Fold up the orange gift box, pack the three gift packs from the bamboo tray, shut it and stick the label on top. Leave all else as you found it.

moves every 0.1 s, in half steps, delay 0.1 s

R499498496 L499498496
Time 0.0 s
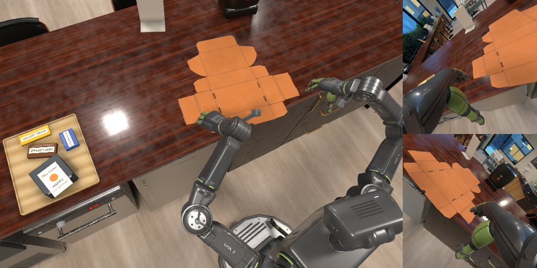C565 R630744403500600501442499581096t515488623i521606624m504606625r487607622l472604602e703742367 L524749370500600501559501419096t515512623i521394624m504394625r487393622l472396602e506726285

R499492496 L499494496
R499480496e500484500 L499482496e501484502
R499466498e502468499 L501466497e501468502
R501454497e500458500 L501454497e501456502
R501446496e496454501 L501446496e503452503
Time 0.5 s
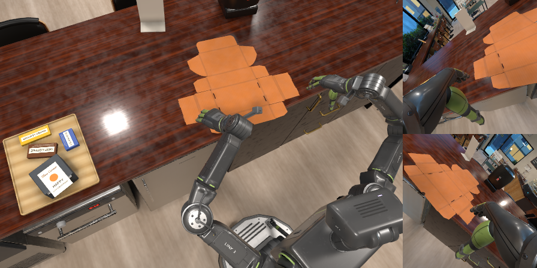C565 R630738403500600501442499581096t515488623i521606624m504606625r487607622l472604602e702736367 L524742370500600500559501419096t515512623i521394624m504394625r487393622l472396602e506720285

R499444496e495452504 L499444496e505452502
R499452496e496458501 L499454496e503458501
R499460496e500464500 L499460496e501462502
R499460496e502462499 L501460497e501462502
R501458496e502460499 L501458497e501460502
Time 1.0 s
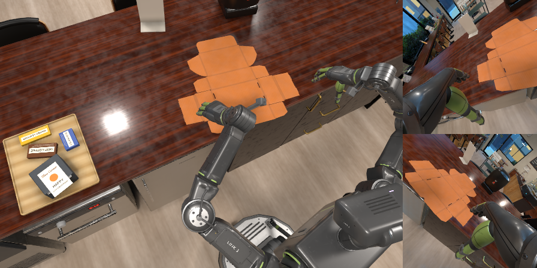C565 R630726403500600501442499581096t515488623i521606624m504606625r487607622l472604602e702726367 L524730370500600500559500419096t515512623i521394624m504394625r487393622l472396602e506710285

R501458496e502460499 L499458496e501460502
R499464496e504462499 L499464496e498464501
R499476496e505472496 L499478496e498474501
hold
hold
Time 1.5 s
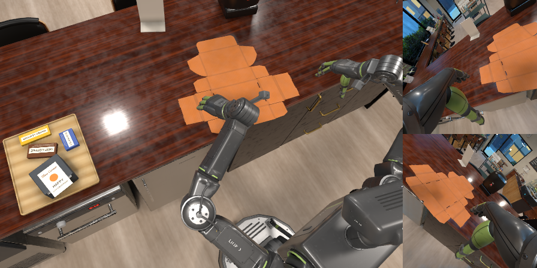C565 R630718403500600501442499581096t515488623i521606624m504606625r487607622l472604602e703715366 L524722370500600500559501419096t515512623i521394624m504394625r487393622l472396602e506700285

hold
hold
L501496496
B502499499
B508495496
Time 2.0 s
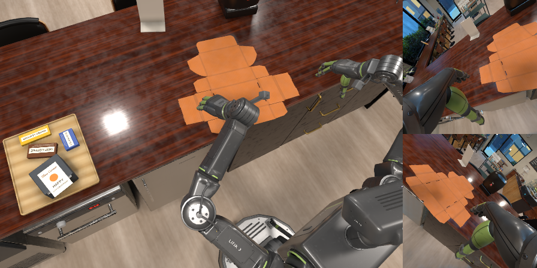C565 R630718403500600501442499581096t515488623i521606624m504606625r487607622l472604602e703715366 L524722370500600500559501419096t515512623i521394624m504394625r487393622l472396602e506700285

R500498500 B519488490
B530481485
B538476480
B544472477
B547469475
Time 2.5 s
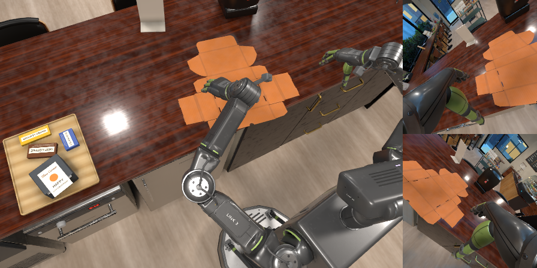C565 R636718419500600501446499584096t515488623i521606624m504606625r487607622l472604602e706715377 L529722391500600501554501416096t515512623i521394624m504394625r487393622l472396602e506700304

B547469475
B545471477
B540475479
B532479483
B523485488
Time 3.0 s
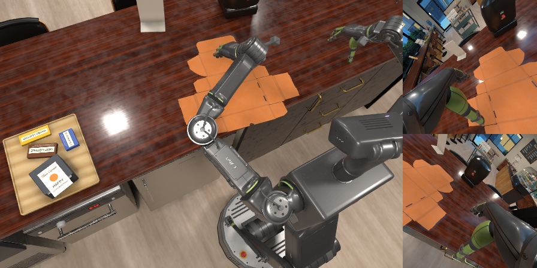C565 R650718447500600500454499589096t515488623i521606624m504606625r487607622l472604602e716715398 L541722429500600500547500412096t515512623i521394624m504394625r487393622l472396602e509700343

B512492494
hold
hold
hold
hold
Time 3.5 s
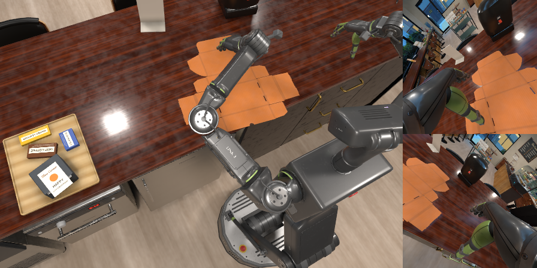C565 R652717449500600501455499589096t515488623i521606624m504606625r487607622l472604602e718715403 L543722433500600501545501411096t515512623i521394624m504394625r487393622l472396602e510700353

hold
hold
hold
hold
hold
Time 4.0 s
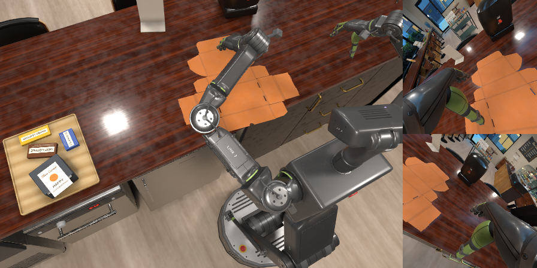C565 R653718451500600501455499589096t515488623i521606624m504606625r487607622l472604602e718715403 L543722435500600500545500411096t515512623i521394624m504394625r487393622l472396602e511700353

hold
Lt505497501i500497499m500499500
L500500500t534476501i501487494m500492499r500497499
Lt557446489i503478488m500478495r499488496l498496497
Lt551421468i505469477m500465486r497476488l494493495
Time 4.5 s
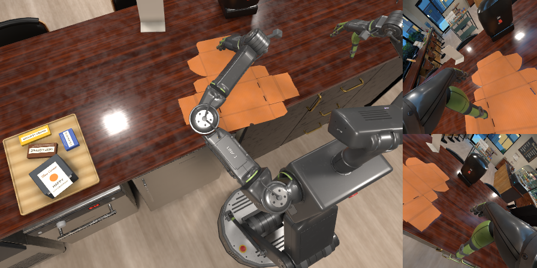C565 R652718451500600501455499589096t515488623i521606624m504606625r487607622l472604602e718715403 L543722435500600500545500411096t538499625i522386621m504388625r487391621l472395602e511700353

Lt513414454i504477481m500469484r496473484l491487489
Lt484436462m501482487l491485486
Lt479465477i501494493m501490491r498490492l494489489
Lt487488493m500493493r499492492
Lt494496499i501496495r499494493l498496496
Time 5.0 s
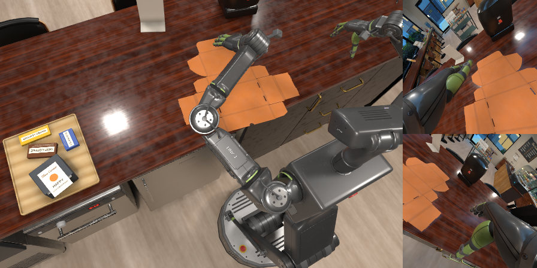C565 R652718451500600501455499589096t515488623i521606624m504606625r487607622l472604602e718715403 L543722435500600500545501411027t560398574i526362603m505350605r483360603l462382591e511700353

Rt505503501i500503499 Lt496499502l498495494
Rt534524502i501513494m500508499r500503499 Lt498500501l499496495
Rt557554489i503522488m500522494r499512496l498504497 Lt501500500i500496496
Rt551579468i505531477m500535486r497524488l494507495 Lt500500499
Rt513586454i504523481m500531484r496527484l491513489 Li500497496
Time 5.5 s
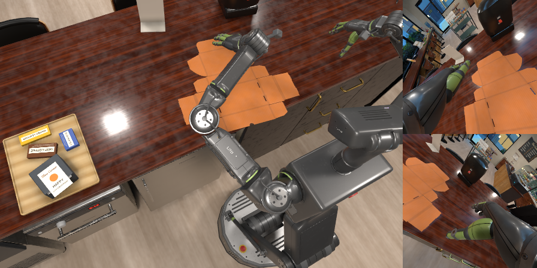C565 R652718451500600501455499589083t564524620i523622616m504623622r487615619l471605602e718715403 L543722435500600500545501411028t557397575i526360601m504347602r482355597l461380589e511700353

Rt485564462m501520487l491515486 Lt500500499i500497496
Rt479535477i501506493m501511490r498510492l494511489 Lt498499500
Rt487512494m500507493r499508492 Lt500499500i501497496
Rt493503500i501504495m500504496r499506493l498504496 Lt498499500
R499498496t497501500l498505494 Lt501500500
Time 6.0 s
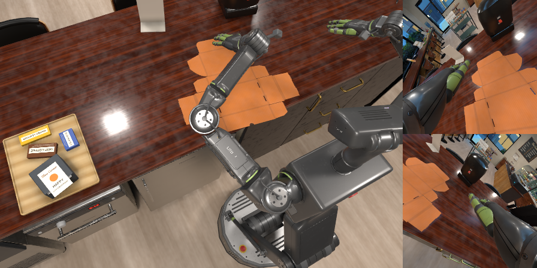C565 R652718451500600501455499589028t558603574i526638603m504653603r483642600l462618591e718715403 L543722435500600500545500411028t556396574i526359600m504347602r482355597l461380589e511700353

R497498497499500503500t498501500 Lt499500500
R492500494498502505500i500504496 Lt499500500
R487502494496502508500
R483504493493502511500i500503496l500502497 Lt495498500
R476504491490504514500t501500500i500503496 Lt497499500
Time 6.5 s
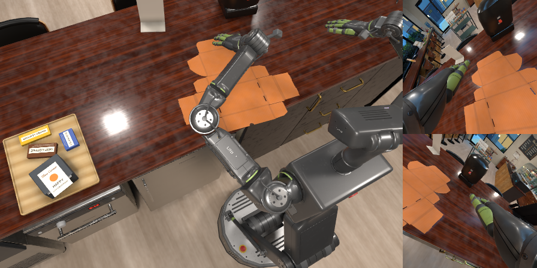C565 R650719450495600498456500590029t556604574i526642600m504654602r482645597l460621588e718716403 L543722435500600500545501411028t555396574i527359600m504347602r482355597l461380589e511700353

R471506489489506517500 Lt501500500
R468506488486508520500t499500500i501503496
R463506485483508523500t497501500
R461506484479510526500
R457506481476512529500t499501500 Lt501501500
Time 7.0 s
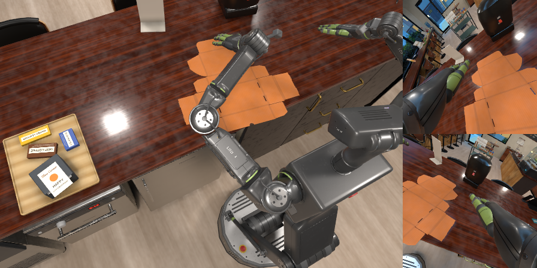C565 R640721447473595483462506593028t554604574i527641600m504654602r482645597l461621588e718717404 L543722435500600500545500411028t555396574i527359600m504347602r482355597l461380588e511700353

R455504480471514531500t501500500
R452502478467516533500 Lt501500500
R450498479464518536500t501500500
R449494480458518538500t502499500 Lt499500500
R450492479452520538500t499500500
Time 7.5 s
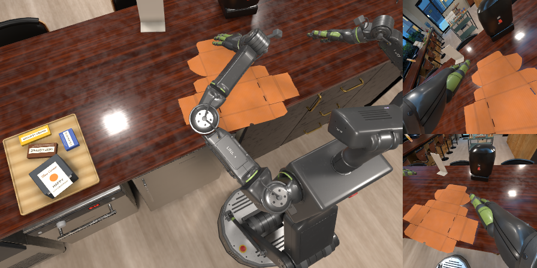C565 R627721442444575464471523593029t556604574i527641600m504654602r482645597l461621588e718719404 L543722435500600500545501411028t556396574i527359600m504347602r482355597l461379588e511700353

R451488481447524537500
R454484482442526539500t499500500
R456482488435528539500
R460480495428528537500
R464478500424530537500
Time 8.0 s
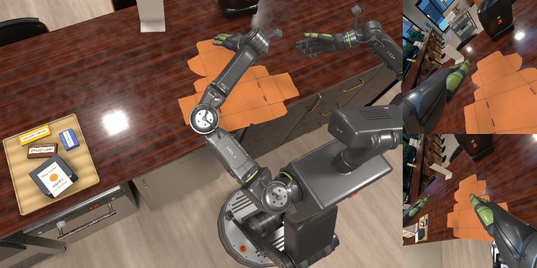C565 R613716438415523453475562574029t555604574i527641600m504654602r482645597l461621588e718723404 L543722435500600500545501411028t555396574i527359600m504347602r482355597l461379588e511700353

R469478509418530537500
R476480517411530535500
R481486525406532534500
R486492534402532534500
R492500543395530534500
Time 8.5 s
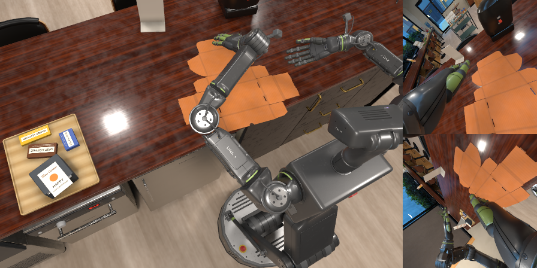C565 R605709444408462488461591514029t555604574i527641600m504654602r482645597l461621588e718726404 L543722435500600500545500411028t555396574i527359600m504347602r482355597l461379588e511700353

R491510554392530542500
R482516559413528547500
R471526558451528542500e472534522
R468542560476534529500e466542524
R471570558484540514500e463552521
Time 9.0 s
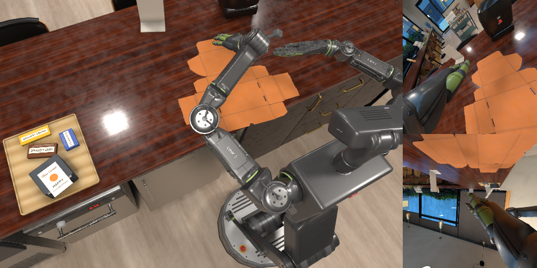C565 R602713463434442547426559469029t555604574i527641600m504654602r482645597l461621588e715732406 L543722435500600500545501411028t555396574i527359600m504347602r482355597l461379588e511700353

R476602553480542498500
R481626543473538484500e463560510
R488622525471532478500e468550507
R494586506473522476500e476536504
R497542492476514479500e484520503
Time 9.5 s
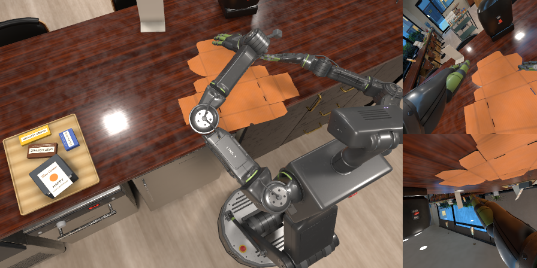C565 R597745477453464581423561482029t555604574i527641600m505654602r482645597l461621587e705749409 L543722435500600500545501411028t555396574i527359600m504347602r482355597l461379588e511700354

R495522480476504479500l500499500e487510505 Ll500500499
R496514476473500477500e485510505
R501510478472500474500e480510509 Ll500500499
R509502489474502473500l499504495e475510513 Ll499497496
R516496492474504473500e471510514
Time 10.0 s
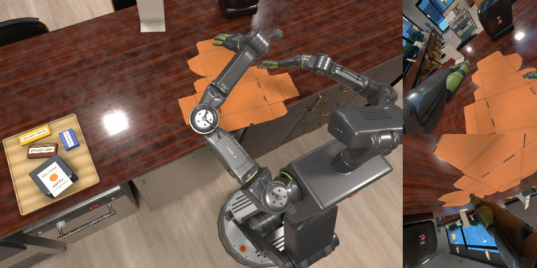C565 R597751473450493586436571469029t555604574i527641600m505654602r482645597l461618591e702751410 L543722435500600500545501411029t555396574i527359600m504347602r482355597l461381590e511700354

R521496487474504473500e469508515
R524496479474502475500e469510513
R528496476467504478500e469506515
R534502482453520487500e469502515
R536510494446540497500
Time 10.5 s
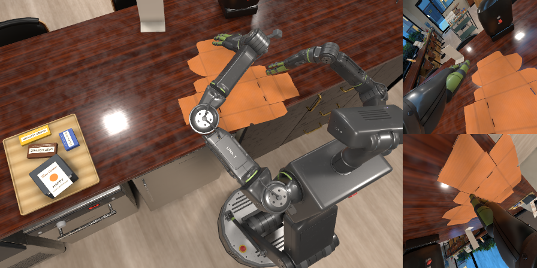C565 R605752469455530585451571449029t555604574i527641600m505654602r482645597l461621588e695753414 L543722435500600500545501411029t555396574i527359600m504347602r482355597l461380588e511700354

R533514503449552505500
R530512502452556508500
R527510499454556507500
R524506496458552506500e487488511
R521504493461550505500e491488510
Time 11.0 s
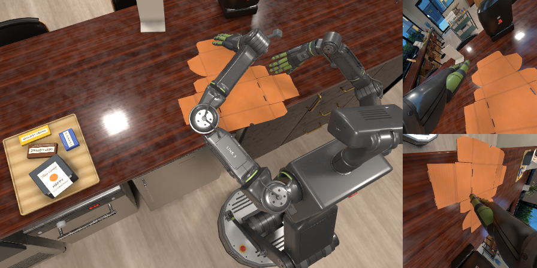C565 R615757469492567573423542453029t555604574i527641600m505654602r482645597l461621588e690752416 L543722435500600500545500411029t555396574i527358600m504347602r482355597l460380588e511700354

R520502491463550504500e488490508
R518502490465548504500
R516498490467546503500
R515498488469544502500 Li500497496
R513496489473542503500
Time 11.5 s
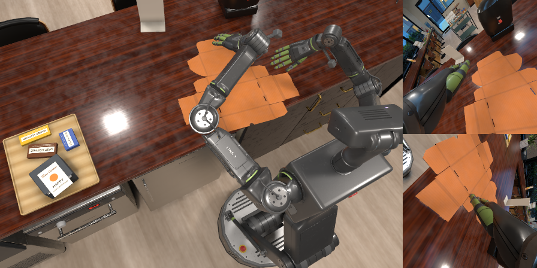C565 R622759465518589541405526484029t555604574i527641600m505654602r482645597l461621588e687750419 L543722435500600500545501411029t555396574i527358599m504347602r482355597l460379588e511700354

R511494490475540502500
R509492489477538500500 Li500497496
R507494489478536499500e492488507
R505494490481532500500
R506492492483528500500
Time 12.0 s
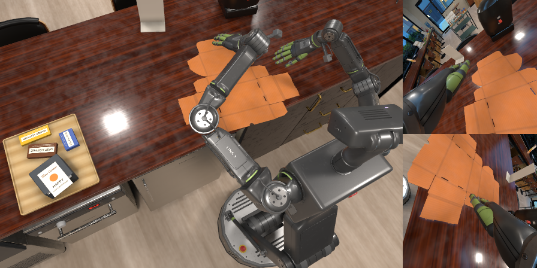C565 R624759462526595515404525511029t555604574i527642600m505654602r482645597l461621588e685748420 L543722435500600500545501411029t555396574i526358599m504347602r482355597l460379588e511700354

R503494490485526499500 Li500498498
R503494490487524500500 Li501497496
R502494493489520499500i500503496 Li500498497
R502494493491516499500 Li500498497
R502494493493514498500 Li500498497
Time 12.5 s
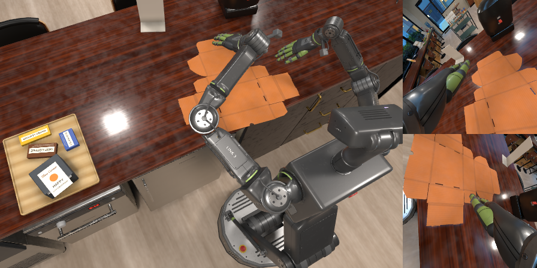C565 R626758460528596496408528529029t555604574i527642599m505654602r482645597l461621588e684747421 L543722435500600500545501411029t555396574i526357598m504347602r482355597l460379588e511700353

R501494496494512500500i500503496l500499500 Li500498498
R501496496496508499500 Li501498497
hold
Ri500502498l499504495
R499496496500500500500i500503496 Li500501500
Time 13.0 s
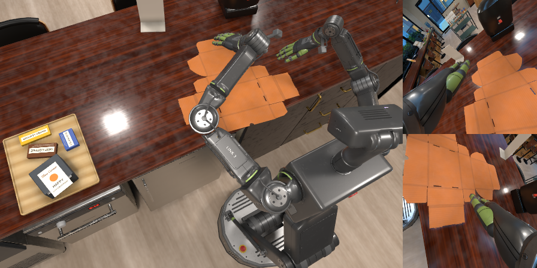C565 R626757459528596490411529535029t555604574i526642599m505654602r482645597l461618591e683746421 L543722435500600500545500411030t555396574i527356596m504347602r482355597l460379588e511700353

Ri500502497
Ri501502497
Ri501502497
Ri500502498 Li500500501
Ri500503496 Ll500501500
R498496494i500502497
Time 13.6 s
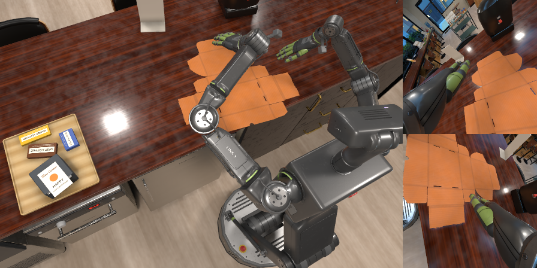C565 R626757459527596489411529535030t555604574i527643598m505654602r482645597l461621588e683746421 L543722435500600500545500411029t555396574i527357597m504347602r482355597l460379588e511700353

hold
Ri500499501 Ll499496495
Li500500499
hold
hold
L501500496499500498500i500499500
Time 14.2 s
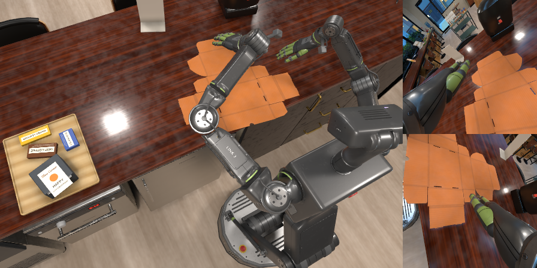C565 R626757459527596489411529535030t555604574i527644597m505654602r482645597l461621588e683746421 L543722435500600500545501411029t555396574i527357597m504347602r482355597l460380588e511700353

L505504496499500492500
L509510497499500485500
L514514497500498481500
L518518496498498475500e493514498
L521522495496496470500e489516493
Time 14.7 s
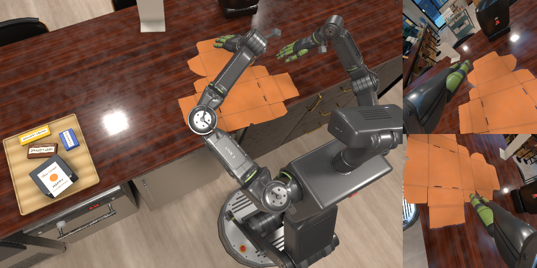C565 R626757459527596489411529535030t555604574i527644597m505654602r482645597l461621588e683746421 L545725435509600500546496411030t555396574i527356597m504347602r482355597l460379588e510702354

L527524493496496463500e488522496
L532522493495494455500e485530494
L535520492493492449500e485530494
L537516491492488446500e485532493
L539510491488486441500e483536489
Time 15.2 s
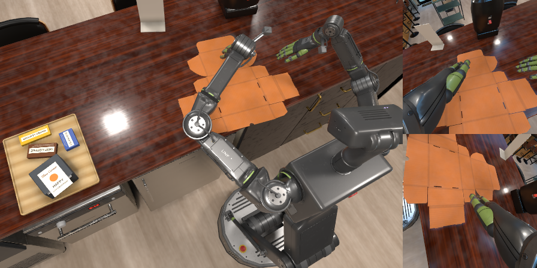C565 R626757459527596489411529535030t555604574i527644597m505654602r482645597l461621588e683746421 L555731434546589496544474414030t555396574i527356597m504347602r482355597l460379588e506709352

L537504490485482433500e484540491
L532494493482478428500e483544487
L525486493478476425500e481548481
L516476499476474419500e480548479
L505466502473470414500e481548475
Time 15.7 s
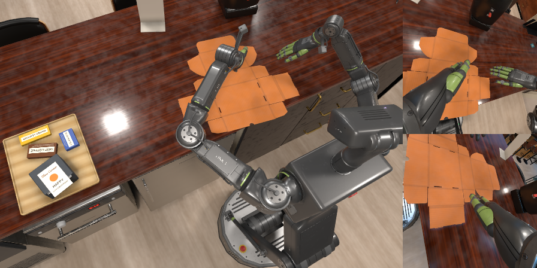C565 R626757459527596489411529535030t555604574i527644597m505654602r482645597l460621588e683746421 L567730433591543499529437428030t555396574i527356597m504347602r482355597l460379588e501719348

Rl500499500 L492450509469466409500e483544476
L482434515465464404500e485540474
L471416521466462402500e488534477
Rl499504495 L465406522467464404500e492526484
L460404520467470405500e492514484
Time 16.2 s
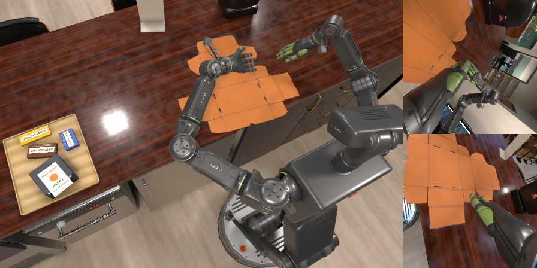C565 R626757459527596489411529535030t555604574i527644597m505654602r482645597l461618591e683746421 L564711438587461531478414453030t555396574i527356597m504347602r482355597l460379588e496730340

L455408516469474409500
L449418511469476409500l500501500
L439432506467478405500
L432452504465482404500
L430470501462486403500l499496495
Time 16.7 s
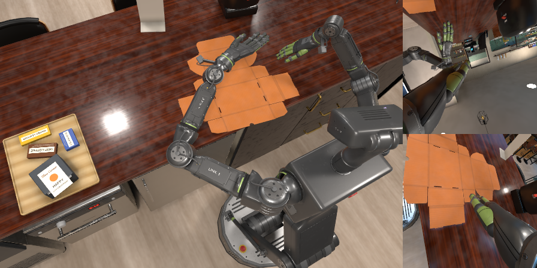C565 R626757459527596489411529535030t555604574i527644597m505654602r482645597l461620588e683746421 L545685444511427568418455464030t555396574i527356597m504347602r482355597l461382591e494733335

L432490498462488403500
L432510494462486403500
L439528489462486403500l500497496e497508491
L442542486464484407500e497504492
L440554485463480411500e497504492
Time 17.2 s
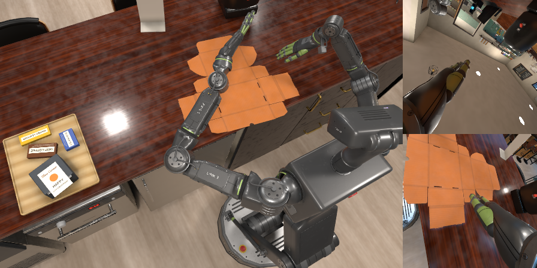C565 R626757459527596489411529535030t555604574i527644597m505654602r482645597l461620588e683746421 L526688445455470584411519459030t555396574i527356597m504347602r482355597l460380588e492734332

L432560485462474420500e496494493
L416562484458464432500e498484501
L401564481451458445500e499478504
L399558476445460458500e501470508
L407552464441466465500e501464510
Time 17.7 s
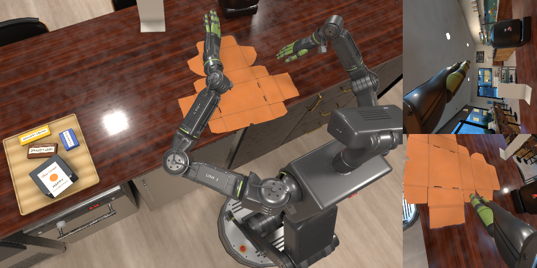C565 R626757459527596489411529535030t555604574i527644597m505654602r482645597l460621588e683746421 L503708440435541564456548424030t555396574i527356597m504347602r482355597l461379588e491731330

Re496500501 L429544453442474467500e504464511
L451536443444482466500
L472528438446490466500
L490524434447498463500
L504524437449506463500
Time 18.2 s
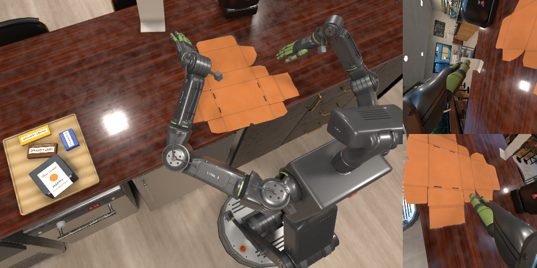C565 R626757459528596489411529535030t555604574i527644597m505654602r482645597l460621588e683747421 L486723425447584514485508401030t555396574i527356597m504347602r482355597l461379588e492722332

L517540450455512462500e513510525
Re496500501 L521560474466512469500e518540534
L517572494478508478500e519554531
L513570502486504484500e517552526
L511564501489502487500e517550519
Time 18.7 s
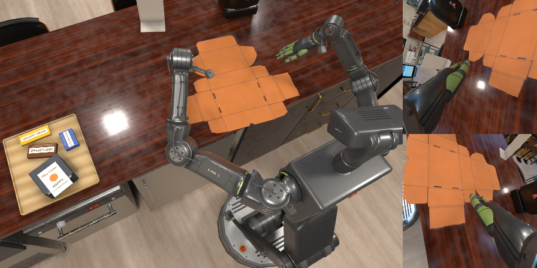C565 R626757459528596489411530535030t555604574i527644597m505654602r482645597l460621588e683747421 L491739414476596483473477406030t555396574i527356597m504347602r482355597l461379588e496730339

L509558497490502489500e517544518
L509552497492502490500e516540516
L509548495493500492500e515536512
L509540495493500492500e514530510
L507532496496500493500e511524509
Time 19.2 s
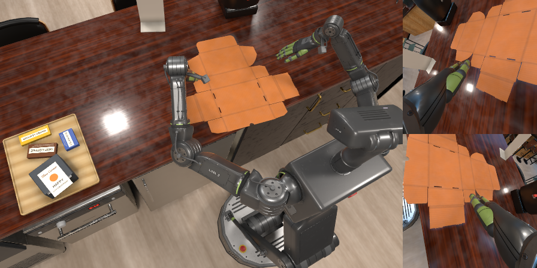C565 R626757459527596489411529535030t555604574i527644597m505654602r482645597l460621588e683747421 L493753414485596476469473409030t555396574i527356597m504347602r482355597l461379588e499739342

Rl500499500 L504526494496500495500e511520507
L502516495497500497500
L503510497
Rl499504495 L503502497499500498500
hold
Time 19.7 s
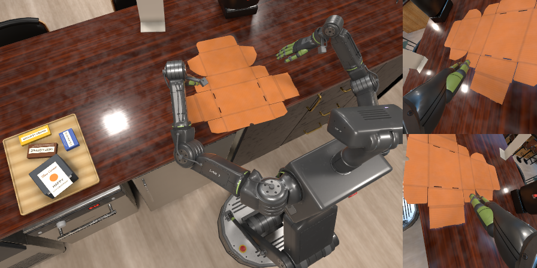C565 R626757459528596489411530535030t555604574i527644597m505654602r482645597l461618591e683747421 L495760413490596472468471410030t555396574i527356597m504347602r482355597l461379588e501744342

hold
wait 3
L501496496l500501500
hold
hold
Ll499496495
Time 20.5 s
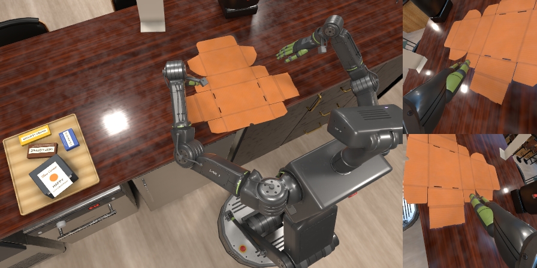C565 R626757459528596489411529535030t555604574i527644597m505654602r482645597l460620588e683746421 L495760413490596472468471410030t555396574i527356597m504347602r482355597l461381590e501744342

hold
R501500497 L501500497
R501526497e516498497 L501526497
R499558496e530508488 L499556496
R499570496e524524483 L499568496
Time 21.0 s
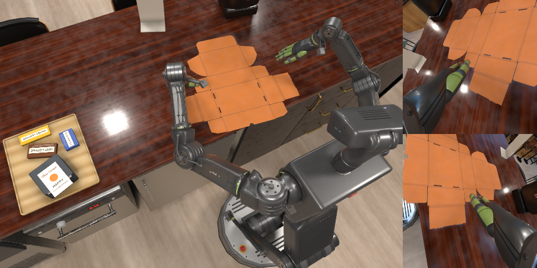C565 R626761459528595489411530535030t555604574i527644597m505654602r482645597l460621588e685746421 L495764413490596472468471410030t555396574i527356597m504347602r482355597l461380588e501745342

R499564496e514526485 L499564498
R501554497 L499554498
R501544497501500502500 L499542498
R501536497 L501536496
R499530498 L501532496
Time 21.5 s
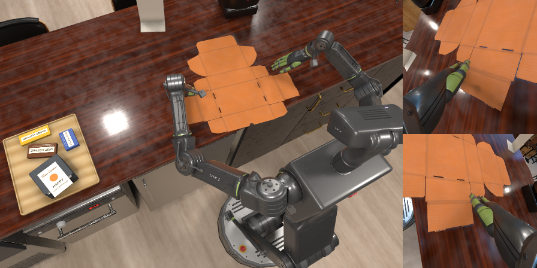C565 R626778459527596489411529535030t555604574i527644597m505654602r482645597l460621588e689752416 L494780413490596472468470410030t555396574i527356597m504347602r482355597l461379588e502754338

R499524496 L501524497
R499516496 L501516497
R497508492500498500500 L506512494500500500500
R495502487500496500500 L514508491m500501501
R494498483500496500500 L521506488m501502502
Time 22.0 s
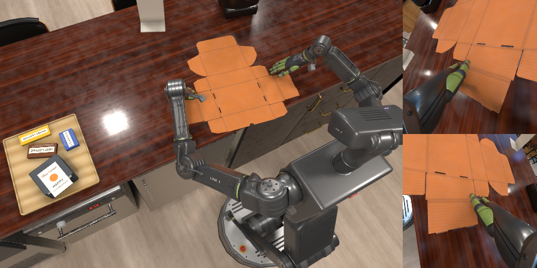C565 R625783457527596490410529533030t555604574i527644597m505654602r482645597l460621588e690755415 L495784412490596474468473409031t555396574i527356597m502345600r482355597l461379588e502757335

R493498481500496500500 L524504483m503503503
R498498482500496500500 L520502478m504503504
R502496487 L513502476m505503504
R503496490 L510502473
R502498489 L509502470m504504506
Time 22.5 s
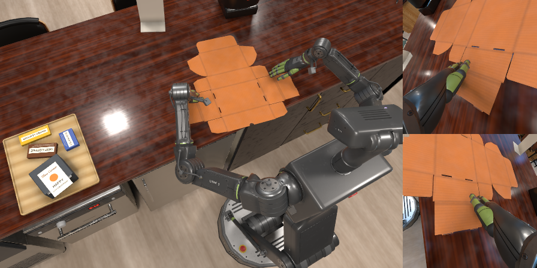C565 R624783454528596491410529531030t555604574i527644597m505654602r482645597l460621588e691755414 L499784409490596474469473409031t555396574i527356597m504343598r482355597l461379588e502760332

R504498486 L509502465m503505506
R505498484 L512502460i500499499m502506507
R505498484m500501498l500499500 L514502455i500501500
R504498482500498500500m500499500 L515502452i500501500m502507508
R506498481 L515502452m502508509
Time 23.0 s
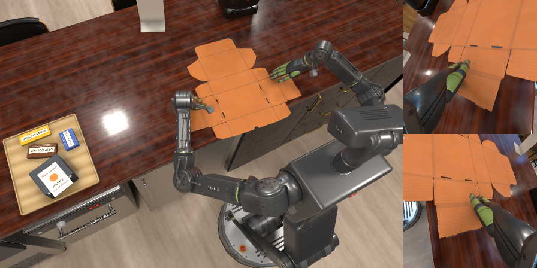C565 R625783451528596491409529531030t555604574i527644597m504654601r482645597l461619589e693756413 L502784400490596475468473409031t555396574i527357597m505344599r482355597l461379588e500763324

R506498481l499504495 L515504452
R507498478m500499502 L517504452m501508509
R507498477m500500501 L517504452m501508509
R508498474500498500500 L517504452494500500500m502509509
R508498474m501499501 L517504452
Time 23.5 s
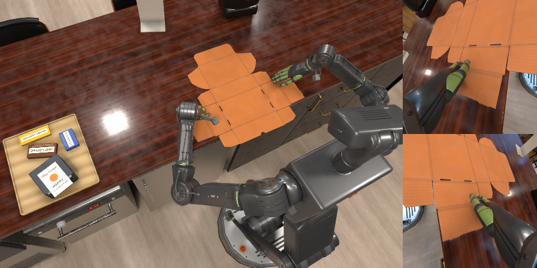C565 R627783445527596491409529530030t555604574i527644597m504654601r482645597l460620589e697756411 L507784388490596475469473409030t555396574i527357596m504345600r482355597l461379588e498765314

R507498483m501500500 L512504466m502509509
Rm501499501 L505504484l500501500
R499498498 Lm503508508
hold
Lm503508509l499496495
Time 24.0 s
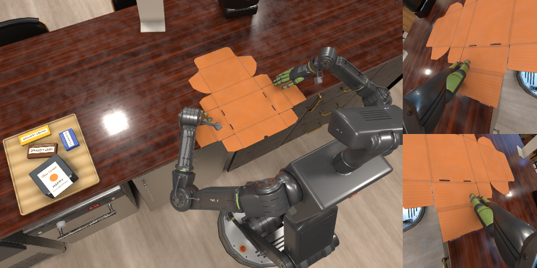C565 R628783443527596491409529530030t555604574i527644597m504653602r482645597l460620588e699756410 L508784384491596475469473409029t555396574i527357596m504347602r482355597l461382591e497766308

R503482501 L498484494e488482508
R504462505 L494462494e481466511
R477458508499494496500 L491466474505506496500m501506506e483476474
R441466508497488492500 L494484447518514490500m499496495
R416476501498482488500 L497506431525520485500m498494494
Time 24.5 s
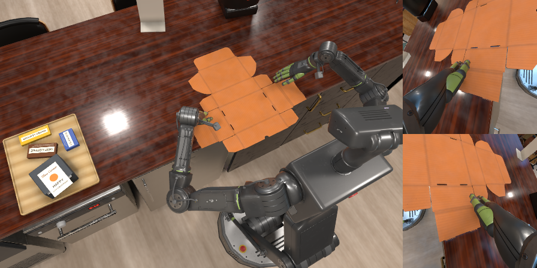C565 R625776445529595491409531526030t555604574i527644597m505653602r482645597l460620588e696754413 L508779380492597478465477409025t555396574i527357596m506355611r482355597l461380588e494761306

R404478497500480487500e401470545 L502516432526520485500m498493492
R403482493500480487500e406456539 L505522435526518485500
R410484495500482487500e409454531 L509522440527518486500e533508400
R410488495499482490500e403462521 L515524444526518485500m500499499e547530416
R409490493499482492500 L517526445526518483500
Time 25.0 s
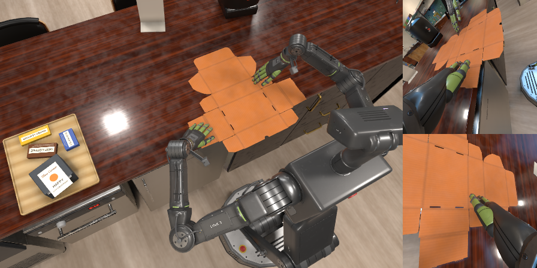C565 R599771444542590496410543509030t555604574i527644597m505653602r482645597l460621588e669746424 L509784364504600505447506415029t555396574i527357596m504347602r482355597l461379588e498761275

R423500493501486496500l500502497 L517528444526516483500
R449514492500492500500 L517532445528512482500
R474524492501496502500 L522538448527512480500
R490528495 L529542448524512479500
R499528498 L529548454524510477500
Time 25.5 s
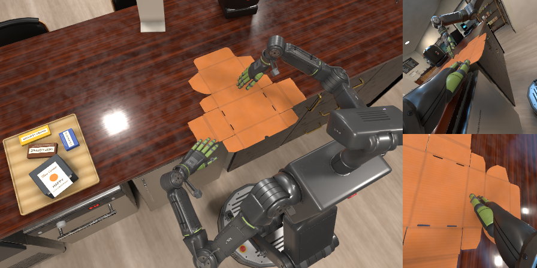C565 R583775443546589499411546501030t555604574i527644597m505653602r482645597l461620588e650744424 L515794349526591531440541431030t555396574i527357596m504347602r482355597l461379588e523777257

R502526499 L529554462526510476500
R503516501 L532564476525508474500
Rm499500500 L534574488525504474500
R502506499 L544576506524502477500
L558570522522500478500
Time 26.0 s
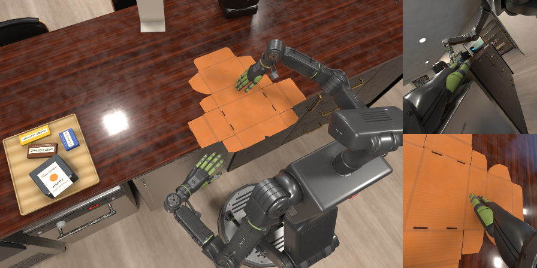C565 R583778443544590500410544501030t555604574i527644597m505653602r482645597l461620588e651746424 L525812344547572551450569448030t555396574i527357596m504347602r482355597l461379588e541788259

L571546539516502484500
Rm499501499 L580518553509504490500
L586502559504504494500
L589498560503504497500
L587496555
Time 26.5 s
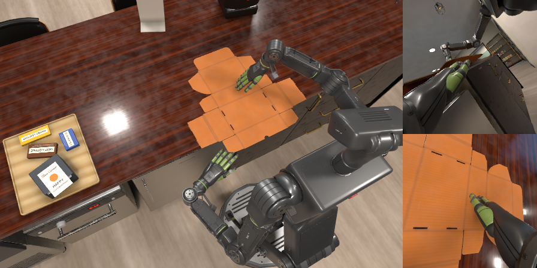C565 R583779443543590500410543501030t555604574i527644597m505654602r482645597l461621588e651746424 L545818357555562555456578456030t555396574i527357596m504347602r482355597l461379588e551795266

Rm498500500 L585496549e534508512
L585494545e518502502
L582492542e513502502
L556494527e507502502
L523496511e502500499
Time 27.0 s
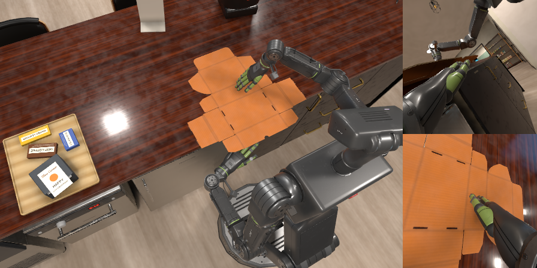C565 R583779443543590500410543501030t555604574i527644597m505654601r482645597l461621588e651746424 L568817370556562555456579457030t555396574i527357596m504347602r482355597l461379588e559797269

hold
Ll500501500
Rm498499501
hold
Ll499496495
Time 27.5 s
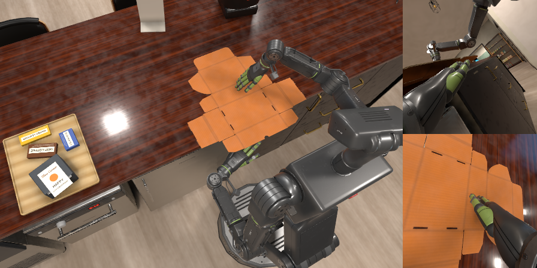C565 R583779443543590500410543501030t555604574i527644597m505654602r482645597l461621588e651746424 L569817371556562555456579457030t555396574i527357596m504347602r482355597l461382591e559797269

Rm498499501 L500500500
hold
Rm497499501
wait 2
L515468501499504496500
L527436504496508495500
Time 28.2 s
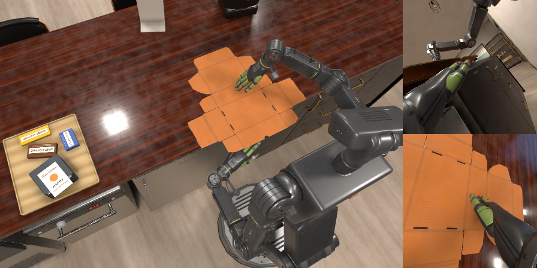C565 R583779443543590500410543501030t555604574i527644597m504653602r482645597l461621588e651746424 L570816371556562555456579457030t555396574i527357596m504347602r482355597l461380588e559797269

L522420497492512496500
Rl500499500 L509412490488516496500
Rm498499501 L496408495485516494500
L487410506485514494500r500500501
Rl499504495 L484410514484514497500
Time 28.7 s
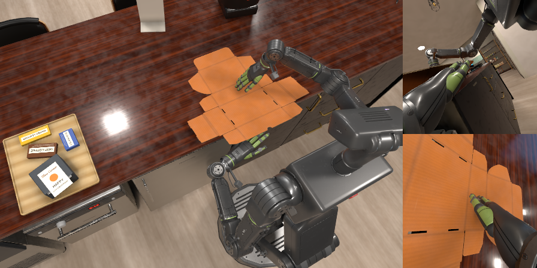C565 R583778443543590500410543501030t555604574i527644597m504654601r482645597l461618591e651746424 L572791371566565539454575453029t555396574i527357596m504347602r482356599l461379588e545796273

Rm499498502 L482410517485512499500r500499499
Rm499498503 L482408521483510500500
L481410524483508500500r500497496
L477418531485504499500e438478583
L474424541485500499500e446474584
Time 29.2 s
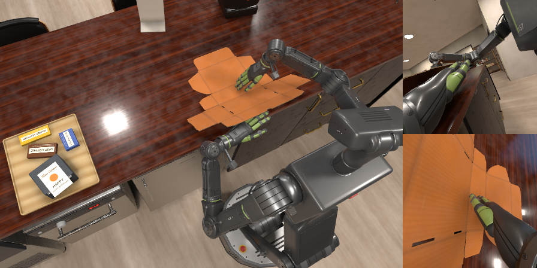C565 R583778443542591500409542501030t555604574i527644597m504654601r482645597l461620589e651746424 L568769375568569523449568447029t555396574i527357596m504347602r482356599l461380589e528793289

L470434548485498499500r500498497l499497495e450468583
L472446548487496500500r500500499l499496494e460468573
L483468529r500501501l499496494
L496490506500500500500l499496493
Rm500497504 L511514475505504502500l499496493
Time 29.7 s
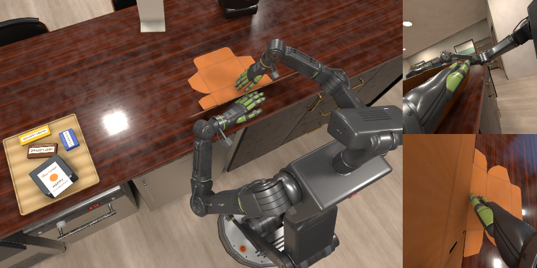C565 R582778443542591500409542501030t555604574i527644597m504654601r482645597l461620588e651746424 L561756386568572516450561439029t555396574i527357596m504347602r482355597l461379588e516786308

L522530452508508506500l499496493
Rm500496504 L525536443510510505500l498497493
Rm500495505 L523536443511512507500
Rm500496504 L520534447508512510500
L518530449506512513500
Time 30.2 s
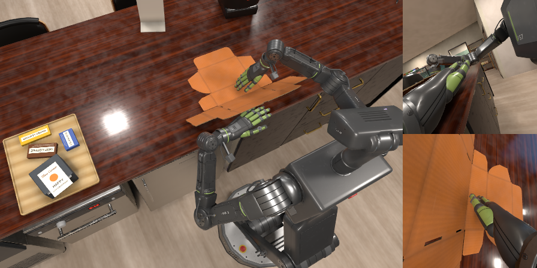C565 R582778443543590500410543501030t555604574i527644597m504654601r482645597l461621588e651746424 L566765373565574516442563448029t555396574i527357596m504347602r482355597l459377582e520789296

Rm501497504 L517524452504512518500l500499497
R506500498 L510516461503510522500l500499498
R508480497499498496500m501496504 L488496502501502527500l500499499
R512458498500498500500 L465476546500492532500l500499501
R518448502500500506500m500499500 L456476564500484530500l500501504e456468574
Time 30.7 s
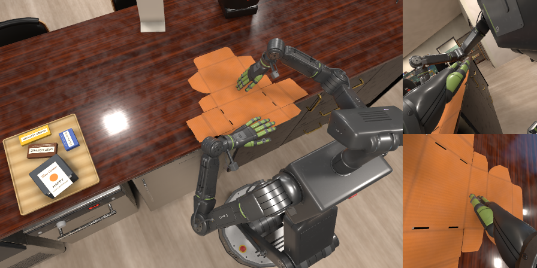C565 R583776442544590500410544500028t555604574i527644597m505651605r482645597l461621588e651745424 L566769367550586515427550454029t555396574i527357596m504347602r482355597l459375579e517787291

R530452509500500513500m500503497 L460486562501480527500l501502504e471474558
R558466522500502519500 L468502549498476524500
R584480535499504522500 L474516536496472518500l501501503
R595494541500504523500 L484532527496468514500l500501502
R596502545500504523500 L490546520498466511500
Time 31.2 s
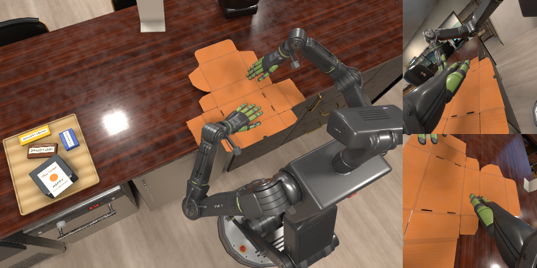C565 R597767449529596500404529502030t555604574i527644597m505653602r482645597l461621588e665744425 L554770382526594520430533436029t555396574i527357596m504347602r482355597l460376584e508780303

R592512547500506525500 L496562514500468506500
R588520546501508527500 L503574509503470501500
R585532543501508527500 L508580506506472498500e556540441
R580544542502508529500 L511580501506476498500e562538441
R565554541502508531500 L510568499504482499500
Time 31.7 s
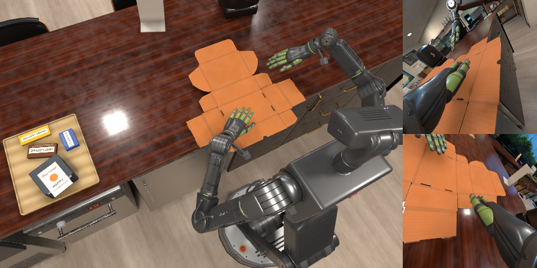C565 R621773462503600500400503508030t555604574i527644597m505653602r482645597l461621588e692750417 L554789385516595527451532419029t555396574i527357596m504347602r482355597l460377585e517787292

R544562542503508533500l500499500 L508552499504486499500
R507564551502502531500 L506546500506490498500
R471562558503498528500l500499500 L504542499506492498500
R451556566505494526500l499504495 L501528497i500501501
R450546564505492521500 Li499503504
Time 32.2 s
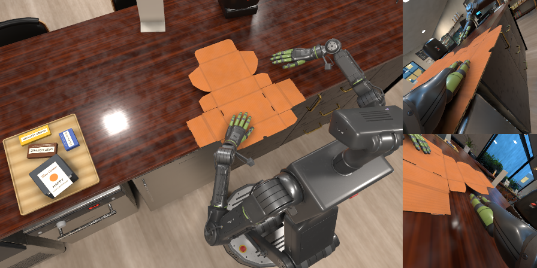C565 R624791476473596502404473510030t555604574i527644597m505653602r482645597l461618591e695760410 L557802386515592535461538416032t555396574i527354593m505344598r482353594l460377585e529792281

R467526539502496512500 Lt503501500r500502503
R487508511 Li499504505
R497496499502500499500 Lt502501501i499502503m499504505r500504505
Li499502504
Li499503504m499505506
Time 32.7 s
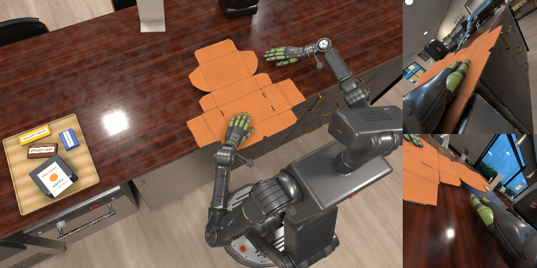C565 R618796483466594502406466507030t555604574i527644597m505653602r482645597l461620588e682762415 L557802386515592536461539417032t556396574i527354593m505344598r482353595l460377584e529792279

Lt500500501i499504506m499505507r500504505l500501502
R498498501 Lt499500501i499505506m499506507r500505506
Li499506507m499506507
R500498500 Lt499500501m499505506r500506506l500501501
Lm499507508
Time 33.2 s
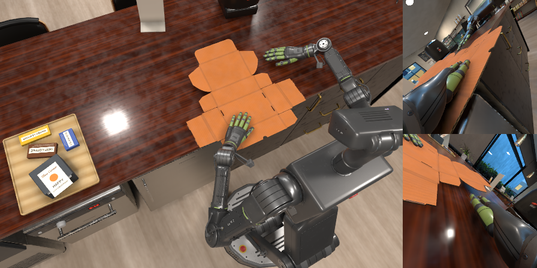C565 R618796484466594502406466507030t555604574i527644597m505653602r482645597l461620588e681762415 L557802386516592537461540417031t555396574i527355595m504344599r482354596l460377585e529792279

Lr500506506
Lt501501501m499506507
R484502501501500502500 Lm499506507r500505506
R457508504501500504500 Lt501501500
R438512504501498504500 Lt501500500m500506506l500499498
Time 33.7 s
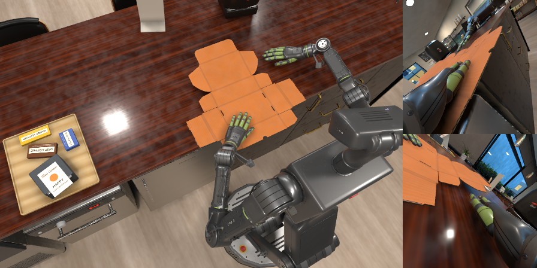C565 R615796484465594502407465507030t555604574i527644597m505653602r482645597l461621588e680762415 L557801386515592537461540417031t555396575i526355596m504345601r482355597l460378587e529792279

R432512498502496506500 Li500505506
R432512492502496506500 Lm500507507r500506506
R432512487502494506500e460502505 Li500505505m499508508l500499497
R433510485501494508500e461500503 Lt499500500i500504504l500499497
R434506480499496509500 Li500504504m499508508l500498495
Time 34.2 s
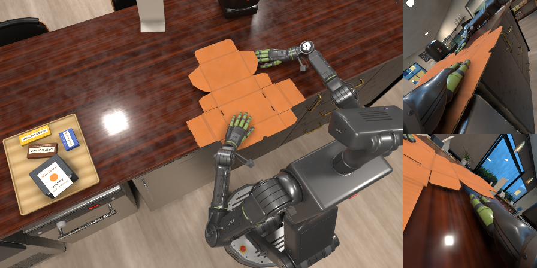C565 R596800483460591501409460502030t555604574i527644597m505653602r482645597l460621588e668763417 L557801387516591537461540417030t556396575i527356596m504346601r482355597l460378587e529792279

R435498476495496510500 Li499506506m499508509l500497494
R435492472492496513500
R436484469489496517500 Ll500501501
R438480466488496519500 Lm500509509l500501503
R439478464488498521500 Li500506507l500500501
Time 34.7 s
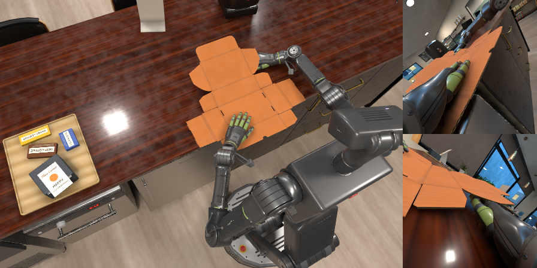C565 R578799476448585493414448502030t555604574i527644597m505653602r482645597l460621588e657764416 L557801387516591537461540417030t555396575i527356596m504346601r482355597l460377583e530792279

R436480463486500522500 Lr500505506l500501502
R436478463488500519500 Ll500501501
R440478466493498517500 Lm499509509
R447474468503494514500t499501500
R455472469509490508500 Lm499509510
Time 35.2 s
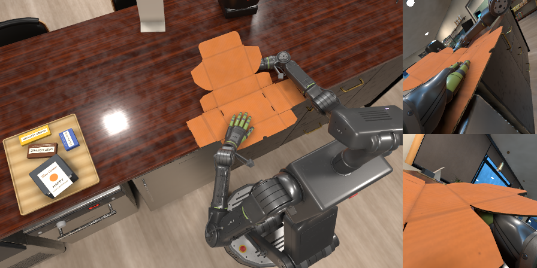C565 R560793466434573484425434506030t554604575i527644597m505653602r482645597l460621588e648768412 L557801387516591537461540417030t555396575i527356596m504346601r482355598l460378585e530792279

R469470471516484505500t501500499l500499500 Li499507507r500505505
R480466473520478504500t503500499
R491464474522474501500l500499500
R498466471523472500500t504499499l499504495 Lm499509509
R505468471520472495500t503499499
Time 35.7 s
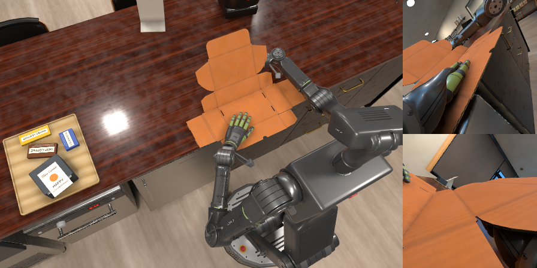C565 R554785459435574484429433481028t552605575i527644597m505653602r482645597l461618591e643766413 L557801387516591537461541417030t555396575i527357597m504346602r482355598l460377585e530792279

R513468470512472485500t506498499
R518470466509472478500e505462521 Lm499509509
R520478461509474478500t507498499
R525486455509478482500
R527492450512484485500 Lm500510509
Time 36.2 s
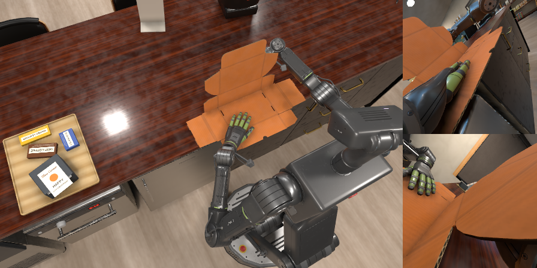C565 R558779450452585478427447456029t553605574i527644597m505653602r482645597l460620589e644758417 L557801387516591537461541417030t555396575i527357597m504346602r482355598l460377585e530792279

R530502452514490487500
R530512452513496489500t504499500
R526524457511500494500 Lm499511510
R520532466511502501500t505498501 Lm499509510
R511528477
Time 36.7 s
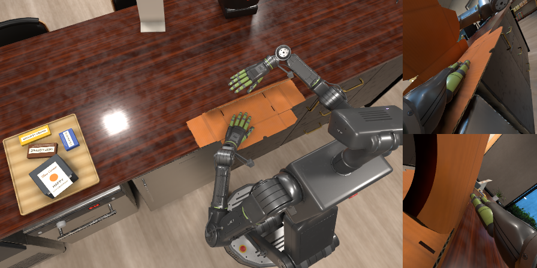C565 R566782438462591486425460447028t555605573i527644597m505653602r482645597l460620588e655765416 L557801387516591537461540417029t555396575i527357597m504347601r482355598l460377585e530792279

R505514490504500501500t505497502 Lm500510510
Rt502498502 Lm500510510
Rt502498502
hold
Rt503498501 Lr500504504
hold
R493488511497500503500t502499501
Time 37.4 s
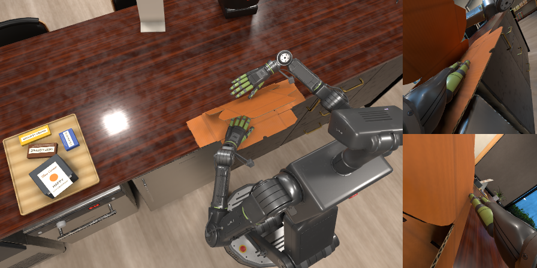C565 R567785436461591488425461446030t558603574i527644597m505653602r482645597l460621588e659768414 L557801387516591537461541417030t555396575i527357597m504347602r482355598l460377585e530792279

R484466533489502506500t501499501
R480460551486504507500
R482474563486510509500t499500500
R492494570489516510500 Li499506507
R501508571492520513500t500501499 Lr500503504
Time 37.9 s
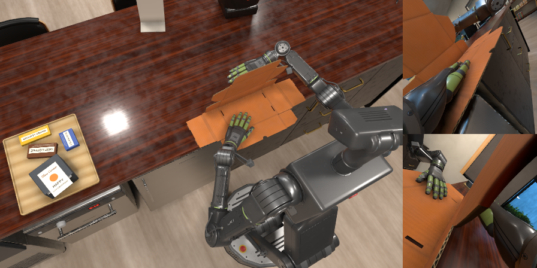C565 R563779448454587480425451456031t557603575i527644597m505653602r482645597l460621588e649760417 L557801387516591537461541417030t555396575i527357597m505346602r482355598l460377585e530792279

R517518568494522513500 Lm499510511
R534524562496520508500t499501499 Li499506506
R554528558497516499500 Li499506507
R569528548498510488500 Li499506506m499509509
R583524537499506484500 Li500505506m500510510
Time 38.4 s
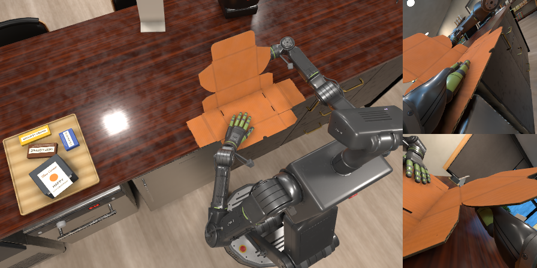C565 R570784465446583484423444471030t556604574i527644597m505653602r482645597l460621588e649758418 L557801386516591537461541417030t555396575i527356597m504346602r482355597l460377585e530792279

R591518532500508483500
R597514524501512485500e572508501 Li500505505
R599510512502512489500e588518491 Li499506506m499510510
R602508503503512490500e592522483
R602504496503514490500e593520476 Li499506506r500504503
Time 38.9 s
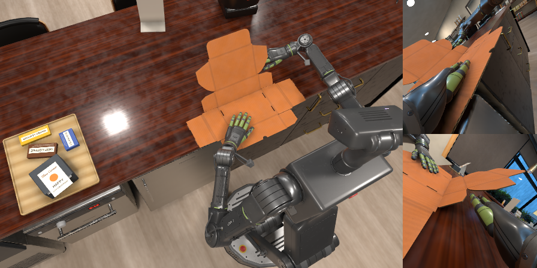C565 R596789473457589489413455478030t556604574i527644597m505653602r482645597l460621588e665758419 L557801387516591537461541417030t555396575i527356597m505346601r482355597l460377585e530792279

R600500489502512489500e594512472 L491502492488500502500m499511510
R598498477502510487500 L483474489
R590492461501510485500 L458458483489504504500m500510509r500504504
R580484443502508482500 L425456473491510503500i500500499m500505505r500499500e434458499
R559480425501508478500 L404462467492514503500i501496496m500496497r500497497
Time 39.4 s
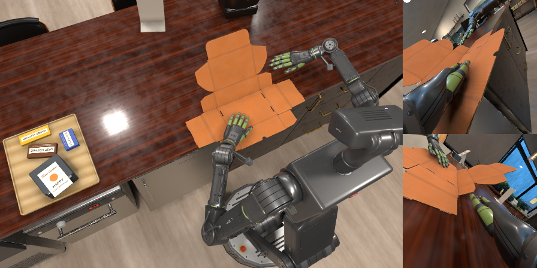C565 R626789467468595496406468488030t556604574i527644597m505653602r482645597l460621588e698761408 L550795384515593532458536416022t555396575i526362602m504356611r482359601l460377585e520787280

R531474407500510477500 L396470468492516503500i501495495m500491492r500496497
R505470397500510477500 L395476471491516505500m500492492r500498498
R486468397499510477500 L395480477491518505500e453454504
R472470400499510477500 L393484490491518505500
R460472404500510477500 L392488505490518508500
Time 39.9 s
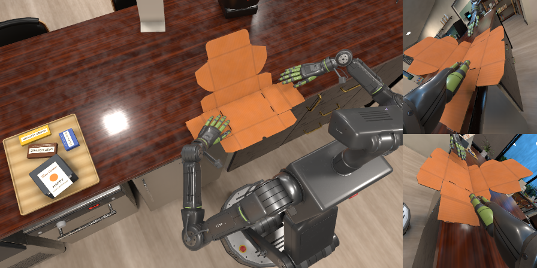C565 R632783445488599500401488497030t556604574i527644597m505653602r482645597l460621588e714753399 L525789376516596524446529421029t555396575i527357597m504347603r482355598l460377585e507775277

R446478411500510477500 L396492523489518510500
R432488420498508475500 L399492539489516510500
R428498432497506478500 L407494555487516511500
R434508442498506482500 L418494570488518515500
R448520454498504488500 L440492584487518517500
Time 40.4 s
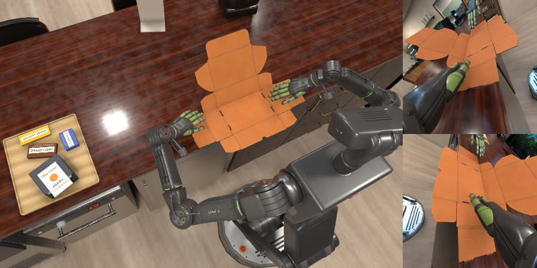C565 R617779422511599500401511505030t556604574i527644597m505653602r482645597l460621588e704756407 L496787384512599511431516429029t555396575i527357597m504347602r482355598l460377585e497766298

R471526470500500494500 L466492598487516517500
R488522485 L488492580491512516500
R500510494 L500494538495506510500
hold
R501498496
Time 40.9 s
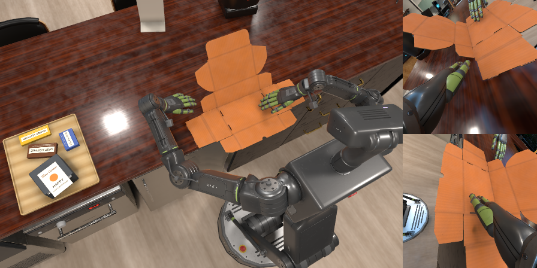C565 R609785415518598499402518507030t556604574i527644597m505653602r482645597l460621588e694761410 L486786404501600500421500438029t555396575i527357597m504347602r482355598l460377585e497756327

hold
R500502500
R502508499
R502510499 L503498501
R502512499
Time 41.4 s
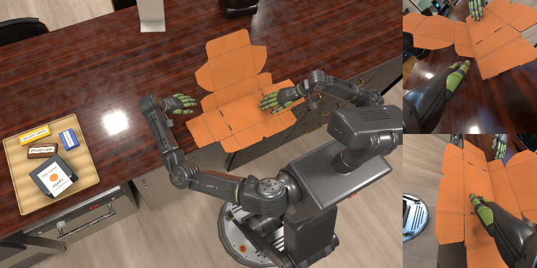C565 R609786415517599499402517507030t556604574i527644597m505654601r482645597l460621588e694761410 L486786403500600500421500438029t555396575i527357597m504347602r482355598l460377585e497756327

R502512499
hold
R501506497m499497504
Rm499496504
hold
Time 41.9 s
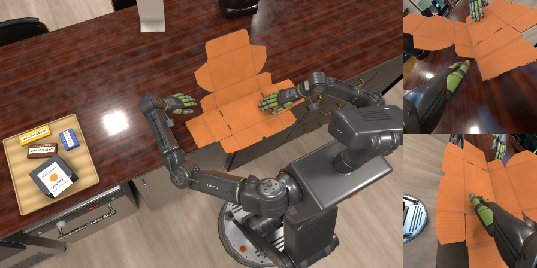C565 R609787415515599500401515507031t556604574i527644597m505656599r482645597l460621588e695762409 L486786403500600500421500438029t555396575i527357597m504347602r482355598l460377585e497756327

Rm499496505
Rm499496504
R504506499m499496505 L511502507503506501500
R504510499m499495506 L525512523506518504500
R504510499m500496506 L533516516506518504500
R502510499m500494507 L535512486504510501500
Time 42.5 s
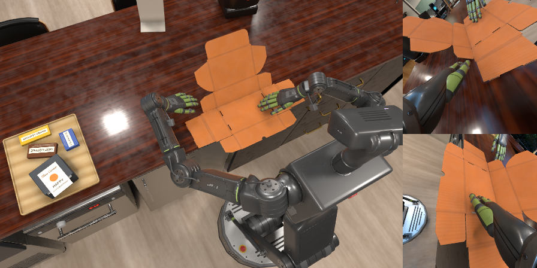C565 R609788415514599500401514507031t556604574i527644597m504656598r482645597l460621588e696762408 L489788407498600503417500445029t555396575i527357597m504347602r482355598l460377585e499757330

R501510497 L533508455503502497500
R501510497m498494507l500499500 L533506442504498492500
R503512497m498492509 L537502443504494486500
Rm499491510l500502497 L544494449505488479500
L553488458507482478500i501499499
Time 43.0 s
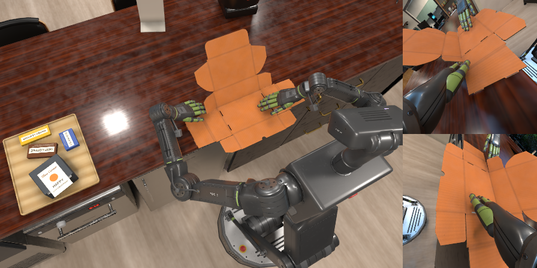C565 R608788415513599500401513507031t556604574i527644597m504656598r482645597l461619590e696762408 L498790396503600506417506445029t555396575i526357597m504347602r482355598l460377585e498764316

R504512499m499490511l499504495 L565486469507480485500
R504514499m499490511 L574484481504476492500
Rm499489512 L578482492499472498500
L575486504498468501500m501499499
Rm500488512 L570492514496468501500m501498498
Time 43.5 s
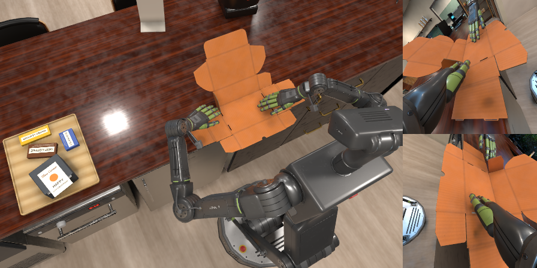C565 R608788415512599500401512507031t556604574i527644597m504656599r482645597l460620589e697762408 L516786389512598513432517429029t555396575i527356597m503348604r482355598l460377585e500771300

Rm500488513 L563500525494468502500
Rm500488513 L558508533495466504500m501498498
R506516498m500487513 L541508528497474503500
R506516498 L519504512498488501500
L490496489501504497500m500499498
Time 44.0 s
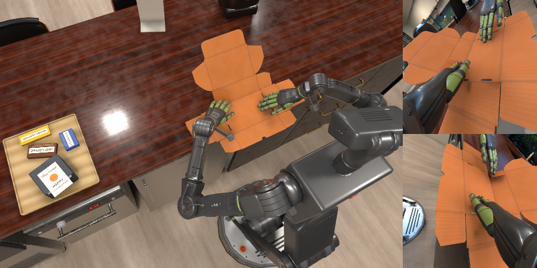C565 R608788415512599501401511507031t556604574i527644597m504655600r482645597l460620589e697762408 L532787396505599512456513411030t555396575i527356597m505346601r482355598l460377585e504776304

Rm499486514 L458488459505516496500
L432490451506522498500
Rm499485515 L414502464504524499500m500501501e483478462
L409502483501524497500m500501502
Rm500485515 L417490493498526501500m500501502
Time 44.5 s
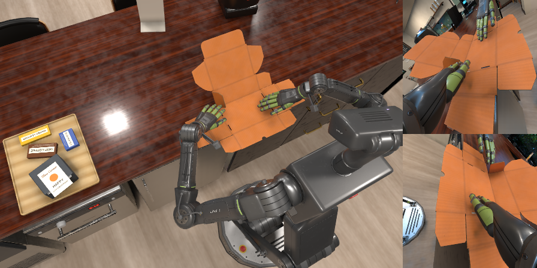C565 R608788415511599501401511507030t556604574i527644597m504655600r482645597l460620589e697762408 L520786388509599514445516418031t555396575i527356597m505345600r482355598l460377585e500771294

Rm500485515 L432460498498528505500
L453430499492528509500
Rm500485515 L469412502489526510500
L479408512488526508500
L497416522487528505500
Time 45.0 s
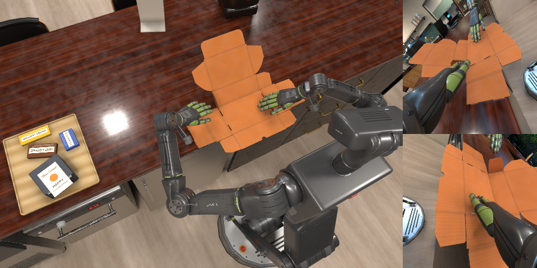C565 R608788415511599501401511507030t556604574i527644597m504654601r482645597l460620588e697762408 L502770387507600506423509436030t555396575i527356597m505346602r482355598l460377585e493757310

Rm499486514 L521428535483528500500e493432591
L543440546478526497500e499422589
Rm499486513 L558448552477522493500e511428587
L571460554478520491500e520434584
L578472554479516488500e527440578
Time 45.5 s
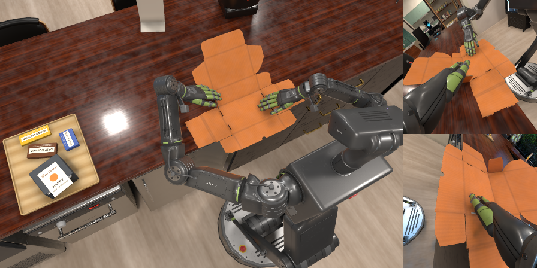C565 R608788415511599501401511507030t556604574i527644597m505654601r482645597l460620588e697762408 L510754396508599487411502455030t555396575i527356597m505346602r482355598l460377585e493742330

Rm499484514 L580480553479512488500e536450574
L581486552481512488500e548462579
Rm499484515 L564492539486508490500
Rm499483515 L531496517
L504498501499500498500
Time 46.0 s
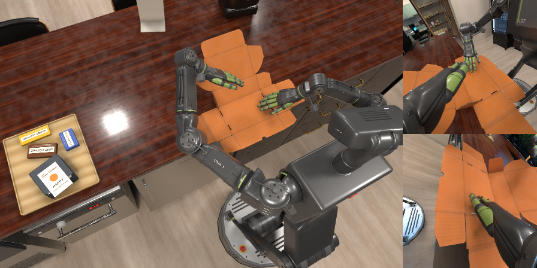C565 R608788415511599501401511506030t556604574i527644597m505654601r482645597l460620588e697762408 L531749410516593467406504466030t555396575i527356597m505346602r482355598l460377585e503730350

Rm499483516 L497498497
Rm499482516
hold
Rm500482516 Lt504501500i499502502m500501500
Rm500483516 Lt519518511i498510511m499506506r500502502
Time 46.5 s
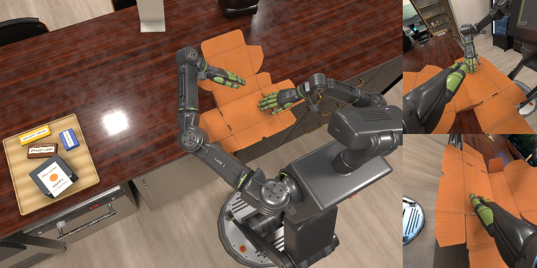C565 R608788415511599501401511507030t556604574i527644597m504653601r482645597l460621588e697762408 L531749410517593467406505466030t555396575i527356597m505346602r482355598l460377585e504730351

Lt521547530i496522520m499521516r502511510l502502503
Rm499482517 Lt499575544i495531523m499536521r503517514l505507509
Lt456589539i497523514m500532515r504531519l509513514
Lt446569520i498516508m500525507r503525514l509513512
Lt457540503r502517508
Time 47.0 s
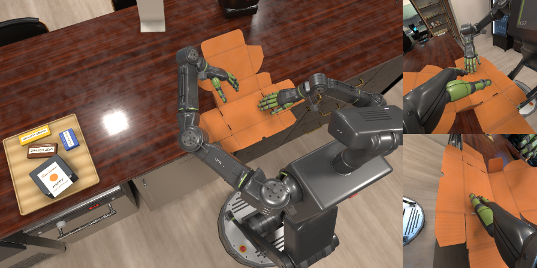C565 R608788415511599501401511507030t556604574i527644597m504654602r482645597l460621588e697762408 L531749410517593467406505466083t548485625i522389622m504384624r486382617l468387596e504730351

Lt480518497r501507503l502504503
Lt490507498l501503502
Le497490497
Le493480492
R508516497 Le490470491
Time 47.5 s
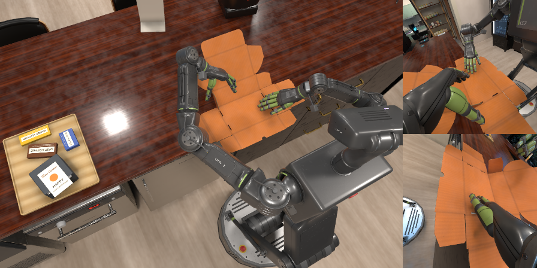C565 R608788415511599501401511507030t556604574i527644597m504654602r482645597l460621588e697762408 L531749410517593467406505466096t516512623i521394624m504393625r488393622l472397603e504729351

Le490464491
Le494462494
Le496460493
Le497464492
Le500462494
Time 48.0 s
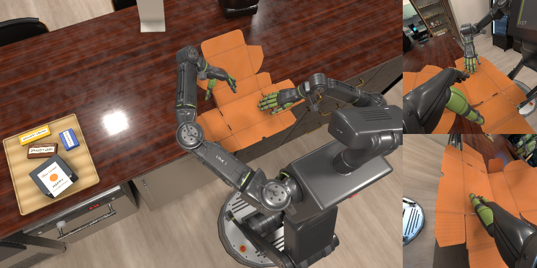C565 R608788415511599501401511506030t556604574i527644597m504653602r482645597l460621588e697762408 L531749410517593467406505466096t515512623i521394624m504393625r488393622l472398603e501720348

Le502460495
R508514497 Le504464501
R508516497m500483515 Le507466502
Le509464501
Le511464502
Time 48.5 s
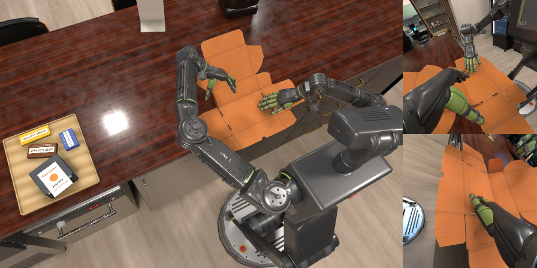C565 R608788415511599501401511507029t556604574i527644597m504653602r482645597l460621588e697762408 L531749410517593467406505466096t515512623i521394624m504393625r488393622l472398603e503707347

Le513466506
Rm499483515 Le515468506
hold
hold
hold
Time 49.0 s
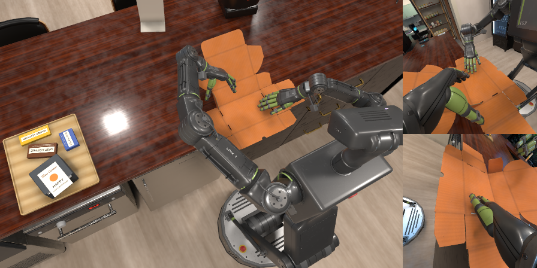C565 R608788415511599501401511507029t556604574i527644597m504653602r482645597l460621588e697762408 L531749410517593467406505466096t515512623i521394624m504393625r488393622l472398603e505701347

L500500500498500501500t500499501i500501501m500501500r500501500l500501500
Rm499484515 L502508506488498496500t500489501i500512501m500512500r500512500l500511505
L501516510478496493500i500514501l500511505
L499522511478496493500t500487501i500513501m500511500r500510499l500512503e522550539
Rm500483515 L501524508485496494500i500512500m500512500r500511500l500512501e514546527
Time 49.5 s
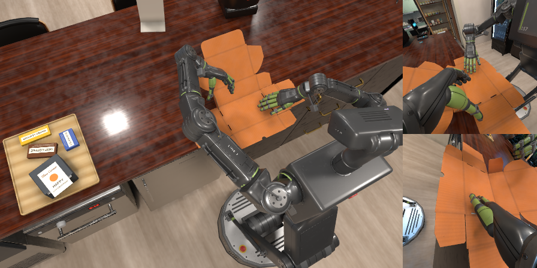C565 R608788415511599501401511507030t556604574i527644597m504654602r482645597l460621588e697762408 L531751411521588458407505464082t515503624i521407625m504404625r488404622l473410609e508705352

R508516497l500502497 L501534502492498496500i500511500m500512500r500511500l500511500e506540517
L501544497t500497499i500510500m500512500r500512500l500510500e499534504
L501552496t500492499i500512500m500512500r500512500l500503500e494542502
L499556498t500491500i500511500m500512500r500512500l500504500e496550501
L500556500499500503500t500491500i500506500m500506500r500505500e502548506
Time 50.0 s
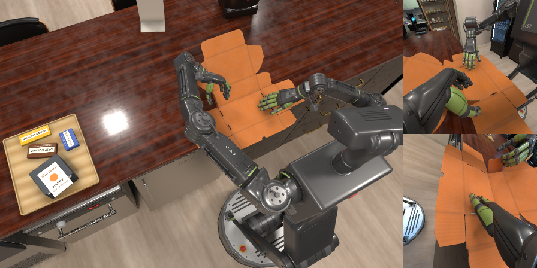C565 R608788415511599501401511507030t556604574i527644597m504653602r482645597l461621588e697762408 L531763412523585454407505463052t515491625i521425626m504423626r488422622l473425610e508716356

L502548499499502504500t500489500i500503500m500505500r500505500e506534506
L504542499499506509500t500493500m500501500l500501500e513524514
Rm499484515 L504538499496508512500t501492499i500506499m500504499
L504520499496506508500t500495500i500500499m500501500
Lt500490498i500504499m500503499
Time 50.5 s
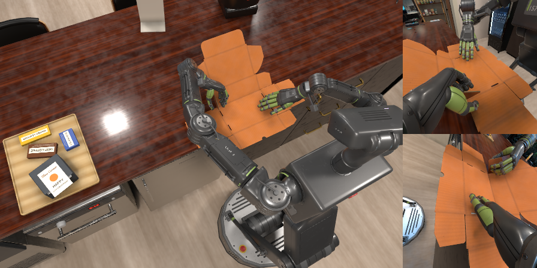C565 R608788415511599501401511507030t556604574i527644597m504654602r482645597l461621588e697762408 L531776412516585450406498466031t515478624i521433625m504430625r488429622l473427610e511725358

L499500498501500502500t500499500i500497500m500499500
Li500498501
L499498498t500498501i500502501m500504501r500506500l500504500
Lm500504500
Lt500495500i500506500m500505500r500506500l500505500
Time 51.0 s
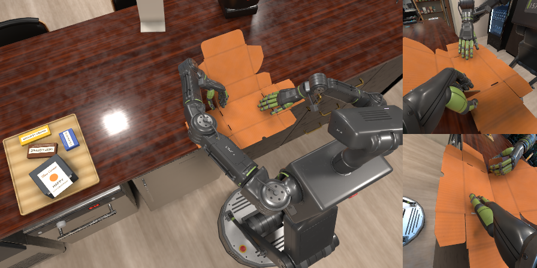C565 R608788415511599501401511507030t556604574i527644597m504654602r482645597l461621588e697762408 L531776412515586450406497467024t515472625i521434626m504434626r488434622l472430610e511725358

Lt500495500i500506500m500506500r500506500l500505500
Lt500496500i500506500r500506500l500506500
Rm499483516 Lt500496500i500506500m500505500r500506500l500506500
Lt499495500i500506500m500506500r500506500l500506500
Lt499495500i500507500m500506500r500506500l500506500
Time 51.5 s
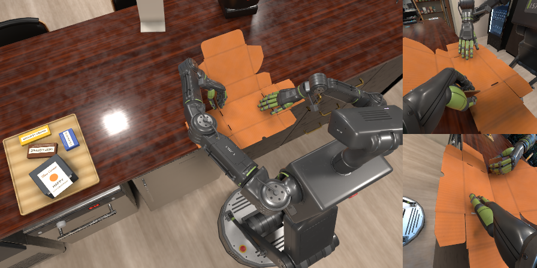C565 R608788415511599501401511507030t556604574i527644597m504654602r482645597l461621588e697762408 L531776412515586450406497467010t516467625i521442626m504441626r488442622l472438610e511725358

Lt500495500i500507500m500506500r500506500l500506500
Lt500500499m500506499r500501499l500506500
Rm500483515 Lt501492498i500504498m500501499r500504498l501507500
Lt502484494i499506496m500502497l501504499
Lt502478492i499508496m500503498
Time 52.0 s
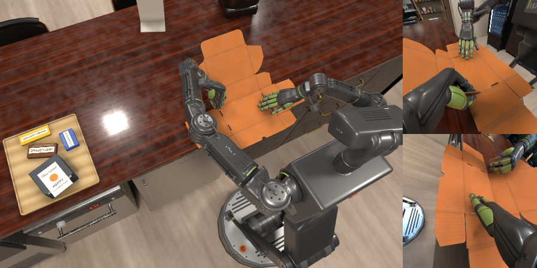C565 R608788415511599501401511507030t556604574i527644597m505654602r482645597l461621588e697762408 L532776412515586450406497467000t515462624i521449625m504446625r487445622l472446610e511725359

Rm499482515 Lt502481493i499510496m500504498l501503499
Li500511495m501505498r501504498l501502499
hold
Rm499481516 Li499511495l502503499
Rm499481517 Lr501503499l501502499
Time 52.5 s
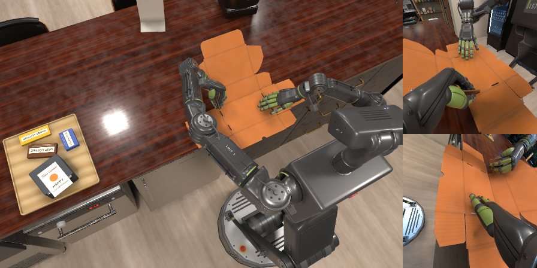C565 R608788415511599501401511506029t556604574i527644597m504653601r482645597l461621588e697762408 L532776412515586450406497467000t515461624i521449625m505446625r487446622l472447610e511725359

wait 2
Li499509497m500496500l502502499
Rm499481517 Lm501496500
Li499510496m501495501
Lt501484493m501492503
Lm500491503l501503500
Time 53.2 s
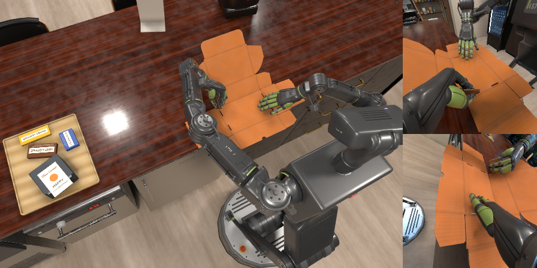C565 R608788415511599501401511506030t556604574i527644597m504653602r482645597l461621588e697762408 L532776412515586450406497467001t515460624i521447626m506440626r488445622l472446609e511725359

Rm499482517 Li500508497m500492503
Lm500493502
Lm500493501
Lm500494500
Rm499483516
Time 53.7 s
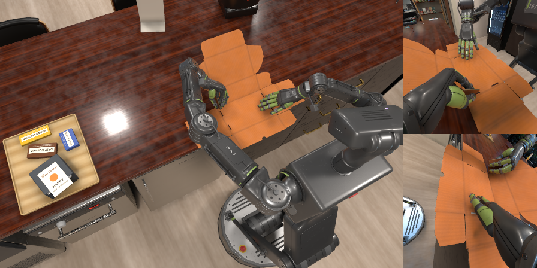C565 R608788415511599501401511506030t556604574i527644597m504654602r482645597l461621588e697762408 L532776412515586450406497467007t515460623i522447626m506428629r488445622l472446610e511725359

hold
Rm499483515
Rm499483515 L499498496501498502500
L503500490512498511500
Rm499482516 L509502482522498520500
L509504478527498523500
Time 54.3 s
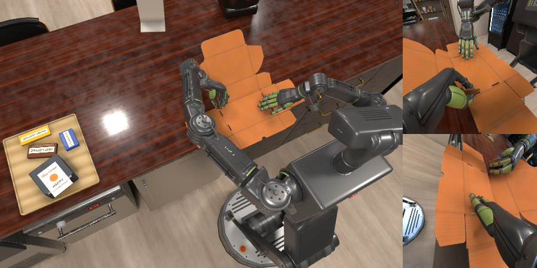C565 R608788415511599501401511506030t556604574i527644597m505654602r482645597l461621588e697762408 L533776412510589456406494466008t516460623i522447626m506426629r488445622l472447610e505722353

L512506479527498523500e459464449
L512508481527498523500
L512508481527496523500
L512510481527496523500
L512512481527496523500m500493500
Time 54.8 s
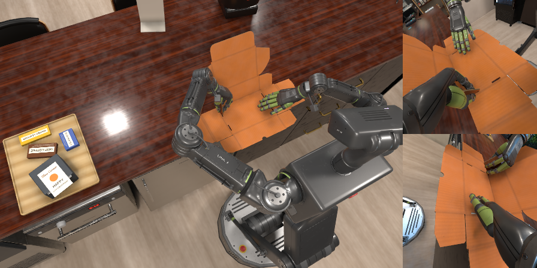C565 R608788415511599501401511506030t556604574i527644597m504653602r482645597l461621588e697762408 L535778409492597478409484462008t516460623i522447626m506426629r488446622l473448610e497715342

L513514483529496522500i499506498
L513516483529494522500m500493500e490472472
L514516485526494521500m500493500e495470479
L512516485524496519500m500493500e500472487
L509514489515498512500m500491501e500486494
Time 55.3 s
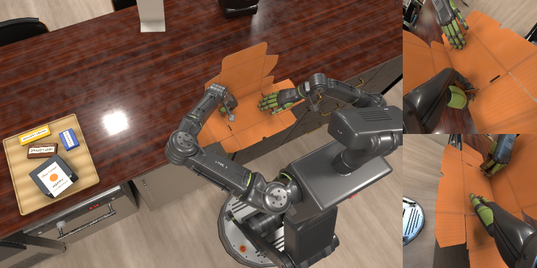C565 R608788415511599501401511506030t556604574i527644597m504653602r482645597l461621588e697762408 L537781406472596504415477453012t515460623i521446626m506420628r488446622l474449609e494708333

hold
Rm500483515 L504510492
hold
hold
L504516492
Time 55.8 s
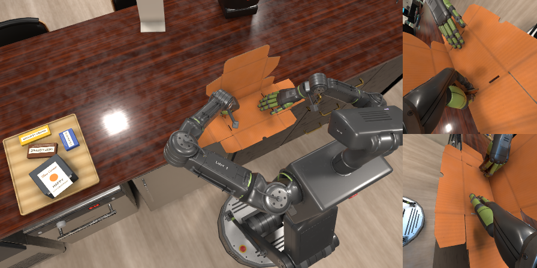C565 R608788415511599501401511507029t556604574i527644597m505653603r482645597l461621588e697762408 L538782406467594511417477450011t514460623i521446626m506421627r488447621l473449609e494706332

L504522492
Rm499484514 L502526493
L501528491m501491501
L499528492m502491501
L499530492m502491501
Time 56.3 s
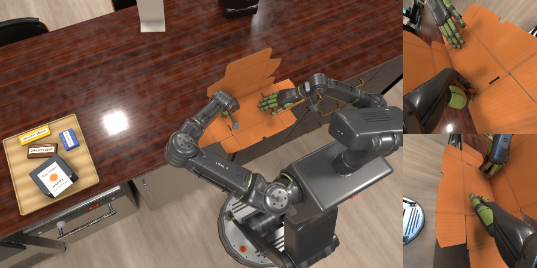C565 R608788415511599501401511507030t556604574i527644597m504653602r482645597l461621588e696762408 L538783406468594513417478449010t515460623i521446626m505424626r488448621l473449609e493706332

L499532490m503491501
L497534491
Li500503499
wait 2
R514488504
R525466512497500491500m501483516 L496536489
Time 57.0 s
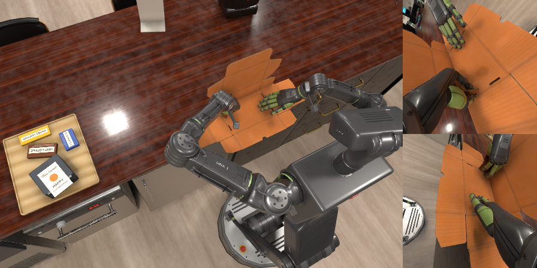C565 R608788415511599501401511507030t556604574i527644597m504654601r482645597l461621588e696762408 L539783406468594512417478449010t515461624i521448625m506424624r488448621l474449609e494707332

R544472536498496505500m501486512
R560490558498492524500m501497502
R565506566498492532500m500509493
R563514571501490534500m500512490
R556522578501486534500m500510491
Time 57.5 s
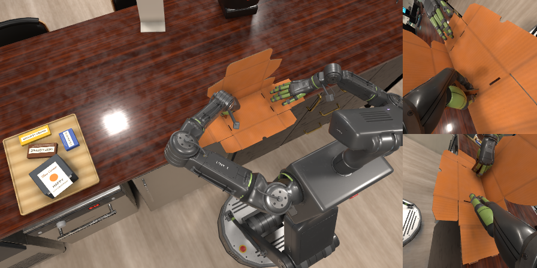C565 R621784426498600499400498501023t556604574i527644597m505640614r482645597l461621588e712754401 L539783407467594512417478449010t515462624i521448625m506424624r488448621l474449609e494707332

R548526585500482530500m500508492
R538530591498476524500
R521528592498472520500
R490520592499472515500
R461512590499474509500
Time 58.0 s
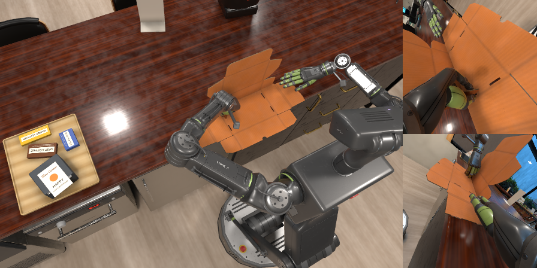C565 R632791449471596494406470483030t556604574i527644597m505653602r482645597l461621588e710759399 L539783407467594512417478449010t515462624i521448625m506424624r488448621l474449609e494707332

R437506575501474502500
R426500555502476499500
R424498520502480499500
R433498485501486497500
R465498459501492497500
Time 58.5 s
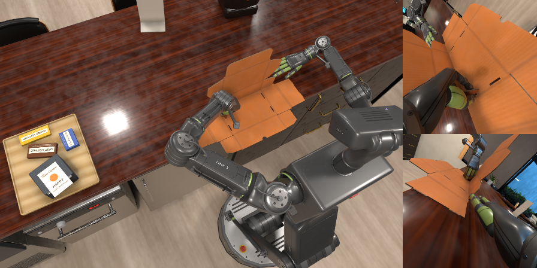C565 R617793465467593486414464463030t556604574i527644597m505653602r482645597l461621588e679759417 L539783407468594512417478449010t515462624i521449625m507424624r488448621l474449609e494707332

R496498446502496499500
R508498438502496499500
R504498433500496500500e552516472
R501498430498496501500
R501496430500494500500i503500500
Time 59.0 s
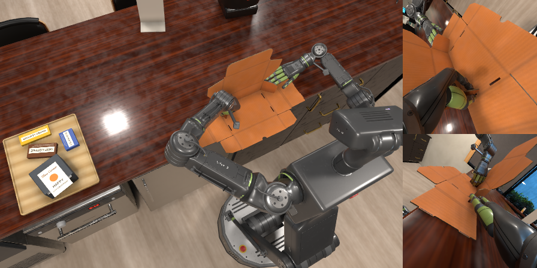C565 R614793451469594485416466458030t556604574i525643597m505653602r482645597l461621588e687764411 L539783407467594512417478449010t515462624i521449625m507424624r488448621l474449609e494707332

R492498433500494500500m501500500
R479500438500494500500
R464502445500492500500i499500500
R457502454500492500500m501500499
R451504462498494501500
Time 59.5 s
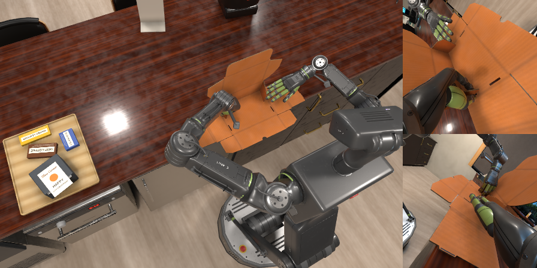C565 R610793433470594484418466454029t556604574i527643597m504653603r482644597l461621588e694768405 L539783407467594512417478449010t515462624i521449625m507424624r488448621l474449609e494707332

R448504467498494501500
R451500487500494500500m500501499
R456498509l499501498
R472500512500498500500
R493500504l499502497
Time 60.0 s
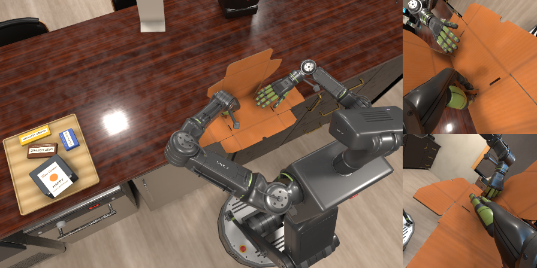C565 R598793428471594482421465450030t556604574i526643597m505654601r482644597l461621588e685771407 L539783407467594512417478449010t515462624i521449625m507424624r488448621l474449609e494707332

R529500505500496500500
R561498513l499503496
R577496526500502500500l498503495
R581494538499508498500l498503495e556474491
R586494536499518498500l499503497
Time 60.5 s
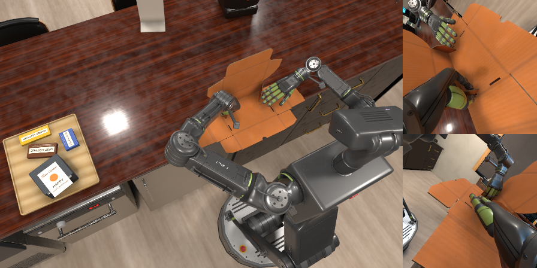C565 R608793432470594481422465449030t556604574i526643597m505654601r483644597l461621588e691769406 L539783407467594512417478449010t515462624i521449625m507424624r488448621l474449609e494707332

R591494526498524501500
R590498505497530503500
R585500488498534505500l500501499
R567504473498528507500e590450435
R545506465498520507500e572448444
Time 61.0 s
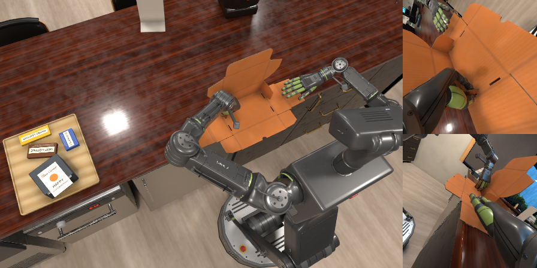C565 R635792435463592489412462472030t556604574i526643597m505654601r482644597l459624584e719757391 L539783407467594512417478449010t515462624i521449625m507424624r488448621l474449609e494707332

R536508462496518508500l500500499e556452449
R532510457497514510500e546466444
R528514452497510510500e533496436
R527516449497510510500l500501499e522526423
R527518444498510511500e514538413
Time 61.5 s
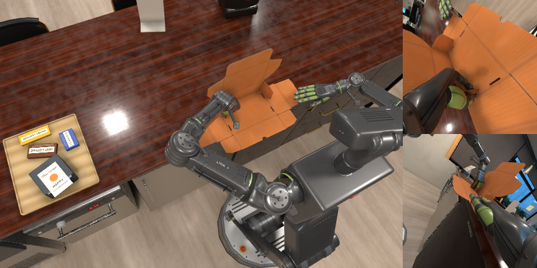C565 R644795424454588493413453485030t556604574i526643597m505654601r482644597l460622586e731753373 L539783407467594512417478449010t515462624i521449625m507424624r488448621l474449609e493707332

R528526433497508516500
R527540425495508523500l500501498
R511564435495506529500
R486584454495502534500
R456578464496500531500l500501499e446574472 Lm499491501
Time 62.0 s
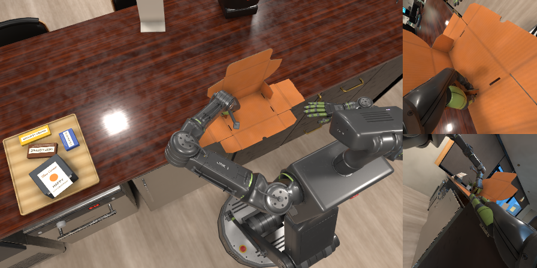C565 R650807406435576494424435493030t556604574i526643597m505654601r482644597l460622586e726770348 L539783407467594512417478449010t515462624i521448625m507424624r488448621l474449609e494707332

R431558467498500526500e447564480 L494536489m498491501
R416532464502500518500l500502498e453550480 Li500501500m497491502
R404510461504500511500l500502498e461538478 Lm498492501
R400498461504502507500e463532479 Lm499492501
R400496461504502505500e463530479 Lm501492501
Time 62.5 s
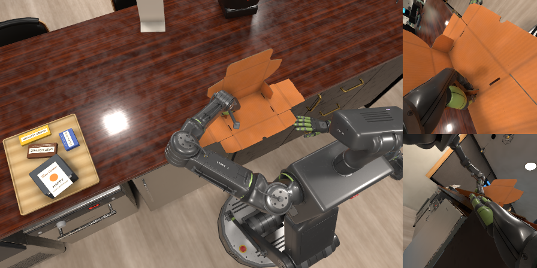C565 R631817397422562495438422492030t556604574i526643597m505654601r482644597l460624585e715782343 L539783406467594512417478449012t515462624i520449625m504422624r488448621l474449609e494707333

R404496461503502503500e462528481
R409496462501502504500l500499501e463526483
R410496459501502502500e463524485
R410496459503502501500l500499501e459524486
R412496460e458522489
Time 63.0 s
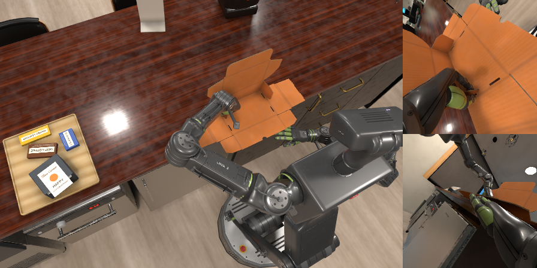C565 R605817385419559497441420491030t556604574i526643597m505654601r482644597l460623585e705789339 L539783406467594512417478449012t515462624i520449625m504421623r488448621l474449609e494707333

R417496463
R447496476
R480498492
hold
hold
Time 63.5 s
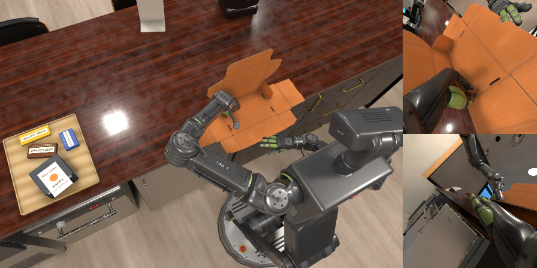C565 R588816377419559499442419491030t556604574i526643597m505654601r482644597l460623585e696794337 L539783406468594512417478449013t515462624i520449625m504420623r488448621l474449609e494707333

hold
hold
R499502504
hold
R498502505
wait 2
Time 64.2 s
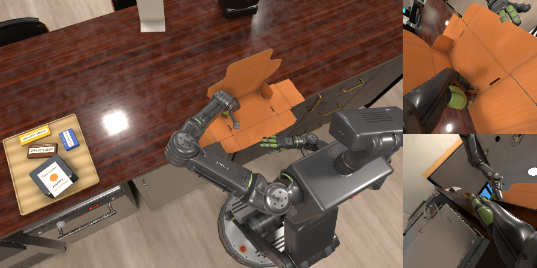C565 R589816378419559498442419491030t556604574i526643597m505654601r482644597l460623585e696794337 L539783406467594512417478449013t515462624i520449625m504420623r488448621l474449609e494707333

hold
R498472488497500499500
R500444477496498495500
R500430481494496489500
R498424494493496486500m500502498
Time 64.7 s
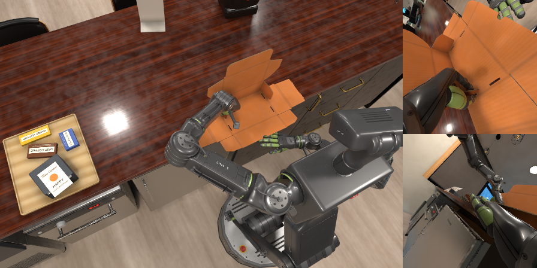C565 R589807374422563496438422493029t556604574i526643597m505651604r482641601l460623585e702791340 L539783406467594512417478449012t514462624i520449625m505420623r488448621l474449609e494707333

R496424514496496482500r501505496 Lm501492501
R493430534498498482500r500506495l500502498 L495536491m502492501
R483448550500502483500r500504496l499503497 Lm503492501
R478466558502504482500r500500499l497504496 Lm503492501
R477482557501504485500r500499500l496504495 Lm503492501
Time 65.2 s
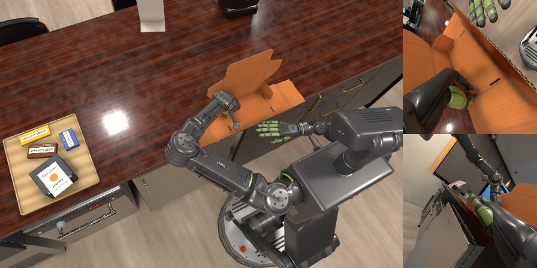C565 R588793381433574494426433493030t556604574i526643597m504654602r483646597l464619590e704789357 L539783406467594512417478449013t514463624i520449625m506419622r488448621l474449609e494707333

R480494553499504485500l495504495 Lm502492501
R483508548499504485500l495503495
R485516541499502485500l494503495e467510528
R490512527499502490500l494503495
R499506509499502496500l494503495
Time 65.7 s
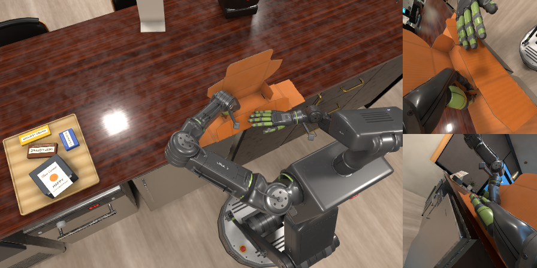C565 R584793392443582497418443494030t556604574i526643597m504654602r483645597l462623586e695792369 L539783406467594512417478449014t514462624i520449625m507418622r488448621l474449609e494707333

R520498478498502505500l494502495
R545494453496504512500l495501496
R569502455496508508500l497500498
R584516473498510501500l499501497
R590526497498512494500l499500497e596424452
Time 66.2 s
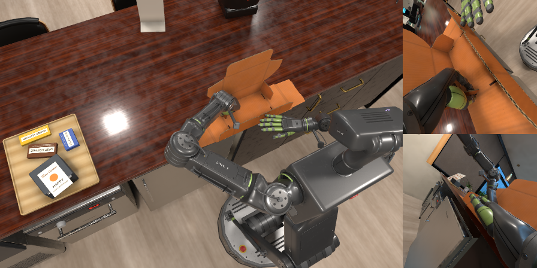C565 R595792384438579499421438497030t556604574i526643597m504654602r483645597l458625583e707787360 L539783406467594512417478449014t514462624i520449625m507418622r488448621l474449609e494707333

R592530515497512491500l499500498e585416464 Lm498492501
R591530526496510489500l499499499e572414475 Lm497492501
R584526530498508488500l501499501e554424477 Lm497492501
R552516522499504490500l503499503e526458485 Lm497492501
Rl503498504e509488495 Lm499492501
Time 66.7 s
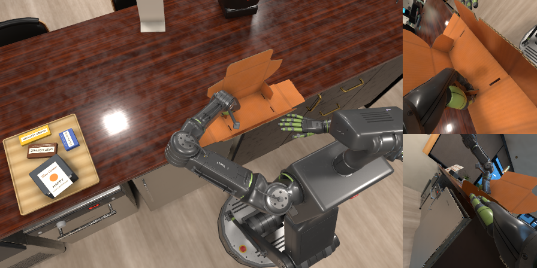C565 R619798388444583504417444504030t556604574i526643597m504654602r483645597l458625580e729765350 L539783406467594512417478449015t514463624i520449625m504416622r488448621l474449609e494707333

Lm501492501
Rl501498503
R504502505
R527510518499504498500
R550516534499508496500
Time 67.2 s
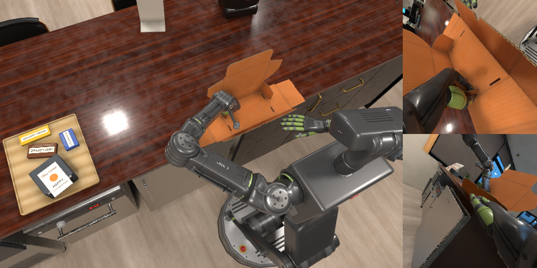C565 R623799390446584504416445506030t556604574i526643597m504654602r483645597l460623585e730763348 L539783406467594512417478449016t514463624i520449625m504414622r488448621l474449609e494707333

R557514542498508494500
R552510546499506492500
R529498547499506490500
R506486547499506490500e514474552
R488476546499502490500e515466573
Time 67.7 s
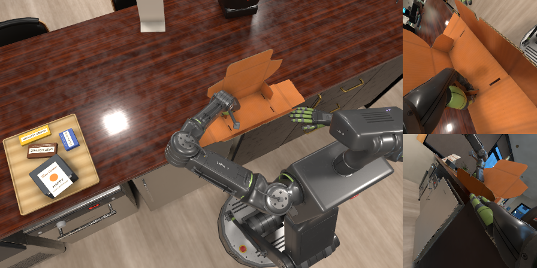C565 R634800402452587506413451512030t556604574i526643597m504654602r483645597l460622585e733759349 L539783406467594512417478449016t514463624i520449625m504414622r488448621l474449609e494707333

R480472545499498490500e508466584
R466474548499490490500r498500500e498466604
R455478547499484490500r498500500e487460621
R456484543499486492500e478474601
R456492532500488494500e468518562
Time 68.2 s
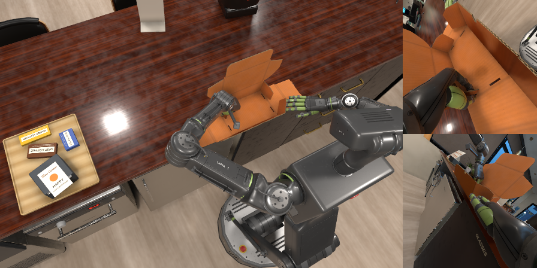C565 R627794413459591502409459505029t556604574i526643597m505653602r482644597l460622585e732751372 L539783406467594512417478449016t514463624i520449625m504414622r488448621l474449609e494707333

R452496514501490497500e464542538
R451496498502490499500e467540528
R456498488501490502500e470536519
R457500481499490504500
R469500485i502501499
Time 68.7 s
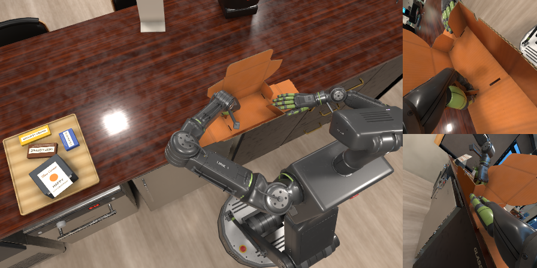C565 R616793414460592498409460496029t556604574i525643597m504653602r482644597l460622585e723758384 L539783406467594512417478449016t514463624i520449625m504414622r488448621l474449609e494707332

hold
R513498508501502497500
R537496521501504496500t499500500
R548496517501506496500i502500500
R547494503501508496500e541432484
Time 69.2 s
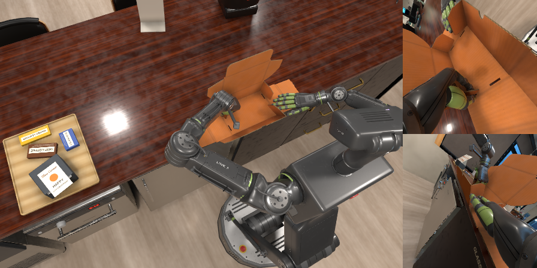C565 R619793415460592499408460496030t555604574i527644596m504653602r482644597l460622585e724758384 L539783406467594512417478449016t514463624i520449625m504414622r488448621l474449609e494707333

R544492493499508496500i500499501
R532494493t501500500
R513496495
Ri499500500
R497500503
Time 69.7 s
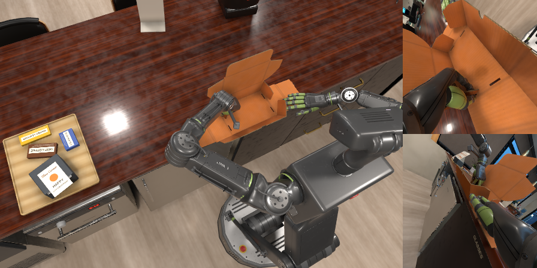C565 R628792413462592500408462500030t556604574i527643597m504653602r482644597l460622585e731744379 L539783406467594512417478449016t514463624i520449625m504414622r488448621l474449609e494707332

hold
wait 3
R496500499
hold
R496498501
hold
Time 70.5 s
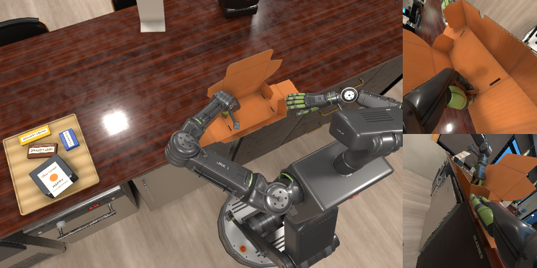C565 R628792414462593500407462500030t556604574i527643597m504653602r482644597l460622585e731744379 L539783406467594512417478449016t514463624i520449625m504414622r488448621l474449609e494707332

hold
R514502497498510501500e511502471
R532504495498518501500e520516436
R540504495496520501500
R542506492497522503500
R542512481499528503500e505540386
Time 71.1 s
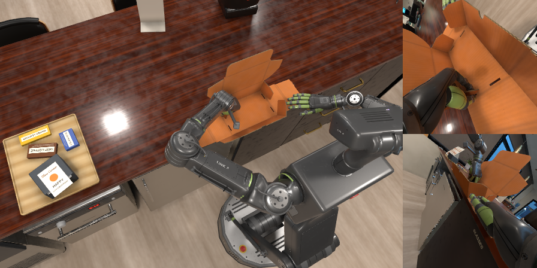C565 R634792413461592502409461511030t556604574i527643597m504653602r482644597l460622585e734748368 L539783406467594512417478449016t514463624i520449625m504414622r488448621l474449609e494707333

R538524470502534506500e487558357
R525540462507532514500e457578337
R505552460511528519500e437572346
R486556465512530517500e431552374
R470552474510532511500e432538401
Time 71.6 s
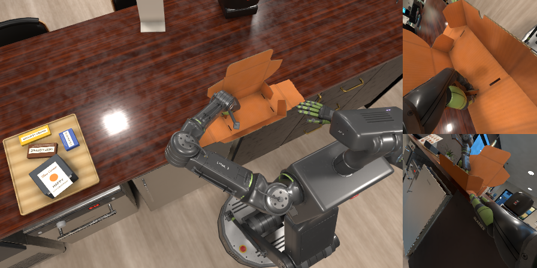C565 R642802403452586520422448535030t556604574i527643597m504653602r482644597l460622585e723767323 L539783406467594512417478449016t514462624i520449625m504414622r488448621l474449609e494707333

R451544481504534507500e435534427
R442528490502530506500e437536452
R453510512501516502500e447542480
R471494525500506500500e463536502
R486480522e480520505 L495538491
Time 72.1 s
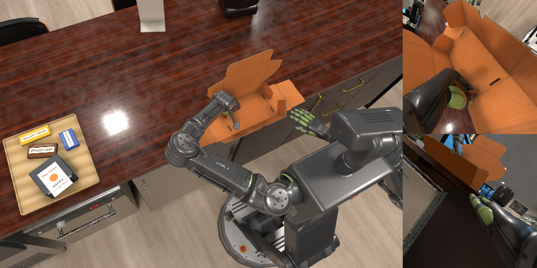C565 R632811401454582535435442550030t556604574i527643597m504653602r482644597l460622585e709775312 L539783406467594512417478449016t514462624i520449625m504414622r488448621l474449609e494707333

R499468515499496498500
R508456518499488496500
R514450529496478495500
R522448539496468495500
R524448545496464493500
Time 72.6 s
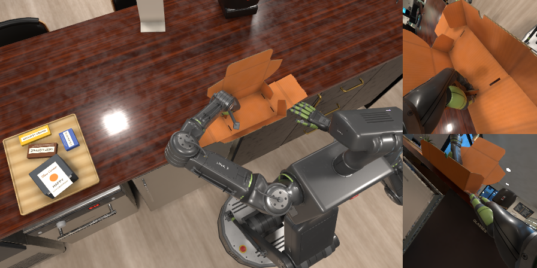C565 R632801406454584530430445545028t556604574i527643597m505651605r482644597l460622585e713777321 L539783406467594512417478449016t514462624i520449625m504414622r488448621l474449609e494707333

R519448544495464491500m499504496 Lm503492501
R511448543497464492500m499504495 Lm504492501
R499448540497464492500 Lm504492500
R490450539498464494500m501504495
R480454539499462496500i497501498 Lm503492500
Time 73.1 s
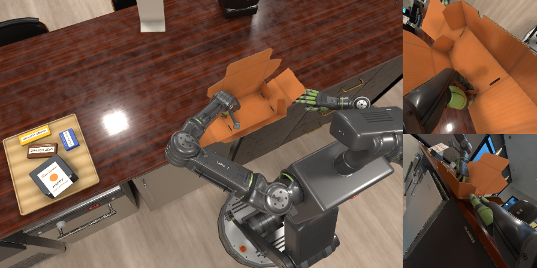C565 R637787417454588511414452519028t556604574i529642598m503651606r482644597l460622585e727768353 L539783407467594512417478449017t515463624i520449625m506413621r488448621l474449609e494707333

R466456535498464501500 Lm502492500
R451458530499466504500m502505493
R448466522500470506500i495500501m503506492
R466482512499484504500i499500500m502504493
R493498504496496506500i501500501
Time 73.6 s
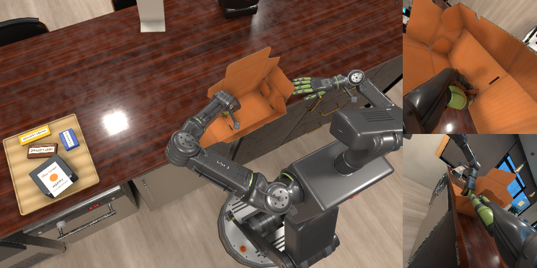C565 R627775425453588494413452488030t556604574i525644596m505653603r482644597l460622585e721762383 L539783407468594512417478449018t515463624i520449625m507410620r488448621l473449609e494707333

R518520502486498515500m500504494
R533534503479498524500m500504493 L492536488
R537538502475498526500i501500500m500503493
R532532502477498520500i500501499m500504492
R515518501487498511500m500504492
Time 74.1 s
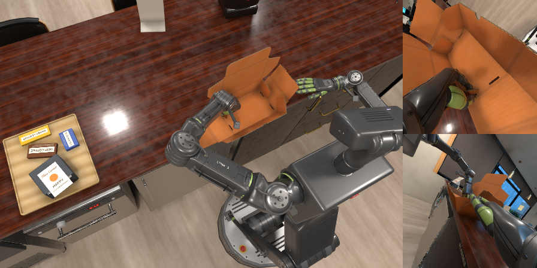C565 R634782425438576479423436496031t556604574i527644597m505656598r482644597l460622585e718772375 L539783407468594512417478449018t515463624i520449625m507410620r488448621l473449609e494707333

Rm500502494
Ri500500499m500500498
Rm500499501
R498500501500500500500i500499501m500496508
Rt514488507i499494506m500494510r501500501
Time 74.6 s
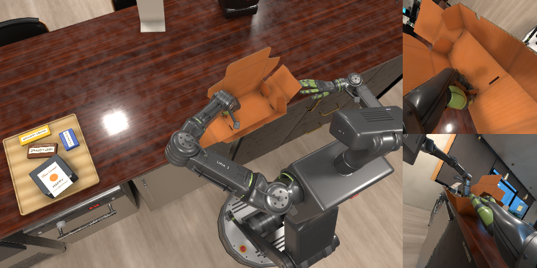C565 R635783424436573476425434498032t556604574i527643598m505658592r482644597l460622585e718772375 L539783407468594512417478449018t515463624i520449625m507409620r488448621l473449609e494707333

Rt523461525i497482516m499486517r502493508l501499502
Rt509432541i496477518m499468524r504480516l503496505
Rt470413543i496478514m500464520r504477517l507489512
Rt440421526i498482509m500469512r503480512l510484514
Rt454452507m500481504r502484507
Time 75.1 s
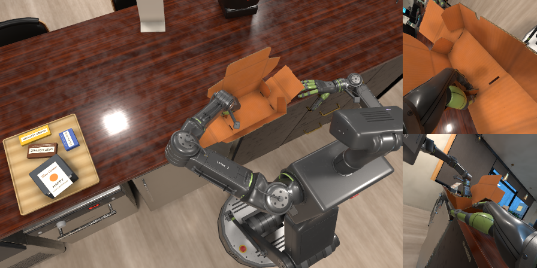C565 R635783424436573476426433498069t568538616i522617619m504625621r486626613l464618591e718772375 L539783407468594512417478449018t515463624i520449625m507409620r488448621l473449609e494707333

Rt473477498r501486505
Rt489491498l501498502
Rr500496502l501500500
hold
hold
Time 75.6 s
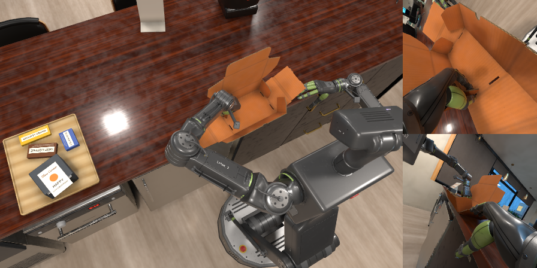C565 R635783424436573476426433498096t516488623i521606624m504606625r488607621l471604603e718772375 L539783407468594512417478449018t515463624i520449625m507409620r488448621l473449609e494707333

hold
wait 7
R491502503491506510500t500511501i500491501m500492500r500493500l500495503
R484502503480514522500m500489500r500489500l500492504
R482502502477516527500t500508501i500493500m500494500
R480500503477516527500t500503501i500499500l500498501
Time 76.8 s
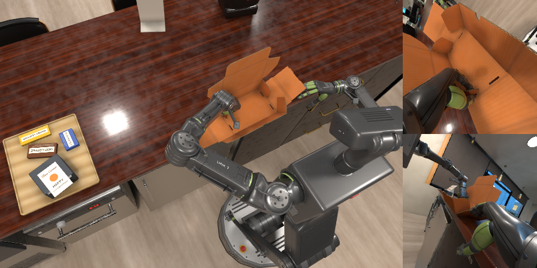C565 R634783425429565474431428506087t515496624i521598625m504599625r488600622l472600605e716776372 L539783407468594512417478449018t515463624i520449625m507409620r488448621l473449609e494707333

R477496501477516527500i500498500m500498500l500499501e477532470
R475492500477516527500r500499500
R470488498477516527500
R467482497477516527500
R461470492479514524500
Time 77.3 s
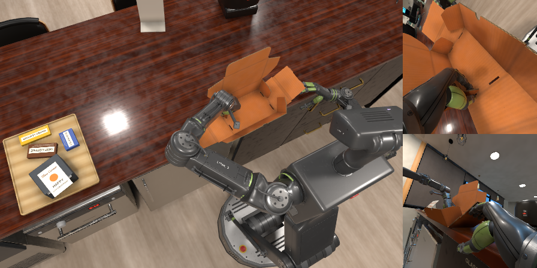C565 R627781425411538475455417532081t515499625i521594625m504596625r488596622l472596607e708786363 L539783407468594512417478449018t515463624i520449625m507409620r488448621l473449609e494707333

R453460487482512521500
R449458480490508514500i499501500
R450460477e494504494
R468474486
R488490496
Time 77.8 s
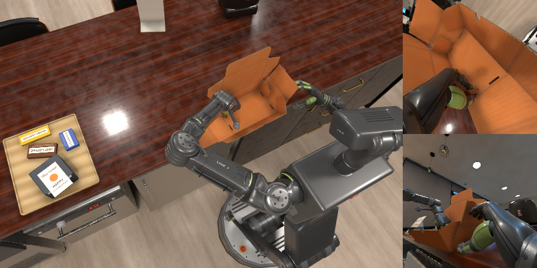C565 R615770421404521480472416546081t515499625i520594625m504595625r488595622l472596607e702791356 L539783407468594512417478449018t515463624i520449625m508409620r488448621l473449609e494707333

Ri501501500
hold
R494500496
R486498473499502496500
R478496448498506494500
R464496445497508497500
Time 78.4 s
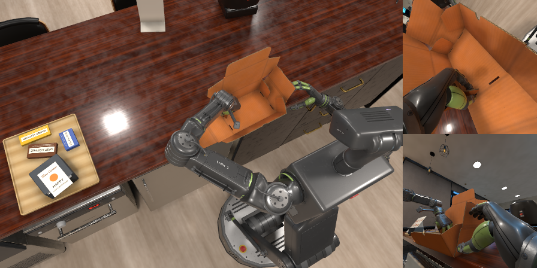C565 R613769417404521480472416547081t515499625i521596625m504595625r488595622l472596607e703791355 L539783407468594512417478449018t515463624i520449625m508409620r488448621l473449609e494707333

R453496457492510503500i501500501
R450496477491510505500i501499501
R454496495494508506500e477514495
R462490513497502503500e485510524
R471484527501498497500
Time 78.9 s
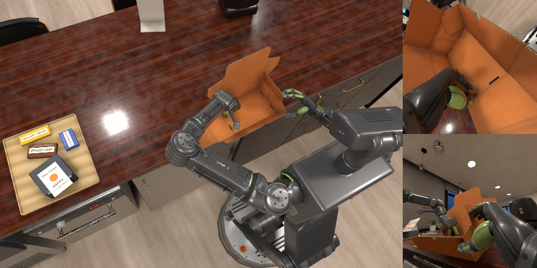C565 R602768408402518488478419554081t515499625i521595626m504595625r488595622l472596607e699793346 L539783407468594512417478449018t515463624i520449625m508409620r488448621l473449609e494707333

R474482534504498494500t500504500m500498500r500495500l501496501
R473484533505496490500t500510501i499497500m500497500
R473490520508494480500t500517501i499494501m500495500r500497500l500498501
R473496507510492473500t500514501i499496500m500497500
R475498500510490467500t499508500m500498500r500498500l500498501
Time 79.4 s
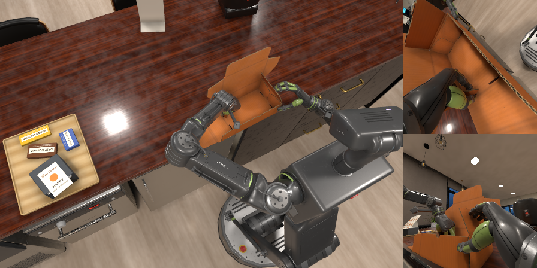C565 R596764415405526485470419550075t516503625i521592626m504592625r488591622l473593608e701791362 L539783407468594512417478449018t515463624i520449625m507409620r488448621l473449609e494707333

R475500496511492464500t498503500i500501500
R470504491509494465500t498501500r500498500
R468508488507496464500t498499500i500503500m500501501
R473512490505498466500i500502499e519394591
R480514492505498473500t498498499e496448550
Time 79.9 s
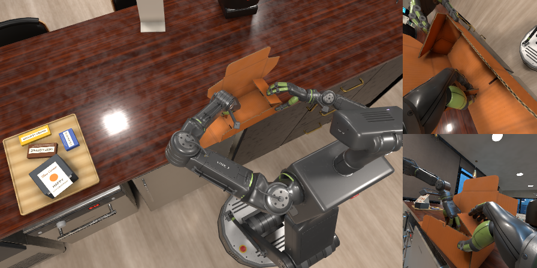C565 R591766413419556483442429540072t517505625i521592626m504591625r488589622l473591609e714766390 L539783407468594512417478449018t515463624i520449625m507409620r488448621l473449609e494707333

R484516495502494474500e485476535
R488514502497490472500t499498500i500501500e482480534
R503510501502486474500t500497500m500503499r500505500l500506498e491476524
R517506494514482480500
R523506488525480485500t500497500i500501500m500503500r500504500
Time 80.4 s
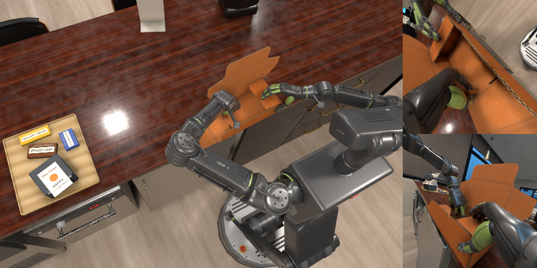C565 R590770412438576480422446532078t515501625i521594626m504593625r488595621l473593608e712754401 L539783407468594512417478449018t515463624i520449625m507409620r488448621l473449609e494707333

R523504488528480490500
R519502493526480491500
R513502500526478489500m500497500r500499500
R501504510523474488500
R487504517517472488500m500495500r500499500
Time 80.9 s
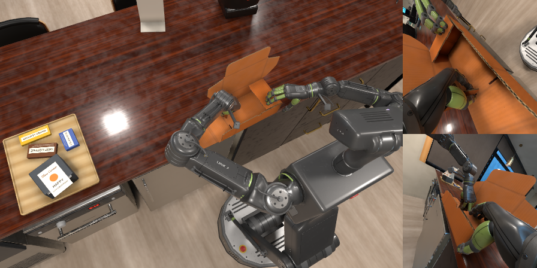C565 R596771411449585489414449505083t515498625i521595626m504598625r488596621l473595607e714751401 L539783407468594512417478449018t515463624i520449625m507409620r488448621l473449609e494707333

R484504514512478492500
R489502506505490496500
R494502502m500498501
hold
hold
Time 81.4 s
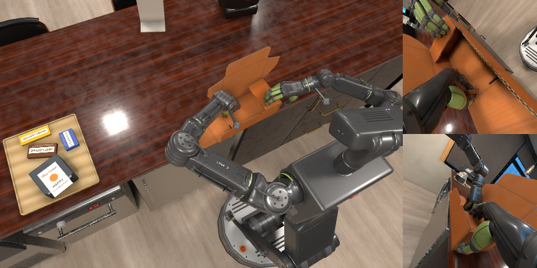C565 R595771414455589490412454486081t515498625i521595626m504594625r488596621l473595607e708753405 L539783407468594512417478449018t515463624i520449625m507409620r488448621l473449609e494707333

R496502501499500498500r500498500l500499501
R492500503502496495500t500504500i500496500m500499500r500494500l500495502
R489498506504492494500m500500499l500496502
R487498506504490494500t500504500i500496500m500501500r500494500l500497501
R489500506504490494500t500504500i500501500r500495500l500495501
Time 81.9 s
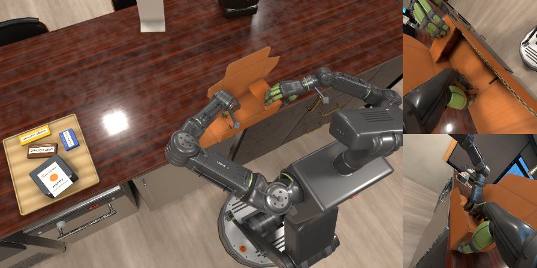C565 R594771414457590490412456482077t515501625i521592626m504594625r488591621l473591608e706754407 L539783407468594512417478449018t515463624i520449625m507409620r488448621l473449609e494707333

R492502507504492494500t500504500r500495500
R492502509504494492500t500504500r499500500l499499499
R492504509501494491500t500504500l499502499
R492508509501494491500t500504500l499503498
R494508508501494491500t500504500l499503498
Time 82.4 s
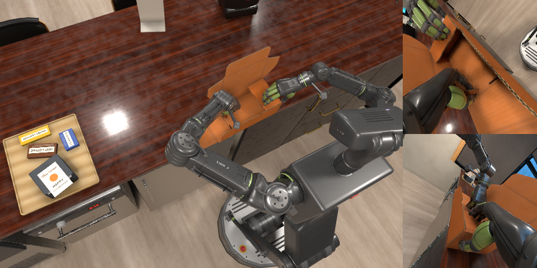C565 R593772416464593489411462473071t515508625i521593626m504595625r488588621l473583611e699754411 L539783407468594512417478449018t515463624i520449625m507409620r488448621l473449609e494707333

R494508508503496490500t500503500l499506498
R494508508503496490500t500504500l499508498
R494508508502494489500
R494508508504494486500t499503500
R496508508506496485500t499503500
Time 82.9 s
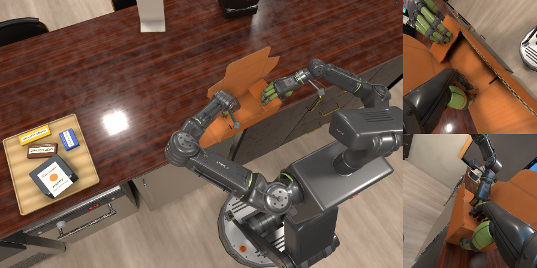C565 R593773418471595490410470468067t516512625i521593626m504595625r487589621l473589609e696754413 L539783407468594512417478449018t515463624i520449625m507409620r488448621l473449609e494707333

R496508508506496485500
R496508508504494486500t500503500
R497506510504494488500
R497504510506494487500t500502500r500499501
R498504507506496487500t500502500
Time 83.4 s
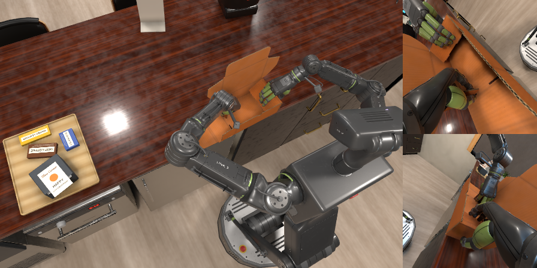C565 R593775420483598493409482462063t515516625i521593626m504595625r488589621l472590609e690752416 L539783407468594512417478449018t515463624i520449625m507409620r488448621l473449609e494707333

R498504507504496488500t500502500
R498504507504494488500t500502500r500499500
R498502507505494490500r499500500
R498502507503496490500t500502500
R498504507504496492500
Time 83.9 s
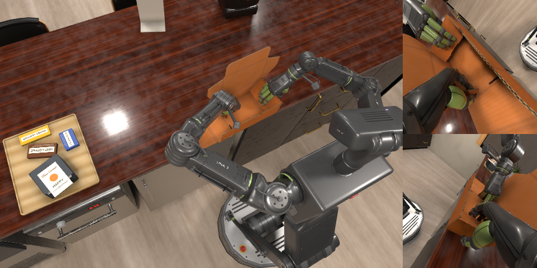C565 R594776422494600498410494457061t515519625i521593626m504595625r488590621l472590609e686750419 L539783407468594512417478449018t515463624i520449625m507409620r488448621l473449609e494707333

R498504505502496493500t500502500r500499500
R498502505502498495500
Rt500502500
R499502503501500497500t500502500
R501502502
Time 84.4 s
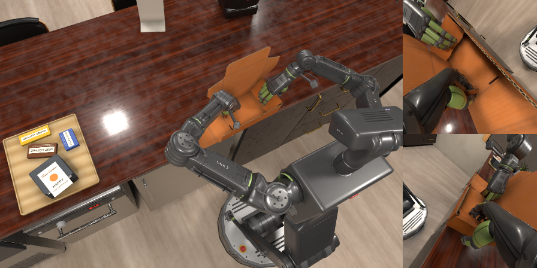C565 R594777424499600500411499454058t515521625i521593626m504595625r488590621l472590609e683749420 L539783407468594512417478449018t515463624i520449625m507409620r488448621l473449609e494707333

Rt500502500
R500502500
Rt500502500
R501502502t500502500
Rt500502500
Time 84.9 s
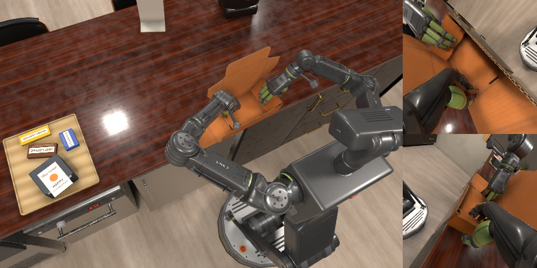C565 R595777424499600500411500454056t515523625i521594625m504595625r488590621l472590609e683749420 L539783407468594512417478449018t515463624i520449625m507409620r488448621l473449609e494707333

Rt500503500i501500500
Ri501500500
Rt499502500i500500499
R501500502t499503500i499500500r500499500
hold
R498500501t500503500
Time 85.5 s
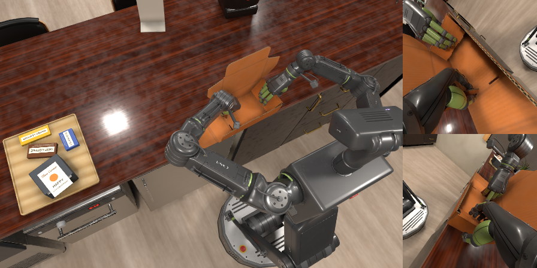C565 R595777424499600500411500454052t515528625i521594625m504595625r488591621l472590609e684749420 L539783407468594512417478449018t515463624i520449625m507409620r488448621l473449609e494707333

Rt500503500i500499500r500499500
hold
Rt500502500
Rt500502500
hold
Rt500503500
hold
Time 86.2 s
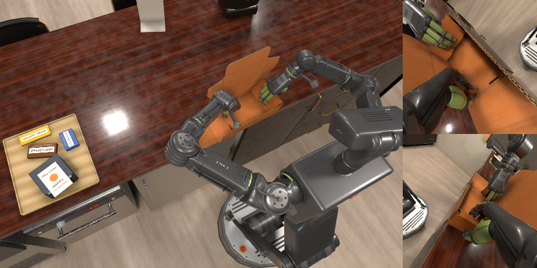C565 R595777424500600500411500454047t515533625i521594625m504596625r488592621l472590609e684749420 L539783407468594512417478449018t515463624i520449625m507409620r488448621l473449609e494707333

Rt500503500
Rt500503500
Rt500503500
Rt500500499i500498500
Rt500506497i500495501m500498500r500498501
R497500499
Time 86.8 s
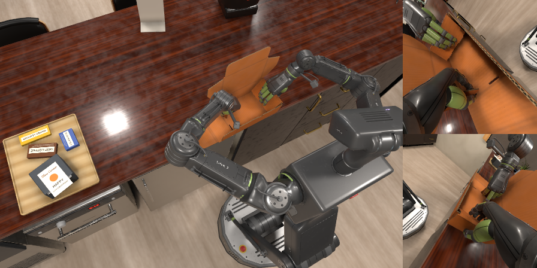C565 R595777424500600500411500454044t515536625i521594625m504596625r488592621l472590609e684749420 L539783407468594512417478449018t515463624i520449625m507409620r488448621l473449609e494707333

hold
Rt501506498i500496500m500499500
Rt501507498i500496500m500499500
Rt501508498i500496500m500498500
Rt501509497i500496500
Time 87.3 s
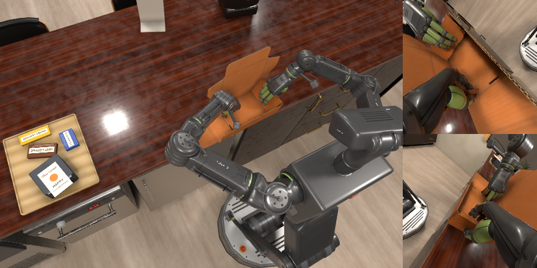C565 R595778424500600500411500454039t515538624i521591626m504593625r488590622l472590609e684749420 L539783407468594512417478449018t515463624i520449625m507409620r488448621l473449609e494707333

Rt501509497i500495500r500499500
Rt501510496i500495500m500499500
Rt501511496i500495501m500498500
Rt502512496i500494501r500499500l500499500
Rt502513495i500494500m500498500r500498500
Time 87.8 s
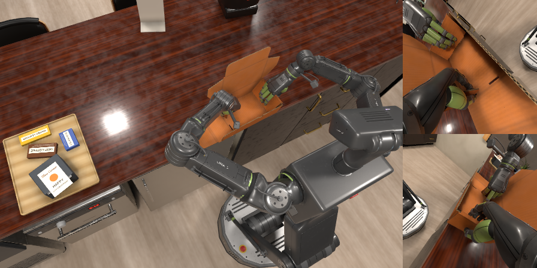C565 R595778424500600500411500454035t515540623i521589626m504591625r488590622l472590609e684749420 L539783407468594512417478449018t515463624i520449625m507409620r488448621l473449609e494707333

Rt502513495i500494500
Rt502514495i500494500m500498500r500498500
Rt502515494i500493500r500498500
Rt502516494i499492500m500498500r500498500l500499500
Rt502517493i499492499m500497499r500497500l500498501
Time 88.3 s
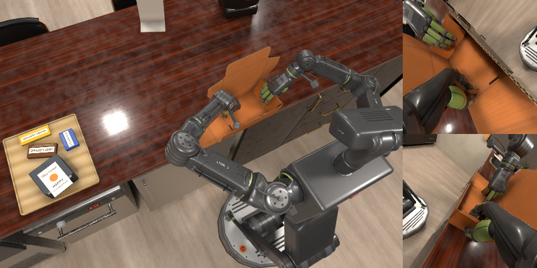C565 R596778424500600500411500454029t516542623i521585626m504588625r488586622l472589609e684749420 L539783407468594512417478449018t515463624i520449625m508409620r488448621l473449609e494707333

Rt502518492i500492499l500498501
R493496498t502520491i500492499m500496499r500497500
Rt502521491i500492499m500496500r500497499l500501500
Rt502522490i500492499r500496499
Rt501523490i500491499m500497500r500496500
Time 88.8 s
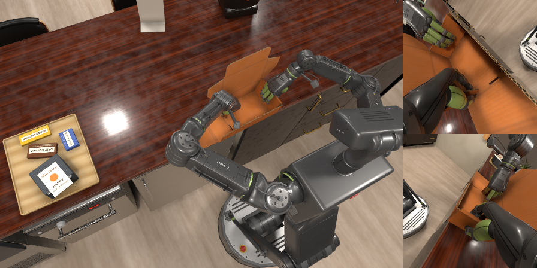C565 R596778425500600500411500454021t517545622i521580625m504583624r488582621l472588610e684749420 L539783407468594512417478449018t515463624i520449625m508409620r488448621l473449609e494707332

Rt501524489i500491499m500497500r500496500
Rt501525488i500490499m500496500r500496500
Rt502529487i500489498m500495499r500496500
Rt502530486i499489498m500495499r500496500
R488498496t502530485r500498500
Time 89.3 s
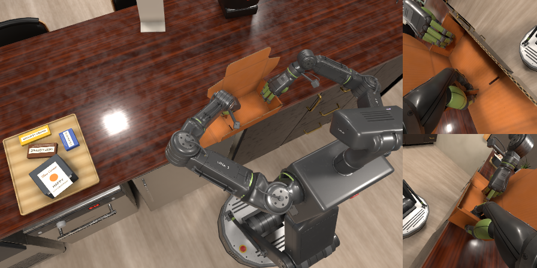C565 R597778425500600500411501454013t517548624i521575625m504577624r488576621l472588609e684749420 L539783407468594512417478449018t515463624i520449625m508410620r488448621l473449609e493707332

Rt502531484r500501500
R488498496r499503500
Rr500501500
R488500496i500490498r500498500
Rt501528484r500496499
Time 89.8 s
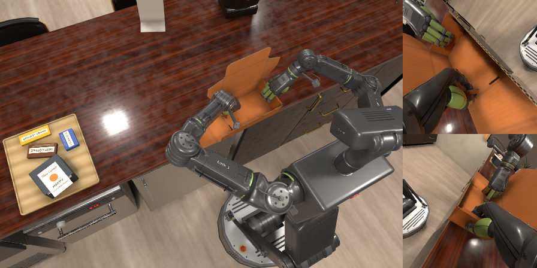C565 R597778425500600500411501454009t516551623i521574625m504576624r488577621l472588609e685749420 L539783407468594512417478449018t515463624i520449625m508410620r488448621l473449609e493707332

R488498496t501527485r500498500
Rr500502500
hold
Rm500499500r500501500
Rr500498500
Rr500497500
R484498495t500514494i500495499r500499500
R478498493t500501500i500500501m500500499r500502500
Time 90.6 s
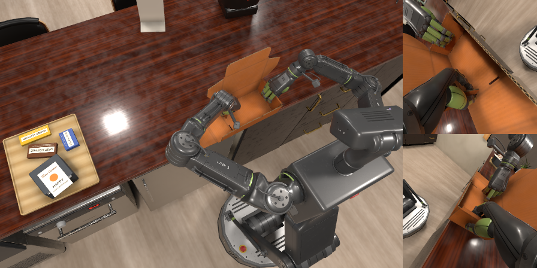C565 R597778425500600500411500454008t516551623i521573625m504575624r488575621l472588609e685749420 L539783407468594512417478449018t515463624i520449625m508410620r488448621l473449609e493707332

R476496491t500498500i500503500m500503500r500504500l500502499
R478496493i500504500m500502500r500503500l500501500
R484488497t499506497m500500501r500498500l500499500
R491472499m500499500r500494500l500497500
R494452500t499513495r500492500l499496500
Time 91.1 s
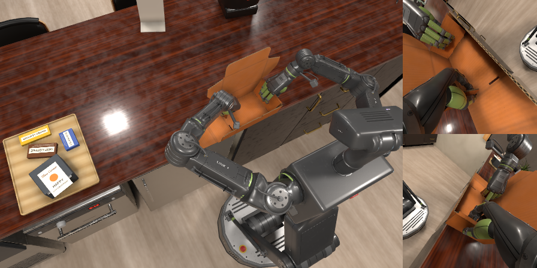C565 R594775424500600500411500454025t517537626i521577625m504577624r488577621l472587610e682748421 L539783407468594512417478449018t515463624i520449625m508409619r488448621l473449609e494707332

R496436499t500515495r500493500l499495500
R498438501t500516494i500498500r500493500l500493500
R501456502t501516494i500495500m500497500r500494499l501489500e500476506
R506478504t501514494i500493500m500494500l501489500 Lm498499502
R513492508t500494500i500492500m500493501r500497500l500490500 Lm496500502
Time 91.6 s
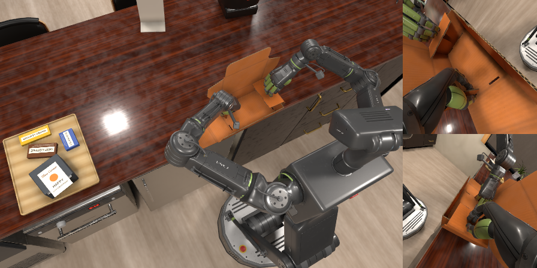C565 R595762425499600500411500454006t516553620i521573625m504575624r488567621l472575610e681743423 L539783407468594512417478449019t515463624i520449625m508408620r488448621l473449609e494707332

R513500508t500487503i500493500m500492501l500493500 Lm496501502
R506508504m500492500 Lm496500502
R500510500t500493502i500498500 Lm498499502
R498510501 Lm501496501
Ri500502501
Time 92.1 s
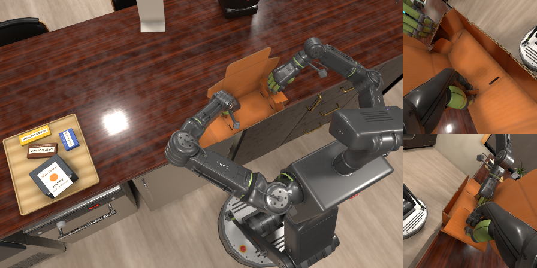C565 R597762426499600500411499454007t516542623i521563624m504563624r488565621l472566610e683742422 L539783407468594512416478450018t515463624i520449625m503411621r488448621l473449609e494707333

hold
Ri500504501
R498512501
R498514501i500505501
R498516501
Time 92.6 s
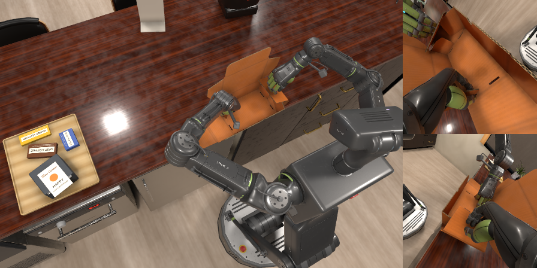C565 R597762426499600500411499454007t516541623i521563624m504563624r488565621l472566610e683742422 L539783407468594512417478449018t515463624i520449625m504410621r488448621l473449609e494707333

R498518501i500506502
Ri500507502
Ri500508503
Ri500509503
Ri500510503
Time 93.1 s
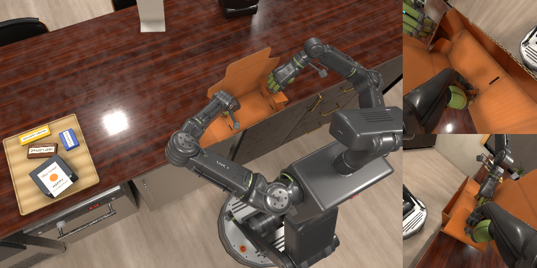C565 R597762426498600500411498454007t516541623i521563624m504563624r488565621l472566610e683742422 L539783407468594512417478449018t515463624i520449625m504410621r488448621l473449609e494707333

hold
Ri501509502
Ri501509502
hold
hold
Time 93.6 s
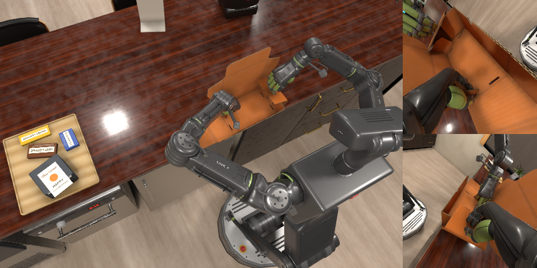C565 R597762426498600499411498454010t516541623i521570625m504563624r488565621l472566610e684742422 L539783407468594512417478449018t515463624i520449625m504410621r488448621l473449609e494707333

Ri500503501
Ri500499501
R500520500i499497500
R500524500i499495500
R501526502i499494499
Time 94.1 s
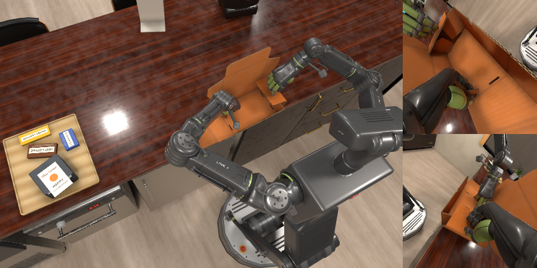C565 R597762425497600499411497454012t516541623i521573626m504563624r488565621l472566610e684743422 L539783407468594512417478449018t515463624i520449625m504410621r488448621l473449609e494707333

R503528503i500494500
R503528503i500493499
R503530503
Ri500496500
Ri500500501
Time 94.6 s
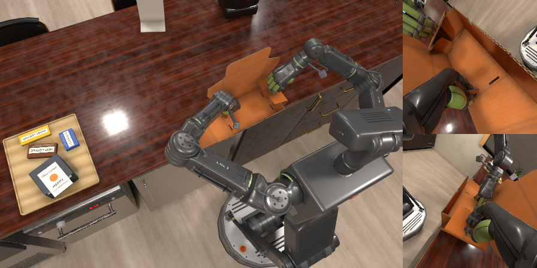C565 R597763426497600499411497454006t516541623i521562623m504563624r488565621l472566610e684743422 L539783407468594512417478449018t515463624i520449625m504410621r488448621l473449609e494707333

Ri500504503
Ri500508503m500503501
Ri500510504m500504502
Ri500512504r500501500
R499502503500500500500t499483500i501524503m499513502r500510500l500509500
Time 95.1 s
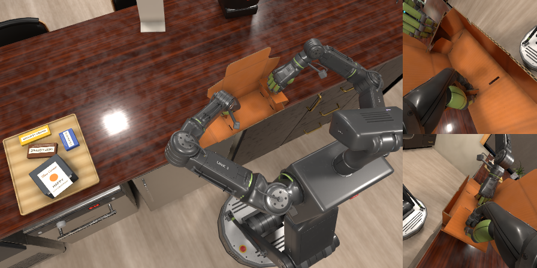C565 R597763426498600500411498454003t516541623i520558623m504561623r488565621l472566610e684743422 L539783407468594512417478449018t515463624i520449625m504410621r488448621l473449609e494707333

R501502502499500498500t499468501i501539502m499530502r500522500l499521500
R503504501499502498500t499459501i501550496m500532501r500531500l499527497
R504498499498504501500t500469500i500542490m500521500r500524500l500519496
R504494499497504503500t500483500i500514496m500515500l501510496
R504498501495506504500i500489504m500509500l501506497
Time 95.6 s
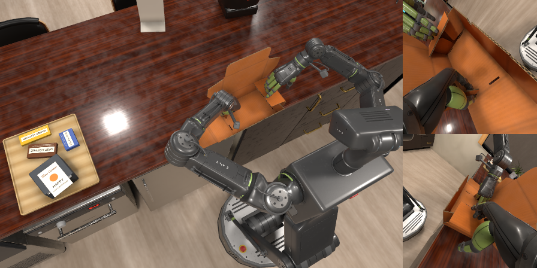C565 R599762426497600498410496456092t515498624i521615620m504595625r488597622l472594607e685743421 L539783407468594512417478449018t515463624i520449625m504410621r488448621l474449609e494707333

R504502501494508506500i500485505m500507499l501503499
R506504498491510510500i500490503l501501500
R506504498489512512500i500498500l500501500
R505504496489512512500
R505504496489512512500i500505498m500499501
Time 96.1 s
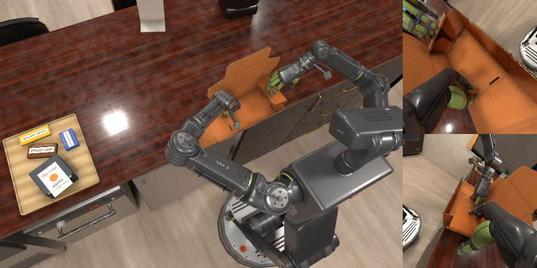C565 R600763426487599491407485465089t515495625i521595627m504603624r488599622l473599605e692745418 L539783407468594512417478449018t515463624i520449625m504410621r488448621l474449609e494707333

R507506496487514513500i500507497m500497501
R509508495486516515500i500508496m500496501
R508508493485518518500i500505497
R508508491485518518500i500500499m500497500
R507510489485518518500m500497500
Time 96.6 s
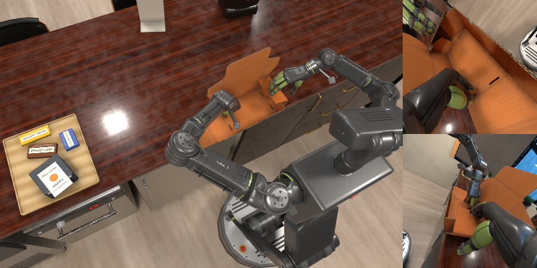C565 R603765424470594482407467482091t515495625i521600624m504600625r488599622l472599605e702749412 L539783407468594512417478449018t515463624i520449625m504410621r488448621l474449609e494707333

R506510487483520519500
R503510484481522519500
R501510485482520521500
R501510485482520521500m501499500
R501510485482522521500m501500500e534496465
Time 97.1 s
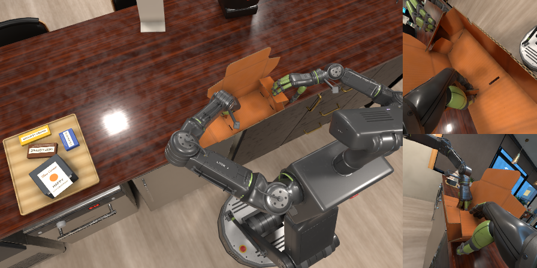C565 R604767420449582475414449506089t515495625i521599625m504598625r488599622l472599605e714750402 L539783407468594512417478449018t515463624i520449625m504410621r488448621l474449609e494707333

R499512484482522521500
R497510484481520519500
R493508486481520519500
R490506489483520519500
R483504489483518519500
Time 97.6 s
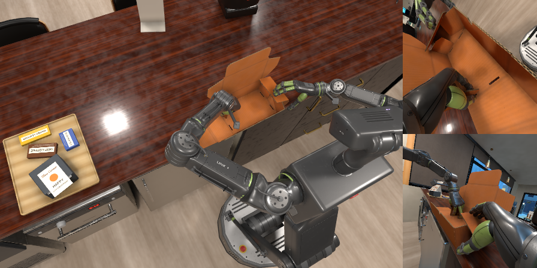C565 R603769415429566475430436532089t515495625i521599625m505599625r488599622l472599605e721752392 L539783407468594512417478449018t515463624i520449625m504410621r488448621l473449609e494707333

R482500489485518518500m499500500
R482498491486518515500
R480498492487514513500
R479498495489512512500
R482500498491508510500
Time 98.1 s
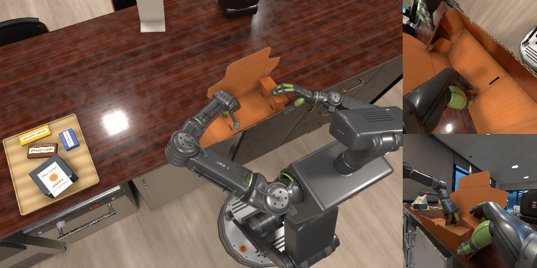C565 R598768413416550480447432551089t515495625i521599625m504599625r488599622l472599605e721762385 L539783407468594512417478449018t515463624i520449625m504410621r488448621l473449609e494707333

R485498499494506506500
hold
R492500501t500501500
R494500502500500500500
hold
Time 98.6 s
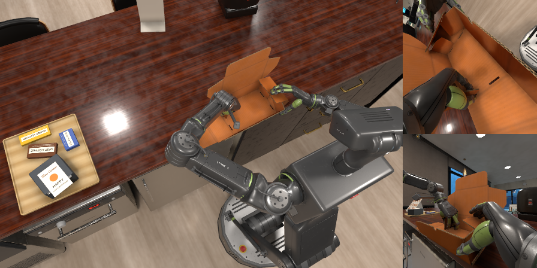C565 R596768413413546481452432555090t515493624i521599625m504599625r488599622l472599605e719766383 L539783407468594512417478449018t515463624i520449625m504410621r488448621l473449609e494707333

Rr499501500
Rt500502500
R494500502502498499500t500507501i500496501m500498500r500499500l500495502
R493500504507496502500t500522502i500489501m500494500r500497501
R492500507509496501500t501535501i500482502m500490500r500495501
R490500508509496501500t501536499i500484501m500491500r500495501
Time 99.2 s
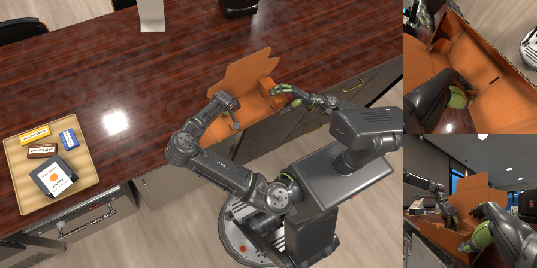C565 R596768413413546481452430552075t515503626i521591626m504594625r487598622l473592608e718768382 L539783407468594512417478449018t515463624i520449625m504410621r488448621l473449609e494707333

R489500510t501523497i500489499m500493499r500498500l499501500
R489500510502500499500t500510497i500492498m500492500l499497501
R489502510501500496500t499514495i500486497m500480499l500485501
R489504512t499509497i500490498m500484499l500479500
R489504510499500496500t498505499i500496500m500491500r500501499
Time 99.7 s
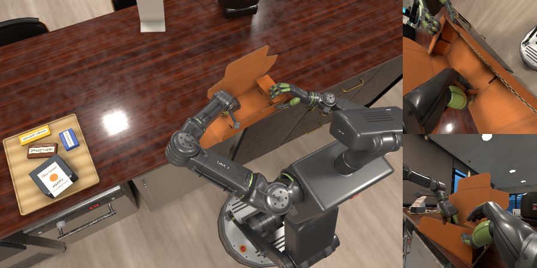C565 R594769415414548481450429549030t517525624i521567624m504573625r487595622l473578610e716768385 L539783407467594512417478449018t515463624i520449625m504410621r488448621l473449609e494707333

R489506506498500494500t498502499i500502500m500498500l500503499
R489510504497500492500t498502500i500503501l499500500
R488514502497500491500t498501500i500503501r500499500
R488514502t498500500l499499500
R489514504498502494500t498500500i500502500m499499501 L492538488
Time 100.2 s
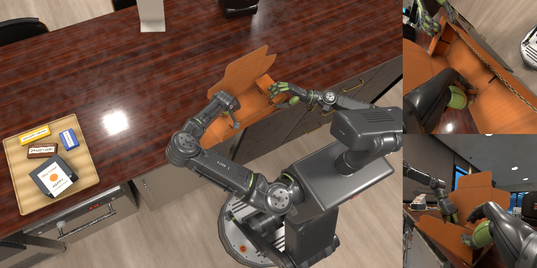C565 R594768416417552481446431549035t517522624i521571625m505574624r487596621l473578609e716764389 L539783407467594512417478449018t515463624i520449625m504410621r488448621l473449609e494707333

R491514503t498499500
hold
R491514503
R490514501
R487512498
R484512495
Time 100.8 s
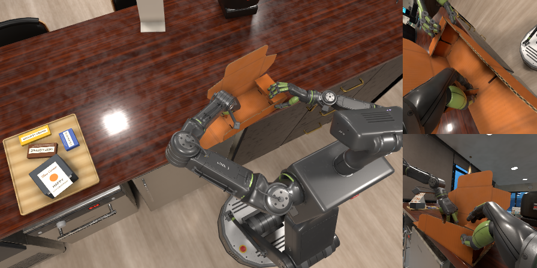C565 R593769415417552482446431549038t517521624i521572625m504575625r487595621l474578609e716762390 L539783407467594513417478449018t515463624i520449625m504410621r488448621l473449609e494707333

R482512491t498500500m500497500
R479510488
R476510487
R476508487m500498500l499498501
R476508487
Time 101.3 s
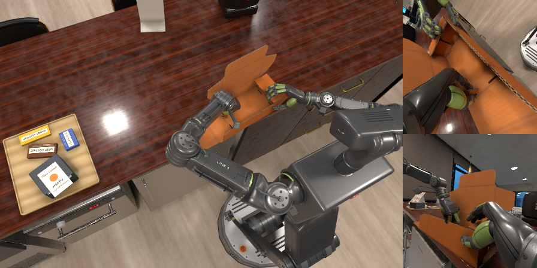C565 R590769413417553482446432549039t516519624i521572625m504574625r487595621l473581609e715761393 L539783407468594512417478449018t515463624i520449625m504410621r488448621l473449609e494707332

R479506488m500499500l499498501
Rl499498500
Rl499498500
hold
Rl499497501
R493506498497496499500
R497508499501494496500
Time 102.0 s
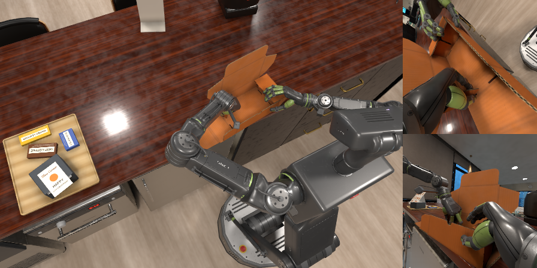C565 R588769412417553482446432549038t515520624i521572625m504572625r487595621l473584608e714760396 L539783407468594512417478449018t515463624i520449625m504410621r488448621l473449609e494707332

R503510501502494495500l499497501
R503510501504494492500l499498501
R503510501504492492500t500479500i500522500m500522500l499511498
R505508502506490492500
R505508502508490491500t500493499i500507499m500507499r500490500l498497501
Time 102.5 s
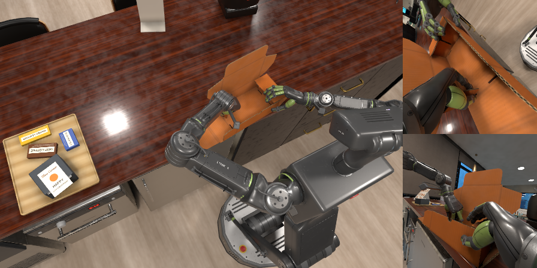C565 R590770412420557481441432543047t515516625i521578626m504578626r487595621l474589609e715758396 L539783407468594512417478449018t515463624i520449625m504410621r488448621l473449609e494707333

R505504502511490488500t500494499i500505499m500506499r500501500l498501500e505470515
R503504501t500496500m500504500l499500500
hold
Ri500502500r500501500l499500500
R496500501500500500500l499499501
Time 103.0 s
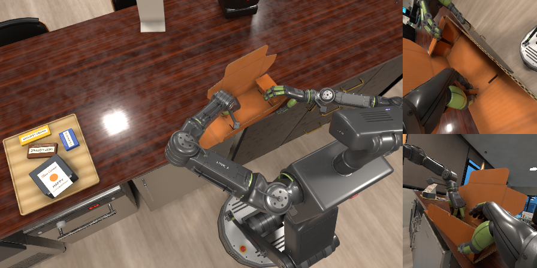C565 R592772412426564480434434535080t515499624i521594625m504594625r487596621l473596607e715754398 L539783407468594512417478449018t515463624i520449625m504410621r488448621l473449609e494707333

R500500500504496494500
R504502501513488487500l499499500
R508502504516484484500r500499500l499500500
R508502506516484484500
R508500506518484483500l500502499
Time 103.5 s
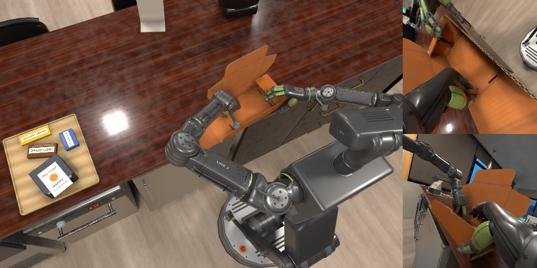C565 R593772413432570480427436525081t515499624i521595625m504595625r487597621l472595607e715750400 L539783407468594512417478449018t515463624i520449625m504410621r488448621l473449609e494707333

R508500506518486483500r500498500
R506498506518486483500
R504498507516486486500
R501496508513488487500r500497501
R497496510513488489500r501496501
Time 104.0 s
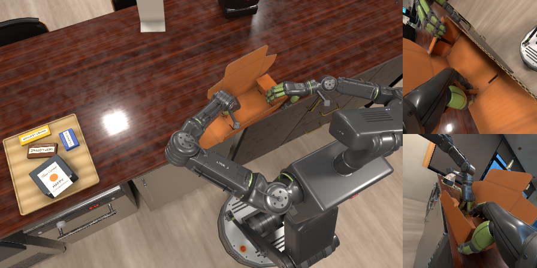C565 R597773415446583484416446504081t515499624i521595625m504595625r487597621l473595607e714746404 L539783407468594512417478449018t515463624i520449625m504410621r488448621l473449609e494707333

R493496511512486492500
R491498511510484492500
R489498512510484492500r499500500
R489500512509484495500r499502500
R491500510506490498500l499503499
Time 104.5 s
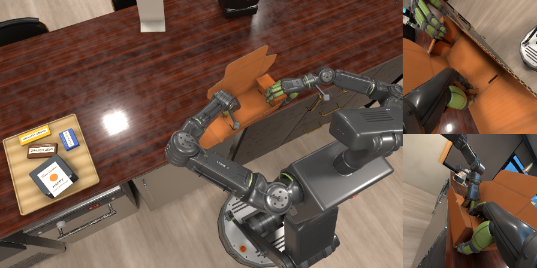C565 R596772418455588486413453486081t516499624i521595625m504595625r488594622l473595607e709746408 L539783407468594512417478449018t515463624i520449625m504410621r488448621l473449609e494707333

R494500506504496499500t496500500
Rt494500500l499503499
hold
Rt493501500
R498490494496502501500t493502500
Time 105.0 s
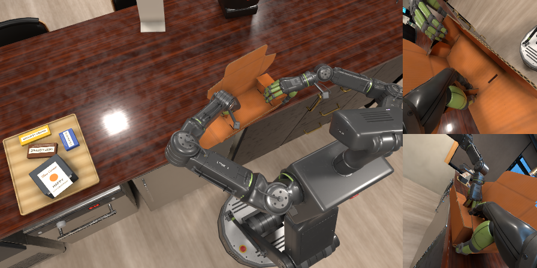C565 R596772418457589487413455481083t518497624i521595625m504595625r487595622l472598606e707747409 L539783407468594512417478449018t515463624i520449625m504410621r488448621l473449609e494707333

R501482485492508503500t492503500l500499500
R504480480491512505500
R504482480490514508500t501501500l500499500
R504486488488516508500t504500500
R502494495486518509500
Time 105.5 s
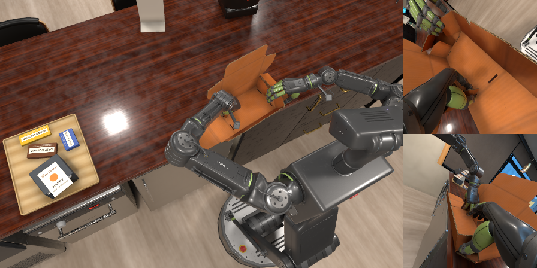C565 R597768415452587485413451491080t511499624i521595625m504595625r487595622l473594607e711744406 L539783407468594512417478449018t515463624i520449625m504410621r488448621l473449609e494707333

R497498499487516511500
R496500501487514511500l500502499
R497502503487512511500
R497502503487512511500l499503499
R497502503486512513500e511504488
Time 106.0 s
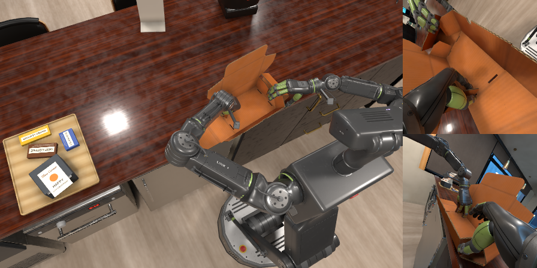C565 R597767414440578482420442512081t515499624i521595625m504595625r487595622l474593608e717745401 L539783407468594512417478449018t515463624i520449625m504410621r488448621l473449609e494707333

R497502503486510513500l498504498
R496502506486510513500
R496502506484512514500t501500500
R494502506482512517500
R492502507480512522500t501502501e498566463
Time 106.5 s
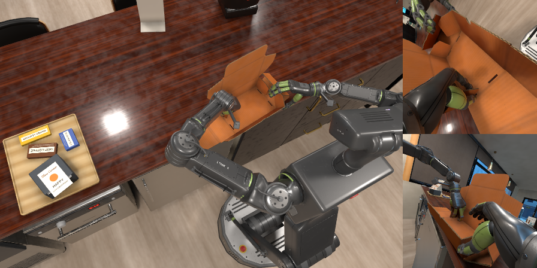C565 R597767415430568479429435527082t514497624i521595625m504595625r487595622l473594607e718748398 L539783407468594512417478449018t515463624i520449625m504410621r488448621l473449609e494707333

R491504511481512524500e489580455
R490504514484508520500t500503501l499504498e481578458
R489504517486504515500t500503500
R486506515489502512500
R486506513t499503500l498505498
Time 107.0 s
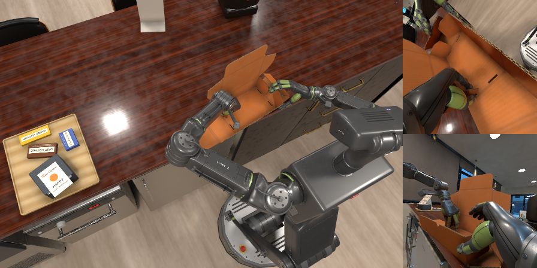C565 R595768418417550476445429543082t516498625i521595625m504595625r487595622l473594607e715766388 L539783407468594512417478449018t515463624i520449625m504410621r488448621l473449609e494707333

R486506513497500499500
R487506511498500494500t497504501l498504498
R488506508499500492500t496505501l500499500
R489508504499500492500t495505500l500498501
R488508502501500491500t494505500l500499500
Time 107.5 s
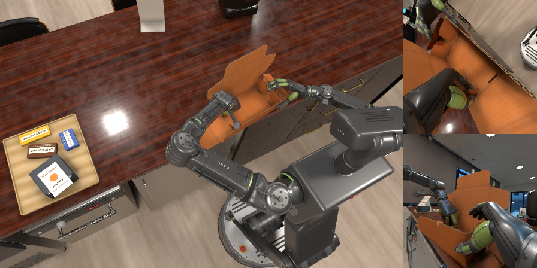C565 R593769420417549474444431546083t519497625i521595625m504595625r487595622l472597606e713767391 L539783407468594512417478449018t515463624i520449625m504410621r488448621l473449609e494707333

R485508501501500491500t493505500l499501500
R485506499502500493500t492505500
R482504496t492506500l500498501
R478504493503500497500t492506500l500499501
R478504493503500497500t493507501
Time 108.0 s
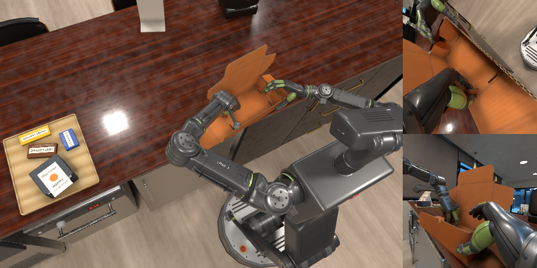C565 R591770419420554473440435546083t516497624i521595625m504595625r487595622l472596606e713762395 L539783407467594512417478449018t515463624i520449625m504410621r488448621l473449609e494707333

R479504495502500495500
R484504497506496492500t496508501l499501500
R489502499510494486500
R492502501512490481500t497509501l499502499
R494500502515484476500t498508501l500501500
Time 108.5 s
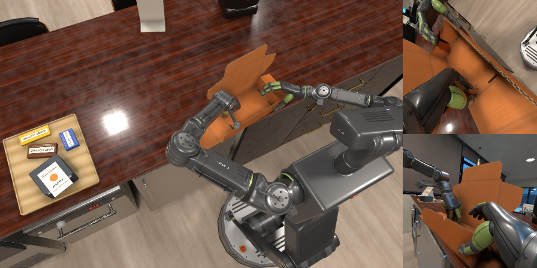C565 R589771417426561474434438542082t513498624i521595625m504595625r487595622l472596607e711755401 L539783407467594512417478449018t515463624i520449625m504410621r488448621l473449609e494707333

R498500505512488481500
hold
hold
Rt497503500
hold
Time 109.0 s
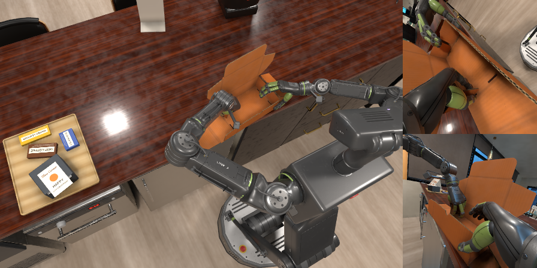C565 R589772417436572473424444532078t515502625i521595625m504595625r487595622l472596607e710748406 L539783407468594512417478449018t515463624i520449625m504410621r488448621l473449609e494707333

R495492504t497502500
R492484503501498504500
R492478501501498508500t497502500
R492478501501500508500t498503500
R494478502499502511500
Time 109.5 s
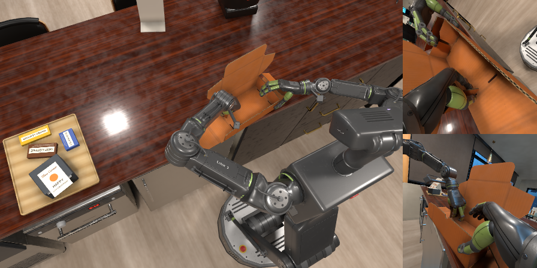C565 R588769417433569473426441532082t514498624i521595625m504595625r487595622l472595607e710749406 L539783407468594512417478449018t515463624i520449625m504410621r488448621l473449609e494707333

R497480503498502513500t499505500
R501480504500502517500t499506500
R506480506501504521500t499507500
R506484506500506519500
R504488507499504515500t499508501e505530477
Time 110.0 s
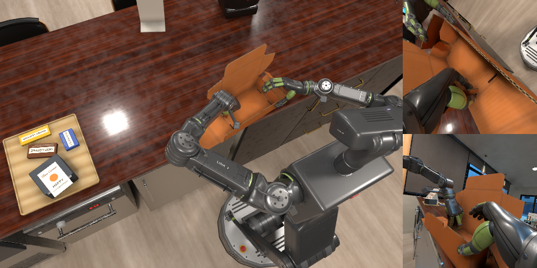C565 R589764417423558474436431534082t515497624i521595625m504595625r487595622l472595607e711756400 L539783407468594512417478449018t515463624i520449625m504410621r488448621l473449609e494707333

R502490506499502509500
hold
hold
R517492507494500502500
R536488513486500503500e523506469
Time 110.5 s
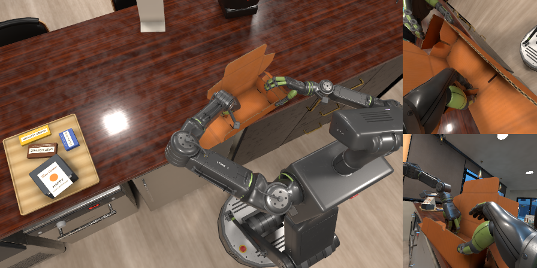C565 R590762418419553474441428536080t515499624i521595625m504595625r487595622l472595607e712760397 L539783407468594512417478449018t515463624i520449625m504410621r488448621l473449609e494707333

R543490515482500502500e524506466
R542492517479500501500t498501500e521506469
R541494520479500501500t499500500e516506473
R538496523477500501500t500497500e511508477
R536502530475500502500t501496500e505514479
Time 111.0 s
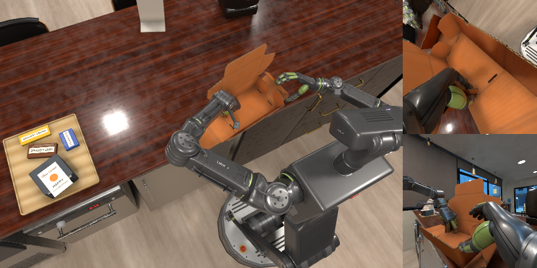C565 R603760422418545466443435550076t513503625i521595625m504595625r487595622l472595607e718762389 L539783407468594512417478449018t515463624i520449625m504410621r488448621l473449609e494707333

R538508536473500503500t501496500e500518481
R536518536473500503500e496522482
R529526535473500503500e490526484
R520532527475500500500e485530486
R511536519479502501500t501500500e482534485
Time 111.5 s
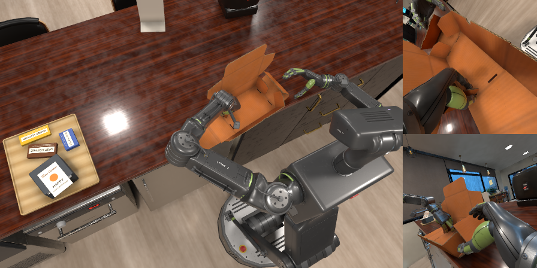C565 R613764431417533456445448565081t514499625i521595625m504595625r487595622l472595607e717767384 L539783407468594512417478449018t515463624i520449625m504410621r488448621l473449609e494707333

R507544514481502500500e479538482
R503548509482500502500e475538483
R498540505488500502500e479526488
R491528499496500499500e487516494
R483516493
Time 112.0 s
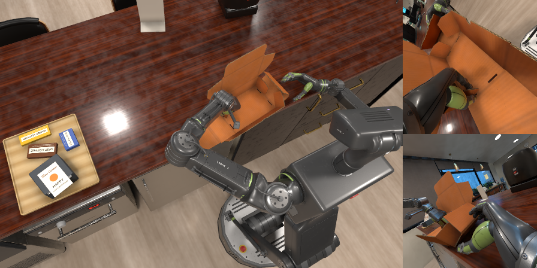C565 R615775434416525452446458573081t515499625i521595625m504595625r487595622l472595607e711777379 L539783407468594512417478449018t515463624i520449625m504410621r488448621l473449609e494707333

R477506489
R478492486
R478484484
R478480484501502502500
R477478483501504504500
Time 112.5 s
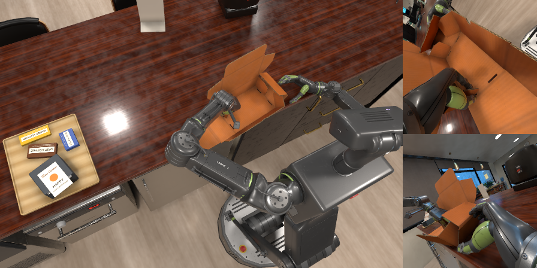C565 R610774430416525452446457573081t515499625i521595625m504595625r487595622l472595607e710778379 L539783407468594512417478449018t515463624i520449625m504410621r488448621l473449609e494707333

R474480479504504507500
R471480478506506511500
R473480477506506511500
R474480479505506509500
R475484483503506508500
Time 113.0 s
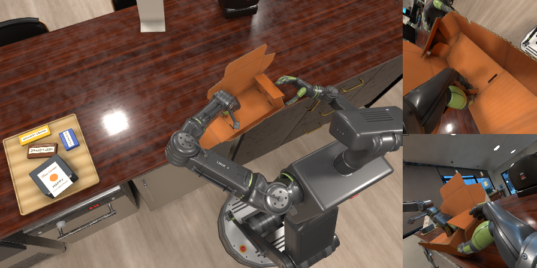C565 R604769425412520458454450573081t515499625i521595625m504595625r487596622l472595607e708781375 L539783407468594512417478449018t515463624i520449625m504410621r488448621l473449609e494707333

R478486484503504508500r501500499
R478490486504502505500
R479492488
R477496489e496500506
R475498496e494500506 Lm501496501
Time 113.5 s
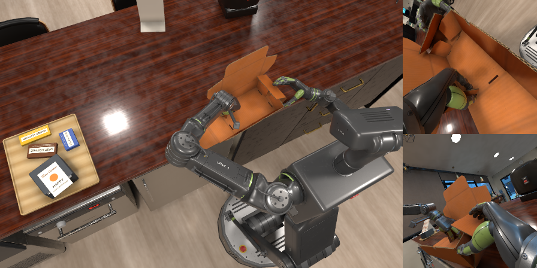C565 R600765421410517461458446573084t514495624i521595625m504595625r488596621l472595607e706784373 L539783407467594512417478449018t515464624i520450625m505410620r488448621l473449609e494707332

R475500502t501505501e488504508 Lm502496501
R475502507t501507501e484508508 L494536489
R475504508499502503500t500509501e484510508 Lm501495501
R473504507t499511501e482510504
R471504508t498512502l499502499 Lm500494501
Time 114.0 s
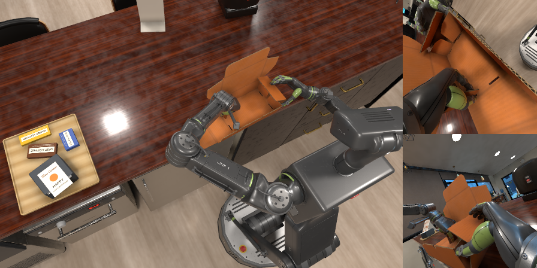C565 R597765423410517459457447573088t517492623i521595625m504595625r488596621l473595607e705784377 L539783407467594512417477449018t515464624i520451624m506411619r488448621l473449609e493707332

R470506506t498513502
Rt498515502l499501500
Rt497517502l499502499
Rt497518502
Rt496519502
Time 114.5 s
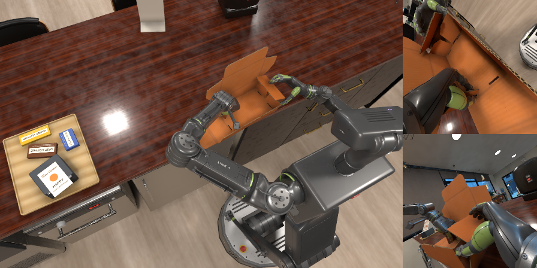C565 R596765424411518459456447572087t517493623i521595625m504595625r488596621l472597606e704783379 L538783407466593512417477449018t515465624i520452624m505412619r488448621l473449609e493707332

Rt496520502
Rt496521501r500500501l500499501
Rt496521501
Rt497520501
Rt498518501
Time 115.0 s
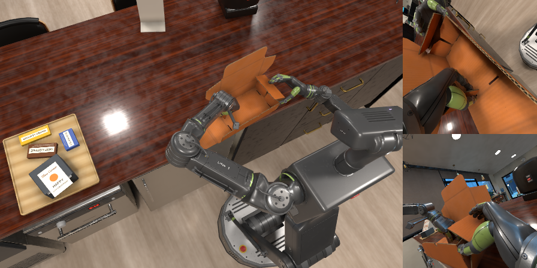C565 R596765424411518459456447573080t513500624i521595625m504595625r488596622l473596607e704783379 L538784407466593512417477449018t515465625i520452624m505412619r488448621l473449609e493707332

Rt500516502
hold
Rt501514502
R485504493499506504500
R496504489499510504500t502513502
R503502484499510504500t503511501
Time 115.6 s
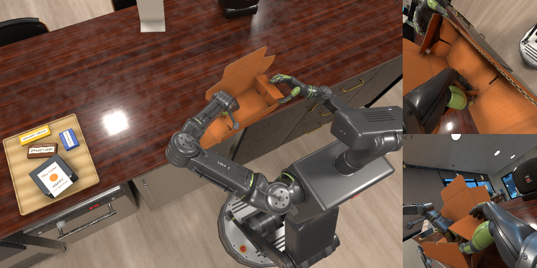C565 R597765424410518461457447573076t512504625i521595625m504595625r488596622l473595607e705783377 L538784407466593512417477449018t515466625i520452624m505412619r488448621l473449609e493707332

R507500483t504507501
R508500480499504504500t505503501
R511500477t505500500
R507498478t506498500
R499498484t506497500
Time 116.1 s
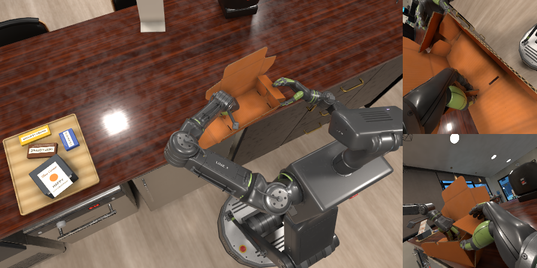C565 R600766419408517464461446575072t512508625i521595625m504595625r488596622l473595607e708784369 L538784406467594512417477449018t515465625i520452624m505412619r488448621l473449609e493707332

R488500489t507496500
R479500488t507496500
R477500493t506497500
R476500504l499502499
R474502511t503502500
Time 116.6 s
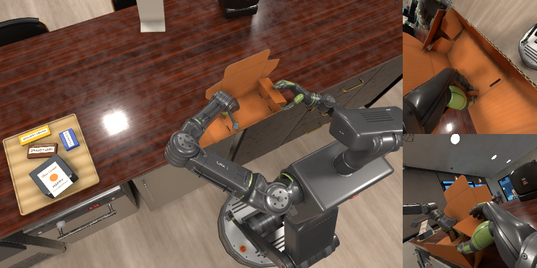C565 R598765417408517464461446575082t517498625i521595625m504595625r488596622l473595607e707784370 L538784406466593512417477450018t515466625i520453624m506412618r488448621l474449609e493707332

R475502513 Lm499497501
R475504513t500507501
R474504511t498509501l498503499 Lm498496501
R476504510t497511501 Lt502482494i500498501m498496501
R475504508t496512502l498503499 Lm498495501
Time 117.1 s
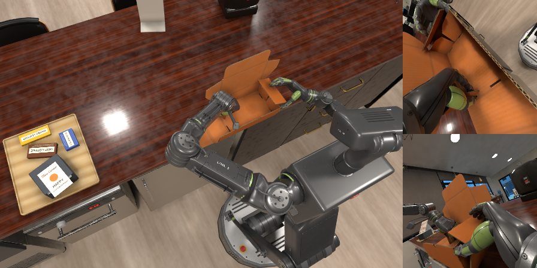C565 R596765420409517463459447574088t520492623i521595625m504595625r488596622l473595607e705784375 L538784406466593512417476450018t514466625i520453623m506413618r488448621l474449609e493707332

Rt495513502l499500500 L501534491
Rt494514501l500499500
Rt494515502
Rt493516501l501500500 L501534491
Rt494516501l501498501
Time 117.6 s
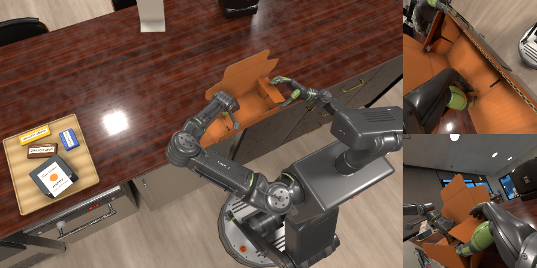C565 R595765422409518463459447574085t518495624i521595625m504595625r488596622l472596606e705784376 L538784406466593512417476450019t514468625i520455623m504414618r488448621l474449609e493707332

Rt493516501l501498501
Rt495514501l500500501
hold
R478506499t497512502
hold
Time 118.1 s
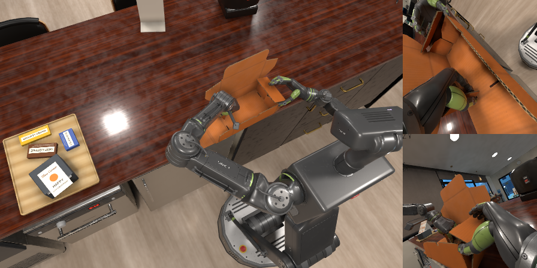C565 R595765422409518463459447574080t514500624i521595625m504595625r488596622l473595607e705784376 L538784406466593512417476449019t515469625i520455623m504414618r488448621l474449609e493707332

R484506497
R490504495e498510488
R492502496499502503500t498509501e501506491
R492502496500500500500e498504494
R490500497502498495500t500505501e506490511 L501534489
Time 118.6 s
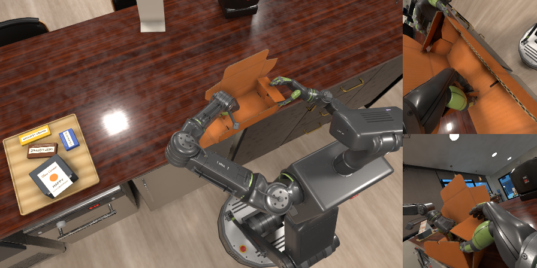C565 R596765421409519463459448575076t512504625i521595625m504595625r488596622l473595607e706783376 L538784406466593512417476449019t515469625i520455623m504414618r488448621l474449609e494707332

R486500496506496485500t501504501e516470533
R484502497506494481500t502503501l499502499e519456544
R484502497506496481500t502502500
R484502495506496481500t502502500
R482504496508496480500t501501500
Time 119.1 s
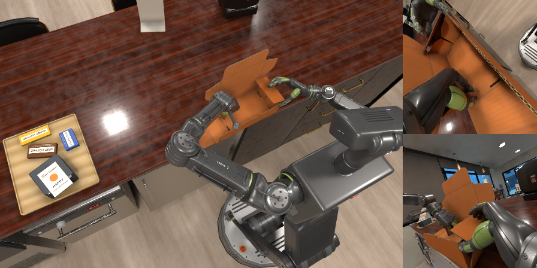C565 R595765420415534460448451570077t514503625i521595625m504595625r488596622l473595607e711773385 L538784406466593512417476449019t515469625i520456623m504414618r488448621l474449609e494707333

R481504494511496475500t501501500l499503499
R480506492512498473500t501501500
R482508491516500471500t501501500l498503499
R483508489518500473500l499500500
R484508491519500475500t500501501l500499500
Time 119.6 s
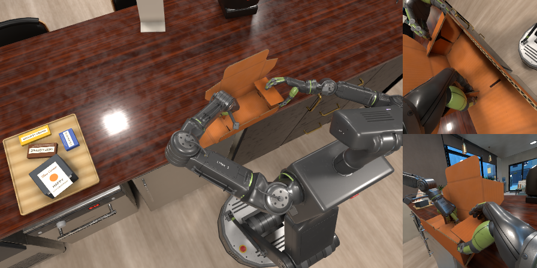C565 R593766419428558463434457562080t515500624i521595625m504595625r488596622l472598606e714753399 L538784406466593512417476449019t515469625i520456623m504414617r488448621l474449609e494707333

R487508492519500476500r499499499
R487510492519500476500t501504501
R485510493519498476500
R485512493519496476500
R487512492519494476500t503503501r499497501
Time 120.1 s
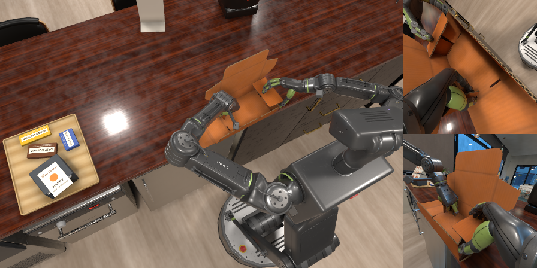C565 R591767418444579475423463552081t513499624i521595625m504595625r488597621l472596606e711747406 L538784406466593512417476449019t515469625i520456623m504414617r488448621l474449609e494707333

R489514491517492477500t504503501
R489516491514490480500r499496501
R489518491509488482500t505502500
R489520491507488483500t505501500r500494502
R490524491506486485500
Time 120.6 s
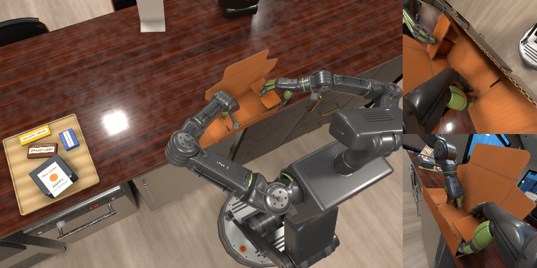C565 R589768417461591484413469539080t514500625i521595625m504595625r487598621l472596606e704747411 L538784406466593512417476449019t515469625i520456623m504414617r488448621l474449609e494707333

R490526491502484487500r500493502
R492528490498488488500
Rt504501500r501492501
Rm500497500r501491501
hold
Rt504500501m500497501r502490502
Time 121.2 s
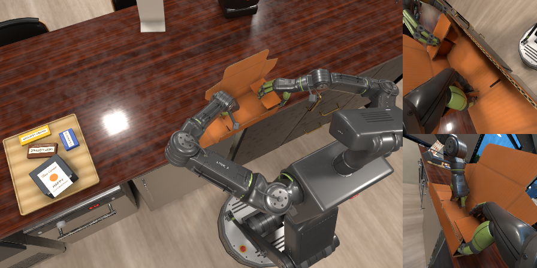C565 R588768416466593487409471530081t515499624i521595625m504596625r487598621l472596606e700747413 L538784406466593512417476449019t515469625i520456623m504414617r488448621l474449609e494707333

R498522494m500497501
R501514496496498493500m500496501r502490502
R501510496496500495500r501489501
R501508497497500497500t505501501
R504508494496500499500r500490501
R507508489492498503500
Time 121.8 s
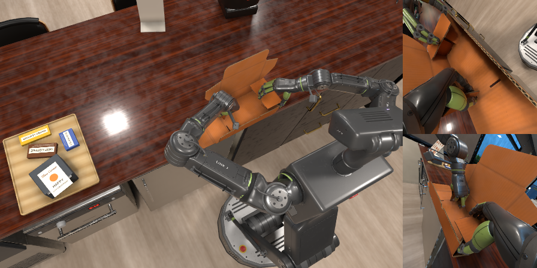C565 R588768416466593488409471530082t515498624i521595625m504595625r488595622l472596606e700746413 L538784406466593512417476449019t515469625i520456623m504414617r488448621l474449609e494707333

R508510487491498505500m500497500
R507510485490502508500r500493500
R501512485489512510500
R494512487486522513500t506501500m500501500
R490510491487522511500m500502500r499494500e507516489
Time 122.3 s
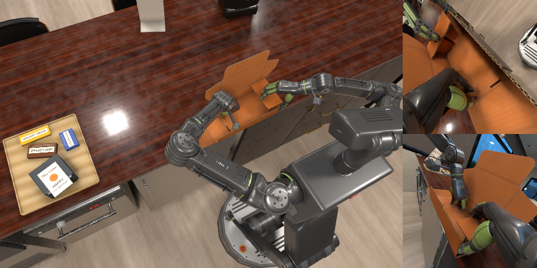C565 R589768413456589485414463535083t514496624i521595625m504592625r488594622l472596606e705747410 L538784406466593512417476450019t515469625i520456623m504414617r488448621l474449609e494707333

R489508499491516505500t503504500
R491508510494510500500t497501500r499495500
R491510518t496499500m500501500
R492512520t496500500r498498501
R493512517497502499500t495501500r498500501
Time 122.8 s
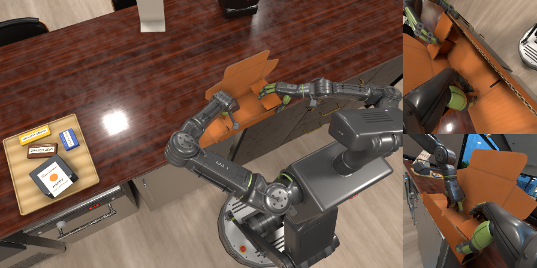C565 R587769413450586485420461545082t518497625i521595625m504594625r489590621l472596606e705751409 L538784406466593512417477450019t515469625i520455623m504414617r488448621l474449609e494707333

R494512515r498501501
R497512510499502496500t495503500r498502500
R497516510500504494500t494504500r498502500
R497518510501504491500t494505500r498502500
R497516510t493505500r498501500
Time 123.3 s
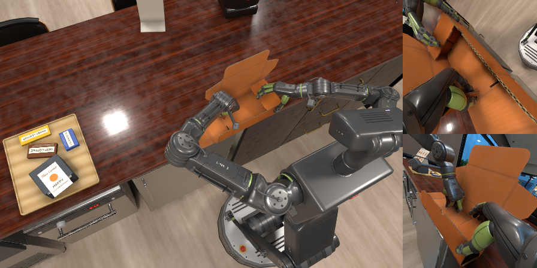C565 R586770414452586486420463546084t517496624i521595625m504595625r488594622l472596606e703752409 L538784406466593512417477450019t515468625i520455623m504413618r488448621l474449609e494707333

Rt493506500r498500501
hold
Rt493507501
hold
R502512506499500498500t492507501
R506512500500498500500t492508501
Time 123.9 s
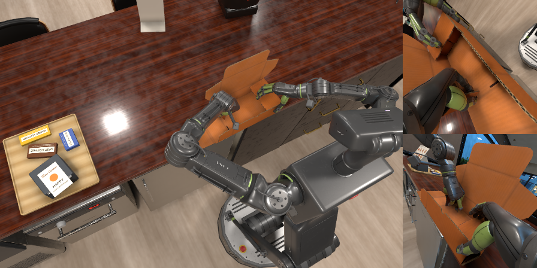C565 R586771414453587487419463546083t516497624i521595625m504595625r487597622l472596606e702752410 L538784406466593512417477450019t515468625i520455623m504413618r488448621l474449609e494707333

R511512494503494501500r499496500
R512512492505490502500t493506500r500494500
R516512492510484505500r501493500
R522514490515478506500t497502499r501492501
R521512495514478504500t499499499
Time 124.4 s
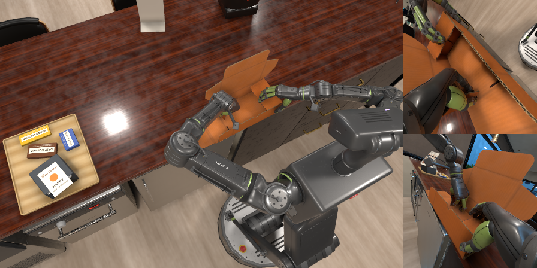C565 R589772411451586488417457535076t510504625i521595625m504595625r487598621l472596606e707750408 L538784406467593512417477450019t515469625i520455623m504413618r488448621l474449609e494707333

R515510499511480502500t503497500r500492501
R511508501511482502500t505495500
R513508500510484503500r501492501
R511510502511482502500t503497500
R511510507515478501500
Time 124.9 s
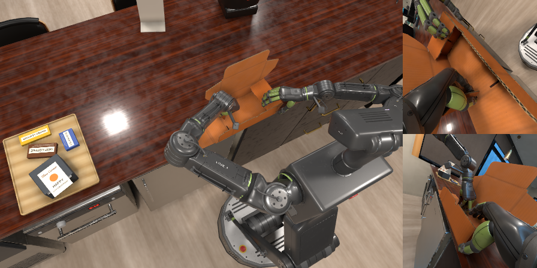C565 R592774410449585489414450513080t514500624i521595625m504595625r487596621l472596606e712745406 L538784406467593512417477450019t515469625i520455623m504413618r488448621l474449609e494707333

R506508511514476497500
R501506515511478494500
R498504518508482493500
R494504519508486491500m500499500
R495504516504492492500
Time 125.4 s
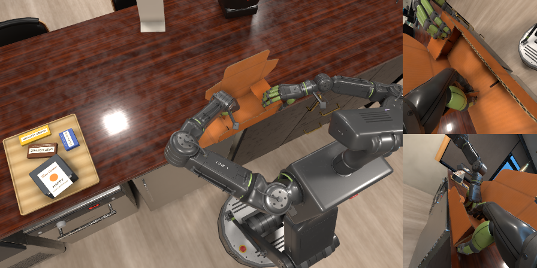C565 R593774413453588490413452490082t515498624i521595625m504596625r488593622l472596606e709746407 L538784406466593512417477450019t515469625i520455623m504413618r488448621l474449609e494707333

Rm500499500r499497500
Rr499498500
R500506506499502496500r498499500
Rr498500501
hold
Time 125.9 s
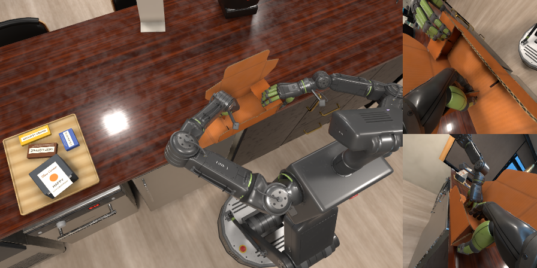C565 R592774414455589490412454487082t515498624i521595625m504595625r488593621l472596606e707746409 L538784406466593512417477450019t515469625i520455623m504413618r488448621l474449609e494707333

Rt500502500i500496500r499498500l500496502
R495502504501498496500t500505500i500494500r499500500l501486503
R490496501504492492500i500494500m499500500
R487494500504490492500t500505500i500499500r500501500l500492501
R487492498504492494500t500503500i500498500m500499500l500504500
R490492501504492494500t500510500i500495500m500497500r500499500
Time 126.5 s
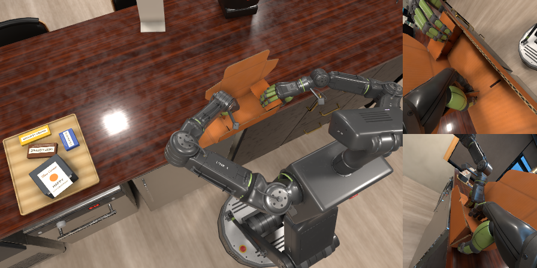C565 R591774413458590490412457482076t515501624i521590625m504595625r487594622l473583609e704746411 L538784406466593512417477450019t515469625i520455623m504414617r488448621l474449609e494707333

R493496504504492494500t500511501i500493501m500496500r500499500
R494500506502494493500t500513500i500493500m500496500l500499500
R494502506502494493500t500512500i500494500m500496500r500499500l500497500
R492502509502494493500t499512500m500496500
R492502509502494493500t498512500i500495500m500496500r500499500l499497500e483490512
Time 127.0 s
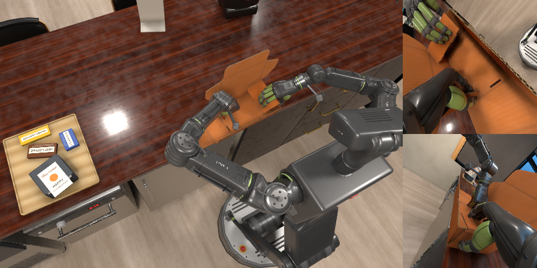C565 R590773414464593490411463474066t517506625i521583625m504590625r487593622l473586609e700746414 L538784406466593512417476450019t515469625i520455623m504414617r488448621l474449609e494707333

R492504509503494490500t497512499i500495500r500499500e483492512
R493504511503494490500t497512499i500495500m500498500l500498500e481492513
R495506510503496490500i500495500m500498500r500499500l500498500e482494510
R495506510504496488500t497511499i499493500m500497500r500499500l500497500
R496506512506494487500t498511499i499493499m500497500l500497500
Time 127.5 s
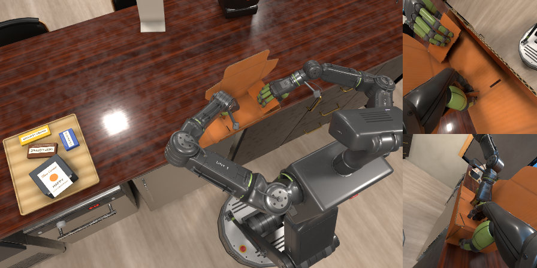C565 R589774416474596491409472468056t517511624i522580625m504585625r487591622l473582609e694743418 L538784406466593512417476450019t515469625i520455623m504414617r488448621l474449609e494707333

R498508513506494487500t498506500i499495500r500499500
R498510513506496485500
R499510515506496485500l500499500
R501512515506496485500r500499500
R501514516506496485500
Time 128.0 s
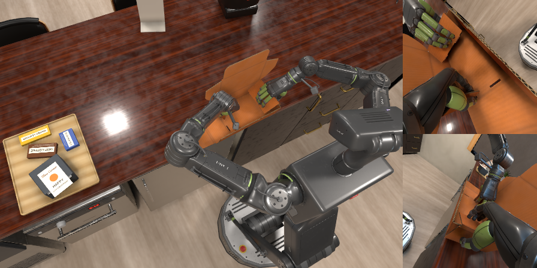C565 R589774417484599493409483462053t516514625i522580626m504584625r488590622l473580609e689742420 L538784406466593512417477449019t515468625i520455623m504413618r488448621l474449609e494707333

R504516518506496485500i499494499
R504518518508498487500r500499500
R504520518506498487500t500502499
R507520519506498487500i498494500
R507522519506498487500t500502500r500499500 L501536491
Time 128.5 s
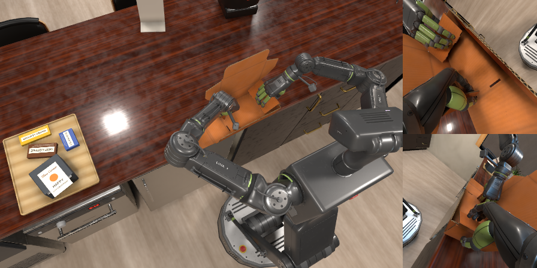C565 R589774419493600497410492457052t515517624i523582625m505586625r488589622l473579609e685740422 L538784406467593512417477449019t515468625i520455623m504413618r488448621l474449609e494707333

R507524521504500488500
R509526520504502488500
R509526520505502490500r500499500
R510528518
R511528519
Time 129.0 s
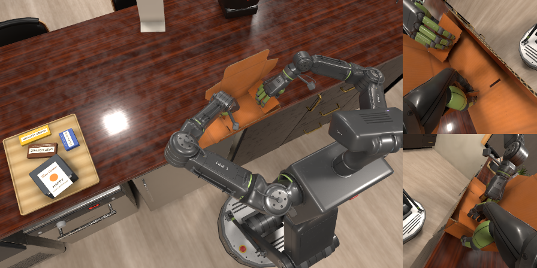C565 R589774419497600499412496453053t515519624i524584625m505588625r488588622l473579609e683739423 L538784406467593512417477449019t515468625i520455623m504413618r488448621l474449609e494707333

R511530519r500499500
R513530519m499495500
R513530519
Rr500499500
hold
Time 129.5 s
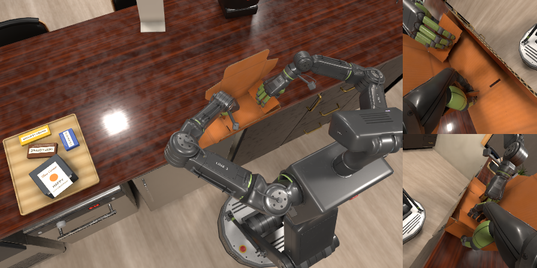C565 R589774420496600498412496453054t515519624i524586625m505589625r488587622l473579609e683739423 L538784406467593512417477449019t515468625i520455623m504413618r488448621l474449609e494707333

hold
R500502506500500500500r500499500
hold
hold
Rr500499500
hold
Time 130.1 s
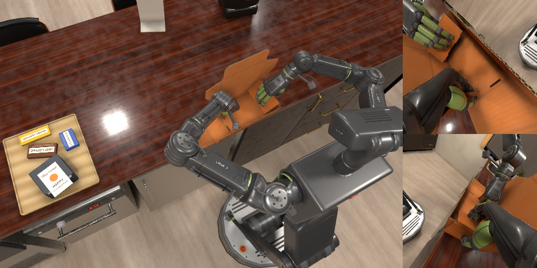C565 R589774420495600498412494452050t515519624i522583625m504585625r488586622l473579609e683740423 L538784406467594512417477449019t515468625i520455623m504413618r488448621l474449609e494707333

R510514511502504495500 L501536491494500500500
R520530521505506490500r500499500
R524538526504506488500
R520536523502504489500
R517534519502504489500r500499500 L501536491
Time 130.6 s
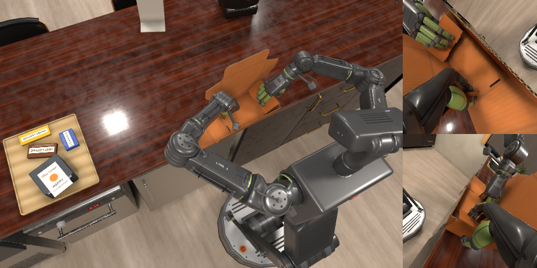C565 R590775421497600499411497454055t515519624i523587625m505590624r488586622l473579609e684739423 L538784406467593512417477449019t515468625i520454623m504412618r488448621l474449609e494707333

Rr500499500
L501538491
hold
R500502506500500500500r500499500
hold
Rr500499500
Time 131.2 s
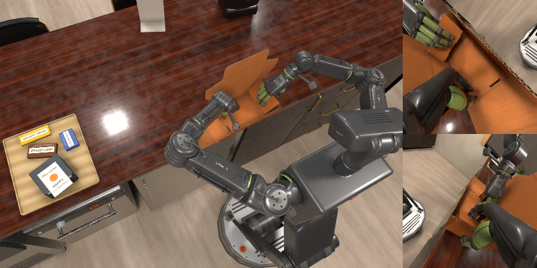C565 R590774420495600499412495453053t515519624i523586625m504588625r488586621l473579609e684740422 L538784406467594512417477449019t515468625i520455623m504413618r488448621l474449609e494707333

hold
hold
Rr500499500
hold
R508512510501502496500
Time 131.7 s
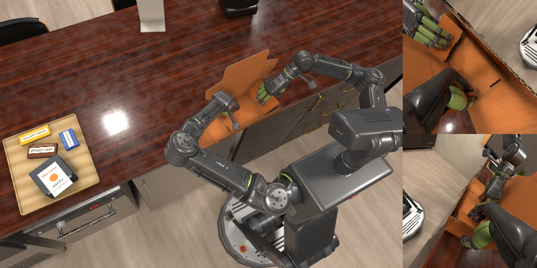C565 R590774421495600499412495453051t515519624i522584625m504586625r488585621l473579609e684740423 L538784406467594512417477449019t515468625i520455623m504413618r488448621l474449609e494707333

R513526514501504491500r500499500
R519536519504506488500
R519536519504504488500
hold
Rr500499500
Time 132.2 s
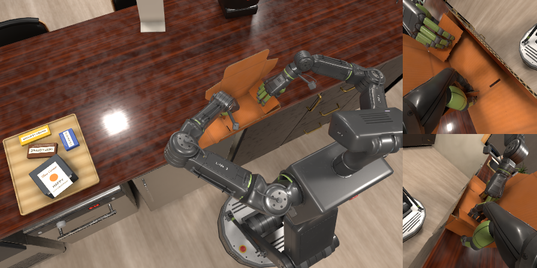C565 R590775421497600500411497454054t515519624i523587625m504589624r488586621l473579609e684740423 L538784406467593512417477449019t515468625i520455623m504412618r488448621l474449609e494707333

hold
hold
hold
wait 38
R511528513
R508520512503502490500t500497500i498491500m500495501r499500500l500502501
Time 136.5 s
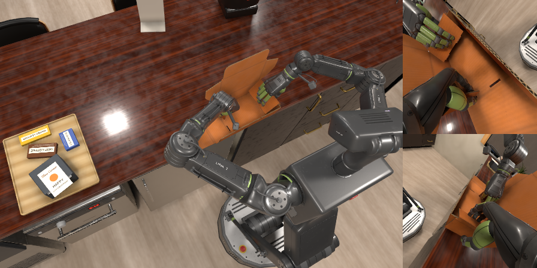C565 R591775421497600499411497454054t515519624i523587625m504589624r488586621l473579609e684740422 L538784406467593512417477449019t515468625i520455623m504413618r488448621l474449609e494707333

R508516510502502493500t500491500i498498500m500498501r500502500l500505501
R507512508501504496500t500486500i498503500m500501501r500504500l500511499
R510508503499508498500t500487500i499504501m499501501r500504500l501508499
R509504497496512501500i499503501
R511500490493516504500t500497500l500503499
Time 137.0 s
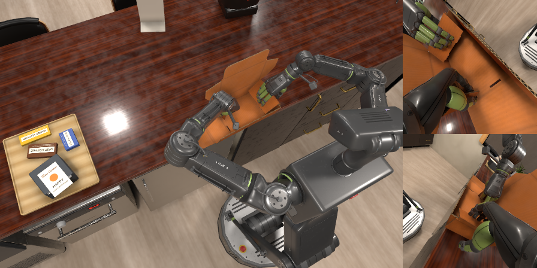C565 R591774421496600499410495457072t515505624i521591625m504593625r488591621l473590609e685740422 L538784406467594512417477449019t515468625i520455623m504413618r488448621l474449609e494707333

R511498483490522508500
R511496482489526510500i500499500 L499534490
R511496482489528510500m501497500
R507496483487526511500
R504496486486526509500i500499500m501497500
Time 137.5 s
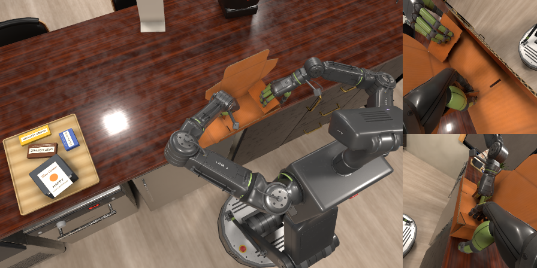C565 R593773416485599492404484479073t515503624i521591626m504592626r487592621l473591609e695741418 L538784406467594512417477449019t515468625i520455623m504413617r488448621l474449609e494707333

R504498486486526507500
R502498487484526510500e528494484
R498498488486528509500r500499501
R496498489488528508500m500501500r500498501
R494500489492524507500
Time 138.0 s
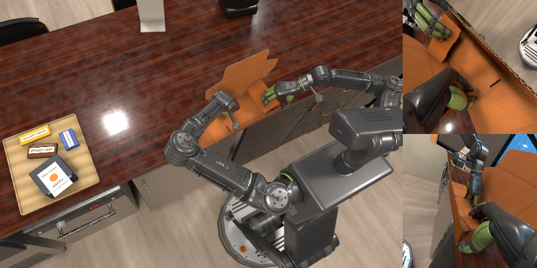C565 R593772412473595484404474506072t515503624i521590626m504589626r487593622l473591609e703740414 L538784406467594512417477449019t515468625i520455623m504413617r488448621l474449609e494707333

R496500493496520506500r500497500
R494500494495520504500
R494502494495520504500r500497500
R490502495498526505500
R488502496498530505500
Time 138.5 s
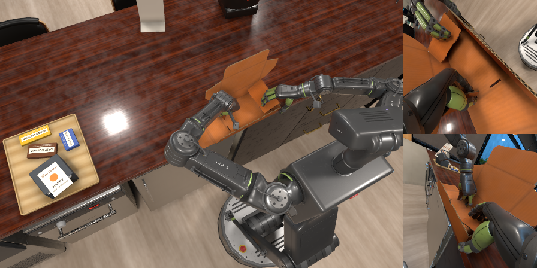C565 R591772410465593486409469527072t515503624i521590626m504590626r487592622l473591608e705741412 L538784406467594512417477449019t515468625i520455623m504413617r488448621l474449609e494707333

R489500498498524505500
R491500503499516503500r500498500l499502499
R491500510500510500500
R490502514l498503499
R488502519499502498500r499500500
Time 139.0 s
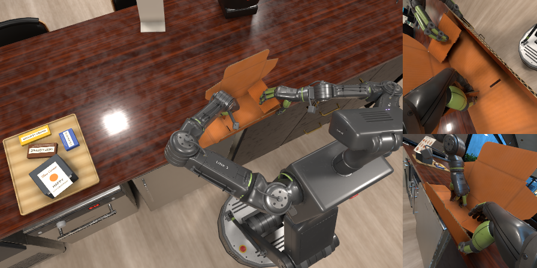C565 R588772411460591492416467542072t515503624i521590626m504590626r488589622l474590609e704746411 L538784406467594512417477449019t515468625i520455623m504413617r488448621l474449609e494707333

R488502521r499501500l498504499
R492504513l499502499
R496502508502500499500t498503500r500501500l501500500
Rr500501500l501499500
Rt497504501
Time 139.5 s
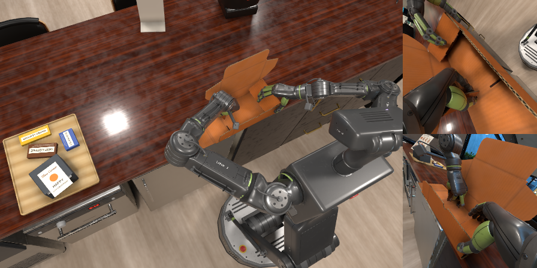C565 R587772414461592492416468543074t517501624i521590626m504590626r488591622l473593608e701746413 L538784406467594512417477449019t515468625i520455623m504413618r488448621l474449609e494707333

hold
R497502503t496504500
R495506504501502491500t497503500i500501500l500497501
R493508504502506482500t498509500i500497500m500498499r500499500l500495502
R494510506504506480500t499516500i500493500m500496499r500498500
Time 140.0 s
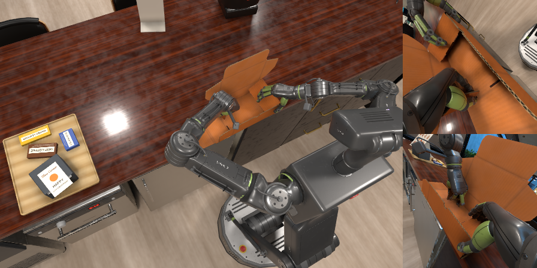C565 R586773414465593493415471544074t516501624i521591626m504590626r488592621l473591608e700747414 L538784406466593512417477449019t515468625i520455623m504413618r488448621l474449609e494707333

R494514506504506480500t499517500i500492500
R494514506505508479500t499512500i500498500l499499501
R492516507507508478500t498507501i500502500m500501501
R492518509509510476500t498504501i500505500r499499500l499499500
R494518508509510476500t498503500i500504500m500502500r499499500
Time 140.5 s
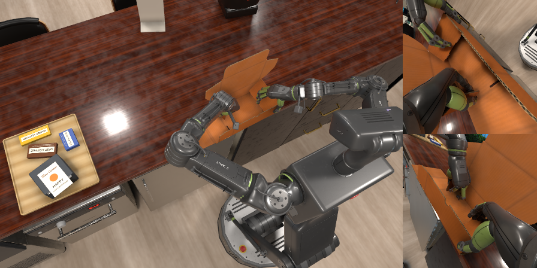C565 R586775414486599502414487549070t518503625i521586626m504588625r488590621l475589609e687746420 L538784406467593512417477449019t515468625i520455623m504413618r488448621l474449609e494707333

R496518508509510478500t497502500i500503500l498501500
R498516507510508480500t497502500i500502500m500502500e461490516
R500514506507508483500t497502500i500502500
R501510508504508486500r500499500
R501508508502508489500t498507501i500499500m500499500
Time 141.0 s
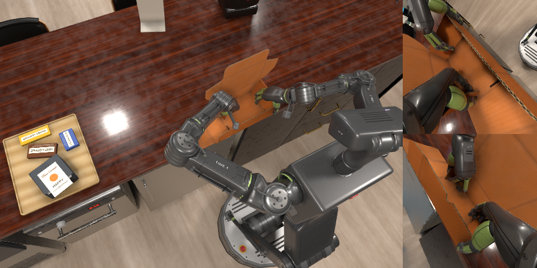C565 R586778415502600509417497555075t518500624i521590626m504590625r487590621l475590609e677744423 L538784406467594512417477449019t515468625i520455623m504413618r488448621l474449609e494707333

R500506506502506493500t498511501i500496500m500498500r500498500
Rt498511501
R500504506499500498500
R500504506t498508500i500501500r500499500
Rt498505500i500502500m500501500
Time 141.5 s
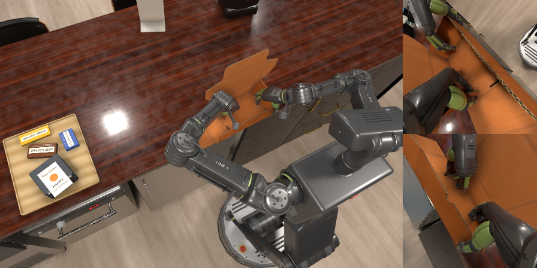C565 R586779415507599510418500558070t517502625i521587626m504588625r487588621l474591608e673744424 L538784406467594512417477449019t515468625i520455623m504413618r488448621l474449609e494707333

Rt498503500i500503500
R504502501498494501500t498502500
R507500496499484503500t498502500i500502500m500501500
R511498496499480503500t498501500
R515498495496478501500t498500500l499500500
R516500497496474499500t498501500i500499500m500499500
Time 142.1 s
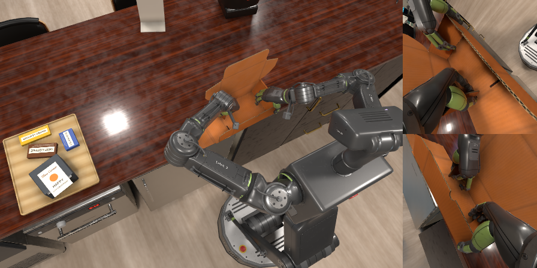C565 R587778414505599510413499550072t517503624i521590626m504589625r488587621l473592608e677744423 L538784406467594512417477449019t515468625i520455623m504413618r488448621l474449609e494707333

R517500500494472500500t499503500
R518500504494472500500t499504500i500498500r500499500l499499500
R518500509494470500500r500499500
R515502512492468501500i500500499m500501500r500503500l499501500
R512502517492466501500t500497500i500502500m500502500r500504500
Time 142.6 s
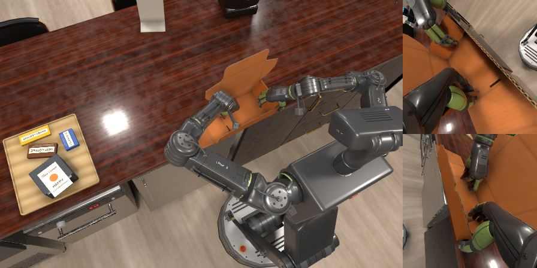C565 R592778415503600506402501522068t515506624i521588626m504589625r488587621l474590609e689741421 L538784406467594512417477449019t515468625i520455623m504413618r488448621l474449609e494707333

R511500519492464501500i500502500
R507498519494472500500l498502499
R502500512498486501500
R500500506l498502499
hold
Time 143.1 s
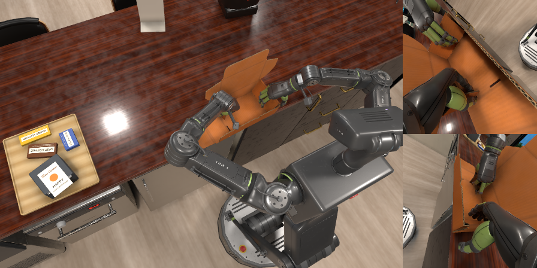C565 R594778418502600503400502498072t515503624i521590626m504590625r488591621l474591608e691740420 L538784406467594512417477449019t515468625i520455623m504413618r488448621l474449609e494707333

R501500502500500500500l497503499
R501500504498494501500l497504499
R503500509498486501500l497503499
R505502513496482501500
R505502513496480501500l501499500
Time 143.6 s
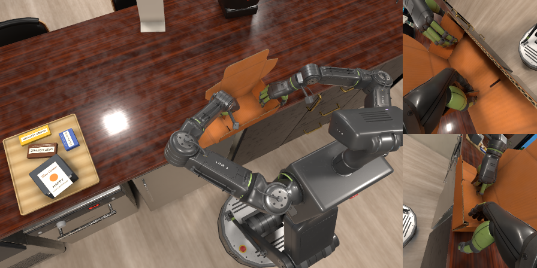C565 R594778419501600503400501493073t515503624i521590626m504590625r488592621l471594607e691740420 L538784406467594512417477449019t515468625i520455623m504413618r488448621l474449609e494707333

R505500515498478501500
R503500516498474501500
R501500516498472501500
R501500516498472501500r499498501
R501500515500474500500m499500500
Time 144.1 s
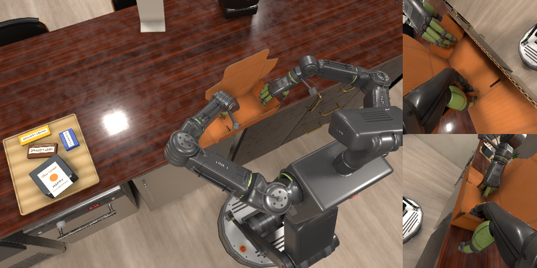C565 R595778423500600500406500467073t515503624i521590626m505591625r488592621l472593607e689741421 L538784406467594512417477449019t515468625i520455623m504413618r488448621l474449609e494707333

R502502512500478500500
R501500508500486500500
Rr500499500
Rm500499500
hold
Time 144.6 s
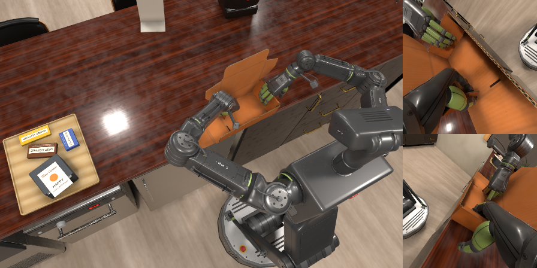C565 R595779425500600500411500454073t515503624i521591626m504591625r487591622l472593607e686742421 L538784406467594512417477449019t515468625i520455623m504413618r488448621l474449609e494707333

Rt500502500i500501500r500500499l500497501
R498500501t500505500m500500499r500501499l500490502
R496500501m501500500r500501500
R494500500t500505500m500499500l500493501
R493500498t500504500m500500501l500501500
R493500498t500504500l500501500
R493500498t500504500
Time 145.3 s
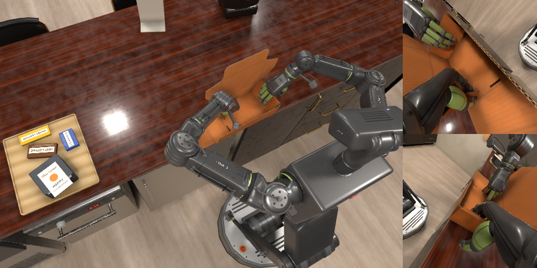C565 R594779424500600500411500454068t515509624i521592626m504591625r487592622l473585609e685742422 L538784406467594512417477449019t515468625i520455623m504413618r488448621l474449609e494707333

Rt500504500
R496500499t499504500m500500499
R495500498
R495500498t500503500
R495502498t500503500
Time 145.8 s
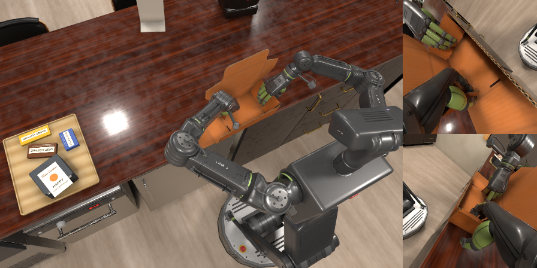C565 R593779424500600500411500454063t515514624i521592626m504592625r487592622l473586609e684742422 L538784406467594512417477449019t515468625i520455623m504413618r488448621l474449609e494707333

R495502498
Rt500502500
R496500499t500502500
R495500498t500502500
R495502498t500502500
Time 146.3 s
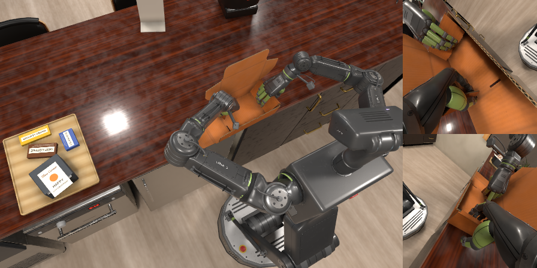C565 R592779423500600500411500454060t515518625i521592626m504592625r487592622l473586609e683742422 L538784406467594512417477449019t515468625i520455623m504413618r488448621l474449609e494707333

R495502498t500502500
Rt500502500
R498500501t500502500
hold
Rt500502500
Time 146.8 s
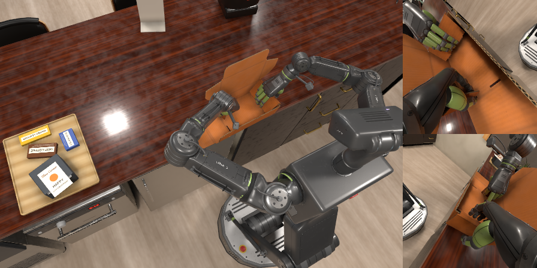C565 R591779423500600500411500454055t515522625i521592626m504592625r487592622l473586609e682742422 L538784406467594512417477449019t515468625i520455623m504413618r488448621l474449609e494707333

hold
Rt500502500
hold
Rt500502500
hold
Rt499502500
R501500502
R503500501t500502500
R503500501t500502500
R503500501t500502500
R503500503t500502500
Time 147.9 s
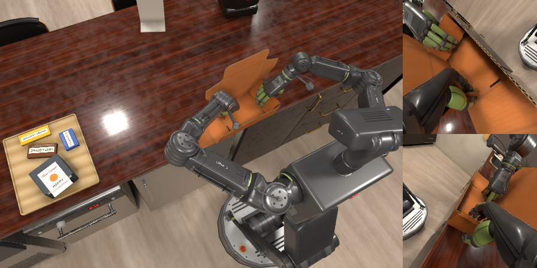C565 R591779423500600500411500454052t515526625i521592625m504593625r487592622l473586609e683742422 L538784406467594512417477449019t515468625i520455623m504413618r488448621l474449609e494707333

Rt500502500
Rt500502500
Rt500502500
Rt500502500
Rt500502500
Rt500502500
R500498500t500502500
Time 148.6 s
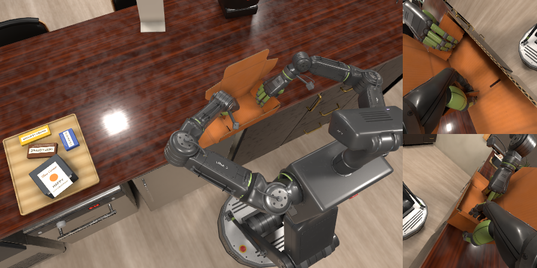C565 R592779423500600500411500454047t515530625i521593625m504593625r487592622l473586609e683742422 L538784406467594512417477449019t515468625i520455623m504413618r488448621l474449609e494707333

R502498499
hold
Rt500501499i500497501m500498501l500503500
Rt500503498i500496500m500497500
Rm500497500
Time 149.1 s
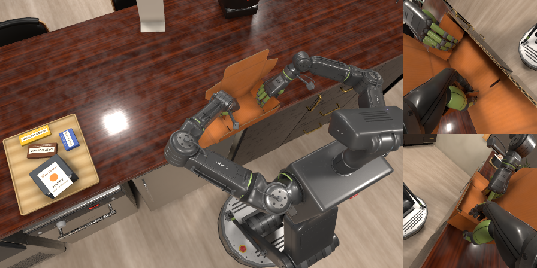C565 R592779423500600500411500454044t516533624i521592626m504592625r487592622l473588609e683742422 L538784406467594512417477449019t515468625i520455623m504413618r488448621l474449609e494707333

hold
hold
Rt501509500i500501500m500490500r500490500l497499500
Rt502518497i500492500m499491502r499487500l496491502
Rt503521495i501487501m498493503r497491502l497490502
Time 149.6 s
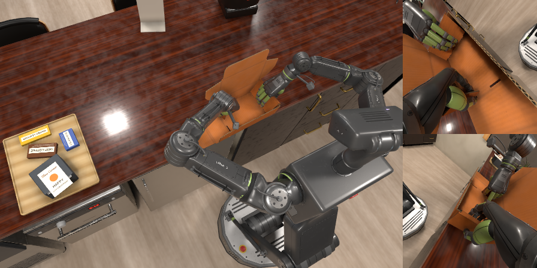C565 R592779423500600500411500454036t516537623i521590625m504587625r487586622l471588609e683742422 L538784406467594512417477449019t515468625i520455623m504413618r488448621l474449609e494707333

Rt504526490i502493502m497493503r496493502l500490501
Rt504526489i502493501m497493502r496493502l501494500
Rt504526488i502493501m498493502r497493502l501495500
Rt504525488i500493501m500492501r499492501l501494500
Rt503524489i499493501m502492501r501493501l502493499
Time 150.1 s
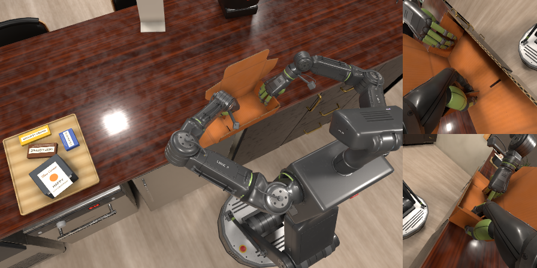C565 R593779424500600500411500454017t517546623i524577628m500578630r482577625l470575611e684742422 L538784406466593511417476449019t515469625i520456623m504414617r488448621l474449609e494707333

Rt503523489i498494501r501494500l502493499
hold
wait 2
R492500496
R495500498
R497500499
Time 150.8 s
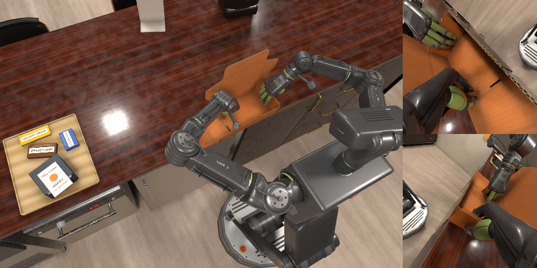C565 R593779424500600500411500454014t517545624i522574629m502575631r482574626l471571610e684742422 L538784406466594512417476449019t515469625i520456623m504413617r488448621l474449609e494707333

R500500500
R501500502t500508495l501496499 L499534490
R501500502t499506495l502495499
Rt498504495
Rt499509494
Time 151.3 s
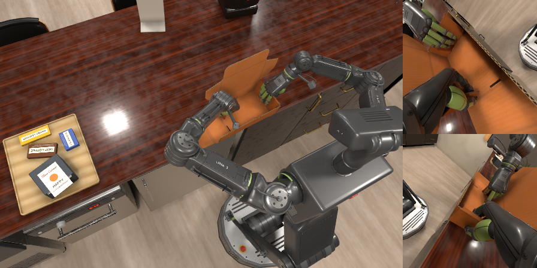C565 R593779424500600500412500453014t516545622i522573629m502574631r482574626l472571610e684742422 L538784406467594512417477449019t515468625i520455623m504413617r488448621l474449609e494707333

Rt500515491
R503498503t502522488
hold
hold
Rt500510498
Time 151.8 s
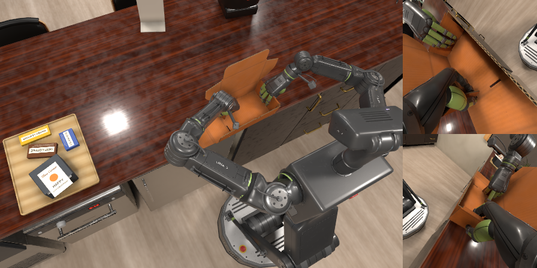C565 R594779424500600500412500453011t516548620i522573629m502574631r482574626l472571610e685742422 L538784406467594512417477449019t515469625i520455623m504413617r488448621l474449609e494707333

Rt503521489i499507499m502503498r505501498l501493499
Rt505526483i499496499m502492497r505488497l501489499
Rt505526483r504488498
Rt504524484i500495500r502489498l501488499
Ri500499500m500495499r501492498
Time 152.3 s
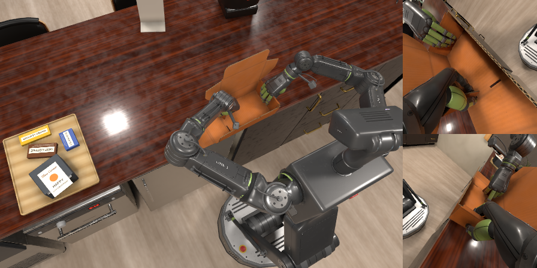C565 R594780424500600500412500453008t517550620i521572628m504572629r486572625l472570610e685742422 L538784406467594512417477449019t515469625i520456623m504413617r488448621l474449609e494707333

hold
Rr501493499
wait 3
R498500501
R497506499
R497510499
R498516501
R498518501
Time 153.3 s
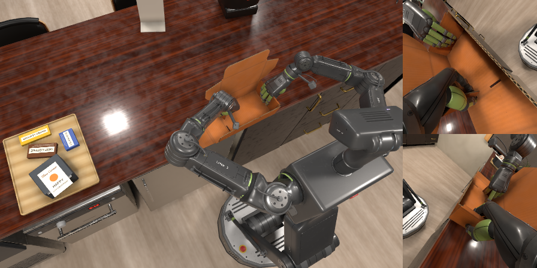C565 R594780424499600501412500453008t518550620i521573628m504572629r486571625l472570610e685743422 L538784406467593512417477449019t515469625i520456623m504413617r488448621l474449609e494707333

hold
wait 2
R497520499
R497524499
R497528499
R497530499
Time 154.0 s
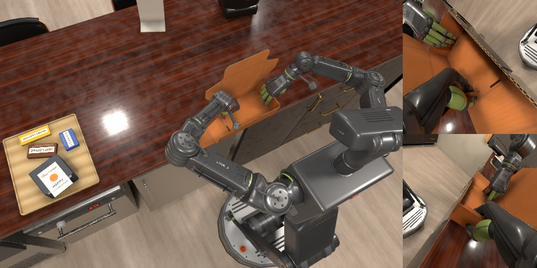C565 R594780424498600501412499453007t518550619i521573628m504572629r486571625l472570610e685743421 L538784406466593512417476449019t515469625i520455623m504413617r488448621l474449609e494707333

R497532499
hold
hold
Ri499499499
hold
hold
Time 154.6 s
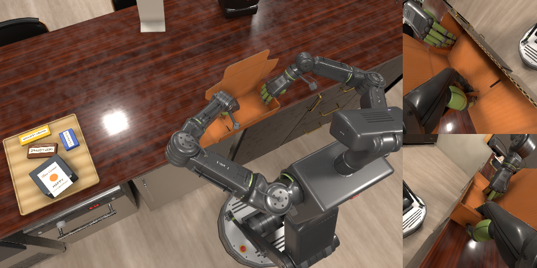C565 R594781425497600502412498452006t518550619i521572628m504572629r486571625l473570610e686743421 L538784406466593512417476449019t515469625i520455623m504413617r488448621l474449609e494707333

hold
R497524499t501512494m500498500r500497500l500495500
R497516499t500500501i501500500m500499500r500499500l500500501
R498510501t500498500i500502500m500502500r500502500l500502500
R498506501t500497500i500504500m500504499r500504499l500502499
R500500500t499486502i499507499m500508498r501503498l499509499
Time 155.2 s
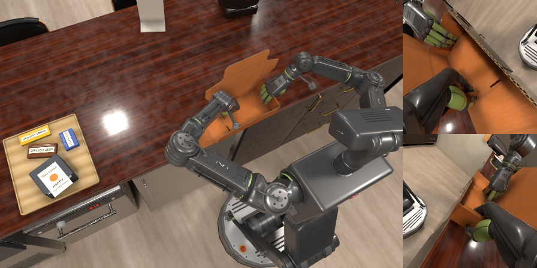C565 R594780424498600500412499453012t518547620i521574628m504574629r486573625l473572610e685743421 L538784406467594512417477449019t515469625i520455623m504413617r488448621l474449609e494707333

R500496500t498474503i500506498m500508496r501507497l499511499
R497494499499500498500t498475503i500501498m500503496r501505497
R497494499t498485502i501497499m500497498r501502497l500499500
Ri501495500m500495500r501498499l500496500
R500498500i500495500m500495501r500496500l500496500
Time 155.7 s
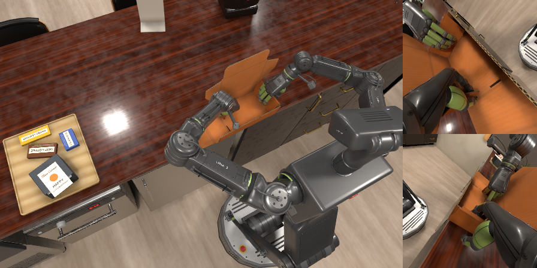C565 R593779424500600500411500454044t515520624i521579626m504579625r488580621l472581609e684743422 L538784406467594512417477450019t515469625i520455623m504413617r488448621l474449609e494707333

Ri500495499m500496500
Rm501496499r500497501
Ri500496499
Rr500499500
Rm500498500
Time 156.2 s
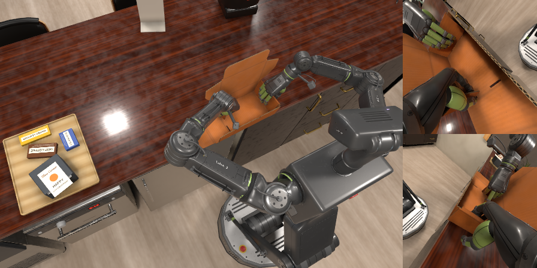C565 R593779424500600500411500454041t515519624i521574625m504575625r488576622l472578609e684743422 L538784406467594512417477450019t515469625i520455623m504413617r488448621l474449609e494707333

R499500503i500498500m500498500
R495500510t500499500
R490500520
R488500525i500499500
R489500523
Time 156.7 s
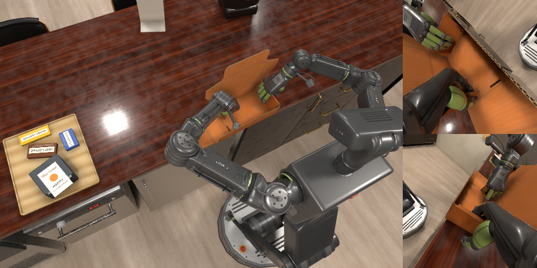C565 R591779427500600500411500454041t515518624i521574625m504574625r488575621l472578609e682743422 L538784406467594512417477449019t515469625i520455623m504413617r488448621l474449609e494707333

R492500513m499499499
Ri499500500
hold
hold
Rt502515500i500501500m500501500r499492501l499488500
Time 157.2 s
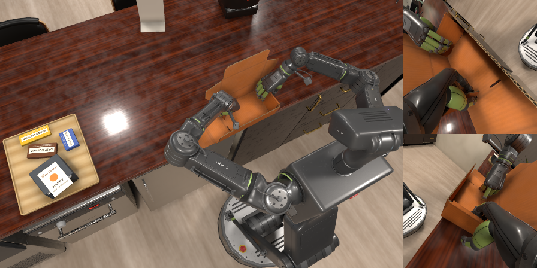C565 R590779429500600500411500454041t515518624i521574625m504574625r488575621l472578609e680743423 L538784406467594512417477449019t515469625i520455623m504413617r488448621l474449609e494707333

Rt503523497r499486497
R501500502t504530491i501494500m500495500r499486496l500489500
Rt505529489i502493501m500493502r499486496l501491500
Rt504524489i501486497m500487496r500487495l502491499
Rt504524488i500486497m501487495r501487495l502490498
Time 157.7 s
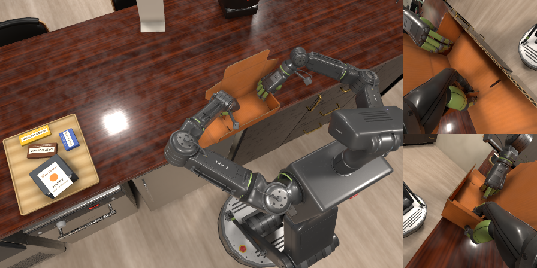C565 R590780429500600500412500453009t519545620i522569626m504569626r485565620l471565610e680743423 L538784406467594512417477449019t515469625i520455623m504413617r488448621l474449609e494707333

Rt504525485i499486495m501487494l503489497
Ri499486495m501487494l504489497
Rr503489495l505489497
Ri499487495l506490497
Rr502491496
hold
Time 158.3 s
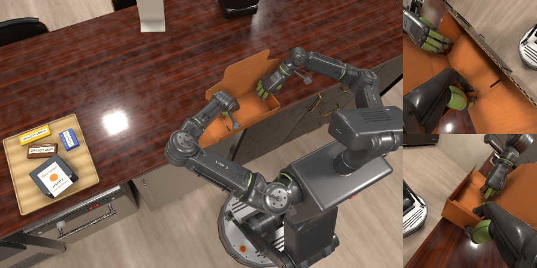C565 R590780429500600500412500452003t519544620i523563624m504563623r485562619l473562609e680743423 L538784406467594512417477450019t515469625i520455623m504413617r488448621l474449609e494707333

hold
R503504503
R503508503
R503514503
R503520503
R503524503
R503528503
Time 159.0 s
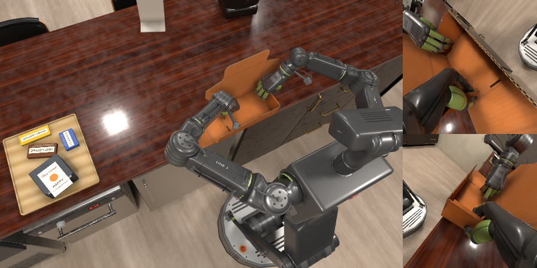C565 R590780429499600500412499452003t519544620i523562624m504562622r485562619l473561609e680743423 L538784406467594512417477450019t515468625i520455623m504413617r488448621l474449609e494707333

R503532503
R503534503
hold
hold
hold
R501510502499502498500t501514493i499494498m500495498r501496499l500501500
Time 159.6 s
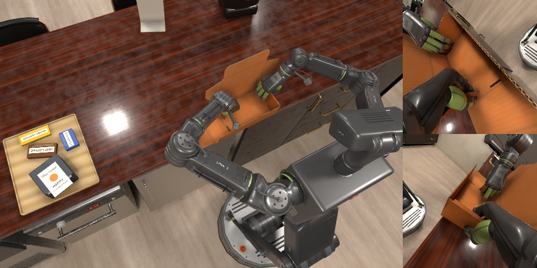C565 R590780429498600500412499452003t519544620i523562623m504562622r485562619l473561609e680744423 L538784406467593512417477449019t515468625i520455623m504413617r488448621l474449609e494707333

R501514502499504496500t500501500i500500501m500499500r500500501l500500501
R501514502t500498500i500502500m500502500r500502500l501502500
R500508500499506498500t500496500i500504500m500504500r499504500l501503500
R499502498i500504500m500504500r499504500
R499496498m500503500l500503500
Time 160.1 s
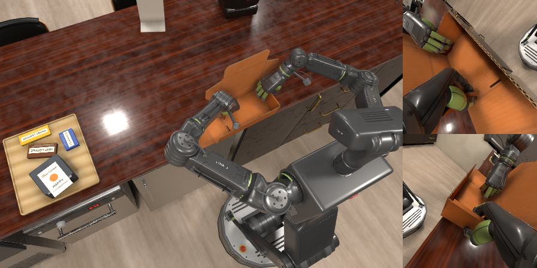C565 R590781429500600500412500453010t519540620i523565624m504565622r485565619l474565609e680744423 L538784406467594512417477450019t515468625i520455623m504413617r488448621l474449609e494707333

R497494499t500499500l499502500
R497494499
R496494499l500501500
R496494499r501500499l501500500
R497496499
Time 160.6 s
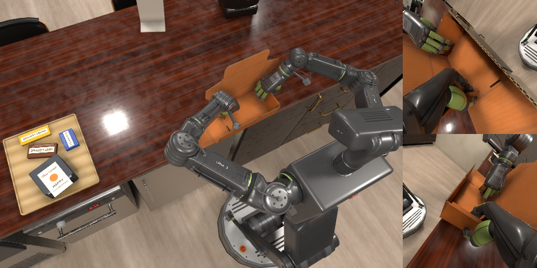C565 R589780428500600500411500454016t519537621i523568624m504568622r484568620l473567609e679743423 L538784406467594512417477450019t515468625i520455623m504413617r488448621l474449609e494707333

hold
Ri501499499m500499500
Rt501503499
Rt500490501i500507500m500507501r500506501l500510500
R504500499t498471503i499523501m500519502r501516503l499522500
R508500497t497464503i499528501m500528502r502519503l499520499
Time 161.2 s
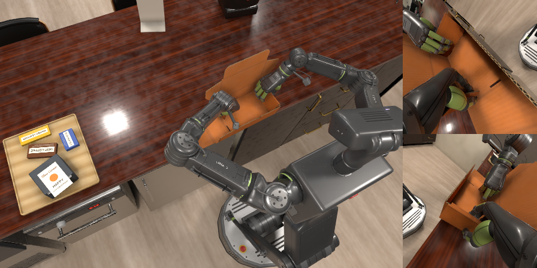C565 R589779428500600500411500454036t518525623i523577625m504576624r485575621l473578610e680743423 L538784406467594512417477450019t515468625i520455623m504413617r488448621l474449609e494707333

R510500499t497477501i498517500m500526500r502514502l500511498
R509498497t498492500i498502500m500508500r502513499l500505498
R509498495m500495500r501510499
R506498494r501508499l499506498
R506498494r500498500
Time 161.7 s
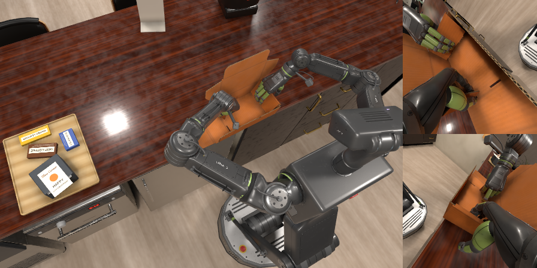C565 R591779427500600500411500454075t515503624i521592625m504593625r488596621l473588609e682743422 L538784406467594512417477450019t515468625i520455623m504413617r488448621l474449609e494707333

R508498491500504500500i500498501r500494500
R507498489499510498500
R507498489499518498500m500498501
R506496487499524498500i500498500
R508496487499526498500i500499500
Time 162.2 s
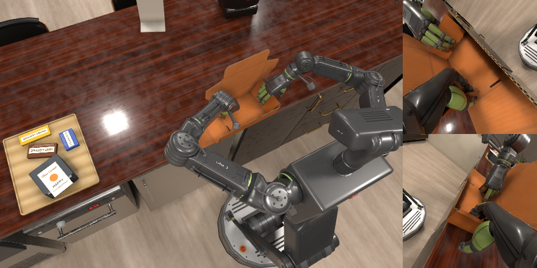C565 R593778423501600500406501466073t515503624i521590626m504592626r488592621l473591609e686743421 L538784406467594512417477450019t515468625i520455623m504413617r488448621l474449609e494707333

R507496485501528497500m500498500
R507498483501530496500i500501500
R503498478501530496500
R500500475503532497500r499498501
R497500473503534497500m500501500
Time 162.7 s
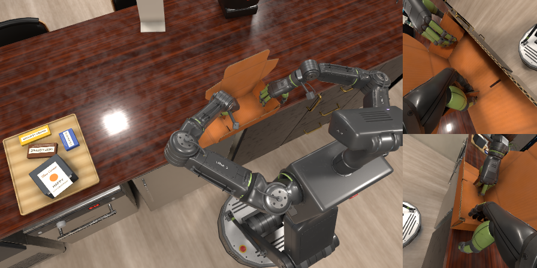C565 R595778419503600500401503491072t515503624i521590626m504590626r488592621l473592608e690741420 L538784406467594512417477450019t515468625i520455623m504413617r488448621l474449609e494707333

R493500475503536497500l500501500e491492505
R490500478505536496500r500498500
R488500483505534496500l499501500
R487500486503534497500
R485500488505534496500r501499500l500499500
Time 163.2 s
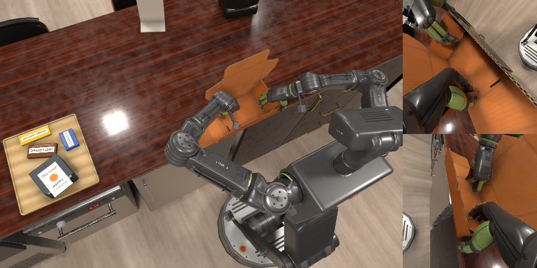C565 R592778413507600503403506524072t515503624i521590626m504591626r487591622l472594608e687741421 L538784406467594512417477450019t515468625i520455623m504413617r488448621l474449609e494707333

R484502491504532494500
R483502493504530494500r501500500
R484506495502528493500r500501500
R482508498501528491500
R484510501501526491500
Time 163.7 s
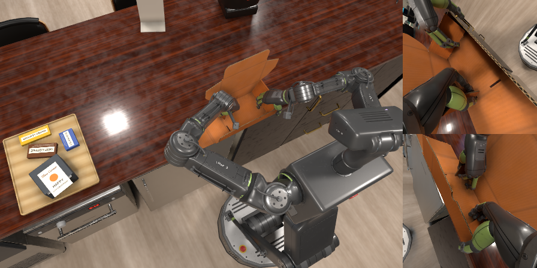C565 R588778410513599504415509551072t515503624i521590626m504591626r488591622l474590609e674742424 L538784406467594512417477450019t515468625i520455623m504413617r488448621l474449609e494707333

R487508506501522491500
R491506511499518492500l498503499
R490506514500516494500
R489506517501514496500
R489504518499512496500l497505498
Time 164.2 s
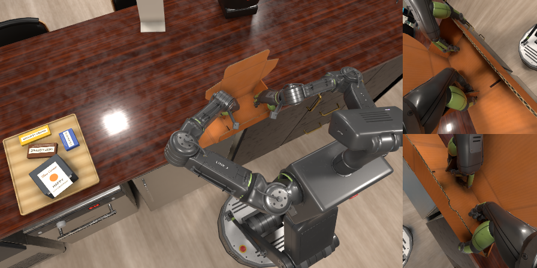C565 R585780412520598501427514566073t515502624i521590626m504591626r488591622l474590609e663743425 L538784406467594512417477449019t515468625i520455623m504413617r488448621l474449609e494707333

hold
R496500508500504500500l497505498
R496500506500502500500t501504501l496505498
Rl496506498
R498500505t501505501
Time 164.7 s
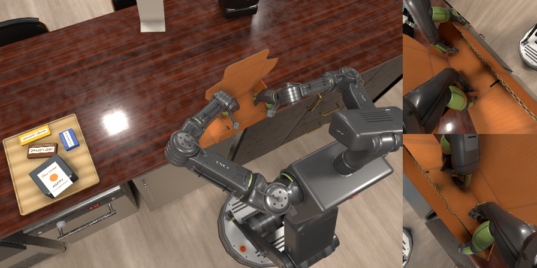C565 R584780414521598500430515570076t514500624i521590626m504591626r488591622l473591608e661743425 L538784406467594512417477449019t515468625i520455623m504413618r488448621l474449609e494707333

R503502508t502506501l497505498
R506502511t502507501
R508502512
R510502511t500506501l497501499
R510502511l497500500
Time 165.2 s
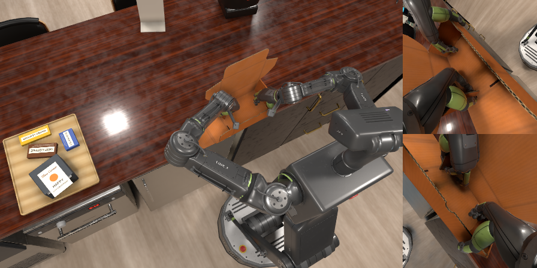C565 R586780414521598500430515569073t517503624i521590626m504591626r488591622l473596607e663743425 L538784406467594512417477449019t515468625i520455623m503413618r488448621l474449609e494707333

R511502513t498504501
R511504513t497504500l497499500
R512504511t496503500l496499500
R512506511t496502500i500501500r500497500l497495502
Rt497504500i500499500m500499499r500495500l498494502
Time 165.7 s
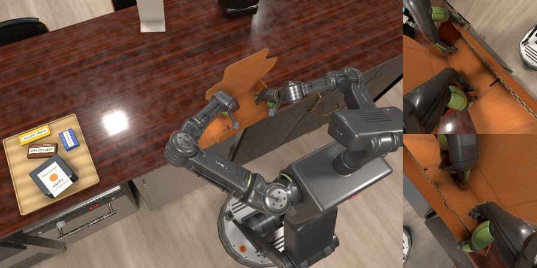C565 R586780415522598501429515569071t518504625i521590626m504591626r488591622l474595607e664742425 L538784406467594512417477449019t515468625i520454623m503412618r488448621l474449609e494707333

R512506511t498507500i500497500m500498499l499494502
Rt498507500m500498500
Rt497503500i500499500
Rt497500500i500502500m500501500
Rt497499500i500503500
R514508510t497499500
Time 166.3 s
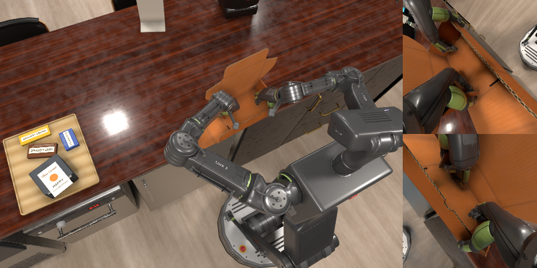C565 R587780415522597501429515569069t518505624i521589626m504589625r488586622l476589609e664742425 L538784406467594512417477449019t515468625i520454623m503412618r488448621l474449609e494707333

R516512509t497499500m500501500
R516514509
R518516509
R518518509
R518520509
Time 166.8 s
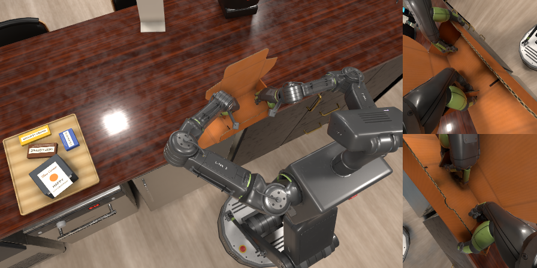C565 R587781415522597502429515568074t517502624i521591626m504590625r488587622l477589609e665743425 L538784406467594512417477449020t515468625i520454623m503412618r488448621l473449609e494707333

R518522509t498501500i500501499
R518522509
R518522509i500501500
hold
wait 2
R511516509493504504500
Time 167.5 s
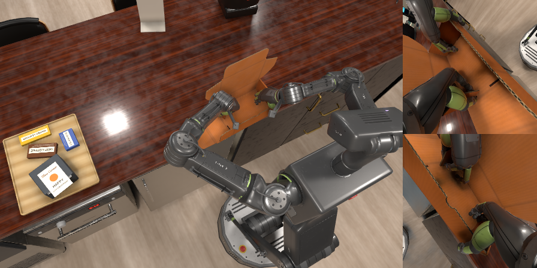C565 R587781415523597503428514568075t516501624i521592626m504590625r488587622l477589609e665743425 L538784406467594512417477449020t515468625i520454623m503412618r488448621l473449609e494707334

R506510506494500506500
R502506506494498508500
R498502505494498508500
R495498504496496506500
R492496503498496505500
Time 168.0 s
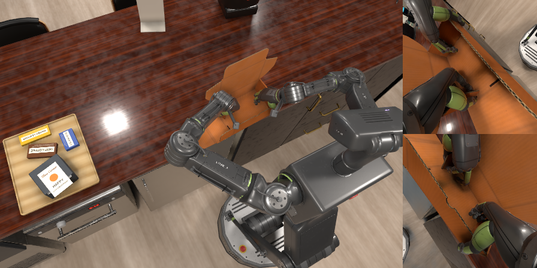C565 R586781415519598503425513565075t516501624i521592626m504590625r488586622l476587610e666743425 L538784407467594512417477449019t515468625i520455623m503412618r488448621l473449609e494707333

R490492501498496505500e501490502
R489490499498494505500e503492501
hold
hold
hold
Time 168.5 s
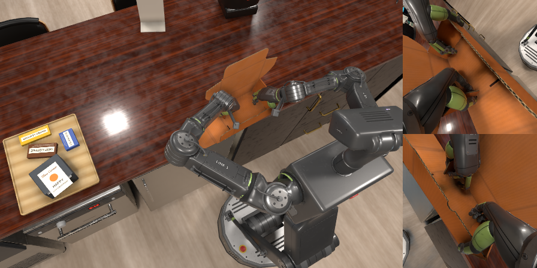C565 R584780415516599503422511562075t515501624i521592626m504590625r488586622l475586610e666742425 L538784407467594512417477449019t515468625i520455623m503412618r488448621l473449609e494707333

L501516496495500504500
L499528492491500510500
R499498503 L501532491489502510500
L501530489489502510500m503499502
L501530489490500508500i500499501m503501502
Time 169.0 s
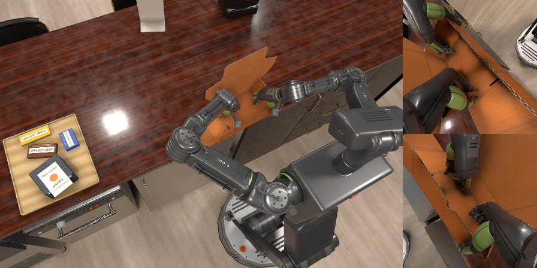C565 R584779415516599503422511562075t515501624i521592626m504590625r488586622l475586610e666742425 L538784407462592508418471450019t515467625i520454623m503412616r488448621l473449609e496705336

Lm503503503
L498530488m503504503
Lt501483495m503504502
hold
hold
hold
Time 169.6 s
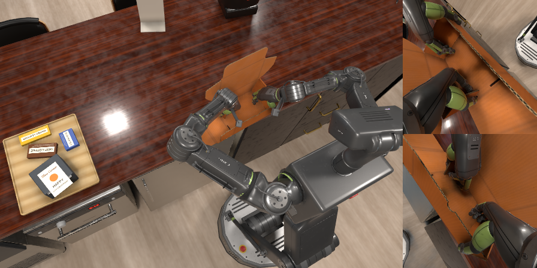C565 R584779415516599503422511562075t515501624i521592626m504590625r488586622l475586610e666742425 L539784407461592508419470450018t515468625i520455624m505416617r488448621l473449609e496705336

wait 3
L498530488490500508500
L498528488489500510500
L498528488487500513500
L498528488487500513500
L497528486489500510500
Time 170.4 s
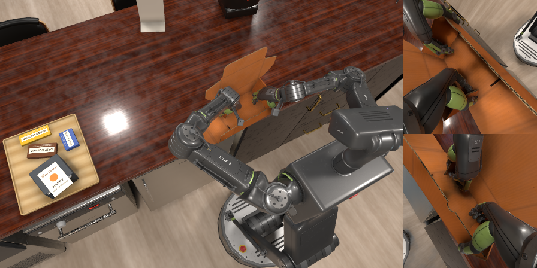C565 R584780415516599503422511562075t515501624i521592626m504590625r488586622l475586610e666742425 L539784407458590506420466451018t516468625i520453624m505417616r488448621l473449609e497704338

L497528486
L497528486490500508500
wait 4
L497526486
hold
hold
Rt500501500l500508497
Rt500501500l499509497
Rt499500500l497509497
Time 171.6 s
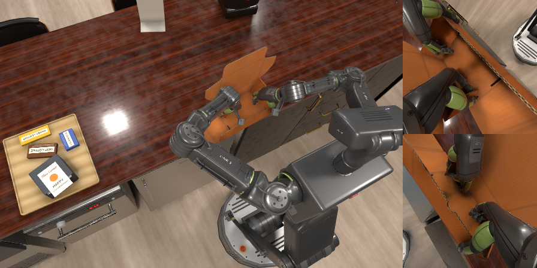C565 R584780415516599503422511562075t515501624i521592626m504590625r488586622l475586610e666742425 L539784407457590506420465451018t516468625i520453624m505417616r488448621l473449609e498704339

Rt499500500l495508497
Rl493509496
Rl492508497
Rl492507496
Rl493508495
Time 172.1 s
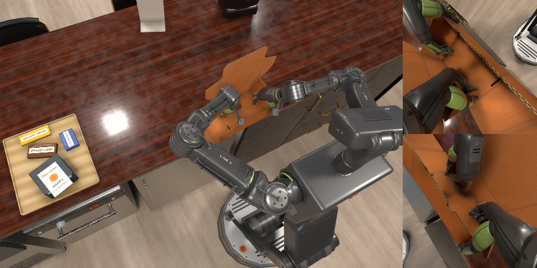C565 R584780415516599503422511562076t515500624i521592626m504590625r488586622l469599605e666742425 L539784407457590506420465451018t516468625i520453624m505417616r488448621l473449609e498704339

Rl496511493
hold
hold
Rl500509492
R500496500503502501500
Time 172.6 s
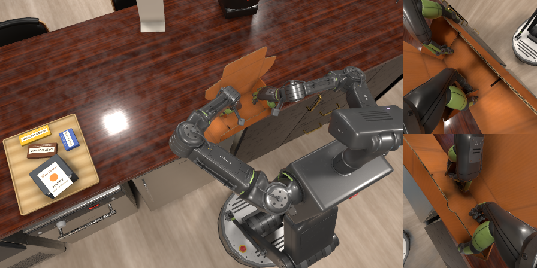C565 R584780415516599503422511562076t515500624i521592626m504590625r488586622l464611598e666742425 L539784407457590506420465451018t516468625i520453624m505417616r488448621l473449609e498704339

R501494502507504502500l500508492
R501494502510504503500l499505495
R500492500512506504500
R500492500512506504500
R500494500511506502500
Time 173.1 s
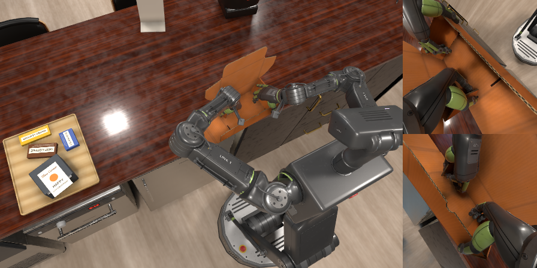C565 R584778416513599509425504566076t515500624i521592626m504590625r488586622l464622588e666742425 L539784407457590506420465451018t516468625i520453624m505417616r488448621l473449609e498704339

R500494500511506502500
R501494502512506504500
R501494502510506503500
R500496500509504501500
R500496500
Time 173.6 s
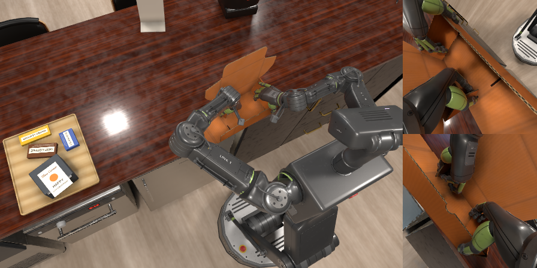C565 R584777416510598519428494570077t515499624i521592626m504590625r488587622l463622587e664743425 L539784407457590506420465451018t516468625i520453624m505417616r488448621l473449609e498704339

hold
hold
R506498504501498502500
R511500509501496504500
R514502510501496504500
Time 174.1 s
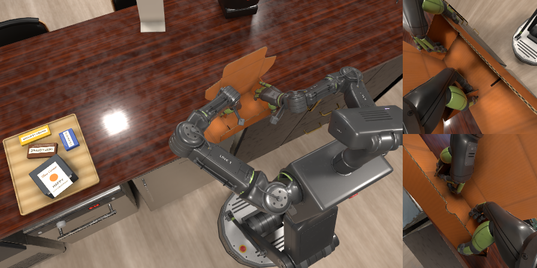C565 R584777417509597522428491569077t516499624i521592626m504590625r488586622l463622587e664743425 L539784407457590506420465451018t516468625i520453624m505417616r488448621l473449609e498704339

R511502509
R510502509501498502500
R507504508499498503500
R506506506498498501500t496502500
R504506505497500499500
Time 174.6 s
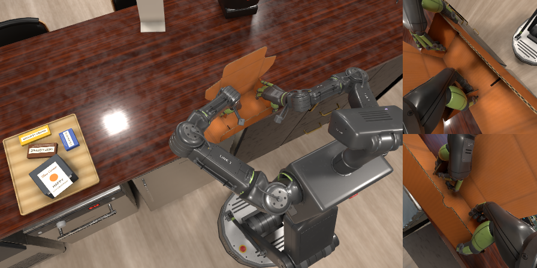C565 R586777418506597522427489567077t518499624i521592626m504590625r488586622l463622587e670743425 L539784407457590506420465451018t516468625i520453624m505417616r488448621l473449609e498704339

R503508503497500497500
R501510504497500497500
R501510504497500497500
R503510503497500497500
R503510503497500497500l500499501
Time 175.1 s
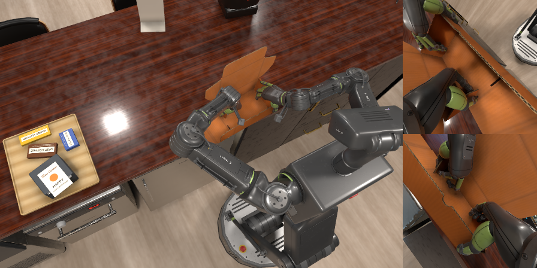C565 R587779418508598520426492567078t516498624i521592626m504590625r488587622l463623586e670743424 L539784407457590506420465451018t516468625i520453624m505417616r488448621l473449609e498704339

R503510503499500496500l501497504
R504510505500500494500l500496504
R506512504500500494500l499496504
R506512504502502493500l498496504
R506510506503502490500l497496505
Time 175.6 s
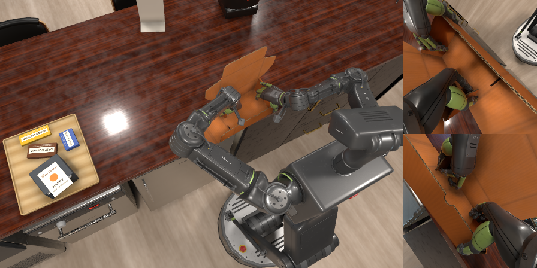C565 R587780419511597521426494567078t516498624i521592626m504590625r488587622l465621588e669743425 L539784407457590506420465451018t516468625i520453624m505417616r488448621l473449609e498704339

R508510506505502490500
R509510508506502492500
R509510508
hold
hold
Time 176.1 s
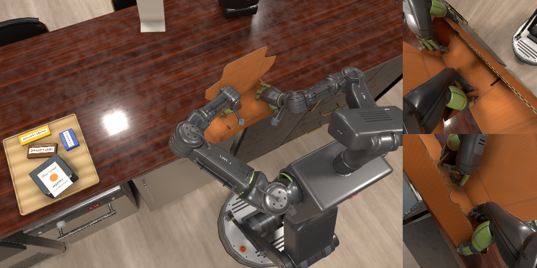C565 R587780419517595526425495566078t517498624i521592626m504590625r488587622l464619591e666743425 L539784407457590506420465451018t516467625i520453624m505417616r488448621l473449609e498704339

R503508503
R500506500497504499500
R497506499l499504496e490494501
R493504498t499503500l499506493e487498500
R492502496l500507492e489502499
R490502495t502503500l500503496
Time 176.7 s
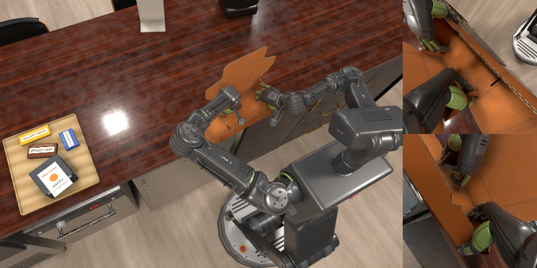C565 R587781418518595525426496567078t514498624i521592626m504590625r488587622l463621588e664742425 L539784407457590506420465451017t516468625i520453624m505417616r488448621l473449609e498704339

Rl500499501
R495500498t504503500l500498503
hold
R496500499
R496498499
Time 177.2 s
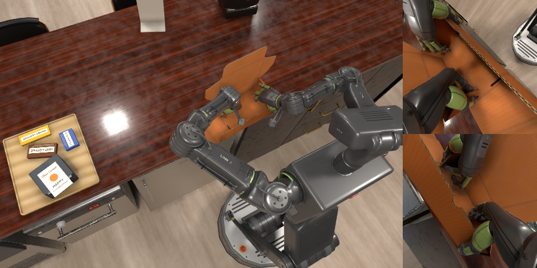C565 R586781418518595525426496567077t515499624i521592626m504590625r488587622l464622587e662742425 L539784407457590506420465451017t516468625i520453624m505418616r488448621l473449609e498704339

R495492498501504504500
R495484498501510510500
R495482498501510510500
R497486499503508508500
R498490501501506504500
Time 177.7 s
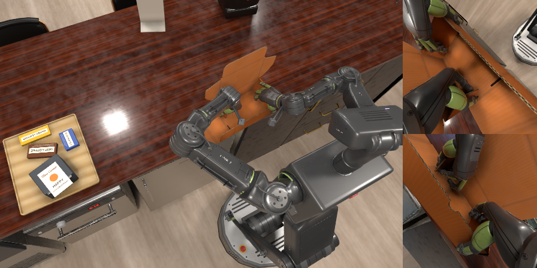C565 R585778417514596525430492570077t517499624i521592626m504590625r488587622l464622587e662743425 L539784407457590506420465451017t516468625i520453624m505418616r488448621l473449609e498704339

R500494500499504503500t499502500
R503496501
R504496505
R508498506
R511498509
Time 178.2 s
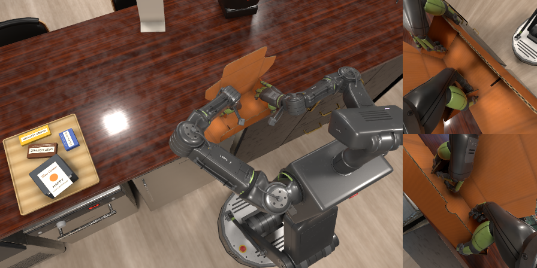C565 R585777417512596525432490572077t518499624i521592626m504590625r488587622l464622587e662743425 L539784407457590506420465451017t516468625i520453624m505417616r488448621l473449609e498704339

R514498510499500498500
R514498510
hold
R506500504
hold
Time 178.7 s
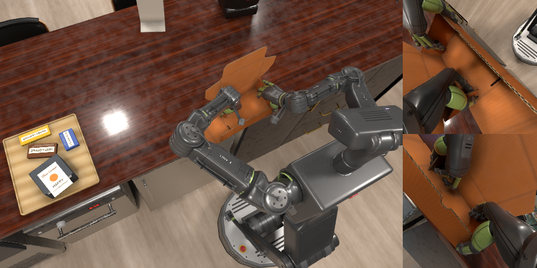C565 R587777419513596525431490572077t519499624i521592626m504590625r489587622l464622587e665742425 L539784407457590506420465451017t516468625i520453624m505417616r488448621l473449609e498704339

hold
R504502505
R504508505
R506514504
R506516504
R504516505
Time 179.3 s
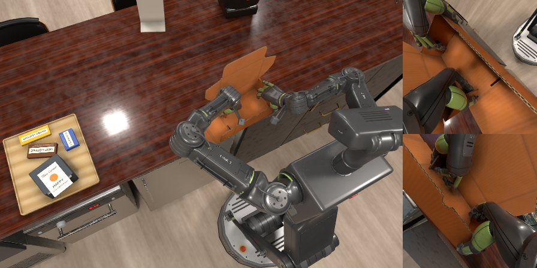C565 R587778419512596525431490572077t518499624i521592626m504590625r489587621l464622587e666743425 L539784407457590506420465451017t516467625i520452624m505417616r488448621l473449609e498704339

R504514505
R505514502
R505516502l501497503
R504516505l501496504
R504516505l501497504
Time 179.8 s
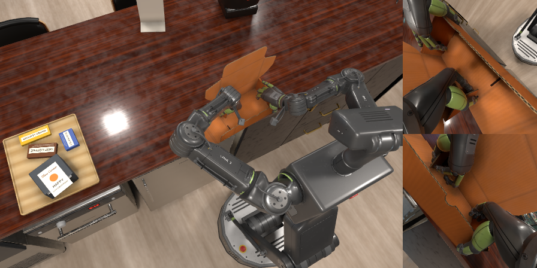C565 R587780419512596526431489572078t517499624i521592626m504590625r489588621l463623586e666744425 L539784407457590506420465451017t516467625i520452624m505417616r488448621l473449609e498704339

Rl502497504
R505516502t500503500l503497504
hold
hold
hold
R504520505
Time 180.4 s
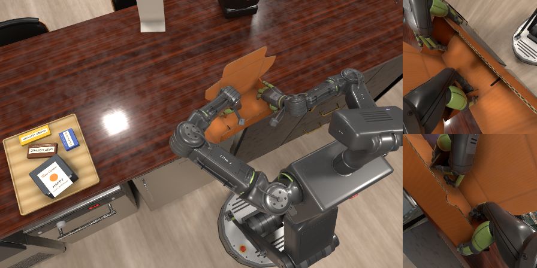C565 R587780419512596527431488572078t517498624i521592626m504590625r489588621l462623585e666744425 L539784407457590506420465451017t516467625i520452624m505417616r488448621l473449609e498704339

R504526505
R505528502l502498503
R503528503l503496505 L495528487
R504528505
R504530505l505496506
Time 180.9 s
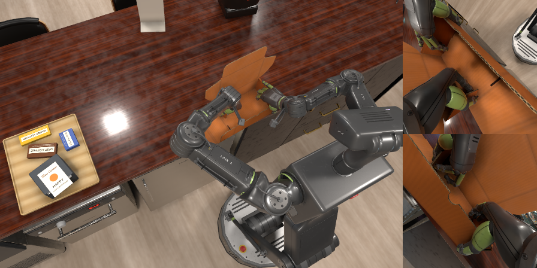C565 R587781419511595528432487572078t517498624i521592626m504590625r489588621l461625583e666745424 L539783407456590506420465451017t516467625i520452625m505417616r488448621l473449609e498704339

R504532505l506496505
Rl507496505
R504530505 L495530487
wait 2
R504528505489500493500
R505530502487500492500
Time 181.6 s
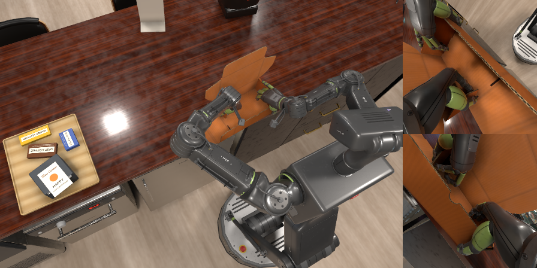C565 R587782419510595528432486572077t517499624i521592626m504590625r489589621l462627581e666746424 L539783407456590506420465451017t516467625i520452625m505417616r488448621l473449609e498704339

R505530502486500490500
R505528502486500490500
R505528502483500489500 L495530487
R504530501483500489500l501497504
Rl501497504
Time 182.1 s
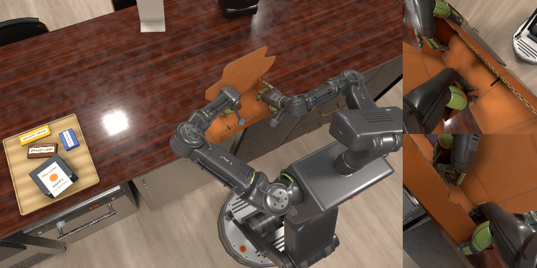C565 R588782418512596525432490572076t517500624i521592626m504590625r489590621l461628578e666746424 L539783407456590506420465451017t516467625i520452625m505417616r488448621l473449609e498704339

R505528502l502497504
Rl503498504
Rl505498504
Rl506498504
hold
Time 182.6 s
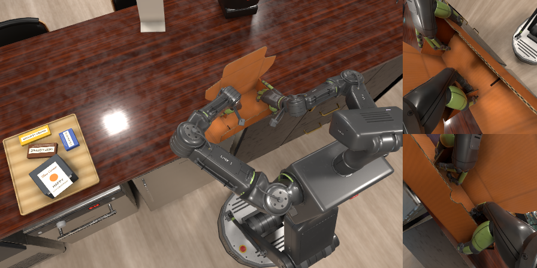C565 R588783418513596524432491572075t517501624i521592626m504590625r489590621l459631574e666746424 L539783407456590506420465451017t516467625i520452624m505418616r488448621l473449609e498704339

hold
R506524504490500491500
R506526506492500488500
R507526508492500488500
R509528508492500488500l502498505
R509528508494500487500
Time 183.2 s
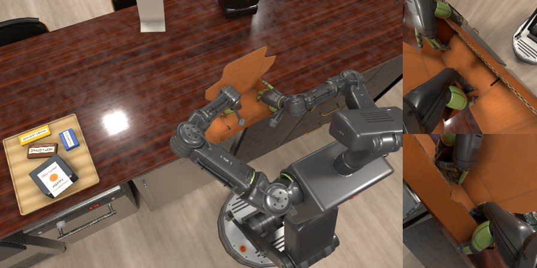C565 R588783418515596525431492572075t517501624i521592626m504590625r490591621l459631573e666746424 L539783407456590506420465451017t516467625i520452625m505417616r488448621l473449609e498704339

R510528509494500487500
R510528509492502488500l505498504
Rl507498504
Rl509499504
hold
hold
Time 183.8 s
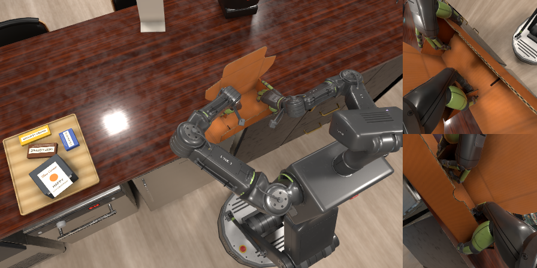C565 R589783418517595526431493572075t517501624i521592626m504591625r491591621l459631572e665745424 L539783407456590506420465451017t516467625i520452625m505417616r488448621l473449609e498704339

R506520511492502490500
R504512511494502489500
R503506509494500489500
R501500508497500491500
R499494509499502492500l501497505
R498490507499502492500
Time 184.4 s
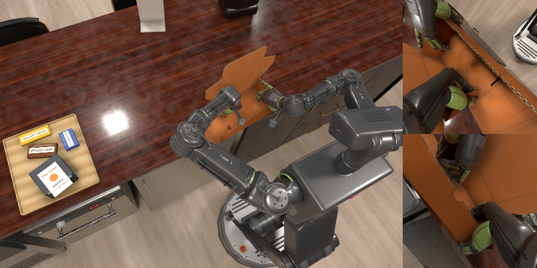C565 R589782419519595526430494571075t517501624i521592626m504591625r491591622l462631573e664745424 L539784407456590506420465451017t516467625i520452624m505418616r488448621l473449609e498704339

R500490506r497497500l494496506
Rl493496506 L495528485
Rr497500500
Rl497496505
Rl504495508
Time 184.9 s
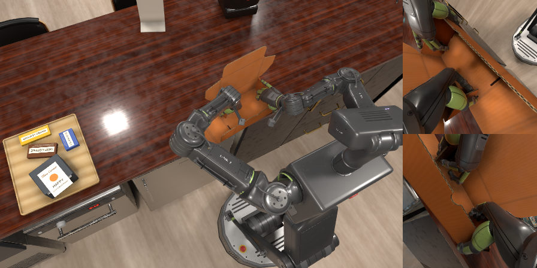C565 R588781419521594527429496571075t517501624i521592626m504591625r490588622l456627580e662744425 L539783407457590506420465451017t516467625i520452625m505418616r488448621l473449609e498704339

Rl507496507
Rr497501500
Rt500501500l506497505
R505502502499502498500
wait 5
R503496503497502492500
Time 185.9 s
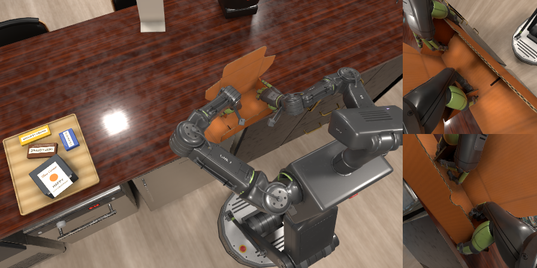C565 R588781419521594527430495571075t518501624i521592626m504591625r491589622l458625583e662743425 L539783407456590506420464451017t516467625i520452625m505418616r488448621l473449609e498704339

R502490506498502488500
R502486506500502487500e479472505
R501484504502502487500e479466507
R501482504502502487500e479470505
R502480506502504487500r497498500l502499501e479468505
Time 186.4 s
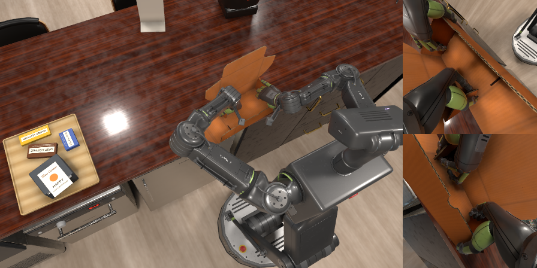C565 R588778420529592527430501571076t518501624i521592626m504591625r491590622l462622586e658739426 L539783407456590506420464451017t516467625i520452625m505418616r488448621l473449609e498704339

R503480503502504487500e478470503
R503482503502504489500e482472502
R504488505502504493500r497497500e490480501
hold
hold
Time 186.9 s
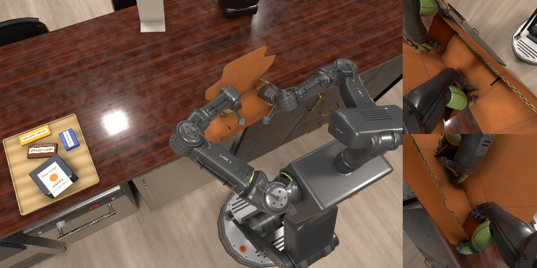C565 R588774420538588528431507572076t518501624i521592626m504591625r491591621l464621588e653732427 L539783407457590506420465451017t516467625i520452625m505418616r488448621l473449609e498703339

hold
hold
R506492504e501486502
R506488504e501480502
Re503488501
L495526487
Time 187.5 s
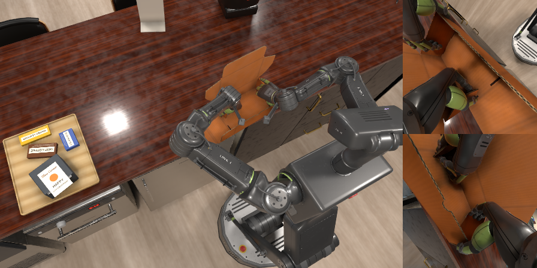C565 R588773420538588528431507572076t518501624i521592626m504591625r491591621l464621588e653730427 L539783407456590506420464451017t516467625i520452625m505418616r488448621l473449609e498704339

hold
L495528487
Rl501497503
Rl503497504
Rl504497504
Rl501495505
Rl501491508
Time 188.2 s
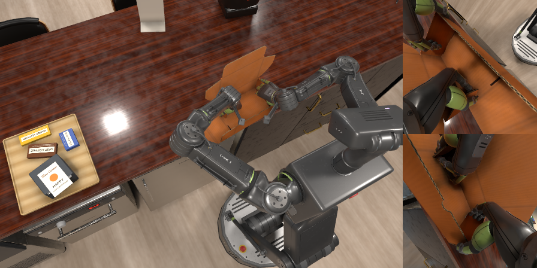C565 R588773420538588528431507572076t518501624i521592626m504591625r491591621l467618592e653729427 L539783407456590505420464451017t516467625i520452625m505418616r488448621l473449609e498703339

Rl501491507
Rl502492506
Rl502492505
Rl502493504
Rl502493504
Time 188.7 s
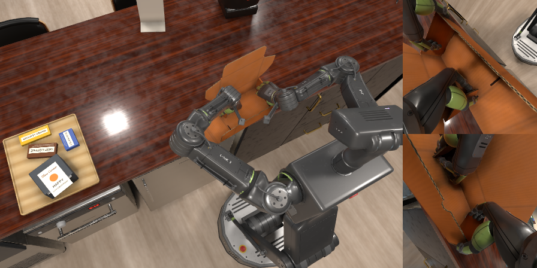C565 R588773420538588528431507572076t518501624i521592626m504591625r491591621l469603603e653729427 L539783407456590505420464451017t516467625i520452625m505418616r488448621l473449609e498703339

hold
hold
R506502504e500496500
R506504504e503490501
R506508504e503488501
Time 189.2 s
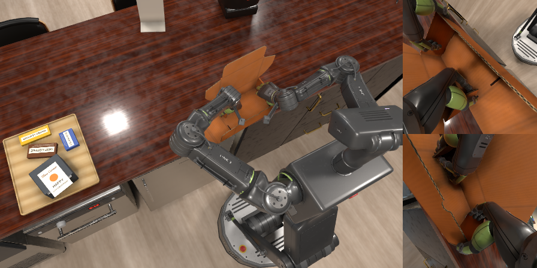C565 R588773420538588528431507572076t518500624i521592626m504591625r491591621l470599605e653729427 L539783407456590506420464451017t516467625i520452625m505418616r488448621l473449609e498703339

R506510504e503488501
Re503494501
Rl502491504
hold
hold
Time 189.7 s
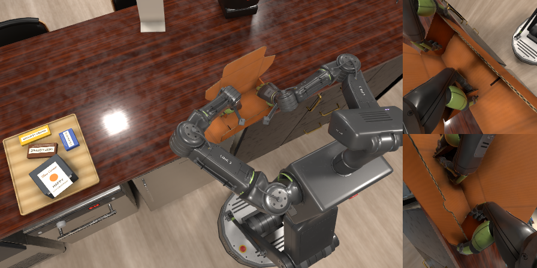C565 R588773420537588529431506572076t517500624i521592626m504591625r490590621l470597606e652726427 L539783407456590506420464451017t516467625i520452625m505418616r488448621l473449609e498704339

Rl503496502
Rl503498501
R508508504
R508514504
R508518504
R510520503
R510522503
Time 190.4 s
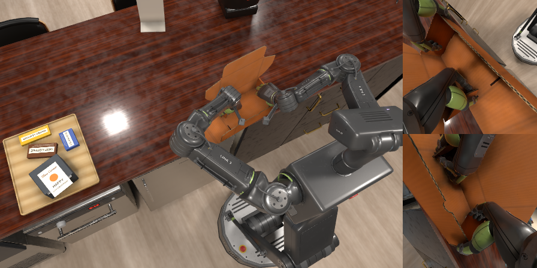C565 R587774420537588530431505572077t517499624i521592626m504591625r490590621l469596607e652726427 L539783407456590506420464451017t516467625i520452625m505418616r488448621l473449609e498704339

R508524504
L495528487
hold
R510522505
hold
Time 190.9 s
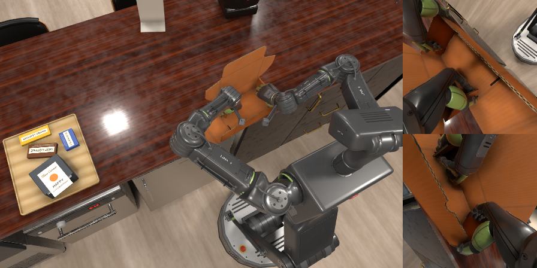C565 R587774420537588531431503572077t517499624i521592626m504591625r490590621l468596606e652726427 L539783407456590506420464451017t516467625i520452625m505418616r488448621l473449609e498704340

hold
R508524506
R508528506
R510532505
R510532505
R510534505
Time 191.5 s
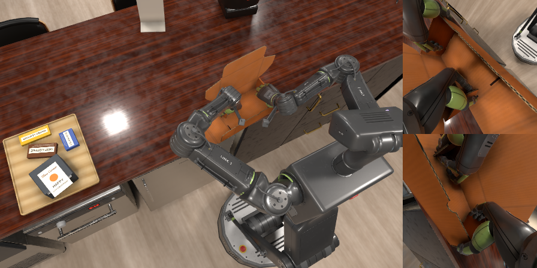C565 R587775420536587533431502572077t517499624i521592626m504591625r489590621l467597606e652727427 L539783407456590506421464451017t516467625i520452625m505418617r488448621l473449609e498704340

L495530487
R511534507
R509536508
hold
R511536507
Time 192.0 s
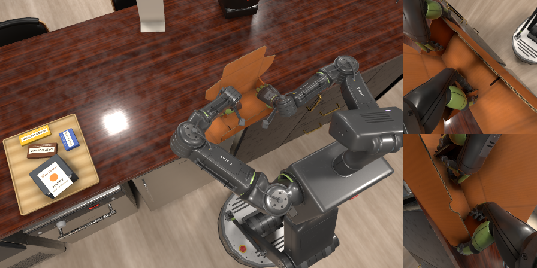C565 R587776420536587534431500572077t516499624i521592626m504591625r489590621l465598606e651728427 L539783407456590506421464451017t516467625i520452625m505418617r488448621l473449609e498704340

hold
hold
hold
R509536508
R508536506
R508534504
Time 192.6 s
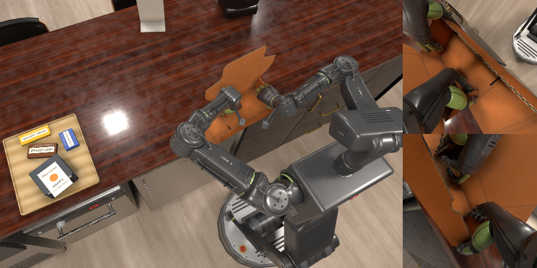C565 R587776419536587535431500572077t516500624i521592626m504591625r489590621l464599605e651728427 L539783407456590506421464451017t516467625i520452625m505418617r488448621l473449609e498704340

R508534504
R505534502
R505534502
hold
hold
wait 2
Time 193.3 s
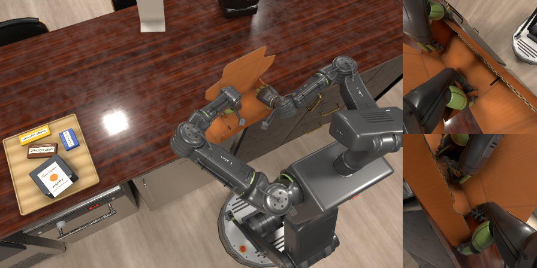C565 R587776419536587535431499573076t516500624i521592626m504591625r488588621l462599605e650728427 L539783407456590506421464451017t516467625i520452625m505418617r488448621l473449609e498704339

hold
R505524502e511504501
R503516501e509492501
R501510502e507482502
R500504500e507484502
R499500498e505486502
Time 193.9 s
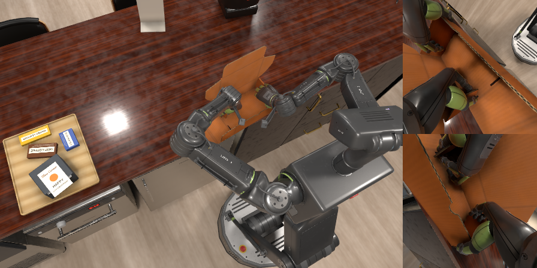C565 R587775419537587533431502573077t518500624i521592626m504591625r488588621l464598606e649725427 L539784407456590506421464451016t516467625i520452624m505419616r488448621l473449609e498704339

R497494499e502476499
R497492497l507498501e497476499 L495528487
R494488496t498503500e497480499
Rl504500500e497488499
Rt499502500l502498501
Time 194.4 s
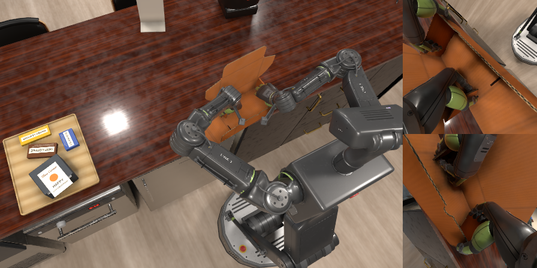C565 R586773419538588528432506573076t518500624i521592626m504591625r488588621l471594607e649719427 L539784407456590505421464451016t516467625i520452624m505419616r488448621l473449609e498703340

R499496498
hold
hold
R498498501
hold
hold
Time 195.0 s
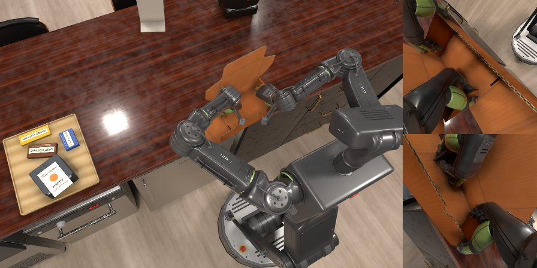C565 R586773419538588527432507573076t518501624i521592626m504591625r488588621l472592608e649718427 L539784407456590505421464451017t516467625i520452624m505419616r488448621l473449609e498703339

R499496498 L495520485
R499494498 L495522485
L495524487
L495526487
hold
hold
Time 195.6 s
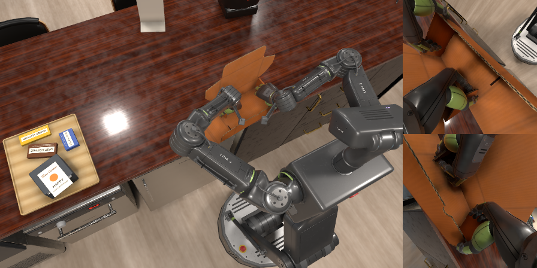C565 R586772419538588527432507573076t518501624i521592626m504591625r488588621l472592608e649718427 L539783407456590505421464451017t516467625i520452625m505418616r488448621l473449609e498703339

hold
hold
R503492501493500511500
R508488504486500522500
R510494503489500517500
R504502501496500508500
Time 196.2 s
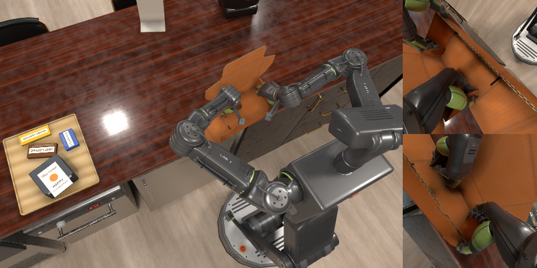C565 R587771419529593522431505572075t518501624i521592626m504591625r488588621l472592608e655719427 L539783407456590505421464451017t516467625i520452625m505418616r488448621l473449609e498703339

R501508497499500503500
R501512497
R501512497
R501514497l501499500 L495526487
hold
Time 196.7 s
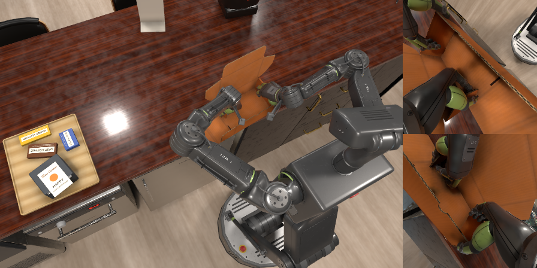C565 R587772419527594522431503572075t517502624i521592626m504591625r488588621l471593608e658720427 L539783407456590505421464451017t516467625i520452625m505418616r488448621l473449609e498703339

hold
hold
R502514499
R502518499
R502524499
R502528499
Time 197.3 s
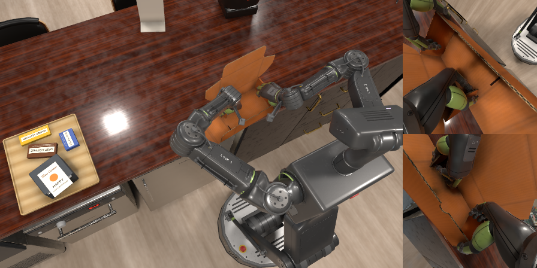C565 R587773419526593524431501572075t517502624i521592626m504591625r488588621l470594607e657721427 L539783407456590505421464451017t516467625i520452625m505418617r488448621l473449609e498703340

R504530499
R503530501 L495528487
R503530503
R503532503
R505534502
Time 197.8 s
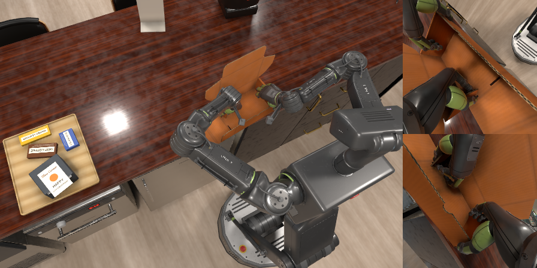C565 R587774418525593527431498572075t517502624i521592626m504591625r488588621l468596606e656722427 L539783407456590506421464451017t516467625i520452625m505418617r488448621l473449609e498703340

R506534504 L496530489
R506534504
R506534504
R506534504
hold
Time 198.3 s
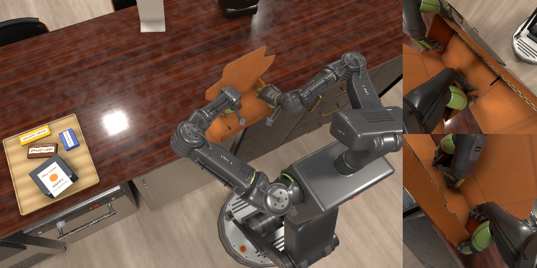C565 R586775418525593528431497572075t517502624i521592626m504591625r488588621l466598606e656723427 L539783407456590506421464451017t516467625i520452625m505418617r488448621l473449609e498703340

hold
R506510500t498509501i500495500m500494500r500494500l506500500
R509488495t498515501i500489500m500488500r500488500l506495502
R504468494482500498500t498514500i500489500m500488500r500488500
R498452494485502505500t498499500i500489500m500488500r500488500
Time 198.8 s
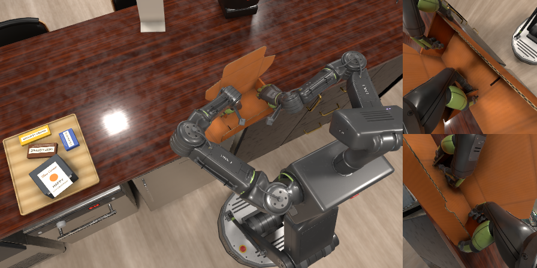C565 R587774417527593525431500572063t517507625i521587626m504585625r488582622l469599605e656722427 L539784407456590505421464451016t516467625i520453624m505419616r488448621l473449609e498703340

R493450498484506516500i500488500m500490500r500495500l502490502 L493526486
R492460503481508525500i500495500m500495500r500496500l501483502
R491472505479510531500t500498500i500494500m500497500l500484501
R491478505479508531500t501514499i500494499m500498499l500489500e548510498
R484486508484496522500t500504500i500497500m500499500l500497500
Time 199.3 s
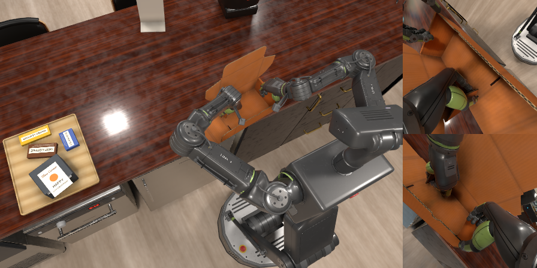C565 R585763417508599507435500576050t515507625i521571626m504571625r488571622l472576609e668721427 L539783407456590505421464451016t516467625i520452625m505419616r488448621l473449609e498703339

R478492510492484513500t500512500l500497500
R479496507496472506500t500509499i500497499m500497500
R483498506499466503500t501524495i500489497m500494498
R487500505500462500500t500503500i501500500m500499500
R489502504499462498500t501510498i500498500m500499500
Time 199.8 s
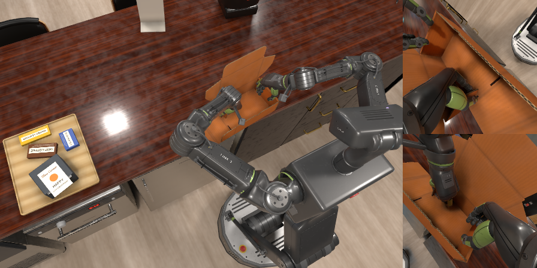C565 R580762419499600501420498560019t516530622i521562624m504566624r488571622l472572609e673724427 L539783407456590505421464451016t516467625i520452625m505419616r488448621l473449609e498703339

R489500506499462498500t499493502i500507501m500504501
R491500503500462500500i500505501
R491500503500462500500
R491502503500462500500
R492506501498462501500
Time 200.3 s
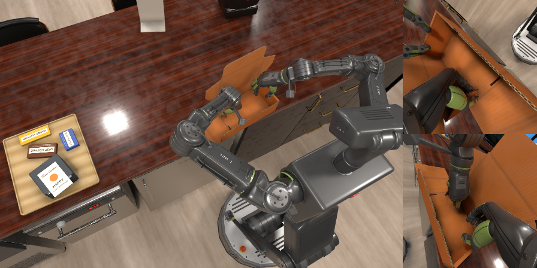C565 R578762421500600500405500530030t515524624i521570625m504570625r488571622l472572609e675725426 L539783407456590505421464451016t516467625i520452625m505419616r488448621l473449609e498703339

R492510501500462500500e498504501
R492516501500462500500
R494520500500462500500
R494524500500462500500
R494530500500462500500 L495526487
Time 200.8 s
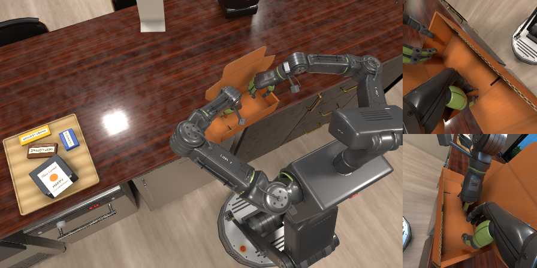C565 R576766421500600500400500494031t515524624i521570626m504570625r488571622l472572609e674728426 L539783407456590505421464451016t516467625i520452625m505419616r488448621l473449609e498704339

R494532500501464502500
R496532499501464502500
R497538499500462500500
R497544499500462500500
R497544499500472500500
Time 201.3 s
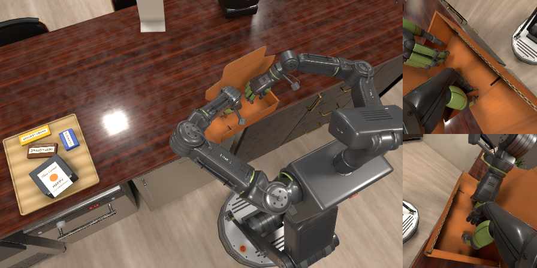C565 R575775422500600500409500459031t515524624i521570626m504570625r488571622l472572609e669735426 L539783407456590505421464451016t516467625i520452625m505419616r488448621l473449609e498704339

R497536499500484500500
R499520498502492499500
hold
R500500500500500500500
hold
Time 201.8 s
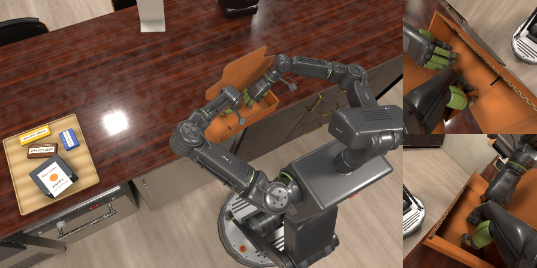C565 R575783422500600500416500446031t515524624i521570626m504570625r488571622l472572609e666739426 L539783407456590505421464451016t516467625i520452625m505419616r488448621l473449609e498704339

hold
R499498498
hold
R499500498
R499500496
hold
R499500498
hold
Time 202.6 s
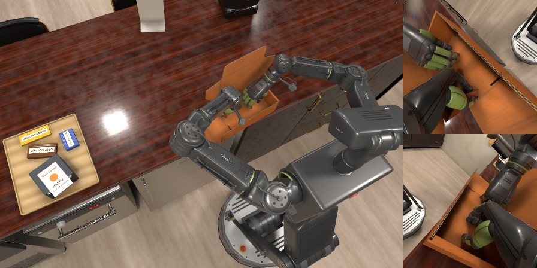C565 R575784421500600500416500446031t515524624i521570626m504570625r488571622l472572609e666739426 L539783407456590505421464451016t516467625i520452625m505419616r488448621l473449609e498704339

hold
R499502498
R499508498
R499512498
R499518498
R500524500t500501500
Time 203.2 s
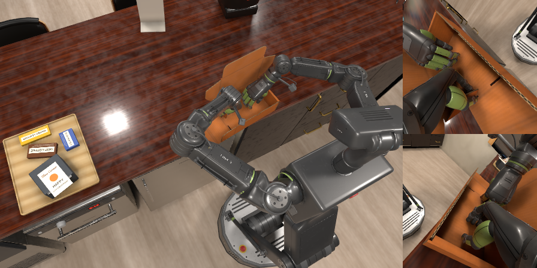C565 R575784421500600500416500446032t515523624i521569625m504570625r488571622l472572609e666740426 L539783407456590505421464451016t516467625i520452625m505419616r488448621l473449609e498704339

R500528500
R502532499
R502534499i499501500 L495528487
Rt500502501
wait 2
R502536499499500498500t500502501i499501501
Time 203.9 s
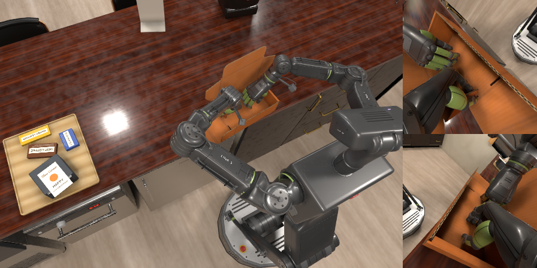C565 R575784421500600501416500446032t515523624i521569625m504570625r488571622l472572609e666740426 L539783407456590506421464451017t516467625i520452625m505419616r488448621l473449609e498704339

R501536497501500497500
R501536497501500496500
R502538499501500496500t500503500i500503501
R503538501501500496500t500504500
hold
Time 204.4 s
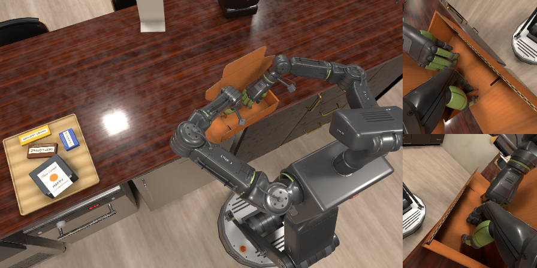C565 R574784421502600502416503446032t515522625i521568625m504570625r488571622l472572609e665739426 L539783407456590506421464451017t516467625i520452625m505419616r488448621l473449609e498704339

Rt500505499i500505501m500500501
hold
Rt500506499i500506501
L496522489t500492498m500497501
Ri500506502 L496512489t500501500m500501500
Rt499507499i500507502m499500501 L497506491t500502500i500498500m500498500r500498500l500498500
L497502492t500504500i500496500m500496500r500495500l500495500
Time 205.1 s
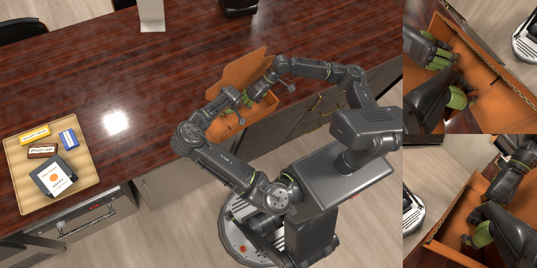C565 R574784421502600502416502446032t515522625i521568625m504570625r488571622l472572609e665739426 L539783407456589505421463451018t517468625i520451625m505418616r488448621l473449609e498704339

Rt499508498i500508502 L499500496t499514499i500483500m500491502r500483501l499487500
L499498498t499527498i500459498m500478506r500473501l500475502
L498496501t499532498i500451497m500474507r500467501l499465499
R504536501502500495500i500510502m500503502 L498498501t499521499i501455496m499471505r500477501l498472497
R507538502t500497501i500512503 L497498499t499508500i502461493m499475502r500484499l500484496e503490501
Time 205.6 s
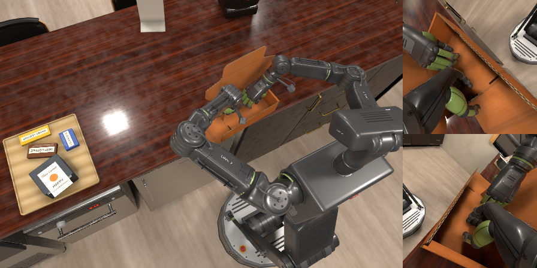C565 R574784421501600501416501446023t515529623i521566624m504567624r488571622l472572609e665740426 L538781406455589503421462452064t516495624i519423624m505408622r488420622l473421611e498703339

Rt500495501i500513503m500505502 L497490499i503470494m499478500l500492497
Rt501494502i500514503m500506503 L495470498500502494500i503482496m500480498
Rt501494502i500515503 L490440497507502483500i500509505
Rt500493501 L485420494513502476500i499519507m500506500
Rt500492501i500515502m500505502 L484422491516502471500i499518506m500513501
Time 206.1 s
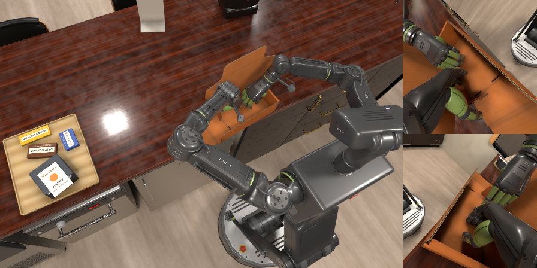C565 R574784421500600501416501446024t515528624i521567625m504569625r488571622l472572609e665739426 L537772405461592506418468452096t515503624i522385619m504379624r488404621l472403606e495700333

Rt500492501i500515502m500505502 L484436491517500469500m500512501e470514432
Rt500494501i500516502m500506502 L480452492516500467500i500504501e473522435
Rt500494501 L468474481514498468500m500505500
R504540501t500494501i499517502 L450500464510494467500m500506500
Rm499506502 L436518450505494466500m500508500
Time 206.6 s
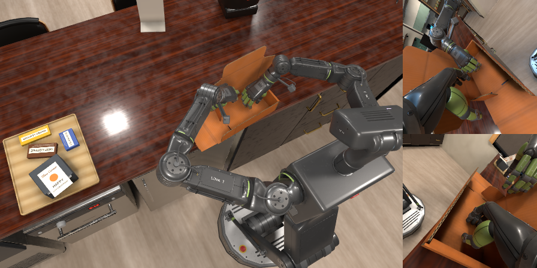C565 R574784421500600501416501446029t515525624i521568625m504569625r488571622l472572609e665739426 L533757402489597521414501449088t515502624i521404625m504394625r488404621l472403606e487706314

Ri499517502 L428532444500494470500m500508500
Rt500493501i499518502 L427542443495492474500
L429548442492492477500
Ri500519502 L432554443492494482500
L435558446490494484500e505514460
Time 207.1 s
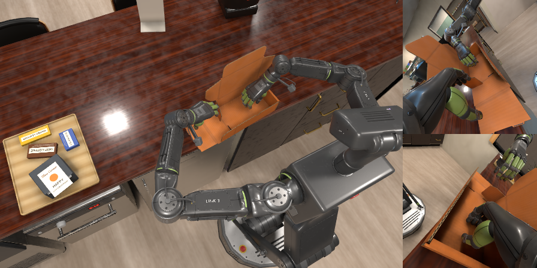C565 R574784421501600501416501446030t515524624i521568625m504569625r488571622l472572609e665739426 L515766386514597522421524444084t515503624i521404625m504404625r488404621l472403606e485720291

Ri500520502 L451546462492496488500
Rm500507503 L478520484
Ri500521502 L496506499
Rt500495500
Ri500522501
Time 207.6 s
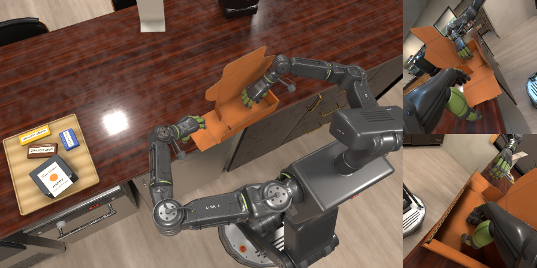C565 R574784421501600501416501446031t515522625i521568625m504570625r488571622l472572609e665739426 L506775377521596518425528440083t515503624i521404625m504404625r488404621l472403606e485722285

Rt499497500 L499500503
Ri499522501
Rt499500500 L498504505
L496506506
Rt499501500
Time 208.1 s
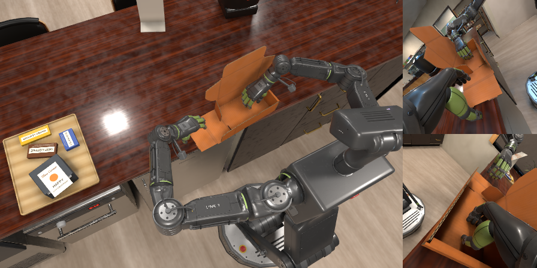C565 R574784421500600502416501446035t515520624i521570625m504570625r488571622l472572609e665739426 L506775377521596518425528440083t515503624i521404625m504404625r488404621l472403606e485722285

Rt499502500
Rt499503500
Ri500519502
Rt499504500 Lt505497501i500497499m500499501
Lt533478500i501489497m500492500r499496500
Ri500518501m499506502 Lt554451487i503470487m500478498r498485498l498495497
Rt500501500 Lt550428468i505460477m500456487r496465488l493485491
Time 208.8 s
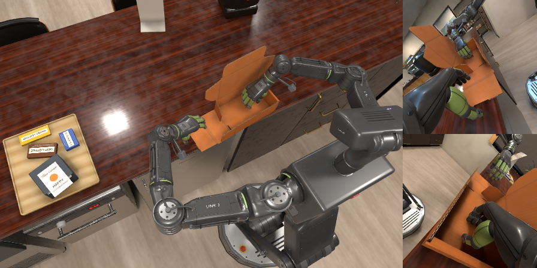C565 R574784421500600501416501446032t514524625i521571626m504570626r488571622l472572609e666739426 L506776377521596518425527440081t526497626i521400624m504402625r488403621l472403606e485722286

R501540497i501518501 Lt515421454i504472481m501453478r496461480l490478484
Lt485439461i502487488m501471482r497475484l491481484
Rt501500500i501517502 Lt482470480i501495495m501488488r498487488
Lt490490493i501494494m500497496r499493493l498496495
Rm499505502 Lt494496499
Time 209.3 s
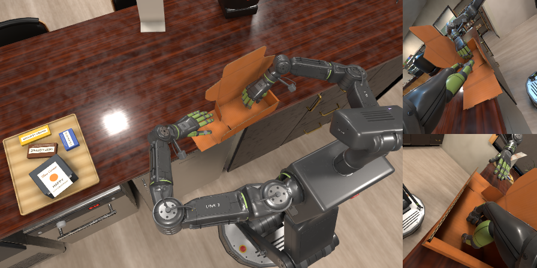C565 R574784421500600501416501446032t515524625i521571626m504571626r488571622l472572609e665739426 L506776377521596518425528440030t560399575i526359600m505348603r483358600l462381590e485722285

Ri500517501 Ll499497496
Re495512498 Li500500499e501514497
Le503522497
Le502520495
Ri500517501m500504502 L499500503e502520499
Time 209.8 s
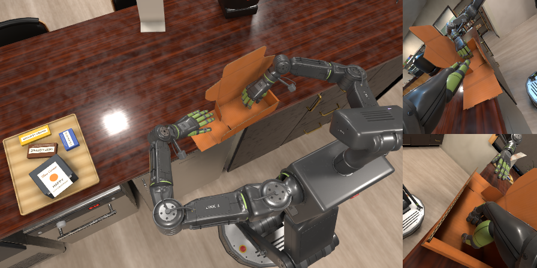C565 R574784421500600501416501446032t515524625i521570626m504571626r488571622l472572609e665739426 L506776377521596518425528440029t556396574i527357597m504347602r482355597l461381590e485725285

Le502522499
Le503524497
Le503524497
Rm500504501 Le504524499
Le504526499
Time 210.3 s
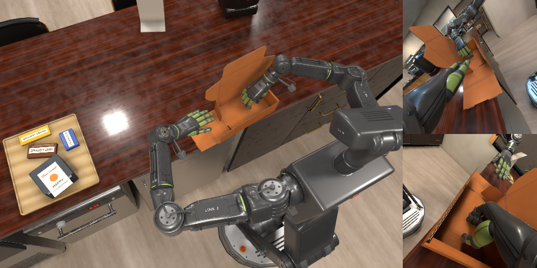C565 R574784421500600501416501446032t515524625i521570625m504571625r488571622l472572609e665739426 L505776377521596518425527440029t556396574i527357597m504347602r482355597l461381590e486731284

Ri500516501m500503501 Le504526499
Rt499500500 Le504528501
Rm500503502 Le507532502
Le507534502
Ri499516502m500502502 Le508534504
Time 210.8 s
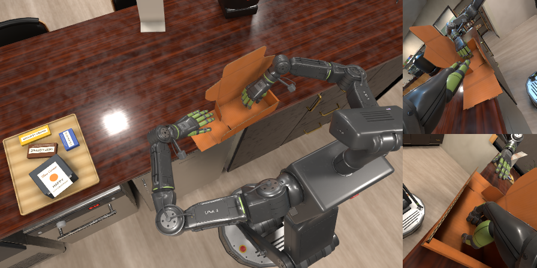C565 R574784421501600502416501446032t515524624i521571625m504571625r488571622l472572609e665739426 L505776377521596518425528440029t556396574i527357597m504347602r482355597l461381590e487739285

Ri499516502 L501500502e511542507
Le513546508
Ri499516502 Le515548512
Rt499501499 Le518552515
Le522554520
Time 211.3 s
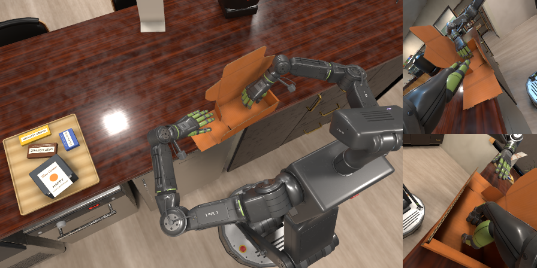C565 R574784421500600501416501446032t515523625i521570625m504570625r488571622l472572609e665739426 L506776377521596518425528440029t556396574i527357597m504347602r482355597l461381590e490750286

Le524556526
Rt501500500m501503502 Le527556529
hold
Le507512508
Rt500500501
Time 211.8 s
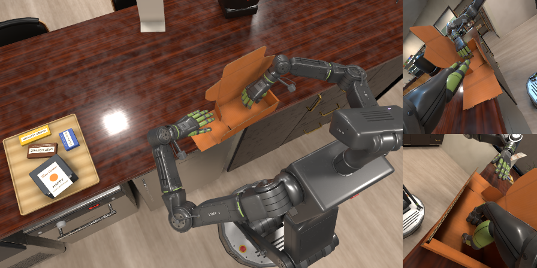C565 R574784421500600501416500446031t515524624i521570625m504570625r488571622l472572609e665740426 L506776377521596518425528440029t556396574i527357597m504347602r482355597l461381590e496764292

hold
Ri499517502
Rt500499500 L499504496501498497500
L495524466506492492500
L494546434509486489500e539532410
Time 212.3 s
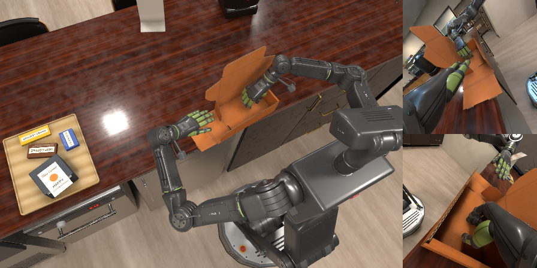C565 R574784421500600501416501446030t515525624i521570625m504570625r488571622l472572609e665739426 L506776376522596519426529439029t556396574i527357597m504347602r482355597l461381590e498765287

L509554423511482488500e560544399
L530554426511478488500
Rt500499500 L545552427509474490500
L555552426510470492500
L568548439508470493500
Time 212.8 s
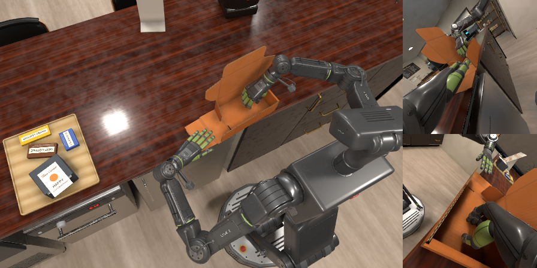C565 R574784421500600501416501446031t515524624i521569625m504570625r488571622l472572609e665740426 L513791356526590535444543430029t556396574i527357597m504347602r482355597l461381590e523777259

L579540466506472494500
Ri499518501m500503501 L579528496505474496500
L572518520501480497500
L545508533497488499500
L501498540494494502500
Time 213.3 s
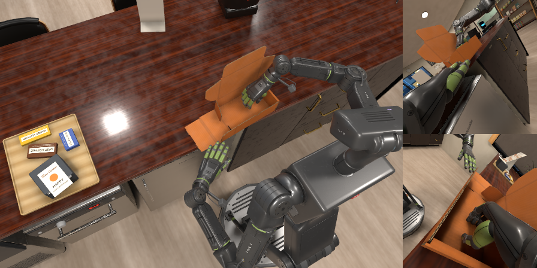C565 R574784421500600501416501446032t515524624i521570625m504571625r488571622l472572609e665740426 L533799352520587545464549421029t556396574i527357597m504347602r482355597l461381590e547782250

L473492550491502503500
L466490562489512504500
Ri500516502 L473492570489518504500r499500500e408508578
Rm500501502 L484494571493516504500
L501496563497514503500
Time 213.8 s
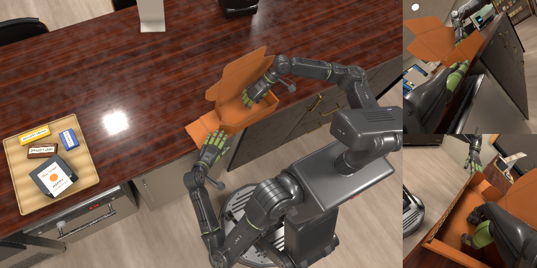C565 R574784421500600501416501446032t515523624i521570625m504571625r488571622l472572609e665740426 L528797365519591536457541420029t556396574i527357597m505347602r482355597l461381590e530784263

Rt500501501i500517502 L521498550498512501500m499499499
L533502540500510500500m499499499
L537502534502510499500
Rm500502501 L534502531503514497500
L527502529501518497500i501500500
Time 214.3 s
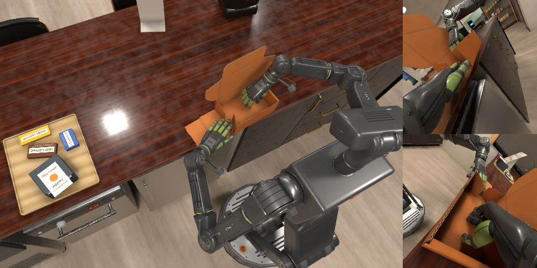C565 R574784421500600502416501446031t515524625i521570626m504570626r488571622l472572609e665739426 L535797378523592533447540426029t556396574i526357597m504346601r482355598l461381590e523787279

Ri501517502 L516500522500514500500
Rt499500500m500501501 L506500511
Rt499500499 L494500496500496500500
L478498480498486501500i502500501
Ri500517501 L466498467497482503500
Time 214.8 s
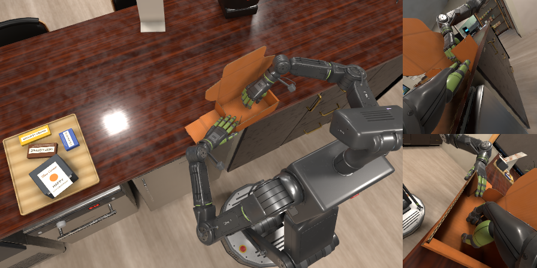C565 R574784421500600501416501446031t515524625i521570626m504570626r488571622l472572609e665739426 L537797381526591532442541429029t556396574i526357597m504346601r482355598l461380589e522787282

L461496461497484503500
L461492454498488501500i501500500e507486453
L462488450498492501500e507484453
Rt501500500 L472490461i499500499
L486496484498500501500
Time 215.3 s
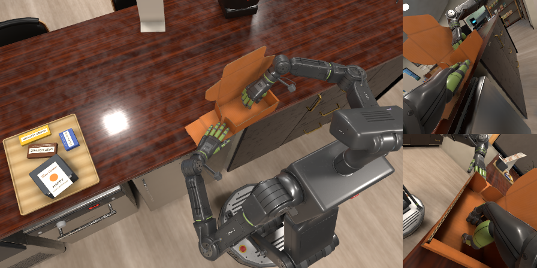C565 R574784421500600501416500446031t515524624i521570625m504570625r488571622l472572609e665740426 L527795368520592533452538421029t556396574i528357597m504346601r482355598l461380589e524783267

Rm499501500
hold
Rm499501501
Rt500499501
L495502480499492498500
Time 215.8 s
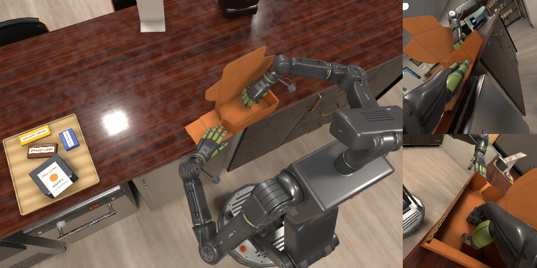C565 R574784421500600501416500446031t515524624i521570625m504570625r488571622l472572609e665740426 L526794367520592533451538421029t556396574i527357597m504346601r482355598l461380589e523782267

Rm500501501 L491506442498476494500
Ri501517502 L497510423502466493500
L509514427504464494500
L521526444509466497500
L527542463518470498500e655502464
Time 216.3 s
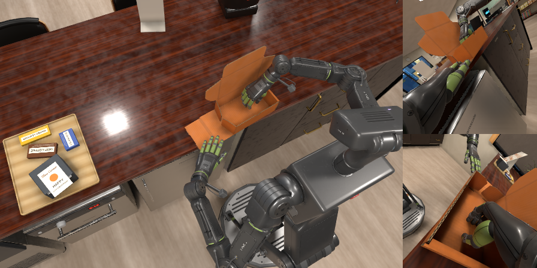C565 R574784421500600502416501446031t515524625i521570625m504570625r488571622l472572609e665739426 L526796352516591538472541413029t556396574i527357597m504346601r482355598l461380589e542781250

L531552481522472501500e645494480
Rt500498500 L533554497518470502500e612478481
Ri501517501 L534548514513466502500e584474486
Rm501501500 L543542532508464499500e571482499
L536530543504472499500e546498510
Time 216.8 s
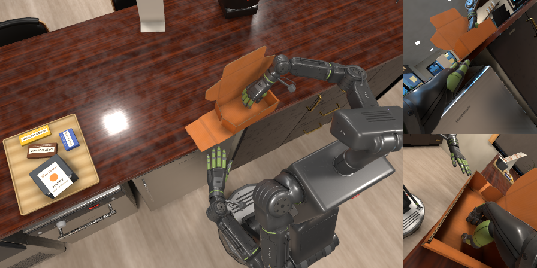C565 R574784421500600501416501447031t515524625i521570625m504570625r488571622l472572609e665739426 L535809348501583556497556417029t556396574i527357597m504346601r482355598l461380589e576777243

L511510543502484499500e505514515
Rt500497500m500500501 L490494533e478516510
L486480520e478510503
Rt500496500m500499501 L484468510498504501500e477506501
L480460505498512501500e460506499
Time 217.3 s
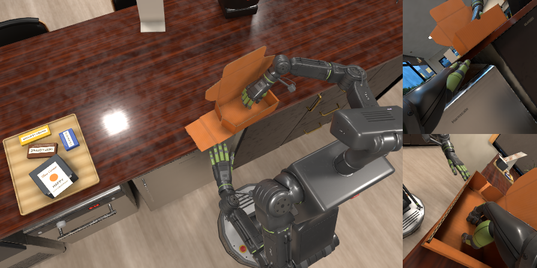C565 R574784421500600502416501447031t515524624i521570625m504570625r488571622l472572609e665740426 L537810357494582557509557419029t556396574i527357597m504346602r482355598l461380589e577780246

L469454502496520499500
Ri500516502 L456448500491530499500m500499499
L450446502491534499500i500500501
L449448507492536501500i499499499m500498498
Rt500499501 L456448513492536501500i499497497m500499498
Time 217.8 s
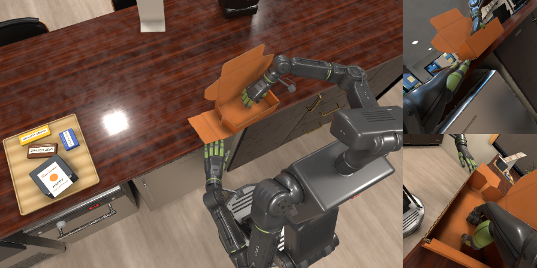C565 R574784421500600502416501447032t515522624i521570625m504570625r488571622l472572609e665740426 L529798357505585552491552415027t556396574i527360600m504347603r482355598l461380589e554780245

L464448519492536501500i499496496m500499498
R506538500 L471452527494536502500i500496495m500500499
L476454536496536501500i500496495
Rt499500500m499500501 L482456551497536499500i501496495
L486458570501536497500
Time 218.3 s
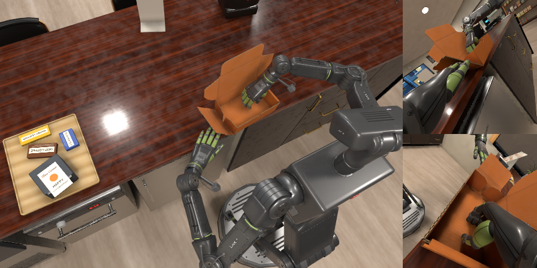C565 R574784421501600502416501446032t515523625i521570625m504570625r488571622l472572609e665739426 L520784361520589542461546421029t556396574i526358598m504347602r482355598l461380589e520773255

L498464579505536496500
Rm500501501 L510476573507536496500
L519488567507534496500i500501501m500499500
Rt500501500i500516502 L528494564506534494500i500502502
L526498550505526496500i500502502
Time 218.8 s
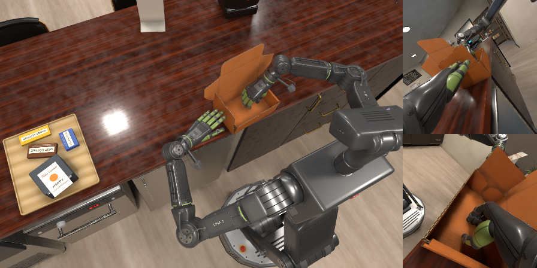C565 R574784421501600502416501446032t515523624i521570625m504570625r488571622l472572609e665739426 L522777379537586535438550440030t556396574i527355594m504347602r482355598l461380589e503770282

L513498525504512499500
hold
Ri500515503 L501500502500500500500m500500499
hold
Lm500498498
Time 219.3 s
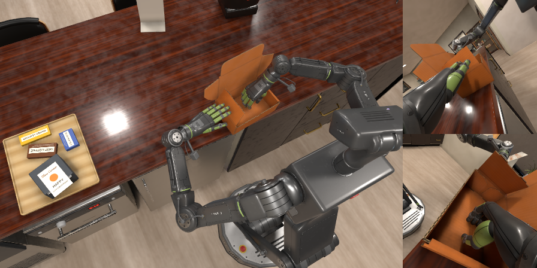C565 R574784421501600501416501446032t515523624i521570625m504570625r488571622l472572609e665739426 L525776385543584532432553450029t556396574i527357596m504348604r482355598l461380589e502772293

Rm500501501 Lt503502501i500502502m500499499
Ri500517501 Lt519519511i498509510m500505505r500502502l499497497
Lt521548530i496521519m500518514r502511510l501500500
Lt499575544i495529522m500534520r504524519l505507507
Lt456588539i496527517m500535518r504529518l509512512
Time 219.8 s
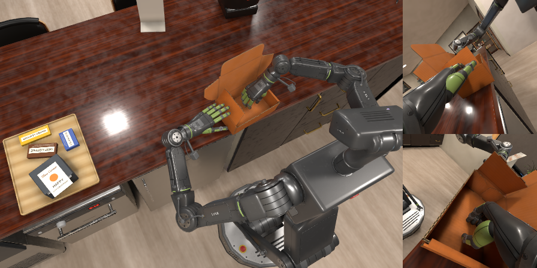C565 R574784421500600501416500446031t515524624i521569626m504570626r488571622l472572609e665740426 L525776386543584533432554450041t573415587i525366607m504352607r483359601l461379588e503772293

Ri500517501 Lt445569520i498517509m500525510r503525513l509513511
Rm500501500 Lt460540503m500517505r502515506l506509507
Ri501518501 Lt483518497i500503501m500514502l503505503
Lt491507498m500515502
Rm500499501 L501496502t493493500i500508501m500509501r500512500l501509505
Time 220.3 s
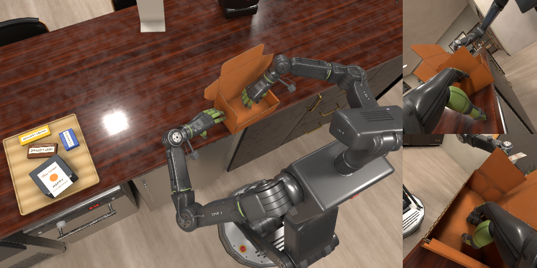C565 R574784421500600501416501446031t515524624i521570625m504571625r488571622l472572609e665739426 L525775386543584533432554451096t521511624i521394624m504387624r488393622l472396602e503772293

Ri500517501 L503480503498502501500t495490501i500509501m500506501
L506462506t498493501i500507501r500504500
L511458507501504497500t500496501m500503500r500502500
Rt499499500 L517462511502504495500t500485501i500508501m500507500
Ri500516502m500498501 L522466516504502494500t501472500i500514501m500510500
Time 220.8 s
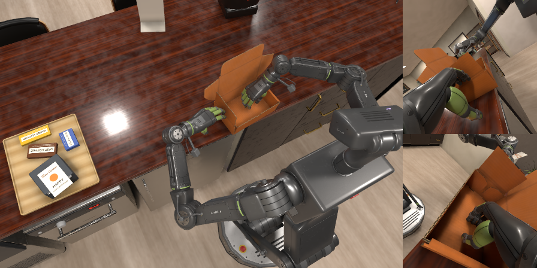C565 R574784421500600502416501446032t515524624i521571625m504571625r488571622l472572609e665739426 L527769386544584532432555452086t515502625i521404626m504397625r488402622l472404607e501771295

L528474520506502492500t502465496i500518500m500510500
L533488522507502489500t500513499i500494499m500501500
L538498525507500489500m500496500
Ri500516502 L539502527504500492500m500494500
L539506527501500497500i500492499m500496500
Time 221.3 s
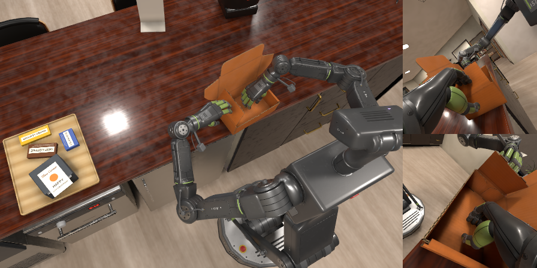C565 R574784421500600501416501446032t515523624i521570625m504570625r488571622l472572609e665739426 L535763391551578536436563456067t516492626i521412626m504408625r488405622l472404607e503774301

L536512526499500503500i500494499m500497500
L531520523494500508500i500498499
L525526519490498514500i500501500
L517530511488498519500
L509530508484500522500
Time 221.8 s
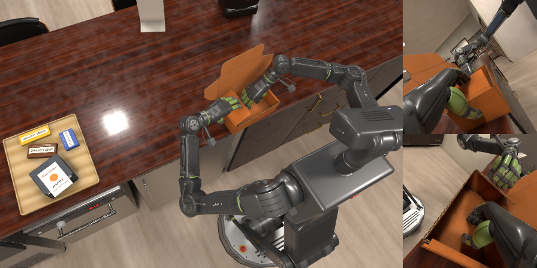C565 R574784421500600501416501446032t515523624i521570625m504570625r488571622l472572609e665739426 L544767397548581533433558454082t515501625i521404625m504403625r488405622l472404607e505775306

Ri500515502 L504524505488500519500m500501501
Rm500498501
L501504502499500503500m500502500
Rt499500501
hold
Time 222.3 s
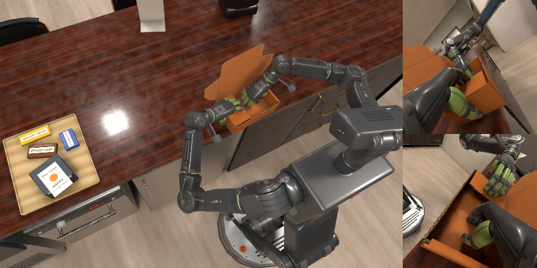C565 R574784421500600501416500446032t515523624i521570626m504570626r488571622l472572609e665740426 L545772398537589527427546450081t515501625i521405625m504404626r488405622l472404607e503773309

L499500503i501500501m500502500
Rm500498500 Lt500497500i501501501m500501500r500505500l500504502
Rt499499500 L501498504499500503500i500501500m500500499
L504498505496500506500t500497500i500499500m500499500r500505500l500504502
L504498505496500506500t500497499m500499500r500505500l500504501
Ri501515501 L503498503496500506500r500505500l500504501
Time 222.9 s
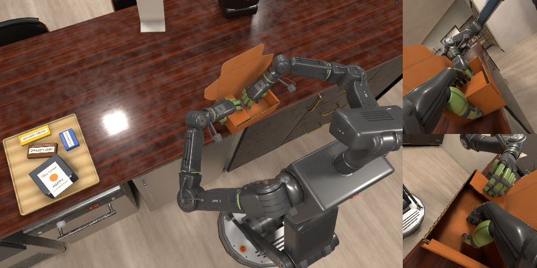C565 R574784421500600501416501446031t515524625i521570626m504570626r488571622l472572609e665739426 L545772398536590525426544449078t515498625i521405626m504404625r488410622l472408608e503772310

Rt500499499 L501500502496500506500t500496500i500499500r500499500l500504500
L501504502496500506500t500494500l500501499
Rm500498500 L501506502496500506500r500498500l499499499
L500506500496500506500t499496500i500499500l499497498
L500506500496500506500t500495500i500503500m500502500r500499500l499489497
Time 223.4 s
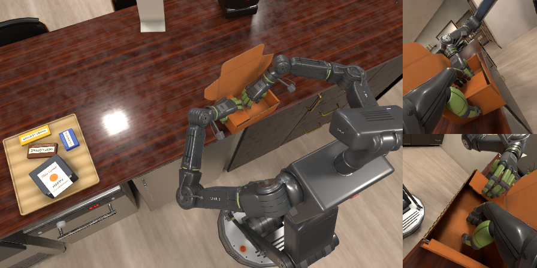C565 R574784421500600501416501446032t515523624i521570625m504570625r488571622l472572609e665740426 L546773398530593522424537447073t515491624i521403626m504403625r488410622l473418611e502770312

L503508501494500506500t500494500m500503500
L502508499494500508500t501494500i500504500m500504500r500502500l499492498
Ri500514502 L500508500494502508500i500503500m500504500r500503500l500499500
Rt499500501m500499500 L500508500492502509500t501494500i500504500m500504500r500501500
L500508500491500511500m500504500r500501500l500502501
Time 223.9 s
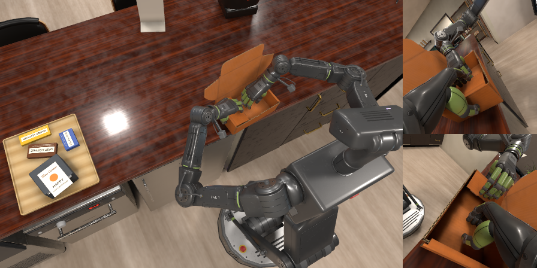C565 R574784421500600501416500446032t515523624i521570625m504570625r488571622l472572609e665740426 L545774398524595517421530446066t515487624i521406626m504406625r488411621l472408608e501769313

L499508498492500513500t501495499i500503500m500504500r500501500
L497506499493500511500i500503500m500504500l500501500
Rm500501500 L497506499493500511500t501496500i500504500m500504500r500501500l500502500
L497506497491500511500m500505500
L497504497491500511500t500496500i500504500r500501500l500502500
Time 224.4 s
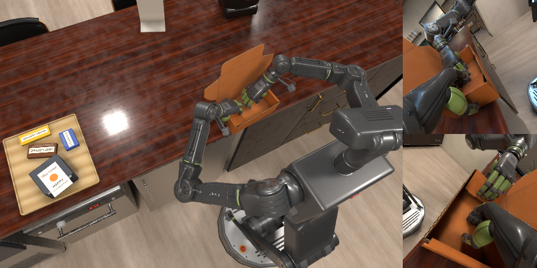C565 R574784421501600501416501446031t515525625i521571625m504569625r488571622l472572609e665739426 L545776397513599510419516444057t515482624i521410625m503410625r488412621l472412609e500766318

Ri500512502 L497502497492500509500t500496499l500502500
L497502497494500508500i500504500m501504500r500501500l500502500
L495502498494500508500t500497500
Rt500498500 L495502498494500508500i500504500m501504500r500501500l500501500
Ri499511502 L497502499496500506500t500498500m500504500l500502500
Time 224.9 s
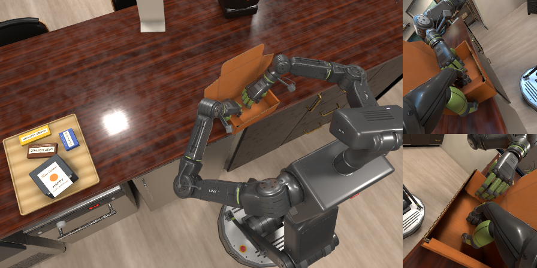C565 R574784421500600501416501446031t515525625i521571626m504570625r488571622l472572609e665739426 L544777396505600504418506443050t516478623i521412625m504412625r488413621l472415609e500764320

L497502499496500506500t500498500i500504500m500504500r500501500
Rt500498500 Lt500498500m500504500
Rt500498500 L497500499t500498500i500504500m500504500r500501500l500501500
L497500499t500498500m500504500l500501500
L498500501m500504500r500501500l500502500
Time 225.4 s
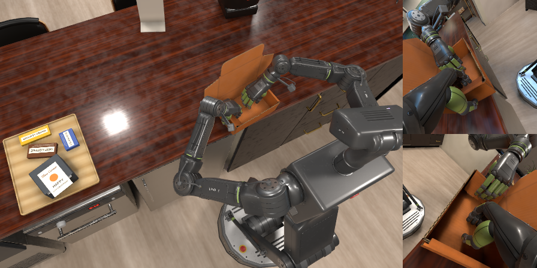C565 R574784421500600500416500446032t515523624i521570626m504570625r488571622l472572609e665740426 L543777395501600501418501443045t516475623i521415625m504414625r488414621l472417609e499763321

Lt500498500
Li500503501m500504500
L497498499i500503500r500501500l500501500
Ri500511501 L494498496498500501500t500498500
L494498496l500501500
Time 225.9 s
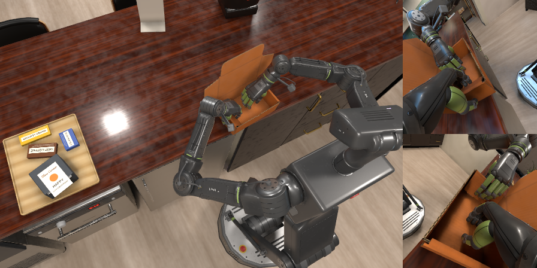C565 R574784421500600500416500446032t515523624i521570626m504570625r488571622l472572609e665740426 L543777395501600501418501443042t516474624i521416626m504416626r488415621l472419609e499763321

Rt501499501i500511502 L495500498t500498499i500503500m500504499r500501500l500501500
Li500504500l500502500
hold
L497500499m501504500r500501500
hold
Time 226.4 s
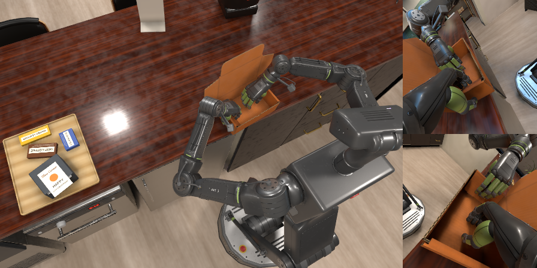C565 R574784421500600501416501446031t515524625i521570626m504570625r488571622l472572609e665739426 L543777395500600500418500443038t516471623i521418625m504417625r488416621l472421609e499763321

R506534500 L498500501
R506532500 Lr500501500
R506534498i500510501 Lt500499501
R506536498 L497500499
Ri500509501 L495500498
Rt500498499 L495502498t500498500i500503500m500504500l500501500
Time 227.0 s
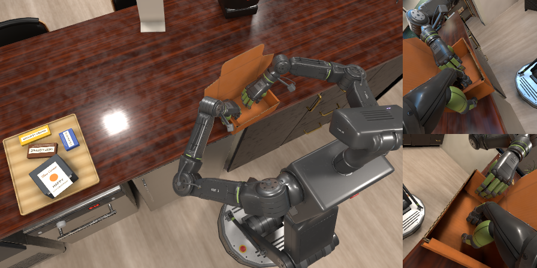C565 R574784421501600501416501446032t515524625i521571626m504570625r488571622l472572609e665739426 L543777395500600500418500443037t516471623i521419625m504418626r488417622l472421609e499763321

R506538498 Li500504500m500504499r500501500l500502500
Lm500504499
Lt499498499m500504499l500502500
Li500503500
Rt500500501m500501501 Lm500504500
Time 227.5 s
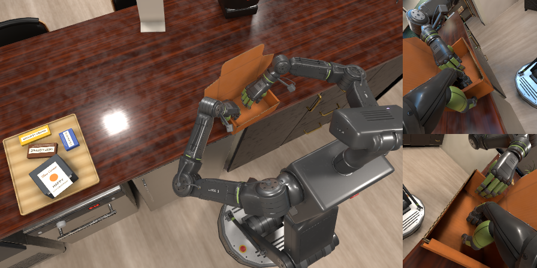C565 R574784421500600501416501446032t515523624i521571625m504569625r488571622l472572609e665740426 L542778394500600500418500443033t516469623i521420625m504420625r488418622l472423609e499763320

Ri500508503 Lt500499500
hold
Ri500508502
Rt500501500 Lt500499502i500504500m500504500r499503500l500504500
Lt503481497i501508501m499508501r498509501l499511500
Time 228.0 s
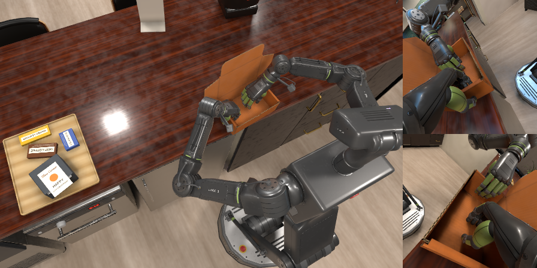C565 R574784421500600501416500446032t515523625i521570626m504570626r488571622l472572609e665740426 L542778394500600500418500443032t516468623i521421626m504421626r488418622l472424609e499763320

Lt505470487r498514498
Lt505468484r499514497l501509500
Rt500502500 Lm500505500r501514496l501508500
L506498504500500500500t504473486i499504499r501513496
Rm499501500 Lr501513496l502509499
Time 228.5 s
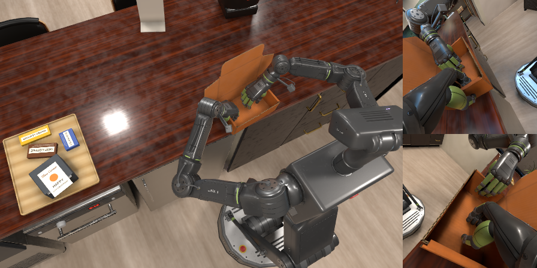C565 R573784421500600501416501446032t515522625i521569626m504569625r488571622l472572609e665739426 L541778394500600500417500444020t516461623i522427627m503426627r485429621l471432610e499763320

Rt500503499i500510501 Li500503500r501513496
Li500502500r502513496l502507499
Rm500501500
hold
Rt500503500
hold
Rt500504500
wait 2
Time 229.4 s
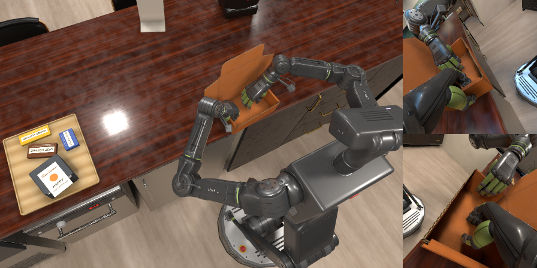C565 R574784421501600501416501446032t515523624i521571625m504571625r488571622l472572609e665739426 L542778394500600500417500445019t517463623i522428627m503428627r486431621l471435610e499762321

Rm501500501 L505500502
Ri500508503
L505502502
hold
Rt500499500
Rt500498500i500510501
hold
Ri500511501m499500500
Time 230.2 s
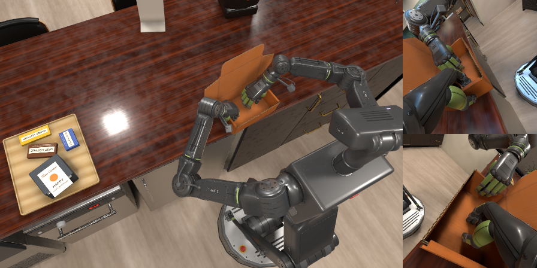C565 R573784421500600501416500446029t515525624i521569626m505570625r488571622l472572609e665740426 L542778394500600500417500445019t517463623i522428627m503428627r486431621l471435610e499763320

Rt500499500
Rt500498500 L503502501501496496500
Ri500511502 L503502501504496492500
L503500501504496492500
Rt500498501 L500498500504496492500
L500498500505496490500
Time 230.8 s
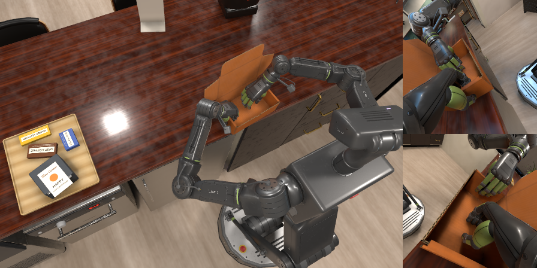C565 R573784421500600501416501446030t515524624i521569625m504570625r488571622l472572609e665740426 L541778394503600502417504445019t517462623i522428627m503428627r486431621l471434610e499763319

Ri500512502 L500498500505496490500
Rm500499501 L500496500505496490500
Rt500497501 L500496500506496492500i500504500m500505500
Li500505500m500506500
hold
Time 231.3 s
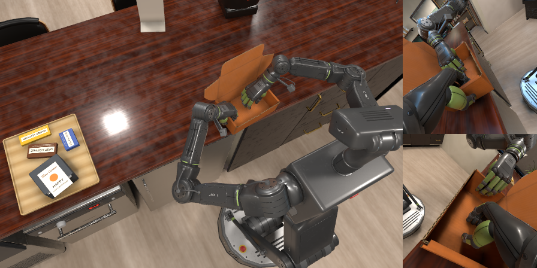C565 R573784421500600501416501446030t515525624i521569625m504570625r488571622l472572609e665739426 L541778394511599506417513445018t517461623i522429627m503428628r486431621l471433610e499765315

Rt500496501
Rt500496500i500512502
Rt500495500
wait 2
Ri500513502
Lt502485494i499497499m501497499r500501500l499496500
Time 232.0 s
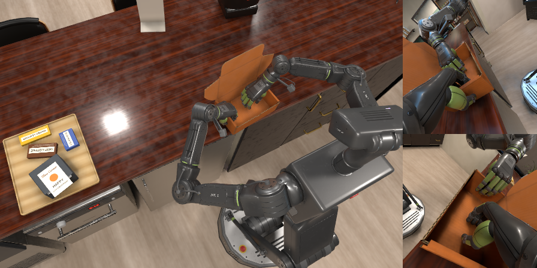C565 R573784421500600501416501446032t515523624i521569625m504570625r488571622l472572609e665739426 L541778394511599507417513445017t517462623i522430627m503429629r486431621l471433610e499765315

Rt500498500 Lt498517500i498493499m502493498r500500501l499490500
L503496501m502493498r500501500l499488499
Lt499518500i499499499m501496498r500503498l499493500
Rt500499500i500514501 Lt499507500i501504499m499503498r501506497l500502500
Rt500500501m500499500 Lt500498500i501505499m499505499r501507497l500506500
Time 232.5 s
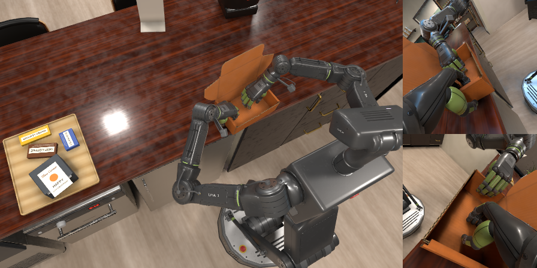C565 R574784421500600501416500446034t515522624i521570625m504571625r488571622l472572609e665740426 L542777394511599507418514444040t515479623i520426625m505423626r485429621l470423610e499765315

Rt500501500 Lt500494501i501503500r502509497l500505500
Ri500513502 Lr501510498
Ri500512502 Ll500501500
Rm500497500 Lr501506500
Rt500501500 Lr501504500
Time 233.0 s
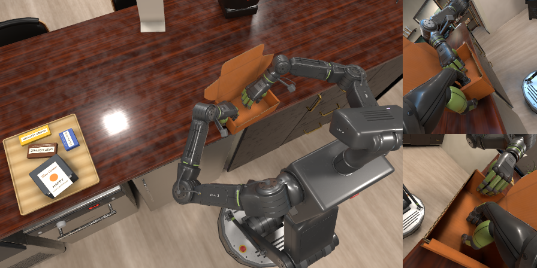C565 R574784421500600501416501446034t515522624i521571625m504572625r488571622l472572609e665739426 L542777394511599508418514444031t515474624i521428625m504427625r486434620l470428610e499765315

Rm500497501 Lr500501501
Ri500511502 Lr499499500
Lr499497500
Rt500501500i500511502 L495500498r499497499
Rt500502500i500511502 L493498498r500498498
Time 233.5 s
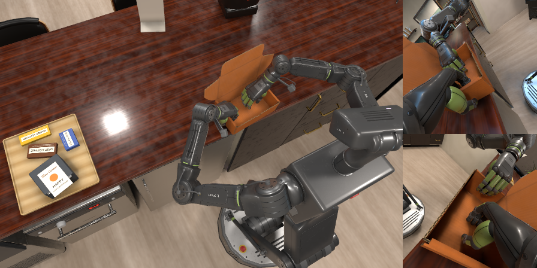C565 R574784421500600501416501446032t515522624i521571625m504569625r488571622l472572609e665740426 L542777394511599508418514444031t515474624i521428625m504427625r485430621l470428610e499765314

L493498498499500498500r501500498
L492496496i500502500r501504498
Rm500501500 L490496497i500504500m500502500r501507499
Rt500502500i500510502 L490498495i499505499r501508500
L490498495i499506498m499504499r501507502
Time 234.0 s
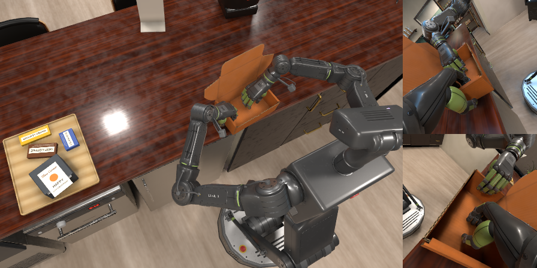C565 R574784421500600501416500446032t515523624i521571626m504569625r488571622l472572609e665740426 L541777393512599507418514444031t515474624i521427626m504426626r485428620l470428610e498765313

L487498494
L487500494i500508498m500505498r501509500
Ri500508501 Lm501506498r501513497
Li501510498m501506497
Ri500506501 Li501510498m501506497r500511497
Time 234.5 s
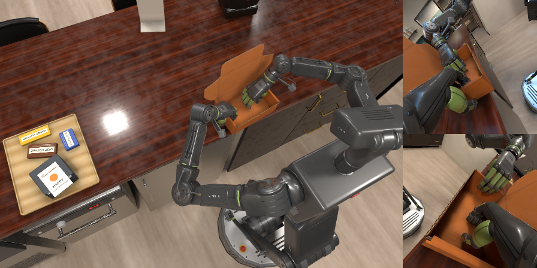C565 R574784421499600500416500447032t515525624i521574626m504569625r488571622l472572609e665740425 L540776393512599508418515445029t515473624i521430625m504429625r485430623l470428610e498764313

Li501508499m501503499r500508497
Rt500498501i500502501 Li500505500m501500501r500505497
Ri500501501 Li499503500m500498502r501503498
R506538498i500500501 L490500495i498501501m499496503r502502498
Rt499497500i500499500 L490498497i498500500m498495503r502503497
Ri500498500 L493496498i498501499m497496501r502504497
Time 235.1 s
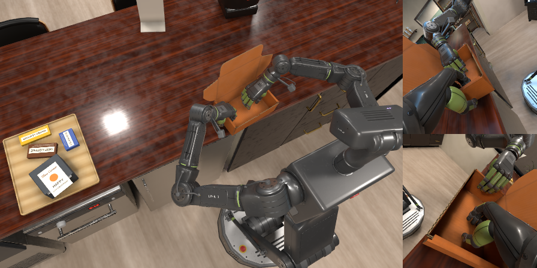C565 R574784421500600501416500446032t515525625i521574626m504569625r488571622l472572609e665740426 L539776392512599508418515445031t515473624i521428626m504426627r486428621l470428610e498764313

Ri500498500 L496494499i499501499m499499499r502508497
Rt499498500i500498501m500501500 L496494499i500502498m501502498r501511498
Ri500497501 Li502503499m502503499r500511499
Li503505498m501502499r499510499
Ri500496500 L496498499i503506499r499511498
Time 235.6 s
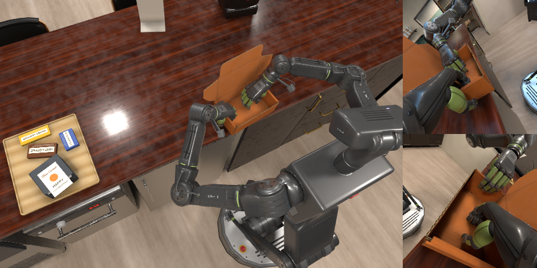C565 R573784421500600501416500447033t515523624i521573626m504570625r488571622l472572609e665740426 L539775392512599507418514445031t515473624i521428625m504426626r486429621l470428610e498764313

Li502507500r499512497
Ri500496500 Lr500513496
Ri500495500 Li499505501r501508498
Ri500494500 L497502503499496503500i499501500r501504499
Rt499500500 L502502506499496504500t500501500i500498499m500499500r501498500l500499500
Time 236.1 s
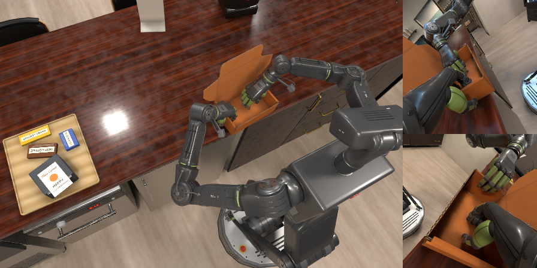C565 R573784421500600501415500447033t515523624i521573626m504570625r488571622l472572609e665740426 L540775392512599507418514445030t515474624i523430626m504427625r484431621l470428610e498764313

R511540502i500493500 L507506508499498504500t500503500i501496499m500497500r500496500l500497500
R511540502t500501500 L510508509497498503500t500505500i501495499m500496500r500495500l500495500
L510512509496498506500m500498500
Rt500503500 L507516508t500502500i500498500
Ri500494499 L506518506498500505500r500499500
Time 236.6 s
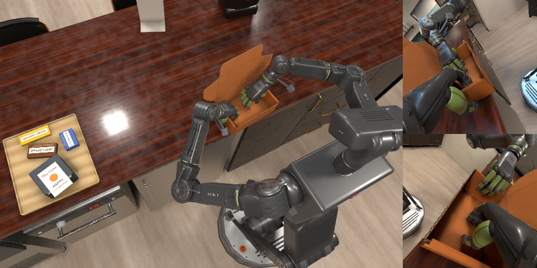C565 R573784421500600501415500447034t515521625i521571626m504570625r488571622l472572609e665740426 L541777394508600506418510443039t515478624i524425625m504424625r484425621l470423610e498764316

Rt500504500 L504520505498500505500
L501520504497500503500
L501518504497500503500
Rt499505499 L501512504r500501500
Ri499493499
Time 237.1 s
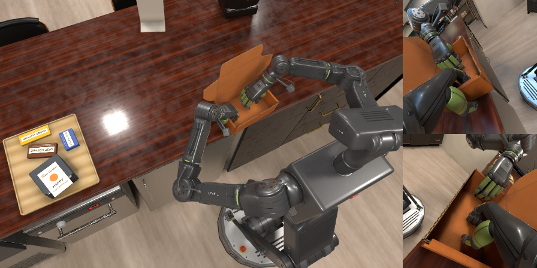C565 R573784421501600501415501447034t515522625i521571625m504570625r488571622l472572609e665739426 L541782395505600503418506443039t515478624i524424625m504424625r484424621l470423610e499765317

Ri499492499
Rt500506499
Lm500501500
Lr500501500
Ri500491500
L503500503
Lr500501500
Rt500499500 Li500502500
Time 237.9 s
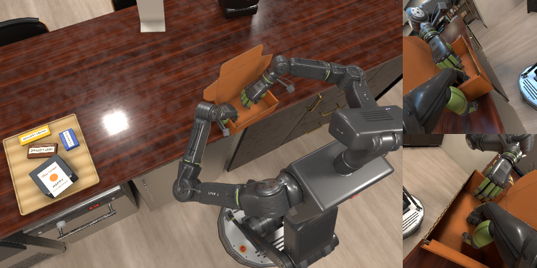C565 R572784420500600501416500446028t515527624i521569625m504570625r488571622l472572609e665740426 L541782395505600503418506443039t515478624i524424625m504424625r484425621l470423610e499765317

Rt500497500
hold
Rt500498501i500494499 L503500501t501490501i498504501m500508501r504499500l502506499
Lt502481499i497500501m500511498
Lt504471492i498503500m500506499r503509500l502505499
Rt500498500 Lt505469487i500507501m500508501r499509500
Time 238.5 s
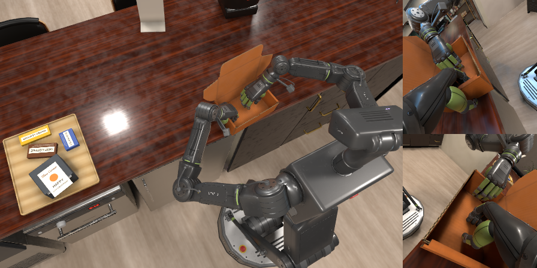C565 R573784421500600500415500447030t515525624i521570625m504571625r488571622l472572609e665740425 L542782395505600503418506443027t516470625i522427626m504429626r487425621l472428609e500765317

Rm500499500 Lt505468485i501514497m500514495r499509500l500501500
Rt500498500 Lt504468484i501514497r498510499
Rt500498501 L506500504498498501500r498511499
Ri500495500 Lt504469484m501510496r499511498
Ri500496500m500501501 L506496504r501512497
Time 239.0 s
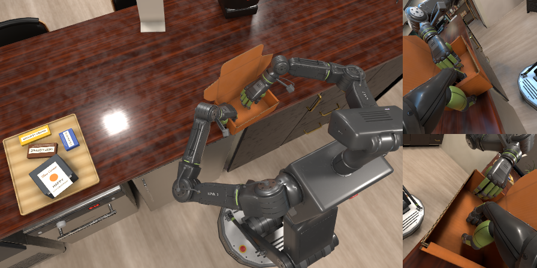C565 R573784421500600501416501447030t515523624i521568625m504569625r488571622l472572609e665740426 L541783394504600503418505443014t517463623i523434625m503433624r485433622l473430609e500765316

Ri500499501 Li500506499
Rm500502501
Ri499503501m500503501
Rt501501500i499504501m500504501
Ri499506501m500505502 L506494504
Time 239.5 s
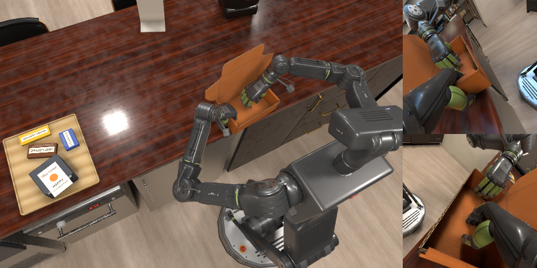C565 R573784421502600502415503447029t514522625i521564624m504567625r488571622l472572609e665739426 L541783394504600503418505443006t517459621i523438625m504437623r485438622l472431609e500765316

Rt502502500i500507502 L506496504498500505500
Ri500508502m500505502 L506496504494500508500
Ri500509502 L506498504492498509500
Ri500510502m500505502 L506498504494498508500
Rt503502500i500510502
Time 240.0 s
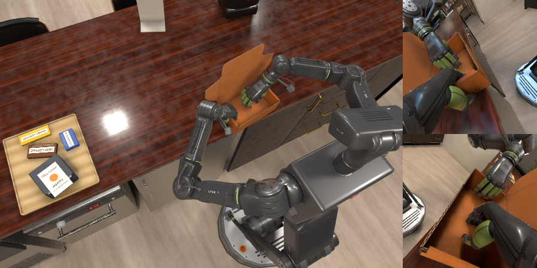C565 R573784421502600502416503446029t514523624i521565624m504569624r488571622l472572609e665739426 L541783394499600499418499443004t517458621i523438625m504438623r485439621l472431609e500764319

Ri500511502m500505502
Ri500512503m500505503
hold
Ri500513502 Lt502485493i500502499m500502499r501504499
Ri500514502 Lt500497499i500501500m500501500r500501500
Rt503501500i500515502m499506503 Lt500502500i500498500m500498500r500498500l500499500
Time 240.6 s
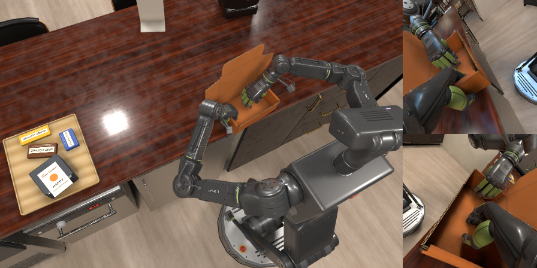C565 R574784421501600502416502446029t514524624i521566625m504569625r488571622l472572609e665739426 L541783394497600498418496443005t517458621i523438625m504438623r485438622l472431609e499764320

Ri500516502 Ll500502500
Rt503500501 Lt500499499m500499500
Ri500517502 Li500501500m500501500
Lm500504500
Rt504499500i500516502 Lt501496499
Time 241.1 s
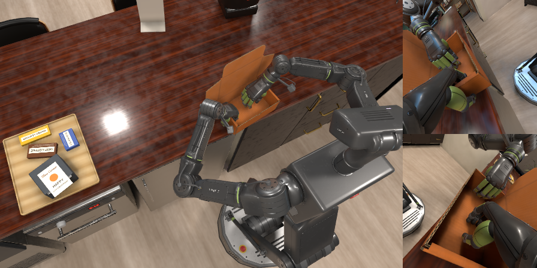C565 R574784422501600502416502446029t515525624i521568625m504571625r488571622l472572609e665739426 L542783394497600498418496443010t517462622i523436625m504437623r485437622l471432609e500764320

Ri500516502
Rt504498500i500517502m499504503
Lt501495498
L501490502t500509500i500490500m500491500r500490500l500491500
Rt502498501i501518502 L501472502t499528502i499478501m500477501r501483500l499480500
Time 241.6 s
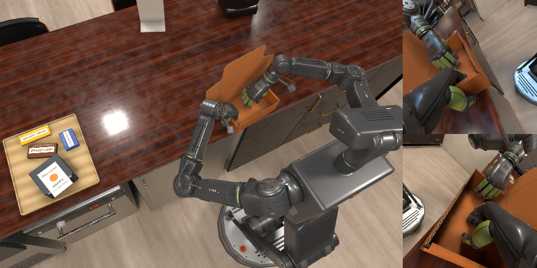C565 R574784422500600502416501446030t516525624i521568625m504571625r488571622l472572609e665739426 L542783395497600498418496443009t517462622i523438625m504439623r485436622l472432609e500764320

L501448502501500497500t498534502i499480501m500478502r502485500l500482500
Rt501498501 L499426498502498495500t498521501i498488500m500486501r502487500l501490499
Ri501518502 L495416491506494492500t499506501m500495501
L482424479510484486500r501495500l501499500
Rt500497500 L471442472512476479500t500499500i500499500
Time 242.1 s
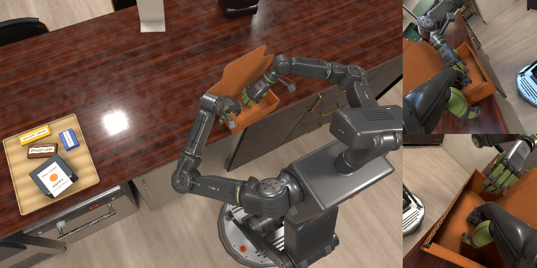C565 R574784422500600502416501446030t516525625i521569625m504571625r488571622l472572609e665739426 L542767394501600501419501441062t515493624i521415625m504415625r487415622l472412609e497759323

Rt500496500m499503503 L464462470512472479500
L464474474510470480500
L467478484509470478500
Rt499498501 L468480494509470478500
Ri501519502 L469482496509470478500
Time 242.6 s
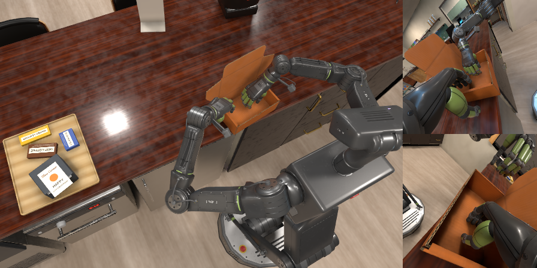C565 R574784421500600502416501446032t516523624i521569625m504570625r488571622l472572609e665740426 L534756387518597515440523423062t515492624i521415625m504414625r487414622l472412609e493758305

L469484496509472478500
Rt499498500 L470484498507472477500
Rm500504502 L470486498506472475500
Rt498499500i502517501 L470488498506472475500
L468488500506472475500
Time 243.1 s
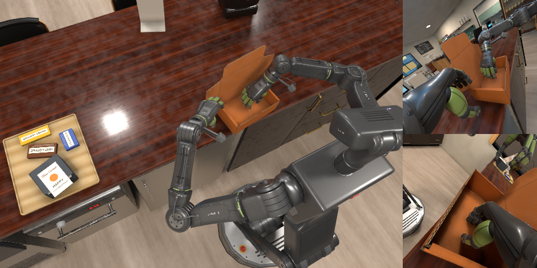C565 R574784421500600502416501446033t516522625i521570626m504570626r488571622l472572609e665739426 L527751386533590530470540413062t515492624i521415625m504414625r487414622l472412609e494760290

L468490500506472475500e519520468
Rt498500499 L470492500504474475500
Ri501516501 L471494502504474473500
Rt498501499 L472496503503474472500
Rt500501500 L472498505501476472500
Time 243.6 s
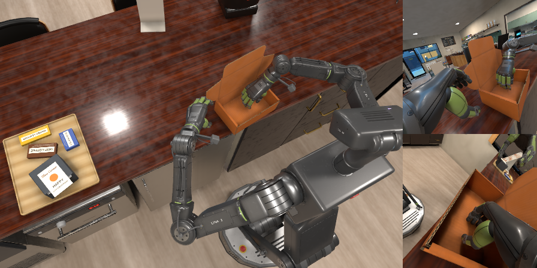C565 R574784422500600502415501447033t514522624i521571626m504570626r488571622l472572609e665740426 L519748386544578545505548412062t515492624i521415625m504414625r487414622l472412609e499764281

Rt501501500 L472498505501476472500
Rm499504501 L473502507498476471500
L475506513495480468500
L474508522495484468500
Ri501515502 L472508531493486467500
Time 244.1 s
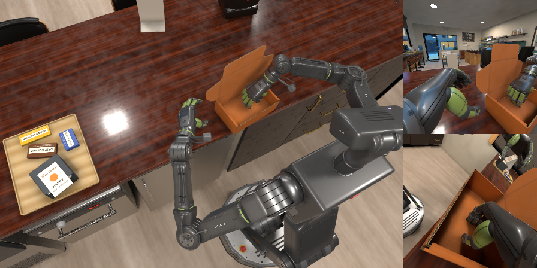C565 R574784422500600501415500447032t514524624i521571625m504571625r488571622l472572609e666740425 L511747389555562556539540417062t515492624i521415625m504414625r487414622l472412609e503770279

L469512540492490465500
Rt501500501 L468512549494492464500
Rm500503502 L469514557494494464500
Ri500514502 L472514560494496464500
Rm500502502 L475514562495496461500
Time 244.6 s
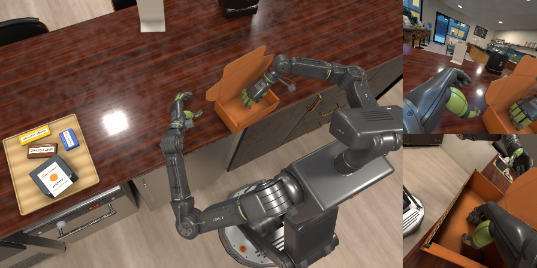C565 R574784422500600501415501447032t515524624i521571626m504571625r488571622l472572609e665740426 L504750400568546558555520419062t515492624i521415625m504414625r487414622l472412609e502771289

L484514563496496465500
Rm500502501 L504514562497498472500
L525510555497500480500
L542506543499502490500
L545502527499504498500
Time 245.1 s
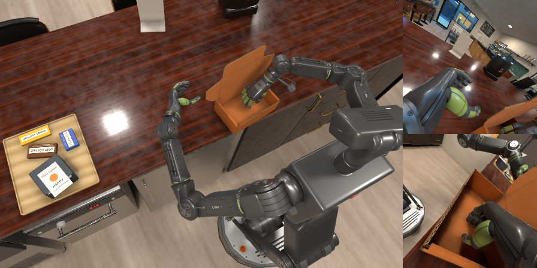C565 R574784422500600501416501446032t515523625i521570626m504570626r488571622l472572609e665739426 L505753417578526557559500419062t515492624i521415625m504414625r487414622l472412609e505775306

Ri500514501 L525500512
Rt501500499
hold
hold
Ri499513502 L500500500
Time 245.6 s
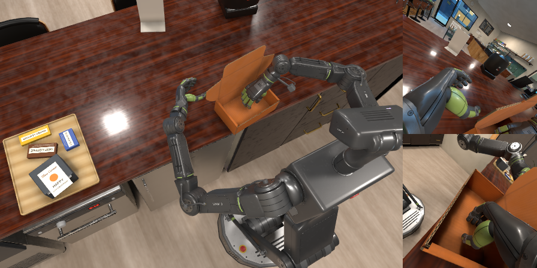C565 R574784422500600501416501446032t515523624i521570625m504570625r488571622l472572609e665740426 L510753420579526555557500418062t515492624i521415625m504414625r487414622l472412609e506775308

L502500499
L512498485503500501500
L523498469505500502500
Rt501501501 L533498461506500504500
L538498462
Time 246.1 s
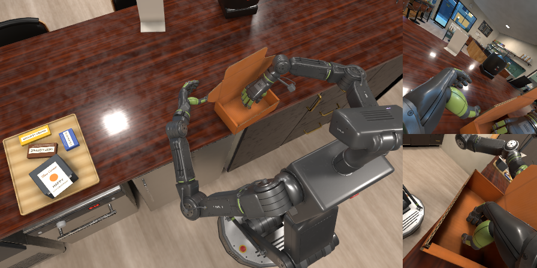C565 R574784421500600501416500446032t515523624i521570625m504570625r488571622l472572609e665740425 L513753415579526556558502418062t515492624i521415625m504414625r487414622l472412609e506777304

L543498470503502501500
L550498479503504501500
L552498491500504500500t501504501
L554496505497502497500t502505501
Ri499513502 L555494517494502496500t503506501
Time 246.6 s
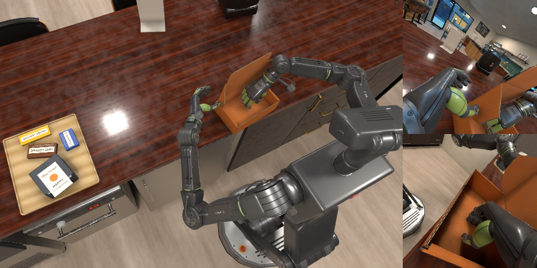C565 R574784421501600501416501446031t515524625i521570625m504570625r488571622l472572609e665739426 L525752409579526555556505417059t513489624i521415625m504414625r487414622l472412609e509779296

L549494525492500496500
Rt500501500m501502501 L540496537495500498500t503504500
Rt500500499 L531500547
Ri500512502 L522500552
L516500554
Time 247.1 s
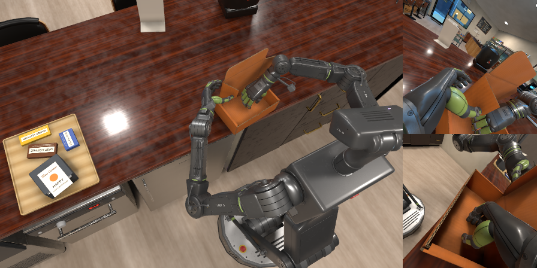C565 R574784421500600501416501446031t515524624i521570625m504570625r488571622l472572609e665740426 L537751419580526553555500417066t516495625i521415625m504414625r487414622l472412609e512781309

L506502549t501498500
Rt500500501i500513502 L497502541t500497499
L496500525t500496499
L497500510t499496500
Rm500502501 L499500503
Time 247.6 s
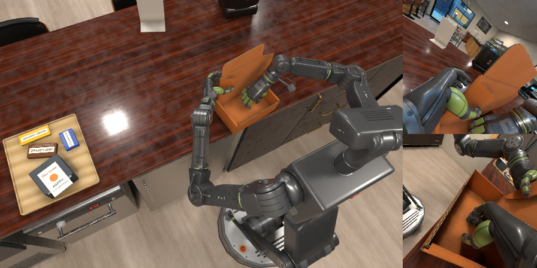C565 R574784421500600501416500446031t515525624i521570626m505570625r488571622l472572609e665740426 L538751428580526554555500417064t516494624i521415625m504414625r487414622l472412609e513781316

Rt500499500m499502501 L499500503t499497500
Lt499497500
hold
L500500477t500497500
Rt500498500 L501500442
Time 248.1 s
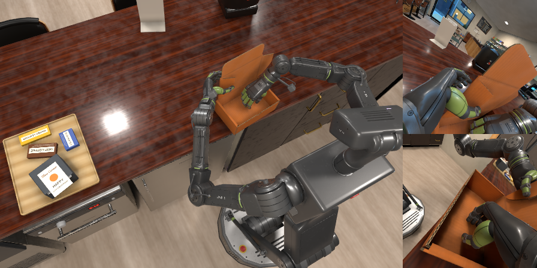C565 R574784421500600501416500446031t515524624i521570626m504570625r488571622l472572609e665740425 L538751427580526554556500417063t515492624i521415625m504414625r487414622l472412609e513781317

Ri501512502 L483500432
L461500437
L451500443501500502500t499499501
Ri501512501 L451498445502500506500t499501500e483486438
L470494451503500516500e488486447
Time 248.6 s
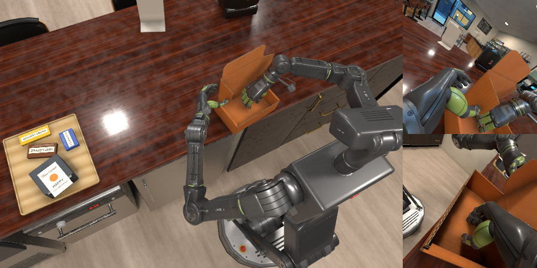C565 R574784421500600501415500447032t515523624i521570626m504570625r488571622l472572609e665740425 L530751410579527555556501417061t515490625i521415625m504415625r487414622l472412609e509780300

L496490457505498526500t500501500
L509488465507498532500
L515488469507498532500
L517488471507498532500
L520488472507498532500
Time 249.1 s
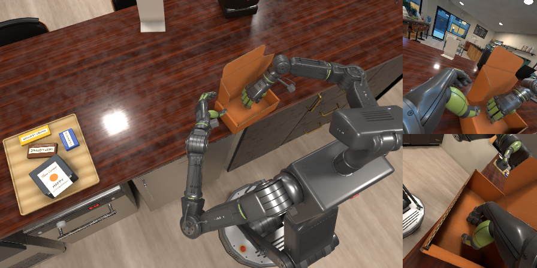C565 R574784421500600501416501447032t515523624i521570625m504570625r488571622l472572609e665739426 L530749399569543558555520419062t515492624i521415625m504415625r487414622l472412609e506776288

L513492483505498521500
Rt500500501i501512502 L505498496
hold
hold
Ri501512502
hold
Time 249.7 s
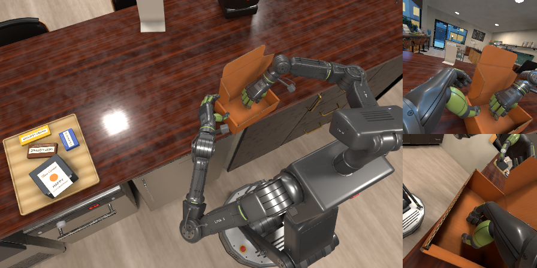C565 R574784421501600502415502447032t515524625i521570625m504570625r488571622l472572609e665739426 L532748395562550560553530421062t515491625i521415625m504415625r487414622l472412609e506775284

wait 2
Rt500499499m500501501
L499500503
hold
L499500503
R511524494t500490500i501524501m500513501r500510500l500511500 L502500495498504505500t500491500i500510500m500510500r500509500l500509500
R517488488t500485501i501532499m500519501r500516500l501514500 L511502477493512517500t500489500i500512500m500512500r500512500l500512500
R520448478i501533498m500521500r500513500l501511500 L519502462490518527500t500489500i500512500m500512500r500512500l500510499
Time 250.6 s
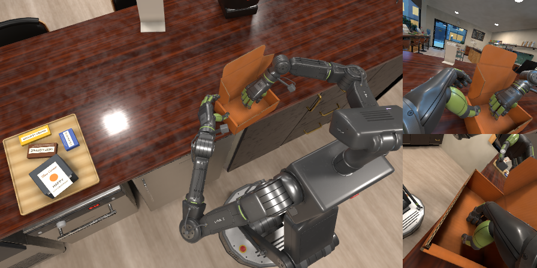C565 R574784422501600501415501447036t515521624i521572626m504572625r488573622l472575609e666739426 L532748395562551559552530420058t515490625i521417625m504417625r487416622l472415610e505774283

R517412477t500493500i500509498m500508499 L523500456491520530500t500492500i500505500m500505500r500505500l500503500
R526402483500502500500i499489500m500499499l500503500e519448506 L524498458491522530500t500497500i500504500m500504500r500505500l500504500
R535406498496508506500i499485501m500495500e532458502 L521498468489522529500t500497500
R542418517491514511500i500490501e549476494 L520500478489522529500t501495499i500504499m500503499
R546438531488520515500m500498500 L521502487489522529500t500498500i500501500m500501500
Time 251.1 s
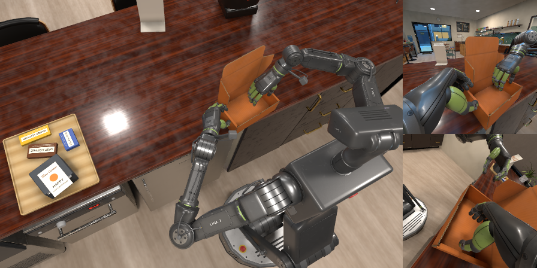C565 R580763418501600501414501449066t515508624i521590625m504587625r488586622l473588609e672730427 L536750384555572542527532409033t515478625i521429625m504429625r487429622l472427609e497760278

R548454536485526518500i500498500 L519500489489522529500
R548464536484528520500 L519498487489522529500
R546468535484528520500 L519500487489522529500t500501500
R545472531484528520500 L518500490490522531500
R543476532483526519500 L518500492489522529500
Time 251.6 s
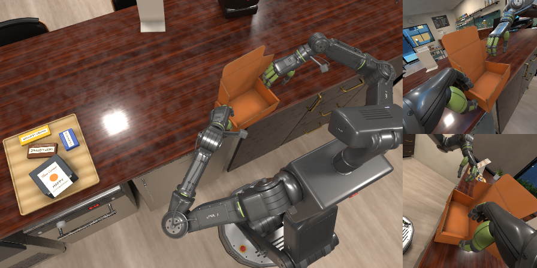C565 R592750427482598489406480472063t515508624i521585625m504586625r488586622l473588609e691730422 L540751381539589523499526403030t515476625i521430625m504430625r487430622l472427609e491752286

R539480533483526519500 L521500493489522529500
R536484532483528519500 L521502495491522529500
R533490529482528517500 L521502495491522529500
R527494524480528515500 L525506498491518529500
R523496524480528515500 L529510509493508528500
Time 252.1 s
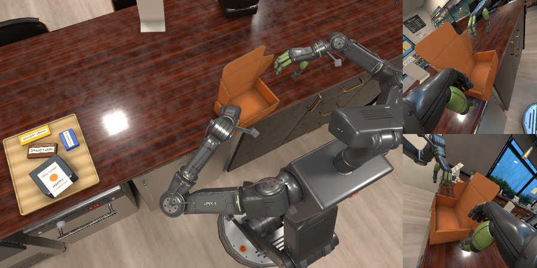C565 R602745436459589480409460505063t515508624i521585625m504586625r488586622l473588609e708732412 L545752379512599507471510405031t515477624i521430625m504430625r487430622l472427609e489749307

R522498526480526515500e530496477 L532510521495496521500
R520500527479526513500 L529508530499478511500
R516500528477528514500 L525506536503466503500
R514502527477526514500 L521504537504462501500
R512504528477526514500 L519504538504462501500e523488560
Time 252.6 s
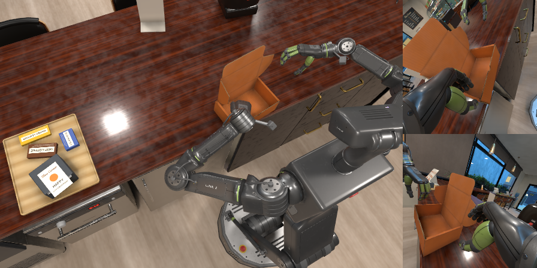C565 R607745444443579476419452533063t515508624i521585625m504586625r488586622l473588609e714732407 L552755385499600504482504402031t515477624i521430625m504430625r487430622l472427609e493749324

R510504528475524513500 L519506538504462499500e516470554
R506504530474522509500 L519506538504462499500e516460554
R502506531471522508500 L517508538504462499500e520456552
R496508531471518508500 L517510543504462499500e525454555
R488510532468514505500 L518516551502462499500e530460557
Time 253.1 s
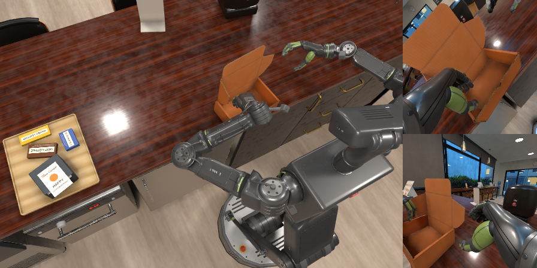C565 R609746452429565473435456562063t515508624i521585625m504586625r488586622l473588609e716733404 L557757397498600507519507402031t515477624i521430625m504430625r487430622l472427609e499741340

R480508534466512505500 L514532554501468497500e533476548
R471508539466508505500 L507556544497482497500e520506523
R464510542464506506500 L500574532492496496500
R459510542465506508500 L496584520490500495500
R457510540465506510500 L498580511492500496500
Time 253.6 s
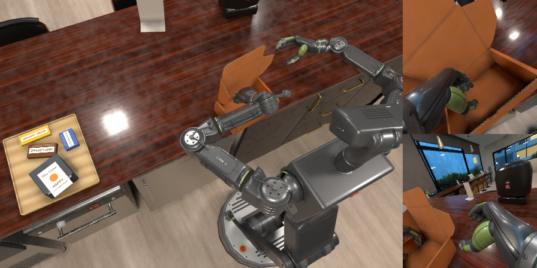C565 R603749463423549460444477579063t515508624i521585625m504586625r488586622l473588609e707736411 L560770410498600503541504409031t515477624i521430625m504430625r487430622l472427609e505738350

R454510539465504510500 L501562502
R450510532469504509500 L501540497
R443508513475502507500 L499518496
R440506491483500506500 L501506496499502498500
R443504471492498503500 Li500499500
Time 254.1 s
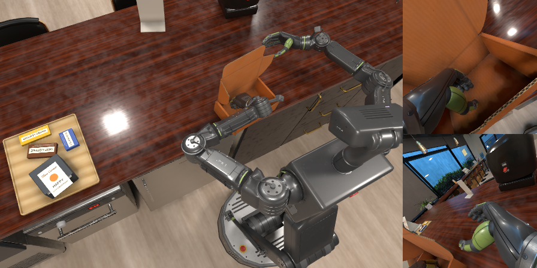C565 R589751472418529450448498585063t515508624i521585625m504586625r488586622l473588609e691742419 L560784412500600500541500409031t515477624i521431625m504431625r487430622l472427609e506746348

R459502466498496501500 Lm500499500
R480498479 Lt500499500
R496498493
Li500499500
hold
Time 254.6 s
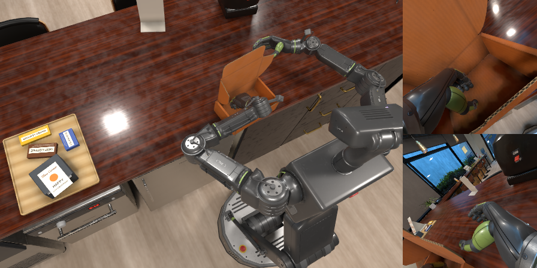C565 R580752467419525448446500584063t515508624i521585625m504586625r488586622l473588609e687744420 L560784412500600500540500408031t515476624i521431625m504430625r487430622l472427609e506746348

L499508496i500498501
L499512496
L499518496
L498524494
L498528494t501499500
L498530494
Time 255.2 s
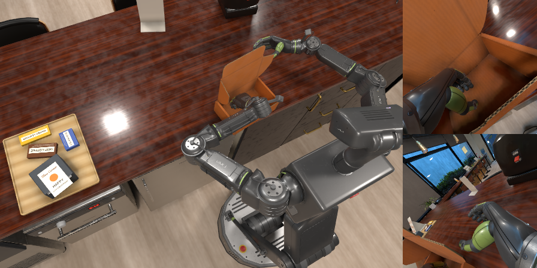C565 R580752467419525448446500584063t515508624i521585625m504586625r488586622l473588609e687744420 L560784412501600501540501408031t514477624i521431625m504430625r487430622l472427609e506746347

L498532494
Li501497501
L500534494
Li501496501
Lt502498501
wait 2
R512500485502500499500 Lt502498501i501496501m500500501
R523498469503502501500
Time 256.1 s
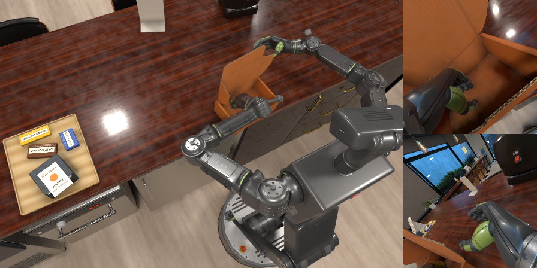C565 R580752466419526448446500584063t515508624i521585625m504586625r488586622l473588609e687744420 L560784412501600501540500408031t515477624i521431625m504430625r487430622l472427609e506747347

R526498464503502503500 Li501495501
R521498463503500503500 L500534494t502498500
R514498459503498501500
R506498456 L498532494
R497498454500498500500
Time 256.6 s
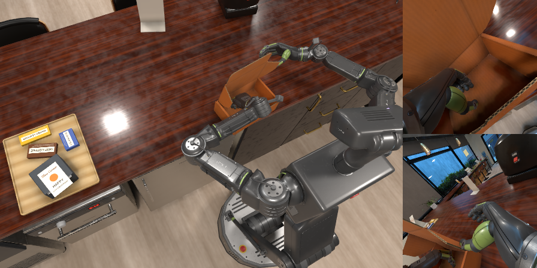C565 R586752456418526449446496584060t514511624i521585625m504586625r488586622l473588609e698744415 L560784412501600501540500408031t515477625i521431625m504430625r487430622l472427609e506747347

R487496456498496501500t501496500 L500532494
R478492461497496499500
R471486465495498498500t502495500 Lt503497500i500495501
R467480473494500496500t503495500 Lm500499501
R466476480494500496500t503495500 Li500494501
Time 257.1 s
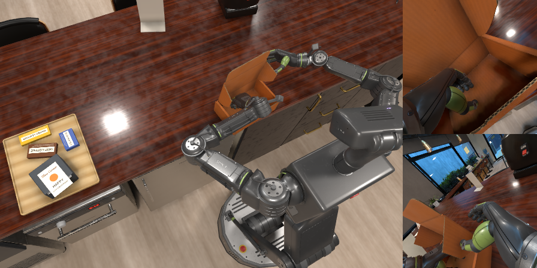C565 R581749445419526447445500583062t514508624i521585625m504586625r488586622l473588609e700740415 L560784412501600501540501408031t514477624i521431625m504430625r487430622l472427609e506747347

R464472487494498496500
R463472496497496497500t503498500
R459474504497496497500t503500501
R459480504t503502501
R475486502497500499500
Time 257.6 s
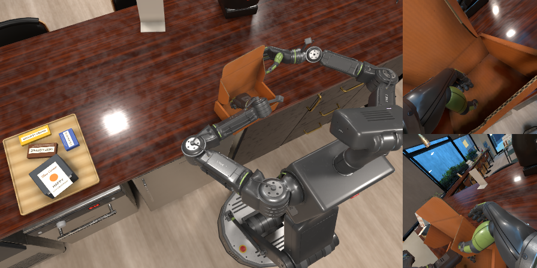C565 R573742444422526443442504582067t515504624i521585625m504586625r488586622l473588609e693736420 L560784412501600501540501408031t514476624i521430625m504430625r487430622l472427609e506747347

Rt502504500
R498498501t502504500 Lt504497500
hold
Rt501503500
Rt500501500i500495500m500495500r500495500l500496500 Li500495500
Rt500499500
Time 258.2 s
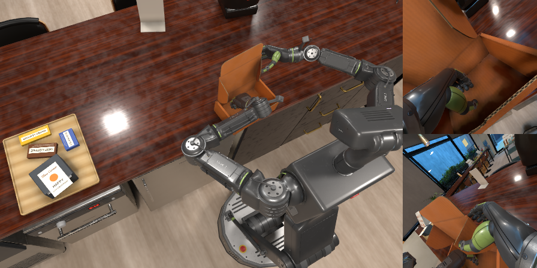C565 R571741444422526443442505582064t516507625i521585625m504586625r488586622l473588609e691734421 L560784412501600501540501408031t515476624i521430625m504430625r487430622l472427609e506747347

R496500501502500499500t500499500i500495500m500495500r500495500l500496500
R496498501501500497500i500495500m500495500r500495500l500496500
R496498499501500497500i500495500m500495500r500495500l500496500 Lt503497500
Ri500495500m500495500r500495500l500497500 Lt501494499i500501500m500501500
R496498499501500497500i500495500m500495500r500495500l500497500 L498532494498498501500t501490498i500504499m500503499
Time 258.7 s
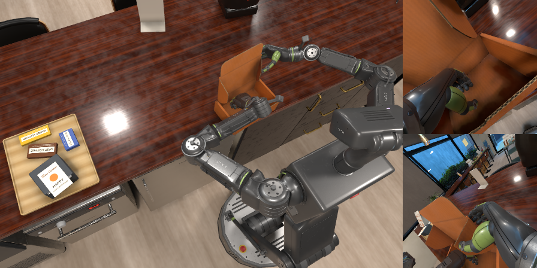C565 R570741444422527443442504582056t515505624i521576625m504577625r488577622l473580610e691733421 L560784412501600501540501408033t515476624i521428625m504430625r487430622l472427609e506747347

R496498499i500495500m500495500r500495500l500496500 Lt502486497i500506499
R496498499502502499500i500495500m500495500r500495500 Lt502483496i500508499m500504499
R496498499502502499500i500495500m500495500r500495500l500497500 Lt503482496i500508499
R496498499i500495500m500495500r500495500l500496500 Lt503483496
R497498497501500497500t501501500i500495500m500495500r500495500 L501530489t500512503i500499502m500495502
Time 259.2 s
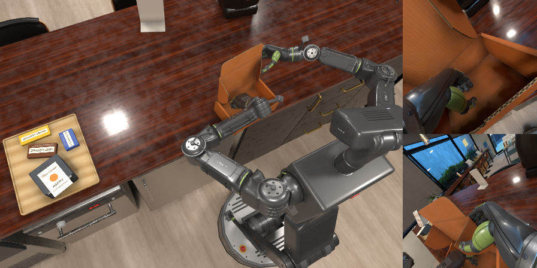C565 R570741444422529444443504582049t514505624i521569625m504569625r488570622l473576609e691732421 L560784413501600502541502409017t515465621i521431624m504434624r487430622l472427609e506747347

R498496494i500495500m500495500r500495500l500496500 L502532487i500496503m500493503
Ri500495500m500495500r500495500l500496500 Li500495503m500492503
R497496497501502497500i500495500m500495500r500495500l500495500 L502536487t498515503i500494502m500492502
Ri500495500m500495500r500495500l500495500 L500536487t498515503i500494502m500492502
R493498498502500499500i500494500m500495500r500495500l500495500 Lt498517503i501493502
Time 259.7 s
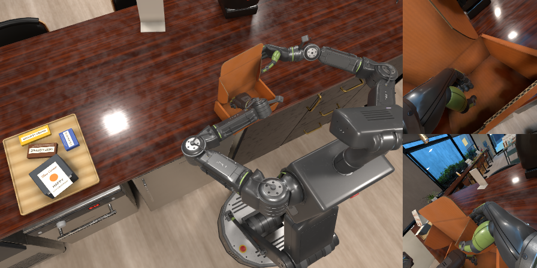C565 R570740443422530445443504582041t514505624i521561626m504561625r488562622l472569610e691730422 L560784413500600504541504409019t516467622i521433625m504432624r487430622l472427609e506747347

R493498498502500499500i500494500m500495500r500495500l500494500e497484503 Lt498519503
R495498498501500497500i500500499m500494500r500495500l500494500e500484500 Lt498520503i501492502m500494502
R497496497501502497500m500494499r500495500l500494500 Lt497521503i501491502m500494503
Rt502511500i500495499m500498499r500494500l500489500 Lt497522503
R497496497501500497500t502526498i499487497m500497497 Lt497523503i501490502
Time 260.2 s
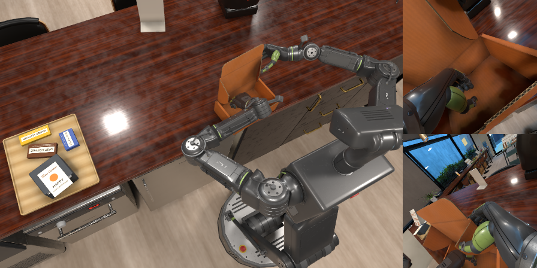C565 R569740443423532446443503582037t514504624i521557625m504554626r488554622l472560610e690728422 L560784413500600503541503409023t516469623i521433625m504430625r487430622l472427609e506747347

R497496497501500497500t503537494i499482493m500494496r500495498 Lt496524503
Rt503534493i499484492m500493496r501492496 Lt496526502i501489502
R497496499502500499500t502527492i498484493m501491498r501491496l501498500 Lt496526502
Ri498479491m501489498r501496498l500498500 L500536487t496527502
Rt502522492i499479490m501489497r501496498 Lt496527501i500489501
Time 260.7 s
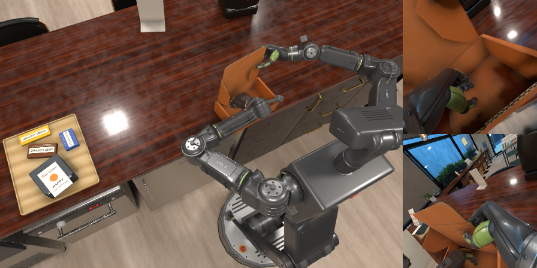C565 R569740443423534446444503582003t515529622i519547623m504548622r488548621l472551610e690726422 L560784413501600503541502409026t516472623i521431626m504430625r487430622l472427609e506747347

Rt502526490 Lt496527501m499495502
Rt503530488i498483490r500499500
Rt503531488m501493496 L501530485t496533499i499487500m499488502r500493500l500493500
L502492480497502503500t497546494i499475498m500474500r501487501l500482500
Rm501492495r501498499 L502446476504502505500t498550491i499472496m500471500r500480500l501483499
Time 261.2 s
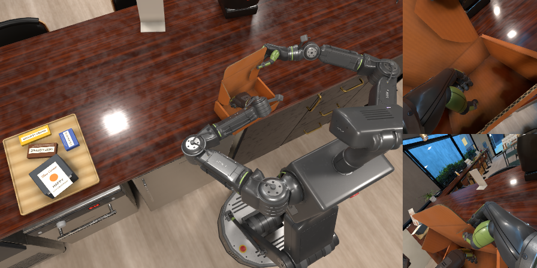C565 R569740443423534446444503582002t515527623i520544623m504545624r488546620l472549610e690726422 L560784414501600502541501409038t515478625i521422626m504428626r487428622l472426609e506747348

L499404479510500505500t501511497i500489498m500478498r500486500e493454511
L500394475508500506500t502485503i501504501m500498499r500491499l500496498e491446511
L498408463506508504500t502479505i501509502m500507500e482444498
Rt502530489m501491494r500499499 L496428451503516501500t502485502i500507501e472440480
L491454450500526500500e460456459
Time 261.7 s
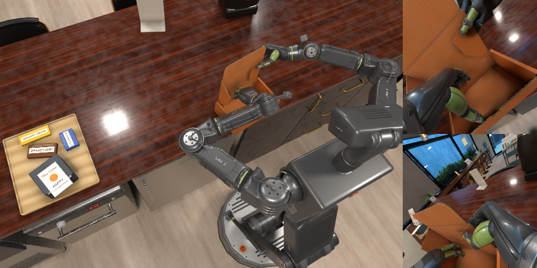C565 R569740443423534446443503582002t515528623i520544623m504545624r489546620l472549610e691726422 L560763407497600507538508408085t514505624i521405625m504404625r488408622l473410609e504736349

L488478453497534499500t500497500
L488490458497536499500t500499500
Ri498483491m502490494r499500500 L488492460497538499500
L488492460497538499500e470512438
L486492460497538499500
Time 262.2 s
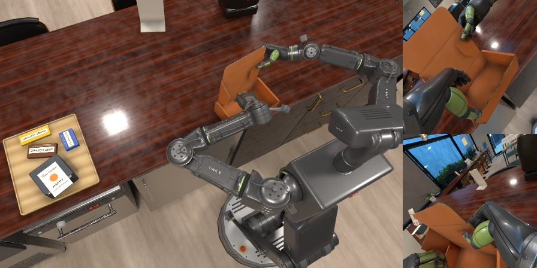C565 R569740443423534446443503582002t515528623i520544623m504545624r488547620l472549610e691726422 L557756394499600506505506400075t515498624i521408625m504408626r488407622l473410609e492731332

Rt501530489i498484491m502490493r501498500 L482494460498538501500
L477492457498536501500
L467490452497536499500
R502498499500502500500 L452488447497534499500
R507498508500506500500m501489493r500498499 L433480447497520499500
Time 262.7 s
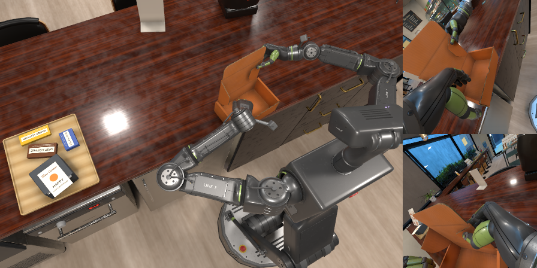C565 R569740443423534446443503582002t515528623i521544623m504545624r488546621l472549610e691726422 L552754383501600504473504404075t515498624i521408625m504408626r488407622l473410609e486731314

R516498516502510499500 L417476450499506498500
R520498521502510499500 L408474455502498499500
R520498523500510500500i498485492m501488492 L406476460502494499500
R521500524500512500500 L406476467502490499500
R520498521500512500500 L410478472504488499500
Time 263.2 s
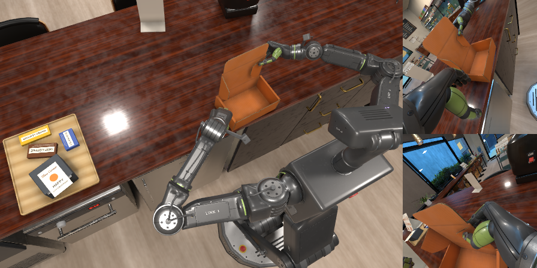C565 R572740448419534452450503587002t515528623i521544623m505545624r488546621l472549610e693724421 L529748370502600505466505406075t515498624i521408625m504408626r488407622l473410609e486725282

R513498513 L445484481502492499500
L483494493
hold
hold
hold
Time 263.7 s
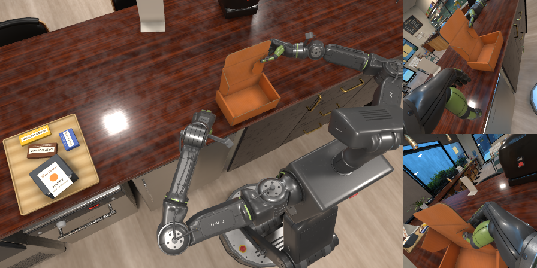C565 R575740451417534457455503589002t515528623i521544623m504545624r488546620l472549610e695723420 L516745366502600506472507404075t515498624i521408625m504408626r488407622l473410609e489722271

Rt500529489i498486492m502487491r501498499
R503498497 L504498494
R505500496 L504496494
L505496496
Ri498487494
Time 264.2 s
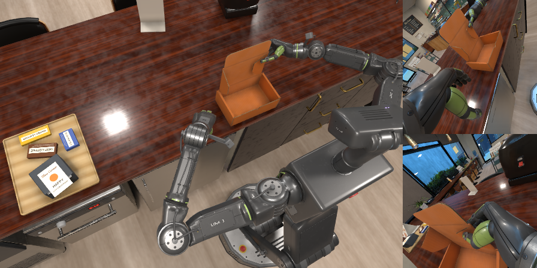C565 R575740451417534457455503589002t515528623i521544623m504544624r489545620l472549610e695723420 L517745366502600506472507404075t515498624i521408625m504408626r488407622l473410609e489722271

hold
hold
Rm502486490
B500503500
B501509500
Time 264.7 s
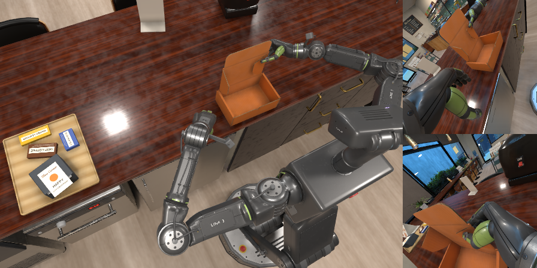C565 R575740451417534457455503589002t515528623i521544623m504544623r489545620l472549610e695723420 L517745366502600506472507404075t515498624i521408625m504408626r488407622l473410609e489722271

B502516500
B502524500
B503531500
B504538500
B504544500
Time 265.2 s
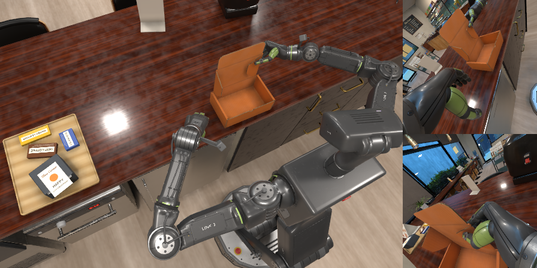C565 R566740448416534457455503589001t515527623i521544623m504544623r489545620l472549610e686723416 L508745362502600506472506404075t515498624i521408625m504408626r488407622l473410609e480721267

Rt499529489i498489494m502485489 B504548500
B505552500
B505556500
Ri498490495 B505559500
B506561500
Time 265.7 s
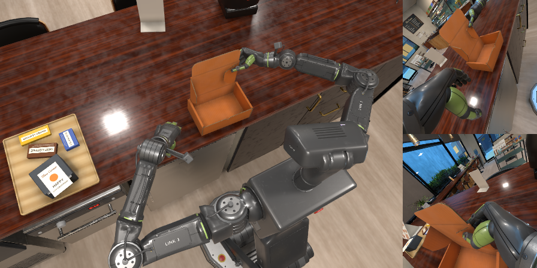C565 R540740438417534457455503589001t515528623i521544623m504544623r489545620l472549610e660723406 L482745352502600506472507404075t515498624i521408625m504408626r488407622l473410609e454722257

B506563500
Ri499488494m502485488 B506563500
B506562500
B506560500
B505557499
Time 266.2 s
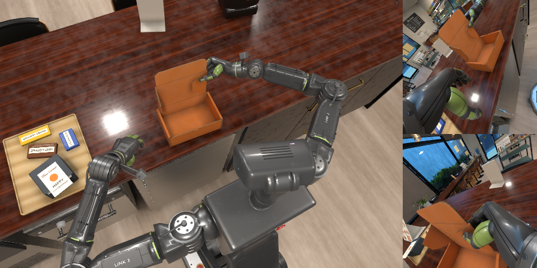C565 R507740425417534457455503589001t515528623i520545624m504544623r489544620l472549610e628723393 L449745339502600506472507404075t515498624i521408625m504408626r488407622l473410609e422722245

Ri499487494 B505554499
B505550500
B504545500
Ri498489495 B503539500
B503533500
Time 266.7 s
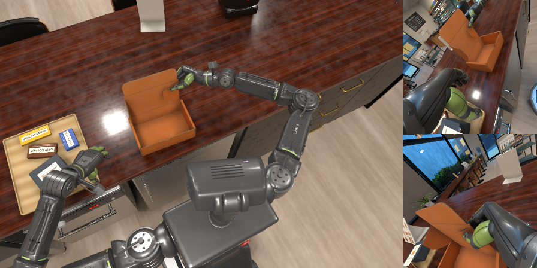C565 R480740414417534457455503589001t515527623i521544623m504544623r489544620l472549610e601723383 L422745329502600506471507404075t515498624i521408625m504408626r488407622l473410609e394722234

B503526500
Ri498492496r500499499 B502519500
B501512500
hold
Rt499529489i499487493
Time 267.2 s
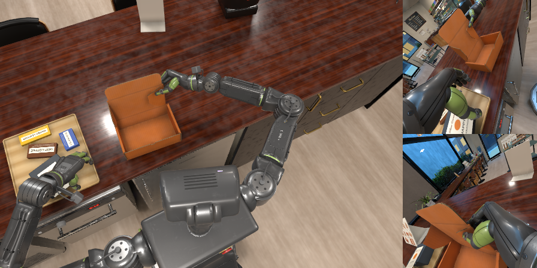C565 R468740409417534457455503589002t514527623i520544623m504544623r489545620l472549610e589724378 L410745324502600506471507404075t515498624i521408625m504408626r488407622l473410609e382722230

hold
hold
Ri498490495m502485489
hold
Ri498491496
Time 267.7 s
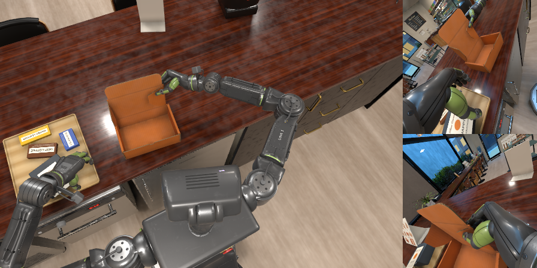C565 R468740409416534457455503589001t515527624i522544623m504543622r489544620l472549610e589723378 L410745324502600506471507404075t515498624i521408625m504408626r488407622l473410609e382722229

Rt498530489i497493497
Ri498490495
Ri499487493
R502498499 L497496503t500501500i500499500r500499500l499496498
L467496526498492501500
Ri498490495 L437496549498486501500
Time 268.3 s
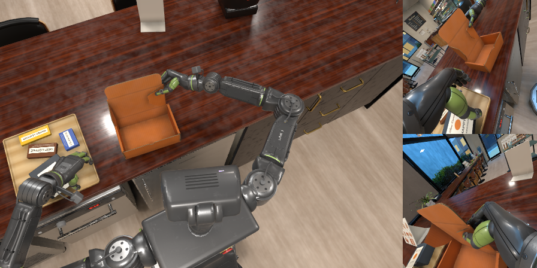C565 R468740409417534457455503589001t514527624i521544623m504544623r489544620l472549610e589723378 L410745324502600506472507404075t515498624i521408625m504408626r488407622l473410609e382722230

L423500560498484501500
Ri498491496 L422502561496482501500
L423502560496482501500
L425504560499484503500
Ri499487493 L423506558499484503500
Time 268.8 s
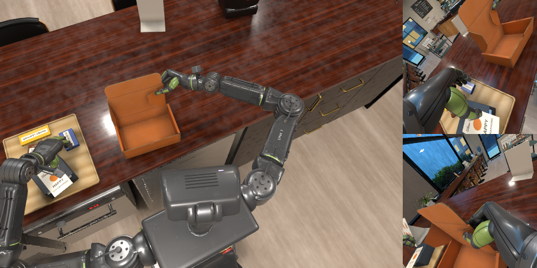C565 R468740410417534457455503589001t514528624i520544623m504544623r489544620l472549610e589723378 L389745340502600503486504401076t515499624i521407625m504408626r488407622l473409609e378727246

Ri500486493 L423508558497482503500
R501498497 L423512560497482503500e501502565
Ri499489495r499500500 L425518560499484503500
L432530553499484503500
Ri499488494 L442546545499486503500
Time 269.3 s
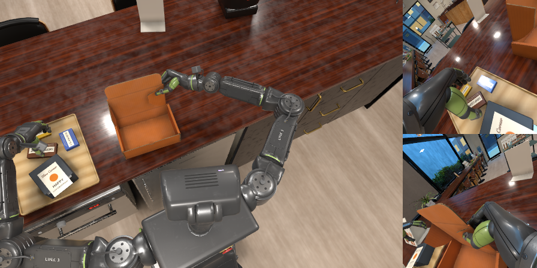C565 R468739409417534457455503589001t514527624i520544623m504544623r488544620l472549610e589723378 L367749357501600501502501400076t515499624i521407625m504408626r488407622l473409609e378729263

L465564527
L489572506
L499544496
L501512496501498502500
Ri499489495r501499500
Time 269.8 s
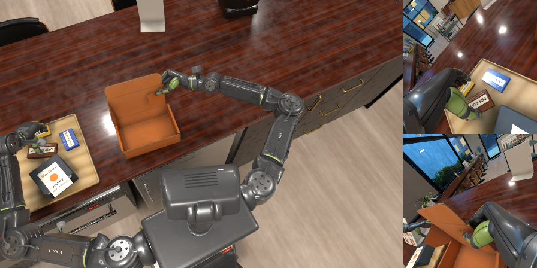C565 R468740409417534457455503589001t514527624i520544623m504544623r488545620l472549610e589723378 L359764363500600500508500400076t515499624i521407625m504408626r488407622l473409609e379734269

hold
hold
Ri499488494
L502496499
hold
Ri498490495 L502496499
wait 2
Ri497492496r500499499 L496530493
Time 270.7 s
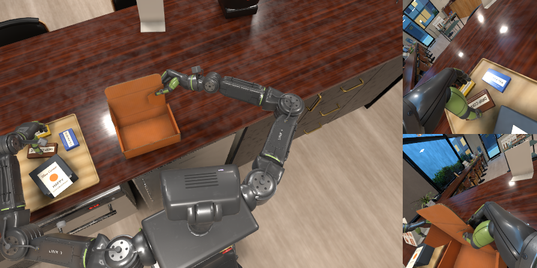C565 R468740409417534457455503589001t514527624i522544623m504544623r488544620l472549610e589723378 L359764363500600500509500400076t515499624i521407625m504408626r488407622l473409609e379734269

L490562489
Rt498529489i498490495 L491570492
Ri499487494 L497558497
L504546499
L504532499
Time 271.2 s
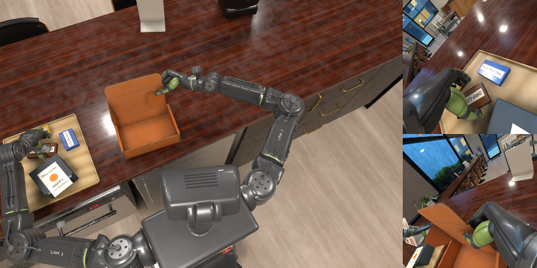C565 R468739409417534457455503589002t514527624i520544623m504544623r488544620l472549610e589723378 L357778362500600500509500400076t515499624i521407625m504408626r488407622l473409609e380739267

Ri498490495 L504516499
hold
Lm501499500
Ri497492497 L501498497
hold
Ri497491496 L502502499
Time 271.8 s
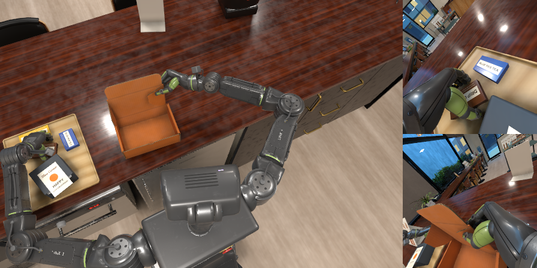C565 R468739409417534457455503589002t514527624i521544624m504544623r488545620l472549610e589723378 L357783362500600500509500400077t515499624i521407625m504407625r488407622l473409609e380741266

Ri499488494 L502506499
Ri498490495 L503510497m500499500e499496503
Ri497494497 L502496499500500500500e501500504
Ri498490495 L501494497
L502496499
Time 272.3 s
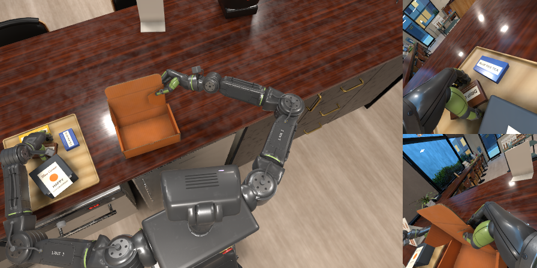C565 R468739409417534457455503589002t514527624i521544624m504544623r488545620l472549610e589723378 L357783362500600501509501400077t515499624i521407625m504407625r488407622l473409609e380741266

Lm500501500
hold
hold
Lt500493500i500507500m500506500r500506500l500505501
L501494497t500487500i500513500m500512500r500512500l500510501
Lt500488500i500512500m500512500r500512500
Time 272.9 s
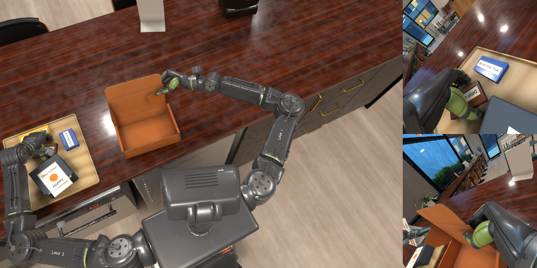C565 R468739409417534457455503589002t514527624i522544624m504544623r488545620l472549610e589723378 L357783362500600500509500400074t515498624i521409625m504409625r488408622l473411609e380741266

Lt500498500i500501500m500501500r500506500l499501499
Lt500494500i500502500m500499500r500504500l499500499
Lt501488499i500505500m500501500
Lt501486499i500507500
Lt500488499
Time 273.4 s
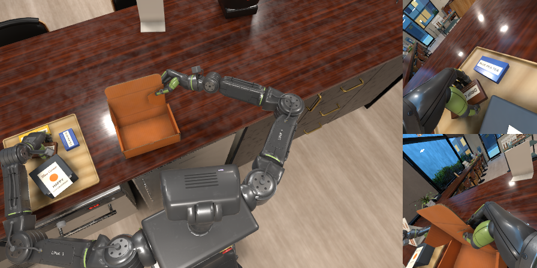C565 R468739409417534457455503589002t514527624i522544624m504544623r488545620l472549610e589723378 L357782362500600500509500400055t515487624i521418625m504417625r488419622l472419609e380741266

Lt500486498i500510499m500505499l500503500
hold
Rt500529489i498491496r500498499
Lr500503499
Ri498489495
Ri500486493r501498499
Ri500488494
Ri498491496
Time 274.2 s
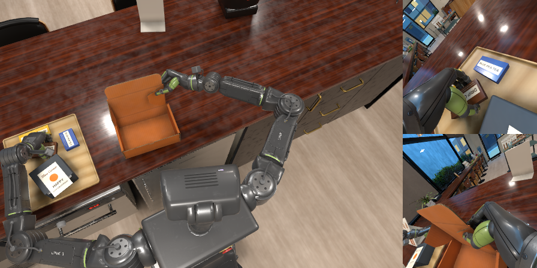C565 R468739409417534457455503589001t514527624i521544623m504543623r488544619l472549610e589723378 L357783362500600500509500400053t516487624i521419625m504419625r488420621l472422609e380741266

hold
Ri498490495 L502492499
Ri498491496 L502470499
L503442501
Ri498490495 L502418499
Ri501486493 L504404499
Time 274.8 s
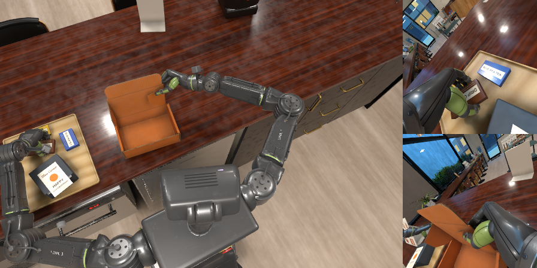C565 R468739409417534457455503589001t514527624i518544623m504544623r488544619l472549610e589723378 L357774362500600500509500400053t516487624i521419625m504419625r488420621l472422609e379739267

L510406492500496500500
Ri499490495 L521420480503492501500t499485498r500502500
L544450457505492502500
L568478439507492502500
Ri500488494 L580492432507492502500
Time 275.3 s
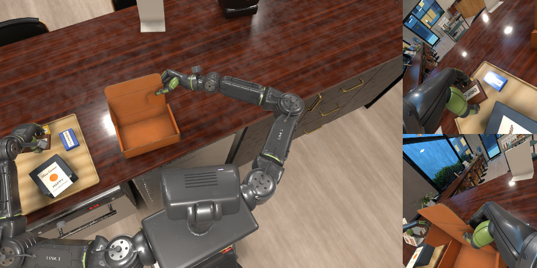C565 R468739409417534457455503589002t514527624i519544623m504544623r488544619l472549610e589723378 L366755354498600504515504401053t515487624i521419625m504419625r487419621l472422609e378732257

L586496437507492502500
L591496452504492501500
L596494467501492497500e502486474
L600492484497494497500
L602492495495494498500
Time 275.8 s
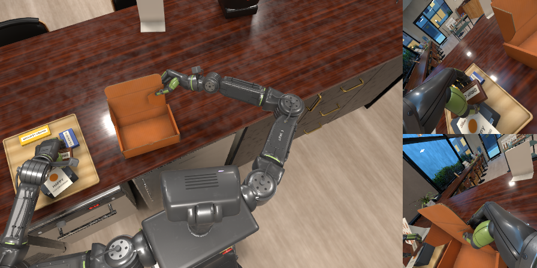C565 R468739409417534457455503589002t514527624i520544623m504543623r488544619l472549610e589723378 L388754343497600508522508403053t515487624i521419625m504419625r487419621l472422609e378729244

L604492502492496496500
L604492507492496496500
L602494514492496496500
L600496521493496498500
L600496525496494499500
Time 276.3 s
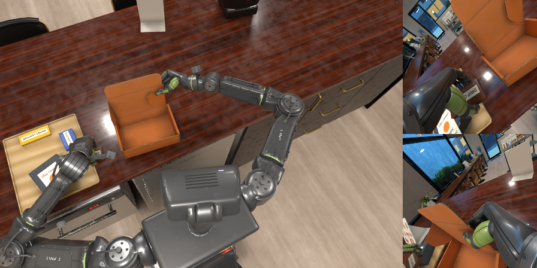C565 R468739409417534457455503589002t514527624i520544623m504543623r488544619l472549610e589723378 L416753346499600501527502404053t515487624i521419625m504419625r487419621l472422609e378732262

L598498532500494500500
L593500538502494499500e538498610
L593504542503494501500e544484603
L588506546505494502500e551476599
L583508552507496502500e550472584
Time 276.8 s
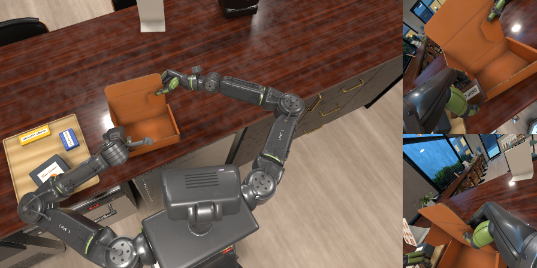C565 R468739409417534457455503589002t514527624i520544623m504543623r488544619l472549610e589723378 L442753356499600502533502406053t515487624i521419625m504419625r487419621l472422609e386731293

L574512561507498502500e553474575
L565514571507498502500e558486569
L553518579507498502500e556502559
L544516578509500501500
L524510547
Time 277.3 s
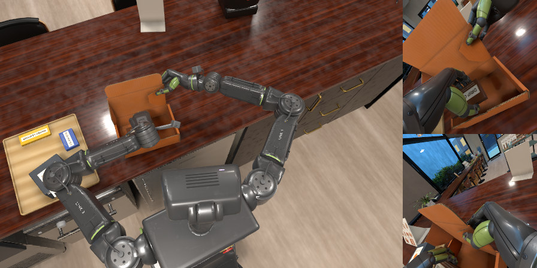C565 R468739410416534457455503589002t514527624i520544623m504543622r488544619l472549610e589723378 L461758377496600508535508407053t515487624i521419625m504419625r487419621l472422609e402727314

hold
hold
L496496495502500499500
L497502499500500500500
L497526510490504497500
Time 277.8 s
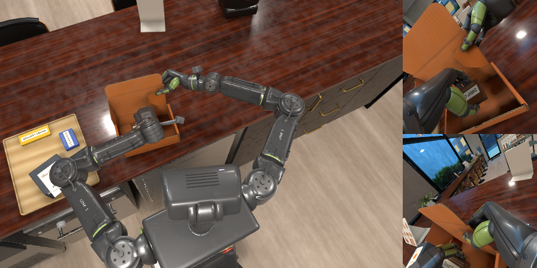C565 R469739409417534457455503589002t514527624i520544623m504543622r488544619l472549610e589723378 L462759381496599510535510407053t515487624i521419625m504419625r487419621l472422609e406728318

L496552518481506494500
L496562512485504494500
L498562501t501485498
L499562496
L501558496e499528492
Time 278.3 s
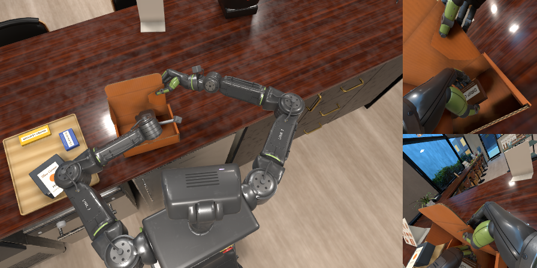C565 R468740410416534457455503589001t514527624i520544623m504543622r488544619l472549610e589723378 L462774383500600500532500405053t515487624i521419625m504419625r487419621l472422609e406735317

L499544496e498516494
L499528496
L499512496
hold
hold
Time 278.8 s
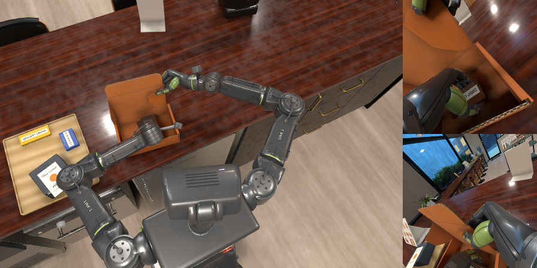C565 R469739410416534457455503589002t514527624i520544623m504543622r488544619l472549610e589723378 L462783383500600500532500405053t515487624i521419625m504419625r487419621l472422609e406740316

hold
hold
L497498497
hold
L497498497
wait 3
Lt500493500i500505500m500502500r500501500
Lt499500500i500501500m500501500r500500501
Lt500502500i500498500m500498500r500498500l500498500
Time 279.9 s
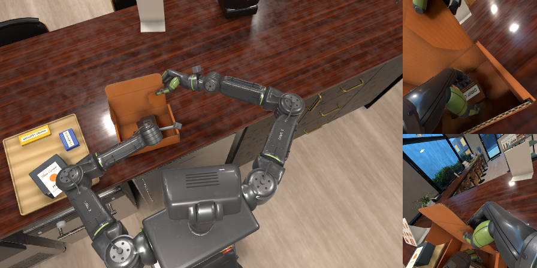C565 R469739410416534457455503589002t514527624i520544623m504543622r488544619l472549610e589723378 L462783383500600500532500405054t515488624i521419625m504419625r487419622l472422609e406740316

Lt500503500i500496500m500495500r500496500l500495500
Lt500507500i500492500m500491500r500492500l500489500
Lt500507500i500494500m500494500l501492500
Lt500504500i500497500m500498500l501496500
Ll500497499
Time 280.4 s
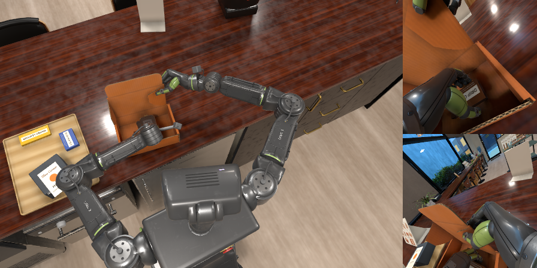C565 R469739410416534457455503589002t514527624i520544623m504543622r488544619l472549610e589723378 L462783383500600500532500405069t515495624i521411625m504411625r487411622l473412609e406740316

Rt499530489m502486490r500499500
hold
hold
hold
L500454494505500502500
L499410492512500504500
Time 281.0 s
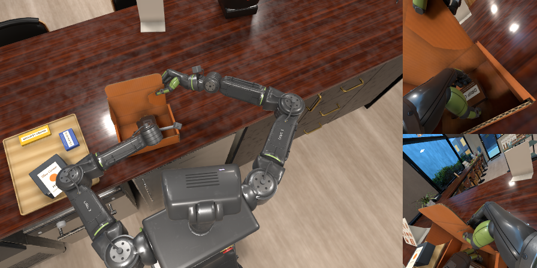C565 R469739410416534457455503589001t514527624i520544623m504543623r488544620l472549610e589723378 L462782383499600500532501405069t515496624i521411625m504411625r487411622l472409609e406740316

L498392488514500504500
L494400477510500503500e487448498
L480422454
L463450430497500499500
L447470419493500498500
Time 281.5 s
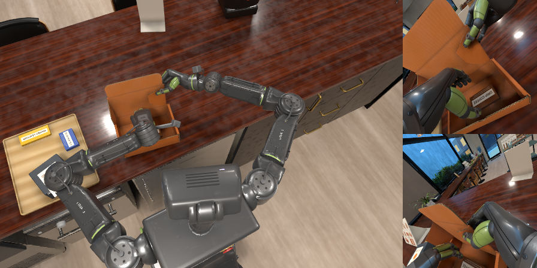C565 R469739410416534457455503589001t514527624i520544623m504543623r488544620l472549610e589723378 L459757376497600509532510406069t515496624i521411625m504411625r487411622l472409608e402728315

L436482418492500496500
L426488426492500496500
L417490436491498499500e443494409
L411490444493496498500e447492402
L407492452495496498500e456496397
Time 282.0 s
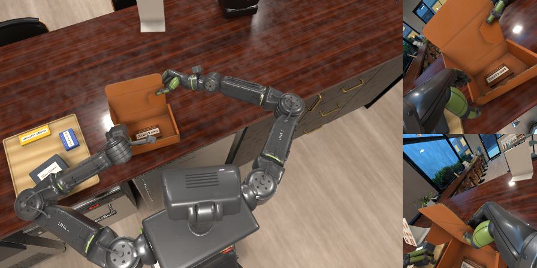C565 R469739410417534457455503589001t514527624i520544623m504543623r488544620l472549610e589723378 L439753356499600503533503406069t515496624i521411625m504411625r487411622l472409608e386726294

L403496459496496499500
L401496464
L400498469500498500500
L400500473503498501500
L399502478504498501500
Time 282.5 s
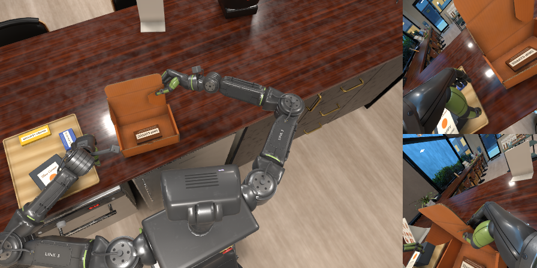C565 R468739409417534457455503589002t514527624i520544623m504543623r488544620l472549610e589723378 L412753346500600501536501407069t515496624i521411625m504411625r487411622l472409608e378726265

L400502479507496502500
L399502484507496502500
L397502489505498502500
L397504495505498502500
L399504503505496502500
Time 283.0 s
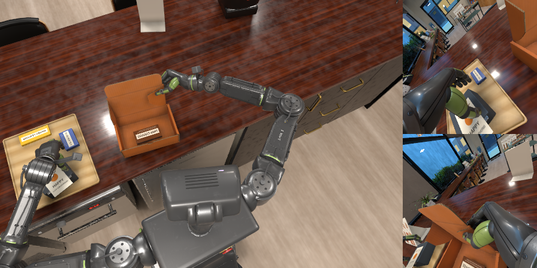C565 R468739409417534457455503589002t514527624i520544623m504543623r488544620l472549610e589723378 L383754342498600506538506408069t515496624i521411625m504411625r487411622l472409608e378726244

L405504518
L411502537500496500500e495504540
L421500559497496499500e492504570
L430500573496496501500
L437500581496496499500
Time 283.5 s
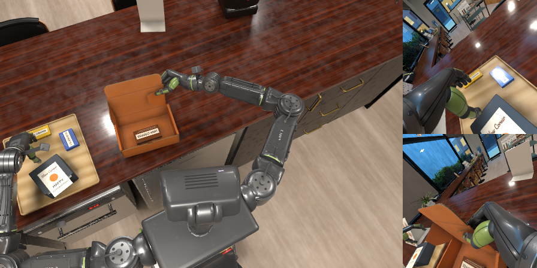C565 R468739409417534457455503589002t514527624i520544623m504543623r488544620l472549610e589723378 L356755354499600505541505409069t515496624i521411625m504411625r487411622l472409608e377727256

L440500584496498499500
L443500581494498500500
L450502576494496500500
L468524555496494501500
L490554527
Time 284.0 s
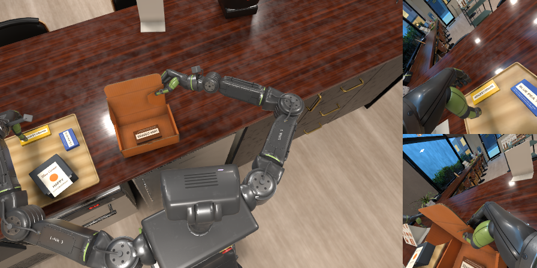C565 R468739409417534457455503589002t514527624i520544623m504543623r488544620l472549610e589723378 L341757373501600500543499410069t515496624i521411625m504411625r487411622l472409608e381726281

L500550506501496502500
hold
L504500499
hold
hold
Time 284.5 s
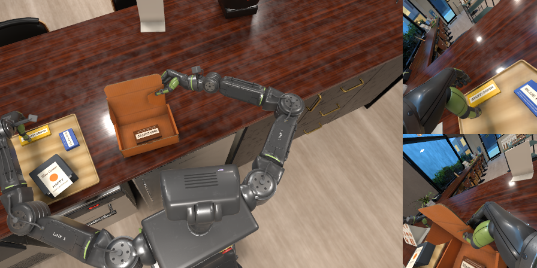C565 R468739409417534457455503589002t514527624i520544623m504543623r488544620l472549610e589723378 L340765375500600500546500411069t515496624i521411625m504411625r487411622l472409608e383729285

hold
L504496499
L506496500
hold
hold
L504500499
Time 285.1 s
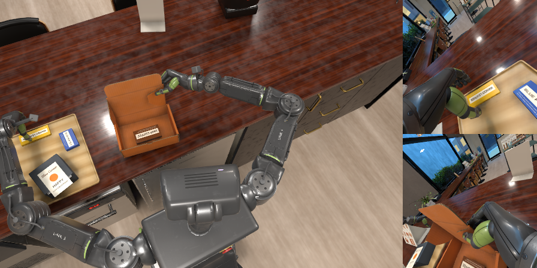C565 R468739409417534457455503589002t514527624i520544623m504543623r488544620l472549610e589723378 L341765375500600500546500411069t515496624i521411625m504411625r487411622l472409608e383729285

Rm502487490r500498499 L507524496500502500500
L509548495
L506552494e500518494
L505542496
L503532497
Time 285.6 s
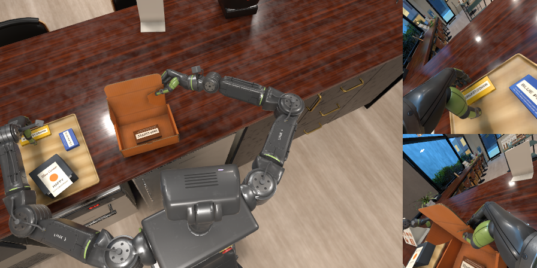C565 R468739409417534457455503589002t514527624i520544623m504543622r488543620l472549610e589723378 L342775375500600500545499411069t515496624i521411625m504411625r487411622l472409608e382733284

L504524499
L503512497
hold
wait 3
L502498499
L501500497
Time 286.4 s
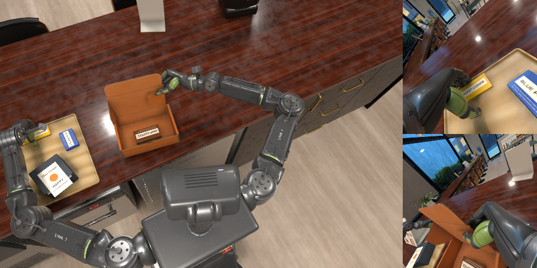C565 R468739409417534457455503589002t514527624i520544623m504543622r488543620l472549610e589723378 L342780375500600500545499411069t515496624i521411625m504411625r487411622l472409608e382735283

L505502496
L506502492
L508502487
L509502482
L510502480m500501500
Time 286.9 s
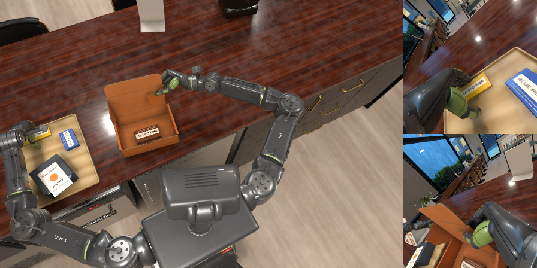C565 R468739409417534457455503589002t514527624i520544623m504544622r488543620l472549610e589723378 L343780373500600500545500411070t515496624i521411625m504410625r487411622l472409608e382735281

L512502479
L510502480
L507502483
L505502490
hold
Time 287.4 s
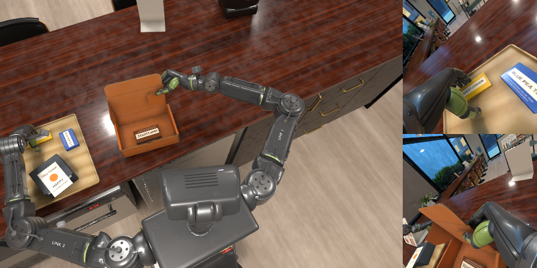C565 R468739409417534457455503589002t514527624i520544623m504544622r488543620l472549610e589723378 L345780369500600500545500411070t515496624i521411625m504410625r487411622l472409608e380736275

Lm500502501
hold
L502498499t500497500i500501500m500501500r500502500l500502501
L499494504t500492500i500504500m500502500
L494492513500502500500t501487500i500507500m500504500
L490494520t501485499i500508500m500505500
L491500518500502500500t500505500i500499500m500501500
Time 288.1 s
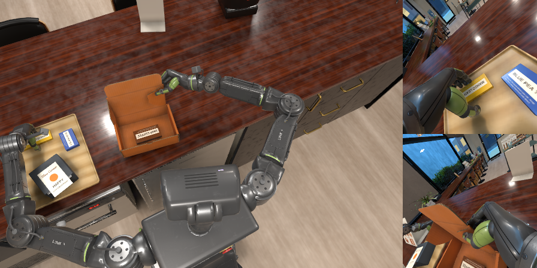C565 R468739409417534457455503589002t514527624i520544623m504543622r488543620l472549610e589723378 L344779371500600500544500410056t516486624i521416625m504413625r487412622l472411609e381736279

L496506512
L499510504m500499500
L502514499
L501510497
hold
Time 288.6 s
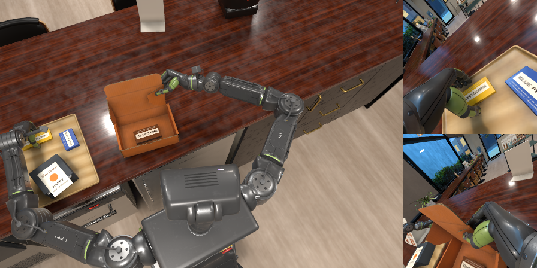C565 R468739409417534457455503589002t514527624i520544623m504543622r488543620l472549610e589723378 L343782374500600500543500410064t515493624i521414625m504413625r487412622l472411609e382737282

L501500497
hold
hold
Lt500488500i500512500m500512500r500511500l500510500
hold
Lt500489500i500511500m500511500r500512499l500509499
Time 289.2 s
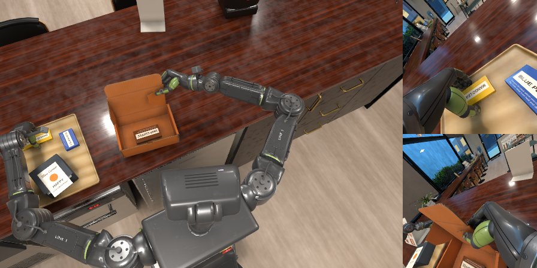C565 R468739409417534457455503589002t514527624i520544623m504543622r488543620l472549610e589723378 L342783374500600500543500410047t515485625i521423626m504423625r487421622l472420610e382737282

Lt500502500i500501500l500502499
Lt500497499i500503499m500500499r500505500l500506500
Lt500489498i500505499m500500499r500501500
Rt498529489m502487491 Lt501483497i500507499m500501499
Lt500485498m500503500r500501500
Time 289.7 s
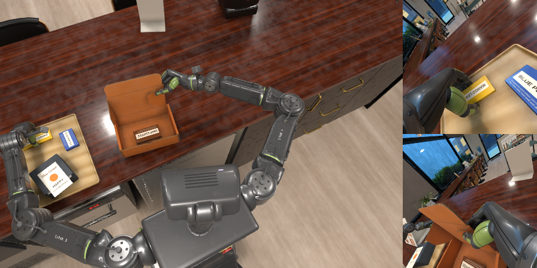C565 R468739409417534457455503589002t514527624i520544623m504543622r488543620l472549610e589723378 L342783374500600500543500410044t515484624i521425625m504424625r487426622l472427609e382737282

Lt500485498i500509499m500505499l500502500
Lt500486498
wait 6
L504470499
L502440499
L502414499
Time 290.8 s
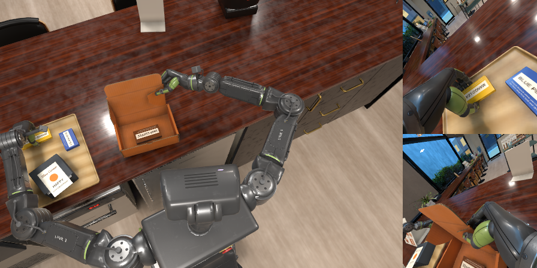C565 R468739409417534457455503589002t514527624i520544623m504543623r488543620l472549610e589723378 L343779374500600500543500410043t515483624i521425626m504425625r487426622l472429609e382736282

L503402497500502500500
L509402489
L519418475501504502500e491466480
L536450450505504502500
L554480424507504502500
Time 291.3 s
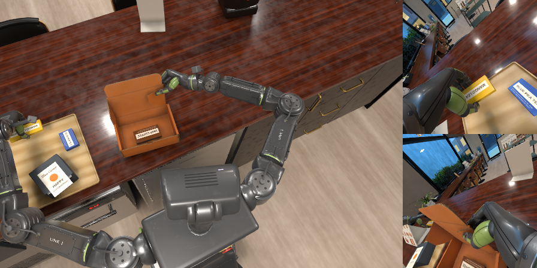C565 R468739410417534457455503589002t514527624i520544623m504544623r488543620l472549610e589723378 L345756370499600501541501409043t515483624i521425626m504425625r487426622l472429609e380727280

Rr501497498 L566494414506504500500
L573496416506504500500
L577496423504504501500
L580496430504504499500
L589494450
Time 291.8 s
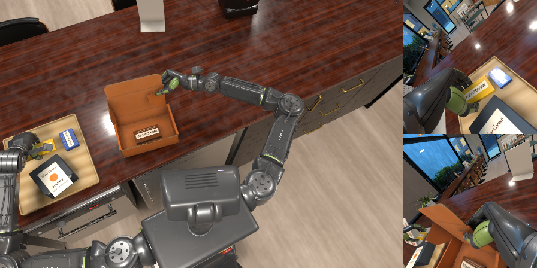C565 R468739409417534457455503589002t514527624i520544623m504543623r488543619l472549610e589723378 L364755348497600507538508408043t515483624i521425626m504425625r487426622l472429609e377727251

L598494471499504498500
L604494488496504499500
L605492498493502498500e495496534
L606492506492502496500
L605492510492502496500
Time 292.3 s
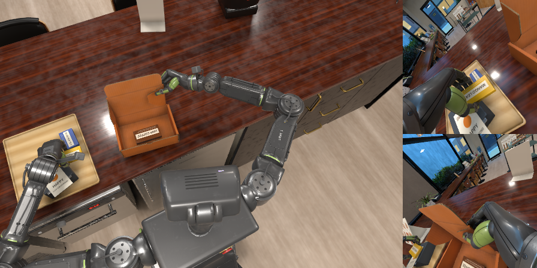C565 R468739409416534457455503589002t514527624i520544623m504543622r488543619l472549610e589723378 L391753343498600505536505407043t515483624i521425626m504425625r487426622l472429609e378726246

L605494515495502498500
L603496517495504498500
L602496520495504498500
L601496524
L601498529500504500500
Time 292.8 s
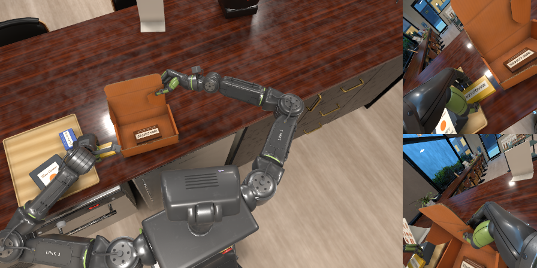C565 R468739409417534457455503589002t514527624i520544623m504543623r488543619l472549610e589724378 L419753348500600500534500406043t515483624i521425626m504425625r487426622l472429609e378727267

L598500534
L596506539503504501500
L592508545507504502500
L579510557509502501500e550502584
L566514568509502501500t499486498r501503499e554502577
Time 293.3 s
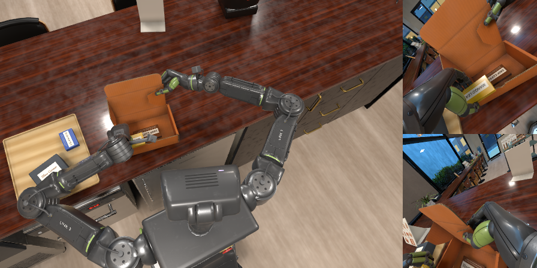C565 R468739409417534457455503589002t514527624i520544623m504543623r488543619l472549610e589723378 L445754360499600503531504405043t515483624i521425626m504425625r487426622l472429609e387728296

L551518580510502503500e552508565
L538522580510502503500e548512553
L519512550
L503504514
hold
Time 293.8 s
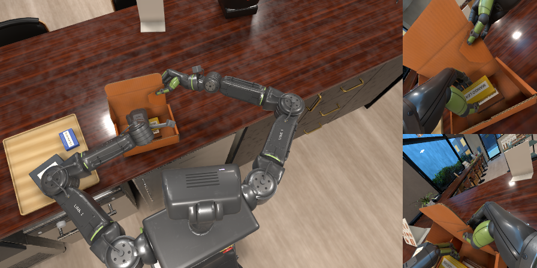C565 R469739410416534457455503589002t514527624i520544623m504543622r488543619l472549610e589723378 L456759379497600509530510405043t515484624i521425626m504425625r488426621l472429609e399729312

hold
hold
L499498498
L497498499
L497498497t501485498r500501500
hold
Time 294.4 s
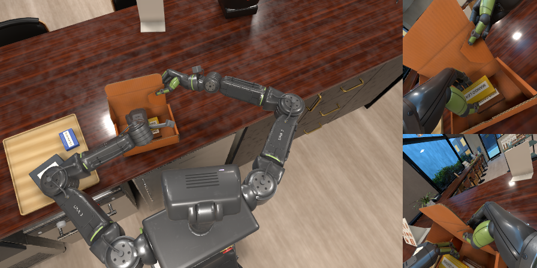C565 R469739410416534457455503589002t514527624i520544623m504543622r488543619l472549610e589723378 L455759378497599510530510405043t515484624i521425626m504425625r488426621l472429609e399729312

hold
L499498496
hold
L499512504495500498500
L502534518484500495500
Rt498530489i499488494r501498499 L503548520484500495500
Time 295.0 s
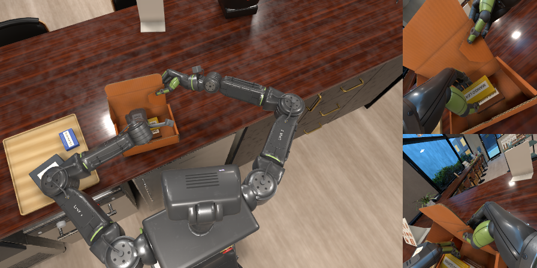C565 R469739410416534457455503589002t514527624i520544623m504543622r488543619l472549610e589723378 L455761379498600506530507405043t515484624i521425626m504425625r488426622l472429609e399730312

L501554510490500497500
L500552500
Ri498489494 L498552494
L498542494
Ri498491495 L499528496
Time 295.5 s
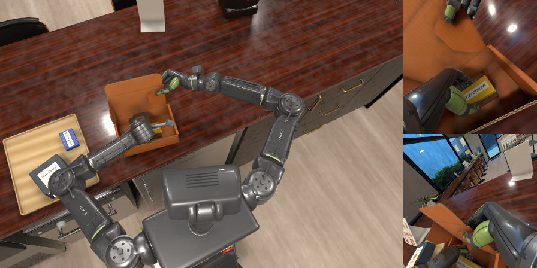C565 R469740410417534457455503589002t514527624i522544623m504543622r488543619l472549610e589723378 L456776381500600499530499405043t515484624i521425626m504425625r488426622l472429609e402737312

Ri498493496 L499514498
Ri497494497
hold
Ri498491496
Rt498529489i499487494
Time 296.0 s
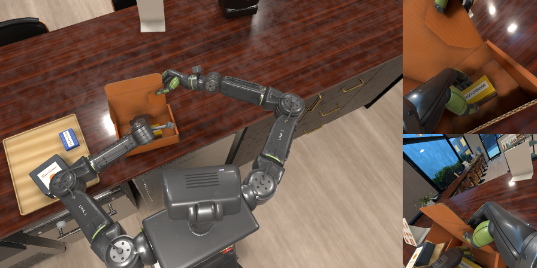C565 R469739410417534457455503589002t514528624i520545624m504544623r488544620l472549610e589723378 L456779382500600500530500405043t515484624i521425626m504425625r488426622l472429609e402740312

Ri498489495 Lt501493499i499504499m500502499
Ri497493497 Lt500501500i500501500m500501500r500501500
Ri498491496 Lt500502500i500498500m500498500r500498500l500498500
Lt500504500i500496500m500495500r500495500l500495500
Lt500505500i500491500m500492500r500491500l500488500
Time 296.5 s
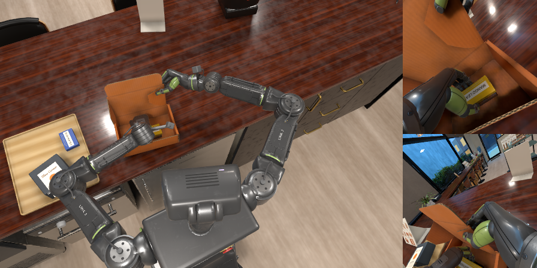C565 R469739410416534457455503589002t514528624i522545624m504544623r488543619l472549610e589723378 L456779382500600500530500405047t515486624i521424626m504424625r488425622l472428609e402740312

Lt500504500i500493500m500494500l501490500
Lt500501500i500497500l501493500
Ll500496500
hold
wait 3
L500456494507500502500t500512500i500488500m500488500r500488500l501493498e494474500
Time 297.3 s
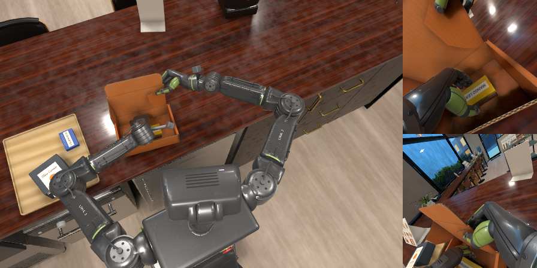C565 R469740410416534457455503589002t514528624i522544624m504544623r488543619l472549610e589723378 L456779382500600500530500405057t515489624i521417626m504417625r488417622l472414610e402740312

L499412490514500504500t500522499i500478499m500478500r500477500l501485495e490454501
L497398478514500504500m500480500l500486495e486452496
L491412463510500503500l499490495e484458491
L476438443501500502500t500503499l499495497
L463464422493500498500
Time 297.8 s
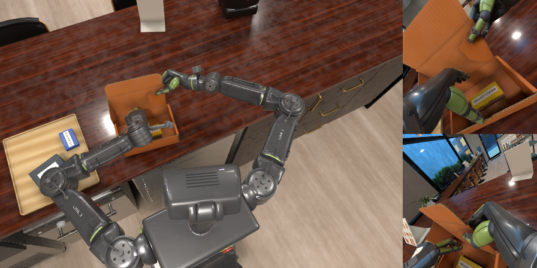C565 R469740410417534457455503589002t514527624i522544624m504544623r488543619l472549610e589723378 L454758376498600509530510405096t515511623i521395624m504395625r488394622l472399604e398730311

L448478416490498497500
L435486421490498497500
L423490436493498498500
Rt499530488i497492496m502486490 L415490449493496498500
L409492457493494498500e461492406
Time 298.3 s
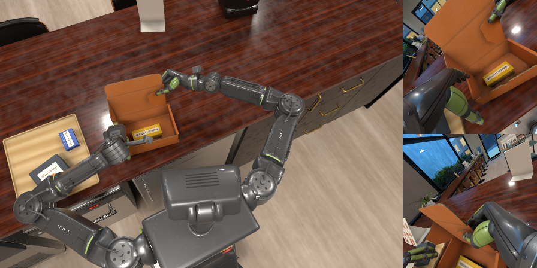C565 R469739410416534457455503589001t514527624i522544624m504544623r488543619l472549610e589723378 L438753356499600503532503405096t515512623i521395625m504394625r488394622l473399604e386728292

L405494463496494499500
Ri498490496 L402498474503494501500
L401504488507494502500
L402506504510494503500
Ri497492497 L405506518510494503500
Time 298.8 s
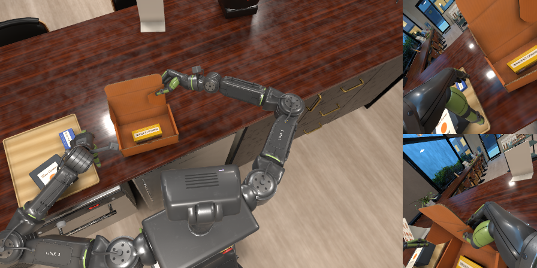C565 R468739409417534457455503589001t514527624i523544624m504544623r488543619l472549610e589723378 L411753350499600504537504407096t515512623i521395625m504394625r488394622l473399604e378727266

L409506531507492502500
Ri498491496 L413506543503492501500
Ri499488494 L420504557497494499500
L428502567493494498500e506498561
Ri498491496 L432502572493492498500e510494573
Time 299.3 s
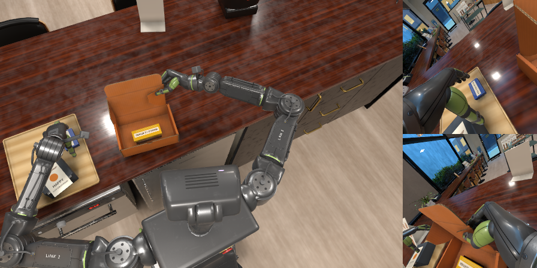C565 R468739409417534457455503589001t514527624i522544624m504544623r488543619l472549610e589723378 L384755364499600504543504410096t515512623i521395624m504394625r488394622l472399604e378729267

L439508570493492498500e515496575
Rt500530489i498490495 L461534547494492500500
Ri500486493 L486554522498494501500
Ri499488494 L499540504501496502500
Ri498492496
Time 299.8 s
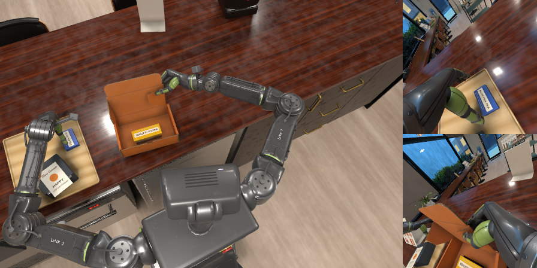C565 R468740410417534457455503589001t514527624i522544624m504544623r488543619l472549610e589723378 L374764374501600499549499413096t515512623i521395624m504394625r488394622l472399604e380730278

Ri498491496
hold
Ri496494497
hold
hold
Ri498489495 L504498499
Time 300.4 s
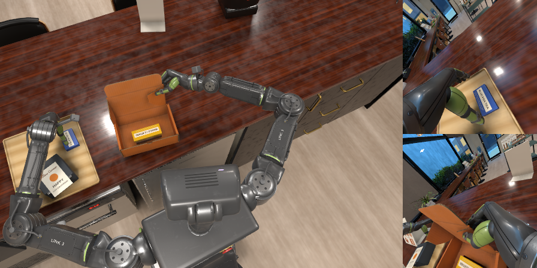C565 R468739409417534457455503589002t514528624i521545624m504544623r488543620l472549610e589723378 L374764374500600500549500413096t515512623i521395624m504394625r488394622l472399604e380731278

hold
hold
Ri498491496
hold
L503516497
Rt500530488i497493496 L502548495
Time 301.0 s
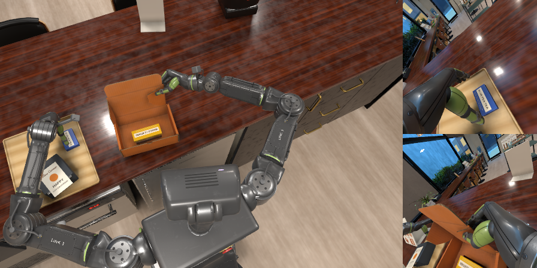C565 R468740409417534457455503589001t514527624i523544624m504544623r488543620l472549610e589723378 L375765374500600500549500413096t515512623i521395624m504394625r488394622l472398604e380732278

L502566493
L502564495
Ri498490496 L501552497
L501538497
Ri499488495 L501522497
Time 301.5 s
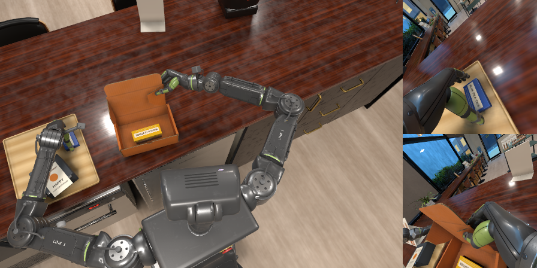C565 R468739410417534457455503589002t514528624i520545624m504544623r488544620l472549610e589723378 L375780374500600499549499413096t515512623i521395624m504394625r488394622l472398604e381738276

Ri500486493 L501508497
hold
Ri499489494 L502498499500502500500
Ri498490495
hold
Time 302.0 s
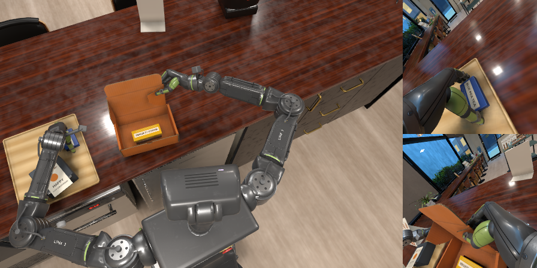C565 R468740409417534457455503589001t514527624i521544624m504544623r488543619l472549610e589723378 L375783374500600500548500413096t515512623i521395624m504394625r488394622l472398603e381739275

Ri498492496 Lt500490501i500512501m500512500r500512500l500509505
L501498497
Ri496494497 Lt500492501i500510500m500512500r500511500l500505502
Ri496495498 Lt500498500i500498499l500501500
Ri496493497 Lt500494501i500501500m500500501r500504500l500501500
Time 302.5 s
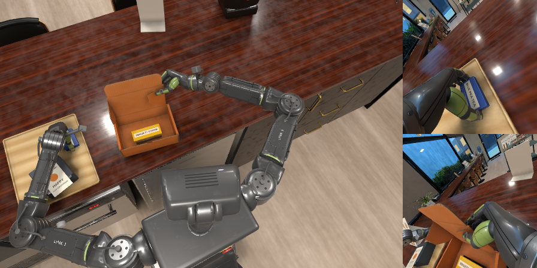C565 R468740409417534457455503589002t514527624i523544624m504543623r488543619l472549610e589723378 L375783374500600500548500412083t515504624i521406625m504405625r488406622l473408608e381739275

Ri498489495 Lt500488501i500504500
Lt500482501i500507501m500502500r500501500
Ri499487494 Li500507501m500503500r500502500
Lt499483501i500509501m500505500l499497499
hold
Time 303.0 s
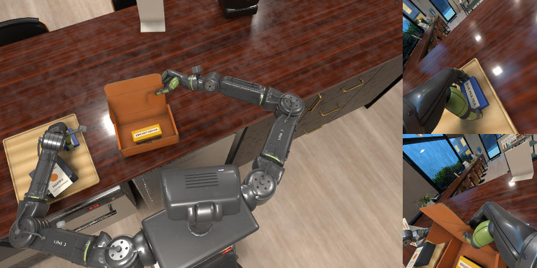C565 R468739409417534457455503589001t514527624i520544623m504543623r488543619l472549610e589723378 L375783374500600500548500412080t516501624i521406625m504406625r488406622l473413610e381739275

Ri498490495
hold
Ri498491496
Ri497492496
Ri498490495
Ri500487493
Ri499488495
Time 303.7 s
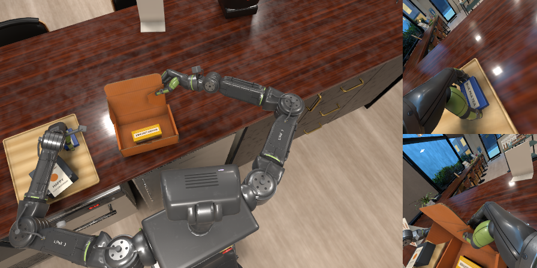C565 R468739409417534457455503589002t514527624i520545624m504543623r488543619l472549610e589723378 L375783374500600500548500412080t515501624i521406625m504406625r488406622l473412610e381739275

Ri498491496
hold
Ri499489495 L501484497
Ri500487494 L501458497
L500428500e496468508
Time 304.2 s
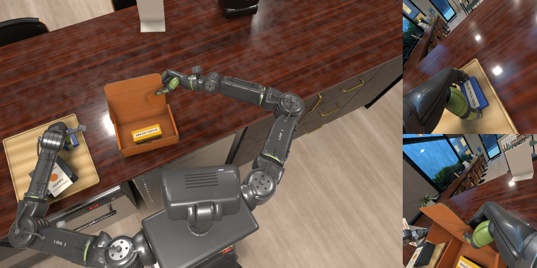C565 R468739410417534457455503589001t514527624i520544623m504543622r488543619l472549610e589723378 L375779374500600500548500412080t515501624i521406625m504406625r488406622l473412609e381738276

Ri499489495 L502408499500504500500
L503402497500512500500
L503410497500520500500
L514432485503526501500
L534464463505532502500
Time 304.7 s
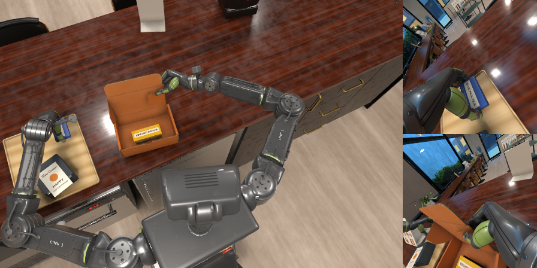C565 R468740409417534457455503589001t514527624i521544623m504543622r488543619l472549610e589723378 L376758373500600500538500408080t515501624i521406625m504406625r488406622l473412609e380730277

L548488443508534504500
L559494433508536504500
L566494435507536502500
L568494441505536502500
L572496450501536502500e499492460
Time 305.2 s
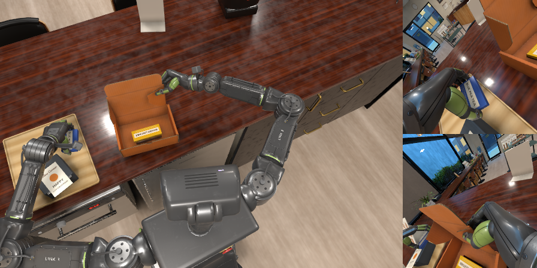C565 R468739409417534457455503589001t514527624i521544623m504543622r488543619l472549610e589723378 L392755357497600507502507400080t515501624i521406625m504406625r488406622l473411609e377729258

L574492462497536499500
L577490471495536498500
L583490478490536497500
L589492488489534498500
L591492500491534499500
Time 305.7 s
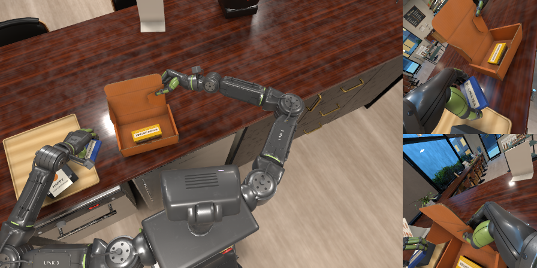C565 R468739409417534457455503589001t514527624i521544623m504543622r488543619l472549610e589723378 L412753350499600503472503404080t515501624i521406625m504406625r488406622l473411609e377728257

L593496512496536499500
L593500525500536500500
L594502533503534501500e518506583
L593504538504530501500e522504581
L586508547506524500500
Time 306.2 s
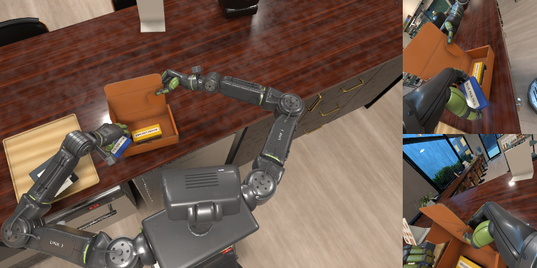C565 R468739409417534457455503589001t514527624i521544623m504543622r488543619l472549610e589723378 L437753356499600501442500419080t515501624i521406625m504406625r488406622l473411609e380730277

L574514561507516502500
L561518574510510503500
L550520582510506503500
L531516565509504501500
L512508530
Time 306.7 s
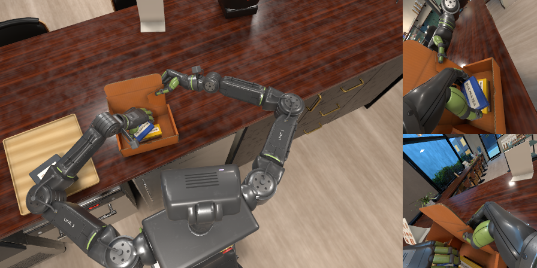C565 R468740410417534457455503589001t514527624i521544623m504543622r488543619l472549610e589723378 L455758376497600508432504427080t515501624i521406625m504406625r488406622l473411609e390733300

hold
hold
hold
Lt498484501i499509501
L497498497
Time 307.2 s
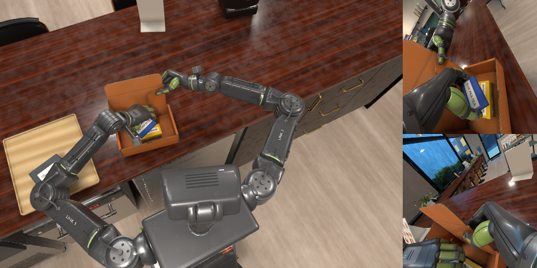C565 R468739410416534457455503589001t514527624i521544623m504543622r488543619l472549610e589723378 L455759378497599510432505427080t515501624i521406625m504406625r488406622l473411609e392734302

hold
L497496497
hold
Lt501484501r501504500
hold
L499512504493500498500
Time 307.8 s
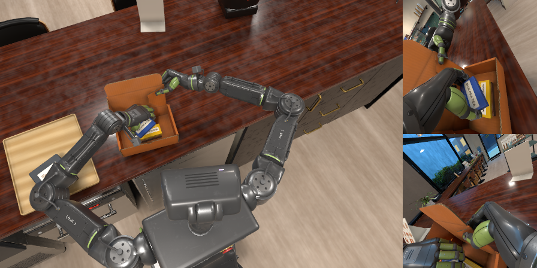C565 R468740410416534457455503589001t514527624i521544623m504543622r488543619l472549610e589723378 L455759378497599510432505427080t514501624i521406625m504406625r488406622l473411609e392733302

L500538519484500495500
L503556520484500495500
L501562508
L501552497497500499500
L499534496500500500500
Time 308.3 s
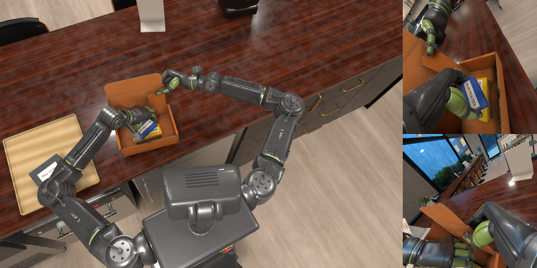C565 R468740410416534457455503589001t514527624i521544623m504543622r488543619l472549610e589723378 L455770382500600500432500427080t515501624i521406625m504406625r488407621l473411609e395738305

L499518496
hold
hold
hold
L499498498t500492501i500504501m500502500r500502500l500499500
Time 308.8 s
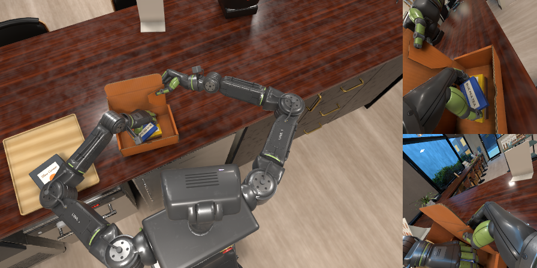C565 R468740410417534457455503589001t514527624i521544623m504543622r488543619l472549610e589723378 L455775381500600500432500427080t515501624i521406625m504406625r488407621l473411609e395741304

Lt500501500i500501500m500501500r500500501l500499500e501494502
Lt500502500i500498500m500498500r500498500l500498499
Lt500503500i500496500m500495500r500496500l500497499
Lt500505500m500492500r500492500l499489496
Lt500504500i500495500m500494500r500493500
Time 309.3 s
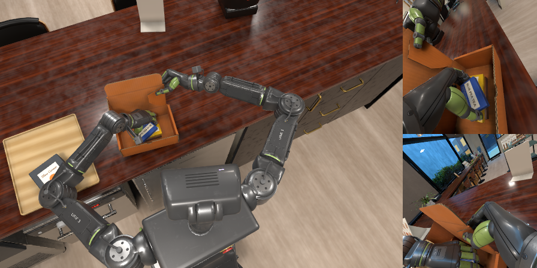C565 R468740410416534457455503589001t514527624i521544623m504543622r488543619l472549610e589723378 L455775381500600500432500427087t515505624i521403626m504402626r488403622l473409609e395740304

hold
Ll500496498
hold
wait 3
L502458493t500488500i500511500m500511500r500511500l500510504
Rt499530489r500499499 L502420489i500512500
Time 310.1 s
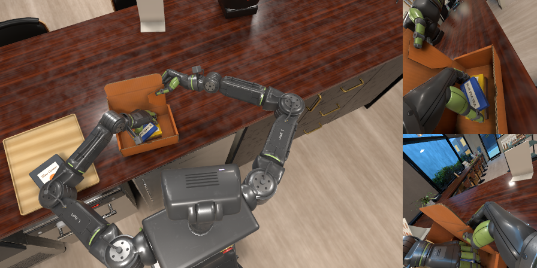C565 R468740410416534457455503589001t514527624i521544623m504543622r488543619l472549610e589723378 L455775381500600499432499427094t515508624i521399626m504398626r488398622l473401605e395739304

L502410476t500490499i500509499m500511499r500511500l500505502
L499420460499498498500t500500499i500498500m500501500l499499500
L479442439497490492500t500493500i500503500m500504500r500503500l499498499
L458464421496482489500t500496500i500502500m500501500e451490426
L442476418495478485500t500490500i500506500m500503500
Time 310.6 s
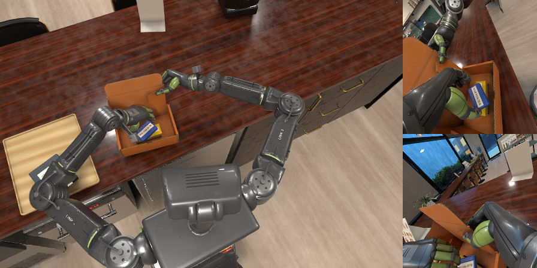C565 R469740410416534457455503589001t514527624i521544623m504543622r488543619l472549610e589723378 L454755373502600500434501425071t515495624i521409626m504410625r488411622l472410609e391732300

L432478426496474482500t500501500i500501500
L423482448495472480500l500501501
Rt499530488r501500500 L416482470493472481500
L413482486493472481500l500501500
L415484491495472480500
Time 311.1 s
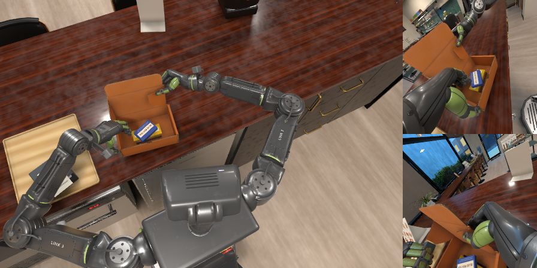C565 R468739409417534457455503589001t514527624i521544623m504543622r488543619l472549610e589723378 L435750356519598499456507411065t515492624i521413626m504413625r488412622l472411609e380732275

L425488498495470480500l500499500
L441488506493470481500l499496499
L462490519493472481500
L479492532495472480500l500498499e501496508
L486496545496472482500
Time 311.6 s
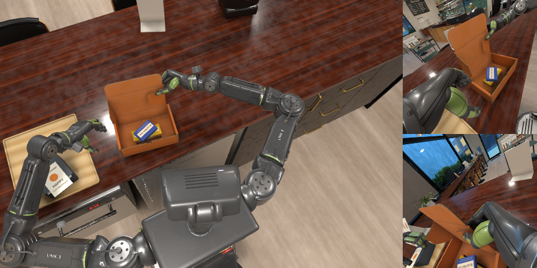C565 R468739409417534457455503589001t514527624i521544623m504543622r489544619l472549610e589723378 L418746358538593502484508402065t515493624i521413626m504413625r488412622l472410609e378732265

L483494556496470482500
L482496563495470480500
L481496568495470480500
L481496574496470482500
L488496576497472484500
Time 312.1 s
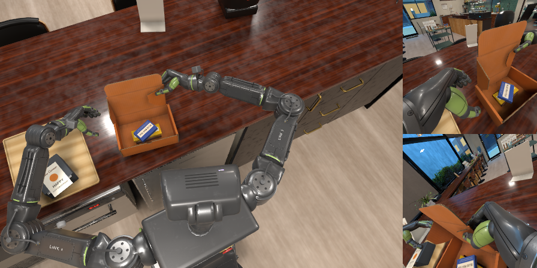C565 R468739409417534457455503589001t514527624i521544623m504543622r489544619l472549610e589723378 L413745374553584510513504401065t515493624i521413626m504413625r488412622l472410609e380732274

L511498557498480488500
L531498536499488492500
L526496514
L511496501
hold
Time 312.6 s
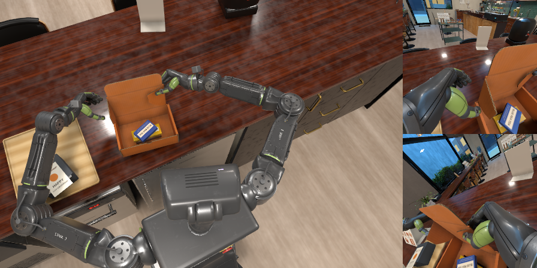C565 R468739410417534457455503589001t514527624i521544623m504543623r489544619l472549610e589723378 L416744389559579517529499404065t515493624i521413626m504413625r488412622l472410609e383733285

L501498497
L501498497500498500500
hold
hold
R501500497
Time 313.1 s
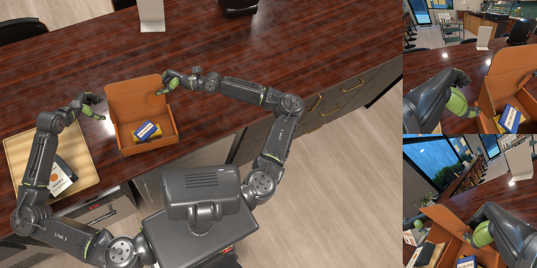C565 R468739409417534457455503589001t514527624i521544623m504543623r489544619l472549610e589723378 L416744389559579518529499404065t515493624i521413626m504413625r488412622l472410609e383733285

R501506497
R501508497
R501510497
R501512497
hold
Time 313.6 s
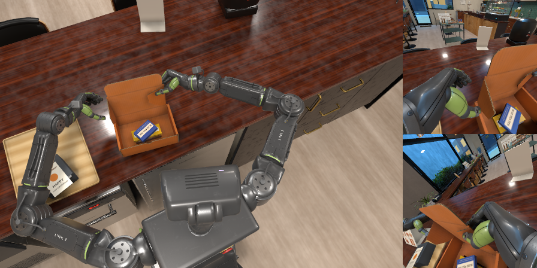C565 R468740409416534457455502589001t514527624i521544623m504543622r489544619l472549610e589724378 L416744388559579518529500404065t515493624i521413626m504413625r488412622l472410609e383733285

hold
R501512496 L518498502
R501512496502500499500 L534498501503500501500
R503512490504500501500 L535498496505502502500
R504512486509500501500 L524500490506500504500e497498491
R505512479518500502500 L518502483513500508500e492500477
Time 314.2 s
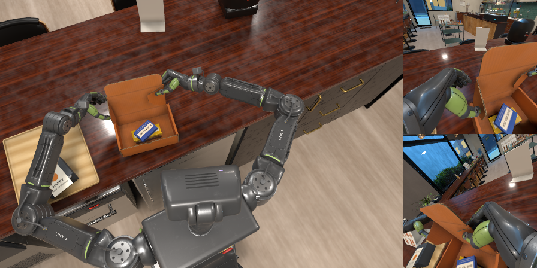C565 R468740409416533458455500590001t515527624i521544623m504543622r489544619l472549610e589724377 L421744389559579519529502404065t515493624i521413626m504413625r488412622l472410609e383733286

R509512471525498504500 L516502480521500512500t500501500
R510514467527498505500 L513504476525498512500
R509516470527500505500 L511504477525498512500
R509518470527500505500 L509506478525500512500
R509522471525500506500t496529488m502486489r499501500 L509510478525500512500
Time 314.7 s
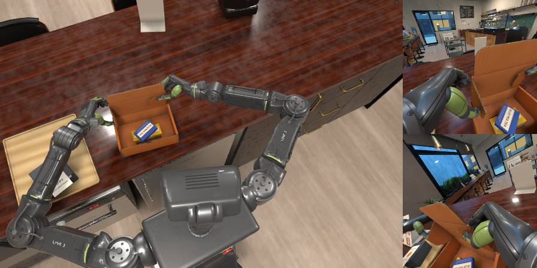C565 R470740403414537465456478587001t515527624i521544623m504543622r489544619l472549610e593720375 L425745384550580535529523407066t515493624i521413626m504413625r488412622l472410609e381735276

R510522473525500506500 L509510478523498511500
R509524476523500505500 L507510478523498511500
R508524480520500504500 L506512481523498511500
R507524483520500504500 L507512483520498510500
R507526485520500504500e496510501 L506510485517498507500
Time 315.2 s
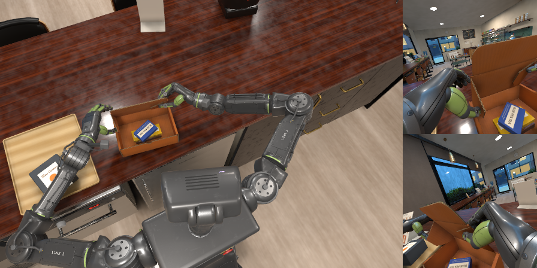C565 R472741397411537474459456580001t515528623i521544624m504543622r488545619l472549610e595716374 L426748379540575553526547415066t515494624i521413626m504413625r488412622l472410609e380741266

R506526487516500503500 L501506489513498506500
R504520494508500499500t504531487i498484491m501494498 L483502493
L468498494
R501514504 L469494496496500501500
Rt502530488m502492496 L477486500491498505500e492464496
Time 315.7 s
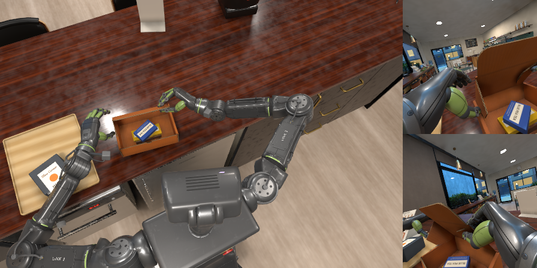C565 R473743394410537478460445574001t516528623i521545624m503544623r488545619l472549610e595717374 L423750375536571561524556421066t515494624i521413626m504413625r488412622l472410609e380744259

R501514502499500498500 L487472505484496508500
L494462506476494510500
Rm501491495 L501460508473494514500
L501458508471496514500
L499456509469494515500
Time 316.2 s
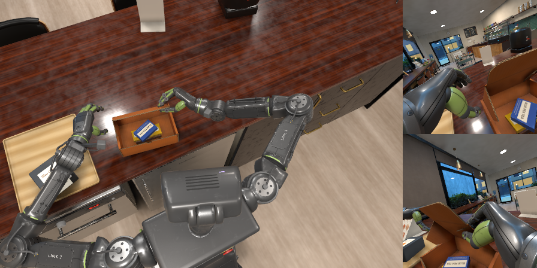C565 R473743394410537479460445573002t516528623i521545624m505545624r488545619l472549610e595717374 L419743376527583549524543413066t515494624i521413626m504413625r488412622l472410609e378734265

L501452508468492517500
L501452508466492518500
L501454508465494516500
L500462506473494514500
Rt500530488m501490494 L501470504479496512500
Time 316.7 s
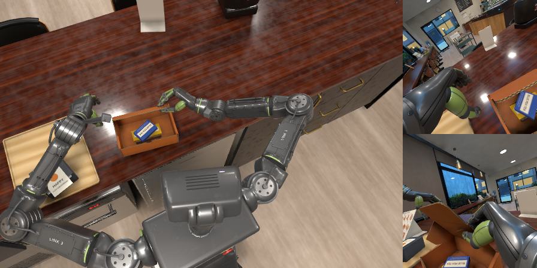C565 R473743394410537478460445573001t516528623i521545624m504545624r488545619l472549610e595717374 L419731377512597522525518405066t515494624i521413626m504413625r488412622l472410609e382720284

L499474504481496511500
L503476503482496510500
R501512502 L519484506487496506500
L537492510493498504500
L549496515495500504500
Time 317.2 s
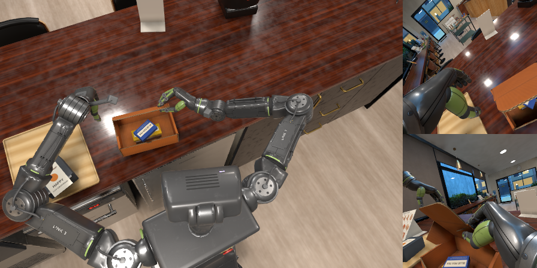C565 R473743394410537478460445573001t516528623i521545624m505545624r488545619l472549610e595717374 L420724378503600505528504404066t515494624i521413626m504413625r488412622l472410609e387711294

L554496515e527478535
L556496515498498501500
L558496514498498501500
Rt499529488m501489493 L567498517498500501500
L574498519498500501500
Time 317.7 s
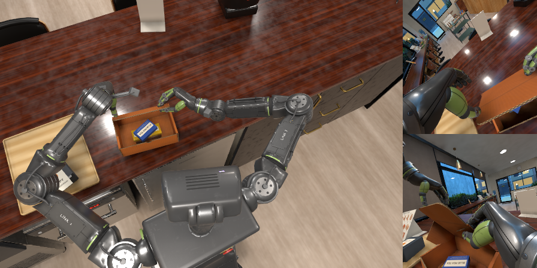C565 R473744394410537478460445574001t516528623i521545624m505545624r488545619l472549610e595717374 L435724382501600501529501404066t515494624i521413626m504413625r488412622l472410609e395706304

L579498519
L581498519
L581498521500500500500
L579498519
L548498511
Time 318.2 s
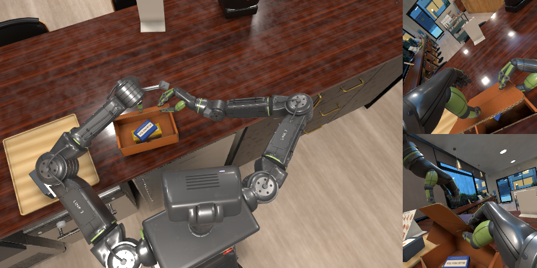C565 R473744394410537478460445573001t516528623i521545624m504544623r488545619l472549610e595717374 L456723388500600500529500404066t515494624i521413626m504413625r488412622l472410609e409703317

L514498504500500500500
Rt499529489i498484492m502488492
hold
hold
hold
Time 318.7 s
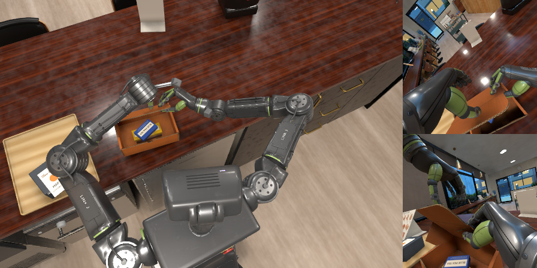C565 R473744394410537478460445574002t515528623i521544623m504544623r488545620l472549610e595717374 L463723389500600500529500404066t515494624i521413626m504413625r488412622l472410609e413702320

R496508501497500497500 L504512482500498500500e494498496
R497506503 L508524468
R497506503497500497500 L508526468500498500500
R496504501497500497500t501531488i498487493 L507528470t500501500
L508530474
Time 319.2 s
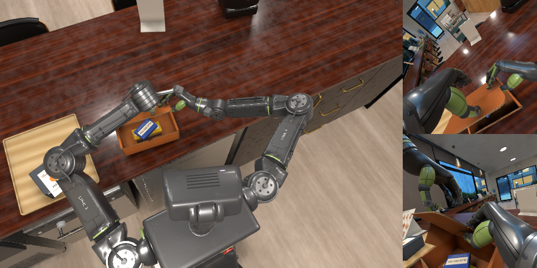C565 R473745395410538477459447574002t513527624i520543623m504545623r488546620l472549610e595717374 L464727385500600500530500405063t515491624i521413626m504413625r488412622l472410609e411703319

Ri498490495m502487492r501497499 L507530477t499504500
R499492498 L504532482t498505500
L502536487t498507500
R500490500t505533488i498493496m502487491l501498499 L499536492
L499536496t497506500
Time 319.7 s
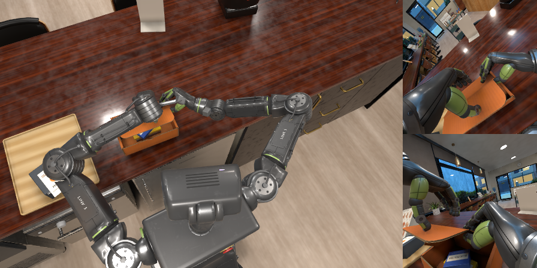C565 R473746395411539477458448575002t512526624i521541622m504545624r488548621l472550610e594717375 L466736381501600500531500405063t517491624i521413626m504413625r488412622l472410609e409707319

L496538501t496506500
L495536504
Rt506533487m502486490r501495498l500499500 L494534508
L496530512
L494524513t499500500
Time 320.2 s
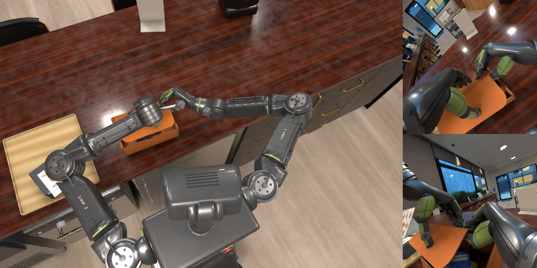C565 R473746395411539477459448575002t512526624i521542622m504545624r488547621l472548609e594717374 L465744382500600499531499405069t514497625i521413626m504413625r488412622l472410609e408712319

R501494496500500500500 L493522511503500501500t500499500
R501498491506498500500 L493520504507500502500t500497500
R503502484513494502500 L495520498512500504500t501496500
R504506480517494500500 L496520495516500505500t501498500r500504500l500503501e489508493
R504510480519494500500 L499520492516500505500t501493501i500503500m500502500r500506500l500506501
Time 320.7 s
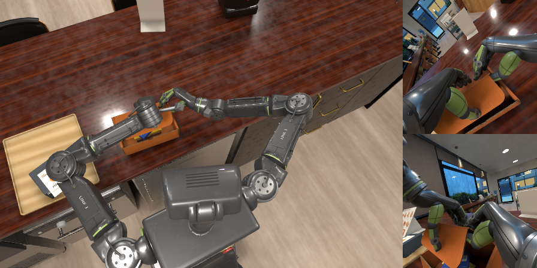C565 R473746394411539478458443571002t513527624i521543623m504545623r488546621l472548609e595717374 L464750385499600503530503405070t514498624i521413626m504413625r488412622l472410609e407716319

R504512480520494502500t506532488m502486490l501500499 L500518487517500507500t501492501l500505500
R502512480520494502500 L502520482519500506500t501492501
R502512480519494500500 L502518482516500505500
R502512482518494498500 L501518485514500504500t501494500i500504500m500502500r500502500l500501500
R502514482516494497500 L502518487514500504500m500503500
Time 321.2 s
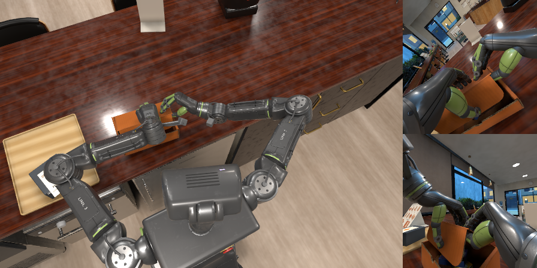C565 R475749390411542481456430556002t514526624i521543623m504544623r488545620l473548608e596720374 L465755382494598519530519407065t514494625i521414626m504414625r488418622l472416609e405718317

R503514484514494497500 L502516487514500504500i500505500r500501500
R503514484514494497500 L501514489511500502500
R502516487512496498500 L501512491507500502500i500504500
R502516487510498499500 L500510494i500503500
R502516487510498499500 L501510496t500495500m500502500
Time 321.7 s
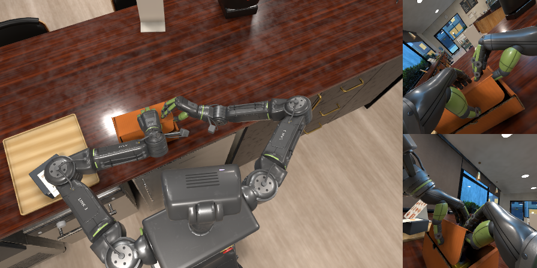C565 R475753387412545484453423543003t515526624i522543623m504545623r488545620l473548608e596721374 L466758380491595530529531409065t515495625i521414626m504414625r488418622l472417609e404722317

R502516487508500499500m502484489 L499508496t500496500i500502500
R502516489506500500500 L499506496t500497500i500501500m501501500
R501512491502500499500
Lt499497500
Lt499498500
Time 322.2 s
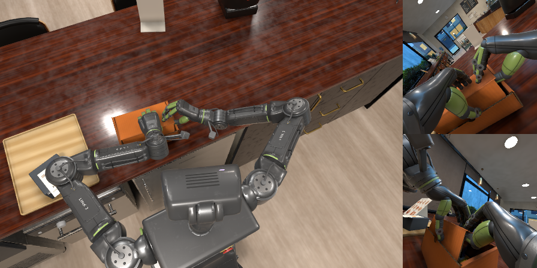C565 R476756386411543489456418535003t515526624i522543623m504545623r488545620l473548608e595724374 L466761379491595530529531409066t515496624i521415625m504415625r488418622l472417609e404723317

Li500499500m499500500
R498504494t504525492i498493496m501488492 L498498501498498501500
R498502494t501509498i499498499m500495497r500499500 L498500505493496498500t500498500m500499500
R498500494497498497500t500499500i500501500m500501500r500501500l500501500 L497500510488494496500t499497500i500501500
R499496496t500497500i501503501m500503500r500504500l500503500 L496500508488494496500t500492500i500502500m501501500
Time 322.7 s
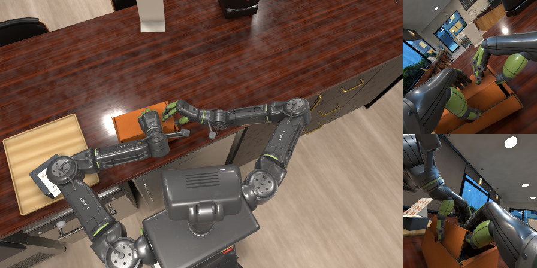C565 R476756385411544489455418536004t514526624i521544623m503546623r488545621l473548608e595724374 L466761380491596526531527409070t514499624i521414625m504414625r488418622l472417609e405723318

Rt501496499i501506501m501505500r500503499l499505500 L496500506492496496500t501488501i500503500m500502500r500501500e506492504
R499494496t501487499i503526500m500522501r499527501l498520501e496490501 L497502503i500502500
Rt502489500i500528500m500519501r500522502 Lt502489501
R499494498i499521500m500514501r500513500l501512501 Lm500503500
R504498501t504496501i498506501m500507501r500505500l501508500 Lt503490500
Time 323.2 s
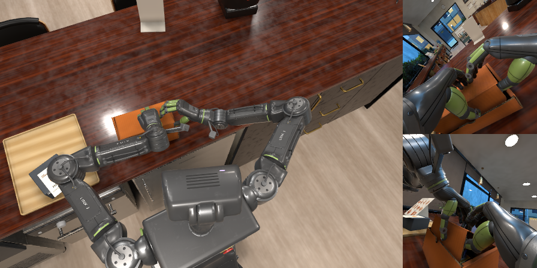C565 R476755385411544488455419536040t513513624i523570624m504566624r488569622l472567609e595722374 L465760381492597522533523409069t513498624i521415625m504413625r488419622l472417609e406721318

R516498503t504499501i499498501
R528496507t504501501i499497501l500504500 Li499501500
R540496512t503503500
R548496517t502504500l500501500e538502474
R556494521t499505500e542502469 Lt502492500
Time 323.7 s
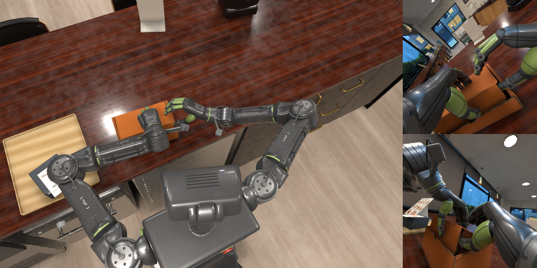C565 R484755388411544488454419536043t517513625i521571625m504571625r487572622l473573610e600721371 L465760381492597522533523409068t514497624i521415625m504413625r488419622l472417609e406721318

R561492523t498507500e545502465 L499504498496498499500t502494500i500501500
R566482526502502499500t498508500e545500459 L499506496493498498500t502495500m500502500
R565474528504502499500e545498459 L500508494490500495500t502496500i500500501
R551474525504504499500e533500467 L499510492487500494500t502496501
R533480516504504499500e523500473 L501510491485500494500t500497501
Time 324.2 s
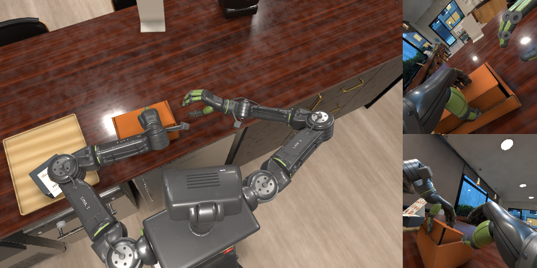C565 R502750396411545491455418536034t515522625i521571626m504571625r487572622l473574609e614722359 L466761381494598517534518408069t516497624i521414626m504412625r488419622l472417609e406721318

R518484511505506496500e515502482 L501510491484500495500t500493501i500503500
R511484509505506496500 L501508491485500494500t500489500i500505499m500505500r500501500
R508486506505508496500 L501504489485500494500t500489500
R508488504506508494500 L501504489485500494500t500488500i500506500m500506500
R505492502506508494500 L501508491485500494500t500488500i500507500m500508500r500502500l500501500
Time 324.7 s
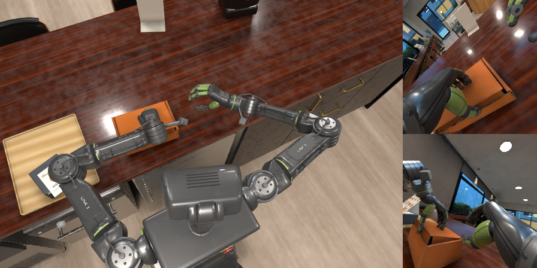C565 R506748399413548498454418535034t515522625i521571626m504571625r487572622l473574609e617722355 L466762379498600506535507406064t516492625i521414625m504411625r488420622l472417609e406722319

R501492502506510494500 L500508494485500494500t500492500i500506500l500502500
R499494503504508494500 L500506494488500496500t500496500i500504500m500506500
R498496501504506494500 L498502494490500497500t500498499i500503500m500505500l500504500
Lt499503499i500497500m500497500r499491500l500498501
Lt499507499i500495500m500496500l500493500
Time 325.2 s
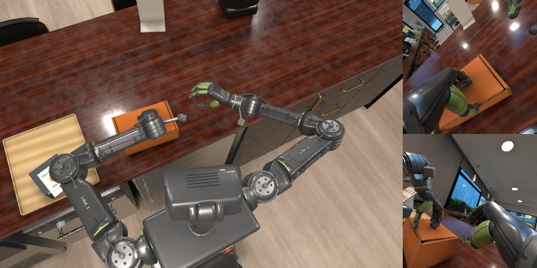C565 R507747401416553506452419535034t515522625i521571626m504571625r487572622l473574609e619722352 L466763378501600497535497406052t516486624i521418625m504418625r488421622l472420609e407722319

Lt499507500i500494500m500494500l500491500
L499500498i500494500
Li500496500
Li500497500
R497498499 Lm500499501
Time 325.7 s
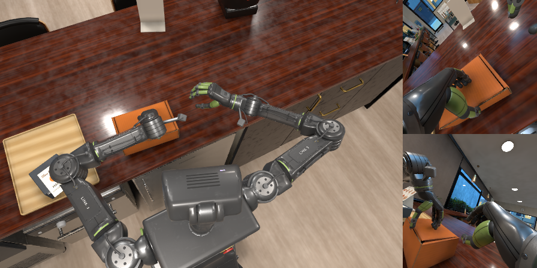C565 R507747401415553506452419535034t515522625i521571626m504571625r487572622l473574609e619722352 L466763378501600496535496406066t515493624i521412625m504413625r487413622l472411609e407722319

R496498499
hold
Li500502500
R499498496
Li500502500
L499502496
L499504496m500498500
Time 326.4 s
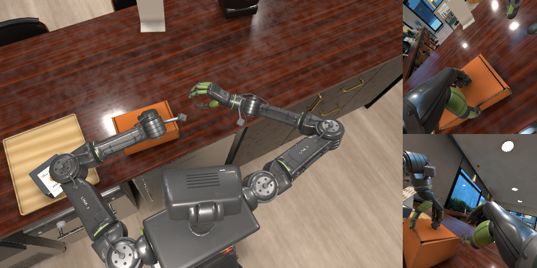C565 R506747401415553506452419535034t515522625i521571626m504571625r487572622l473574609e619722353 L466763378501600497535496406065t515494624i521412625m504414625r487413622l472411609e407722319

L499506496
L499506498
L499506498m500498501
L499504496
L499504496
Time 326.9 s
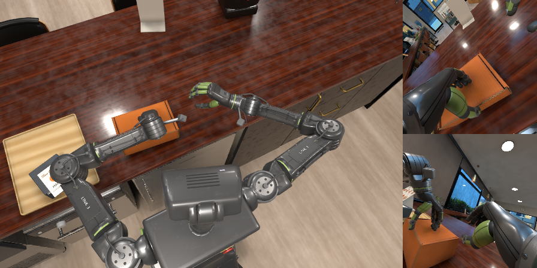C565 R506747401415553506452419535034t515522625i521571626m504571625r487572622l473574609e619722353 L466764378501600497535497406065t515494624i521413625m504413625r487413622l472411609e407723319

hold
hold
L499470498t500489500i500511500m500510500r500510500l500510500
L493444498500500500500t500487500i500512500m500512500r500512500l500511500
R499498496 L466436505511504501500t500488500i500512500m500512500r500512500l500510499
L434444510520506504500t500491500i500505500r500506500
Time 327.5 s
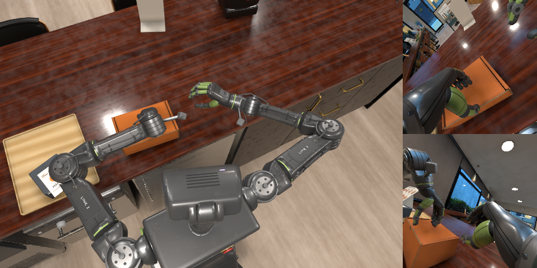C565 R506747401415553506452419535034t515522625i521571626m504571625r487572622l473574609e619722353 L466759379501600497535497406049t515485624i521422625m504421626r487421622l472420610e407720319

L412458514527508505500t500498500i500505500m500505500r500505500l500505500
L402472517530510507500t500498500i500504500m500504500l500504500
L401482519530510507500t501498500i500502500m500502500e439512428
L403488519530510507500t501487498i500506499m500504499e447514425
L403492519530510509500t500496499i500503499m500502499
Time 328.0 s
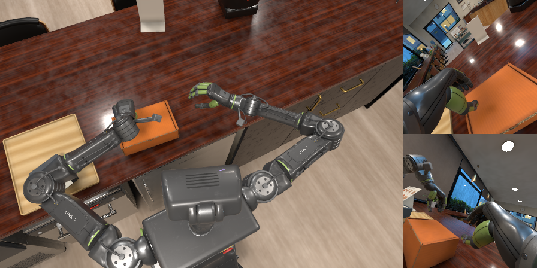C565 R506747401415553506452419535034t515522625i521571626m504571625r487572622l473574609e619722353 L443749384496598521527521406033t515478624i521430625m504429626r487429622l472427609e392720303

L403494519532510506500t500502500i500499500m500500499
L399494520532510506500m500498500
L398496518532508506500
L399498520532508506500
R499498498 L405500520530510507500e487522450
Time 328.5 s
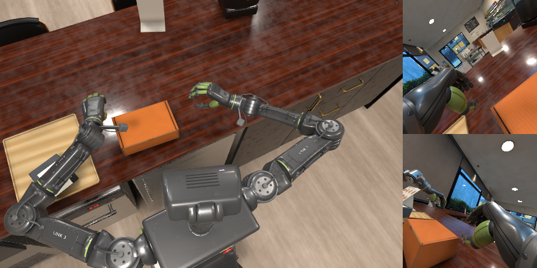C565 R506747401415553506452419535034t515522625i521571626m504571625r487572622l473574609e619722352 L412747392493586551515552416031t515476624i521430625m504430625r487429622l472427609e380729279

L442500509520506504500e494510470
L481498500e499504492
hold
L504498499
hold
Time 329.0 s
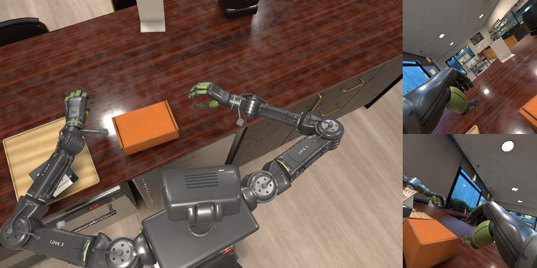C565 R506747401416553506452419535034t515522625i521571626m504571625r487572622l473574609e619722353 L401747394493579561510561422031t515476624i521430625m504430625r487429622l472427609e379730275

hold
L501498497
hold
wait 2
L501498496 B496499500
B484496500
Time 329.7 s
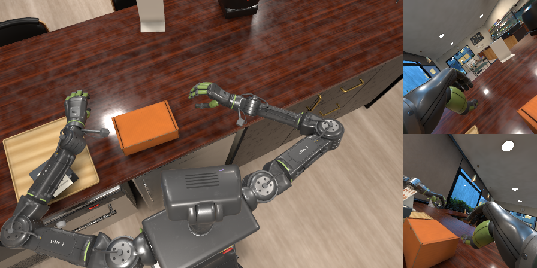C565 R506747401416553506452419535034t515522625i521571626m504571625r487572622l473574609e619722353 L402747395493579561510561422031t515476624i521430625m504430625r487429622l472427609e379730275

L502496493501500502500 B469492500
B457488500
B452487500
L509492495 B455488500
B464491500
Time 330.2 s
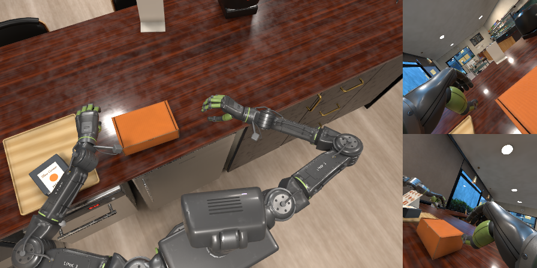C565 R521746384415553506452419534034t515522625i521571626m504571625r487572622l473574609e632722338 L417746377492579561510562422031t515476624i521430625m504430625r487429622l472427609e391730260

B479494500
hold
hold
hold
hold
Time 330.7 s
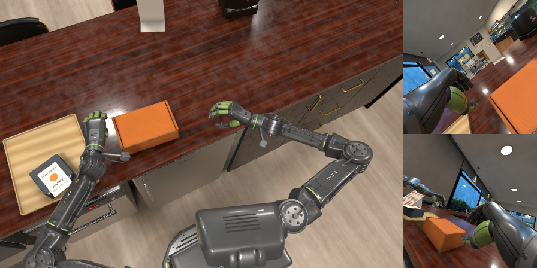C565 R525747380416553506452420535034t515522625i521571626m504571625r487572622l473574609e637722332 L421747374492579561510561421031t515476624i521430625m504430625r487429622l472427609e399730254

hold
hold
hold
hold
hold
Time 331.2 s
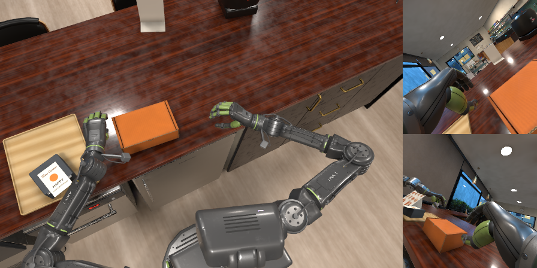C565 R526747379415553506452419534034t515522625i521571626m504571625r487572622l473574609e638722331 L422746373492579561510562422031t515476624i521430625m504430625r487429622l472427609e398730253

hold
L501494496e501506502
L502490495e505526502
Le508542506
Le511546507
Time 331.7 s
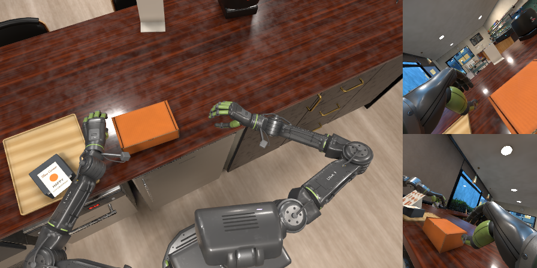C565 R525747379415553506452419534034t515522625i521571626m504571625r487572622l473574609e638722331 L421745373492579561510562422031t515476624i521430625m504430625r487429622l472427609e399735254

Le513550508
Le515550507
Le518550509
Le521552512
Le524552515
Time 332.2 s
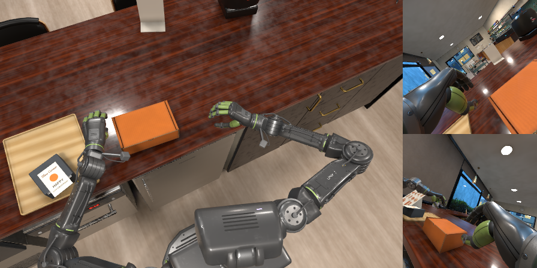C565 R525747380416553506452419535034t515522625i521571626m504571625r487572622l473574609e638722331 L421746373492579561510561422031t515476624i521430625m504430625r487429622l472427609e402746256

Le529554516
L499498498e532554519
Le527540516
L499498496
hold
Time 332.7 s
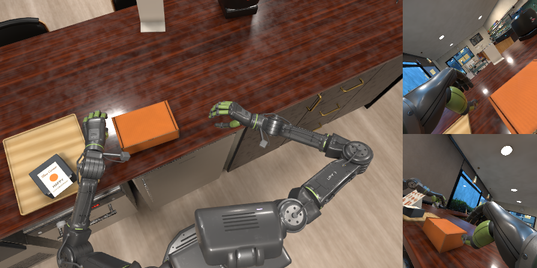C565 R525747380415553506452419535034t515522625i521571626m504571625r487572622l473574609e638722331 L421746373492579561510561422031t515476624i521430625m504430625r487429622l472427609e410759260

hold
hold
L486504458507494502500
L472512419511490502500
L466514402511488502500
L466512402514488504500
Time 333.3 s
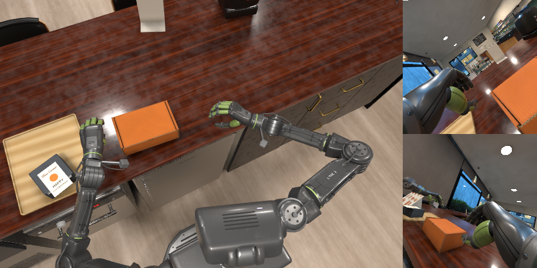C565 R525747380415553506452419535034t515522625i521571626m504571625r487572622l473574609e638722331 L418747365489576564512565425031t515476624i521430625m504430625r487429622l472427609e408762250

L469514405514488504500
L470516407511488502500
L469514409511488502500
L469514409512490504500
L469514405512488504500
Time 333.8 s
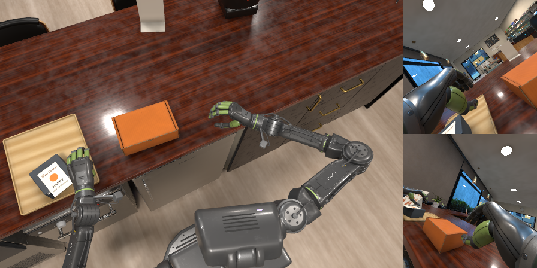C565 R525747380415553506452419534034t515522625i521571626m504571625r487572622l473574609e638722331 L409751339479567571518574435031t515476624i521430625m504430625r487429622l472427609e410764219

L469514405512488504500
L468516407512488504500
L466516406512486504500
L467514405512486504500
L470514413511488502500
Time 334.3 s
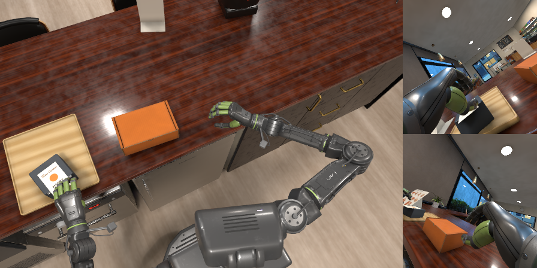C565 R525747379415553506452419534034t515522625i521571626m504571625r487572622l473574609e638722332 L400755314469558575521582446031t515476624i521430625m504430625r487429622l472427609e428768191

L481510445507492502500
L491504480
hold
hold
hold
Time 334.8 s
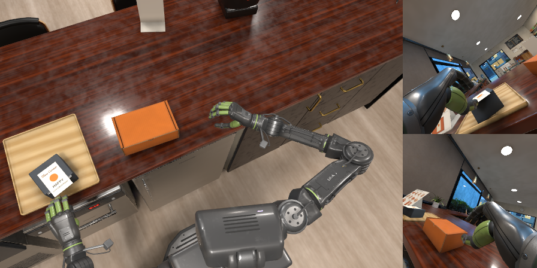C565 R525747379415553506452419534034t515522625i521571626m504571625r487572622l473574609e638722332 L396757302463553576523585452031t515476624i521430625m504430625r487429622l472427609e440769182

hold
hold
L500500500
hold
hold
hold
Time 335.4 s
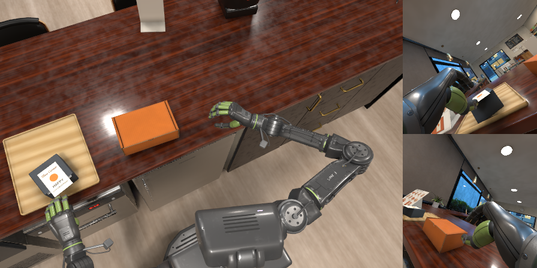C565 R525747379415553506452419534034t515522625i521571626m504571625r487572622l473574609e638722331 L396757302463553576523585452031t515476624i521430625m504430625r487429622l472427609e440769183

L488522508510498503500
L477544519518494509500
L473544526518494511500
L475532532515496507500
L479520537510498505500
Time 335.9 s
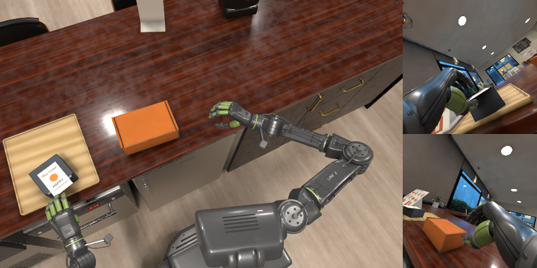C565 R525747379416553506452419534034t515522625i521571626m504571625r487572622l473574609e638722331 L391765307458542580519591463031t515476624i521430625m504430625r487429622l472427609e447781191

L481512536508498504500
L481506530
L481502525
L483500523
L484500520
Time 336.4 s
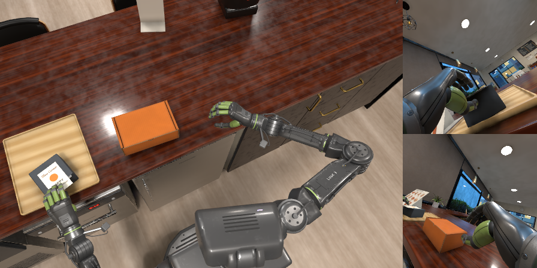C565 R525747380416553506452419535034t515522625i521571626m504571625r487572622l473574609e638722331 L385768316456537582518593467031t515476624i521430625m504430625r487429622l472427609e446788203

L489498512
hold
hold
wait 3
L501500496
hold
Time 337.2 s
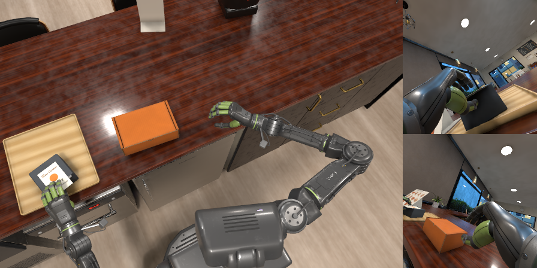C565 R525747379415553506452419535034t515522625i521571626m504571625r487572622l473574609e638722332 L384768319456537582518593467031t515476624i521430625m504430625r487429622l472427609e443788206

hold
hold
Lt500496500i500504500m500504500r500506500l500505500
hold
Lt500496500i500504500m500504500r500506500l500505500
Lt500497500i500504500m500504500r500506500l500505500
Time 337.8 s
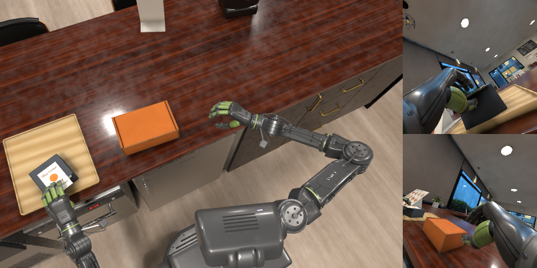C565 R525747380416553506452419535034t515522625i521571626m504571625r487572622l473574609e638722332 L384768318456537582518593467025t515473624i521433625m504433625r487434622l472432609e443788206

Lt500497500i500504500m500504500r500506500l500505500
Lt500497500i500505500m500504500r500506500l500505500
Lt500497500i500505500m500504500r500506500l500505500
Lt500497500i500505500m500504500r500506499l500505500
Lt500496500i500505500m500504500r500506499l500505500
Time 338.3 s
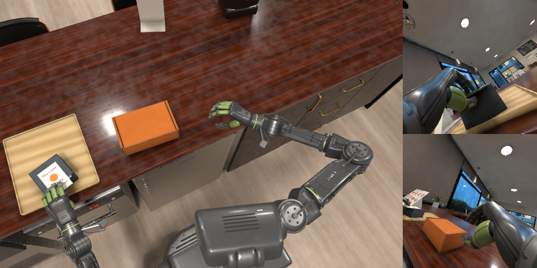C565 R525747380416553506452419535034t515522625i521571626m504571625r487572622l473574609e638722332 L384768318456537582518593467014t515469624i521440625m504439625r487444622l472440609e443788206

Lt499502500i500505500m500504500l500505500
Li500505500m500504500r501500500l501505500
Li500505500m500504500
Lt500501500i500501499m500504500
Li500500499m500505500
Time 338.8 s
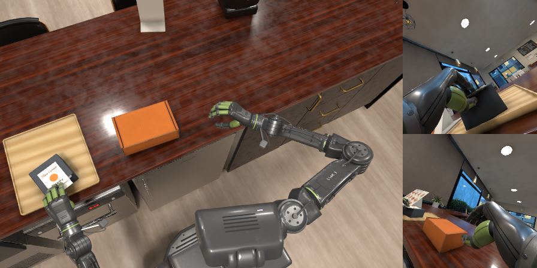C565 R525747379415553506452419535034t515522625i521571626m504571625r487572622l473574609e638722332 L384768318456537582518593467009t515470624i521446626m504445625r488446622l473447609e443788206

Lt501494499i500505498m500500499l500503500
Lt502484496i499511497m500503498r500502499
Lt503473490i498516494m501506496r500503499
Lt503471486i498519491m501508496r500504498
Lt503475487i499519491
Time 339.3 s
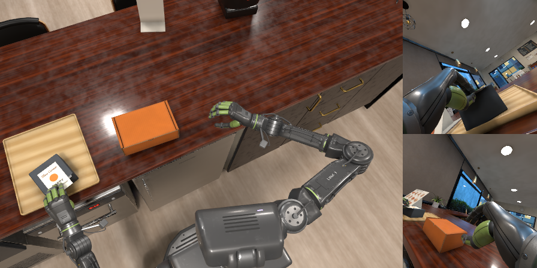C565 R525747380415553506452419535034t515522625i521571626m504571625r487572622l473574609e638722332 L384767318456537582517593467000t516460622i519448625m504447624r488448621l473450609e443788206

Lt504475487i500522490m500509496l500501500
hold
Lt503476488
Lr500501500
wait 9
R469496515500498483500t500505500i500494500m500495500r500495500l500495500 L502486495
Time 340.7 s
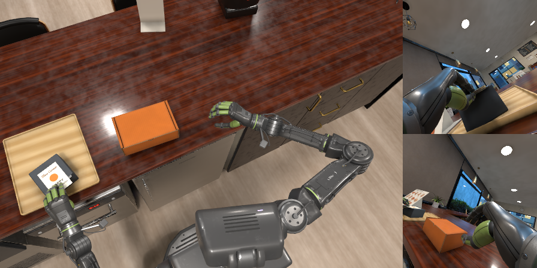C565 R525747379415553506452419534034t515522625i521571626m504571625r487572622l473574609e638722332 L384767318456536582517593468000t516459622i521449626m504448624r488449621l473451609e443788206

R440496533499498466500 L506466492
R430496541500498462500t500505500i500494500m500495500r500495500l500495500 L506448494t503474487i498522489m501508496r500502499
R433498540502500461500t500505500i500494500m500495500r500495500l500495500 L508434497
R435500539502500461500t500505500i500494500m500495500r500495500l500495500 L512422504
R434500542502500461500t500505500i500494500m500495500r500495500l500494500 L521418512
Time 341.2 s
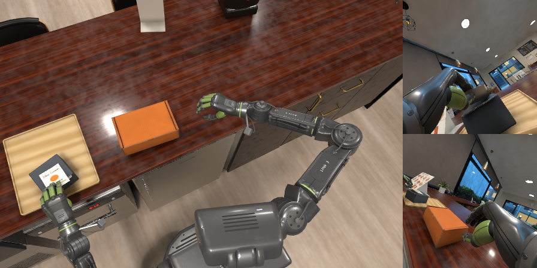C565 R512748388432574504432435534021t515528625i521563626m504565625r487565622l473567609e624709345 L385757318456537582518593467000t516458622i521449626m505449625r488451620l473451609e439785205

R434500542502500461500t500505500i500494500m500495500r500495500l500494500 L539440529i497522489m500510495
R433500540502500461500t500505500i500494500m500495500r500495500l500494500e362404518 L557468544500504500500
R433500540502500461500t500505500i500494500m500495500r500494500l500494500e367436512 L568486555500506500500
R433500538502500461500t500505500i500495500m500495500r500494500l500494500e370464509 L574492561500508500500
R433504540502500461500t500505500m500495500r500494500l500495500e369486507 L577496562502510499500
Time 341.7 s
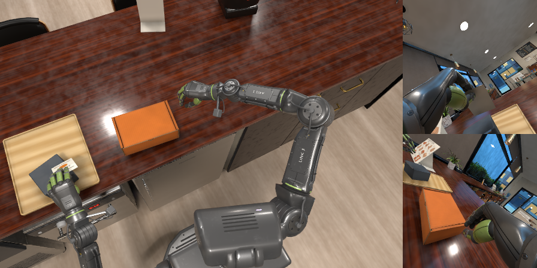C565 R494749400463593504413464532004t515536625i521554626m504556625r487557622l472558610e589683352 L397744328458538582517593466000t516458622i522450626m506449625r488451620l473451609e434786215

R436502537501498466500t500505500m500495500e377502504 L575498563501512502500
R460500520499500479500t500506498i500496498m500498499e422506501 L573498564501512502500
Rt501515494i499491496m500496498 L573498564500512500500
Rt502517493i499490496m500496498 L575498563500514500500
Rt501509497i499494498m500498500 L577496562500514500500
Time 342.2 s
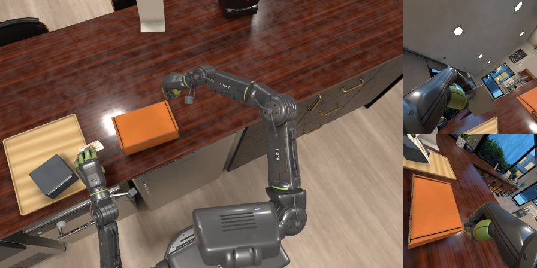C565 R481750407488599504406487532000t515542624i521551626m504551625r487551622l473553610e565682353 L417744347466538586514593465000t516458622i522450626m506449625r488451620l473451609e439792233

Rt501502500i499497499m500501501 L573498564500514500500
Ri500497499m500501500 L571500564500514500500
Rt501502499 L571500564502514499500
L571500564502514499500
L570500563500514500500t503475488i497522489
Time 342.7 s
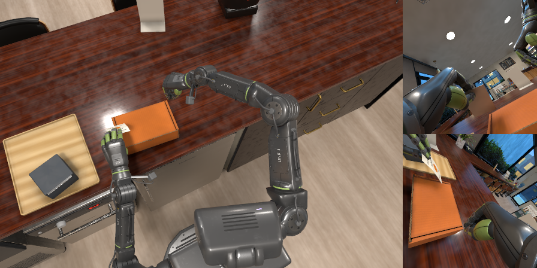C565 R482750408487599504406486532000t515542624i522552626m504551625r487551622l473553610e565682353 L437745365478537590509593464000t516458622i522450626m506449625r488451620l473451609e446794251

L570498563500514500500
L571500564500514500500
L565500560500512500500
L540498535
L513496508
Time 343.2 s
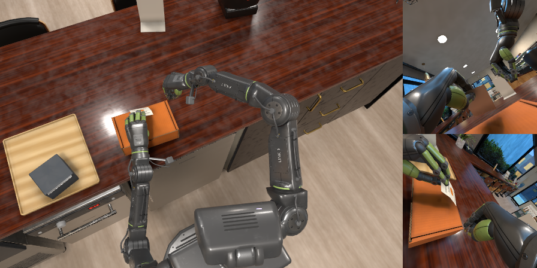C565 R482750408487599504406486532000t515542624i522552626m504551625r487551622l473553610e565682353 L457745384489538592505593463000t516458622i521450626m506449625r488451620l473451609e454792267

L501498496
L498498494502502499500
Ri499497499
hold
hold
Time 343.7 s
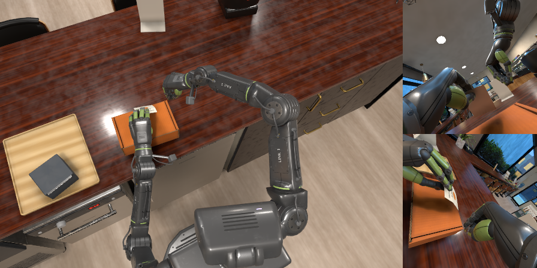C565 R482750407487599504406486532000t515542624i522552626m504551625r487551622l473553610e566682353 L458745385490537592504593463000t516458622i521450626m506449625r488451620l473451609e455791268

hold
Lt504475488i497523489m499511494
R502496495
hold
hold
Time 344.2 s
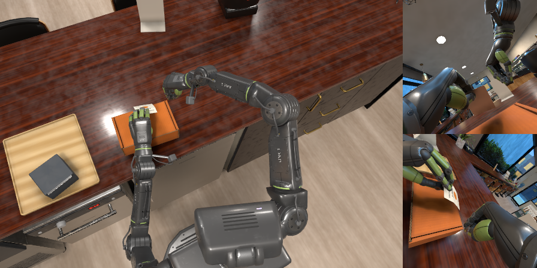C565 R482750407487599504406486532000t515542624i521552626m504551625r487551622l473553610e566682353 L458745385490537592504593463000t516459622i522451625m505449625r488451619l473451609e455791268

hold
L501514497i497521490m500509495
R494500496 L503530497500498500500
R466504482e478512503 L506530487
R435506470502498499500e460518505 L507524478
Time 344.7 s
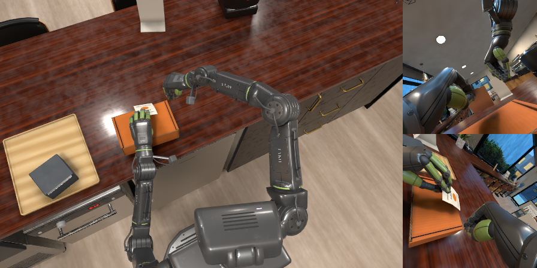C565 R482750407487599504406486532000t515542624i521552626m504551625r487551622l473553610e565682353 L459749385490537592504593463000t516459623i521451625m506449625r488451619l473451609e457793267

R420512464e443520501 L507522477
R419514462e441522499 L504524480
R422520463 L505526484
R430526469 L506526485
R459534478 L506528487
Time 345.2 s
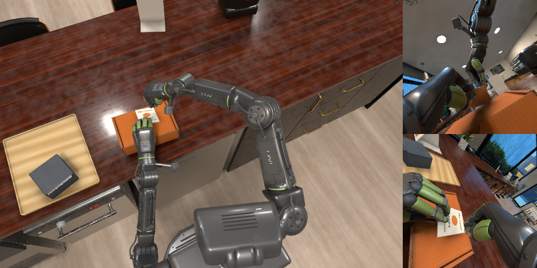C565 R462754399487599504406486531000t515542624i521552626m504551625r487551622l473553610e552686352 L460756381489537592505593463000t516459623i521451625m506449625r488451619l473451609e461796260

R486536490 L505528490
R501534497 L504516494
R504530499
R504518499 Lt505474487m499510494
R501506497t501508497i499494498m501498499
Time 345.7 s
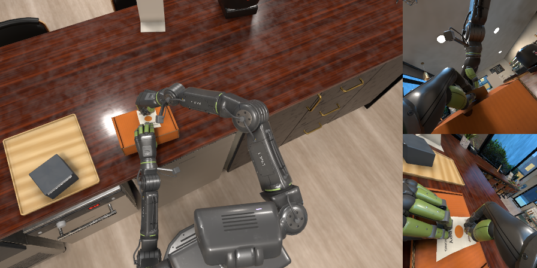C565 R456764396487599505406486531000t515542624i521552626m504551625r487551622l473553610e546691353 L461762379489537592504593463000t516460623i521450625m506450625r488451619l473451609e465798256

Rt502521491i499487494m501495497 Lm500508495
Rt504532483i498480490m501492496 Lm501506497
hold
R501508497 Lm500507496
hold
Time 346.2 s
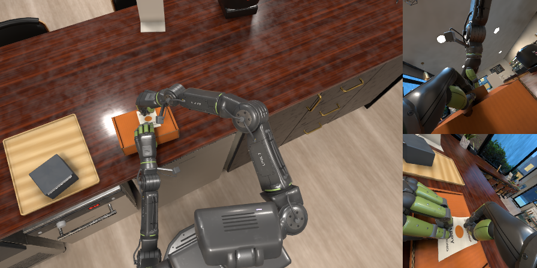C565 R456764396487599505406486531000t514547622i522550625m504550625r487551622l473553610e545691353 L461762379489537592505593463000t517460623i521450625m504450625r488451619l473451609e465798256

R504510499
hold
R504512499
hold
Ri498483491m500492496
Rt504520489i499487494m500494497
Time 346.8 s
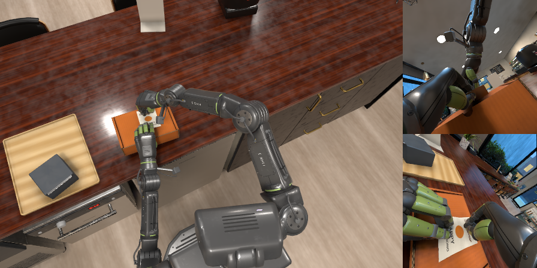C565 R456764396486599505406485531000t513547622i521550625m504550625r487551622l473553610e546692353 L461762379489537592505593463000t517460623i521450625m503450624r488451619l473451609e465798256

Rt503512494i500492497m500497499
R502512495t501502498i499497499m500499500 Lt503474487m502506497
Rt499493502i497504502m500502502 Lt502480491i498516493m501505498
R502512495 Lt501493498i499506498m500502499
Rt500495501i500503501m500502501 Lt500501500i500499500m499499500r500499500l500499500
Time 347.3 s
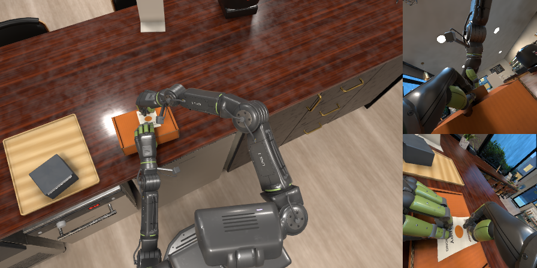C565 R456764397486599505406485532000t513548621i523548625m503550624r487551622l473553610e546692353 L461762379489537592504593463000t517460623i522450625m503450625r488451619l473451609e465798256

Rt500495501 Lt500503500i500494502m499497500r500496500l500496500
R502514495i501503501m499502502 Lt500505500i500492502m499495500r500494500l499495500
Rt500495501m499503502 Lt500508500i500487499m500491500r500491501l499490500
Rt499496500i502504501 Lt499509501i500494498m501493500r500492502l500493500
Rt499495500 Lt499508501i500495498l500493500
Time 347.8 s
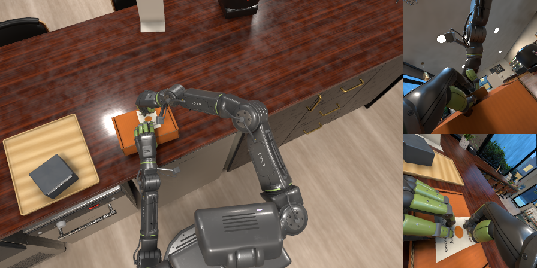C565 R456764397486599505406485532000t513546620i523548625m503550624r487551622l473553610e545692353 L461762379489537592504593463010t516467623i521442626m502443625r488443620l472443609e464798256

Lt498506501i500498500l501495500
Ri502505502m499504503 Lt498504501r500499500l500497500
R502514495 L501500496m501499500r500499500
L504502486t498502501i500501500
L509506476
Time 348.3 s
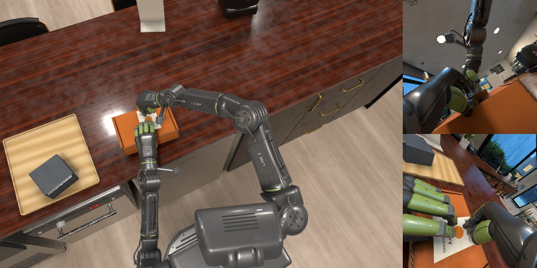C565 R456764397486599505406485531000t513545619i524548625m503549624r487551622l473553610e545692353 L462762378489537592504593463017t515472624i521439625m504440625r488439621l472437609e465798255

R505514496 L511506464
L514502455
Rt498497501 L513498447
R503514497 L503496448t503504501
L474492456
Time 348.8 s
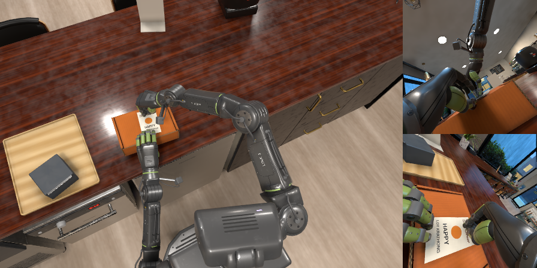C565 R456764396486599505406485532000t513544620i524549625m503549624r487551622l473553610e546692353 L464762367489537592504593463017t513472625i521440625m504439625r488439621l472437609e466800247

Rt499497501m499505503 L443486463500502500500t502497500e424488465
L421486466t500494499e400478462
L410486467500504500500t500494499e402470460
Ri500503501 L409488470500504500500e408464460
L410486472500504500500
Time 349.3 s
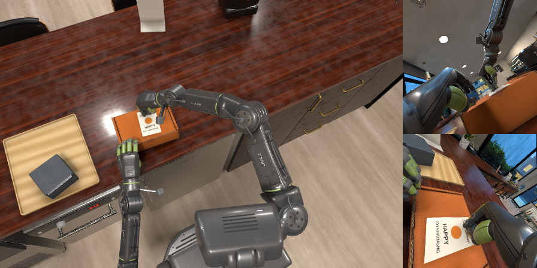C565 R456764396486599505406485532000t513543620i524549625m503549624r487551622l473553610e545692353 L446759357492537592503593463014t515468624i521440625m504439625r488439621l472437609e447796236

Ri500502501 L409488474500504500500
L414490477
L447492487500502500500
L484496495
R506514498t498499500
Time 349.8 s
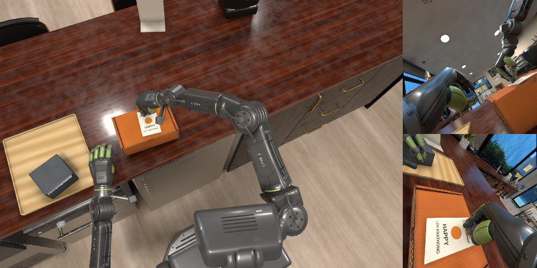C565 R455764396486599505406485532000t513542620i523549625m503549624r487551622l473553610e545692353 L426757352495537593502593463013t515468624i521440625m504439625r488439621l472437609e428785227

Ri500501500m499504502
hold
Rt499499501
Ri499500500 L505500502
hold
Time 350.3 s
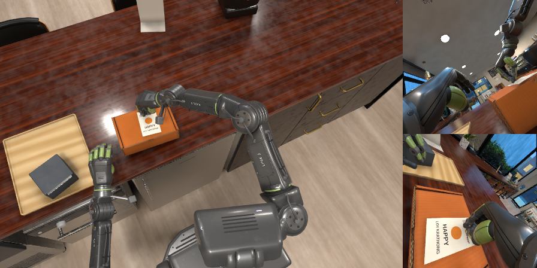C565 R455764396486599505406485532000t513543620i523550625m503549624r487551622l473553610e545692353 L426757352494537593503593463013t515468624i521440625m504439625r488439621l472437609e428785226

hold
Rt498499500i499499500
hold
L503498501
R508510493
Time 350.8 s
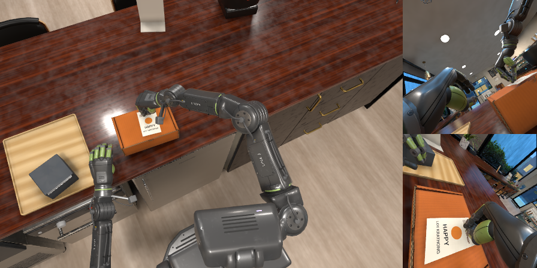C565 R455764396486599505406485531000t512542620i522549625m503550624r487551622l473553610e545692353 L426757352494537593503593463013t515468624i521440625m504439625r488439621l472437609e428785227

R513506483i500499500
R517506471t499500501m500502502
R519506462t500506499i499496499m501499501
R520506459t503519493i498490496m501494498
R518506460t505529485i498483492m501491496
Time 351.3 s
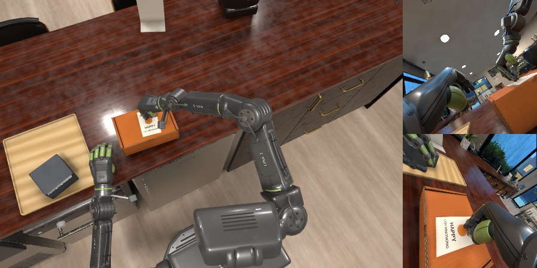C565 R458764391486599505406485531000t511544621i522548625m503552625r487551622l473553610e547687351 L426757352494537593503593463013t515468624i521440625m504439625r488439621l472437609e428785227

R519506462t504521490i498489495m501493497
R519506462t503510495i500496498m502495498
R519508464t502501499i502501500m502497499
R519506462t502494502i503504502m501498500
R515506469i502504502
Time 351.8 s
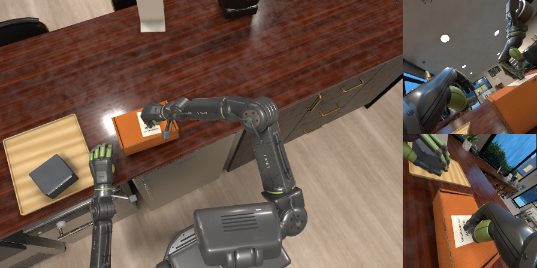C565 R461764382486599505406485531000t510547620i521545623m502554626r487551622l473553610e549680348 L426757352494537593503593463013t515468624i521440625m504439625r488439621l472437609e428785227

R509504484t500496501
Rt500497501
hold
Ri500501500
R508490497t500496501i500503501m501501500r500502500l499503500 L496492499t500512500i500487500m500487500r500487500l500489500
R512466498t500485503i501516504m500512502r500509500l497511501 L481484500t500519500i500480500m500483500r500480500l500484501
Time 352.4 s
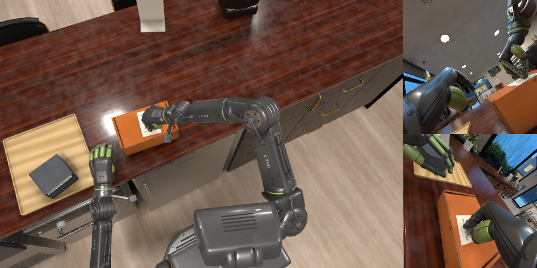C565 R462764379487599505406486531000t510543621i522547624m502553626r487551622l473553610e550677346 L426757352494538593503593463014t515468624i521439625m504439625r488438621l472437609e427784227

R522442507501500502500t500473502i501528503m500521502r500525501l499525501 L471476502m500483500l500487500
R540434518501498504500t501473501i501527500m500527500r500527500l500524500 L469474502l501490500
R557438531501496508500t502482500i499518498m501517498l502517499 L471476502
R571448541502494512500t502492500i498509498l502507498e603520530 L472474503
R580462547503494514500t502498500l501503499 L480480503
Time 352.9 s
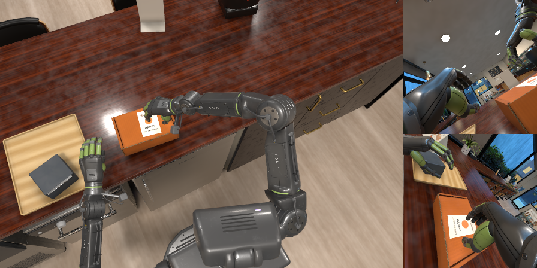C565 R470751383484598506406483530049t511514623i523577627m503580627r487579622l471580610e562673347 L418752353494537593503593463051t515486624i521420625m504420625r488419621l473418610e421779227

R581472550503494516500 L492490501
R581476550503494516500t501501501e607564527
R583480550503494516500t501501501e600572521
R566486539504494511500m500499500
R531494517502496506500t501500500
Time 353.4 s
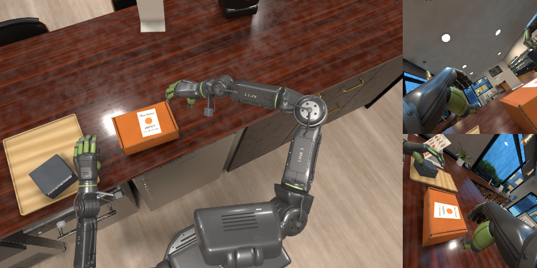C565 R492743397469595508408468523053t513513624i521580626m504581626r487581622l472583609e592687354 L415750353494538593503593463052t515487624i521420625m504419625r488419621l473417610e418776227

Rt501500500
Rt501500500
hold
hold
L503496497
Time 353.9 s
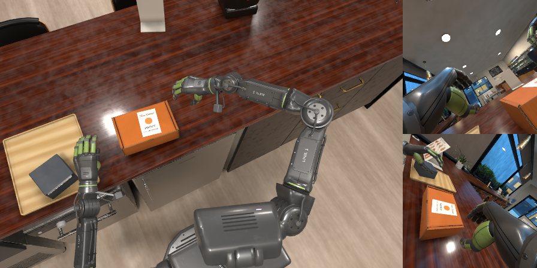C565 R495743400467594508408466522052t514513624i521580626m504580626r487581622l472583609e596691354 L415750353494538593503593463052t515487624i521420625m504419625r488419621l473417610e418776227

hold
L503496497
hold
hold
hold
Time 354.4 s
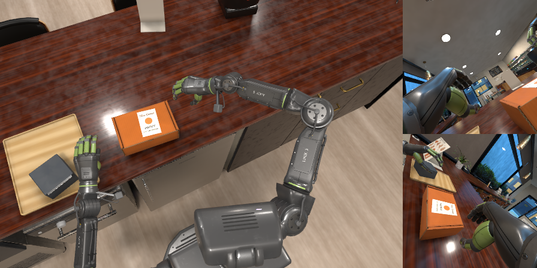C565 R495743400467594508409466522052t515513624i521580626m504580626r487581622l472583609e596691354 L415749353494537593502593463052t515487624i521420625m504419625r488419621l473417610e418776227

L501498497
hold
hold
hold
hold
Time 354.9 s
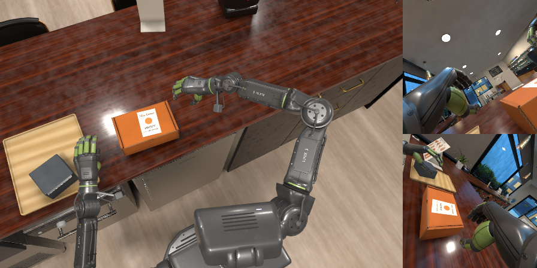C565 R495743400467594508409466522052t515513624i521580626m504580626r487581622l472583609e596691354 L415749353494537593502593463052t515487624i521420625m504419625r488419621l473417610e418776227

done
